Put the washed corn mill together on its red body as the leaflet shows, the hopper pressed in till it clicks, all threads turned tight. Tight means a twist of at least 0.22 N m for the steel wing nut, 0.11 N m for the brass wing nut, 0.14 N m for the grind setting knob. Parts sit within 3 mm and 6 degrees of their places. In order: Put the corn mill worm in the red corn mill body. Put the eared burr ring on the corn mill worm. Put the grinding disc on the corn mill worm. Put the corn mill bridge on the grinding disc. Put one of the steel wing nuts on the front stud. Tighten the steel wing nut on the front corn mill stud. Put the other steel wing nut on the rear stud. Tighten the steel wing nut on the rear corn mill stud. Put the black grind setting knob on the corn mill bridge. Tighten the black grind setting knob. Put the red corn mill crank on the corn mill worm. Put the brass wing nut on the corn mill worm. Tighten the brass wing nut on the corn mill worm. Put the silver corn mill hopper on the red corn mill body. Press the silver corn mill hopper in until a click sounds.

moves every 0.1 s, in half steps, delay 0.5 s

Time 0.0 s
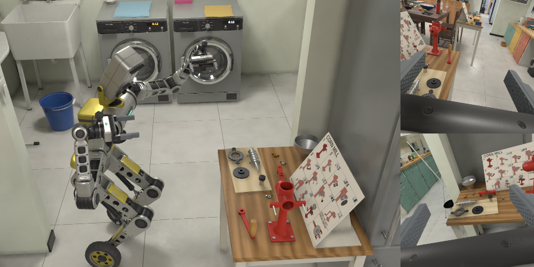C534 R434734606596507527527506404110e381799571 L504738731511507401401504489110e456792801

hold
R500496500 L500496500
R500486500e500486500 L500486500e500486500
R500472500e500472500 L500472500e500470500
R500458500e500458500 L500458500e500458500
R500448500e497448497 L500448500e503452497
R500448500e497448497 L500448500e503452497
R500456500e500456500 L500456500e500456500
R500456500e500456500 L500458500e499456502
R500458500e500458500 L500458500e500458500
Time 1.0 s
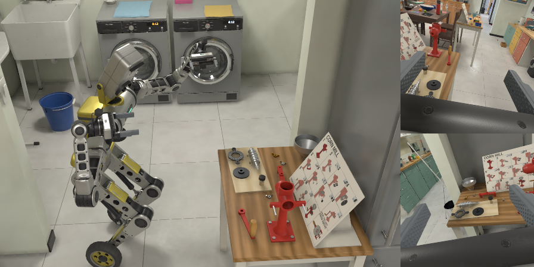C534 R434729606596507527527506404110e381796571 L504734731511507401401504489110e457789801

R500458500e500460500 L500458500e500460500
R500458500e500460500 L500458500e500458500
R500458500e502460501 L500458500e500458500
R500458500e502458501 L500458500e500458500
R500460500e502460501 L500460500e499458502
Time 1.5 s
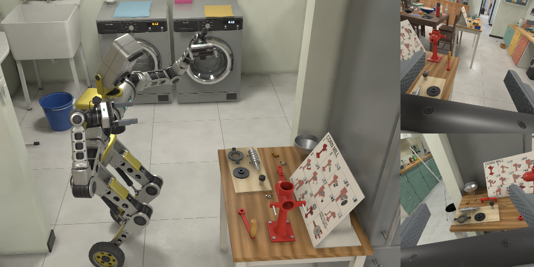C534 R434715606596507527527506404110e380781570 L504720731511507401401504489110e457774800

R500468500e501468503 L500468500e497464503
R500480500e502482505 L500480500e495476502
hold
R500500500
hold
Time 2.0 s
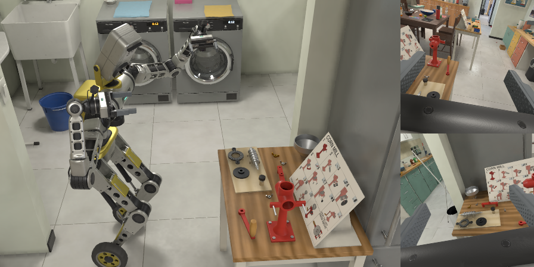C534 R434704606596507527527506404110e380770570 L504708731511507401401504489110e457763800

hold
hold
L503502503503496503460
L505506509506492505460
L508516521513486510460
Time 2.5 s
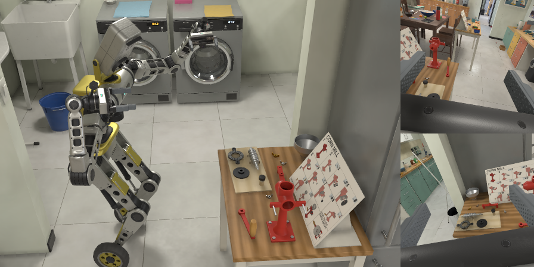C534 R434702606596507527527506404110e381768571 L504706731511507401401504489110e456760801

L510526531518480514485
L510538546522476519500
L507548558526472520500
L503554567526472520500
L498558572527472519500
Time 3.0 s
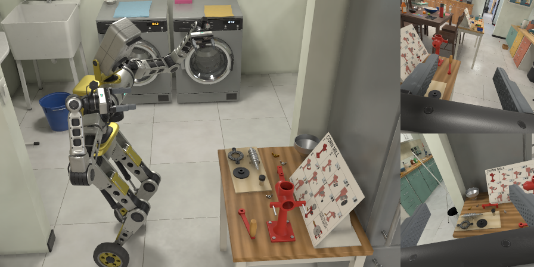C534 R434702606596507527527506404110e381767571 L505708734517512402401501483070e454758803

L494562576527472519500
L491564579528472517500
L489564574526476511500
L489562563525480509500e389402538
L491566559523482508500e391386519
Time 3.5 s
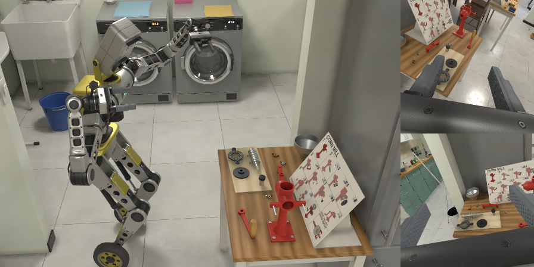C534 R434702606596507527527506404110e381767571 L506721749535537414409490459062e441753814

L492576567520480505500e404406503
L493580565517482501500e429442497
L495574555515486500500
L497558540511490500500
L499540526506494501500
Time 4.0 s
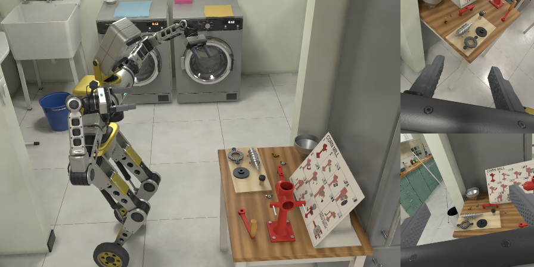C534 R434702606596507527527506404110e381767571 L504736766545558432421492440062e421739823

L501520513
L500508504
L500502500502500501500
hold
hold
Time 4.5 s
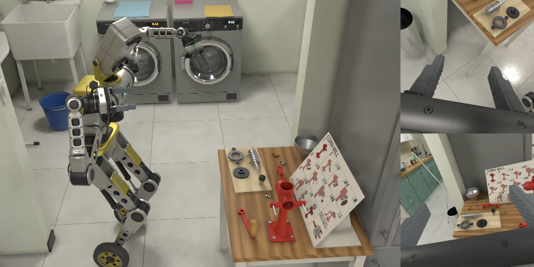C534 R434702606596507527527506404110e381767571 L502754780553566447429499429062e403724823

hold
R501500503
R505500504497498501500
R509502509494496504500
R511502514492494503500e509490495
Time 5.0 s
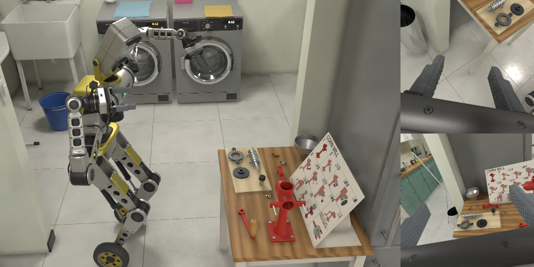C534 R434702606596507527527506404110e381767571 L502756781553567448429500429062e403724823

R514502517489492504500e511486494
R515504520489492506500e510482493
R518506523486490507500e505478494
R520508524484490506500e507478494
R522508525483488508500e505474494
R523512528482488510500e503470493
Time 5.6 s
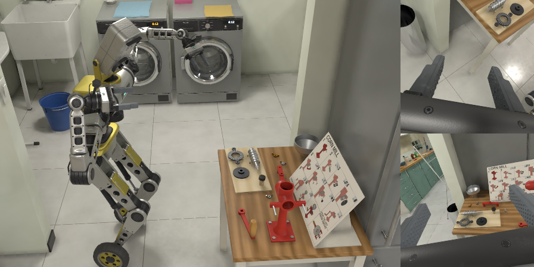C534 R436702608595511531531501405110e382765570 L502756781553567448429500429062e403724823

R524514530480488511500e501468492
R524518529478488510500e502466495
R523520526479488513500e501466494
R522526523479488513500e497466497 L500500500
R522528519478488514500e495466496
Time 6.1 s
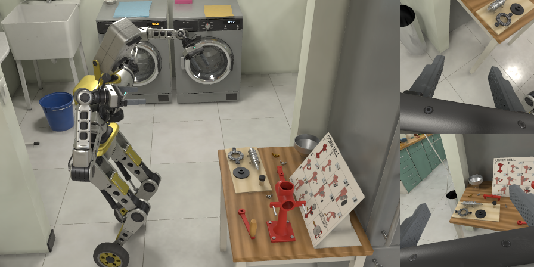C534 R441704615590523537540490409110e383758568 L502756781553567448429500429062e403724823

R522530514478490514500e493464497
R520532509480492515500e488464497
R518536504482492516500e482466496
R516538498482494516500e477470503
R515540491484496517500
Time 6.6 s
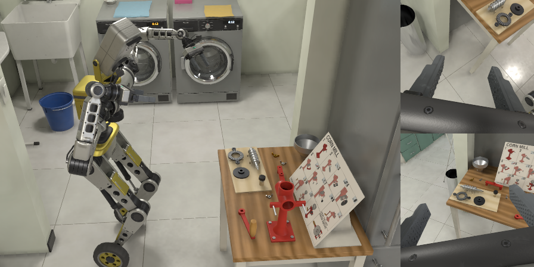C534 R448710622582541540552477417110e383749567 L502756781553567448429500429062e403724823

R511542485486496516500e477476503
R509544480488496517500e479482504
R505544474491498516500e469480506 Le499504502
R502542472493500515500e464482506
R499546464495502515500e457484509
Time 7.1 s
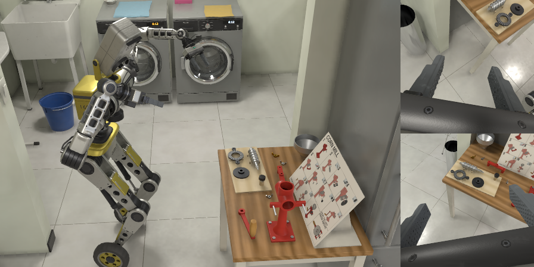C534 R452719623573557537560472425110e379742567 L502756781553567448429500429062e403724823

R495552458497504516500e456488511 L500500500
R493546462501504513500e463498510
R490542465501502512500e467502509
R488542464503502512500e465506509
R487540466505504509500e465508510
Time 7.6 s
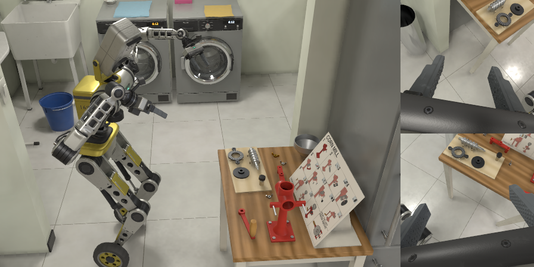C534 R454730617564570533565474429110e372736568 L502756781553567448429500429062e403724823

R486540467507504508500e468506512
R486538472507504508500e469510510
R485536474508504506500e474514510
R486534478508502506500e476514509
R487532481509502504500e476514509
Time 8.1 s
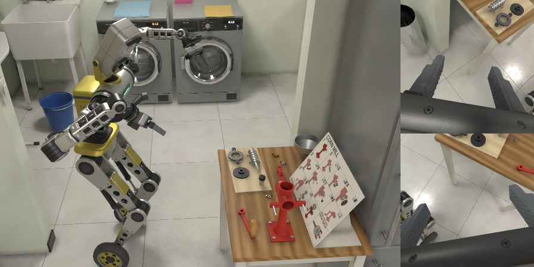C534 R452742607556576533566483427110e362735571 L502756781553567448429500429062e403724823

R488528484507502503500e479516508
R489524486508502501500e483514508
R490522489507502503500e487514505
R493520492505502502500
R494516495504500502500
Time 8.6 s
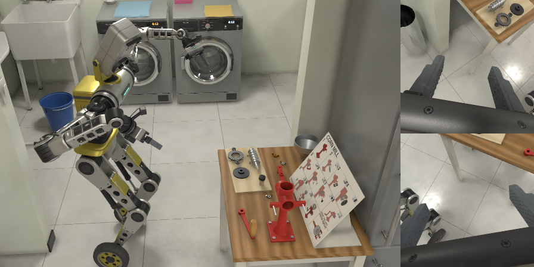C534 R448752600552576538564493424110e353739574 L502756781553567448429500429062e403724823

R495512498504500500500
R497506497
R498504499
Re501504498
R500500500
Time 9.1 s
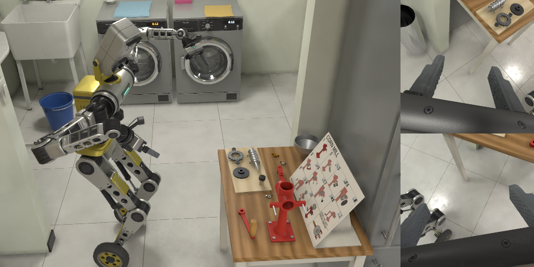C534 R445758597552575541564499423110e349741576 L502756781553567448429500429062e403724823

hold
hold
B500500497
B500500489
B500500476
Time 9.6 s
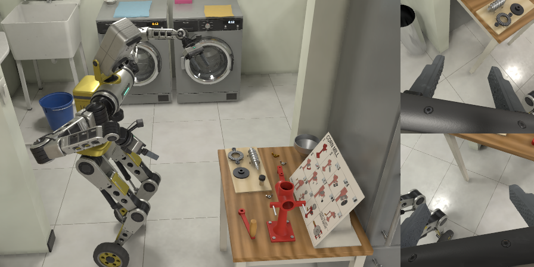C534 R445759597552574542563500423110e348742577 L502756781553567448429500429062e403724823

R498500499 L501500498 B500500463
B500500451
R498500499 L501500498 B500500442
L501500498 B500500434
B500500428
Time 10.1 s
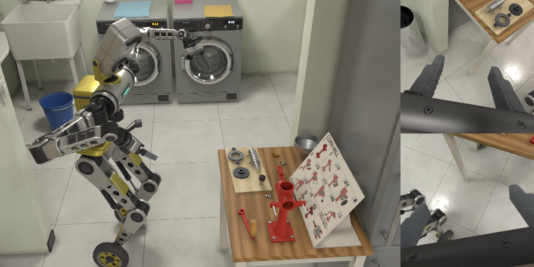C534 R443759595553574541562500421110e347742577 L504756778551567446428500431062e404724823

R498500499 B500500423
B500500421
B500500422
L500500500 B500500425
B500500430
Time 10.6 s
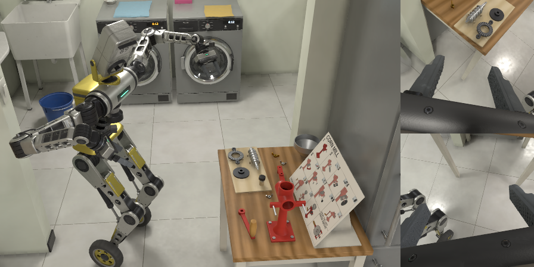C534 R417759584561574528542500409110e318742589 L520756747538567436414500449062e434725814

B500500437
B500500445
R502500501 B500500455
B500500467
R503500499 L501500503 B500500480
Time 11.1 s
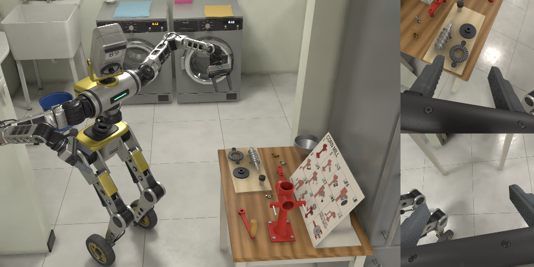C534 R386759579566574511517500402110e295742607 L528756711520567429404500473062e459725799

hold
R503500499 L501500503 B505500499
B513500501
L501500498 B522500500
B530500499
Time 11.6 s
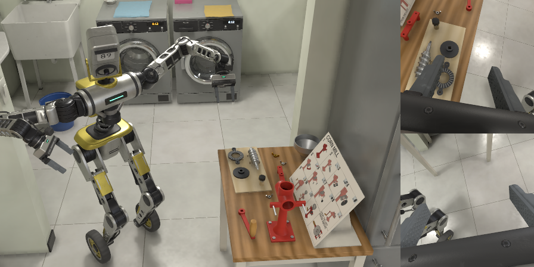C534 R366759580567574500500500400110e279742626 L528756685507567426400500490062e478724781

B538500499
B545500500
B551500500
B557500499
B562500499
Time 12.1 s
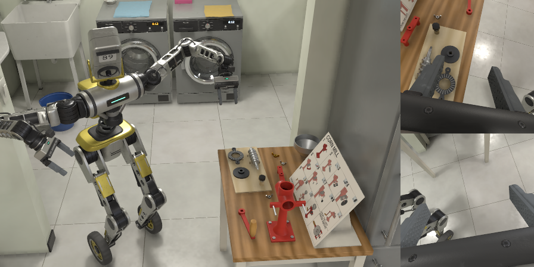C534 R370759575567574500500500400110e282742622 L532756681507567426400500490062e481724778

B566500499
B569500499
B571500499
B572500500
B572500500
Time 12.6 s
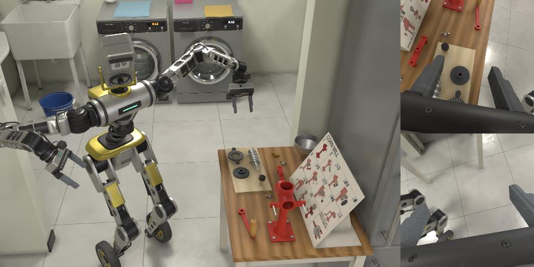C534 R389759553567574499500500400110e302742599 L551755658507567426400500490062e501724754

B571500499
B569500499
B566500499
B561500499
B556500499
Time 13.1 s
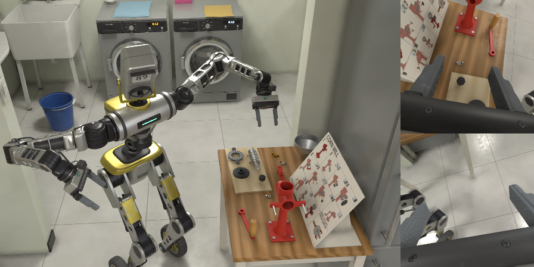C534 R414759524567574499499500400110e327742570 L576756629507567426400500491062e526724725

B550500500
B544500500
B536500500
B528500500
B520500500
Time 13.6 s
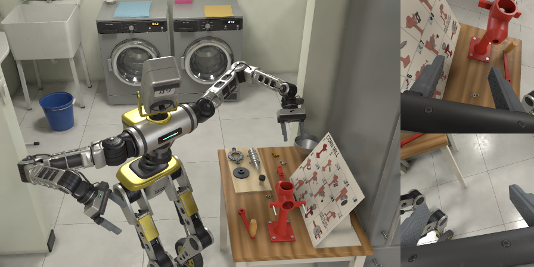C534 R434759500567574499499500400110e345742549 L596756604507567426400500491062e545724703

B512500500
hold
B500500506
B499500514
B500500523
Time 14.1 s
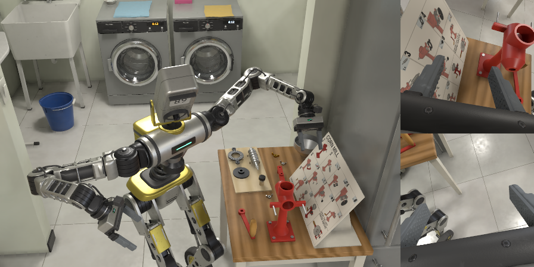C534 R447759485567574499499500400110e359742532 L609756589507567426400500491062e559724686

L502502501 B501500530
L501500503 B501500538
R502500501 B500500546
B500500553
L499500502 B500500560
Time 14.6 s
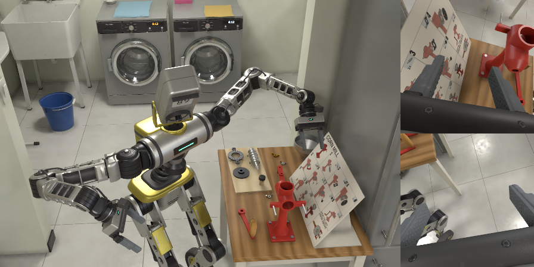C534 R451759483567574501502500400110e362742528 L610756592509567426401500488062e559724686

L500500500500498500500 B500500565
L500500500 B500500570
R500500500 B500500575
B500500579
R502500501 L499500502 B500500581
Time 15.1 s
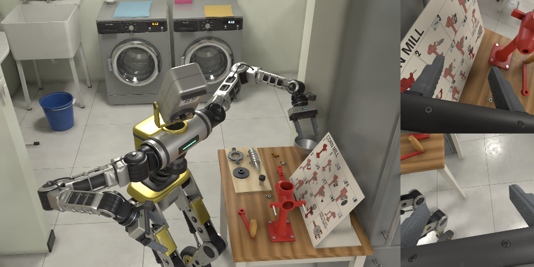C534 R473759483566574513520500402110e378742509 L610756619522567429405500470062e541724703

B500500583
B500500584
B500500585
B500500584
B500500583
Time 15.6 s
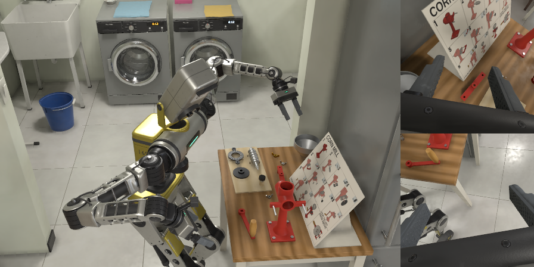C534 R503759488560574529544500410110e401742493 L601756655540567437415500447062e517724717

B500500581
B500500578
B500500573
B500500569
B500500564
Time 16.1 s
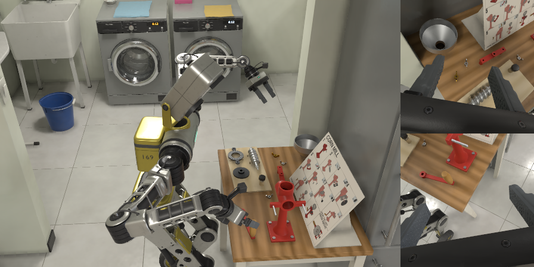C534 R539759508547574548572500430110e445742477 L575755697559567454438500421062e471724728

L501500498 B500500558
B500500551
R499500497 B500500544
B500500536
B500500529
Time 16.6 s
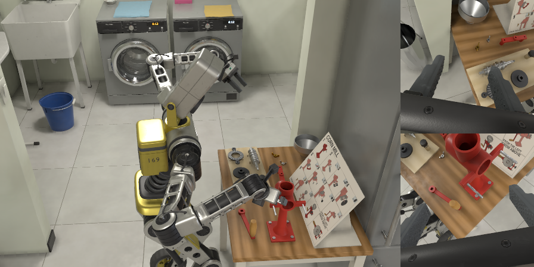C534 R561759531532574559588500452110e479742476 L546755723569567471461500408062e437724725

L503500499 B500500521
B500500512
R499500497 L503502499500502500500
hold
hold
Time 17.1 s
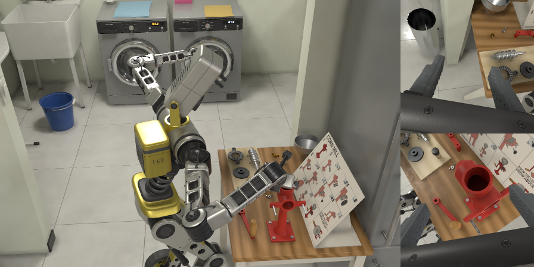C534 R570759545524574563594500465110e495742479 L527755733572567482475500403062e421724720

hold
R499502513497498501460 L500500500
R498506528493494501460
R498512554488488501464
R497520575484482502500
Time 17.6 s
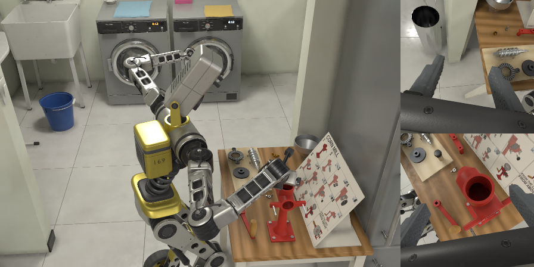C534 R571759548522574563595500468110e500742480 L524756735572567483477500403062e417724719

R496526592481482503500
R497530599479484504500
R499534600479484502500
R501536601479486502500
R501538599481490503500
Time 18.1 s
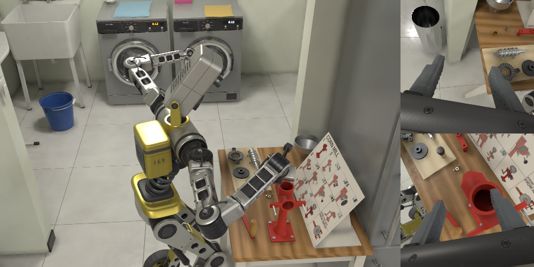C534 R571760556517578560596499474062e506741481 L524756735572567483477500403062e417724719

R504540598482490501500e613504586
R504540598482490501500e600500595
R504540598484492502500e591502605
R504544598484492502500
R504542598484492502500
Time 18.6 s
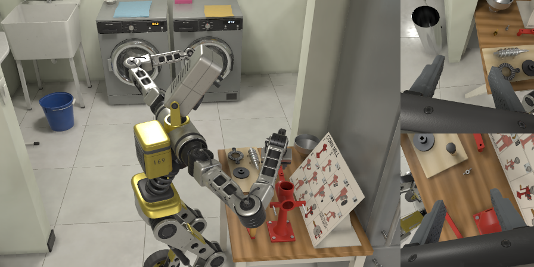C534 R571769582508589546599497488062e537741491 L524756735572567483477500403062e417724719

R502542597484494502500
R501546595484494502500
R499548594485494500500
R497546595487494501500
R492548595487494501500
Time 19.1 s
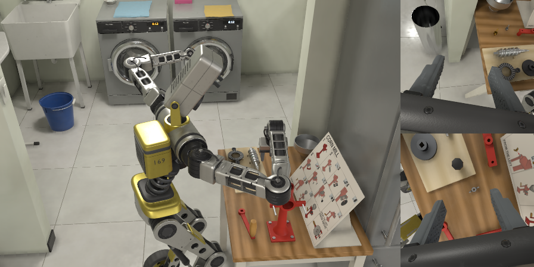C534 R572780609503595531600498497062e562743518 L524756735572567483477500403062e417724718

R490550594487494501500
R487550593487494499500
R483550591489494500500
R479552591489494500500
R478552589491494500500
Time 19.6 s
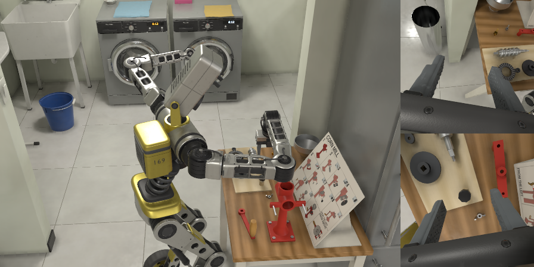C534 R571794637500599516600499503062e572746556 L524756735572567483477500403062e417724719

R477548580492496499500
R481540566494498499500
R486528546496498500500
R491518529
R496508514
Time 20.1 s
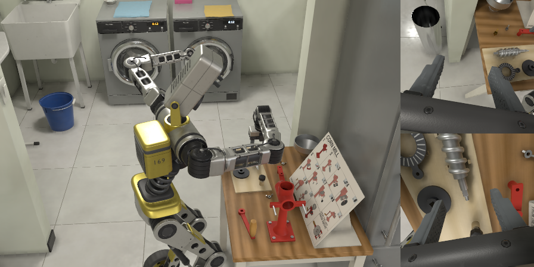C534 R566807661500600504600500508062e564750587 L524756735572567483477500403062e417724719

hold
hold
R502514501
R504528502
R504544500
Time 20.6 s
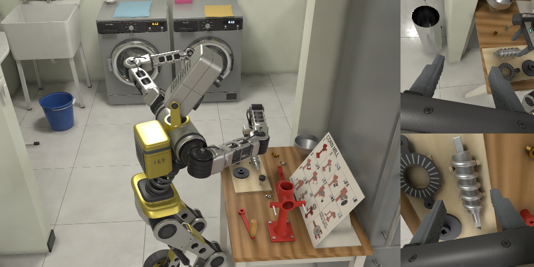C534 R562814672500600500600500510062e555753601 L524756735572567483477500403062e417724719

R503552499
R503550499
R502542501
R500534500
R500524500
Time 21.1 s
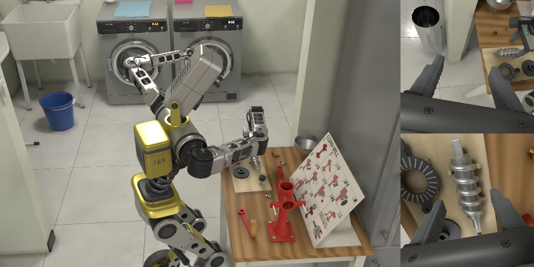C534 R563819672500600500600500510062e554756601 L524756735572567483477500403062e417724719

R500512500
hold
hold
R500500500500500500460
R500500500500498500460
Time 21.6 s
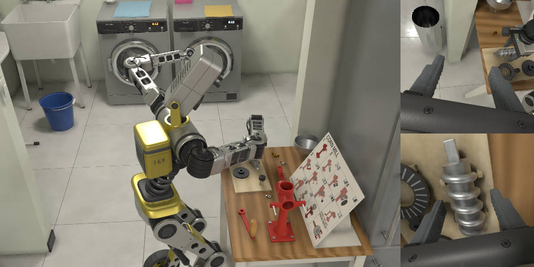C534 R563829672500600500600500510062e552760602 L524756735572567483477500403062e417724719

R500500500500498500460
hold
hold
hold
hold
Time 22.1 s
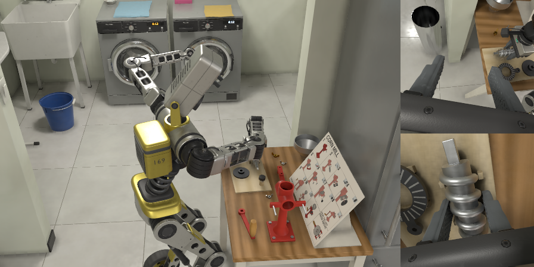C534 R563830672500600500599500510040e552761602 L524756735572567483477500403062e417724719

hold
R500494500
R501486498500502500500
R504470495500506500500
R504456491503510499500
R508442482504516500500
R512436473504522500500
R514434465506530501500
R514436460508534501500
R514436454507536503500
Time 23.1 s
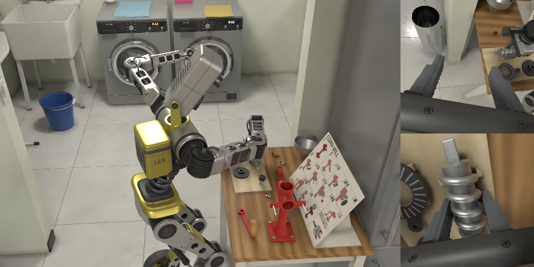C534 R563828672500600500600500509040e553760601 L524756735572567483477500403062e417724719

R512436453507536503500
R509438451505536502500
R508440449505536502500
R507442446507536503500
R506444443507536503500
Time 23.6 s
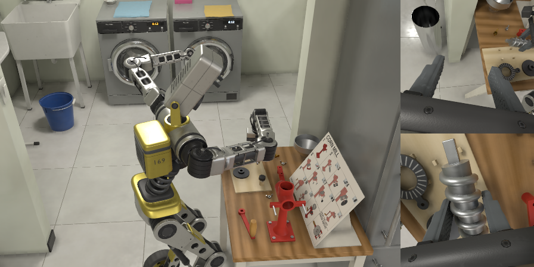C534 R566813664501600506599500486040e563753589 L524756735572567483477500403062e417724719

R502446442506536505500
R500448441508536506500
R501450439508536506500
R500452436506536505500
R496456435506536507500
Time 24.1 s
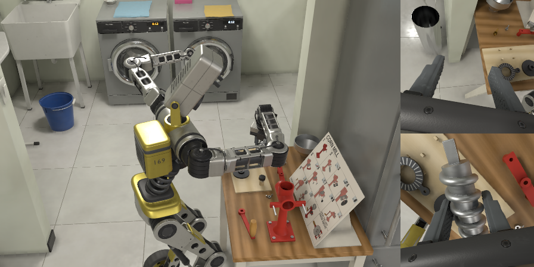C534 R569796649501599513587505451040e571746568 L524756735572567483477500403062e417724719

R494458436506536507500
R495460434506534507500
R495462432506534507500
R494464431507534508500
R492466431505534509500
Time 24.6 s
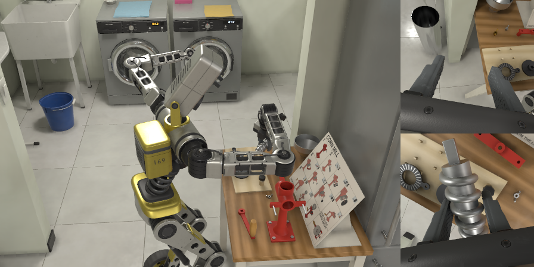C534 R569785635502598519568512428040e572743553 L524756735572567483477500403062e417724719

R491468428505534509500
R491470428505534509500
R491472428505534509500e462490424
R491474428504532511500e458490428
R491476428504532511500e452492430
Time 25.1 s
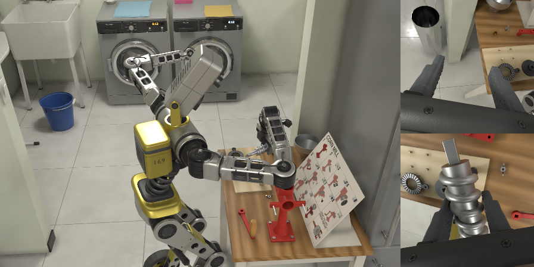C534 R568775617503597524541521411040e569740534 L524756735572567483477500403062e417724719

R490478425504532511500
R490478425502532510500
R490480430503530508500
R496488456502518505500
R498494484
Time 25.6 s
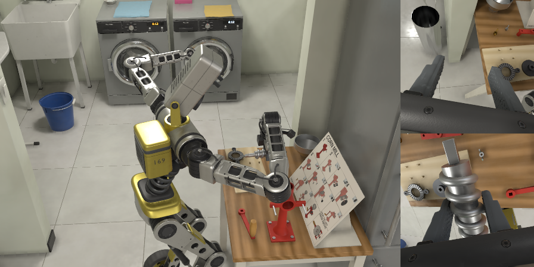C534 R566768598503596528510527404040e560738514 L524756735572567483477500403062e417724719

hold
hold
R497492468500514504500
R493486438503526508500
R490484421502532510500
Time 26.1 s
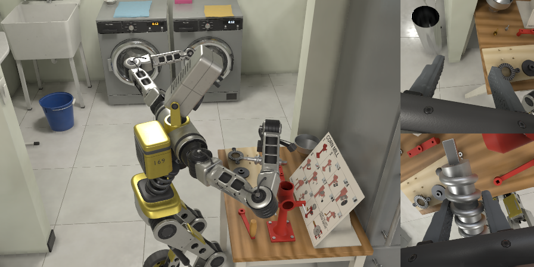C534 R563764580504595530483530406040e546738498 L524756735572567483477500403062e417725719

R490488421502532510500
R493490422500532511500
R493492422500530511500
R493494422500530511500
R496496421498532510500
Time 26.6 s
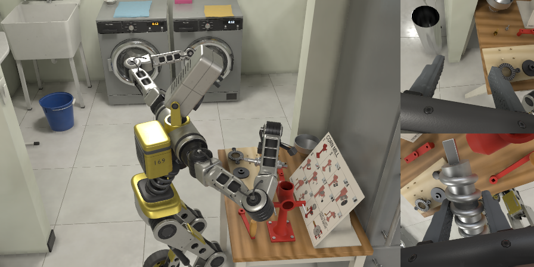C534 R562763571503595530470530409040e537739491 L524756735572567483477500403062e417725719

R498500420497534512500
R500502421497534512500
R502506422495534511500
R506510424493534510500
R511514426493534510500e469502495
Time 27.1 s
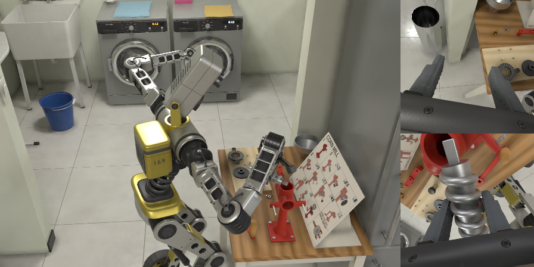C534 R561761553503595530445526421040e521741484 L524756735572567483477500403062e417725719

R515518428491536509500e477502496
R520526432490536508500e487500499
R525532439487536509500
R532540449486534507500
R538544460484534506500
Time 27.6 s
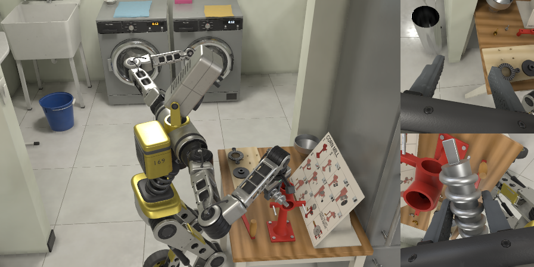C534 R561763532502597525421517441040e507741481 L524756735572567483477500403062e417725719

R543548473483530503500
R544548485484526502500
R540544498487522501500
R534538511489518500500
R526528520492512499500
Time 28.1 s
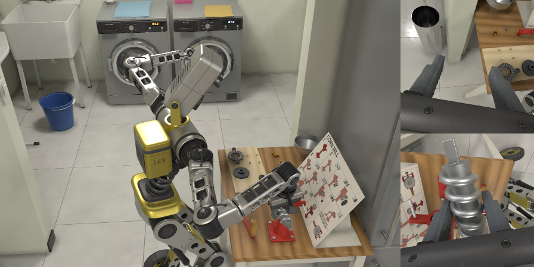C534 R567772515500599516405505469040e504740480 L524756735572567483477500403062e417724719

R517516525494508499500
R508506530
R503500532
R499498532
R498496534
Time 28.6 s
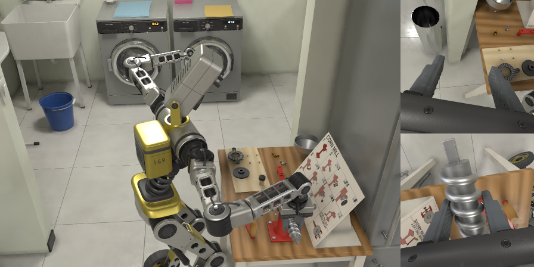C534 R578786512500600502400500493040e514739482 L524756735572567483477500403062e417724719

R498496534
R498494530
R498496523
R498496514
R499496506
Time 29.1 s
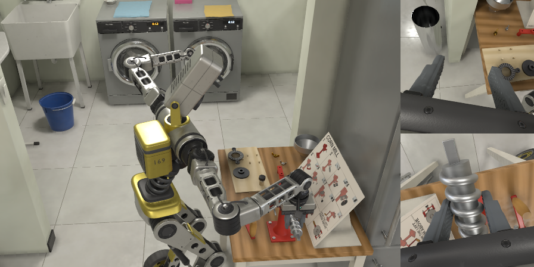C534 R580788519500600500400500495040e518740483 L524756735572567483477500403062e417724719

hold
hold
R499496502
R499496506
R500494511
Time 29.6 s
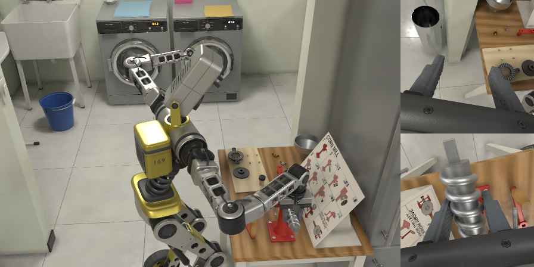C534 R580788526500600500400500495040e521740484 L524756735572567483477500403062e417724719

R499494513
R499494513
R500496511
R500496511
R499496513
R499496513
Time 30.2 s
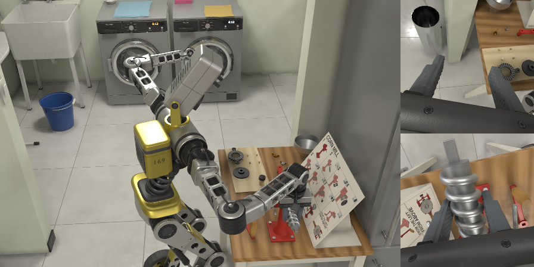C534 R580788527500600500400500495040e522740484 L524756735572567483477500403062e417724719

R499496513
R500496511
R500496511
R500496511
R499494513
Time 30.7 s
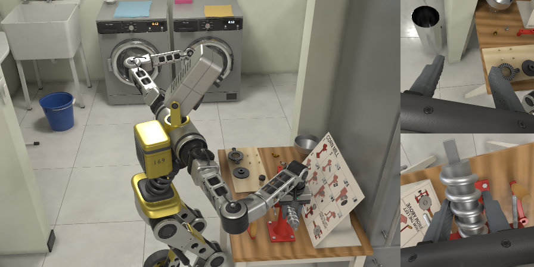C534 R580788530500600500400500495040e524740485 L524756735572567483477500403062e417724719

R499494513
R499496513
R500496511
R500496511
R500496511
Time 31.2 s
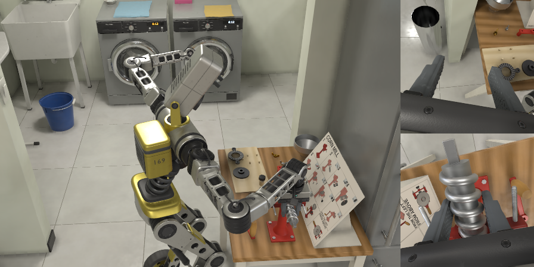C534 R580788533500600500400500495040e526741486 L524756735572567483477500403062e417724719

R497496512
R498496510
R499496508
R500496504
hold
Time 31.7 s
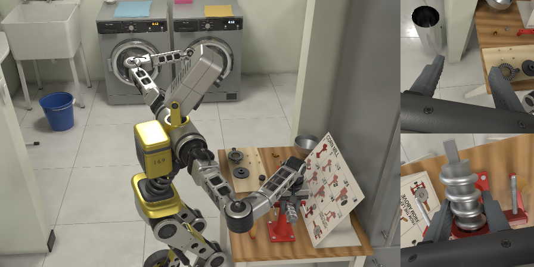C534 R579788536500600500400500495040e527741486 L524756735572567483477500403062e417724719

hold
R500498500498500499512
hold
hold
hold
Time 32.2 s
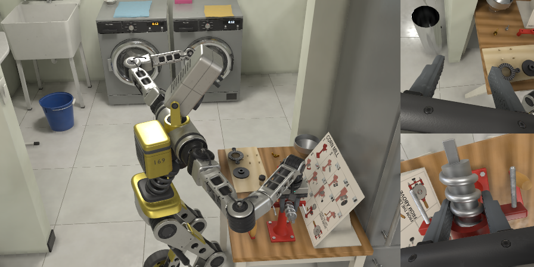C534 R579788538500600500400500495040e529741487 L524756735572567483477500403062e417724719

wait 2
R500502491502500501500
R501502478504500502500
R501502463506500501500
R502504451506500501500
R501504444506500501500
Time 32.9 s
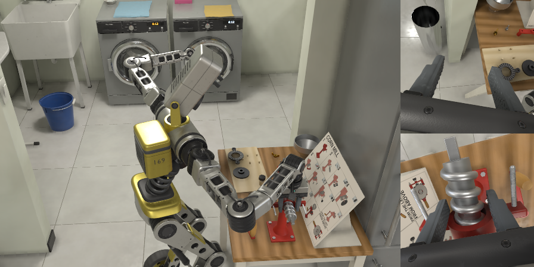C534 R579787538501600499400501495052e529741487 L524756735572567483477500403062e417724719

R502504446506500501500e466500487
R503502460504500500500
R503500475
R501500487502500501500
hold
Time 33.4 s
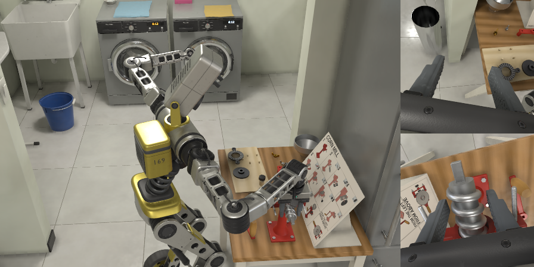C534 R580788530500600503400500495052e521740484 L524756735572567483477500403062e417724719

hold
R499500502498500499460
R499500502498500499460
R500500500500500500460
R500500500500500500487
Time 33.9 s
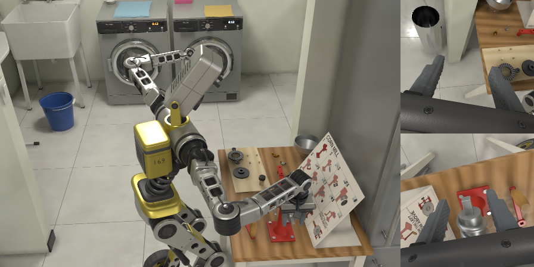C534 R580788522500600507400500495052e518740483 L524756735572567483477500403062e417724719

hold
hold
hold
hold
R500498500497500501500
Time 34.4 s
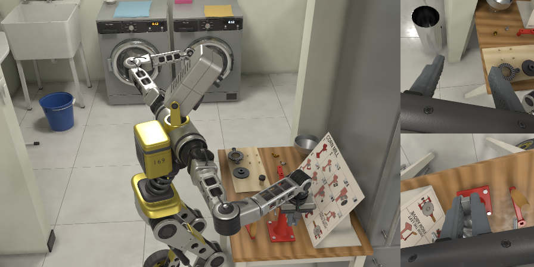C534 R580789522500600506400500495011e518740483 L524756735572567483477500403062e417724719

R501494503494500499500
R500492504492500499500
R501492507492500499500
R500494515494500499500
R499496522
R498496528
R498498528
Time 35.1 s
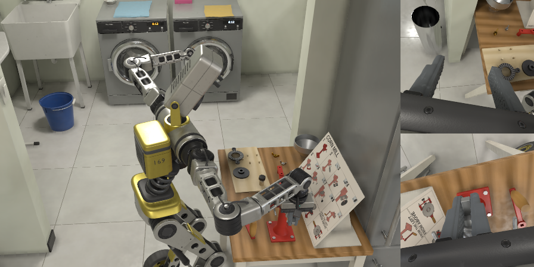C534 R580788522500600503400500495011e518740483 L524756735572567483477500403062e417724719

R498498530
R498498528
R498498530
R498498528
R500498529
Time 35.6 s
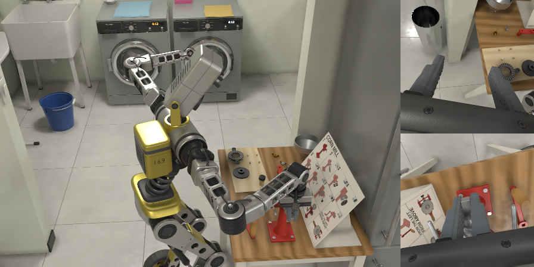C534 R580787528501600499400501495011e523741484 L524756735572567483477500403062e417724719

R499496522
R499496517
R499496513
R499496508502500501500
hold
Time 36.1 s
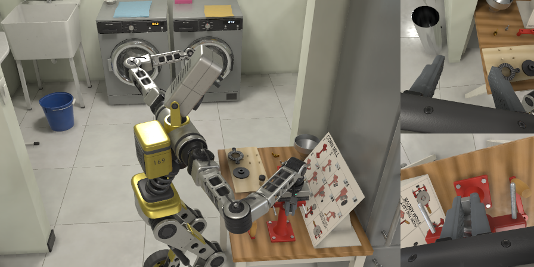C534 R579787535501600499400500495011e527741486 L524756735572567483477500403062e417724719

R501496503
hold
R501498503502500501521
hold
hold
R500502500
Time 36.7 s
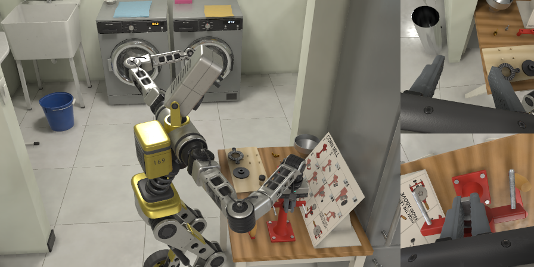C534 R579787537500600499400500495011e529741487 L524756735572567483477500403062e417724719

hold
hold
R499488497499500497500
R500472496500500496500
R502446495502500486500
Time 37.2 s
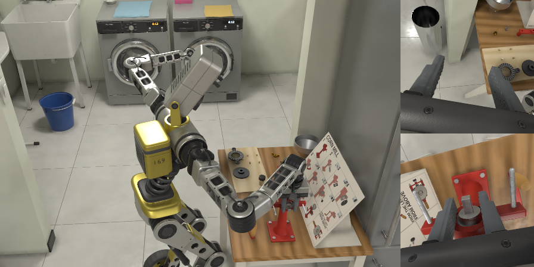C534 R579787537500600499400500495032e529741487 L524756735572567483477500403062e417724719

R506426496502500477540
R506418507501498470540
R505422524503496469540
R500436555504492476528
R492452582505486485500
R486468599505482489500
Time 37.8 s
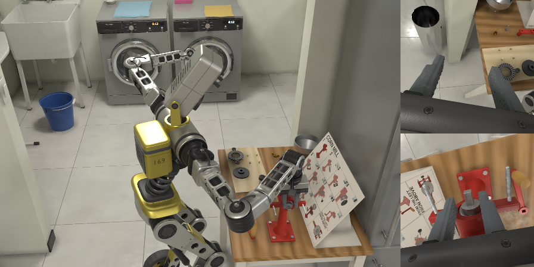C534 R580776537510600500401510495032e526741486 L524756735572567483477500403062e417724719

R483476606506480492500e568488544
R480482612505478494500
R480488614505476494500
R480496614503474493500
R479502611502472490500
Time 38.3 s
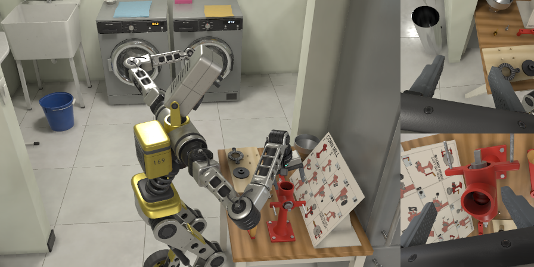C534 R579761553530595506406530487090e535740490 L524756735572567483477500403062e417724719

R476508612502470490500
R477516610500468491500
R477522610498466490500
R476528608498462490500e543498590
R475532605496460489500e536500586
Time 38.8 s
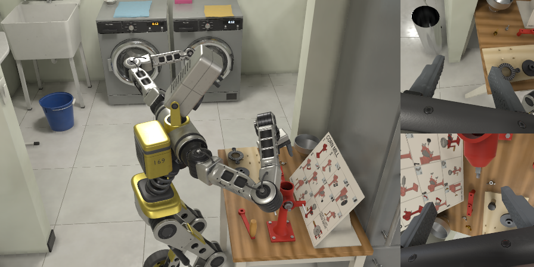C534 R574758579533593515412536469090e551737503 L524756735572567483477500403062e417724719

R476538603496458489500
R476544603495456487500
R475548600493452486500
R475552599491448485500
R477556595491446485500
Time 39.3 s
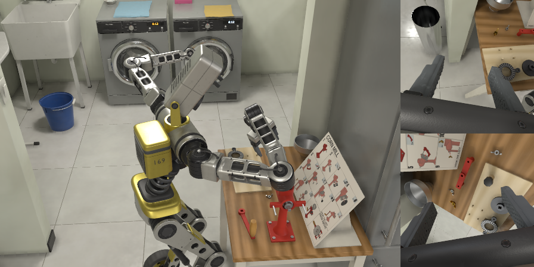C534 R567765611535590525432543441090e568735531 L524756735572567483477500403062e417724719

R476560592490440484500e500520572
R475560590488436484500e496518568
R476562588488432482500e493516565
R478562582491428481500
R478560573491426481500
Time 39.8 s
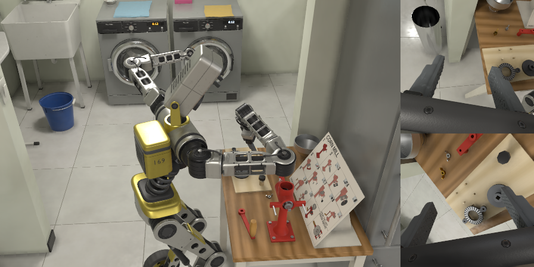C534 R560776635534588533466544417090e572739551 L524756735572567483477500403062e417724719

R479556567492426479500
R480554559495426478500
R480550550496426479500
R480548539499426478500e493508521
R481546533502428477500
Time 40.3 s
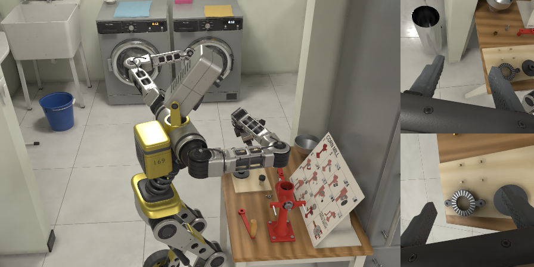C534 R553792659525587542527535410090e571744569 L524756735572567483477500403062e417725719

R480542526504428477500
R478542519505430478500
R480538511508436477500
R481532507507446479500
R488522503507462485500
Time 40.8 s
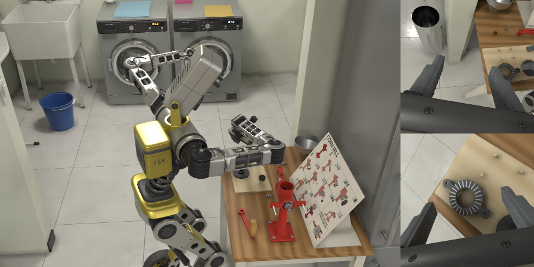C534 R547806672511586550583520448090e568749578 L524756735572567483477500403062e417725719

R491514500503476493500
R496506498502488496500
hold
R500500500
hold
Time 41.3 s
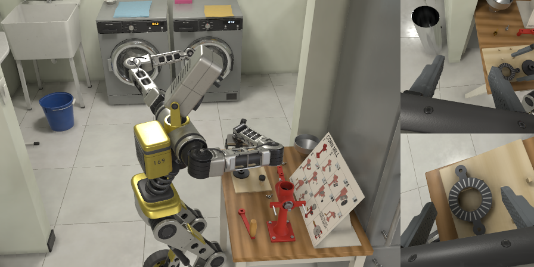C534 R541816676497582556600502502090e567752580 L524756735572567483477500403062e417725719

R500502500
R501508503
R501516507
R501528512
R502538514e490516517
R501542512
R501536507
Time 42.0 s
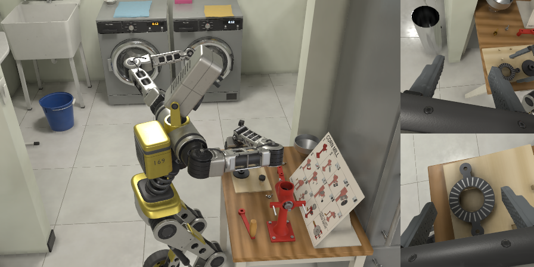C534 R541817676494582557599500510090e567753580 L524756735572567483477500403062e417725719

R499528502
R500518500
R500508500
hold
hold
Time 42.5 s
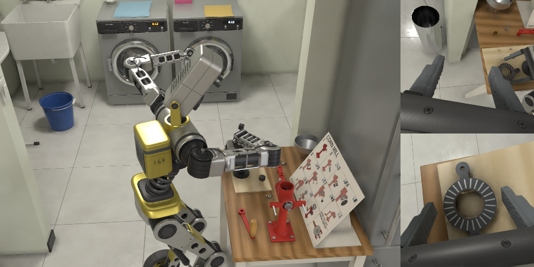C534 R541825679494582557599500510090e565757583 L524756735572567483477500403062e417724719

R500500500500500500460
R500500500500500500460
R500500500500500500460
R500500500500500500490
R500500500500500500490
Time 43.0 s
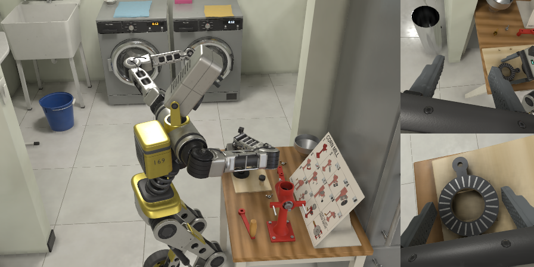C534 R541829679494582557599500510090e564760583 L524756735572567483477500403062e417724719

R500500500500500500490
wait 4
R501488498
R503472497
R509448489502502501500
R517428477505504504500
R524414460506506507500
R530410452506508507500e526450428
R532410444507510508500e520450426
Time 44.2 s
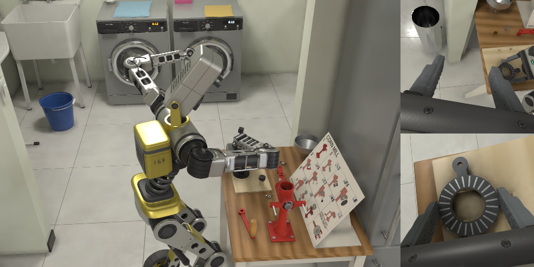C534 R541829679494582557599500510079e564759583 L524756735572567483477500403062e417724719

R532414440507510508500e516452415
R532418433507510508500e511460408
R534420430507510508500e501464404
R532426424509512509500e494470396
R531430422509512509500
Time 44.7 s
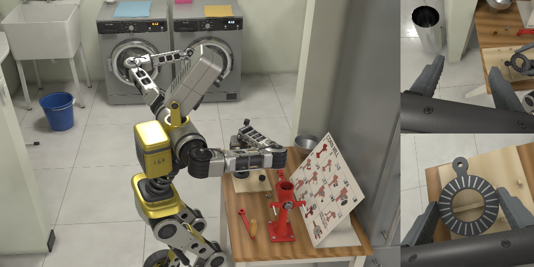C534 R546810672494580560600503506079e570749571 L524756735572567483477500403062e417724719

R531432417508512510500
R532436414508514510500
R531442411508516510500
R530446408508516510500
R529450406508516510500e441498401
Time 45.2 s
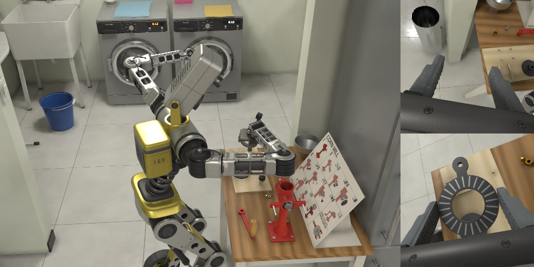C534 R555789654495574567599510496079e572739547 L524756735572567483477500403062e417724719

R530456404508516510500e433502404
R529460401510516511500e425510409
R530464399509518513500
R529468397509520513500
R527472396511520514500
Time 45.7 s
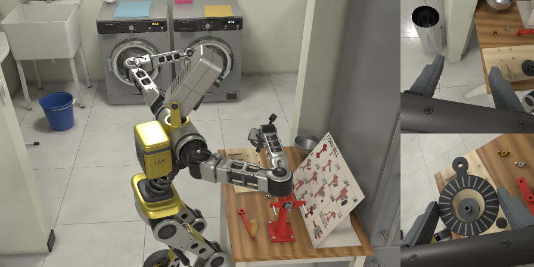C534 R563772631498569573597520484079e562737518 L524756735572567483477500403062e417725719

R528476394511520514500
R528480394513520515500
R529484392513522515500
R527488391513524515500e415516470
R527492391514524517500e424520479
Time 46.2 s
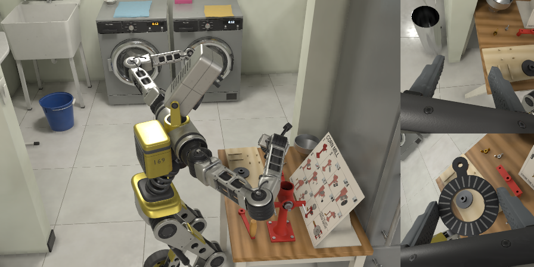C534 R571761602504561579590533470079e537740492 L524756735572567483477500403062e417724719

R526496393516524518500e431520487
R524500392518526519500
R522506392520526520500
R522514392521528521500
R521518395523530521500
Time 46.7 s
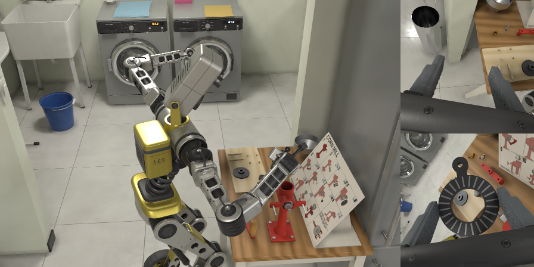C534 R578757574513553584577548458079e515744482 L524756735572567483477500403062e417725719

R516526400527532523500e456512500
R514534405532532527500e464518501
R508544418536532527500
R503552435540532529500
R493558462543528530500
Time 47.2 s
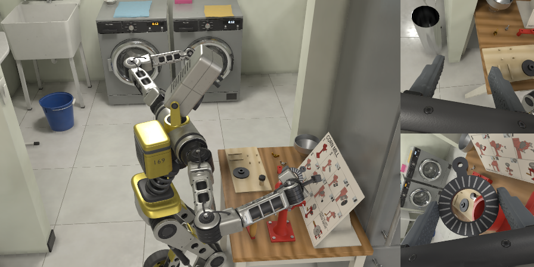C534 R584758545525540588555569453079e500746480 L524756735572567483477500403062e417724719

R486562483544524529500
R480560504541520525500e467534509
R479552517537514521500
R482538520527508514500
R488524517516504507500
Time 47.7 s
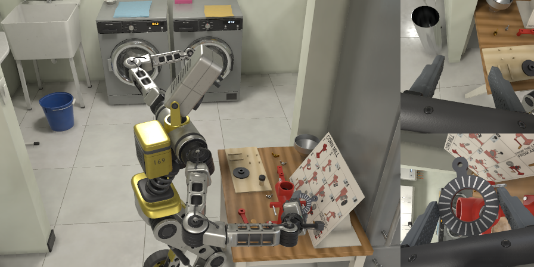C534 R586769524543520588522592468079e490751481 L524756735572567483477500403062e417724719

R493510510507502503500
hold
hold
hold
R499500502
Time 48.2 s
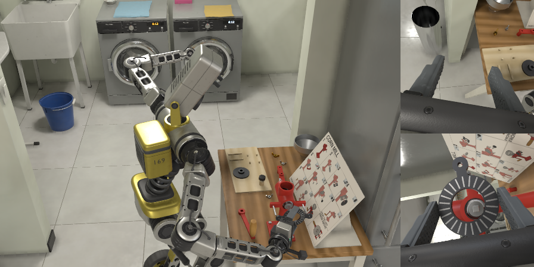C534 R582782525553502585502600497079e485758483 L524756735572567483477500403062e417724719

R499500508
R498500510
R497498512
R499500513
R499500513
R500500511
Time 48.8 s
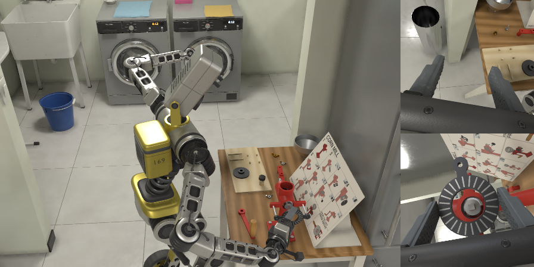C534 R581784527554500584500600500079e484759483 L524756735572567483477500403062e417724719

R499500513
R499498513
R499498513
R500500511
R500500511
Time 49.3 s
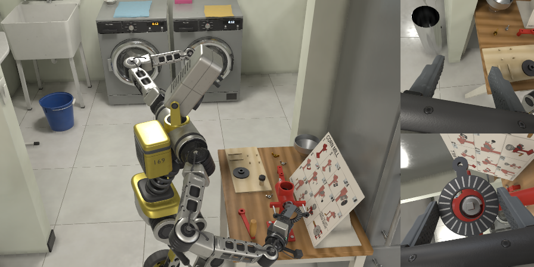C534 R581784530554500584500600500079e484759483 L524756735572567483477500403062e417724719

R501498512
R501498513
R499500513
R500500511
R500500511
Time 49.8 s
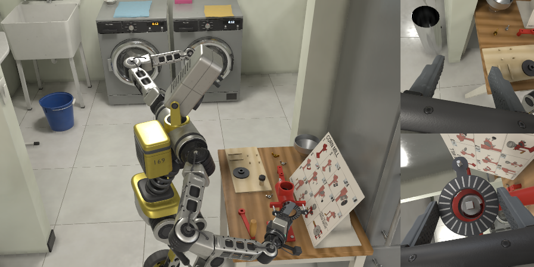C534 R581784533554500584500600500079e484759483 L524756735572567483477500403062e417724719

R499500513
R499500513
R500498511
R500498511
R500500511
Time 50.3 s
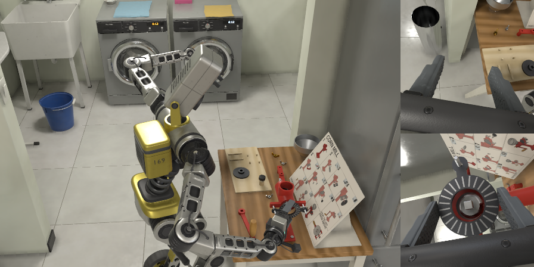C534 R581784536554500584500600500079e484759483 L524756735572567483477500403062e417724719

R499500513
R500500511
R500500511
hold
hold
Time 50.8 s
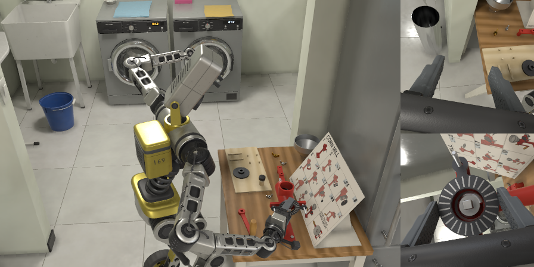C534 R581784539554500584500600500079e484759483 L524756735572567483477500403062e417724719

hold
R501500503500500500513
R502500501
hold
hold
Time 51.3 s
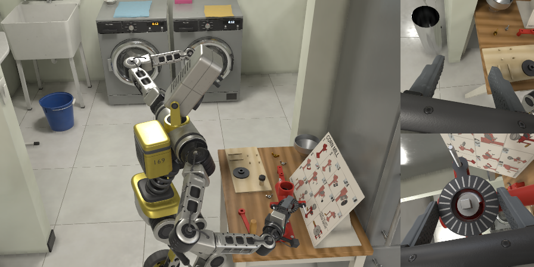C534 R580784541554500584500600500079e484760483 L524756735572567483477500403062e417724719

hold
hold
hold
R499500487
R498498471500498500460
R492494448495496496460e488498501
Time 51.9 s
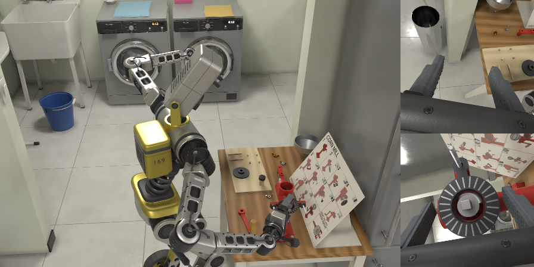C534 R581784541554500584500600500092e484760483 L524756735572567483477500403062e417724719

R482486433492492488460e488496501
R470470434486484476500e487492501
R462454448482478468500
R462440478475472458500
R464434508472470455500
R468436538471468452500
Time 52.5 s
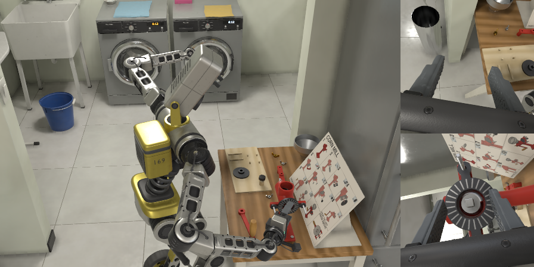C534 R579782531551500586504600497050e482759484 L524756735572567483477500403062e417724719

R470442561472468450500
R472452577472468450500e516508498
R472462586471468452500
R473470593473466453500
R475480599475464454500
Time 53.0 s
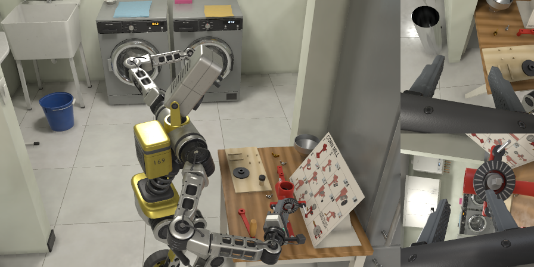C534 R569767528530506595542589481050e482756483 L524756735572567483477500403062e417724719

R475490600477464454500
R475498600476464456500e564490494
R474506602478462457500e578488498
R476516603479462460500
R476524601478460462500
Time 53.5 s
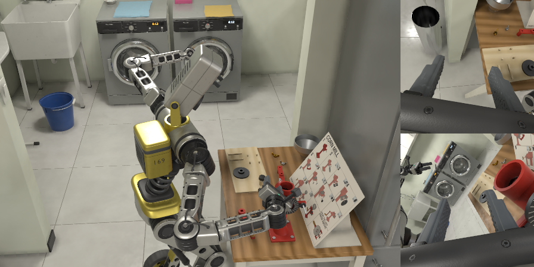C534 R562758551505523597582555482050e489756482 L524756735572567483477500403062e417724719

R475532600480460462500
R477540599481458465500
R480546598482458468500
R481552597481456469500
R482556593482456472500
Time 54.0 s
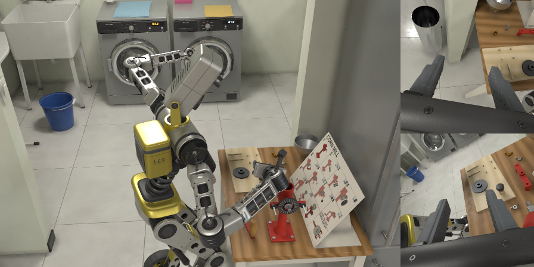C534 R556760576487542590598521504050e505752481 L524756735572567483477500403062e417724719

R486562590482456477500e620458604
R487566586483456479500e607464618
R491570584483456479500e593476634
R493574580483456484500e578492638
R493578578484456486500e562508640
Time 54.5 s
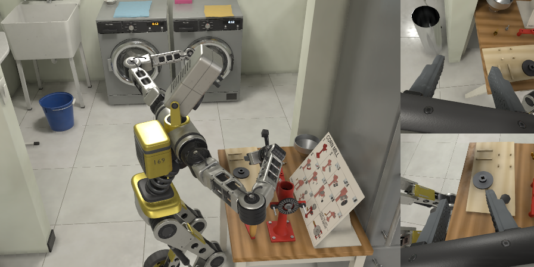C534 R549773604469565569589493546050e545736497 L524756735572567483477500403062e417724719

R497582575485456489500e546520641
R498584572484458491500
R503584567485458493500
R504578559487462494500
R504568550488468497500
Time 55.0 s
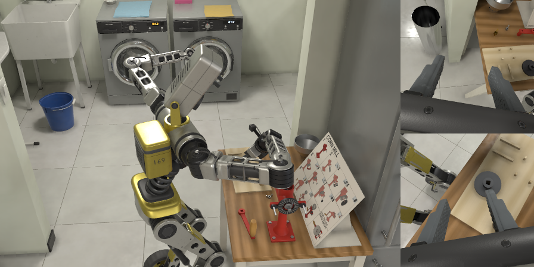C534 R546789624459579545564489576050e565731525 L524756735572567483477500403062e417724719

R504548535492478499500
R502530521496486498500
R502514510
hold
hold
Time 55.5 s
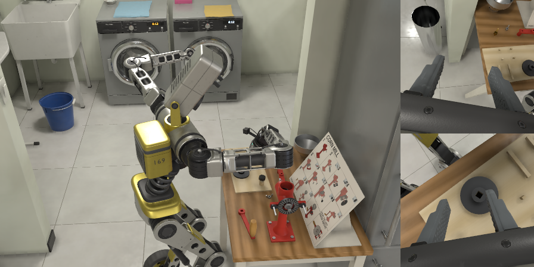C534 R546810642452586517530497596050e572740561 L524756735572567483477500403062e417724719

hold
R497506501500504500500
R495516502500508500500
R491530500500514500500
R490540502500516500500
R492542503500514500500
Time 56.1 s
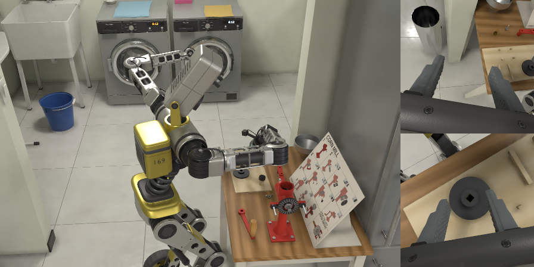C534 R547816646451587511521500598050e570745572 L524756735572567483477500403062e417724719

R495538502500510500500
R497528501e498508504
R500518500
R499508502
hold
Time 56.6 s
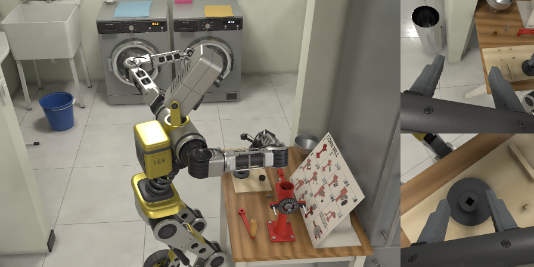C534 R545824646453587516531500595050e570749571 L524756735572567483477500403062e417724719

R500500500
R501500498500500500460
R501500498500500500460
R500500500500500500465
hold
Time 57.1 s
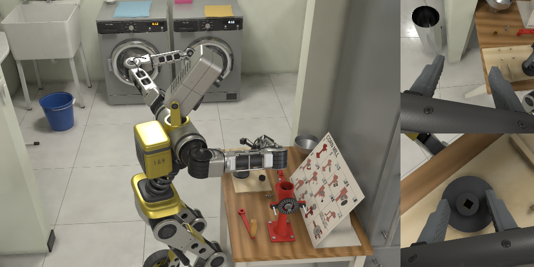C534 R544828647453587517533500594050e570751572 L524756735572567483477500403062e417725719

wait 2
R500488500
R500476500
R500458500500502500500
R500444496501508503500
R501430483501520503500
R503424469502534505500
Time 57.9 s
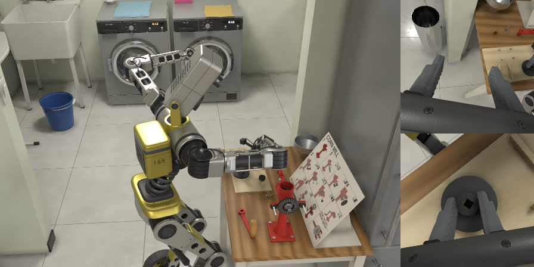C534 R544828646453587517533500594029e570751571 L524756735572567483477500403062e417725719

R505416454502548510500
R509414445502556514500e496444391
R513414438502558516500e484444383
R514416434501558518500
R518420431502556521500
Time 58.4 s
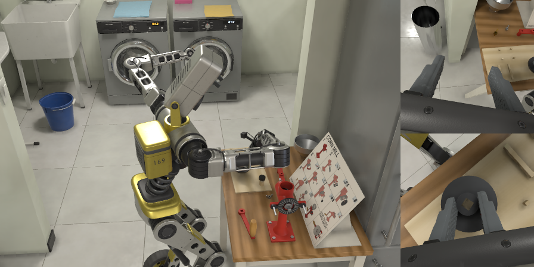C534 R544815644454586522543500590029e572741562 L524756735572567483477500403062e417725719

R520422430503556523500
R524426427503554523500
R525430424502552525500
R528434418503552528500
R531438417502552529500
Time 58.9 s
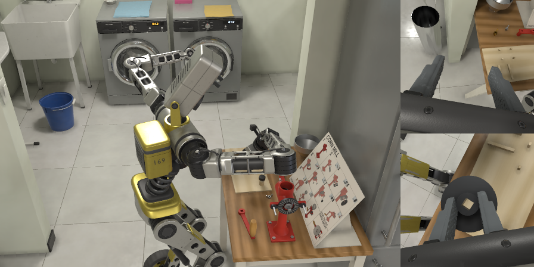C534 R547793628461580546582507557029e567728530 L524756735572567483477500403062e417725719

R531442415504550530500
R533446412504548530500
R535450408505548533500
R536454406507546534500
R535458404506546536500
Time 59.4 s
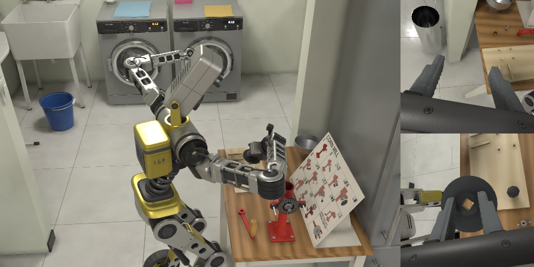C534 R553776610470571563595524517029e552729506 L524756735572567483477500403062e417725719

R535464402507546538500e432552476
R536470400507546538500e439550484
R534476399509544539500e444542488
R533482397510544542500e449538492
R532490394511544544500
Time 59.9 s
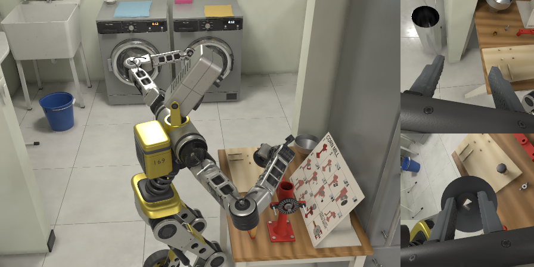C534 R562762587483561577583551478029e529742487 L524756735572567483477500403062e417725719

R532498394513544545500
R530508395514544546500
R528520399515544549500e463516499
R526532404516544551500
R522548418517544554500
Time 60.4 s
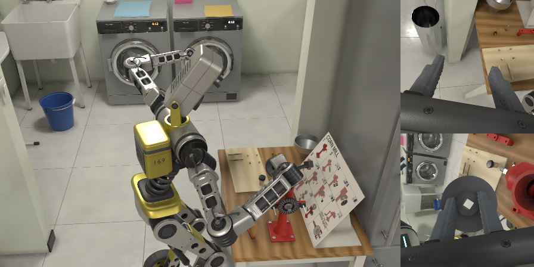C534 R571754558499551586540579454029e511756483 L524756735572567483477500403062e417724719

R517562433519544555500
R511576457520542553500e462510502
R506582481519540550500e463512503
R502580505516532542500e468508503
R500570520513524534500e477506503
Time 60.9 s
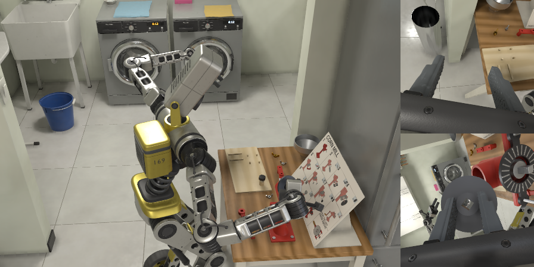C534 R578758534513542590489591459029e503759482 L524756735572567483477500403062e417724719

R499548522509516524500
R499528517505510513500
R499512508
hold
hold
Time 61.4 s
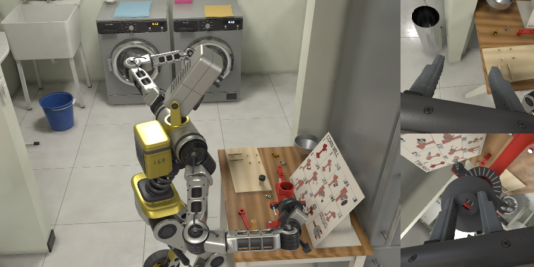C534 R580779526529536589436576490029e492761483 L524756735572567483477500403062e417724719

hold
R499498502
R499496506
R500496511
R499498513
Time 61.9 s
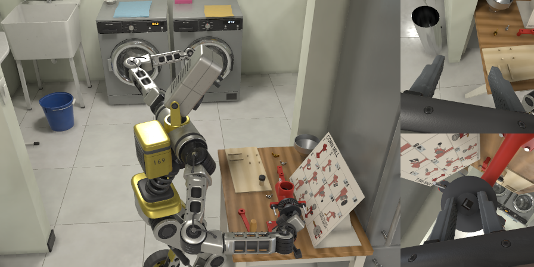C534 R580785529531536588429570497029e491761483 L524756735572567483477500403062e417724719

R499500513
R499498513
R500498511
R500498511
R500498511
R500498511
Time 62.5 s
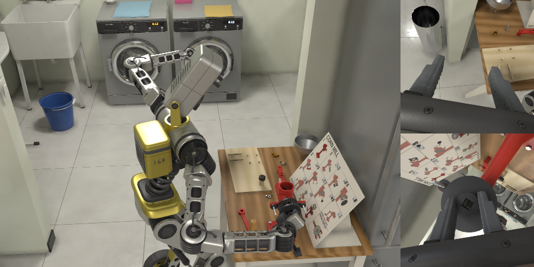C534 R580785531531536588429571496029e491761483 L524756735572567483477500403062e417724719

R500498511
R498498510
R498498510
R500498509
R501498507
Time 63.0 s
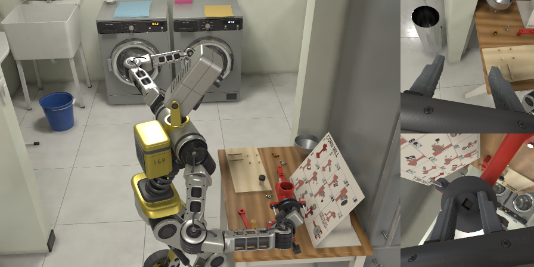C534 R580785534531536588429571496029e491760483 L524756735572567483477500403062e417724719

R500498504
hold
hold
R499500502500500500515
R500500500
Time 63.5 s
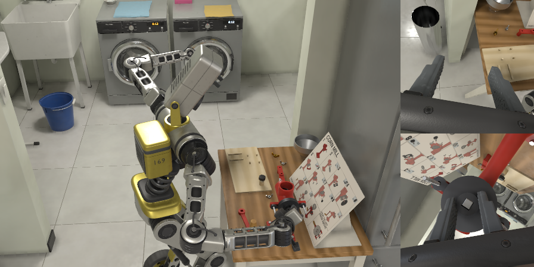C534 R580785536531536588429570496029e491760483 L524756735572567483477500403062e417724719

R500500500
hold
hold
hold
hold
R501500487
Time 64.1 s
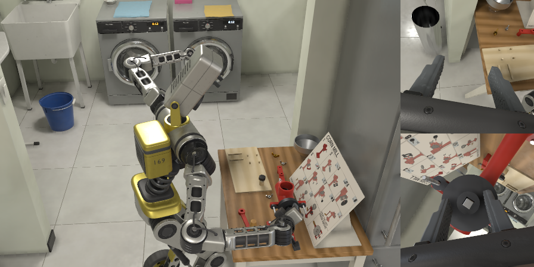C534 R580784537531536588429571496044e491760482 L524756735572567483477500403062e417724719

R503498475500500500496e501510503
R512488459495498496500
R525476450492492490500
R544458456482486481500
R562448469473480472500
R571452493466474467500
R573464513464470464500
R570480540463468461500
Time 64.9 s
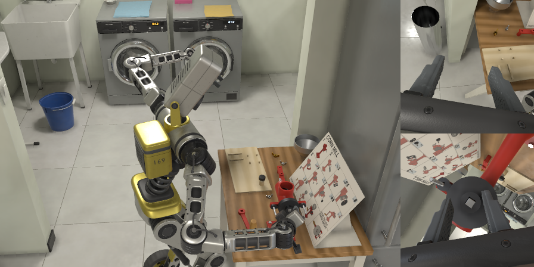C534 R581783532531536588430571495040e492761483 L524756735572567483477500403062e417724719

R563494561465466460500
R552508578466466463500
R543518590469466466500
R531524597473466468500
R523526600474466471500
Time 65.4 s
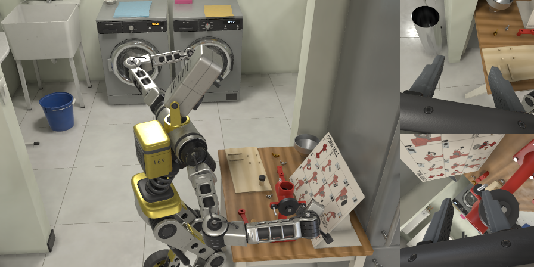C534 R599772527524552582458582460040e516750483 L524756735572567483477500403062e417724719

R515528599475468473500
R510528601477468474500e555466538
R505530601478466475500e556468541
R503528600480466476500e559472549
R497536599480466480500
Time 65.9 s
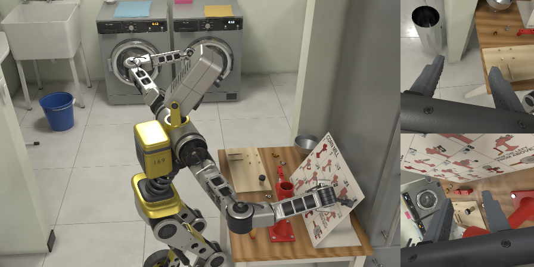C534 R610775550518567572502573431040e533741489 L524756735572567483477500403062e417724719

R492534600480466480500
R488534600480464480500
R484534598481462478500
R482538595480460480500
R475540594480456480500e546484582
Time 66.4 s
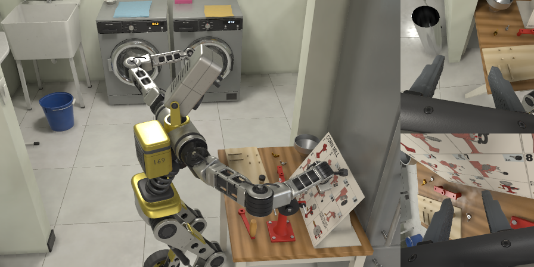C534 R612782574514577563536555424040e545734498 L524756735572567483477500403062e417724719

R471544590480454480500
R464548585480452480500
R458556578480448482500
R454558569481444483500
R454556554482446486500
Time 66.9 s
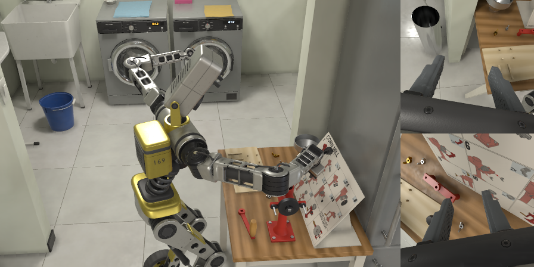C534 R608793603509586550572529437040e563729521 L524756735572567483477500403062e417724719

R459550538486452487500
R470538524491466491500
R482524512494480495500
R491510505496490498500
hold
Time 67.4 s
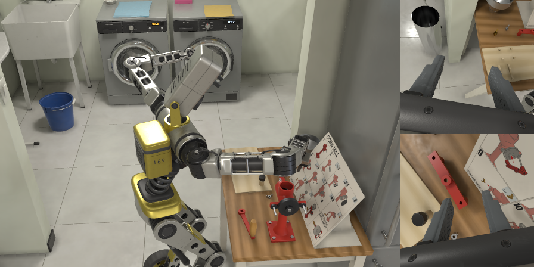C534 R599806622504592538595508471040e569730539 L524756735572567483477500403062e417724719

R500500500
hold
hold
R500508500
R499518502
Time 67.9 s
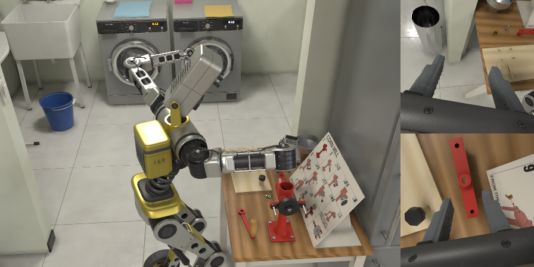C534 R591814628500595531600500498040e571733548 L524756735572567483477500403062e417724719

R500532504
R499542506
R500544504e502514516
R499538502e501516512
R500526500e501514507
R500518500
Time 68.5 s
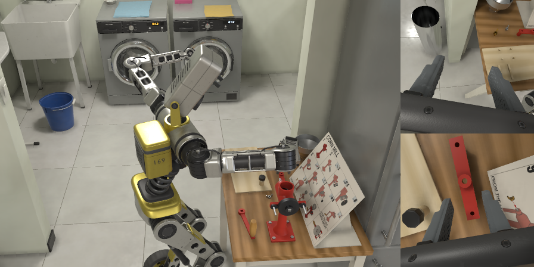C534 R591817628500595531600500498040e571734549 L524756735572567483477500403062e417724719

R500510500
hold
R500500500
R500500500500500500460
hold
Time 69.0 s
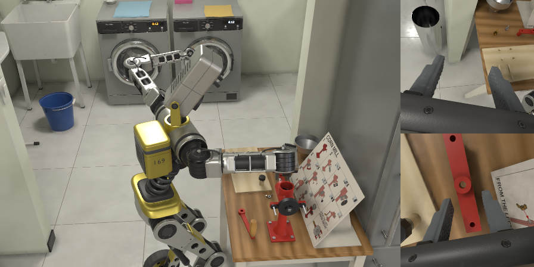C534 R591826629500595531600500498040e572739552 L524756735572567483477500403062e417725719

hold
hold
hold
hold
R501488498
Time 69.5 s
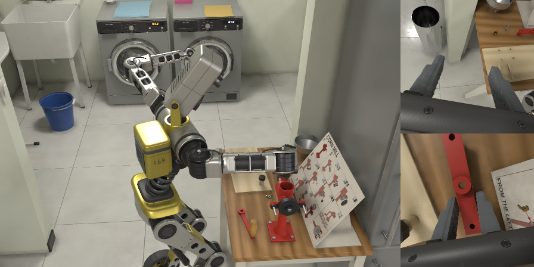C534 R591827629500595531600500498021e572740552 L524756735572567483477500403062e417725719

R502472496503502499500
R502448490507506499500
R505428478513512499500
R508412467520518500500
R511406457524522500500
R511404452528524502500
R511404452531524505500e459480401
R509404451532524508500
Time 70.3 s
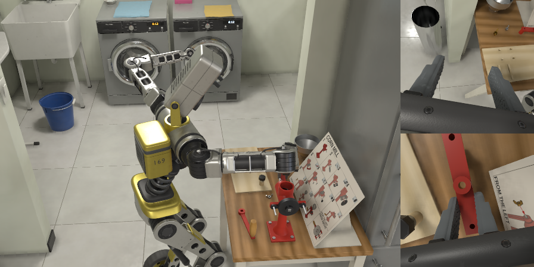C534 R591822628501595532600500496021e572737549 L524756735572567483477500403062e417725719

R508404449533524510500
R508408444535524514500
R507410440536522516500
R505412436537522519500
R502416433540520522500
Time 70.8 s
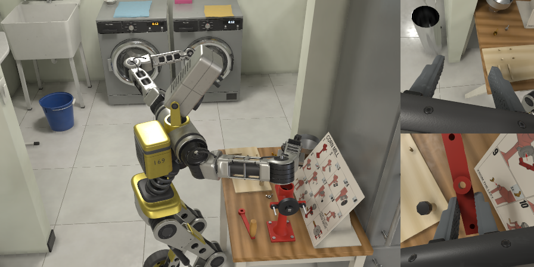C534 R594795616509584554597506475021e562728519 L524756735572567483477500403062e417724719

R500426428541518527500
R498434420539516531500
R495442414538514532500
R491452408538512532500
R486464404537510534500
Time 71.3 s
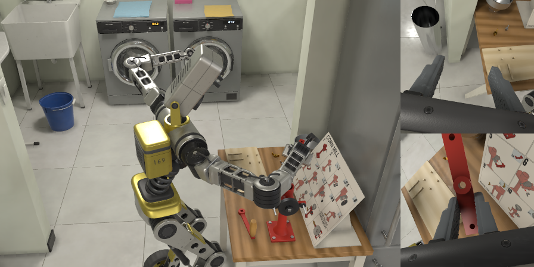C534 R596773602512566574588527461021e549733501 L524756735572567483477500403062e417724719

R483476400535510535500
R480488399530508535500e438532481
R475500399526506534500
R474510401525504533500
R473520400523506532500
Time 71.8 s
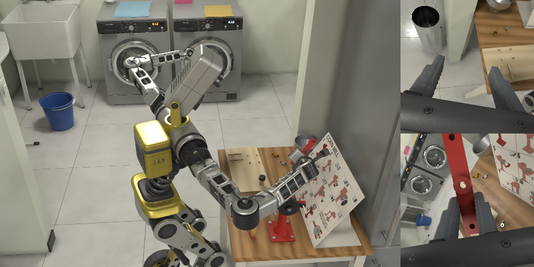C534 R594755577510536593568566467021e527743486 L524756735572567483477500403062e417724719

R471528404520506529500
R469536407518506528500
R469548414516508529500
R466558419514510528500e461512498
R468568431512512527500e465516500
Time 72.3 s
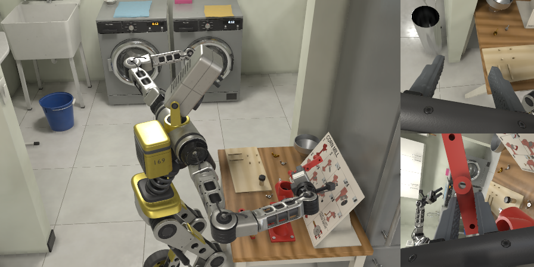C534 R589754550509514599542589483021e511750482 L524756735572567483477500403062e417724719

R468574444511512525500e469514501
R473574464508512521500e475512502
R478568481505512518500
R485550493503510512500
R492532499501506507500
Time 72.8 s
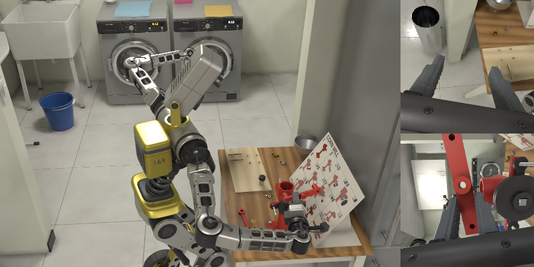C534 R581764529514503599519598494021e502752481 L524756735572567483477500403062e417724719

R495516502
hold
hold
hold
R501498503
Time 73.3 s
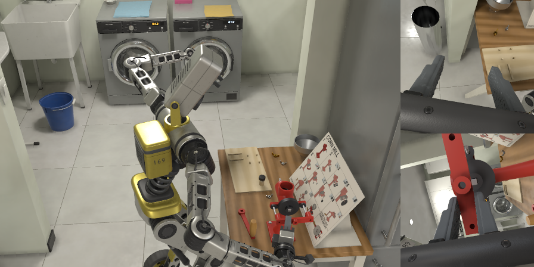C534 R575782520525499597501600501021e496755481 L524756735572567483477500403062e417724719

R501498507
R500498511
R499498513
R499498513
R500500511
R500500511
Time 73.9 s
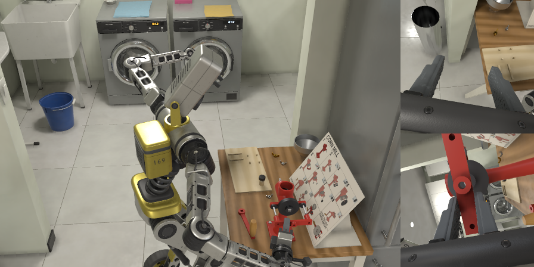C534 R574784520526500597499600500021e495755481 L524756735572567483477500403062e417724719

R500498511
R499498513
R499498513
R499500513
R500500511
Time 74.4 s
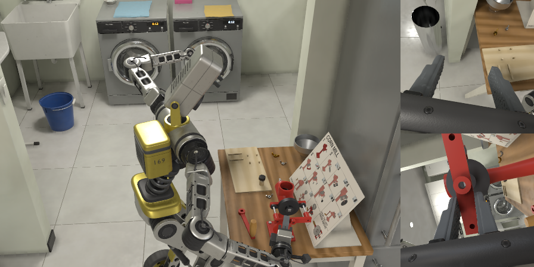C534 R574784523526500597499600500021e495755481 L524756735572567483477500403062e417724719

R500500511
R500498511
R500498511
R499498513
R499500513
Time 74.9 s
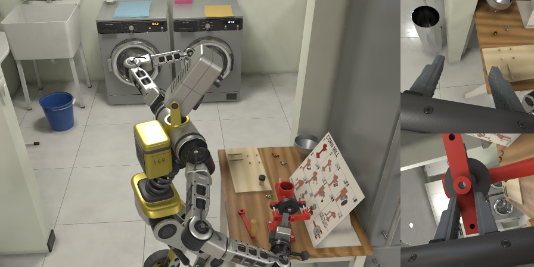C534 R574784527526500597499600500021e494755481 L524756735572567483477500403062e417724719

R501500512
R501498512
R499498513
R499500513
R500500511
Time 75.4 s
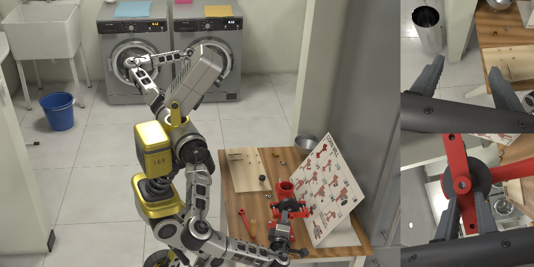C534 R574784530526500597499600500021e493755481 L524756735572567483477500403062e417724719

R500498509
R499498506
hold
hold
R499500502500500500515
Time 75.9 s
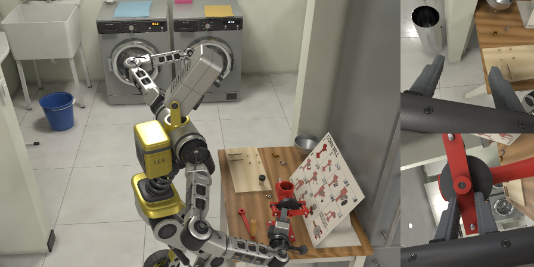C534 R574784533526500597499600500021e493755481 L524756735572567483477500403062e417724719

hold
hold
R501500498
hold
hold
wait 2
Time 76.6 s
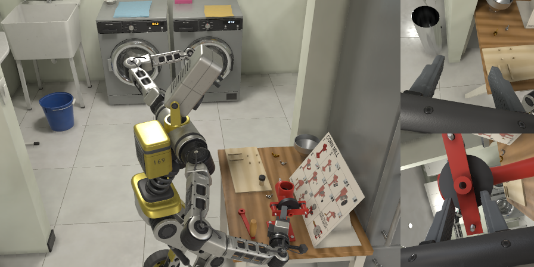C534 R574783534526500597500600500036e493755481 L524756735572567483477500403062e417724719

R500500489
R501498474499500497496
R500488456493498490500e500502500
R501476444487492479500e502502501
R502460446481486465500
R504448458475482454500
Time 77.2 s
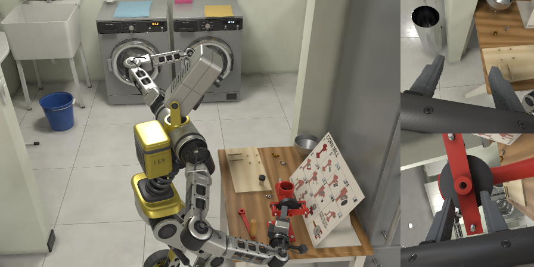C534 R574783533526500597499600500036e493755481 L524756735572567483477500403062e417724719

R505444478471478447500
R511446496472474446500
R515452515474472445500
R518456532477472444500
R519462550479470444500
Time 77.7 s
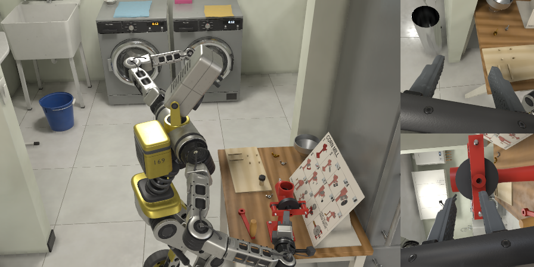C534 R574776520518508598524596488032e496754481 L524756735572567483477500403062e417724719

R523470561479468444500
R524476572480466443500
R525482581482466443500
R524488588483466446500
R524494592484464449500
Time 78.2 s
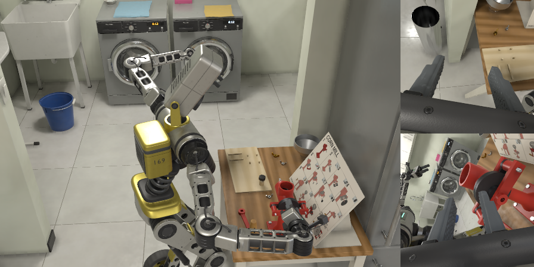C534 R578763525502526597572567481032e505752481 L524756735572567483477500403062e417724719

R525500597484462449500
R525506601485462450500
R522512602485460450500
R520518601485460451500
R519526599486460454500e569458546
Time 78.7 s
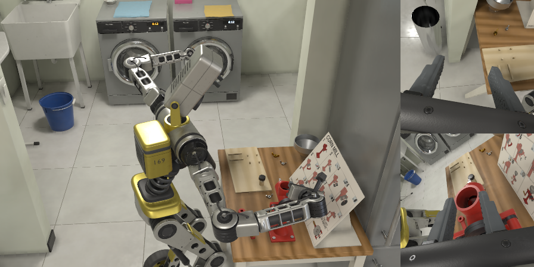C534 R585759547489544589598521502032e521746484 L524756735572567483477500403062e417724719

R516532597485458456500e570458553
R513536593483456455500
R509546592484456458500
R505552586483456460500
R502556578482456461500
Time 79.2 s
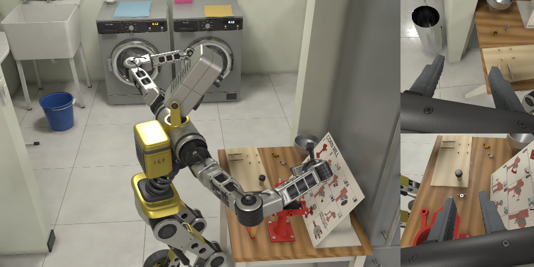C534 R590763574482562576590479538032e540736493 L524756735572567483477500403062e417724719

R497562569480456462500
R493568560479454464500
R484572550477454468500e536488567
R478576538476456470500e530490564
R471582526475458473500e525496557
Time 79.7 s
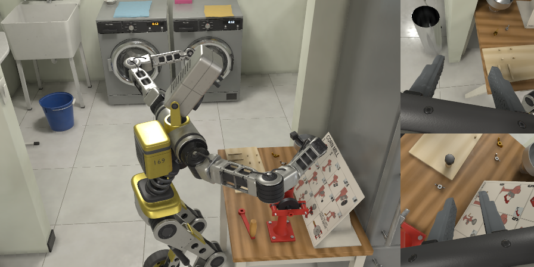C534 R592774596481578559558460571032e553730507 L524756735572567483477500403062e417725719

R466586513473460477500e521498556
R459586499470460478500e518502552
R454584486470464480500e515504549
R453578479473470486500e513506545
R460566478478476490500
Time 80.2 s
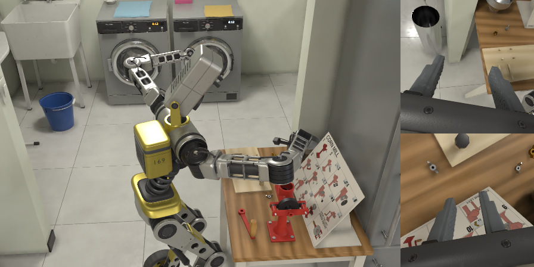C534 R588793609488593534511467594032e564727525 L524756735572567483477500403062e417724719

R471544481484484493500
R480526487489490495500
R490512493
hold
hold
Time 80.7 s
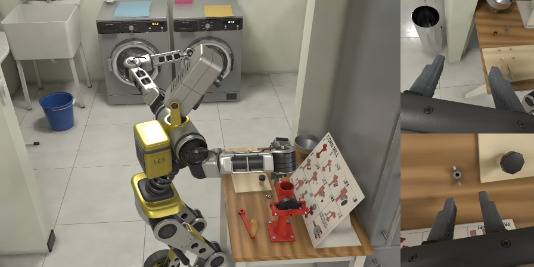C534 R577815607497600507476493597032e569728539 L524756735572567483477500403062e417724719

hold
R500508500
R500518500500502500500
R500532500500506500500e505528504
R502542501500506500500e505542502
R501544498500504500500e505540504
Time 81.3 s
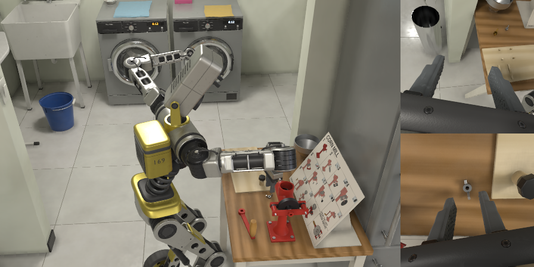C534 R574820605500600500469500595032e570729542 L524756735572567483477500403062e417724719

R500538500
R500528500501502498500
R500518500
R502508501
hold
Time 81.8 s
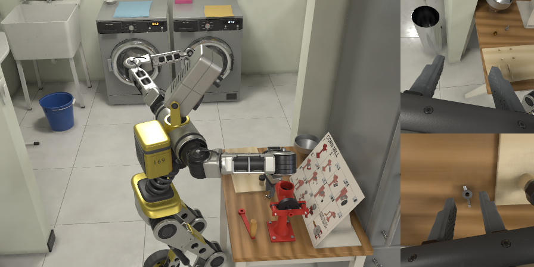C534 R574828605499600500472500596032e571735543 L524756735572567483477500403062e417724719

hold
R500500500500500500468
hold
hold
hold
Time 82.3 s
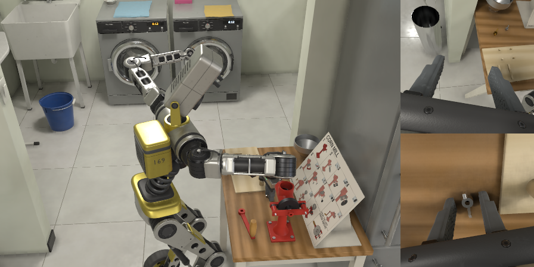C534 R574833605500600500474500596032e571739544 L524756735572567483477500403062e417724719

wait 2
R500488500
R507474499502502501500
R522456499508508501500
R543442497515514500500
R560432494522520501500
R573428489526526501500
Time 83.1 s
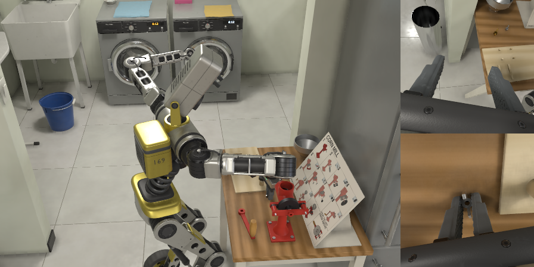C534 R574833605500600500474500596014e571739544 L524756735572567483477500403062e417724719

R576426482530528502500
R571424473532530506500
R566424461533530508500
R559424452533530508500
R548426443534530511500
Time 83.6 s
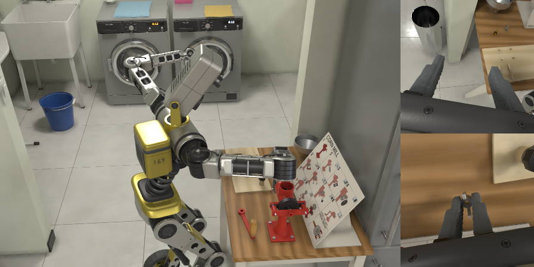C534 R582821604500599510483490598014e569735535 L524756735572567483477500403062e417724719

R538428436535528514500
R529432425535526516500
R521436419534526517500
R510442415535524520500
R503446411534522522500
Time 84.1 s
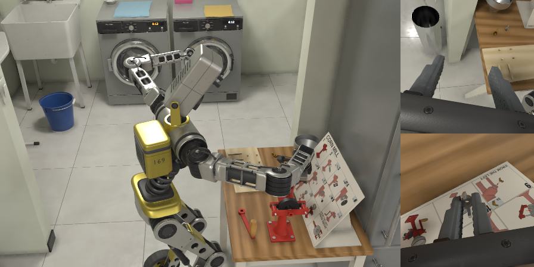C534 R601799595502591541514459590014e558735512 L524756735572567483477500403062e417724719

R493452407531520523500
R488458405531518523500
R480462403531516525500
R474466403531514525500
R464474405530514527500
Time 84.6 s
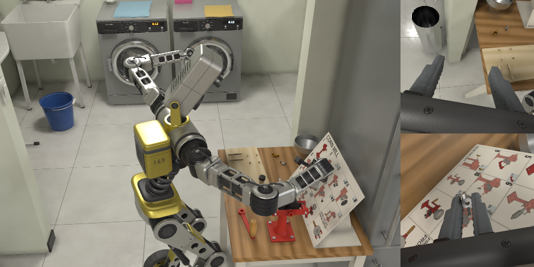C534 R607783576501576565539439569014e547738499 L524756735572567483477500403062e417724719

R457482406530512527500
R449490409531510529500e451514482
R441498417533508530500e450516484
R431510429532508532500e447516485
R422522443532506532500e447512485
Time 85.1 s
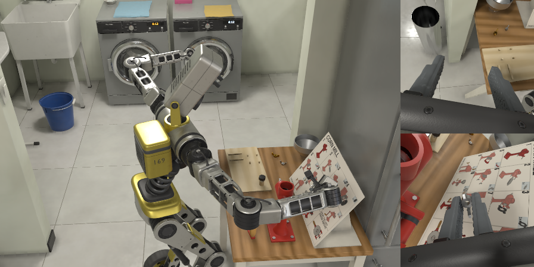C534 R602771548500551586564434539014e530742487 L524756735572567483477500403062e417724719

R417536465530502531500e448508488
R417548485526500529500e456508491
R426550504524500524500e461508494
R439544514520500518500
R459534514511500514500
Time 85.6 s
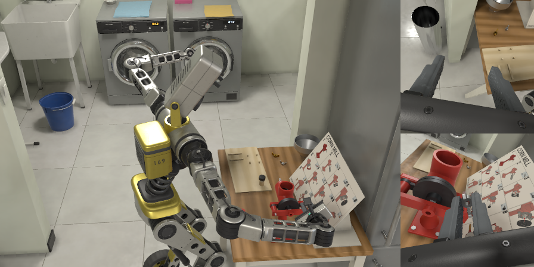C534 R587770526498524597584447515014e516746482 L524756735572567483477500403062e417724719

R475520511506498507500
R489512506
hold
hold
hold
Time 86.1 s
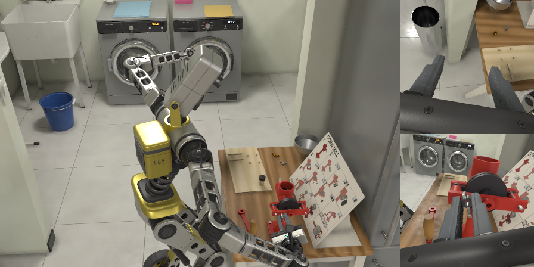C534 R569781524496502600593464505014e507747481 L524756735572567483477500403062e417725719

R500500504
R500500509
R500500511
R500500511
R500500511
R500500511
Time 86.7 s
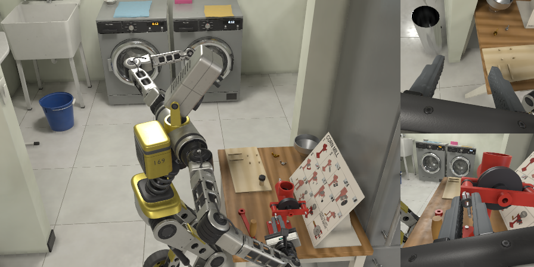C534 R566784526495500600594467504014e507747481 L524756735572567483477500403062e417725719

R500500509
R499500508
R499500506
hold
hold
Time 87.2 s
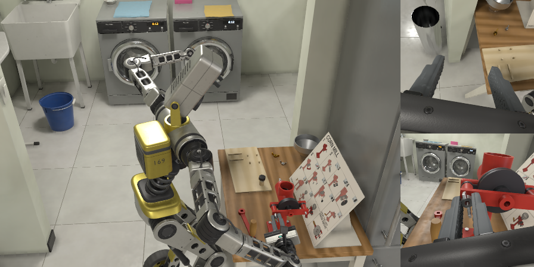C534 R565784528495500600594467505014e506747481 L524756735572567483477500403062e417725719

R498500504497500545500
R499500502497500591500
R499500502497500610500
R499500502496500612500
R499500502496500612500
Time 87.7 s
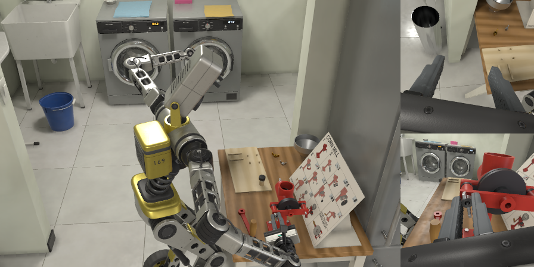C534 R565784529495500600594466504014e506747481 L524756735572567483477500403062e417725719

R499500502496500612500e507490499
R499500502496500612500
R501500503497500610500
R501500503495500609500
R501500503494500611500
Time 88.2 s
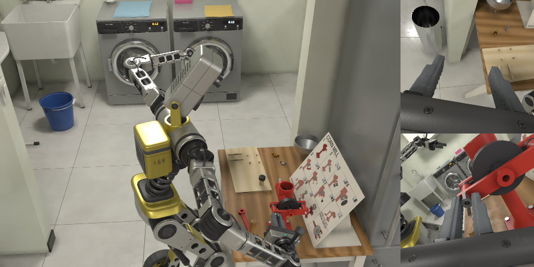C534 R565784529495500600589546504014e509743481 L524756735572567483477500403062e417725719

R501500503496500612500
R501500503496500612500
R501500503494500611500e502494501
R501500503495500609500
R501500503497500610500
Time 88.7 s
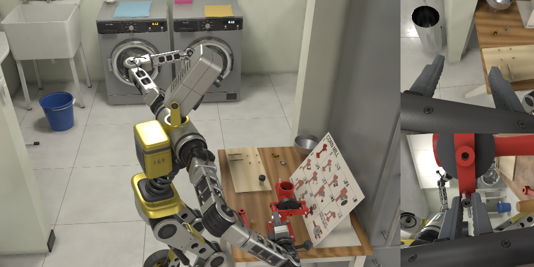C534 R565784529495500600508600500014e511740481 L524756735572567483477500403062e417724719

R501500503496500612500
R501500503496500612500
R501500503494500611500
R501500503495500609500
R499500502497500610500
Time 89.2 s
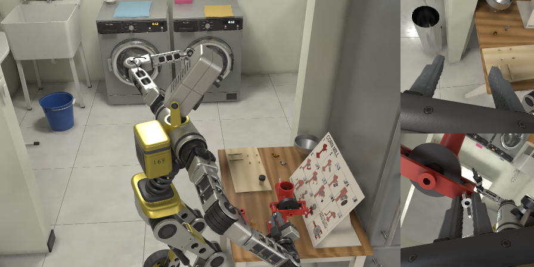C534 R565783529495500600414551496014e514737482 L524756735572567483477500403062e417724719

R499500502496500612500e504496502
R499500502496500612500
R499500502497500610500
R499500502497500610500
R499500502496500612500
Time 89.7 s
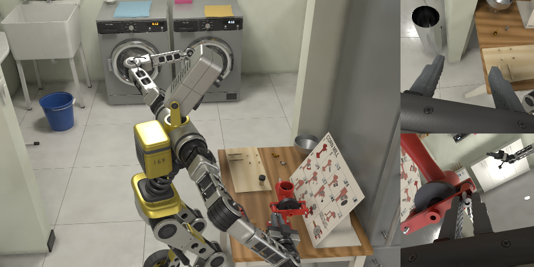C534 R565783529495500600412453495014e516735483 L524756735572567483477500403062e417724719

R499500502496500612500e502496501
R499500502497500610500
R499500502495500603530
R499500502496500566500
R499500497
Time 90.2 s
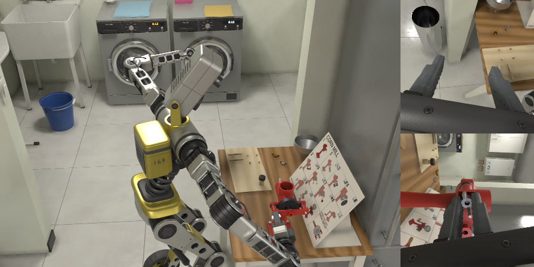C534 R566784529495500600494400499014e517733483 L524756735572567483477500403062e417724719

R500500496500500504500
hold
hold
R500500500502500452500
R500500500504500408500
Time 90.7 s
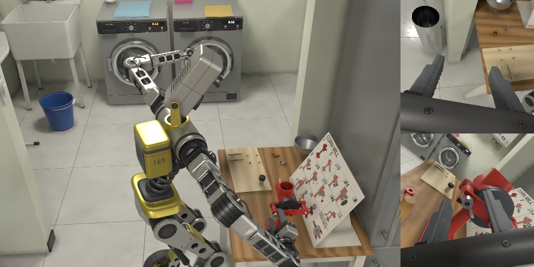C534 R565784530495500600559420503044e518732484 L524756735572567483477500403062e417724719

R500500500504500388500
R500500500505500386500
R500500500505500386500e491512496
R500500500504500388500
R500500500502500387500
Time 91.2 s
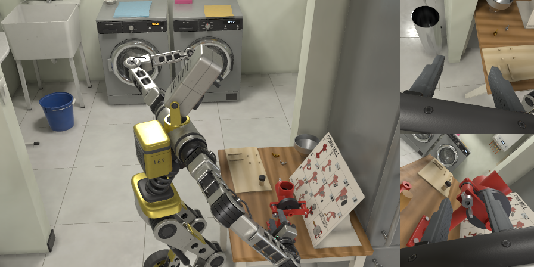C534 R565784529495500600540409502044e518732484 L524756735572567483477500403062e417724719

R500500500502500387500
R500498500505500386500
R501500498505500386500
R501500498505500386500
R500500500502500387500e491512496
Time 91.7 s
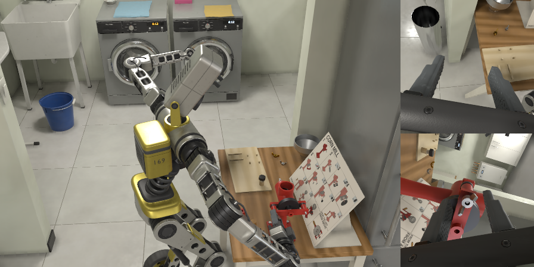C534 R565784529495500600442418497044e516734483 L524756735572567483477500403062e417724719

R499500502502500387500
R500500500504500388500
R500502500504500388500
R500500500505500386500
R500500500505500386500
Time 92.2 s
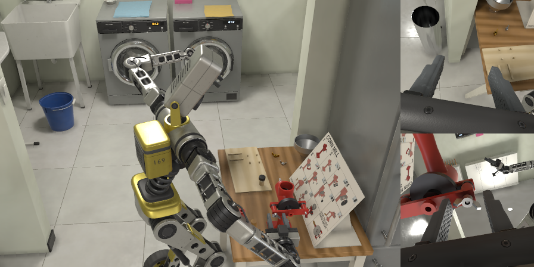C534 R565784529495499600400509495044e515736482 L524756735572567483477500403062e417724719

R500500500504500388500e486512496
R500500500502500387500
R500500500503500385500
R500500500504500388500
R500500500504500388500
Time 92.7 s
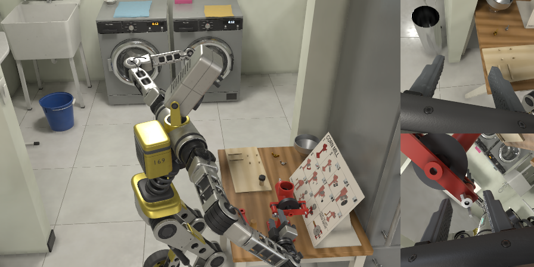C534 R565784529495500600467594499044e513738482 L524756735572567483477500403062e417724719

R500500500505500386500e487516499 Le498500499
R500500500505500386500
R500500500504500388500
R500500500504500388500
R500500500504500388500
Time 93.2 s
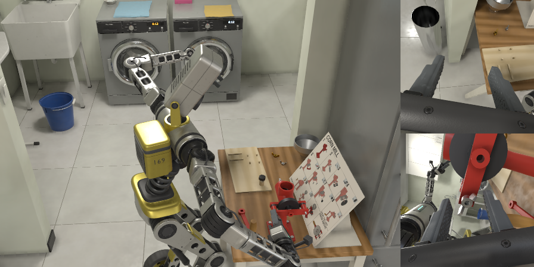C534 R565784529495500600564577503044e510741481 L524756735572567483477500403062e417724719

R500500500504500388500e485524500
R500500500503500385500
R499500502504500394500
R499500502502500433500
hold
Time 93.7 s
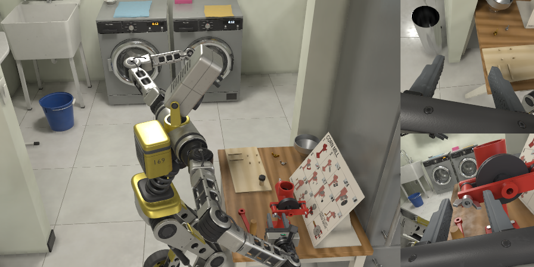C534 R565784529496500600600494504044e508745481 L524756735572567483477500403062e417724719

hold
R500500500500500500460
R500500500500500500460
R500500500500500500474
hold
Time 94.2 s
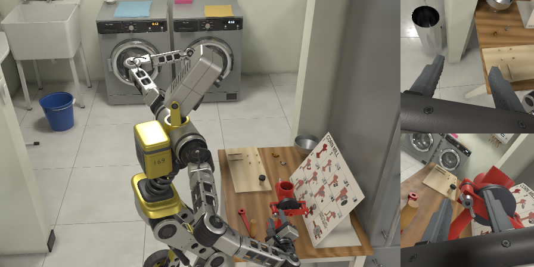C534 R565784529496500600564423503044e504750481 L524756735572567483477500403062e417725719

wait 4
R500500500499500546500
R500500500496500592500
R500500500496500612500e513480499
R500500500496500612500
R500500500495500614500
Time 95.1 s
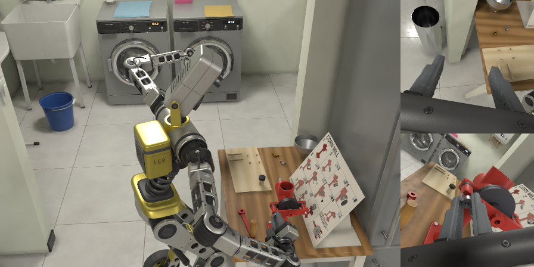C534 R565784529496500600564423503013e504750481 L524756735572567483477500403062e417725719

R500500500497500615500
R500500500497500615500
R500500500496500612500
R500500500496500612500e506490501
R500500500495500614500
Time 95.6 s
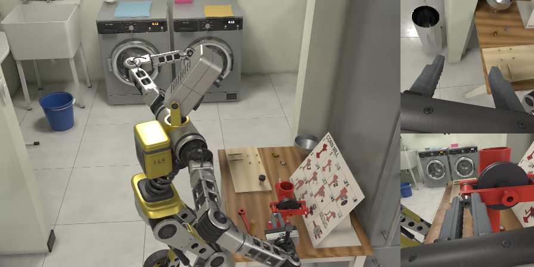C534 R565784529495500600600496505013e507746481 L524756735572567483477500403062e417725719

R500500500495500614500
R500500500495500614500
R500500500495500614500
R500500500496500612500
R500500500496500612500e504492502
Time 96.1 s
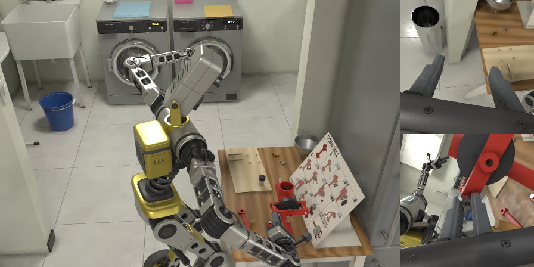C534 R565784530495500600554584503013e510741481 L524756735572567483477500403062e417725719

R500500500495500614500
R500500500497500615500
R500500500497500615500
R500500500495500614500
R500500500495500614500
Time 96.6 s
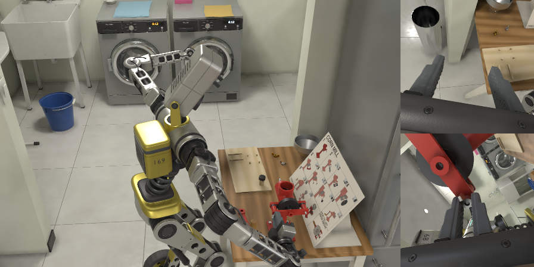C534 R565784530495500600455589498013e513738482 L524756735572567483477500403062e417724719

R500500500496500612500e502498501
R500500500496500612500
R500500500495500614500
R500500500495500614500
R500500500495502614500
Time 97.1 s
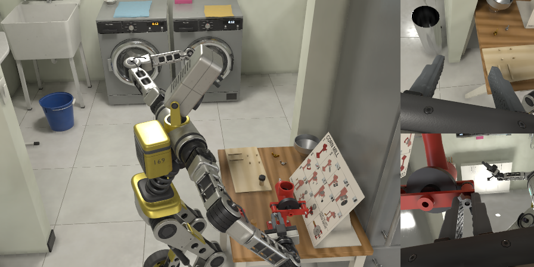C534 R565784530495500600400505495013e515736482 L524756735572567483477500403062e417724719

R500500500495502614500
R500500500495500614500
R500500500496500612500
R500500500496500612500e502498501
R500500500496500606531
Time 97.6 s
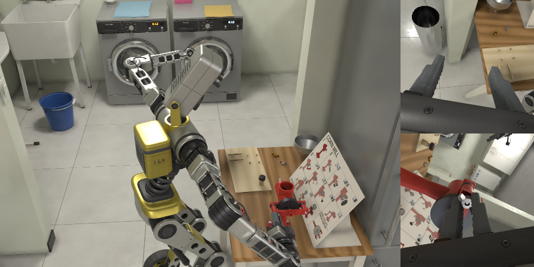C534 R565784530495500600444417497013e516734483 L524756735572567483477500403062e417725719

R500500500497500569500
hold
R501500498500500504500
hold
R500500500
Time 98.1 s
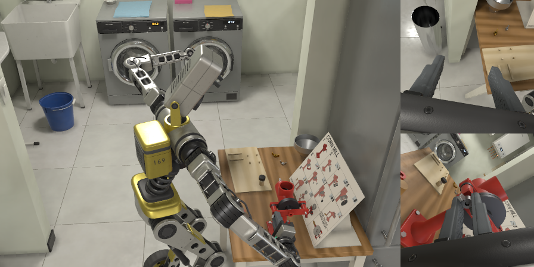C534 R565784530495500600550414503025e518733484 L524756735572567483477500403062e417724719

hold
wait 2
R500500500502500457500
R500500500503500416500
R500500500504500399500
R501500498505500397500
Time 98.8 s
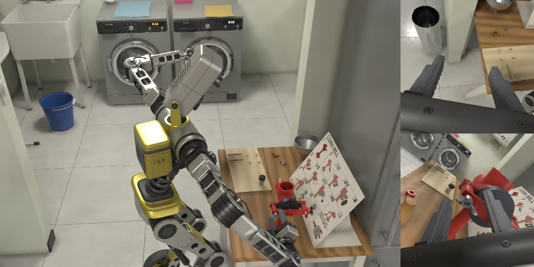C534 R565784530495500600560420503044e518732484 L524756735572567483477500403062e417724719

R501500498505500397500
R500500500505500397500
R499500502505500397500e486508496
R500500500503500396500
R500500500503500396500
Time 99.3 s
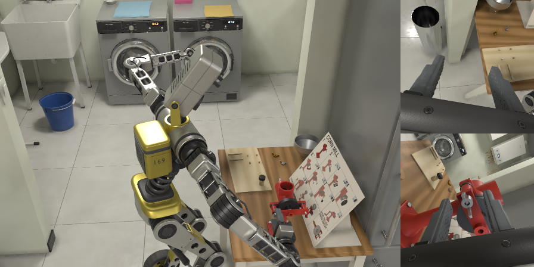C534 R565784529495500600498400500044e517733483 L524756735572567483477500403062e417724719

R500502500504500399500
R500500500504500399500
R500500500505500397500
R500500500503500396500
R500500500503500396500
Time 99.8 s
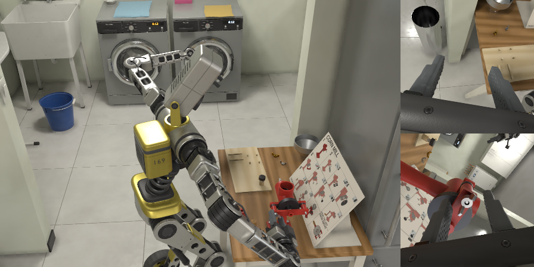C534 R565784529495500600417444496044e515735483 L524756735572567483477500403062e417724719

R500500500504500399500
R500500500505500397500e493512497
R500500500505500397500
R500500500505500397500
R500500500504500399500
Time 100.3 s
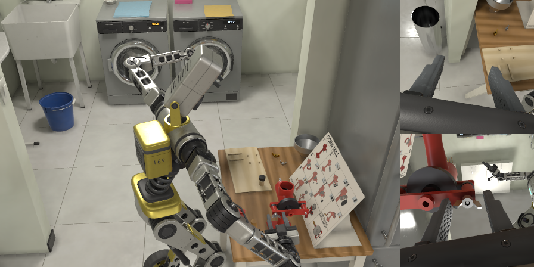C534 R565784529495500600403525495044e515736482 L524756735572567483477500403062e417724719

R499500502503500405500
R499500502501500439500
R500500500500500476500
hold
R500500500502500501460
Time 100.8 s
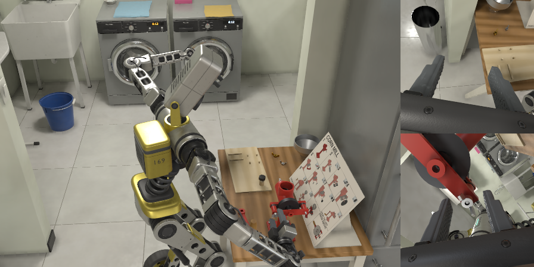C534 R566784529495500600472596499044e512738482 L524756735572567483477500403062e417724719

R500500500502500501460
R500500500500500500460
R500500500500500500486
hold
hold
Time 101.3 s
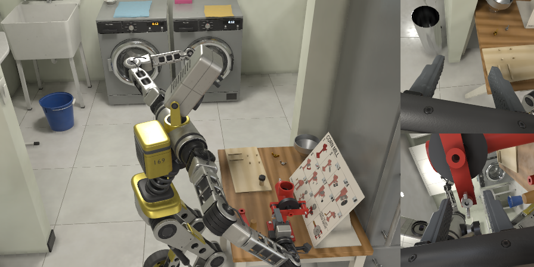C534 R565784530495500600500600500044e512739482 L524756735572567483477500403062e417724719

R500500500498500543500e498502499
R500500500495500585500
R500500500495500603500
R500500500495500603500
R500500500495500603500
R500500500495500603500
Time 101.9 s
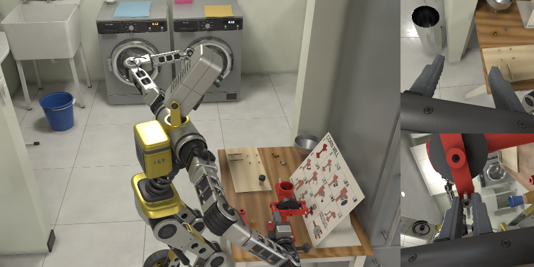C534 R565784530495500600488599500014e512739482 L524756735572567483477500403062e417724719

R500500500495500603500
R500500500495500603500
R500500500495500603500e502498501
R500500500495502603500
R500500500495502603500
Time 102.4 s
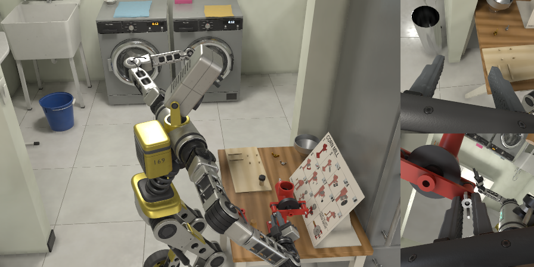C534 R565784530495500600418557496014e513737482 L524756735572567483477500403062e417724719

R500500500497502604500
R500500500497500604500
R500500500495500603500
R500500500495500603500
R500500500495500603500
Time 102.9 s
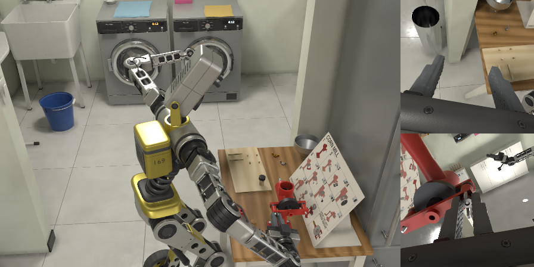C534 R565784530495500600410458496014e515735483 L524756735572567483477500403062e417725719

R500500500495500603500e502498501
R502500501497500604500
R502500501497502604500
R500500500497502595530
R500500500497500560500
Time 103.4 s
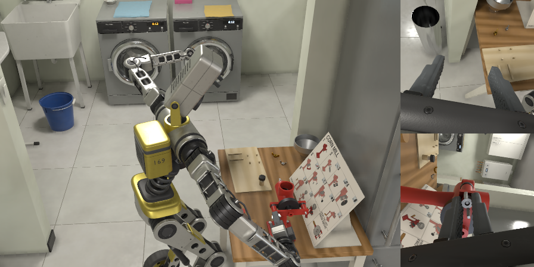C534 R565784530495500600482402499014e517733483 L524756735572567483477500403062e417725719

R500500500500500524500
hold
hold
hold
R500500500502500452500
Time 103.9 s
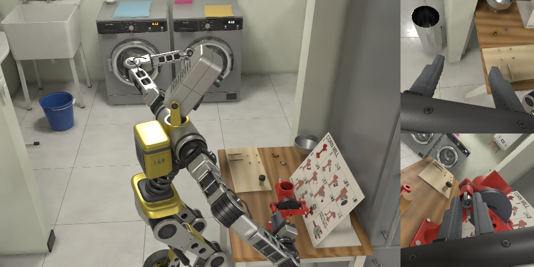C534 R565784530495500600559420503044e518732484 L524756735572567483477500403062e417725719

R501500498502500407500
R501500498504500388500
R500500500504500388500e489512495
R499500502505500386500
R500500500505500386500
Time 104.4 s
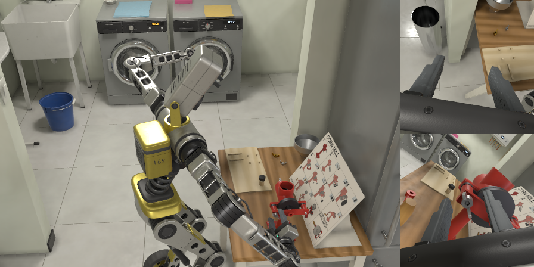C534 R565784530495500600551414502044e518732484 L524756735572567483477500403062e417725719

R500500500502500387500
R500500500502500387500
R500500500504500388500
R500500500505500386500
R500500500505500386500
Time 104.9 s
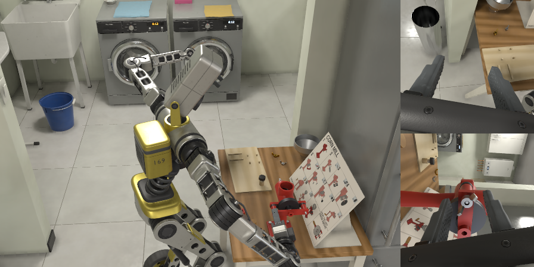C534 R565784530495499600452412497044e516734483 L524756735572567483477500403062e417725719

R500500500504500388500
R500500500504500388500e486510496
R500500500503500385500
R500500500503500385500
R500500500504500388500
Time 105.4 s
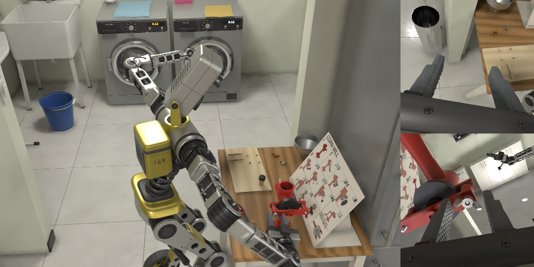C534 R565784530495500600400497495044e515736482 L524756735572567483477500403062e417725719

R500500500504500388500
R500500500504500388500
R500500500504500388500
R500500500505500386500e491516496
R500500500505500386500
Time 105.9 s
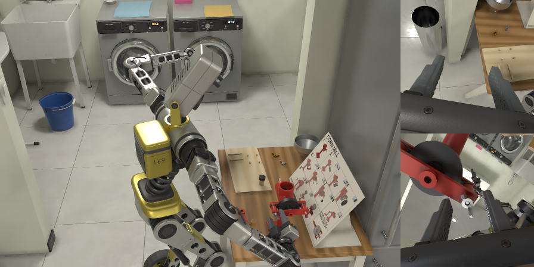C534 R565784530495500600438578497044e513738482 L524756735572567483477500403062e417724719

R500500500505500386500
R500500500504500388500
R500500500504500388500
R500500500502500387500e486518498 Le498500499
R500500500503500385500
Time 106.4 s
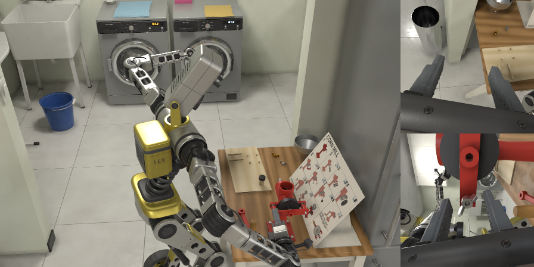C534 R565784530495500600536593502044e511740481 L524756735572567483477500403062e417724719

R500500500505500386500
R500500500504500388500
R500500500504500388500e487524501
R499500502504500394500
R500500500502500433500
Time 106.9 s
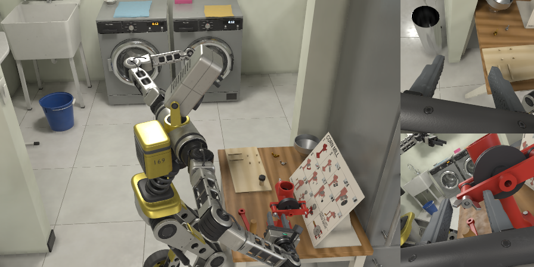C534 R565784530495500600600506505044e507744481 L524756735572567483477500403062e417724719

hold
hold
R500500500500500500460
R500500500500500500460
R500500500500500500477
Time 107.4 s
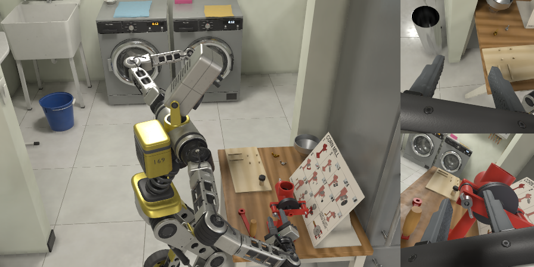C534 R565784530496500600568427503044e505749481 L524756735572567483477500403062e417724719

hold
hold
hold
hold
hold
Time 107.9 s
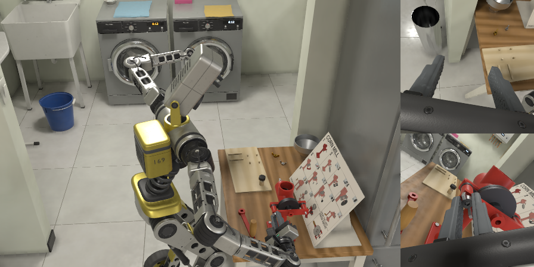C534 R565784530495500600565424503014e504750481 L524756735572567483477500403062e417724719

R500500500499500546500
R500500500498500593500
R500500500496500612500e513480499
R502500501496500612500
R502500501496500612500
R502500501496500612500
R500500500496500612500
R500500500495502614500
R502500501497502615500e506492501
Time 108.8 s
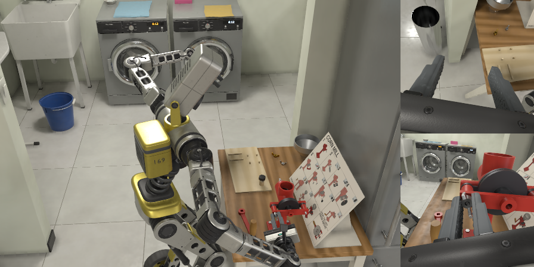C534 R565784530495500600597478505014e506746481 L524756735572567483477500403062e417724719

R502500501496500612500
R502500501496500612500
R502500501495500614500
R502500501495502614500
R502500501495502614500
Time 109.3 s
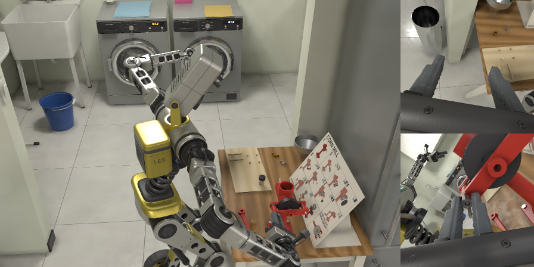C534 R565784530495500600561579503014e510741481 L524756735572567483477500403062e417724719

R502500501496500612500
R502500501496500612500e504494502
R502500501496500612500
R502500501495500614500
R502500501495502614500
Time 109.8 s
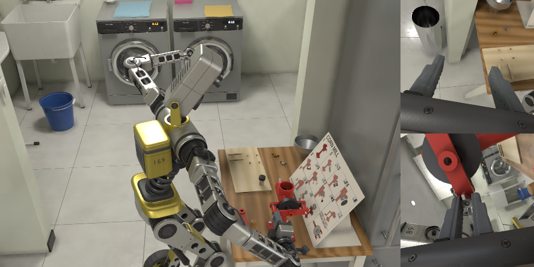C534 R565784530495500600473596499014e512738482 L524756735572567483477500403062e417724719

R502500501495502614500
R502500501496500612500
R502500501496500612500
R502500501495502614500e502496501
R502500501495502614500
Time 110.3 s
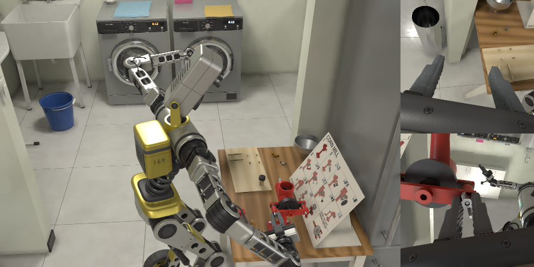C534 R565784530495500600401516495014e515736482 L524756735572567483477500403062e417724719

R502500501496502612500
R502500501496500612500
R502500501495500614500
R502500501495502614500
R502500501495502614500e502496501
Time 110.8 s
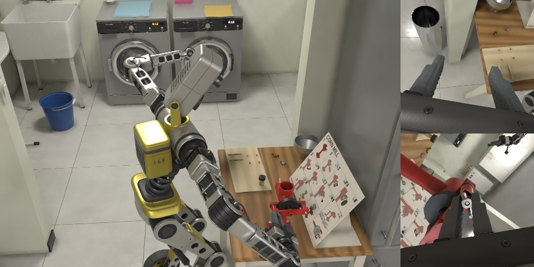C534 R565784530495500600436423497014e516734483 L524756735572567483477500403062e417724719

R502500501496502606530
R502500501498500567500
hold
R498500499498500504500
hold
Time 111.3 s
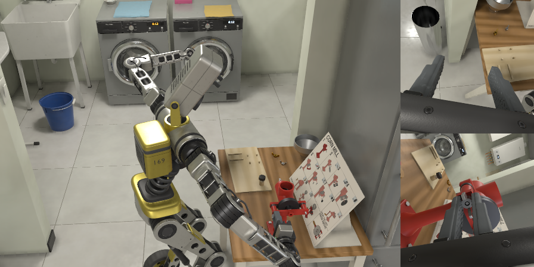C534 R565784530495500600524403501014e518733484 L524756735572567483477500403062e417724719

hold
hold
R501500498503500453500
R501500498504500408500
R500500500504500388500
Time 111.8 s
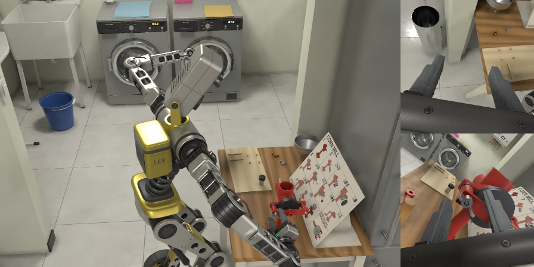C534 R565784530495500600560420503044e518732484 L524756735572567483477500403062e417724719

R500500500504500388500
R500500500505500386500
R500500500505500386500e491512496
R500500500502500387500
R500500500502500387500
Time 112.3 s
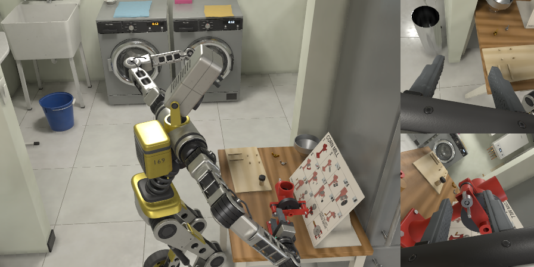C534 R566784530495500600522402501044e518733484 L524756735572567483477500403062e417724719

R500500500504500388500
R500500500505500386500
R500500500505500386500
R500500500502500387500
R500500500502500387500e486510496
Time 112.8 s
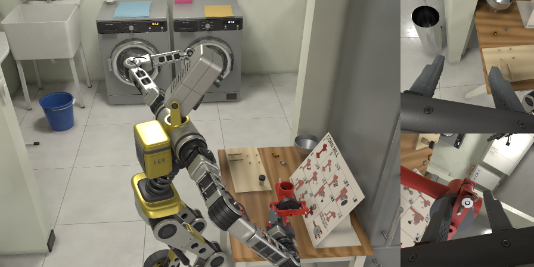C534 R566784530495500600420440496044e515735483 L524756735572567483477500403062e417724719

R500500500505500386500
R500500500505500386500
R500500500504500388500
R500500500504500388500
R500500500504500388500
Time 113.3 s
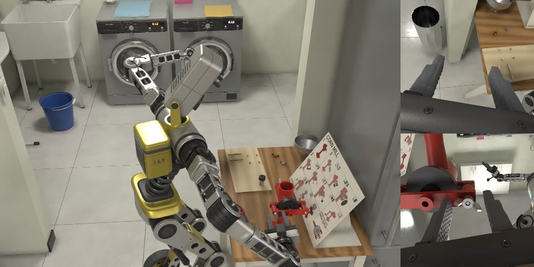C534 R566784530495500600404528495044e515736482 L524756735572567483477500403062e417724719

R500500500505500386500
R500500500503500385500e488514497
R500500500502500387500 Le500498500
R500500500504500388500e488514497
R500500500504500388500
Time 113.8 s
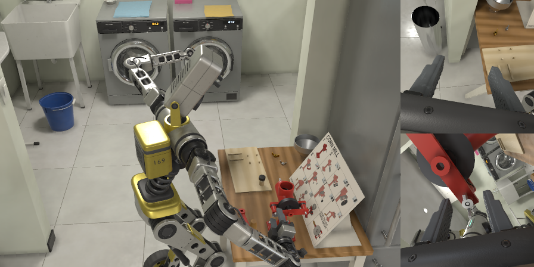C534 R566784530495500600486599500044e512739482 L524756735572567483477500403062e417725719

R500500500504500388500
R500500500505500386500
R500502500505500386500e489518500 Le499500502
R500500500504500388500 Le500492500
R500500500502500387500
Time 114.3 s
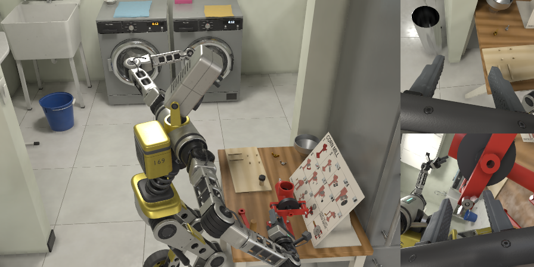C534 R566784530496500600578563503044e509742481 L524756735572567483477500403062e417725719

R500502500502500387500
R499500502504500394500
R499500502504500434500
R500500500501500474500
hold
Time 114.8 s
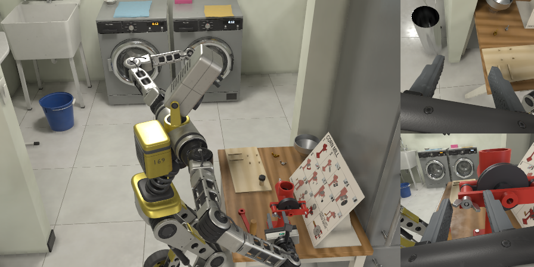C534 R566784530496500600597475504044e507745481 L524756735572567483477500403062e417725719

R500498500500500500460
R500500500499500502460
R500500500499500502465
hold
hold
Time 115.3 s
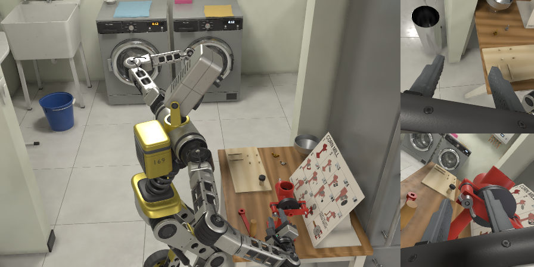C534 R566784530496500600564423503044e505749481 L524756735572567483477500403062e417724719

hold
R500500500500500544500e504496500
R500500500497500589500
R500500500497500608500
R502500501497500610500
R502500501497500610500
R502500501495500609500
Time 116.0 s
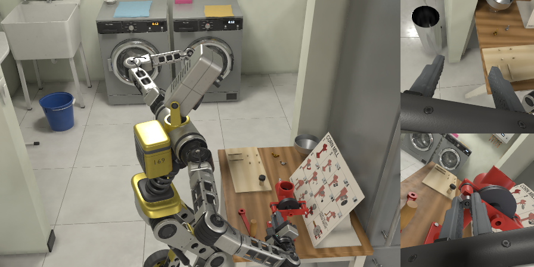C534 R565784530496500600564424503013e505749481 L524756735572567483477500403062e417724719

R502500501495500609500e506490501
R502500501495500609500
R502500501497500610500
R502500501497502610500
R502500501495502609500
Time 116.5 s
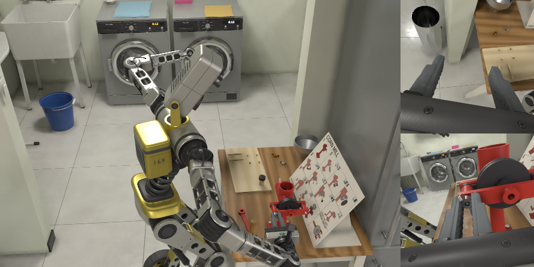C534 R565784530495500600600505505013e508744481 L524756735572567483477500403062e417724719

R502500501495500609500
R502500501495500609500
R502500501495500609500
R502500501495500609500e502494501
R502500501495502609500
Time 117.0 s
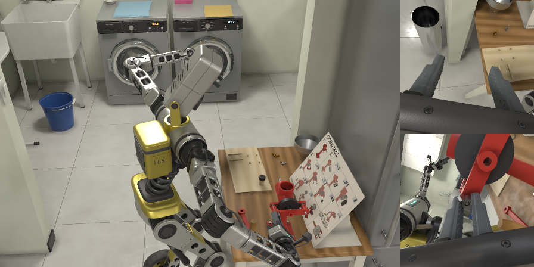C534 R565784530495500600549587503013e511740481 L524756735572567483477500403062e417725719

R502500501495502609500
R502500501497500610500
R502500501497500610500
R502500501496500608500
R502500501495500594500
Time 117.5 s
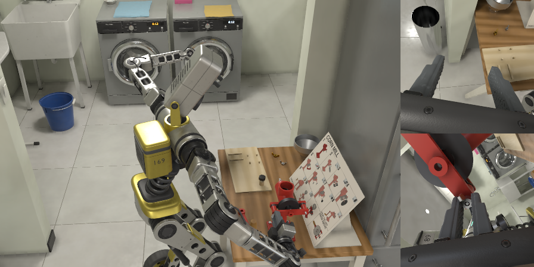C534 R565784530495500600445583497013e513737482 L524756735572567483477500403062e417724719

R502500501496500582500
R502500501497502575500
R502500501498502574500e498502499
R502500501498500574500
R502500501498500574500
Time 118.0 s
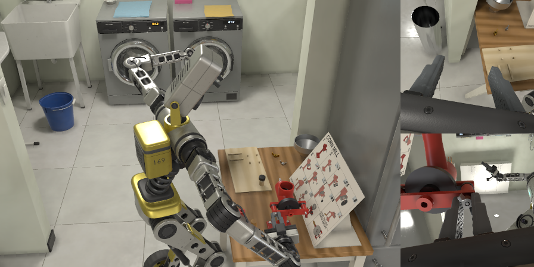C534 R565784530495500600400499495013e515735483 L524756735572567483477500403062e417724719

R502500501497500575500
R502500501497500571500
R502500501497502545500
R502500501500502520500
hold
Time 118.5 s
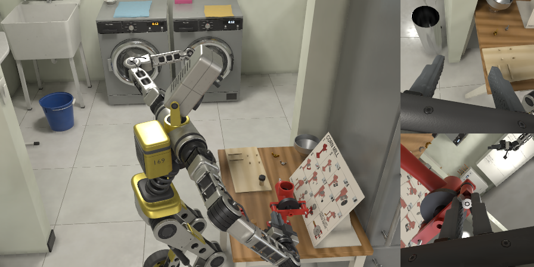C534 R565784530495500600419442496013e515735483 L524756735572567483477500403062e417724719

hold
R502500501501500503531
R501500503
hold
R499500502499500502500
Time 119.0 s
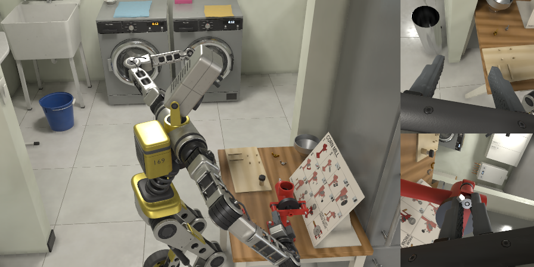C534 R565784531495500600452412498013e516734483 L524756735572567483477500403062e417724719

hold
hold
hold
hold
R501500487
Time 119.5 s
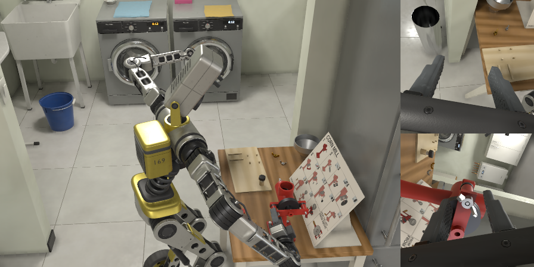C534 R566784531495500600453412497044e516734483 L524756735572567483477500403062e417724719

R504498476499500497504
R520490465497500492500
R537478462495498487500
R560466470489496475500
R576456486485492465500
R586450504483490460500
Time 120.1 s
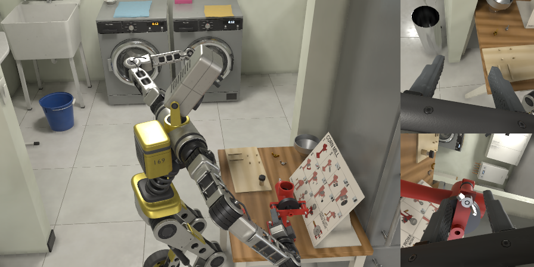C534 R566784529495500600453412498045e516734483 L524756735572567483477500403062e417724719

R587450517483490455500
R582452532483490451500
R577454548482488448500
R570458564482484448500
R563464574480482447500
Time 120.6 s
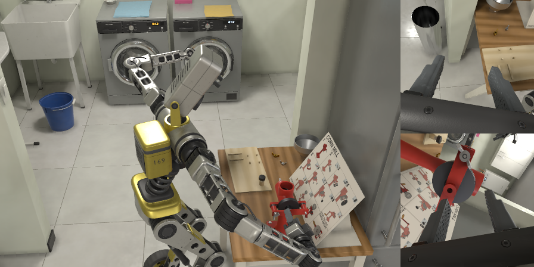C534 R582774523491513599433426503048e523739485 L524756735572567483477500403062e417724719

R553472583480482447500
R546476589482482448500
R539482594482480448500e542496528
R535488597481480450500
R529494601481480450500
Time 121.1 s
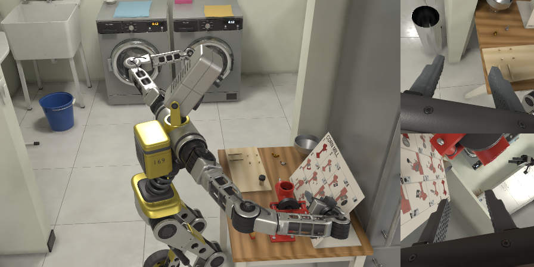C534 R600764535489531594408461502048e533744489 L524756735572567483477500403062e417724719

R525500601480480452500
R520504601480478452500
R517506604480478452500
R512512604477478453500
R510518601475478454500
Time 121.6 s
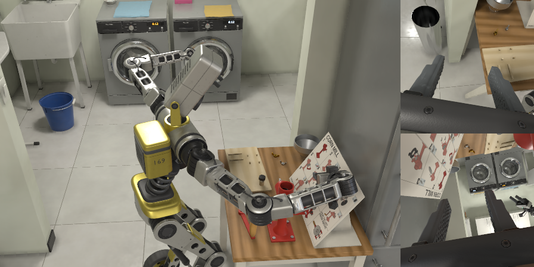C534 R611758559492552585401507487048e545745497 L524756735572567483477500403062e417725719

R508524600475476454500
R506530599474476455500
R500536597471478456500
R497540595471480458500
R494546592470480460500
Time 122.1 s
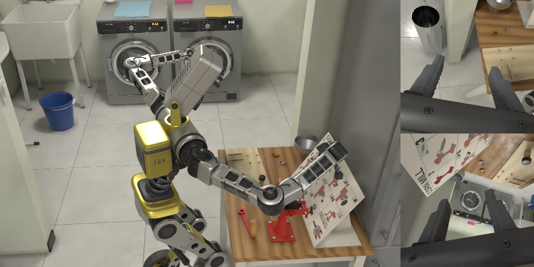C534 R616761589504571571421546459048e558745511 L524756735572567483477500403062e417725719

R493550589469480462500
R488556585467482466500
R485560581466482467500
R483564578466484469500
R480568574467486472500
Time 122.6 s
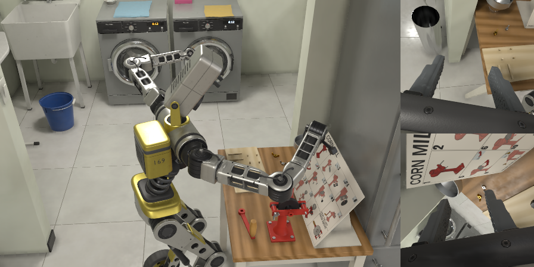C534 R616771615522582553453556432048e567744527 L524756735572567483477500403062e417725719

R475570570467490476500e506502595
R474570567468490479500
R470570566469492482500
R469574565470494484500
R467574564469494486500
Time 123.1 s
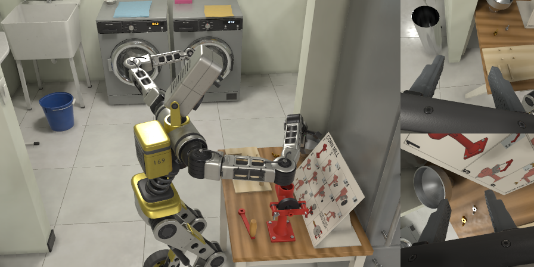C534 R612785635538586534479544413048e571744544 L524756735572567483477500403062e417725719

R464572561473494488500
R467566553476496489500
R471556544481498494500
R479538532486500496500
R487524520493500497500
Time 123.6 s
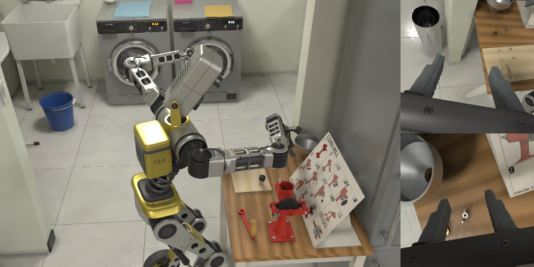C534 R605805652551585512492519402048e570748572 L524756735572567483477500403062e417724719

R494512508496500498500
hold
R500500500
hold
R502500501500498500500
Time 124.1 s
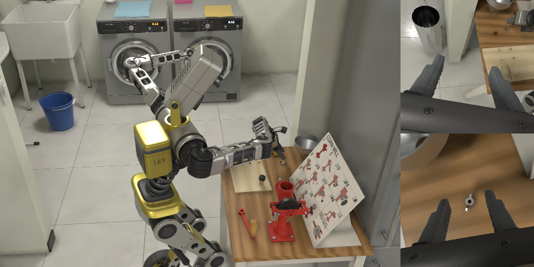C534 R597819665557582497495501400048e558756597 L524756735572567483477500403062e417724719

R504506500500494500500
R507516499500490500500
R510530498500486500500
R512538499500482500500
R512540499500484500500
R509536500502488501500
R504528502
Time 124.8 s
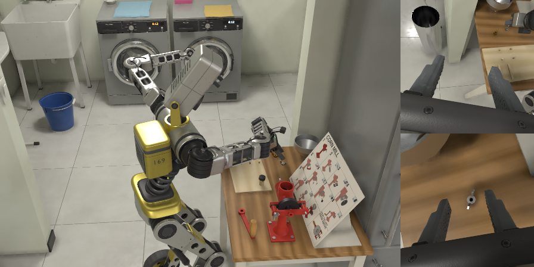C534 R598820665557582498497500400048e557757597 L524756735572567483477500403062e417724719

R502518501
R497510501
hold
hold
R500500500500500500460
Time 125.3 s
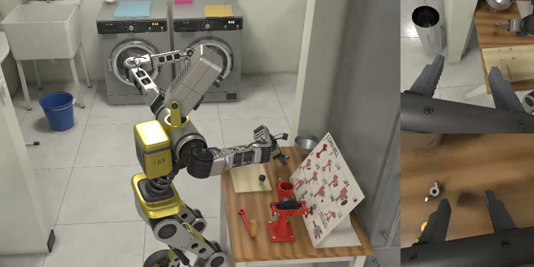C534 R600829665557582506510500400048e558761594 L524756735572567483477500403062e417724719

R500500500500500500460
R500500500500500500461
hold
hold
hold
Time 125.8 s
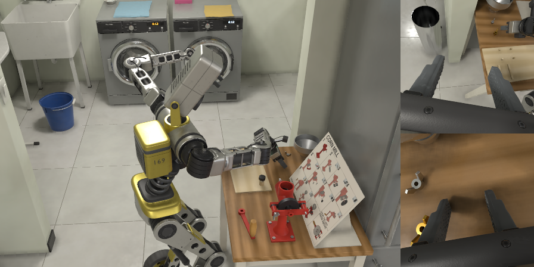C534 R600832665557582506510500401048e557762594 L524756735572567483477500403062e417724719

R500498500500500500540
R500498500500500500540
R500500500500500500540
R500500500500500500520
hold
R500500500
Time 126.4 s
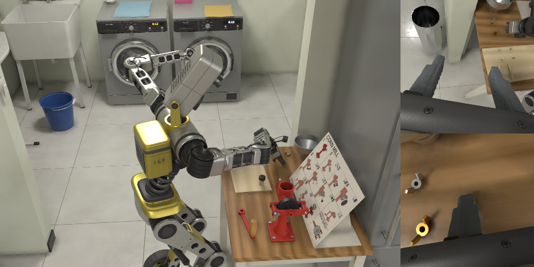C534 R600832665557582506510500401000e557762594 L524756735572567483477500403062e417724719

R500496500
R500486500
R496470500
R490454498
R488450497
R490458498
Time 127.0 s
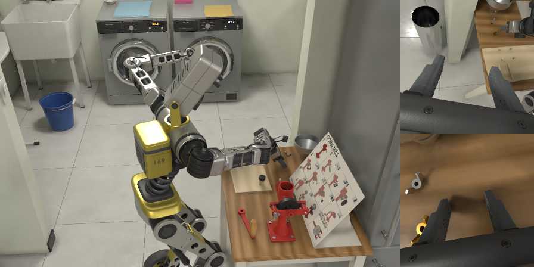C534 R600832665557582506510500401048e557762594 L524756735572567483477500403062e417724719

R491474500
hold
R500498500
hold
hold
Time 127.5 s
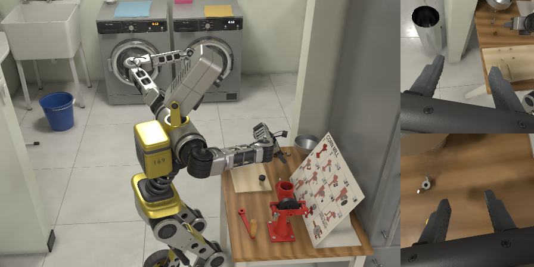C534 R599823664557582507511501401048e560757592 L524756735572567483477500403062e417724719

R498492495497498501500 L509508495498502499486
R495484487497494503500 L521518487496506498500
R486476467492486507500 L540532479497510497500
R475474447487478514500 L558544469495512496500
R467472428486470518500 L571554459495512496500
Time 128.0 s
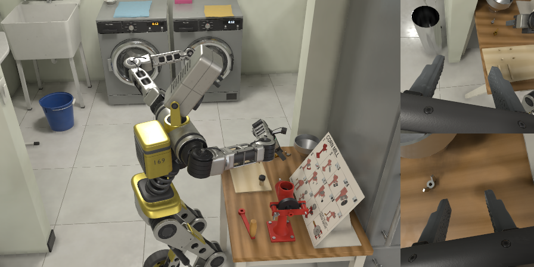C534 R598820664557582506510500401048e561756591 L524756735572567483477500403062e417724719

R457476419486464518500e534466406 L576558457495510496500
R451476414488460517500e527468400 L578558454496510498500
R446478414492460514500e520468397 L578558454498508499500
R444480416495460511500 L579558452500506500500
R441484417498460510500 L577560451502506501500
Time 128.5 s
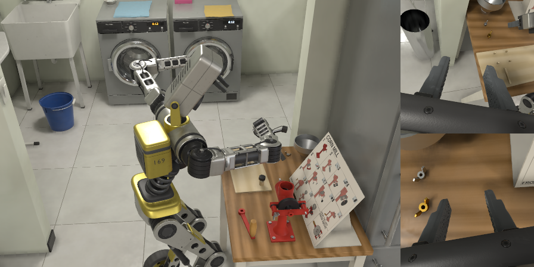C534 R593814654549587508526494404048e567750579 L536765728572564474469497405048e426734725

R441486417501460507500 L575558450502506501500
R443490417504460506500 L575560450503504503500
R442488419506460505500 L575560450503504503500
R443488422507460503500 L573562450503504503500
R449488429508466501500 L573562450
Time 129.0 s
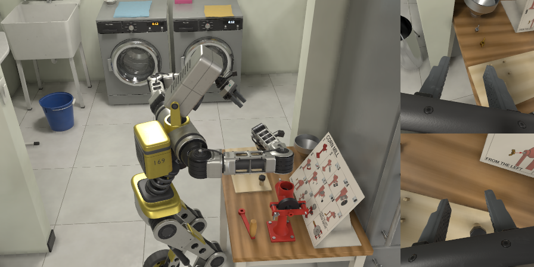C534 R580808634536592516557492418048e572744558 L554779717571563468462496407048e442752730

R458488442506472501500e459492411 L573560450504502502500
R472490459504480502500 L573560450505502504500
R482492477504488502500 L574560452505502504500
R492498490502494501500 L576560453
R497500497 L574558452504500502500
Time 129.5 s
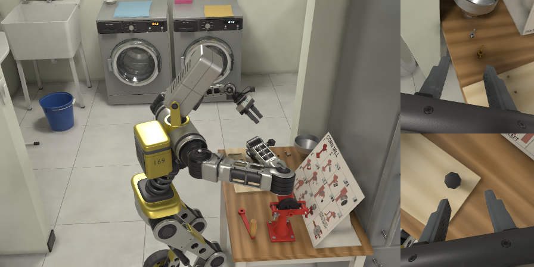C534 R565805612524592532582498443048e567742528 L574796704567566466458496409048e464768727

L567552458505500502500
L557544466505500502500
L540530479
L525518487502500501500
L513506495
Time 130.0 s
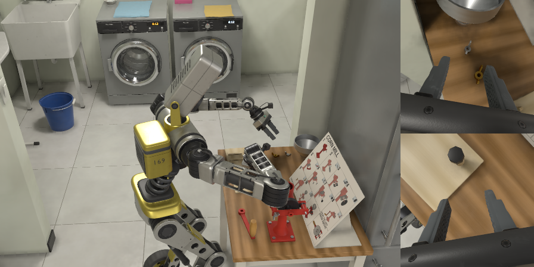C534 R560803605519591538589500454048e560741513 L595811691565569467456498410048e485777717

hold
hold
hold
L503508499500498500484
L505518498
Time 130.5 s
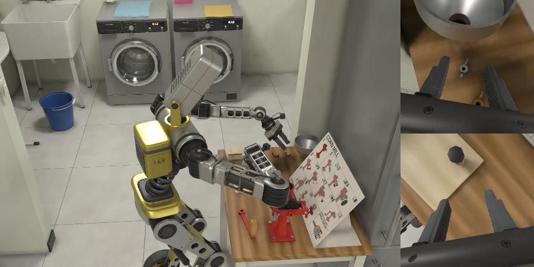C534 R560803605519591538589500454048e560741514 L606820683563571469456500410048e500779706

L511530494
L514536493
L511538494500498500500
L508534497
L503526497
L502518501
L500510500
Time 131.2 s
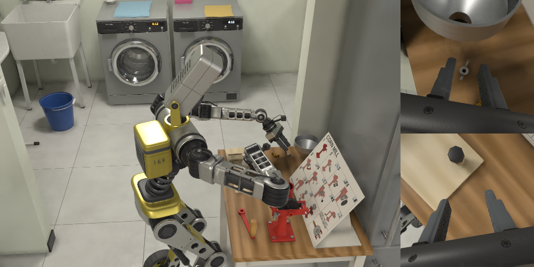C534 R560803605519591538589500454048e560741514 L608823683564571469457500410032e501780704

hold
hold
L500500500500500500468
hold
hold
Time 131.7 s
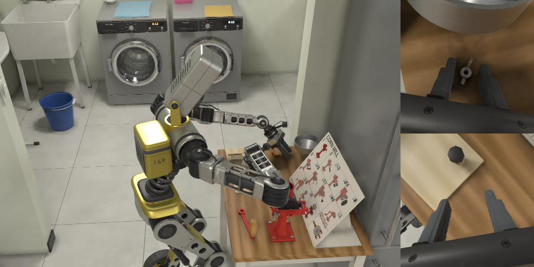C534 R560803605519591538589500454048e560741514 L610832682564571470457500410032e503782699

hold
hold
hold
L498488499
L496478494498502499500
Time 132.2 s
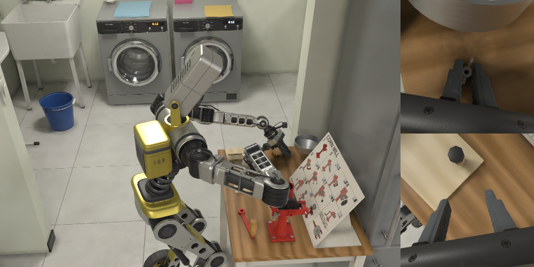C534 R560803605519591538589500454048e560741514 L610832682564571470457500410013e503782699

L485468476496506500500
L472464455492508499500
L459472431489512500500
L449484413487516499500
L447494404492516499500
L450500405500516500500
L458506413506514501500
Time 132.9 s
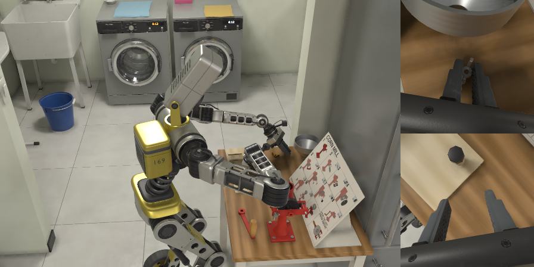C534 R560803605519591538589500454048e560741514 L608828680563570468456499410013e502781701

L466510430511510500500
L476512452508506501500
L486510472506504501500
L493506486
hold
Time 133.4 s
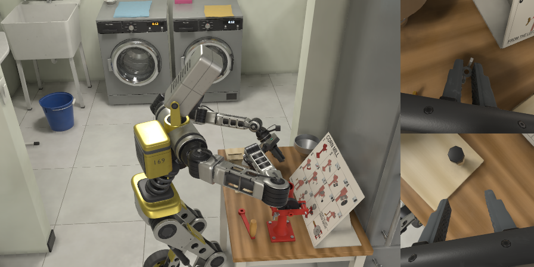C534 R560803605519591538589500454048e560741514 L596824658559567456445494417013e495785704

hold
hold
L501508503
L501516503502500501500
L500522500
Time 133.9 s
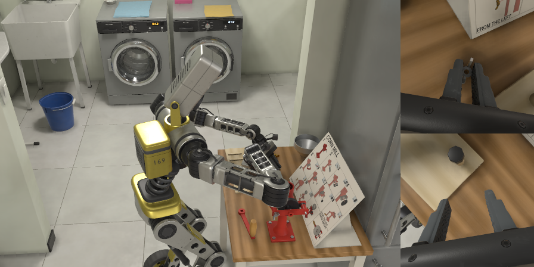C534 R560803605519591538589500454048e560741514 L590826646556570457440499420013e495787702

L500522500
L500520500
L500512500
L500506500
hold
hold
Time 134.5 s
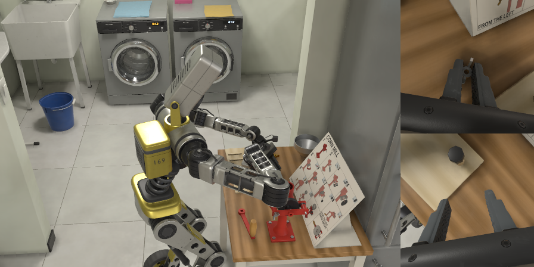C534 R560803605519591538589500454048e560741514 L590829646556571457440499420013e495788702

hold
L500500500500500500519
hold
hold
hold
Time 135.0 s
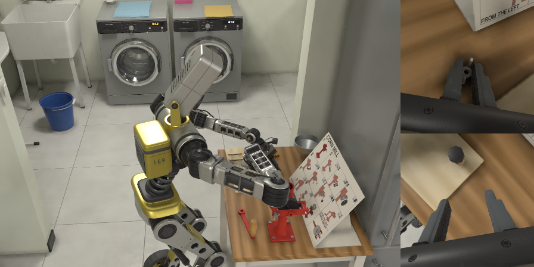C534 R560803605519591538589500454048e560741514 L590832646556571458440499420013e495789701

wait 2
R507500508497496501484 L500488500
R517502516493488501500 L499472502
R529502533488476503500 L490456513
R541502545482466505500 L476450529500498500500
R553504557478458505500 L457452551502496501500
R561506560477452503500 L442460566504494502500
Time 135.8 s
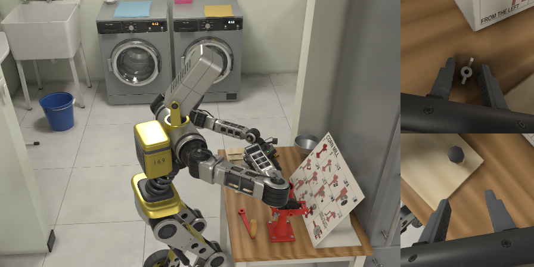C534 R560803605519591538589500454048e560741514 L590832646556571458440499420032e495789701

R560510558476446500500 L431466576503494503500
R559518555476442500500 L427466579503494503500
R556528556477440498500 L426464581503490503500
R551534558480440495500e507512606 L427462579503488503500
R542542563485440495500e499518609 L427460579502486505500
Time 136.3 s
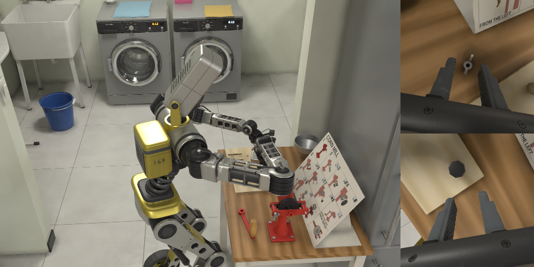C534 R569804614508596528597499477032e567739527 L585821652557571459442500419032e490785708

R535546568487442494500 L427458579502484505500
R522544567491448496500 L428456577502480505500
R515538559494458495500 L428456577504478506500
R508526541498472495500 L430454578504474506500
R505516524500484496500 L429454580502470505500
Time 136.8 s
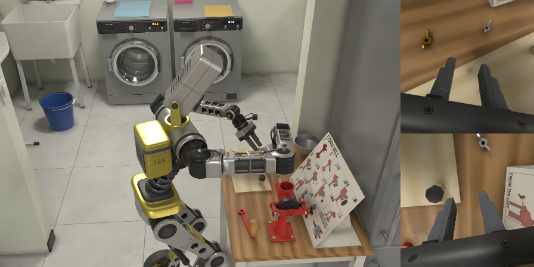C534 R583809629498600509596499529032e572740555 L566811673558574466448501414032e469776723

R504506511 L430452578500468504500
L427454579501464503500
L427456579501460503500
L428456577499458502500e422404458
L433462571499460502500
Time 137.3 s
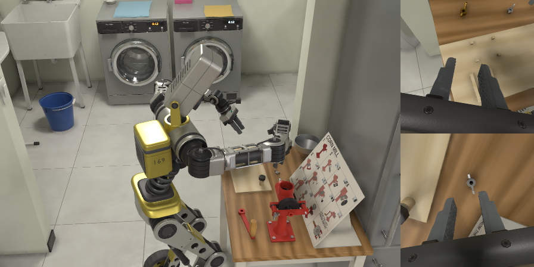C534 R588819645499600500575501566032e568747579 L547800693560577480466502406032e446758730

R500500500 L440468561498464499500
L456478544498474499500
L472488527498484499500
L487496514499492502500
hold
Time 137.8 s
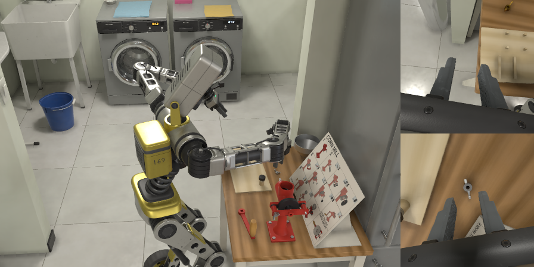C534 R589820647500600500573500568032e567748580 L528787714561579501499502400032e424731724

hold
L500500500500500500500
R500502500
R500508500
R502518501
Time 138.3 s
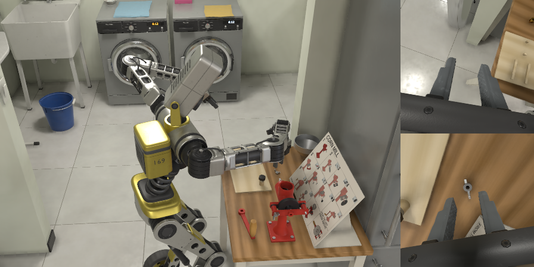C534 R589820647500600500574500568032e567748580 L517782724560579513521500402032e414721716

R502532501
R500542500
R500544500
R500540500
R502528501
R499518502
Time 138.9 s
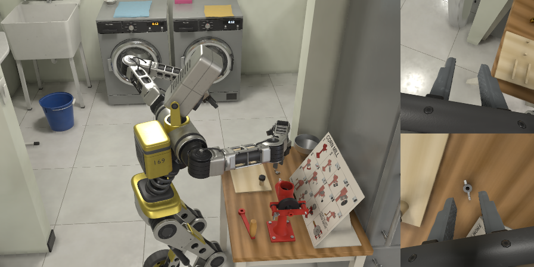C534 R589822647500600500574500568032e567749580 L517782724560579513521500402032e414721716

R500508500
hold
hold
R500500500500500500468
hold
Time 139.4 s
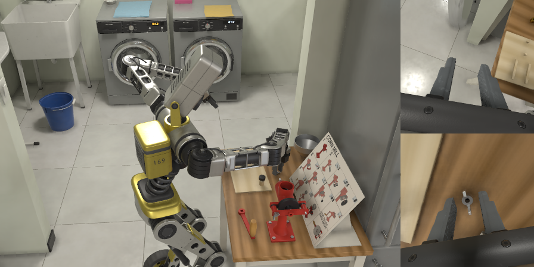C534 R589832647500600500574500568032e565755583 L517782724560579513521500402032e414721716

hold
hold
hold
hold
R500488500
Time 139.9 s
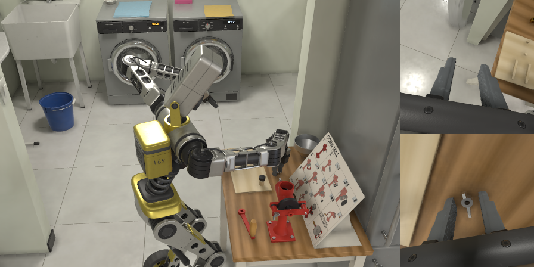C534 R589833647500600500574500568026e565755583 L517782724560579513521500402032e414721716

R502474495
R508454482504502502500
R514438465508504501500
R521428448512506503500
R525426435514508504500
R527426429514508504500
R528426427516508503500
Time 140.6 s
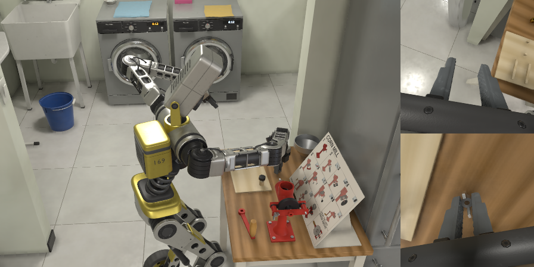C534 R589830646500600500574500568014e566754582 L517782724560579513521500402032e414721716

R526428426518508504500
R527430425518508504500
R526434422519508502500e483476402
R527438420521508503500
R527442416523506502500
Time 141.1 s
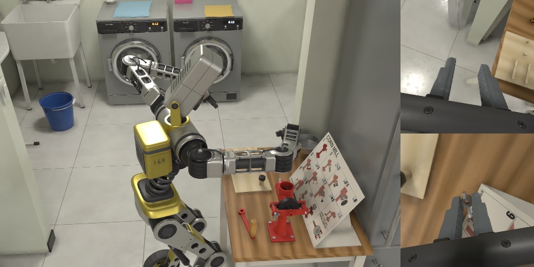C534 R596808629498599514578493562014e572742554 L517782724560579513521500402032e414721716

R526446413523506502500
R523452410526506501500
R519458408528504502500
R518464405528504502500
R516468402529504500500
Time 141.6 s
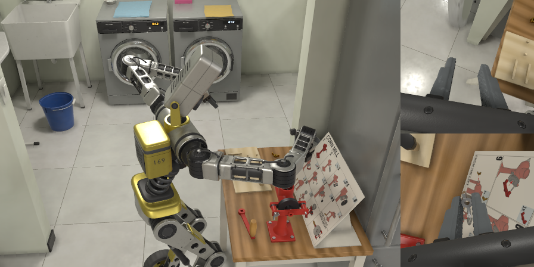C534 R604791608498594533583483554014e567738528 L517782724560579513521500402032e414720716

R513474398529504500500
R510478399531502499500
R507484398531500499500
R503488396531500499500
R498492396532500497500
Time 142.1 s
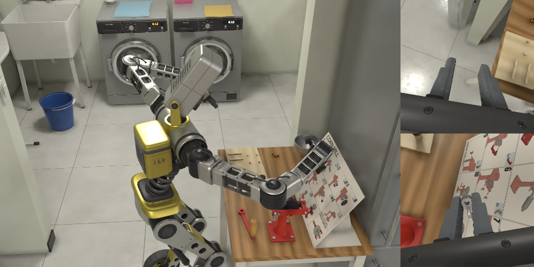C534 R609781585499585553585472545014e557740510 L517782724560579513521500402032e414720716

R493496398535500496500
R488500400537498495500
R484504403537496495500
R477510411537496495500
R472514422540494494500
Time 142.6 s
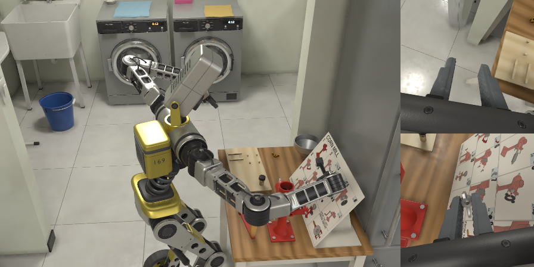C534 R610776555501564577585458533014e540743493 L517782724560579513521500402032e414720716

R463518440541494492500
R458522461541492492500
R456524485536492492500
R460524502531492494500
R470518508522494495500
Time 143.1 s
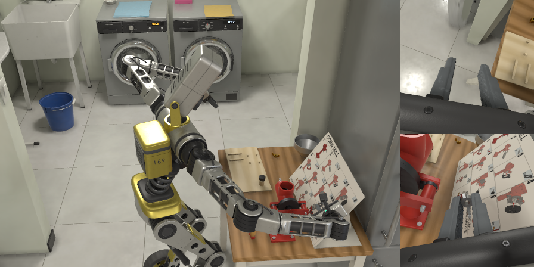C534 R606777532502536593582447520014e535745490 L517782724560579513521500402032e414720716

R481512509512496497500
R490506507507496499500
R498502504502498501500
hold
hold
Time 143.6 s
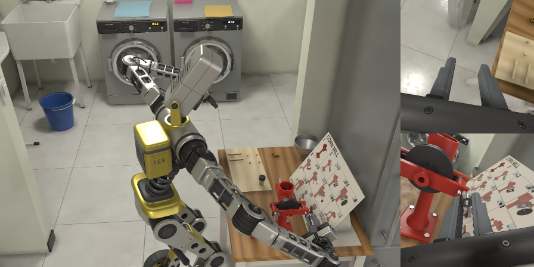C534 R595783526497503600577437504014e535750491 L517782724560579513521500402032e414720716

R499500502
R499500506501500498500
R499500508
R500500511
R500500511
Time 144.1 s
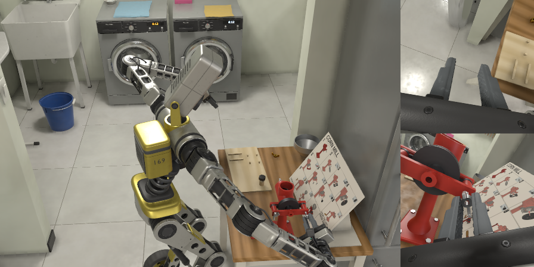C534 R594784527495500600577436504014e536750491 L517782724560579513521500402032e414720716

R500500511
R500500511
R500500511
R501500507
R500500504
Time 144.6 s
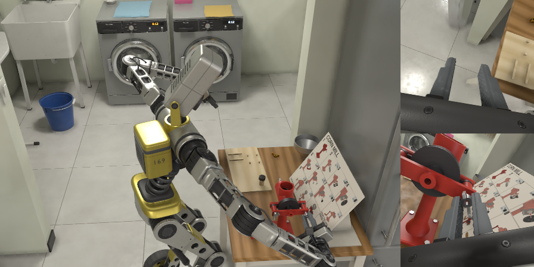C534 R594784529495500600577436504014e535750491 L517782724560579513521500402032e414720716

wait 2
R500500504497500545500
R499500502497500591500
R499500502496500612500
R499500502495500614500
R501500503496500612500
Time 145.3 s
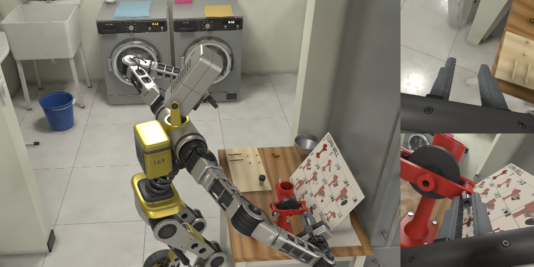C534 R594784531495500600576436504014e535749490 L517782724560579513521500402032e414720716

R501498503496500612500
R501498503496502612500
R501498503496502612500
R501498503495500614500
R501498503495500614500
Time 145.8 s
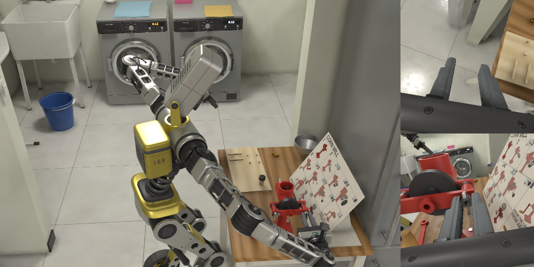C534 R593784531495500600599513505014e535749490 L517782724560579513521500402032e414720716

R501498503496502612500
R501500503496502612500
R501500503496502612500
R501500503495500614500
R503500503495500614500
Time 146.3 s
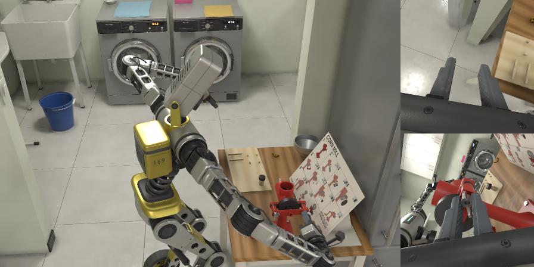C534 R593784531494500600539592502014e534749490 L517782724560579513521500402032e414720716

R503500503496500612500
R503500503496502612500
R501500503495502614500
R501500503497500615500
R501500503498500613500e506494501
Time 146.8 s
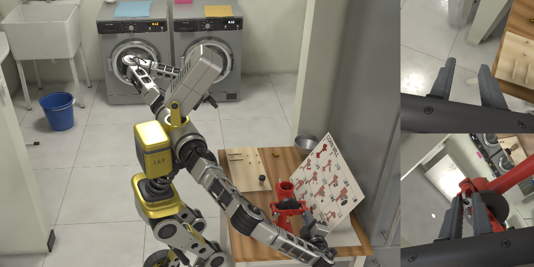C534 R593783531495500600442581497014e534749490 L517782724560579513521500402032e414720716

R501502503496500612500
R501502503496500612500
R501502503495500614500
R501502503495500614500
R501502503495500614500
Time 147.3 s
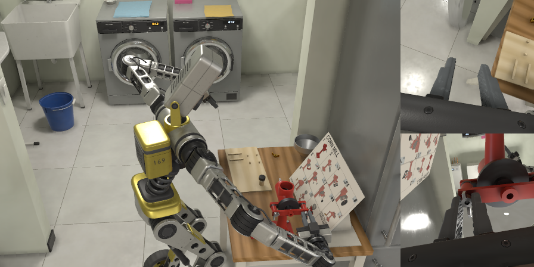C534 R593783531495500600401491495014e534748490 L517782724560579513521500402032e414720716

R499502502496500612500
R499500502496500612500
R499500502496500606530
R500500500498500567500
R499500497499500526500
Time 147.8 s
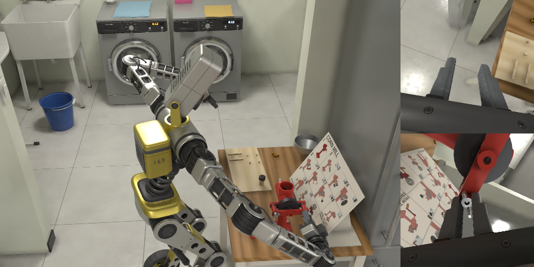C534 R594783531495500600447415498014e535748490 L517782724560579513521500402032e414720716

hold
hold
hold
hold
hold
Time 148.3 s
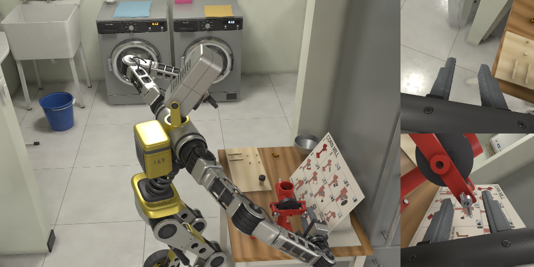C534 R594784531495500600534406502044e535748491 L517782724560579513521500402032e414720716

R500500500502500457500
R500500500503500411500
R501500498504500392500
R500500500504500392500
R500500500504500392500
R500500500503500392500
R500500500503500392500
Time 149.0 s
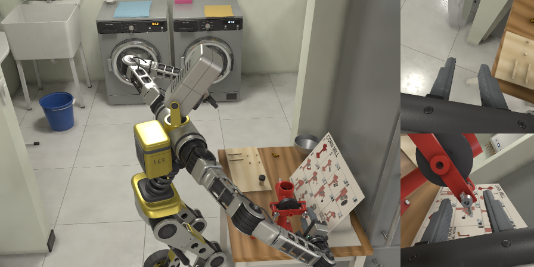C534 R594784531495500600525403501044e535748491 L517782724560579513521500402032e414720716

R500500500504500392500
R500500500504500392500
R500500500504500392500
R500500500503500392500
R500500500503500390500
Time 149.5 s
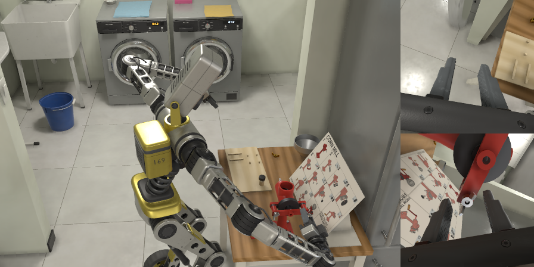C534 R594784530495500600433426497044e535749490 L517782724560579513521500402032e414720716

R500500500505500391500e504496500
R500500500504500392500
R500498500504500392500
R498502499503500392500
R500500500503500392500
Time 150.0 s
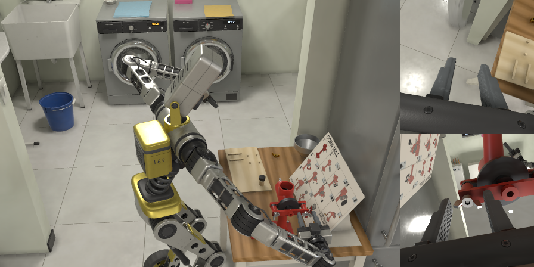C534 R594784530496500600401516496044e534749490 L517782724560579513521500402032e414720716

R500500500504500392500
R500500500504500392500
R500500500504500392500
R500500500504500392500
R500500500504500392500
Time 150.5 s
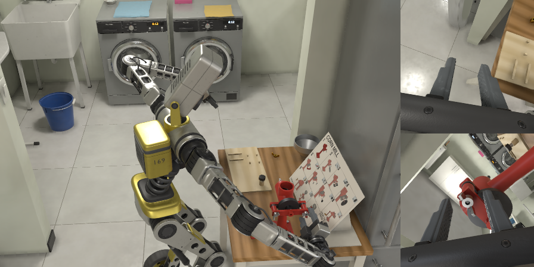C534 R593784530495500600460591498044e535749490 L517782724560579513521500402032e414720716

R500500500503500392500
R500500500503500390500
R500500500504500392500
R500500500504498392500
R500500500504500392500
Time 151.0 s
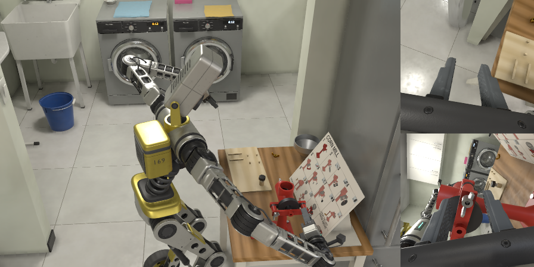C534 R593783530495500600554584503044e534749490 L517782724560579513521500402032e414720716

R500500500504500392500
R500500500503500392500
R501500503504500399500
R499500502503500435500
hold
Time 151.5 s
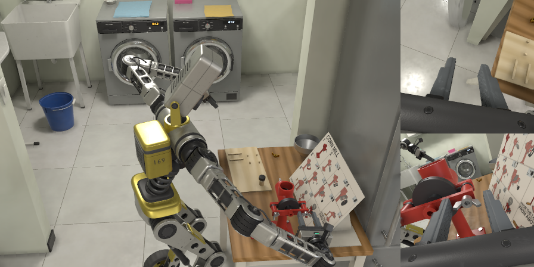C534 R593784530495500600599491505044e534750490 L517782724560579513521500402032e414720716

R500500500500500496500
R500500500500500500460
R500500500500500500460
R500500500500500500462
hold
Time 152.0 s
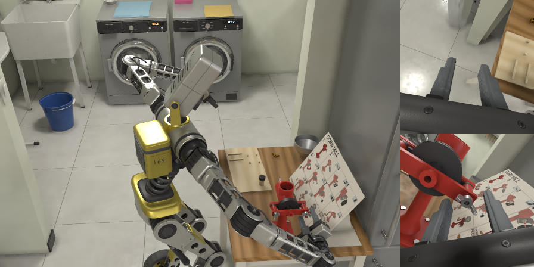C534 R593784531495500600564423503044e534750490 L517782724560579513521500402032e414720716

hold
hold
R500500500497500545500
R502500501497500589500
R502500501496500608500
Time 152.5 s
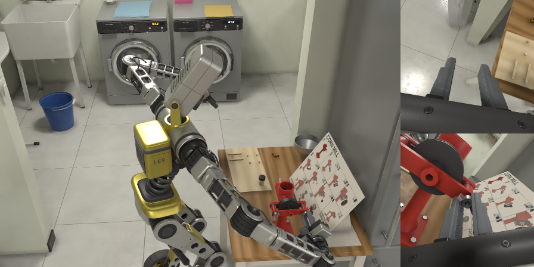C534 R593784531495500600563423503013e534750490 L517782724560579513521500402032e414720716

R502500501496500608500
R502500501496500608500
R502500501496500608500
R502500501497502608500
R502500501497502610500
R502500501497500610500
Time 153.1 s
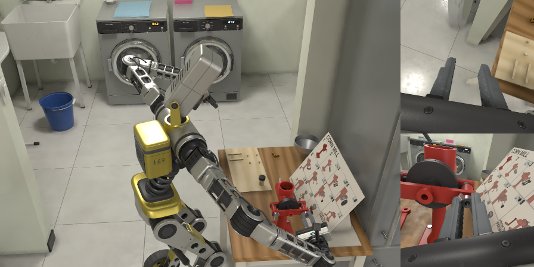C534 R593784531495500600598483505013e534750490 L517782724560579513521500402032e414720716

R502500501496500608500
R502500501496500608500
R502500501496502608500
R502500501496502608500
R502500501497500610500
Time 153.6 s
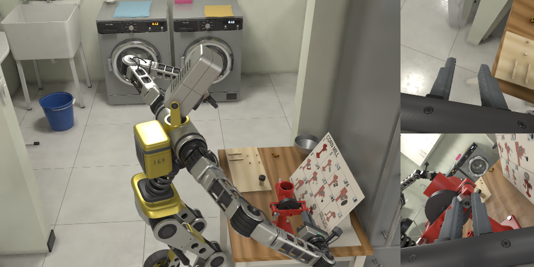C534 R593784531495500600568573504013e534750490 L517782724560579513521500402032e414720716

R502500501497500610500
R502500501496502608500
R502500501496502608500
R502500501496502608500
R502500501495502609500
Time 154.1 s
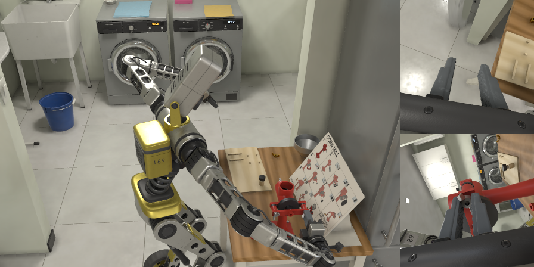C534 R593784531495500600486599499013e534750490 L517782724560579513521500402032e414720716

R502500501495502609500
R502500501496502608500
R502500501496502608500
R502500501496502608500
R502500501495502609500
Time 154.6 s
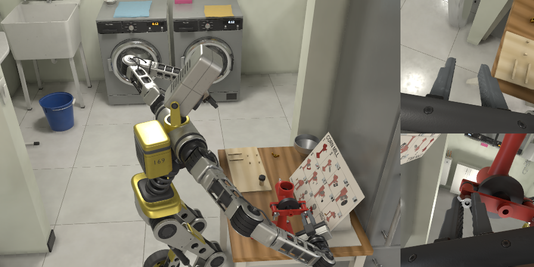C534 R593784531495500600410543495013e534750490 L517782724560579513521500402032e414720716

R502500501495502609500e503492499
R502500501496502608500
R502500501496502608500
R502500501495502609500
R502500501495502609500
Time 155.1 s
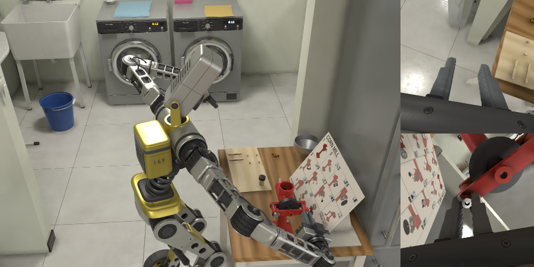C534 R593784531495500600415448496013e534750490 L517782724560579513521500402032e414720716

R502500501496502601531
R502500501497502565500
hold
R500500500500500504500
hold
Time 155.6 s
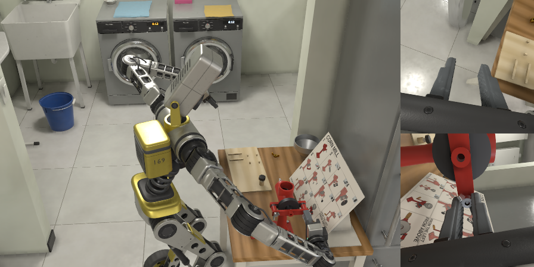C534 R593784531495500600508400501013e534749490 L517782724560579513521500402032e414720716

hold
R499500497501500454500
R499500497503500411500
R500500500504500394500
R500500500504500394500
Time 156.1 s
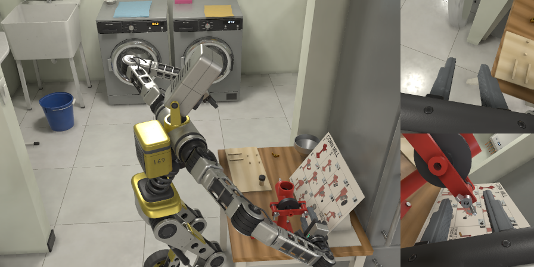C534 R594784531495500600536407502044e535749490 L517782724560579513521500402032e414720716

R500500500504500392500
R500500500504500392500
R500502500504500392500
R500502500504500392500
R500500500503500392500
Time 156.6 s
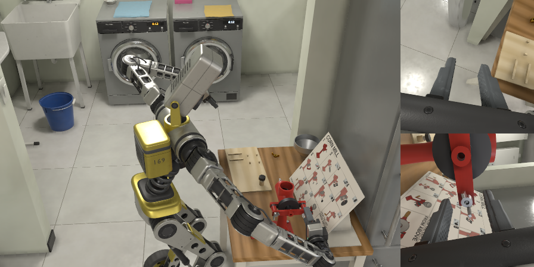C534 R594783531496500600467406499044e534749490 L517782724560579513521500402032e414720716

R500500500502500393500
R500500500504500394500
R500500500504500392500
R500500500504500392500
R500500500504500392500
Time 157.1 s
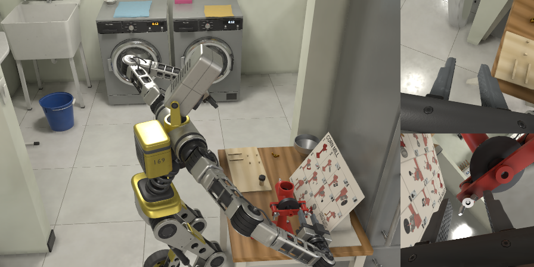C534 R594784531496500600406466496044e534750490 L517782724560579513521500402032e414720716

R500500500504500392500e504494500
R500500500504500392500
R500496500504500392500
R500500500504500394500
R500500500504500392500
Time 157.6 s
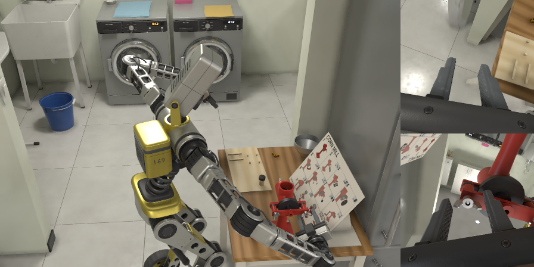C534 R594784531495500600426567497044e534750490 L517782724560579513521500402032e414720716

R499502502503500401500
R499500502502500437500
R500500500500500476500
hold
R500500500500500500460
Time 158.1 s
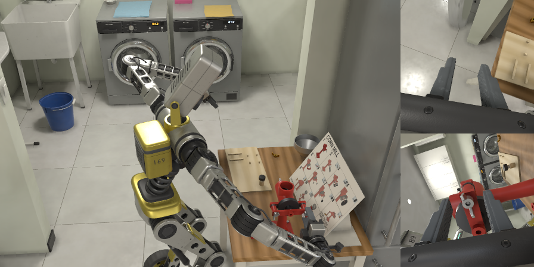C534 R594783531495500600505600501044e534750490 L517782724560579513521500402032e414720716

R500500500500500500460
R500500500500500500477
hold
hold
hold
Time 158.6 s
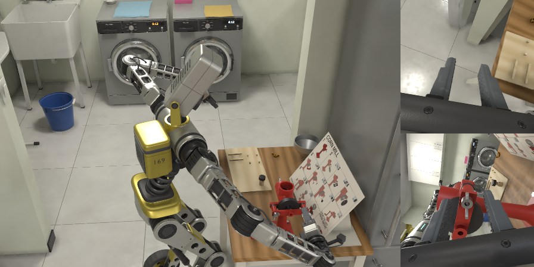C534 R594784531495500600542591502038e534750490 L517782724560579513521500402032e414720716

R500500500497500545500
R500500500497500589500
R500500500496500606500
R500500500496500606500
R500500500496500608500
R500500500496500608500
R500500500496500608500
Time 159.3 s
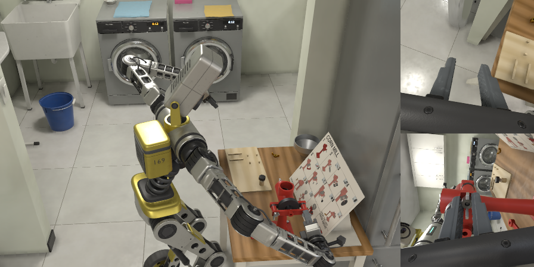C534 R594784531495500600512599501013e534750490 L517782724560579513521500402032e414720716

R500498500496500608500
R502498501496500608500
R502498501496502608500
R502498501496502608500
R502498501496502608500
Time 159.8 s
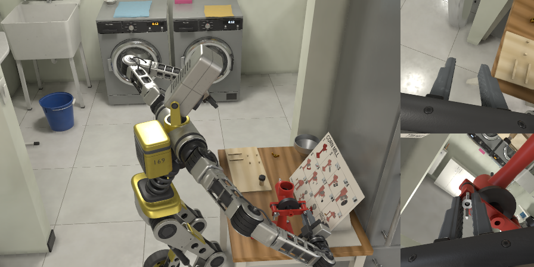C534 R594784531495500600431573497013e534750490 L517782724560579513521500402032e414720716

R502498501498502607500
R502498501498502607500
R502498501496500608500
R502498501496500608500
R504500502496502608500
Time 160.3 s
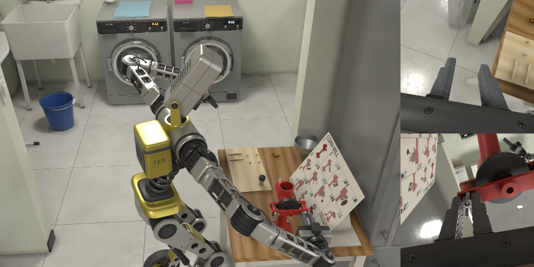C534 R593784531495501600402483495013e534749490 L517782724560579513521500402032e414720716

R504500502496502608500
R504500502496502608500
R504500502497502599531
R502500501497502565500
hold
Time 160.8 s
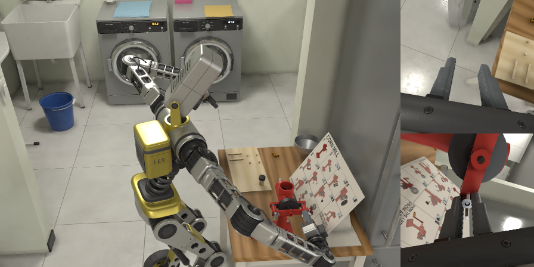C534 R593784531495501600469405499013e534749490 L517782724560579513521500402032e414720716

R501500498500500504500
hold
hold
hold
R498500499503500455500
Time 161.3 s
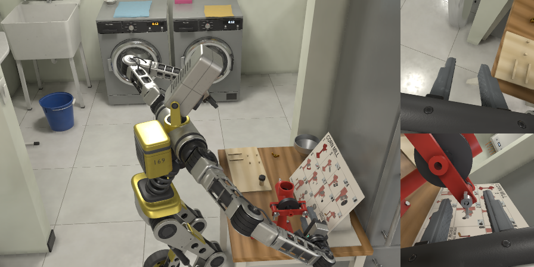C534 R594784531495501600536407502044e534749490 L517782724560579513521500402032e414720716

R498500499503500411500
R500500500504500392500
R500500500504500392500
R500500500504500392500
R500500500503500392500
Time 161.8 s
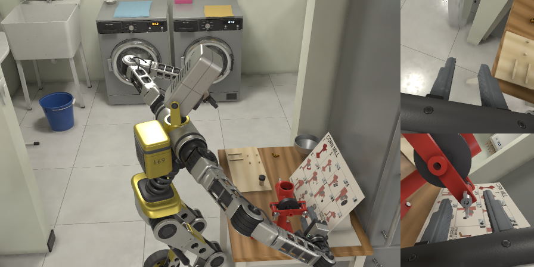C534 R594784531495500600525403501044e534749490 L517782724560579513521500402032e414720716

R500500500503500392500
R500500500504500392500
R500500500504500392500
R500500500504500392500
R500500500503500392500
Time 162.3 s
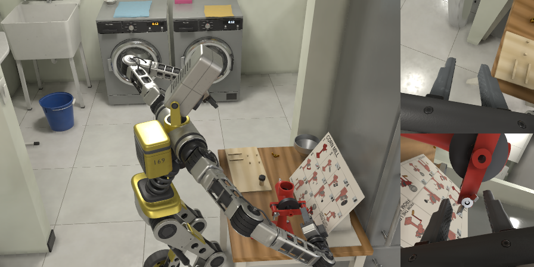C534 R594784531495500600441420497044e534750490 L517782724560579513521500402032e414720716

R500500500503500392500
R500500500505500391500
R500500500505500391500
R500500500504500392500
R500500500503500392500
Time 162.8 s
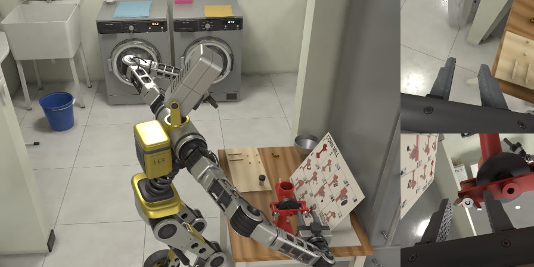C534 R594783531495500600400506495044e534750490 L517782724560579513521500402032e414720716

R500500500503500392500
R500500500504500392500
R500500500504500392500
R500500500504500392500
R500500500504500392500
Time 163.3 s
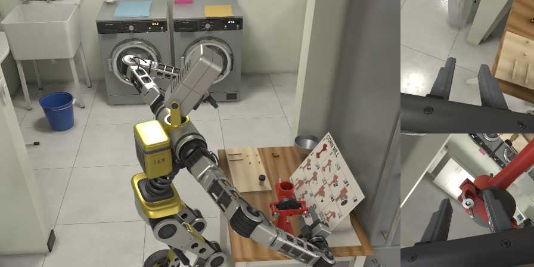C534 R594783531495500600450587498044e533751490 L517782724560579513521500402032e414720716

R500500500504500392500
R500500500503500392500
R500500500503500392500e503496499
R500500500504500392500
R500500500505500391500
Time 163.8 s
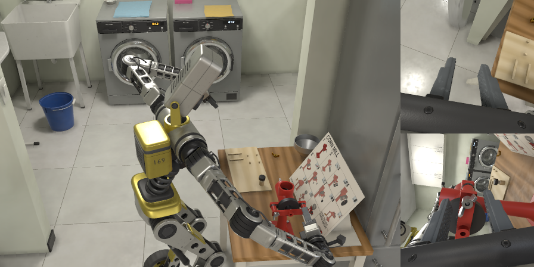C534 R594784531495500600545589502044e533751490 L517782724560579513521500402032e414720716

R500502500504500392500
R500500500504498392500
R500500500503498392500
R499500502504500399500
R499500502503500435500
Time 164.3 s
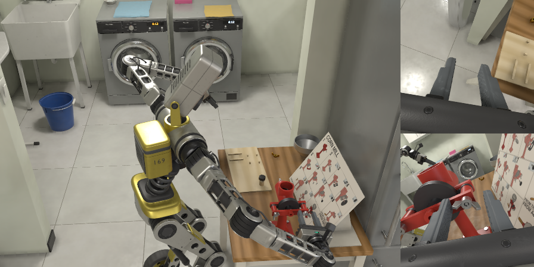C534 R594783531496500600599511504044e533751490 L517782724560579513521500402032e414720716

hold
R500500500500500496500
R500500500500500500460
R500500500500500500460
R500500500500500500474
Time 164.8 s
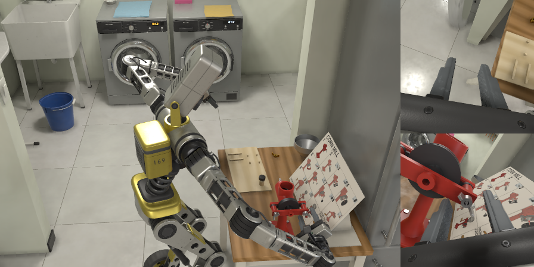C534 R593784531495500600567426503044e533751490 L517782724560579513521500402032e414720716

hold
hold
hold
R500498500497500545500
R500498500497500589500
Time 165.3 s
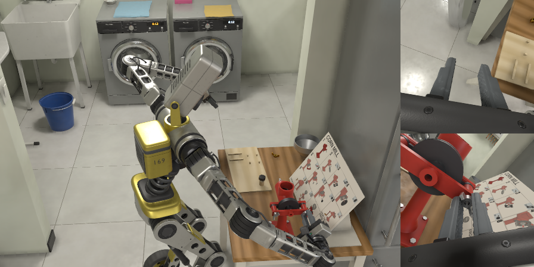C534 R594784531495500600564423503013e533751490 L517782724560579513521500402032e414720716

R502498501496500606500
R502500501496502608500
R502500501496502608500
R502498501496502608500
R502498501497500608500
R502500501497502608500
R502500501496502608500
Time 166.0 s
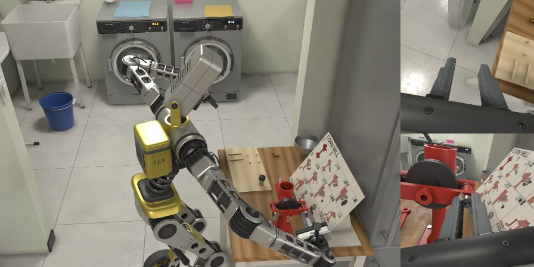C534 R593784531494500600596473505013e533751490 L517782724560579513521500402032e414720716

R502500501496500608500
R502500501496500608500
R502500501496502608500
R504500502495502609500
R504500502495500609500
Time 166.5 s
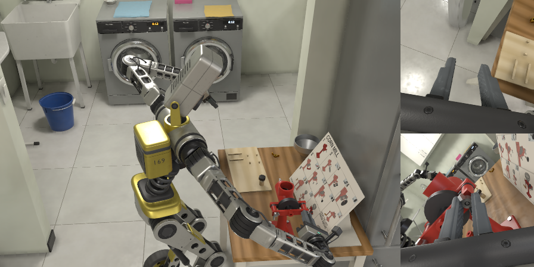C534 R593784531495500600569573504013e533751490 L517782724560579513521500402032e414720716

R504500502496500608500e505494502
R504500502496502608500
R504500502496502608500
R504500502496502608500
R504500502496502608500
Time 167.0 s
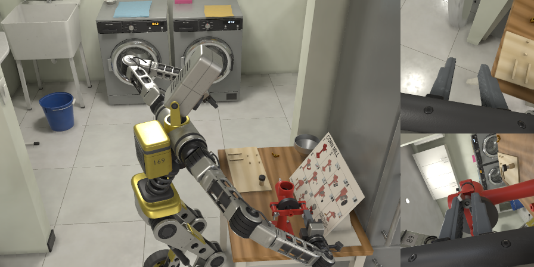C534 R593784531495500600486599499013e533751490 L517782724560579513521500402032e414720716

R504500502495502609500
R504500502495502609500
R502500501496502608500
R502500501496502608500
R502500501496502608500
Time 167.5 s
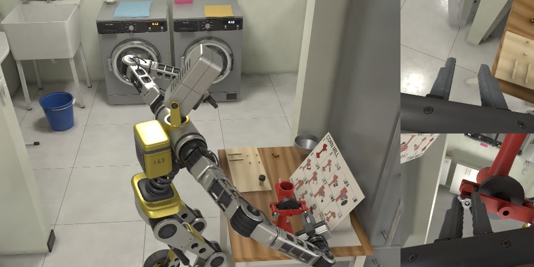C534 R593784531495500600406534495013e534750490 L517782724560579513521500402032e414720716

R502500501496502608500
R502500501497502608500
R502500501497502608500
R502500501496500608500
R502500501496500608500
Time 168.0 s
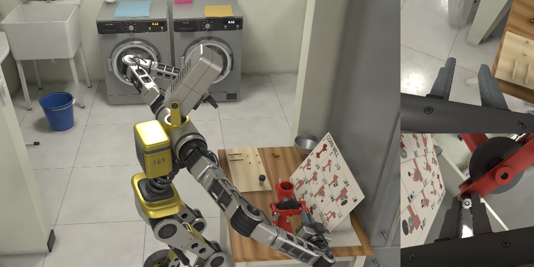C534 R593784531495500600414448496013e534750490 L517782724560579513521500402032e414720716

R502500501496500601531
R502500501497502565500
R500500500499500526500
R498500499500500504500
hold
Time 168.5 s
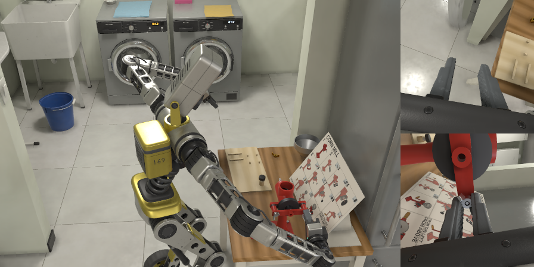C534 R593784532495500600496400500013e534750490 L517782724560579513521500402032e414720716

hold
R501500498503500455500
R501500498503500411500
R500500500504500394500
R500500500504500392500
R500500500504500392500
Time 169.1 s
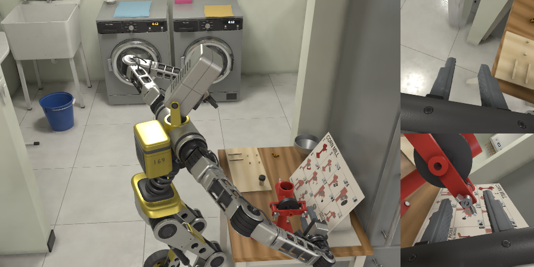C534 R594784532495500600534406502044e534750490 L517782724560579513521500402032e414720716

R500500500503500392500
R500500500503500392500
R500500500504500392500
R500500500504500392500
R500500500503500392500
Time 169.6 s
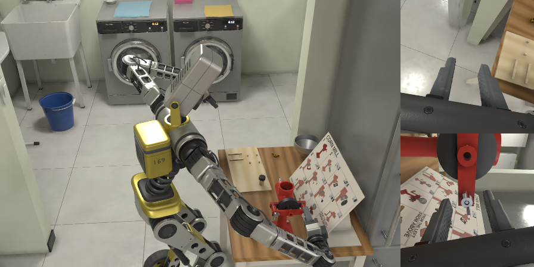C534 R594784531495500600465406498044e534750490 L517782724560579513521500402032e414720716

R500500500503500390500
R500500500504500392500e504496500
R500500500504500392500
R500498500503500390500
R498502499503500392500
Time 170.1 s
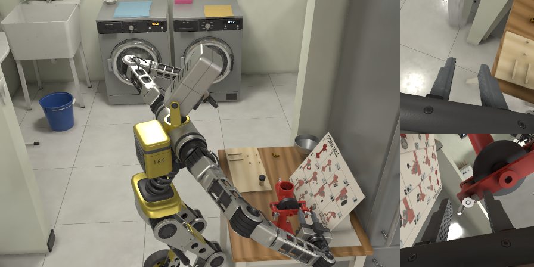C534 R594784531496500600403478496044e533750490 L517782724560579513521500402032e414720716

R500500500504500392500
R500500500504500392500
R500500500504500392500
R500500500504500392500
R500500500503500392500
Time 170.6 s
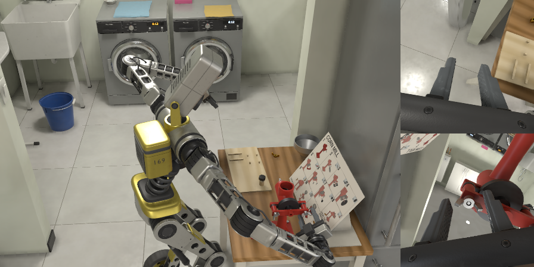C534 R594783531496500600429570497044e534750490 L517782724560579513521500402032e414720716

R500500500503500392500
R500500500504500392500
R500500500504498392500
R500502500504500392500
R500500500505500391500
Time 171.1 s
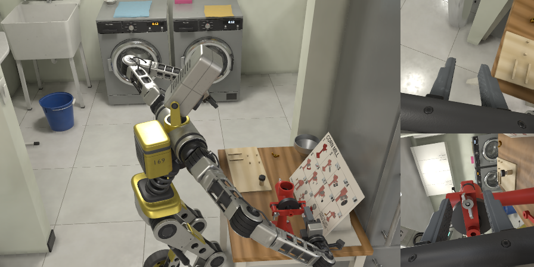C534 R594784531495500600519598501044e534751490 L517782724560579513521500402032e414720716

R500500500505500391500
R500500500503500392500
R500500500504500392500
R500500500504500392500
R501500503504500399500
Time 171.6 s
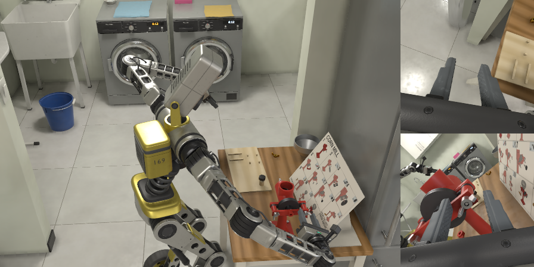C534 R594784531495500600596528505044e533751490 L517782724560579513521500402032e414720716

R499500502503500435500
R500500500500500476500
R500500500
R500500500500500500460
R500500500500500500460
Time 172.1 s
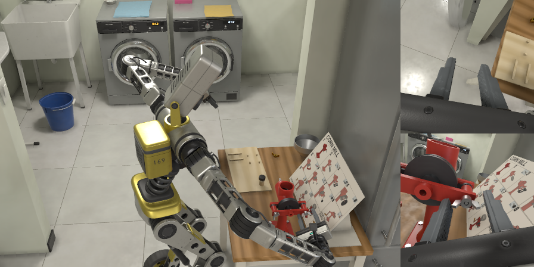C534 R594784531495500600582443504044e533752490 L517782724560579513521500402032e414720716

R500500500500500500460
R500500500500500500485
hold
hold
hold
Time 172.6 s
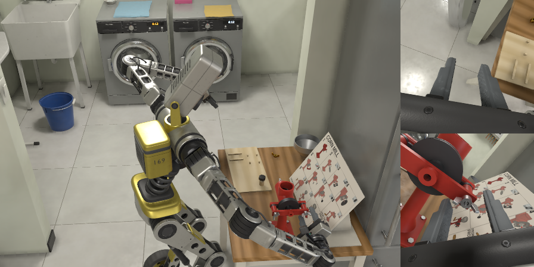C534 R594784532495500600562422503029e533752490 L517782724560579513521500402032e414720716

hold
R500498500498500548500
R500498500498500593500
R502498501496500612500
R502498501496500612500
R502498501496500612500
R502498501496502612500
R503498499498502613500e502492501
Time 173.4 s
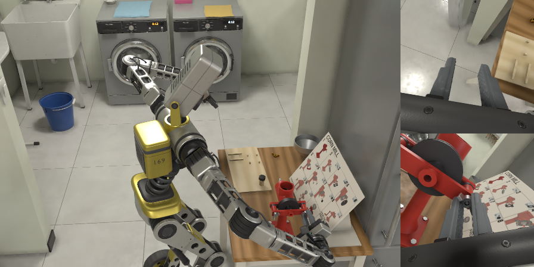C534 R593784532495500600578438504013e533751490 L517782724560579513521500402032e414720716

R504498500497502615500
R504498500495502614500
R504498500496502612500
R504498500496502612500
R504498500496502612500
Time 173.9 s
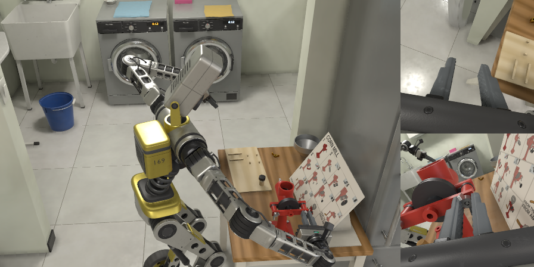C534 R593784532495500600594535505013e533751490 L517782724560579513521500402032e414720716

R504500500495502614500
R504500500495502614500
R506500501495502614500
R506500501495502614500
R504500500495502614500
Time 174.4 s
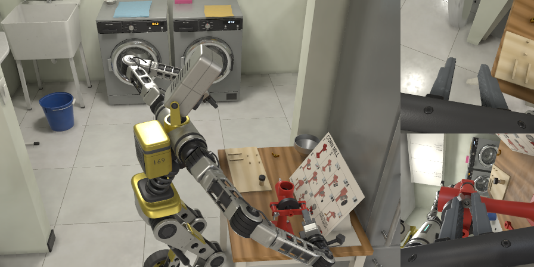C534 R593784532494500600528596502013e533751490 L517782724560579513521500402032e414720716

R504502500495502609500
R504502500495502594500
R504502500496502582500
R504502500495502575500
R504502502496500573500
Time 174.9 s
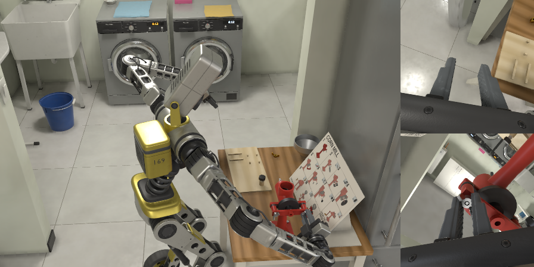C534 R593783532495500600424565496013e533750490 L517782724560579513521500402032e414720716

R504502502497500571500
R502502501497502571500
R502502501498502574500
R502502501497500569500
R502502501499500546500
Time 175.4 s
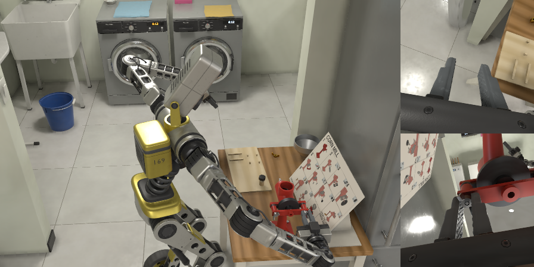C534 R593783532495500600400498495013e533750490 L517782724560579513521500402032e414720716

hold
hold
hold
R502500501500500504531
R503500503
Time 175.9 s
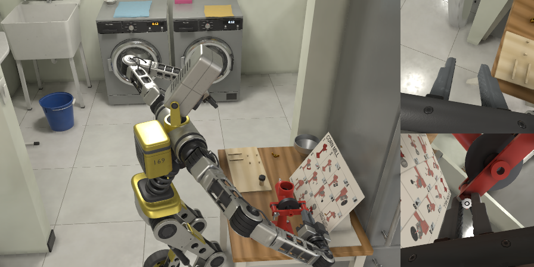C534 R593783532495500600422437496013e533750490 L517782724560579513521500402032e414720716

R501500503
hold
hold
hold
hold
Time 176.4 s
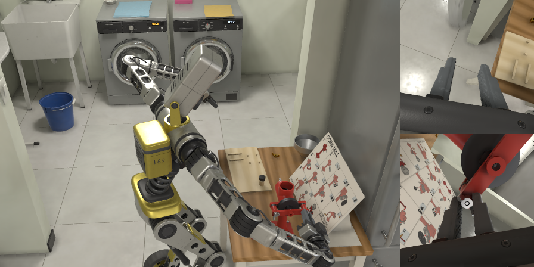C534 R594783532495500600425434497044e534750490 L517782724560579513521500402032e414720716

R500500496
R499500487
R500500476
R502500470
R503500475
R501500483
R500500491
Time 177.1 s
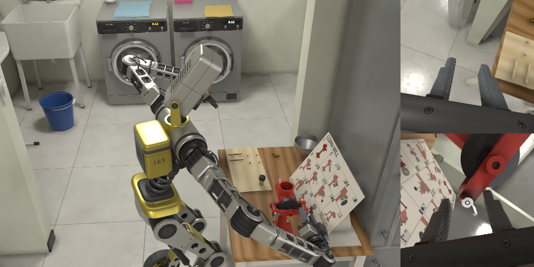C534 R594783531495500600426433496044e534750490 L517782724560579513521500402032e414720716

hold
hold
hold
B500500495
B500500482
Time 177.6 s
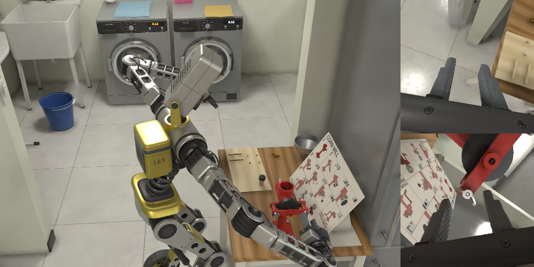C534 R594783525495500600426433497044e535752491 L517782724560579513521500402032e414720716

L501500498 B500500464
R499500497 L503500499 B500500448
L503500499 B500500440
R499500497 B500500440
B500500448
B500500462
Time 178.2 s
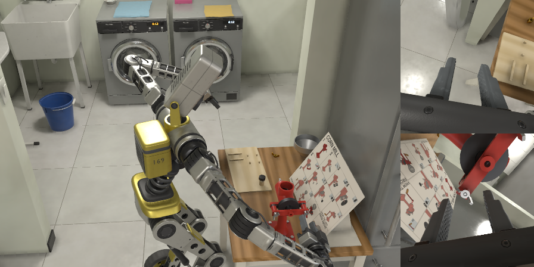C534 R591783521499500600425433499044e533752490 L521782723560579511518500402032e417720717

R501500503 B500500481
hold
R503500503 L497500501
hold
R500500500
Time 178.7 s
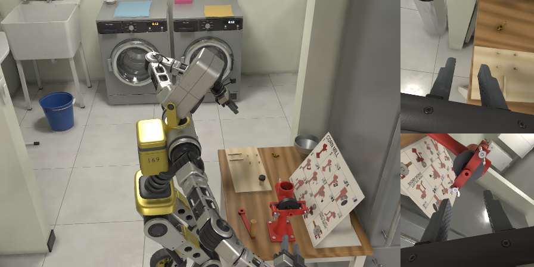C534 R572783497519500598427433514044e509752478 L545782708561579499497500400032e441721724

hold
hold
hold
R508496506497500497504
R521490516494498493500
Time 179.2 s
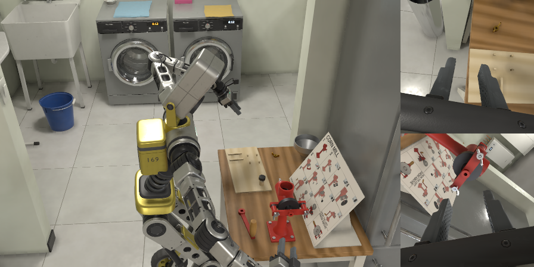C534 R571783495521500598427433515044e505752477 L547782707561579497495500400032e445720725

R539480531491496487500
R555474544487496481500
R567468556483494475500
R572468565480494471500
R572468570479492469500
R568470572478490466500
R564472577474488464500
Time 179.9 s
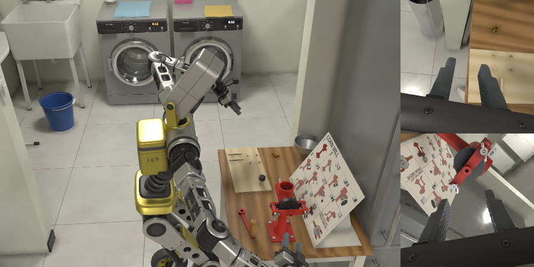C534 R578780501519505598421442518048e507752478 L547782707561579497495500400032e445720725

R560476582473486462500
R554480586474484460500
R550486588473482457500
R541492593471480456500
R534496596471476456500
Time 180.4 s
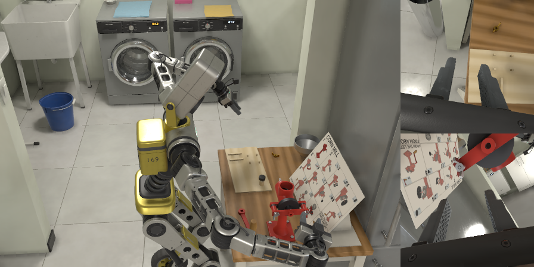C534 R595772518514517597407468519048e516753481 L547782707561579497495500400032e445720725

R526504599470474456500
R520510601470472456500
R511516602470470456500
R503522600469468457500e536486536
R495528599470466460500
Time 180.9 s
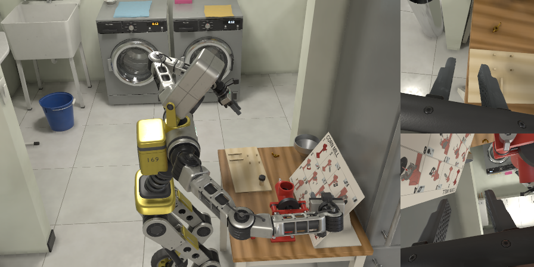C534 R608769542508537592401509505048e530753490 L547782707561579497495500400032e445720725

R491532597470464460500
R483538596471462463500
R478540593470462465500
R473544589469460466500
R468546586470460469500
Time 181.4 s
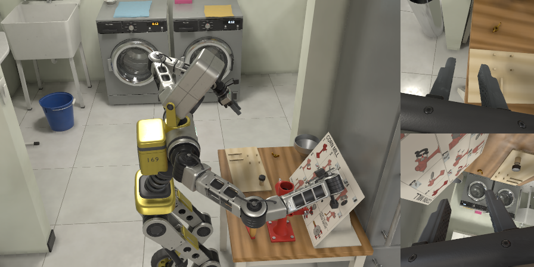C534 R611772568503560580415544471048e541750500 L547782707561579497495500400032e445720725

R460548583468460473500
R456550579468458474500
R449550574469456477500
R443552569469456482500
R437552562468456483500
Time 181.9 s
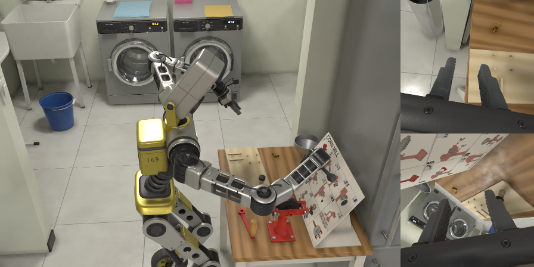C534 R605783593501579561450553432048e550749512 L547782707561579497495500400032e445720725

R433550556467456485500
R428546549466458489500
R422544542467458492500
R424540532472462494500
R436532521475468497500
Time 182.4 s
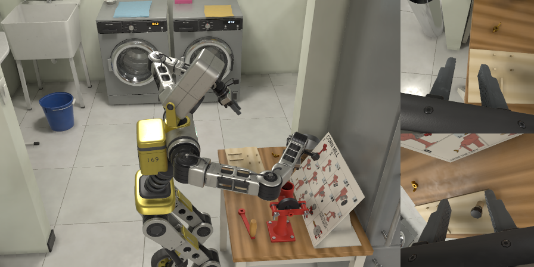C534 R590798615499594533498533406048e557747533 L547782707561579497496500400032e445720725

R452522514481478498500
R470512508489488500500
R486506502496494500500
hold
hold
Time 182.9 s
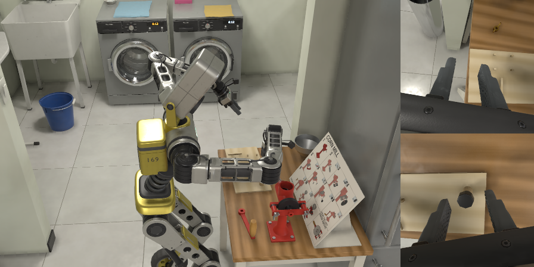C534 R571809624500600505534505406048e559747551 L547782707561579497495500400032e445720725

hold
R502508501500498500500
R502518501500496500500
R501532498500492500500
R501542498501490503500
R500544500501492503500
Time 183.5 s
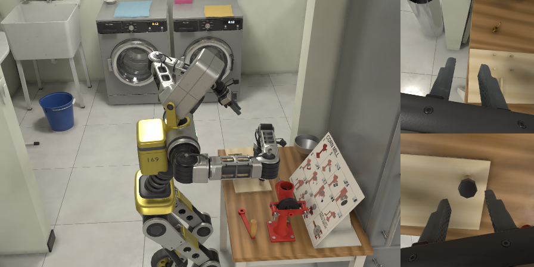C534 R567811625500600500540500408048e559747554 L547782707561579497495500400032e445720725

R500540500500494500500
R500528500
R498520499
hold
hold
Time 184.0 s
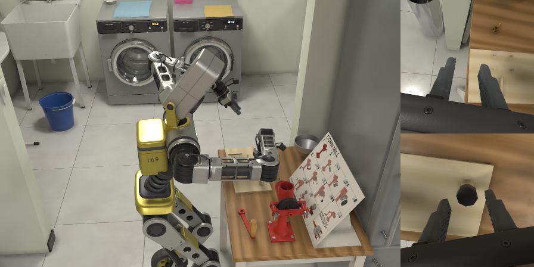C534 R568818625499600500545500411048e558750555 L547782707561579497495500400032e445720725

hold
R502500501500500500460
R502500501500500500460
R500500500500500500461
hold
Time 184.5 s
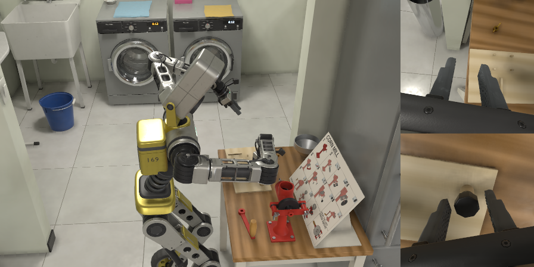C534 R567824625499600500547500412048e558754555 L547782707561579497495500400032e445720725

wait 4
R500488500
R501474498
R505458494504496500500
R510446487509488500500
R520434470517478497500
R529428456525466494500e499466405
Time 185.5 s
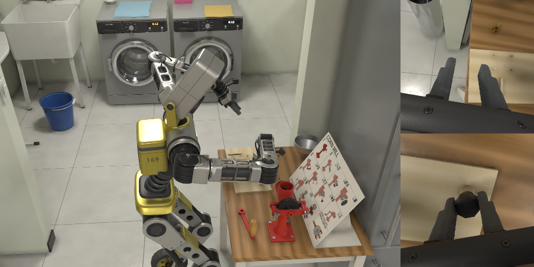C534 R568824625499600500547500412030e558753555 L547782707561579497495500400032e445720725

R531424446530460492500
R531422441533458491500
R527422440534456487500
R522424436535456485500
R518426431535458485500
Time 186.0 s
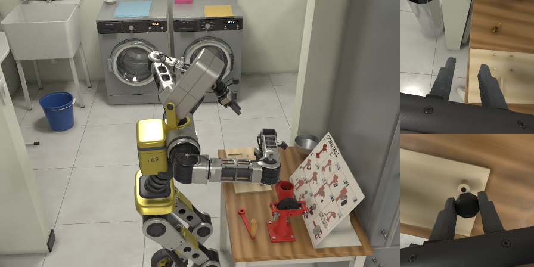C534 R570812622501600507554506416030e559748548 L547782707561579497495500400032e445720725

R518426427533460484500
R515428423533462480500
R512430420534464478500
R512436415532466477500
R511440413532466477500
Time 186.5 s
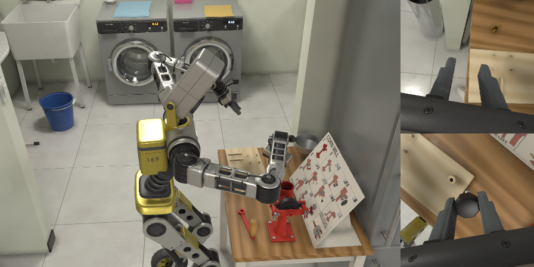C534 R578789605502592540585519451030e550744512 L547782707561579497495500400032e445720725

R510446410533468475500
R508450405532472473500
R507456402532474473500
R507464402530474472500
R506474400532476468500
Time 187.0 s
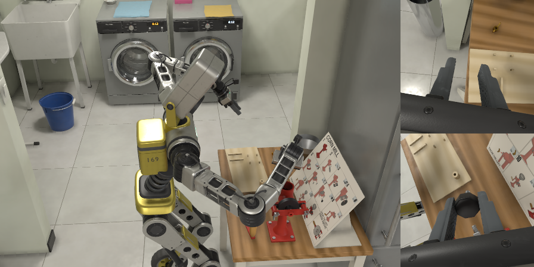C534 R581771583500575566599511487030e534746492 L547782707561579497495500400032e445720725

R505484397533478466500
R503496396533482466500
R501510400533484465500e476506489
R498530407534486463500e485508493
R494548416534488463500
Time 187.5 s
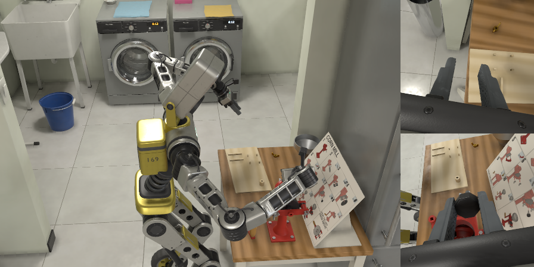C534 R583760560497555584599490510030e522748484 L547782707561579497495500400032e445720725

R492568431532490464500
R489580447528494467500
R488582468524496471500
R487576481520498476500
R490556493512498483500
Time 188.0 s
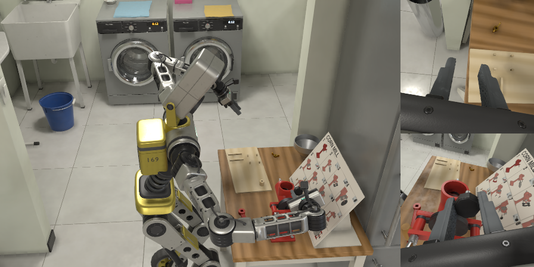C534 R584761531496524597586451516030e514751480 L547782707561579497495500400032e445720725

R495536498506498492500
R497516501502498496500
hold
hold
hold
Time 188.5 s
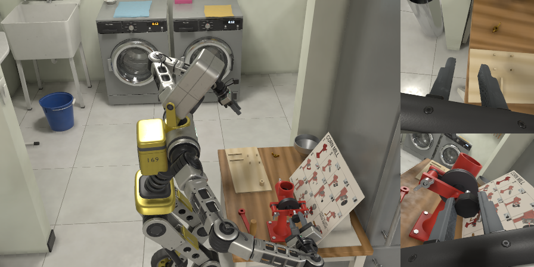C534 R581781520496502600569428504030e516761483 L547782707561579497495500400032e445720725

R499500502
R498500505
R498500510500502500500
R499500513
R499500513
R500500511
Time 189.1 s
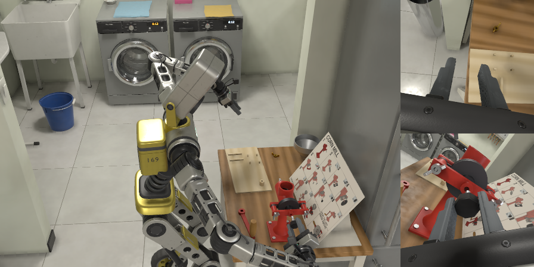C534 R580784520495501600567426504030e517762484 L547782707561579497495500400032e445720725

R500500511
R500500511
R500500511
R500500511
R500500511
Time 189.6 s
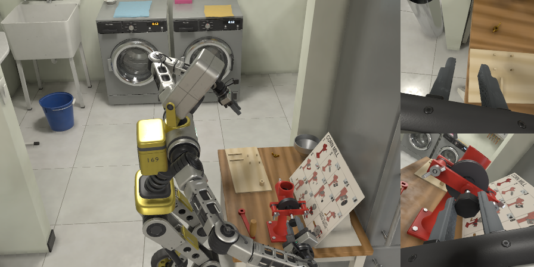C534 R580784523496501600567426503030e515761483 L547782707561579497495500400032e445720725

R500500509
R500500509
R500500504
hold
hold
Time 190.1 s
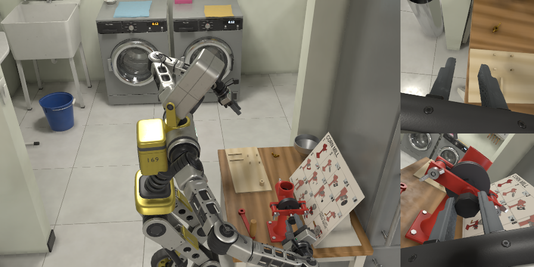C534 R580784525496501600567426503030e514761482 L547782707561579497495500400032e445720725

R501500503499500546500
R500500500498500591500
R500500500497500610500
R500500500496500612500
R500500500496502612500e505488498
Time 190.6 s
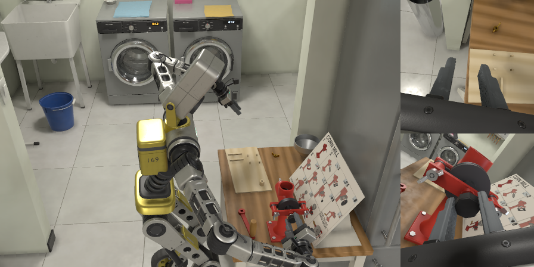C534 R579784526496501600567426504030e514761482 L547782707561579497495500400032e445720725

R500502500496502612500
R500502500496502612500
R500502500496500612500
R500502500496500612500
R500502500494500611500
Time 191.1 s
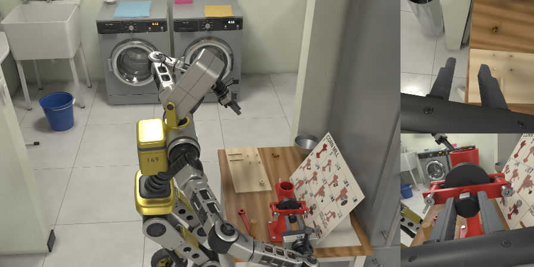C534 R580784526495501600599510505030e515759482 L547782707561579497495500400032e445720725

R500502500496500612500
R500502500496500612500e504488500
R500502500494500611500
R500502500496500612500
R500502500496500612500
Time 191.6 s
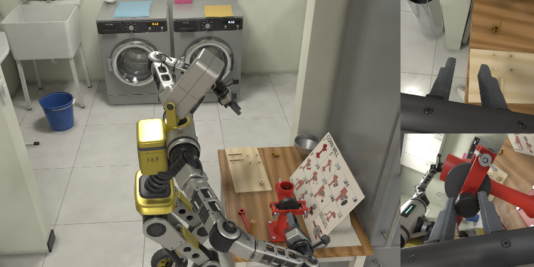C534 R580784527495500600552585503030e516758482 L547782707561579497495500400032e445720725

R500502500496500612500
R500500500496500612500
R500500500496500612500
R500500500496500612500
R500500500497500610500
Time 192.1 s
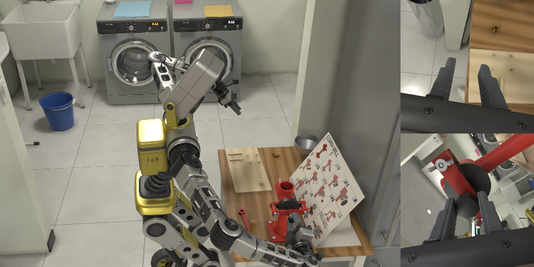C534 R580784527495500600454589498030e517756482 L547782707561579497495500400032e445720725

R500500500497500610500e502486501
R500500500496500612500
R500500500496500612500
R500500500496500612500
R500500500496500612500
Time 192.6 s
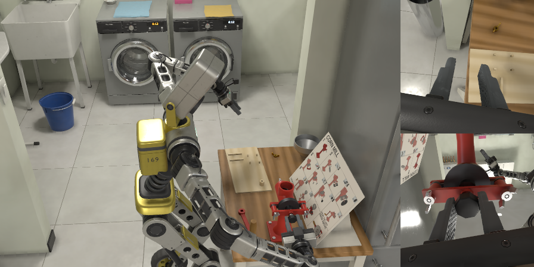C534 R580784527495499600400497495030e517755482 L547782707561579497495500400032e445720725

R500500500496500612500
R500500500496500612500
R500500500495500603512
R501500498496500566500
R502502496
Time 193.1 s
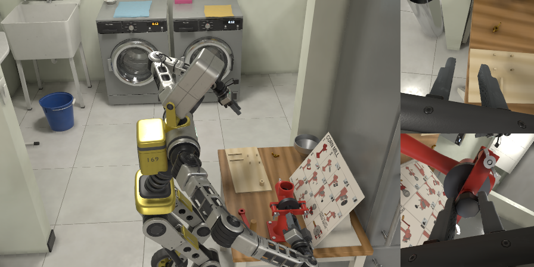C534 R579784527495500600451413498030e518752482 L547782707561579497495500400032e445720725

hold
hold
hold
hold
hold
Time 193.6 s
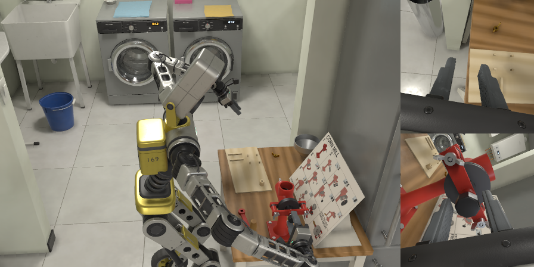C534 R580784526495501600518402501042e518751482 L547782707561579497495500400032e445720725

R500500500502500457500
R500500500504500412500
R499500497504500392500e498502499
R501500498505500391500
R500498500503500390500
R499500502503500390500
R500500500505500391500
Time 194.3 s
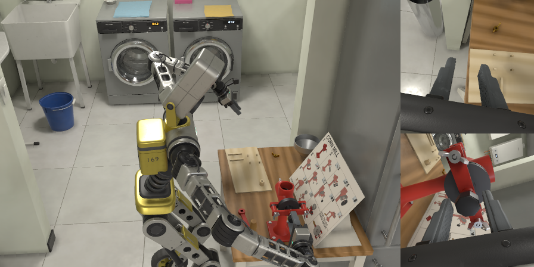C534 R580784526496500600488401499042e518752482 L547782707561579497495500400032e445720725

R500500500504500392500
R500500500503500392500
R500500500503500390500
R500500500505500391500e502500501
R500500500505500391500
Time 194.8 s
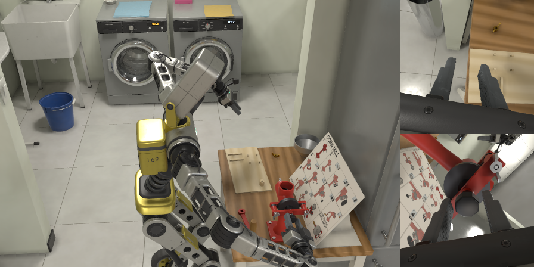C534 R580784526495499600410457496042e518754482 L547782707561579497495500400032e445720725

R500500500503500390500
R500502500503500392500
R500500500504500392500
R500500500505500391500
R500500500505500391500
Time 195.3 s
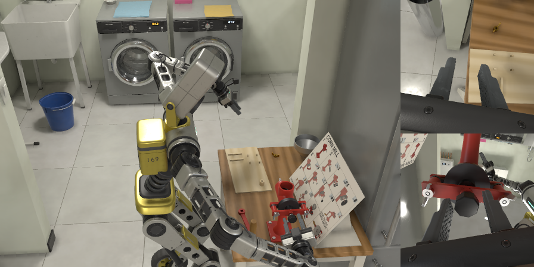C534 R580784526495499600410544496042e517755482 L547782707561579497495500400032e445720725

R500500500505500391500
R500500500503500390500
R500500500503500390500e498500499
R500500500504500392500
R500500500504500392500
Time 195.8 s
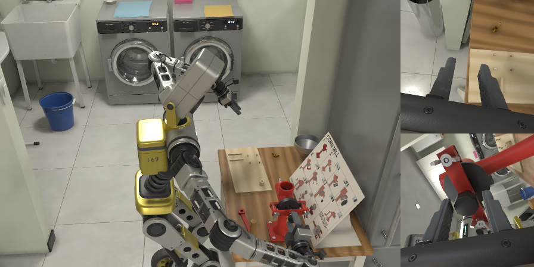C534 R579784526495500600489599500042e517757482 L547782707561579497495500400032e445720725

R500500500505500391500
R500500500505500391500
R500500500505500391500
R500500500503500392500
R500500500503500392500e498502499
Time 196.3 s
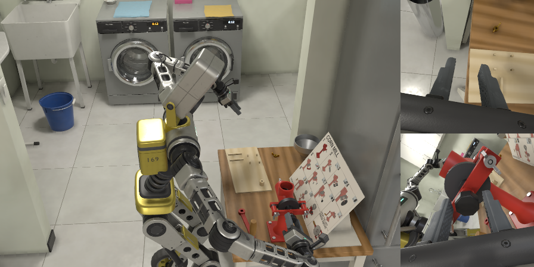C534 R580784526495500600578563504042e516758482 L547782707561579497495500400032e445720725

R499500502504500399500
R501500503504500434500
hold
R500500500
R498498499500500500460
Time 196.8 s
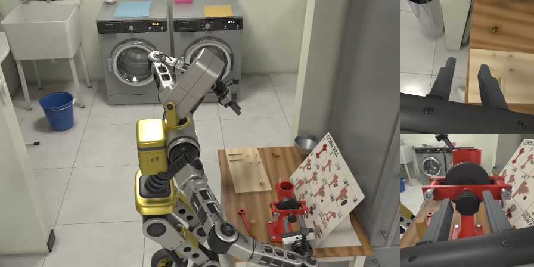C534 R580784526495501600595468504042e515760482 L547782707561579497495500400032e445720725

R500500500500500500460
R500500500500500500467
hold
hold
hold
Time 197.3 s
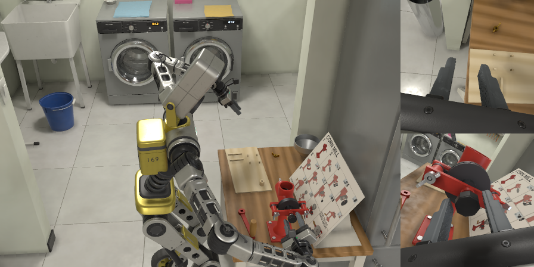C534 R579784526496500600575434503033e514761482 L547782707561579497495500400032e445720725

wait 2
R500502500497500545500
R500502500497500591500
R500502500495500609500
R500502500497500610500
R500502500497500610500
R500502500496500612500e507488499
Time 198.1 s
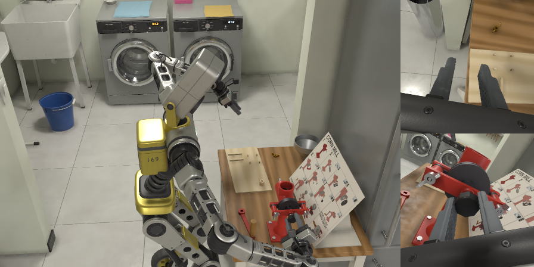C534 R580784526496500600577437503030e514761482 L547782707561579497495500400032e445720725

R500502500494500611500
R500502500495500609500
R500502500497500610500
R500500500497500610500
R500500500497500610500
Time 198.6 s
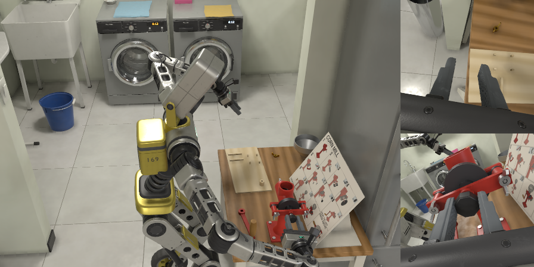C534 R580784526495500600596529505030e515760482 L547782707561579497495500400032e445720725

R500500500497498610500
R500500500497500610500
R500500500497500610500
R500500500497500610500e506490501
R500500500497500610500
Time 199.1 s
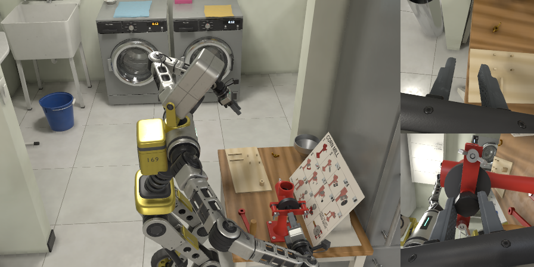C534 R580784527495500600526596501029e516757482 L547782707561579497495500400032e445720725

R500500500497500608500
R500500500497500608500
R500500500497502610500
R500500500497502610500
R500500500497502610500
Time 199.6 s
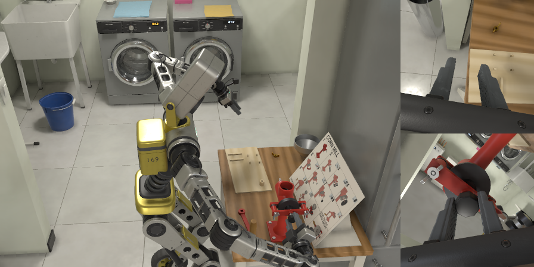C534 R580784527495500600425567496029e517755482 L547782707561579497495500400032e445720725

R500500500495502609500
R500500500495502609500e505490498
R500500500495502609500
R500502500495500609500
R500502500495500609500
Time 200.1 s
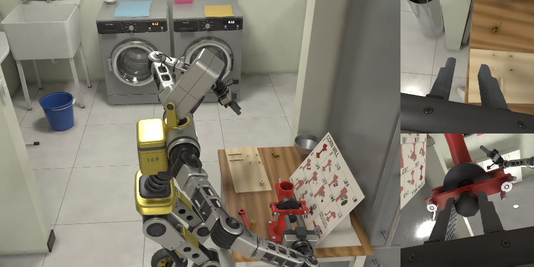C534 R580784527495500600402483495030e517754482 L547782707561579497495500400032e445720725

R500502500495502609500
R500502500495500603512
R500502500497500565500
R501498498498500523500
R501498498
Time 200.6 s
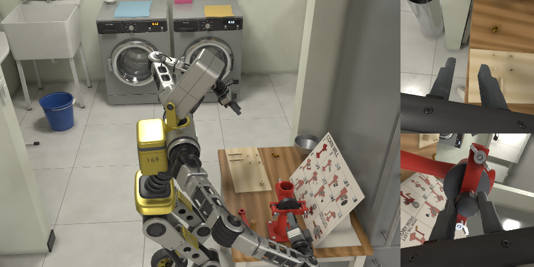C534 R580784527495500600462408498029e518753482 L547782707561579497495500400032e445720725

hold
hold
R500500500503500455500
R500500500504500412500e502500501
R500500500504500392500
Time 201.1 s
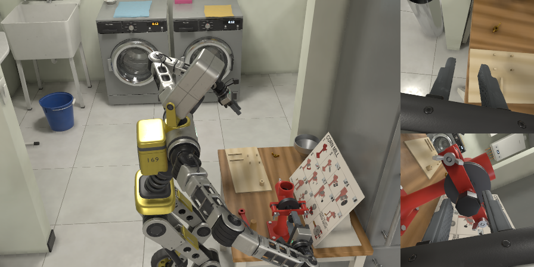C534 R580784526495500600520402501041e518752482 L547782707561579497495500400032e445720725

R500500500503500390500
R500502500503500390500
R500500500504500392500
R500500500504500392500
R500500500505500391500
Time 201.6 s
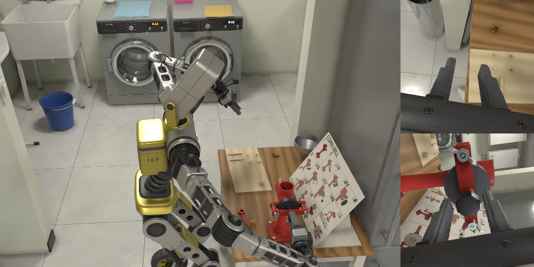C534 R580784526495500600479402499041e519752482 L547782707561579497495500400032e445720725

R500500500503500390500
R500500500503500390500
R500500500505500391500e497500501
R500500500504500392500
R500498500504500392500
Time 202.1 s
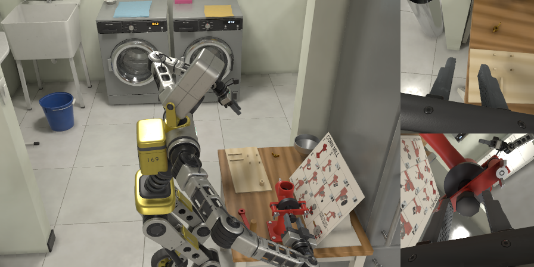C534 R580784526495500600406465495041e518754482 L547782707561579497495500400032e445720725

R500500500503500390500
R500500500505500391500
R500502500505500391500
R500500500505500391500
R500500500503500390500
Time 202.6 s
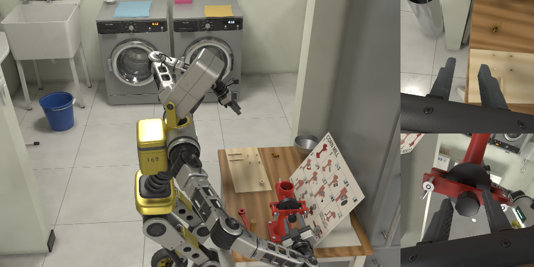C534 R580784526495500600426568496041e517755482 L547782707561579497495500400032e445720725

R500500500503500392500e496500498
R500500500504500392500
R500500500505500391500
R500500500505500391500
R500500500505500391500
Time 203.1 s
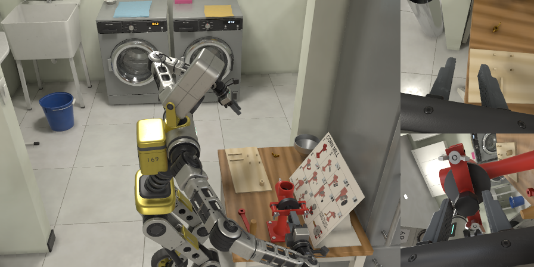C534 R580784526495500600508600501041e516757482 L547782707561579497495500400032e445720725

R499500502505500391500
R500500500505500391500e497504501
R500500500503500392500
R500500500503500392500
R499500502504500399500
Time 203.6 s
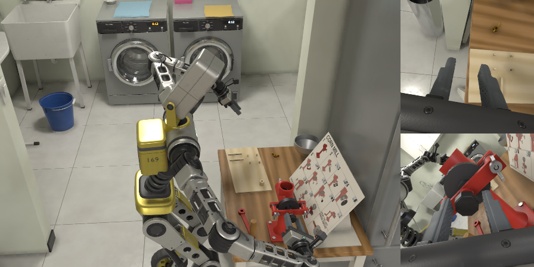C534 R580784526495500600588547504041e516759482 L547782707561579497495500400032e445720725

R499500502503500435500
R500500500503500475500
hold
R500500500500500500460
R500500500499500502460
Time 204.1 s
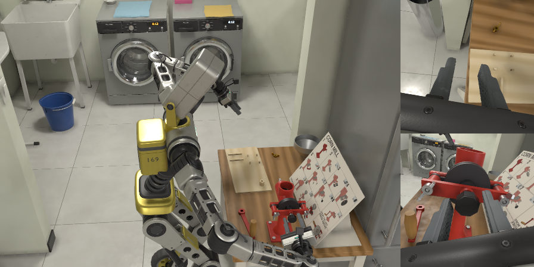C534 R580784526496501600587452504041e515760482 L547782707561579497495500400032e445720725

R500500500499500502467
hold
hold
hold
R500500500498500543500
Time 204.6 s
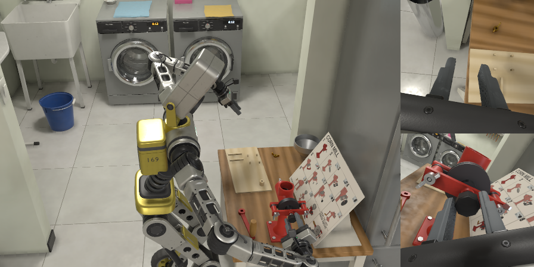C534 R580784527496500600576435503030e514761482 L547782707561579497495500400032e445720725

R500500500496500588500
R500500500496500608500e505486498
R500500500497500610500
R500500500495500609500
R500500500496500608500
R500500500497500608500
R500500500497500610500
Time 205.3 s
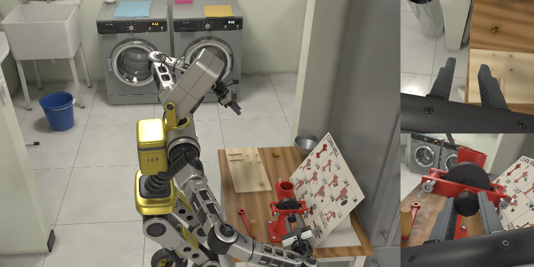C534 R580784527496500600592462504030e514761482 L547782707561579497495500400032e445720725

R500500500497500610500
R500500500497500608500
R502500501497500608500e508490501
R502500501497500610500
R502500501497500610500
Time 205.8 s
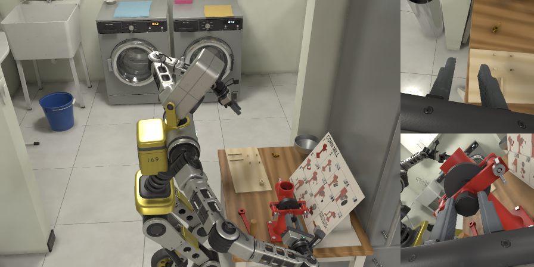C534 R580784527495500600576565503030e515758482 L547782707561579497495500400032e445720725

R502500501497500608500
R502500501497500608500
R502502501497500610500
R502502501497502610500
R502502501496502608500
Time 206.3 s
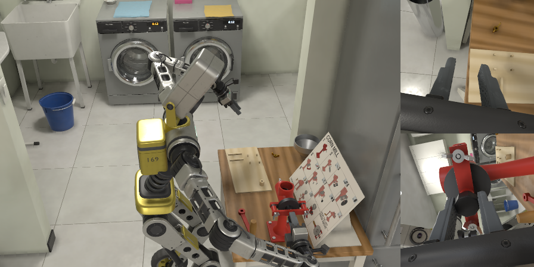C534 R579784527495500600496600499030e516756482 L547782707561579497495500400032e445720725

R502502501496502608500
R502502501497502610500
R502502501497502610500e504488500
R502502501495502609500
R500502500495502609500
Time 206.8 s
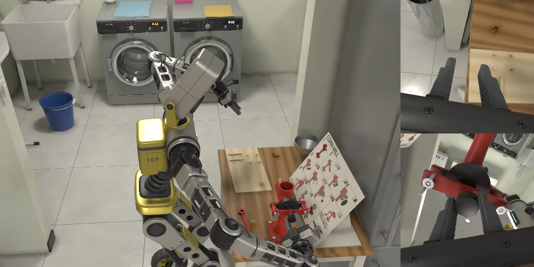C534 R580784527495500600414551495030e517755482 L547782707561579497495500400032e445720725

R500502500495500609500
R500502500495500609500
R500502500495500609500
R500502500495500609500
R500502500493500602512
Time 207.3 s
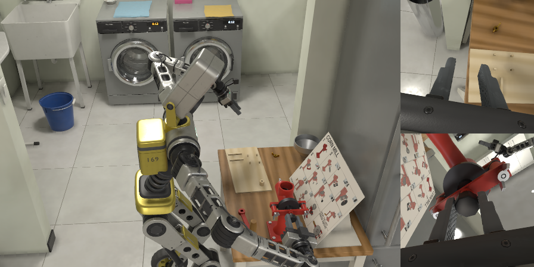C534 R580784527495499600411455495030e518753482 L547782707561579497495500400032e445720725

R500502500497500565500
R500500500500500524500
hold
hold
hold
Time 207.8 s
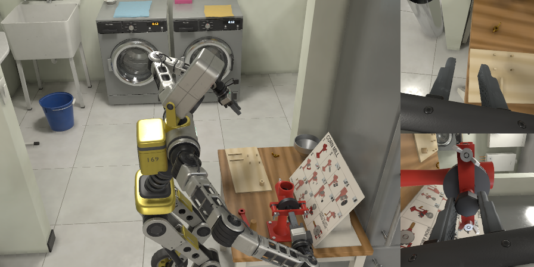C534 R580784527495499600490401499030e518752482 L547782707561579497495500400032e445720725

R500500500501500459500
R501500498502500418500
R501500498503500401500e500500500
R500500500504500399500
R500498500504500399500
R500500500504500399500
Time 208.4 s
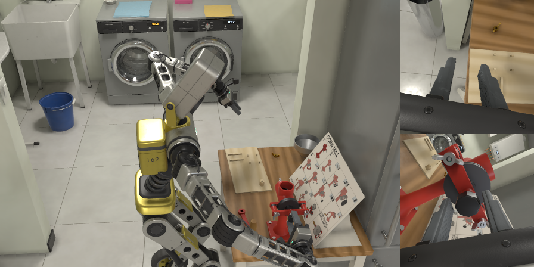C534 R580784527495500600516401500042e518752482 L547782707561579497495500400032e445720725

R500500500504500399500
R500500500504500399500
R500500500504500399500
R500500500504500399500
R500500500504500399500
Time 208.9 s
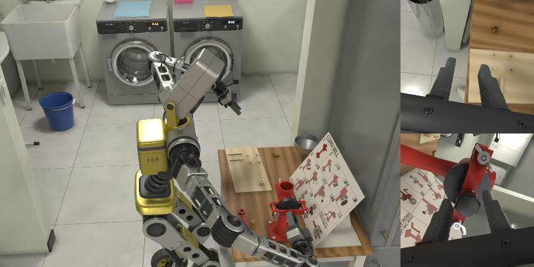C534 R580784527495500600439421497042e518753482 L547782707561579497495500400032e445720725

R500500500504500399500e500500500
R500500500503500401500
R500500500504500399500
R498502499504500399500
R500500500504500399500
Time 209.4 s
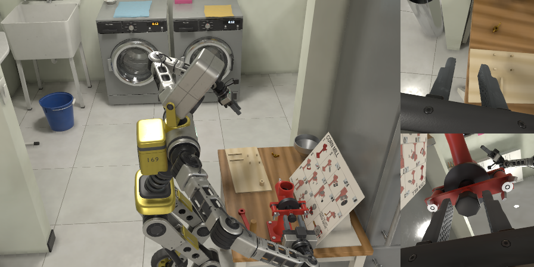C534 R580784527495500600400502495042e517755482 L547782707561579497495500400032e445720725

R499500502504500399500
R501500503504500408500
R499500502502500442500
R500500500502500477500
R500500500
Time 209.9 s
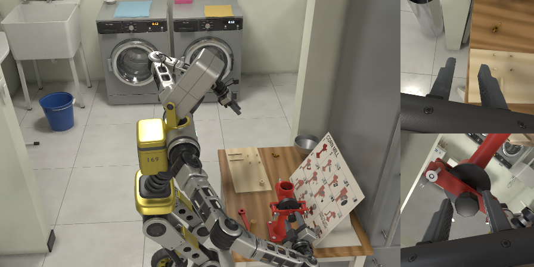C534 R580784527495500600442581497042e517756482 L547782707561579497495500400032e445720725

R500500500500500500460
R500500500499500502460
R500500500499500502464
hold
hold
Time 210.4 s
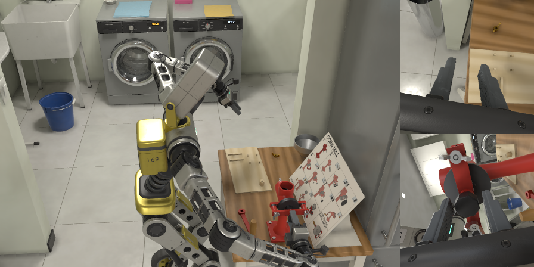C534 R580784527495500600502600500042e516757482 L547782707561579497495500400032e445720725

hold
R500500500498500543500
R500500500496500586500
R500500500495500603500e509488500
R500500500496500606500
R500500500496500606500
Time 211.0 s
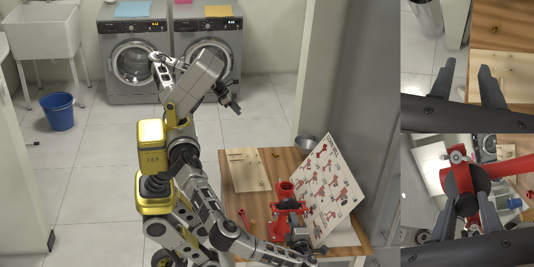C534 R580784527495500600501600500030e516757482 L547782707561579497495500400032e445720725

R500500500496500606500
R500500500496500606500
R500500500496500606500
R502500501496500606500
R502500501496500606500
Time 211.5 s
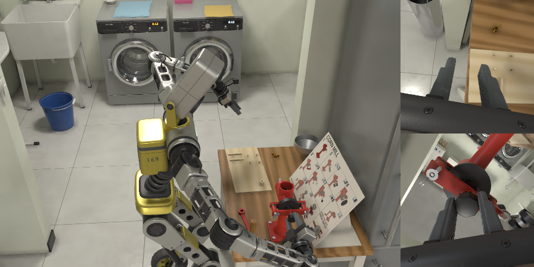C534 R580784527495500600430571497030e517755482 L547782707561579497495500400032e445720725

R502500501496500606500
R502500501495500603500
R502500501497502595500
R502500501497502584500e504488500
R500502500497500580500
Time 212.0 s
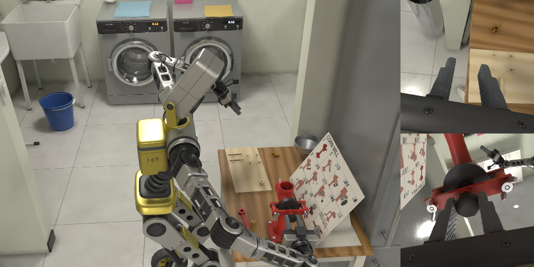C534 R580784527495500600404473495030e518754482 L547782707561579497495500400032e445720725

R500502500498500574500
R500502500498500549500
hold
R502502501499500506500
hold
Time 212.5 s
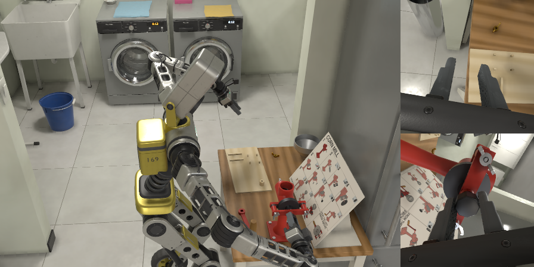C534 R580784527496500600447415497031e518752482 L547782707561579497495500400032e445720725

R500502500500500504512
R502500501
hold
hold
hold
hold
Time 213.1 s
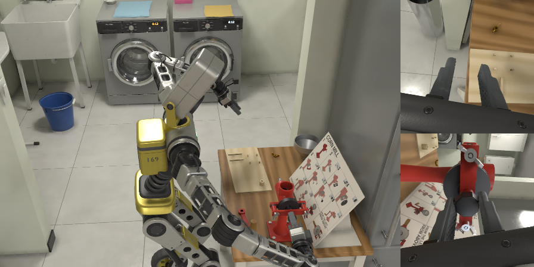C534 R580784527495500600472404498030e519752482 L547782707561579497495500400032e445720725

R500500489 L501506487499504502508
R500500476 L502512472498512504500
R499500458 L504520447498522505500
R497500444 L505528425496530509500
R485500441 L505534406496536509500
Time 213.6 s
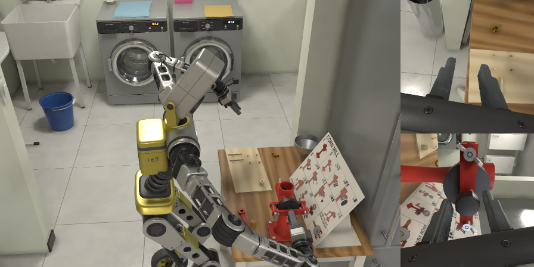C534 R580784527495500600473404498042e519752482 L547782707561579497495500400032e445720725

R470500445 L505536397496540509500
R451500452 L503534392496540509500
R442500459 L501532391497540507500
R439500466 L500530393496540505500
R443500470 L500528393497540503500
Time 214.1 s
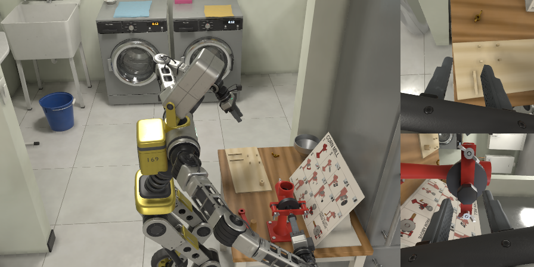C534 R579784517495500600474404498042e520753483 L548787694555582485478497402040e450725728

R458500477 L500528393497538501500
R473500486 L498526392497536501500
R487500494 L496526393498534499500e585576462
L495526395499534497500
L495528395499532497500
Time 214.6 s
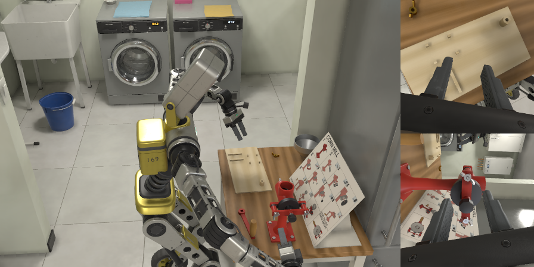C534 R566784506496500600473404498042e512751479 L548796666541584464444492417040e469747733

L495528395499530497500
L492526396500526496500
L491526397500524496500
L491526397500522496500
L492528396500520496500
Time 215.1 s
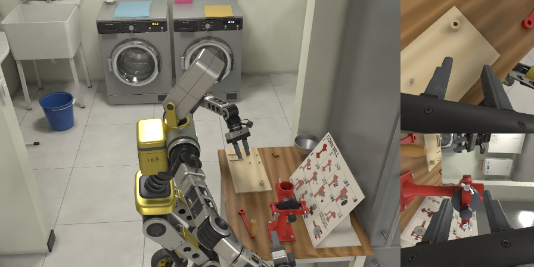C534 R561784503495500600473404498042e507749477 L547804634526583451419491442040e496773721

L491528397500518496500
L491526397500516496500
L489524397500514496500
L489524398500512496500
L490522410500510496500
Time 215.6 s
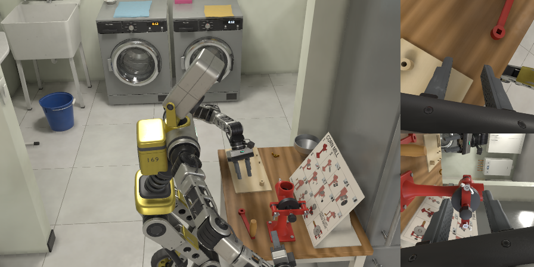C534 R561784503495500600473404498042e507749477 L546811606518583447408495461040e513786701

L492520424500508496500
L495514447499504497500
L497508468498502499500
L499502487
hold
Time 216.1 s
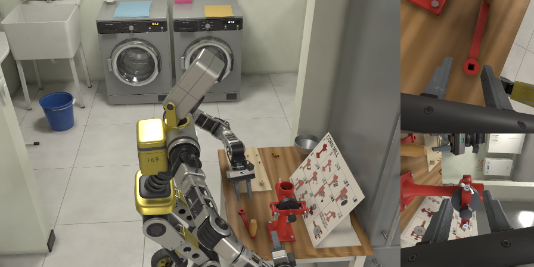C534 R561784503495500600473404498042e507749477 L543817582514582445404498473040e521792682

hold
L502506495
L505516485
L507528475
L509536469501502498500
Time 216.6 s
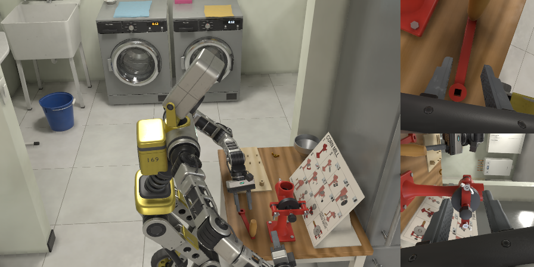C534 R561784503495500600473404498042e507749477 L542820572514582444403500476040e523794671

L510538474
L507534484500500500500
L503528493
L499520497
L500510500
hold
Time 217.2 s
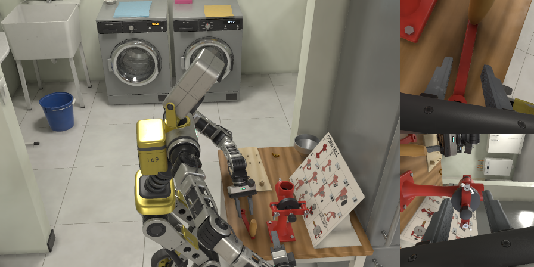C534 R561784503495500600474404498042e507749477 L544826566514582444403500477040e522795666

hold
L500500500500500500460
hold
hold
hold
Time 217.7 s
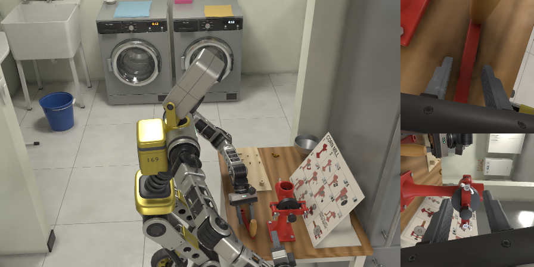C534 R561784503495500600473404498042e507749477 L545832565513582444403500477040e521796665

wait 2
L501488503
L501476507498496504500
L507458519492488514500
L512450536487478525500
R500500500 L518450552481468537500
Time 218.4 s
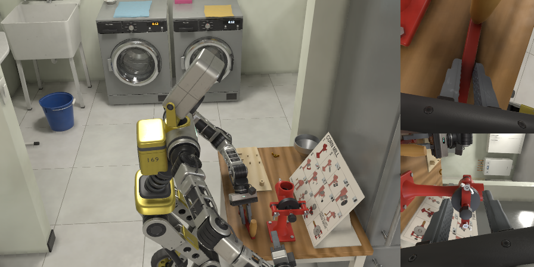C534 R561784503495500600473404498042e507749477 L545832565513582444403500477017e521796665

L521456560479460547500
L526464560479456552500
L526470554483456554500
L530476546485456557500
L532480541487454558500
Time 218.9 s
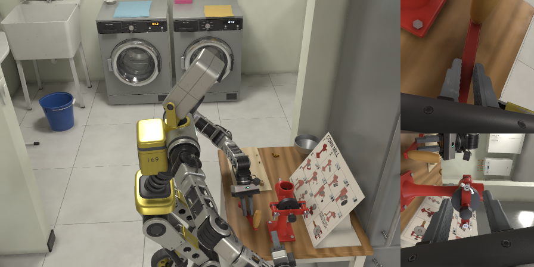C534 R561784503495499600473404498042e507749477 L547822572508579439409481463017e520796672

L536482538489452559500
L537484534492452558500
L539486531493452558500
L541486527495452559500
L543484521497452560500
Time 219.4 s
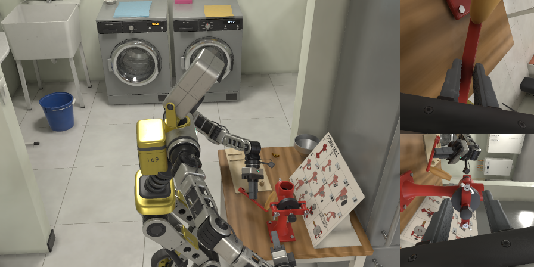C534 R561784503495499600474404498042e507749477 L554815585498571430447440441017e516797680

L544482515497450560500
L540482509497448560500
L538482504498450558500
L535482496498450558500
L529480489500448559500
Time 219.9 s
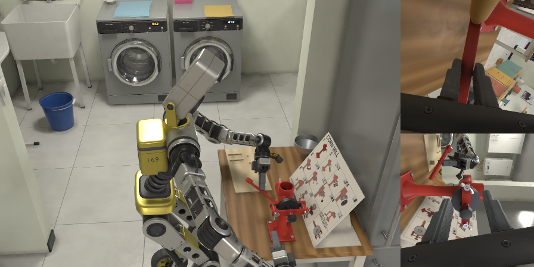C534 R561784503495500600474404498042e507749477 L564811593494564423515425436017e515797681

L523478478500448559500e508502473
L518478469499448556500
L510482463497452551500
L503484464496460542500
L500488471497472531500
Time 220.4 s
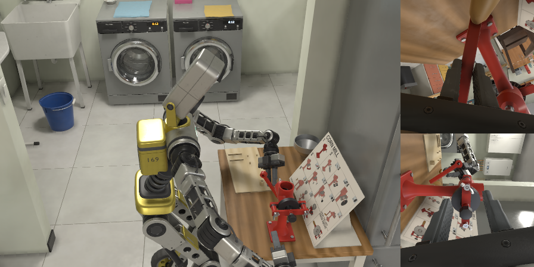C534 R561784503495500600474404498042e507749477 L574807594496559420577451460017e519795678

L498492479498482519500
L500496491500490509500
hold
L500498500
L500498500500502500500
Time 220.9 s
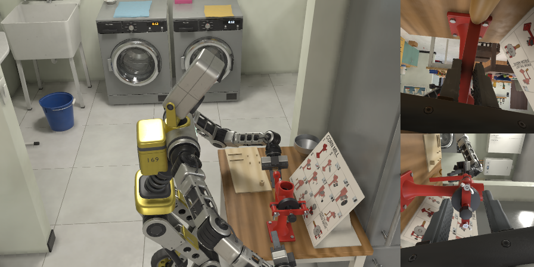C534 R561784503495500600473404498042e507750477 L577802585503557418600495501017e521796670

hold
hold
hold
L498498495
L498500490
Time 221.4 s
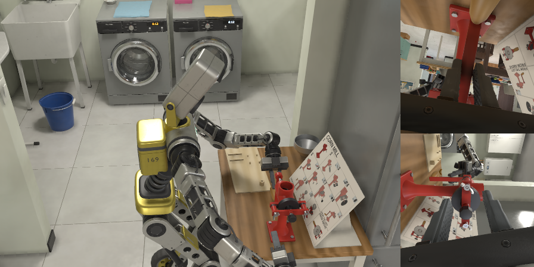C534 R561784503495500600473404498042e507750477 L577801584504557418600499505017e521796669

L499500488
L500500489
L502498490
L502498490
L501498487
L499498487
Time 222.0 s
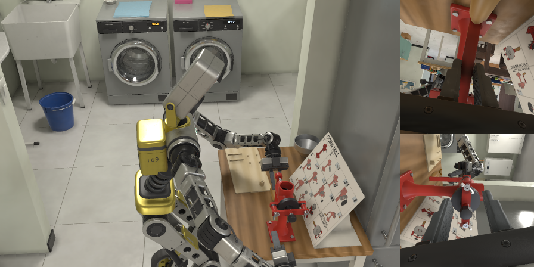C534 R561784503495500600474404498042e507750477 L577801583504557418600499504017e521796668

L500498489
L500498489
L500500489
L500500489
L500500489
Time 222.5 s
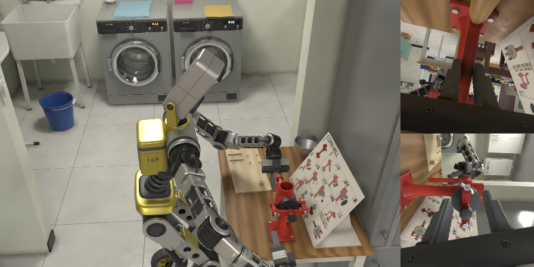C534 R561784503495500600474404498042e507750477 L577801580504558418600499504017e522796666

L499498488
L499498488
L500498491
L499498493500500500500
L500498496
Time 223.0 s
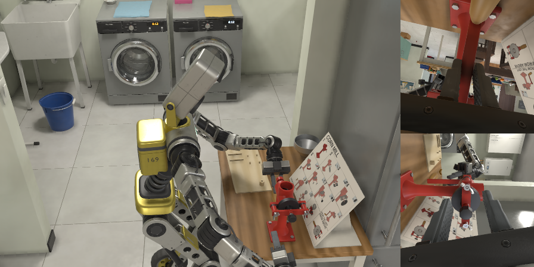C534 R561784503495500600474404498042e507750477 L577801577504557418600499504017e522795664

hold
L501500498
hold
L501500498500500500525
hold
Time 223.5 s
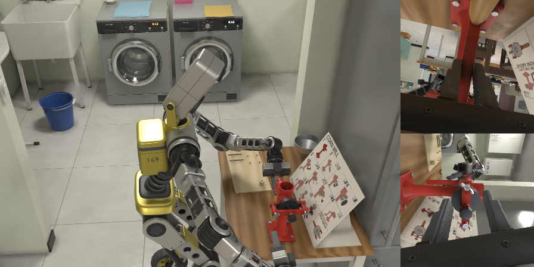C534 R561784503495500600474404498042e507750477 L577801574504557418600500505017e523795662

L500500500
hold
hold
hold
L500494511
L498486523
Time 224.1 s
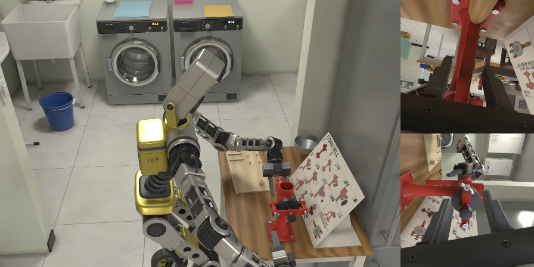C534 R561784503495500600473404498042e507750477 L577801574504557418600500504042e523795662

L499476541503502497500
L501474557506508492494
L501484571513518482500
L504500579521528472500
L508512585526538466500
L512518591530546463500
L516522597530548463500e509468543
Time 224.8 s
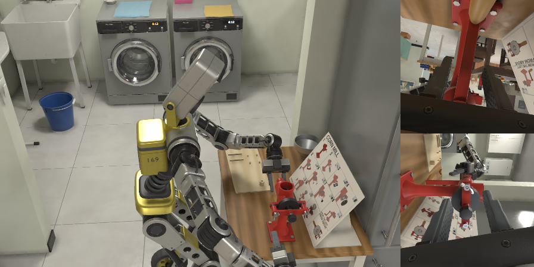C534 R561784503495499600473404498042e507750477 L577797580504558419600498503042e524793668

L516522601527550464500e505470542
L517522604526552466500e503470543
L518522607528554467500
L518522607527556468500
L519524609526558472500
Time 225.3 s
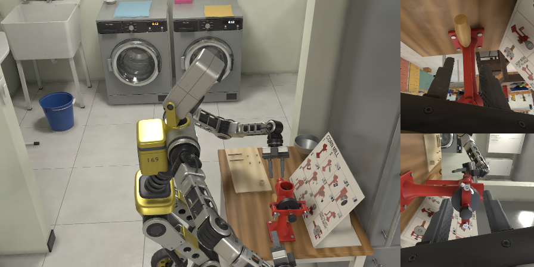C534 R561784503495499600473404498042e507750477 L579798600500572431593476474036e526787678

L519526609527558475500
L520528608527560475500
L518528607526560477500
L519530605526560481500
L519532605527562484500
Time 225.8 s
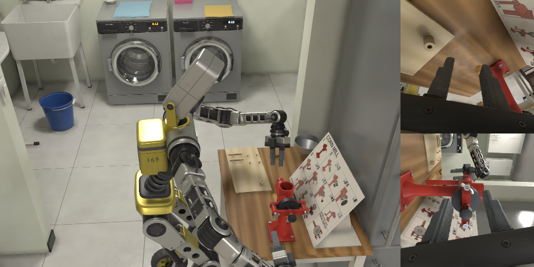C534 R561784503495500600474404498042e507749477 L584805631496589454554463424036e527777692

L518534602526562485500
L515532592525556489500
L512528580521548492500
L510522555516536494500
L506514536511522496500
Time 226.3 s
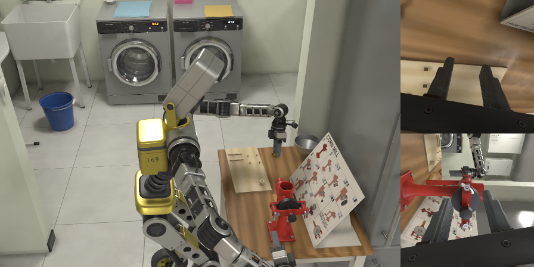C534 R561784503495500600473404498042e507749477 L588812657496597477505477403036e525772699

L502506514505510498500
L500502504
L500500500
hold
L500500500
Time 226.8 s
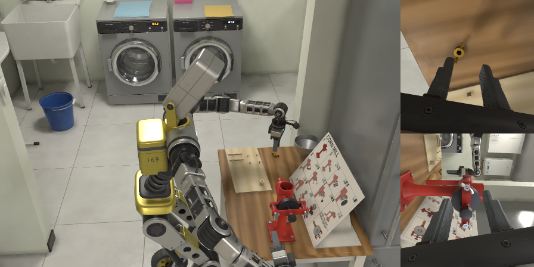C534 R561784503495500600473404498042e507749477 L591819679499600498458498409036e524768703

L500508500500502500500
L500518500500504500500
L501532498500508500500
L501542498500510500500
L500544500
L502538501500504500500
L500528500
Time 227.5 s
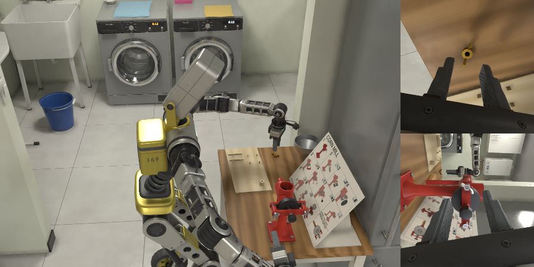C534 R561784503495500600473404498042e507749477 L592821681500600500454500411036e523768704

L500520500
hold
hold
L500500500
L500500500500500500464
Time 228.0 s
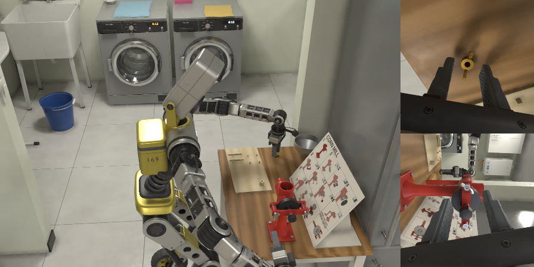C534 R561784503495500600473404498042e507749477 L592831681500600500448500414036e523772701

hold
hold
hold
hold
hold
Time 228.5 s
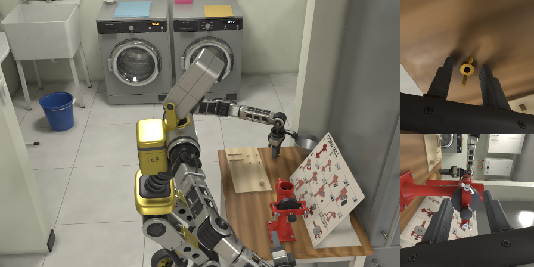C534 R561784503495500600473404498042e507749477 L592833681500600500448500414031e523772701

L501488498
L498476495497496501500
L490464482490488502500
L483460468482478505500
L477460454475466511500
L473464444469458515500e490514502
L473466438468456517500
L475468434469456519500
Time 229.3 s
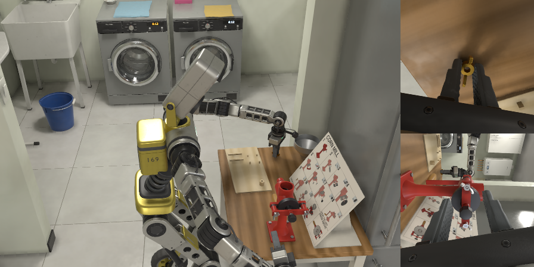C534 R561784503495500600474404498042e507749477 L592831680500600500449499414017e523771702

L478468431470456524500
L479470434471456526500
L483470435472454529500
L484472434473454532500
L486472433474456532500
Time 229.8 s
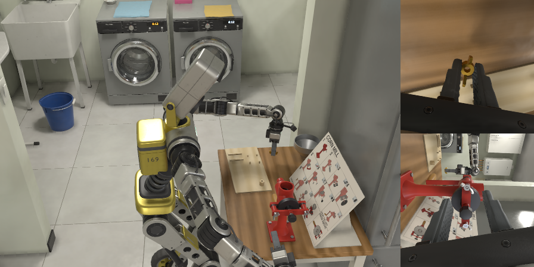C534 R561784503495500600473404498042e507749477 L585820666494596473483473405017e520774703

L487474435475458535500
L491472437474458539500
L493474438475458541500
L495472438477460542500
L495472438478462545500
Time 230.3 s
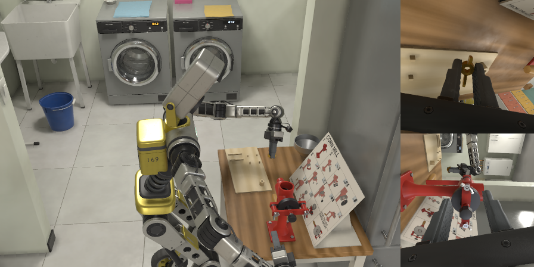C534 R561784503495500600473404498042e507749477 L581813650488585448527452416017e520778701

L498472440477462547500
L499472438478464549500
L499470438478466549500e495526472
L499470438478468549500
L499470438477470551500
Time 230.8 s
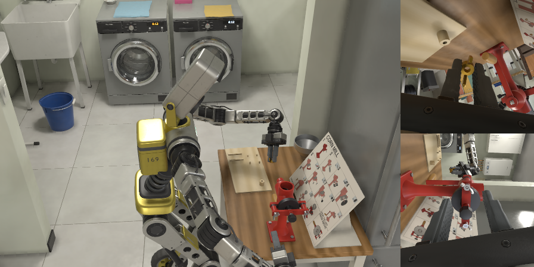C534 R561784503495500600473404498042e507749477 L579805633486565426571454446017e519783697

L500470436478472554500
L500470432475474555500
L499470429475474555500
L496468426475476555500
L495468423474480554500
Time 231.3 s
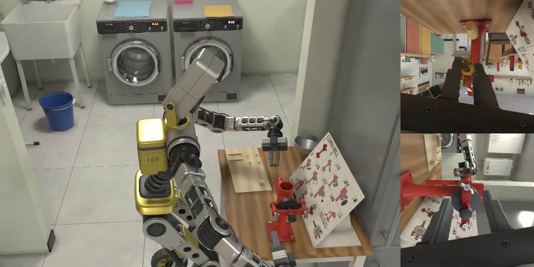C534 R561784503495500600473404498042e507749477 L578798617489542410597485481017e518789690

L494472425476484548500
L494476431479486541500e488526458
L496482450484490530500
L497490468489494519500
L499496487
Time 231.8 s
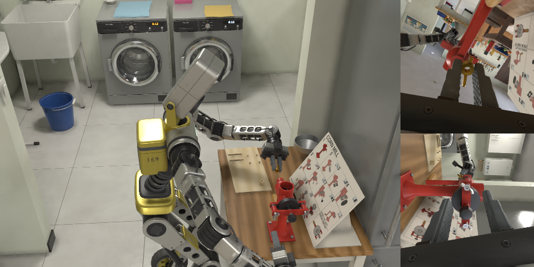C534 R561784503495500600474404498042e507749477 L578789596498515401593538504017e516797680

hold
L500500500
hold
hold
L500500496
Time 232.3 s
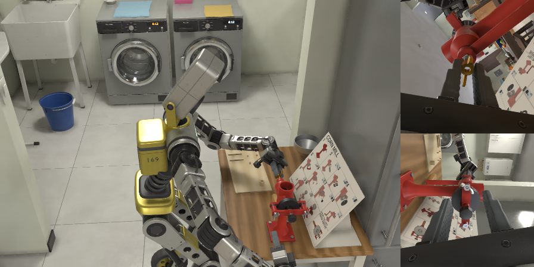C534 R561784503495500600473404498042e507749477 L577784583505500400577563504017e514801673

L500502491499500502500
L501502487
L501500487
L501500487
L500500489
L500500489
L500500489
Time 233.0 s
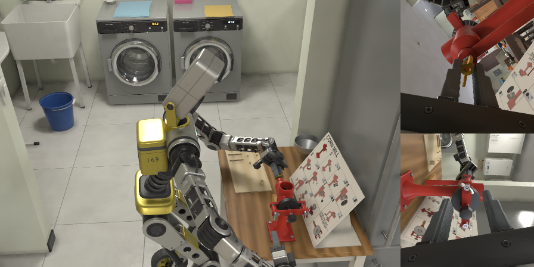C534 R561784503495500600473404498042e507749477 L577784581505500400577564503017e514801672

L500500491
hold
hold
hold
L501500498502500457500
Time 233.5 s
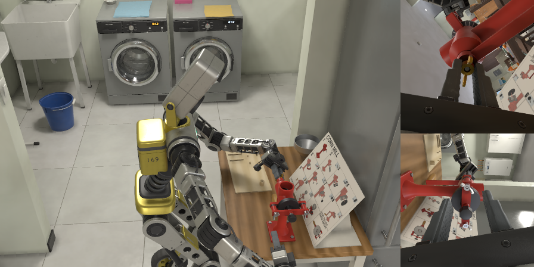C534 R561784503495500600473404498042e507749477 L577784578505500400577564504017e515800670

L501500498504500412500
L501500498504498392500
L501500498503498390500e490508482
L501500498504500388500
L501500498506500389500
L501500498505498391500
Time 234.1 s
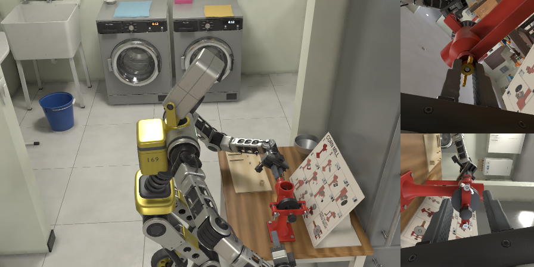C534 R561784503495500600473404498042e507749477 L577784578505500400592538504017e515801669

L501500498503498390500e493508486
L501500498503500390500
L501500498503500390500
L501500498503498390500
L501500498503498392500e495506487
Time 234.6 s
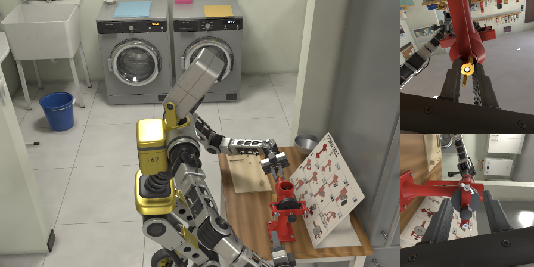C534 R561784503495500600473404498042e507749477 L577784578504500400587451504017e514802667

L501500498504500392500
L501500498505500391500
L501500498503500390500
L501500498503500390500e495504487
L501500498503500390500
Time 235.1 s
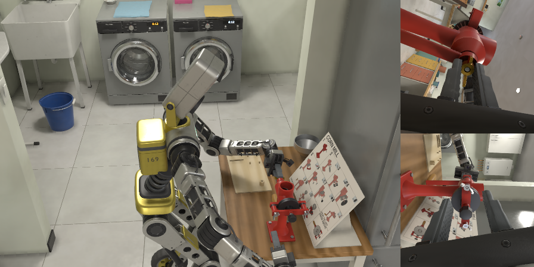C534 R561784503495500600473404498042e507749477 L577784578504500400505400500017e513803664

L501500498504500392500
L501500498504500392500
L501500498503500390500
L501500498503500390500e493504490
L501500498503500392500
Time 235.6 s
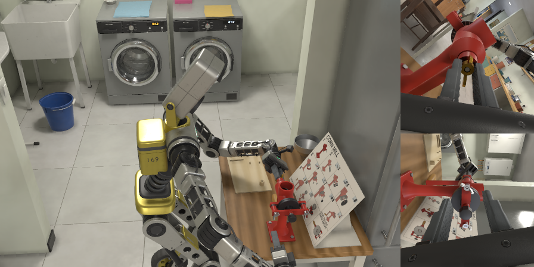C534 R561784503495500600473404498042e507749477 L577784578504500400419442496017e512804662

L501500498504500392500
L501500498505500391500
L501500498503500390500
L501500498503500390500e495504491
L501500498505498391500
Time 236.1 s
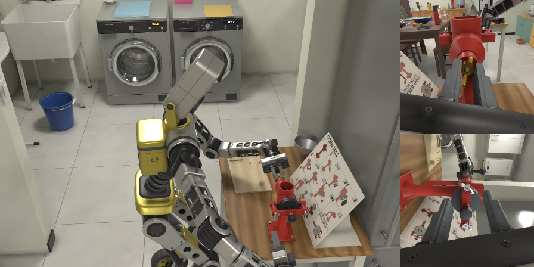C534 R561784503495500600473404498042e507749477 L577784578504500400411546496017e511804660

L501500498504498399533
L500500500503500435500
L499500502
L498500504500500496500
hold
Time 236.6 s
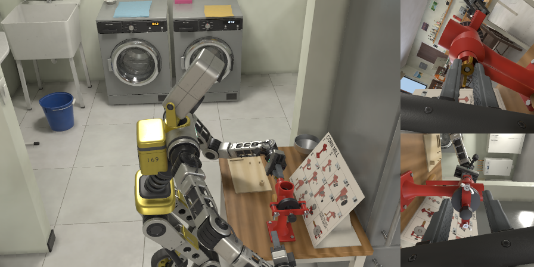C534 R561784503495500600474404498042e507750477 L577784578505500400481598499017e511805660

hold
hold
hold
hold
L500502500497500545500
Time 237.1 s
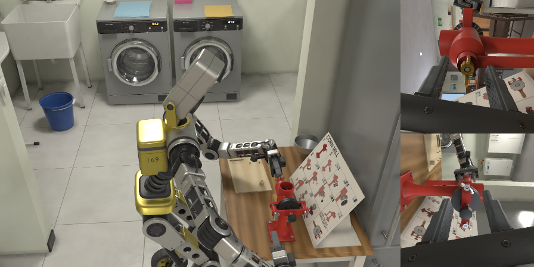C534 R561784503495500600473404498042e507750477 L577784578505500400520598501050e511805659

L500502500497500589500e501498498
L502500501496500608500
L500498500496500608500
L500500500496500608500
L500500500496500608500
L500500500495500609500e500500500
L500500500495500609500
L500500500496500608500
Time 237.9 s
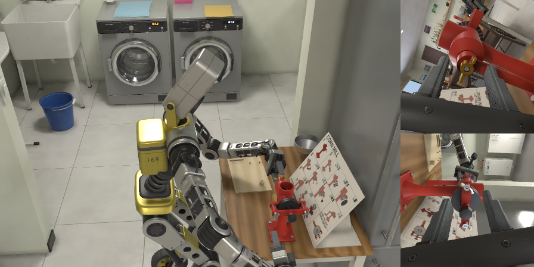C534 R561784503495500600473404498042e507749477 L577784578505500400460592498050e511805660

L501500503496500608500
L500500500495500609500e501500503
L500500500495500609500
L500500500496500608500
L500500500496500608500
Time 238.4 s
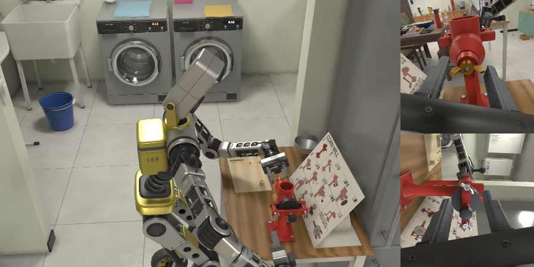C534 R561784503495500600474404498042e507749477 L577784578505500400404526496050e511804661

L500500500496500608500e500500504
L500500500496500608500
L500500500496500608500
L500500500495500609500
L500500500495500609500e502498505
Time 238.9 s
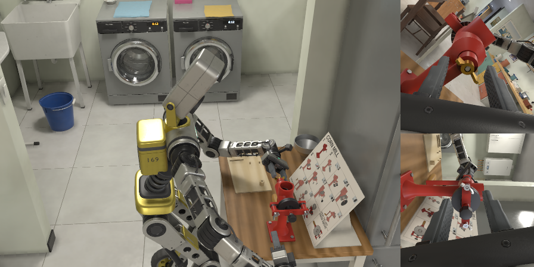C534 R561784503495500600473404498042e507749477 L577784578505500400432426497050e512804663

L500500500497500608500
L500500500497500608500
L500500500496500608500
L500500500495500609500e502496505
L500500500495500609500
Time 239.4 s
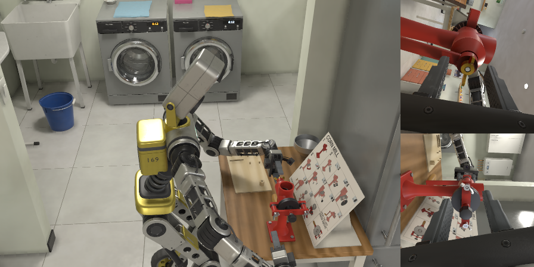C534 R561784503495500600473404498042e507749477 L577784578505499400525403502050e513803665

L500500500496500608500
L500500500496500608500
L500500500496500608500
L500500500496500608500e505496509
L500500500495500609500
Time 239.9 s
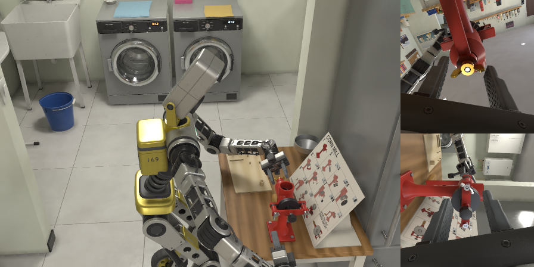C534 R561784503495500600473404498042e507749477 L577784578505500400591459504050e514802667

L501498498494500600500
L500500500497500565500
hold
L500500500
L500500500500500500460
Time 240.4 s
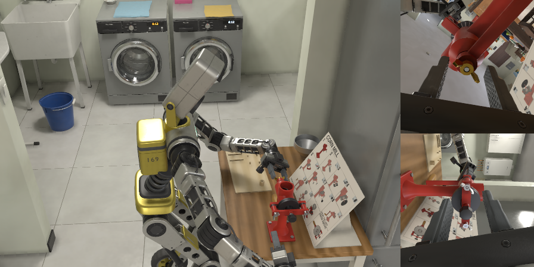C534 R561784503495500600474404498042e507749477 L577784578505500400584554505050e515801670

L500500500500500500460
L500500500500500500460
L500500500500500500483
hold
hold
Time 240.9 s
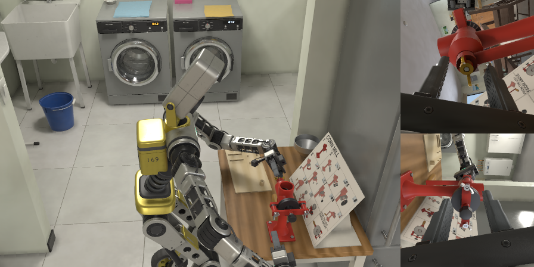C534 R561784503495500600473404498042e507749477 L577784578505500400549587503050e516799672

L501500498503500455500
L501500498503500411500
L501500498504500392500
L501500498504500392500e491510481
L501500498504500392500
L501500498504500392500
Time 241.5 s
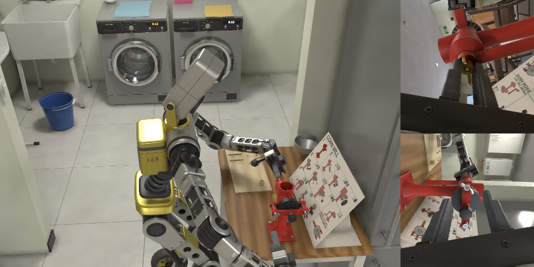C534 R561784503495500600473404498042e507749477 L577784578505500400552586503016e516800672

L501502498505500391500
L501502498505500391500
L501500498504500392500e491508485
L501500498504498392500
L501500498504498392500
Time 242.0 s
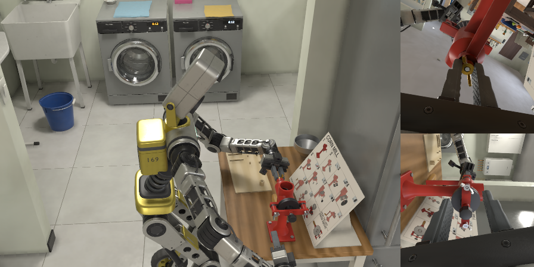C534 R561784503495500600473404498042e507749477 L577784578505500400600506505016e514802668

L501500498504500392500
L501500498505500391500
L501500498503500390500
L501500498503500392500e493504486
L501500498504500392500
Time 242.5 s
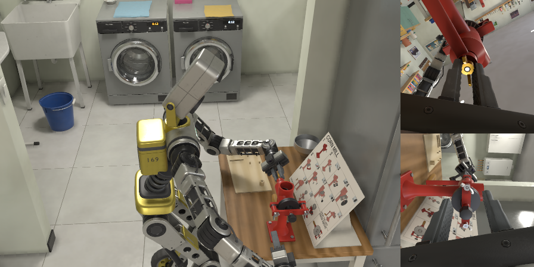C534 R561784503495500600474404498042e507750477 L577784578505500400567426503016e513803665

L501500498504500392500
L501500498504500392500
L501500498503500392500
L501500498503500392500e494506489
L501500498504500392500
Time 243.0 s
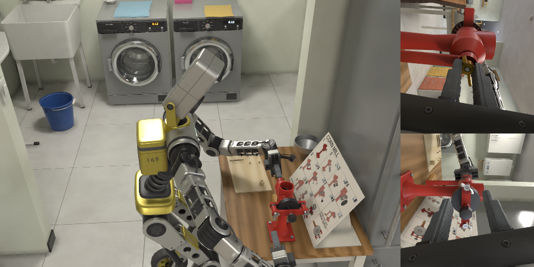C534 R561784503495500600473404498042e507749477 L577784578504500400474403499016e512803663

L501500498505498391500
L501500498505498391500
L501500498504500392500
L499500497504500392500e496502489
L499500497504500392500
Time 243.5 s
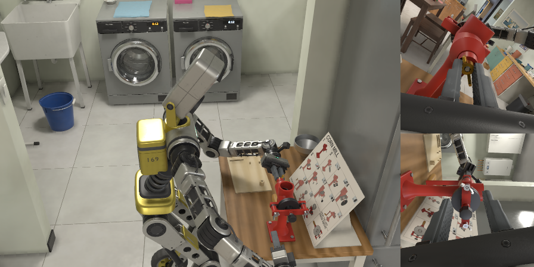C534 R561784503495500600474404498042e507749477 L577784578504500400405469496016e512804662

L499500497505500391500
L499500497505500391500
L499500497504500392500
L499500497504500399534e498502490
L498500499503500435500
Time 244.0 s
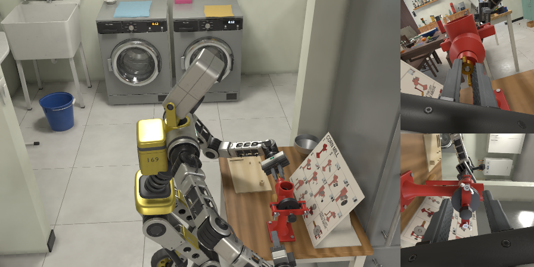C534 R561784503495500600473404498042e507749477 L577784578505500400422562496016e511804660

hold
L501500503500500496500
L502500501500500500500
hold
hold
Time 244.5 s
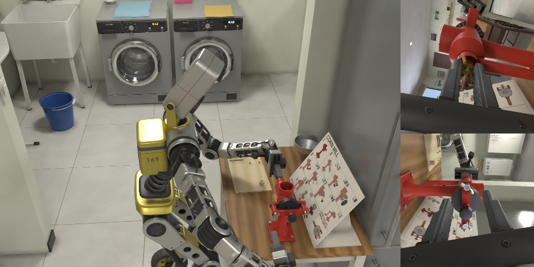C534 R561784503495500600474404498042e507749477 L577784578505500400508600500030e511805659

L500500500498500543500
L500500500496500588500
L499500502496500606500
L499502502496500608500e500500500
L500500500496500608500
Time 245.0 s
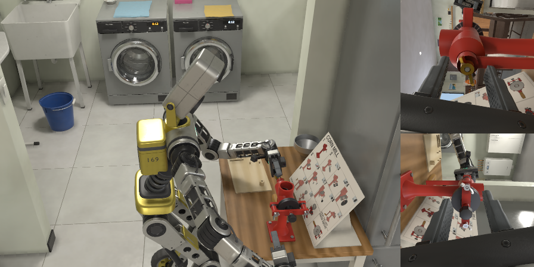C534 R561784503495500600473404498042e507749477 L577784578505500400518598501050e511805659

L500500500496500608500
L500500500496500608500
L500500500494500607500
L500500500495500605500e500500500
L500500500496500606500
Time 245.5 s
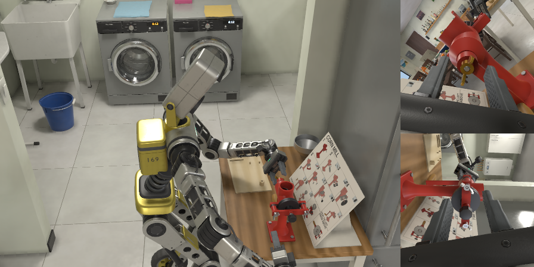C534 R561784503495500600473404498042e507749477 L577784578505500400442582497050e511805660

L500500500496500608500
L500500500496500608500
L500500500496500608500e501500503
L500500500496500608500
L500500500496500608500
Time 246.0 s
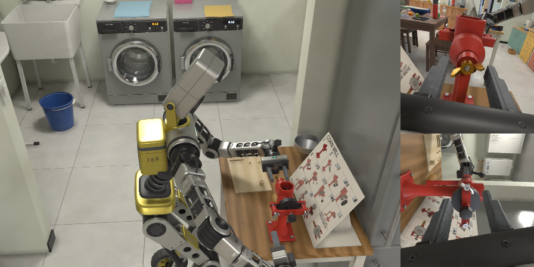C534 R561784503495500600473404498042e507749477 L577784578505500400401488495050e511804661

L500500500496500608500
L500500500496500608500e500498504
L500500500496500606500
L500500500496500606500
L501500498497500599500
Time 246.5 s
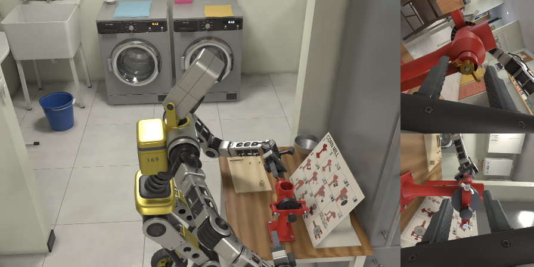C534 R561784503495500600474404498042e507749477 L577784578505500400447415498050e512804662

L501500498497500565500
L500500500
hold
L500500500500500500460
L500500500500500500460
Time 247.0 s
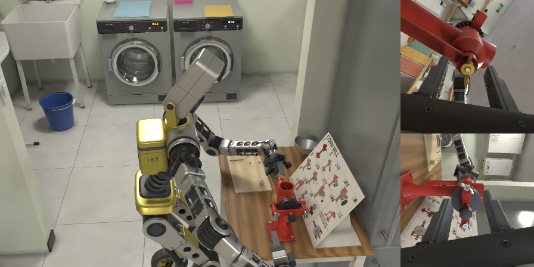C534 R561784503495500600473404498042e507749477 L577784578505500400540408502050e513803664

L500500500500500500460
hold
hold
hold
L498500499503500455500
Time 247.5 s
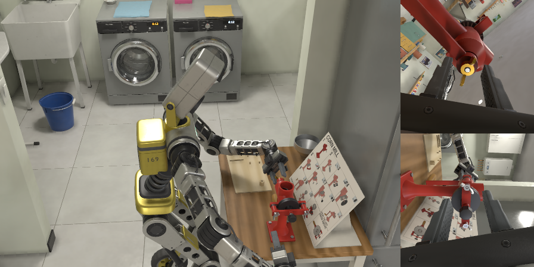C534 R561784503495500600474404498042e507749477 L577784578505500400557418503017e513803665

L498500499503500411500e495506487
L498500499504500392500
L498500499504500392500
L498500499504500392500
L498500499504500392500
L498500499505500391500e497504488
L498502499505500391500
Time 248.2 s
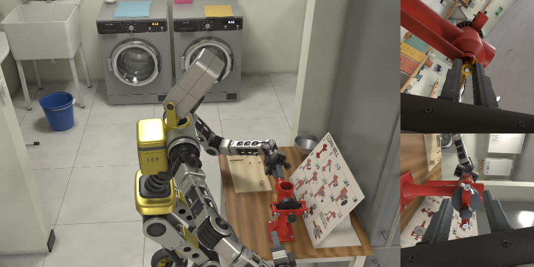C534 R561784503495500600474404498042e507749477 L577784578505500400520402501016e512803664

L498502499504500392500
L498502499504500392500
L500502500507500391500
L500502500507500391500e498502490
L500502500505500391500
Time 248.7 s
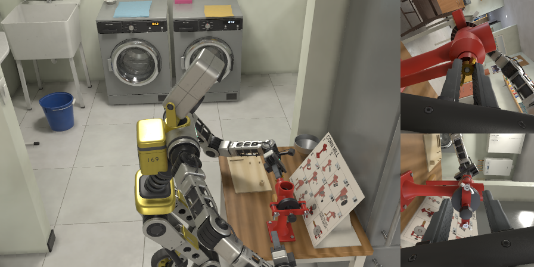C534 R561784503495500600474404498042e507749477 L577784578505500400429430497016e512804662

L500502500504500392500
L500502500504500392500
L500502500504500392500
L500502500504500392500
L500502500504500392500e497502492
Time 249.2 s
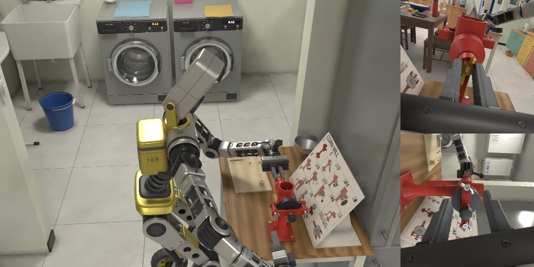C534 R561784503495500600473404498042e507749477 L577784577505500400403522495016e511804660

L500502500505500391500
L500500500504500399534
L500500500503500435500
hold
L500500500500500496500
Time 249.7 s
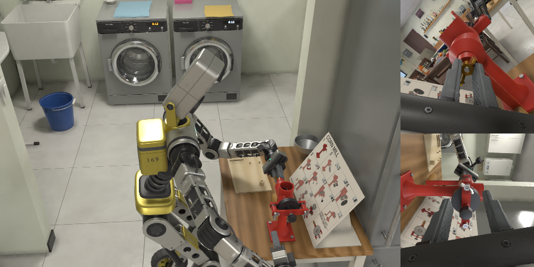C534 R561784503495500600473404498042e507749477 L577784577505500400465594498016e511805659

hold
hold
hold
L500498500497500545500
L500498500497500589500e500500500
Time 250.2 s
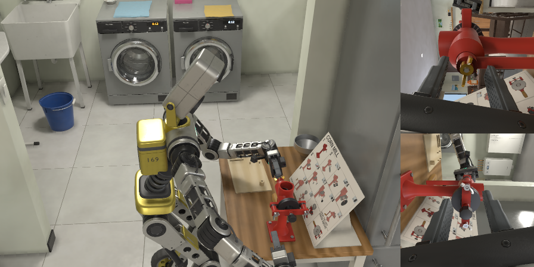C534 R561784503495500600474404498042e507749477 L577784577505500400522597501050e511805659

L500500500496500608500
L500500500496500608500
L500502500495500609500
L502500501495500609500e501500503
L502500501497500608500
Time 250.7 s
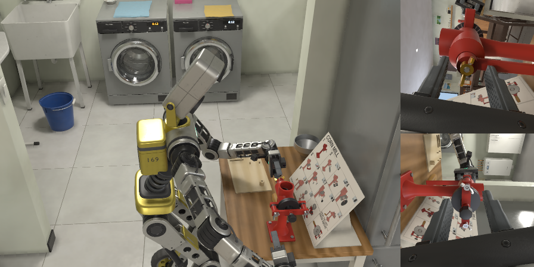C534 R561784503495500600473404498042e507749477 L577784577505500400492600500050e511805659

L500500500497500608500
L499500502496500608500e499500502
L500500500495500609500
L500500500495500609500
L500500500496500608500
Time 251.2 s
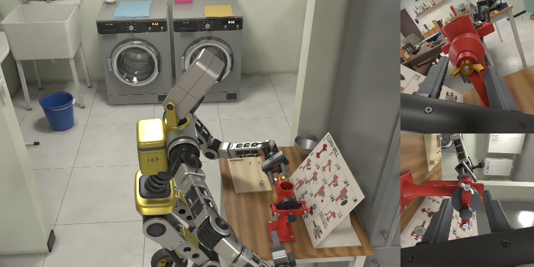C534 R561784503495500600473404498042e507750477 L577784577505500400417555496050e511805660

L500500500496500608500
L500500500496500608500e499500502
L500500500495500609500
L498500499497500610500
L500500500497500608500
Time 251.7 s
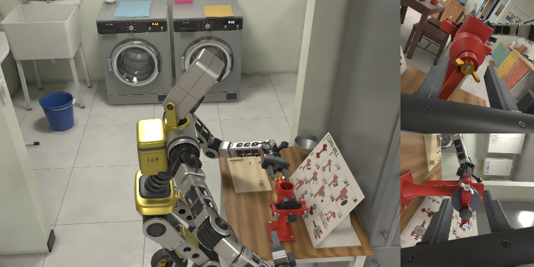C534 R561784503495500600473404498042e507749477 L577784578504500400408460496050e512804661

L500500500496500608500e502498505
L500500500496500608500
L500500500495500609500
L500500500495500609500
L500500500496500608500e503498508
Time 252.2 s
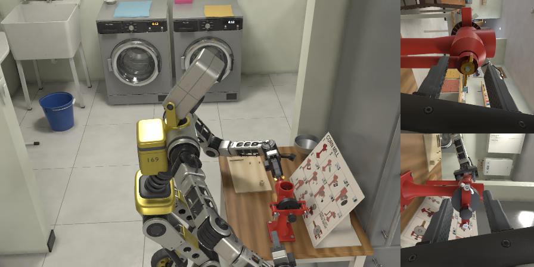C534 R561784503495500600473404498042e507749477 L577784577504500400484401499050e512804663

L500500500496500608500
L500500500496500608500
L500500500495500609500e505494509
L499500502495500609500
L500500500496502608500
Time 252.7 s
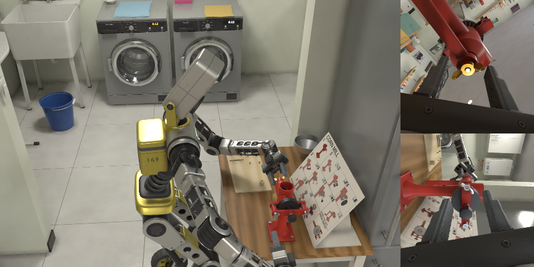C534 R561784503495500600474404498042e507750477 L577784577505500400580440504050e513803666

L502500501496502608500e507494510
L500500500497500610500
L499500497496500601500
L501498498497500565500
hold
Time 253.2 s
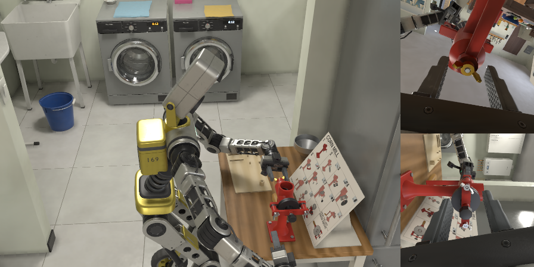C534 R561784503495500600473404498042e507749477 L577784578505500400594534505050e514801669

hold
L500500500500500500460
L500500500500500500460
L500500500500500500462
hold
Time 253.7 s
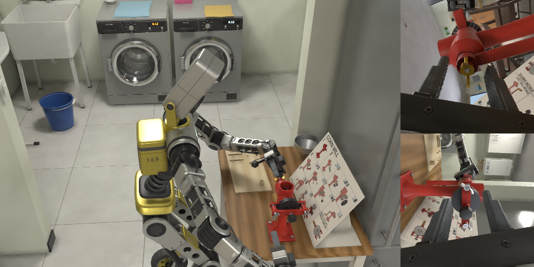C534 R561784503495500600474404498042e507749477 L577784577505500400551586503050e516800671

hold
hold
hold
hold
L500500500502500457500
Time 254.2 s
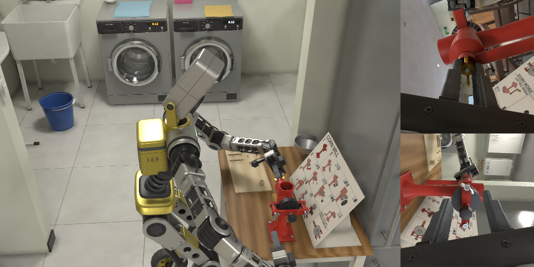C534 R561784503495500600473404498042e507749477 L577784577505500400550586503016e516800671

L500500500503500416500e491510485
L500500500504500399500
L500500500505500397500
L500500500505500397500
L500500500505500397500
L500500500505500397500e491508485
L500500500503500396500
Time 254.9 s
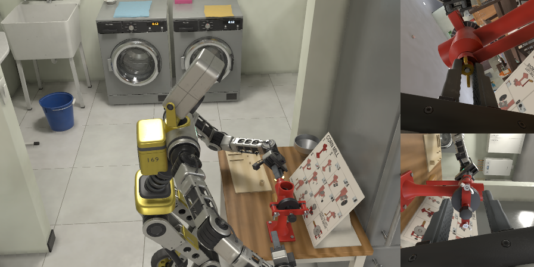C534 R561784503495500600474404498042e507750477 L577784577505500400579561504016e515801669

L500500500503500396500
L500500500505500397500
L500500500505498397500
L498500499505498397500
L498500499504500394500e492506488
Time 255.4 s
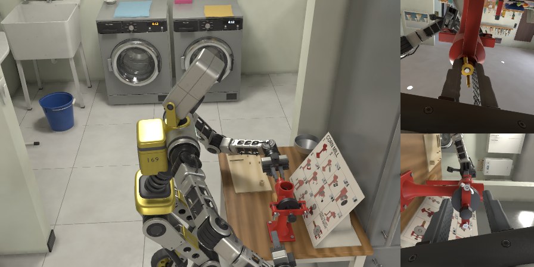C534 R561784503495500600473404498042e507750477 L577784577505500400598480505016e514802667

L498500499504500394500
L500500500505500397500
L500500500505500397500
L500500500505500397500
L500500500505500397500e496504489
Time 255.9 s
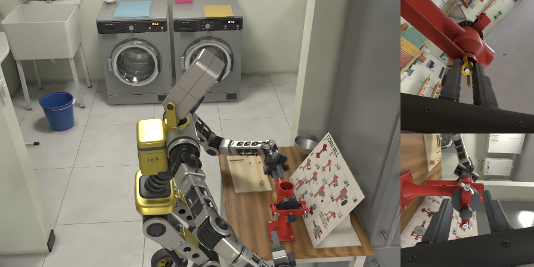C534 R561784503495500600473404498042e507749477 L577784577505500400541409502016e513803665

L500500500505500397500
L500500500504500399500
L500502500503500409500
L500502500504500423500
L500502500503500429500
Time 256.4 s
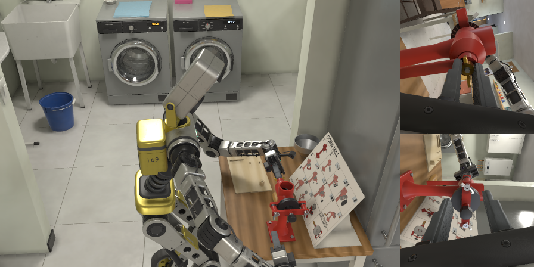C534 R561784503495500600474404498042e507750477 L577784577505500400441419497016e512804662

L500502500503500431500
L500502500503500431500e495502491
L500500500503500431500
L500500500503500429500
L500502500503500429500
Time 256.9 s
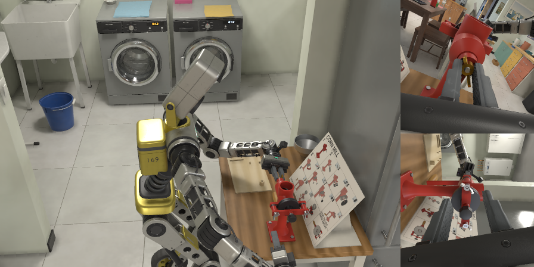C534 R561784503495500600473404498042e507750477 L577784577505500400402482496016e512804661

L500502500505500430500
L500500500503498435500
L500500500501500459500
L500500500501500483500
hold
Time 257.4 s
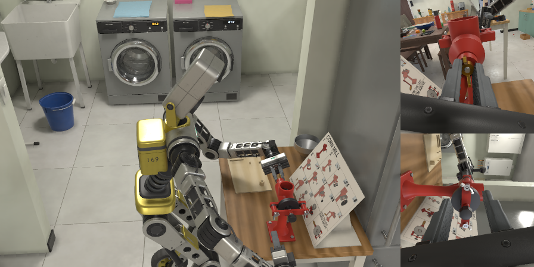C534 R561784503495500600473404498042e507749477 L577784577505500400410544496016e511804660

hold
hold
L500500500499500522500
L500500500498500543500e499500497
L498500499499500552500
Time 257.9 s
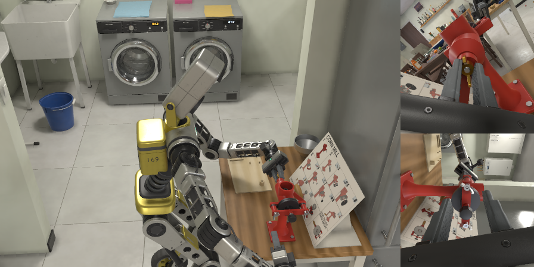C534 R561784503495500600474404498042e507749477 L577784577505500400437578497016e511804660

L500500500499500552500
L500500500499502552500
L500500500497502551500
L498500499497500551500
L498500499498500548500
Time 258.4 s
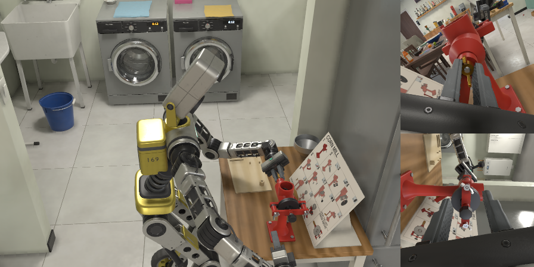C534 R561784503495500600473404498042e507749477 L577784577505500400422563496016e511804660

L498500499499500530500e499502497
hold
hold
hold
L500500500500502500534
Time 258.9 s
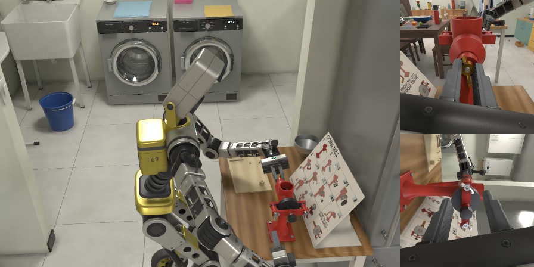C534 R561784503495500600474404498042e507749477 L577784577505500400402519495016e511804661

L498500499
L501500498500500500500
hold
L500500500
hold
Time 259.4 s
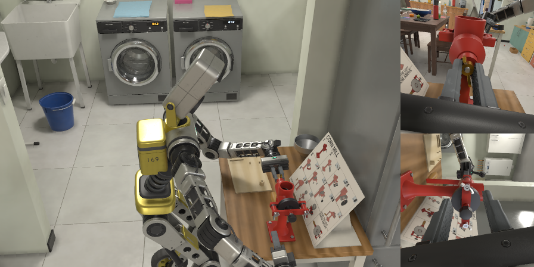C534 R561784503495500600473404498042e507749477 L577784577505500400401511495017e511804660

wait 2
L501500512
L503500528502498501478
L513502550506496505500
L527504567512492512500
L545506580519484517500
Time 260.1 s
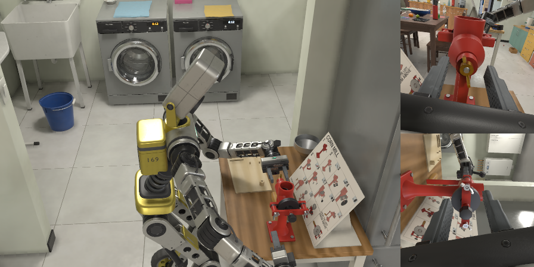C534 R561784503495500600473404498042e507749477 L577784577505500400401511495050e511804660

L558510585525478522500
L564512592529474524500e522470554
L562514596529472524500
L560514597527470523500
L557514598526470520500
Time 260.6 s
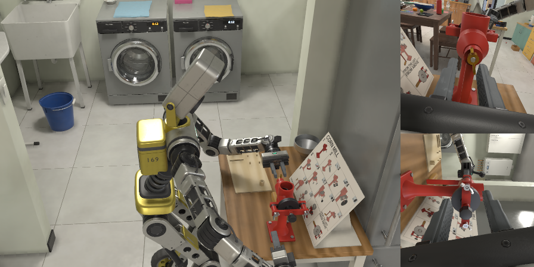C534 R561784503495500600473404498042e507749477 L581785588509507401401505491028e513802670

L555516597527468519500
L551516597527468519500
L549516596525466518500
L549516596524464515500
L544516592525464513500e509474519
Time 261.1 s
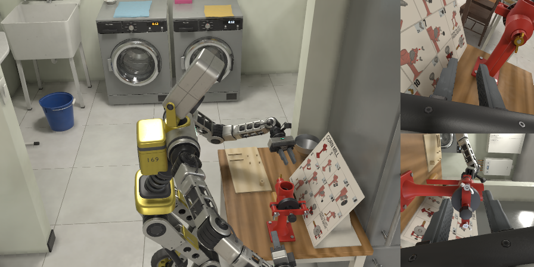C534 R561784503495500600473404498042e507749477 L597788613529535411407489466028e517794684

L541516589526464511500
L539518583524464511500
L536520580522464510500
L531518569521468507500
L523514556519472506500
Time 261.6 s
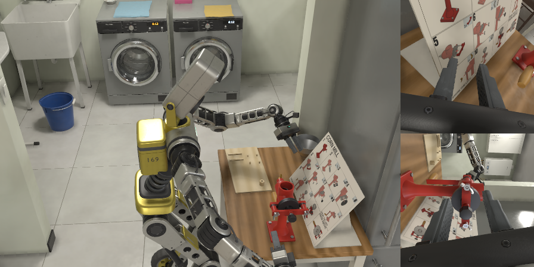C534 R561784503495500600473404498042e507749477 L610792639546559433424487436028e520785693

L513510539514480504500
L507508523508488501500
L504504511
L501500503502498501500
L500500500
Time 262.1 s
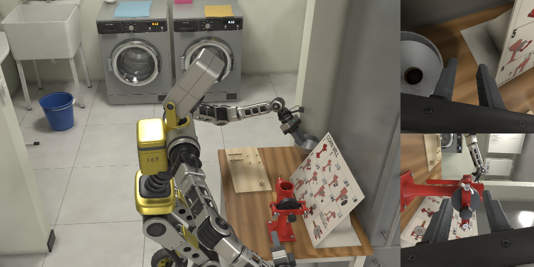C534 R561784503495500600474404498042e507749477 L620797660556574463448496415028e523779696

hold
L501502498
L503512497
L509524495
L514538493
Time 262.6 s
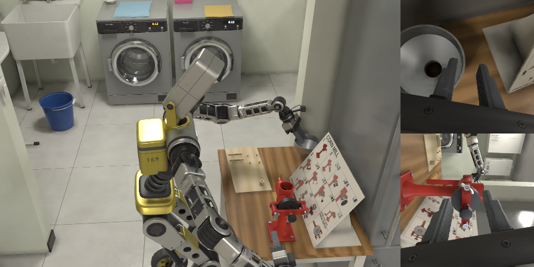C534 R561784503495500600474404498042e507749477 L621798665557577472455500410028e523779696

L517546492
L511546494
L503540497
L500532500
L500524500
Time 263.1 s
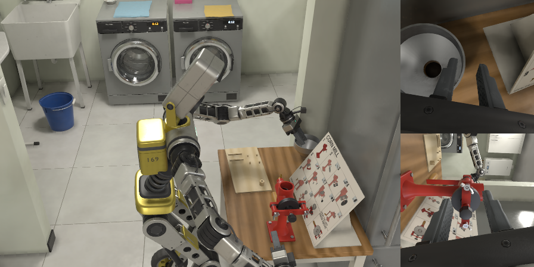C534 R561784503495500600473404498042e507749477 L622801664557577472455500410028e523780694

L500514500
hold
hold
L500498500498500499472
hold
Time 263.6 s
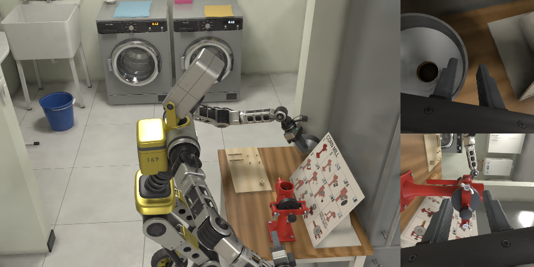C534 R561784503495500600473404498042e507749477 L624811663557577472455500411028e523782692

hold
hold
hold
hold
L498490499
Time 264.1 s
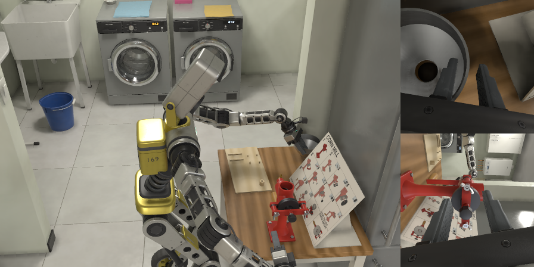C534 R561784503495500600473404498042e507749477 L624813663558576471455500410007e523783692

L493474497500502500500
L479450493498510499500
L463434485496520498500e490496522
L447426472492526499500
L436424458492530499500
L434422446492532499500
L436426438495530498500
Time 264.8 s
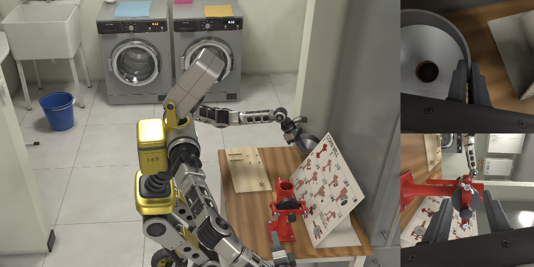C534 R561784503495500600474404498042e507749477 L624811663557577470455499411005e523782693

L442428430495528498500
L444430424495526498500
L448430422495524496500
L449434418497522497500
L453438415497522497500
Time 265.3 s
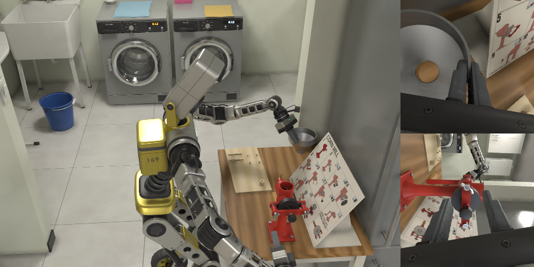C534 R561784503495500600473404498042e507750477 L610793654549574453436494423005e520781699

L453442413499522497500e532486462
L455442414499520497500
L457442410498518495500
L458448409500518496500
L459450407500520496500
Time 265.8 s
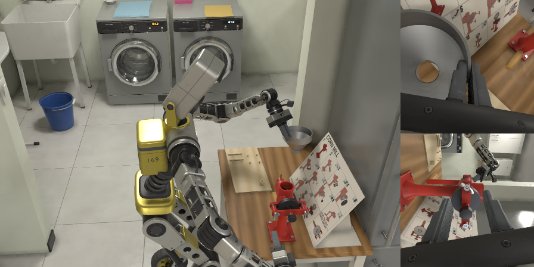C534 R561784503495500600473404498042e507750477 L595775634538571441420493440005e523778697

L460452408500520496500
L463456407500518496500
L464458405502518496500e530466428
L465462403502518496500
L464468399503520497500
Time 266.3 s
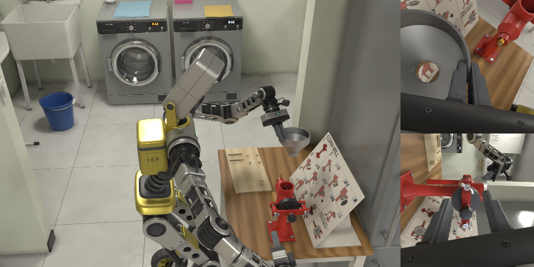C534 R561784503495500600474404498042e507749477 L582759608527570434410494457005e535770683

L466472399504520495500
L466482399506520496500
L468490400506520496500
L470500410505518498500e500460436
L475510425507516499500e498458460
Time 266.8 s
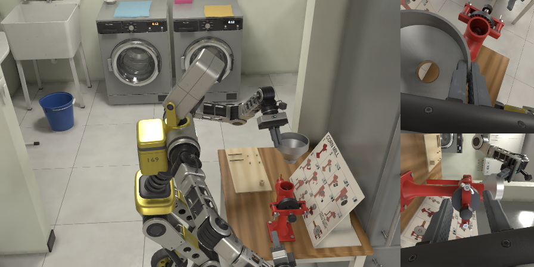C534 R561784503495500600474404498042e507750477 L573748582517570430404497473005e542760664

L483512451505510498500e500464476
L491510472503506497500e500476485
L497504488
hold
L501500503500500500500
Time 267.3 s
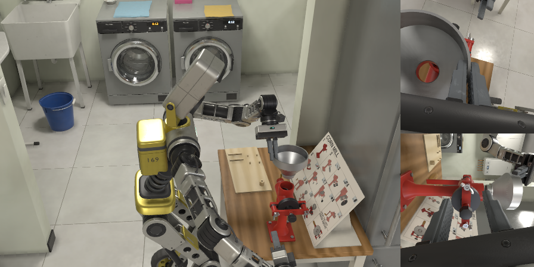C534 R561784503495500600473404498042e507749477 L564746556505574433400499491005e544749646

L501500503
hold
hold
L500502500499500497500
L502508501500500496500
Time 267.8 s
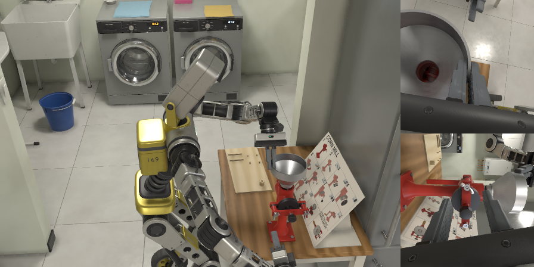C534 R561784503495500600473404498042e507749477 L562748551503576435400500496005e543746644

L502510501
L500510500
L500510500
L499510502
L500510500
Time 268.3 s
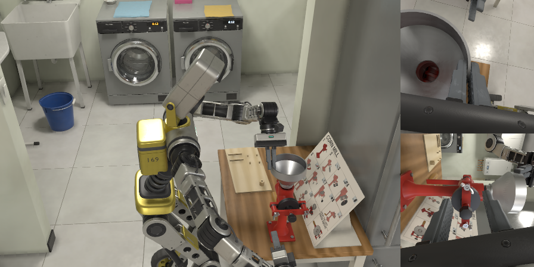C534 R561784503495500600473404498042e507749477 L562749551503576435400501496005e543747645

L500510500
L500508500
L500508500
L500504500
hold
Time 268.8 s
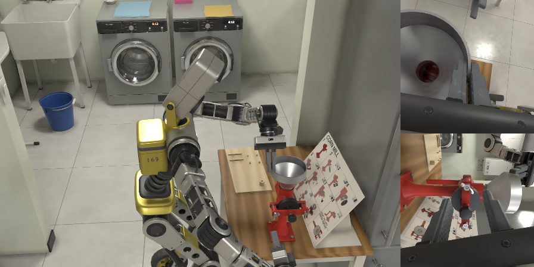C534 R561784503495500600474404498042e507749477 L563752551503576435400501496005e543749645

hold
L500502500500500500521
hold
hold
hold
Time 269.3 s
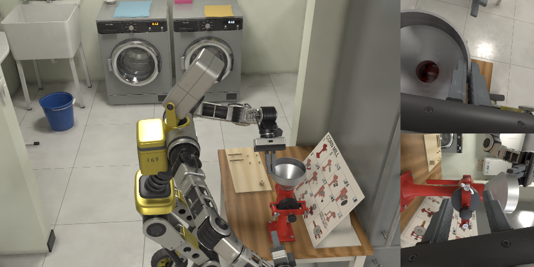C534 R561784503495500600473404498042e507749477 L562753551504576435400501496005e543749646

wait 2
L500488500
L500474500
L504460500
L513454499502496501540
L532462501505490502540e498450486
L549480502510486502540e496442489
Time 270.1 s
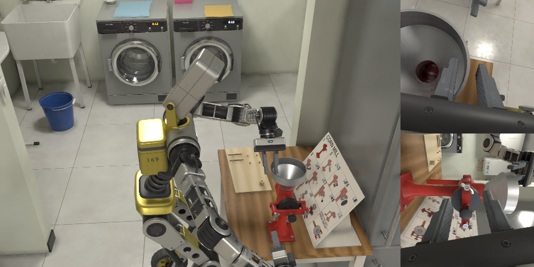C534 R561784503495500600473404498042e507749477 L562753551504576435400501496026e543749646

L560496503510484502529e495448487
L560506503510482502500e492462483
L546522501506486501500
L527536499504492500500
L512546499
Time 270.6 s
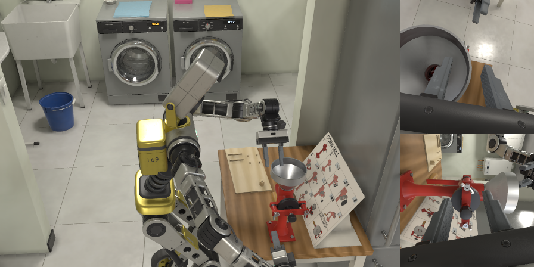C534 R561784503495500600473404498042e507750477 L566744551505577437400501492056e543741643

L503548497
L501540498
L500530500
L500522500
L500520500
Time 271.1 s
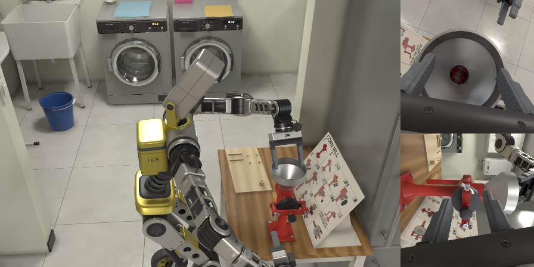C534 R561784503495500600474404498042e507750477 L578748551511582444402500480085e542734640

L501520498
L501524498
L503526499
L504528500
hold
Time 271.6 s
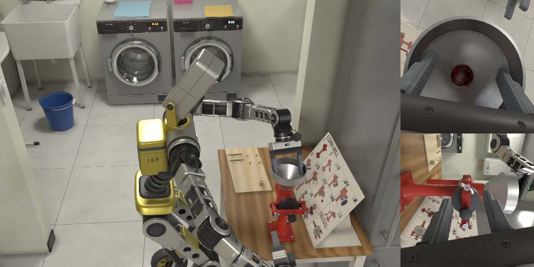C534 R561784503495500600473404498042e507750477 L579757551512582444402500480084e543740642

L502526501
hold
hold
L502512501
L502496501
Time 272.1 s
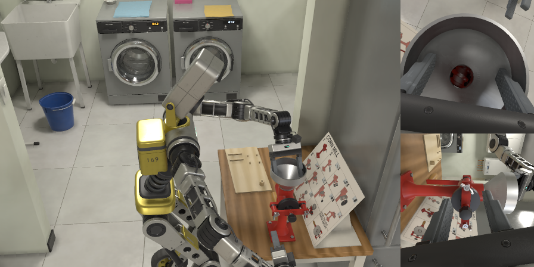C534 R561784503495500600473404498042e507750477 L579759551511581443402500480084e543741642

L503464503
L501432507
L496420518
L495430531
L493446558
L490464585
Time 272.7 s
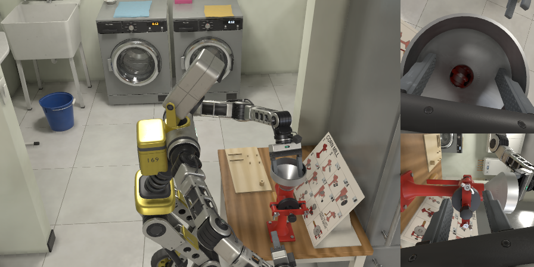C534 R561784503495499600474404498042e507750477 L579757551511582444402499480085e543739641

L489484603e512522591
L487500606499500502500e507534591
L488510600
L489514587
L492512562
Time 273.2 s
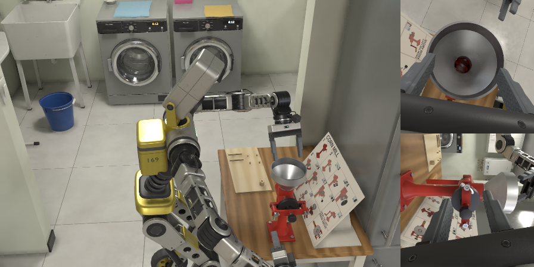C534 R561784503495499600473404498042e507750477 L578741560512582444402500480085e543731645

L494512537502500501500
L497506516
hold
hold
hold
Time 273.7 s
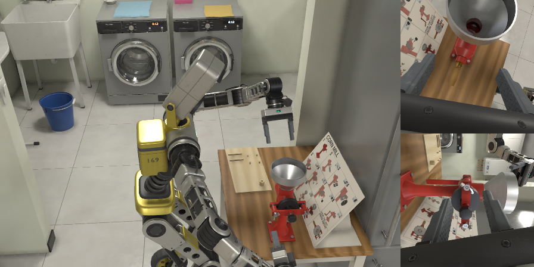C534 R561784503495500600473404498042e507750477 L574741587512581443402500480085e544739671

hold
hold
hold
hold
hold
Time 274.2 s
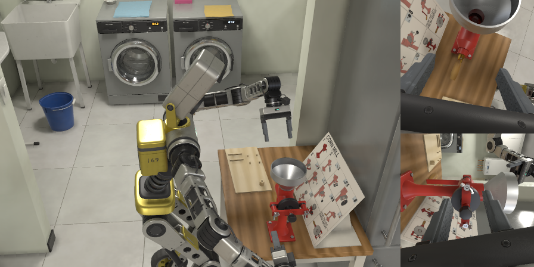C534 R561784503495500600473404498042e507750477 L574742589512582444402500480085e543740673

hold
hold
hold
hold
hold
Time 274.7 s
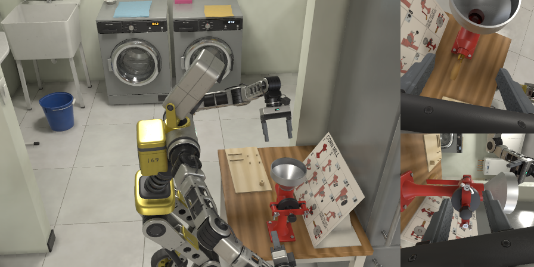C534 R561784503495500600473404498042e507750477 L574742589512582444402500480085e543740673

done
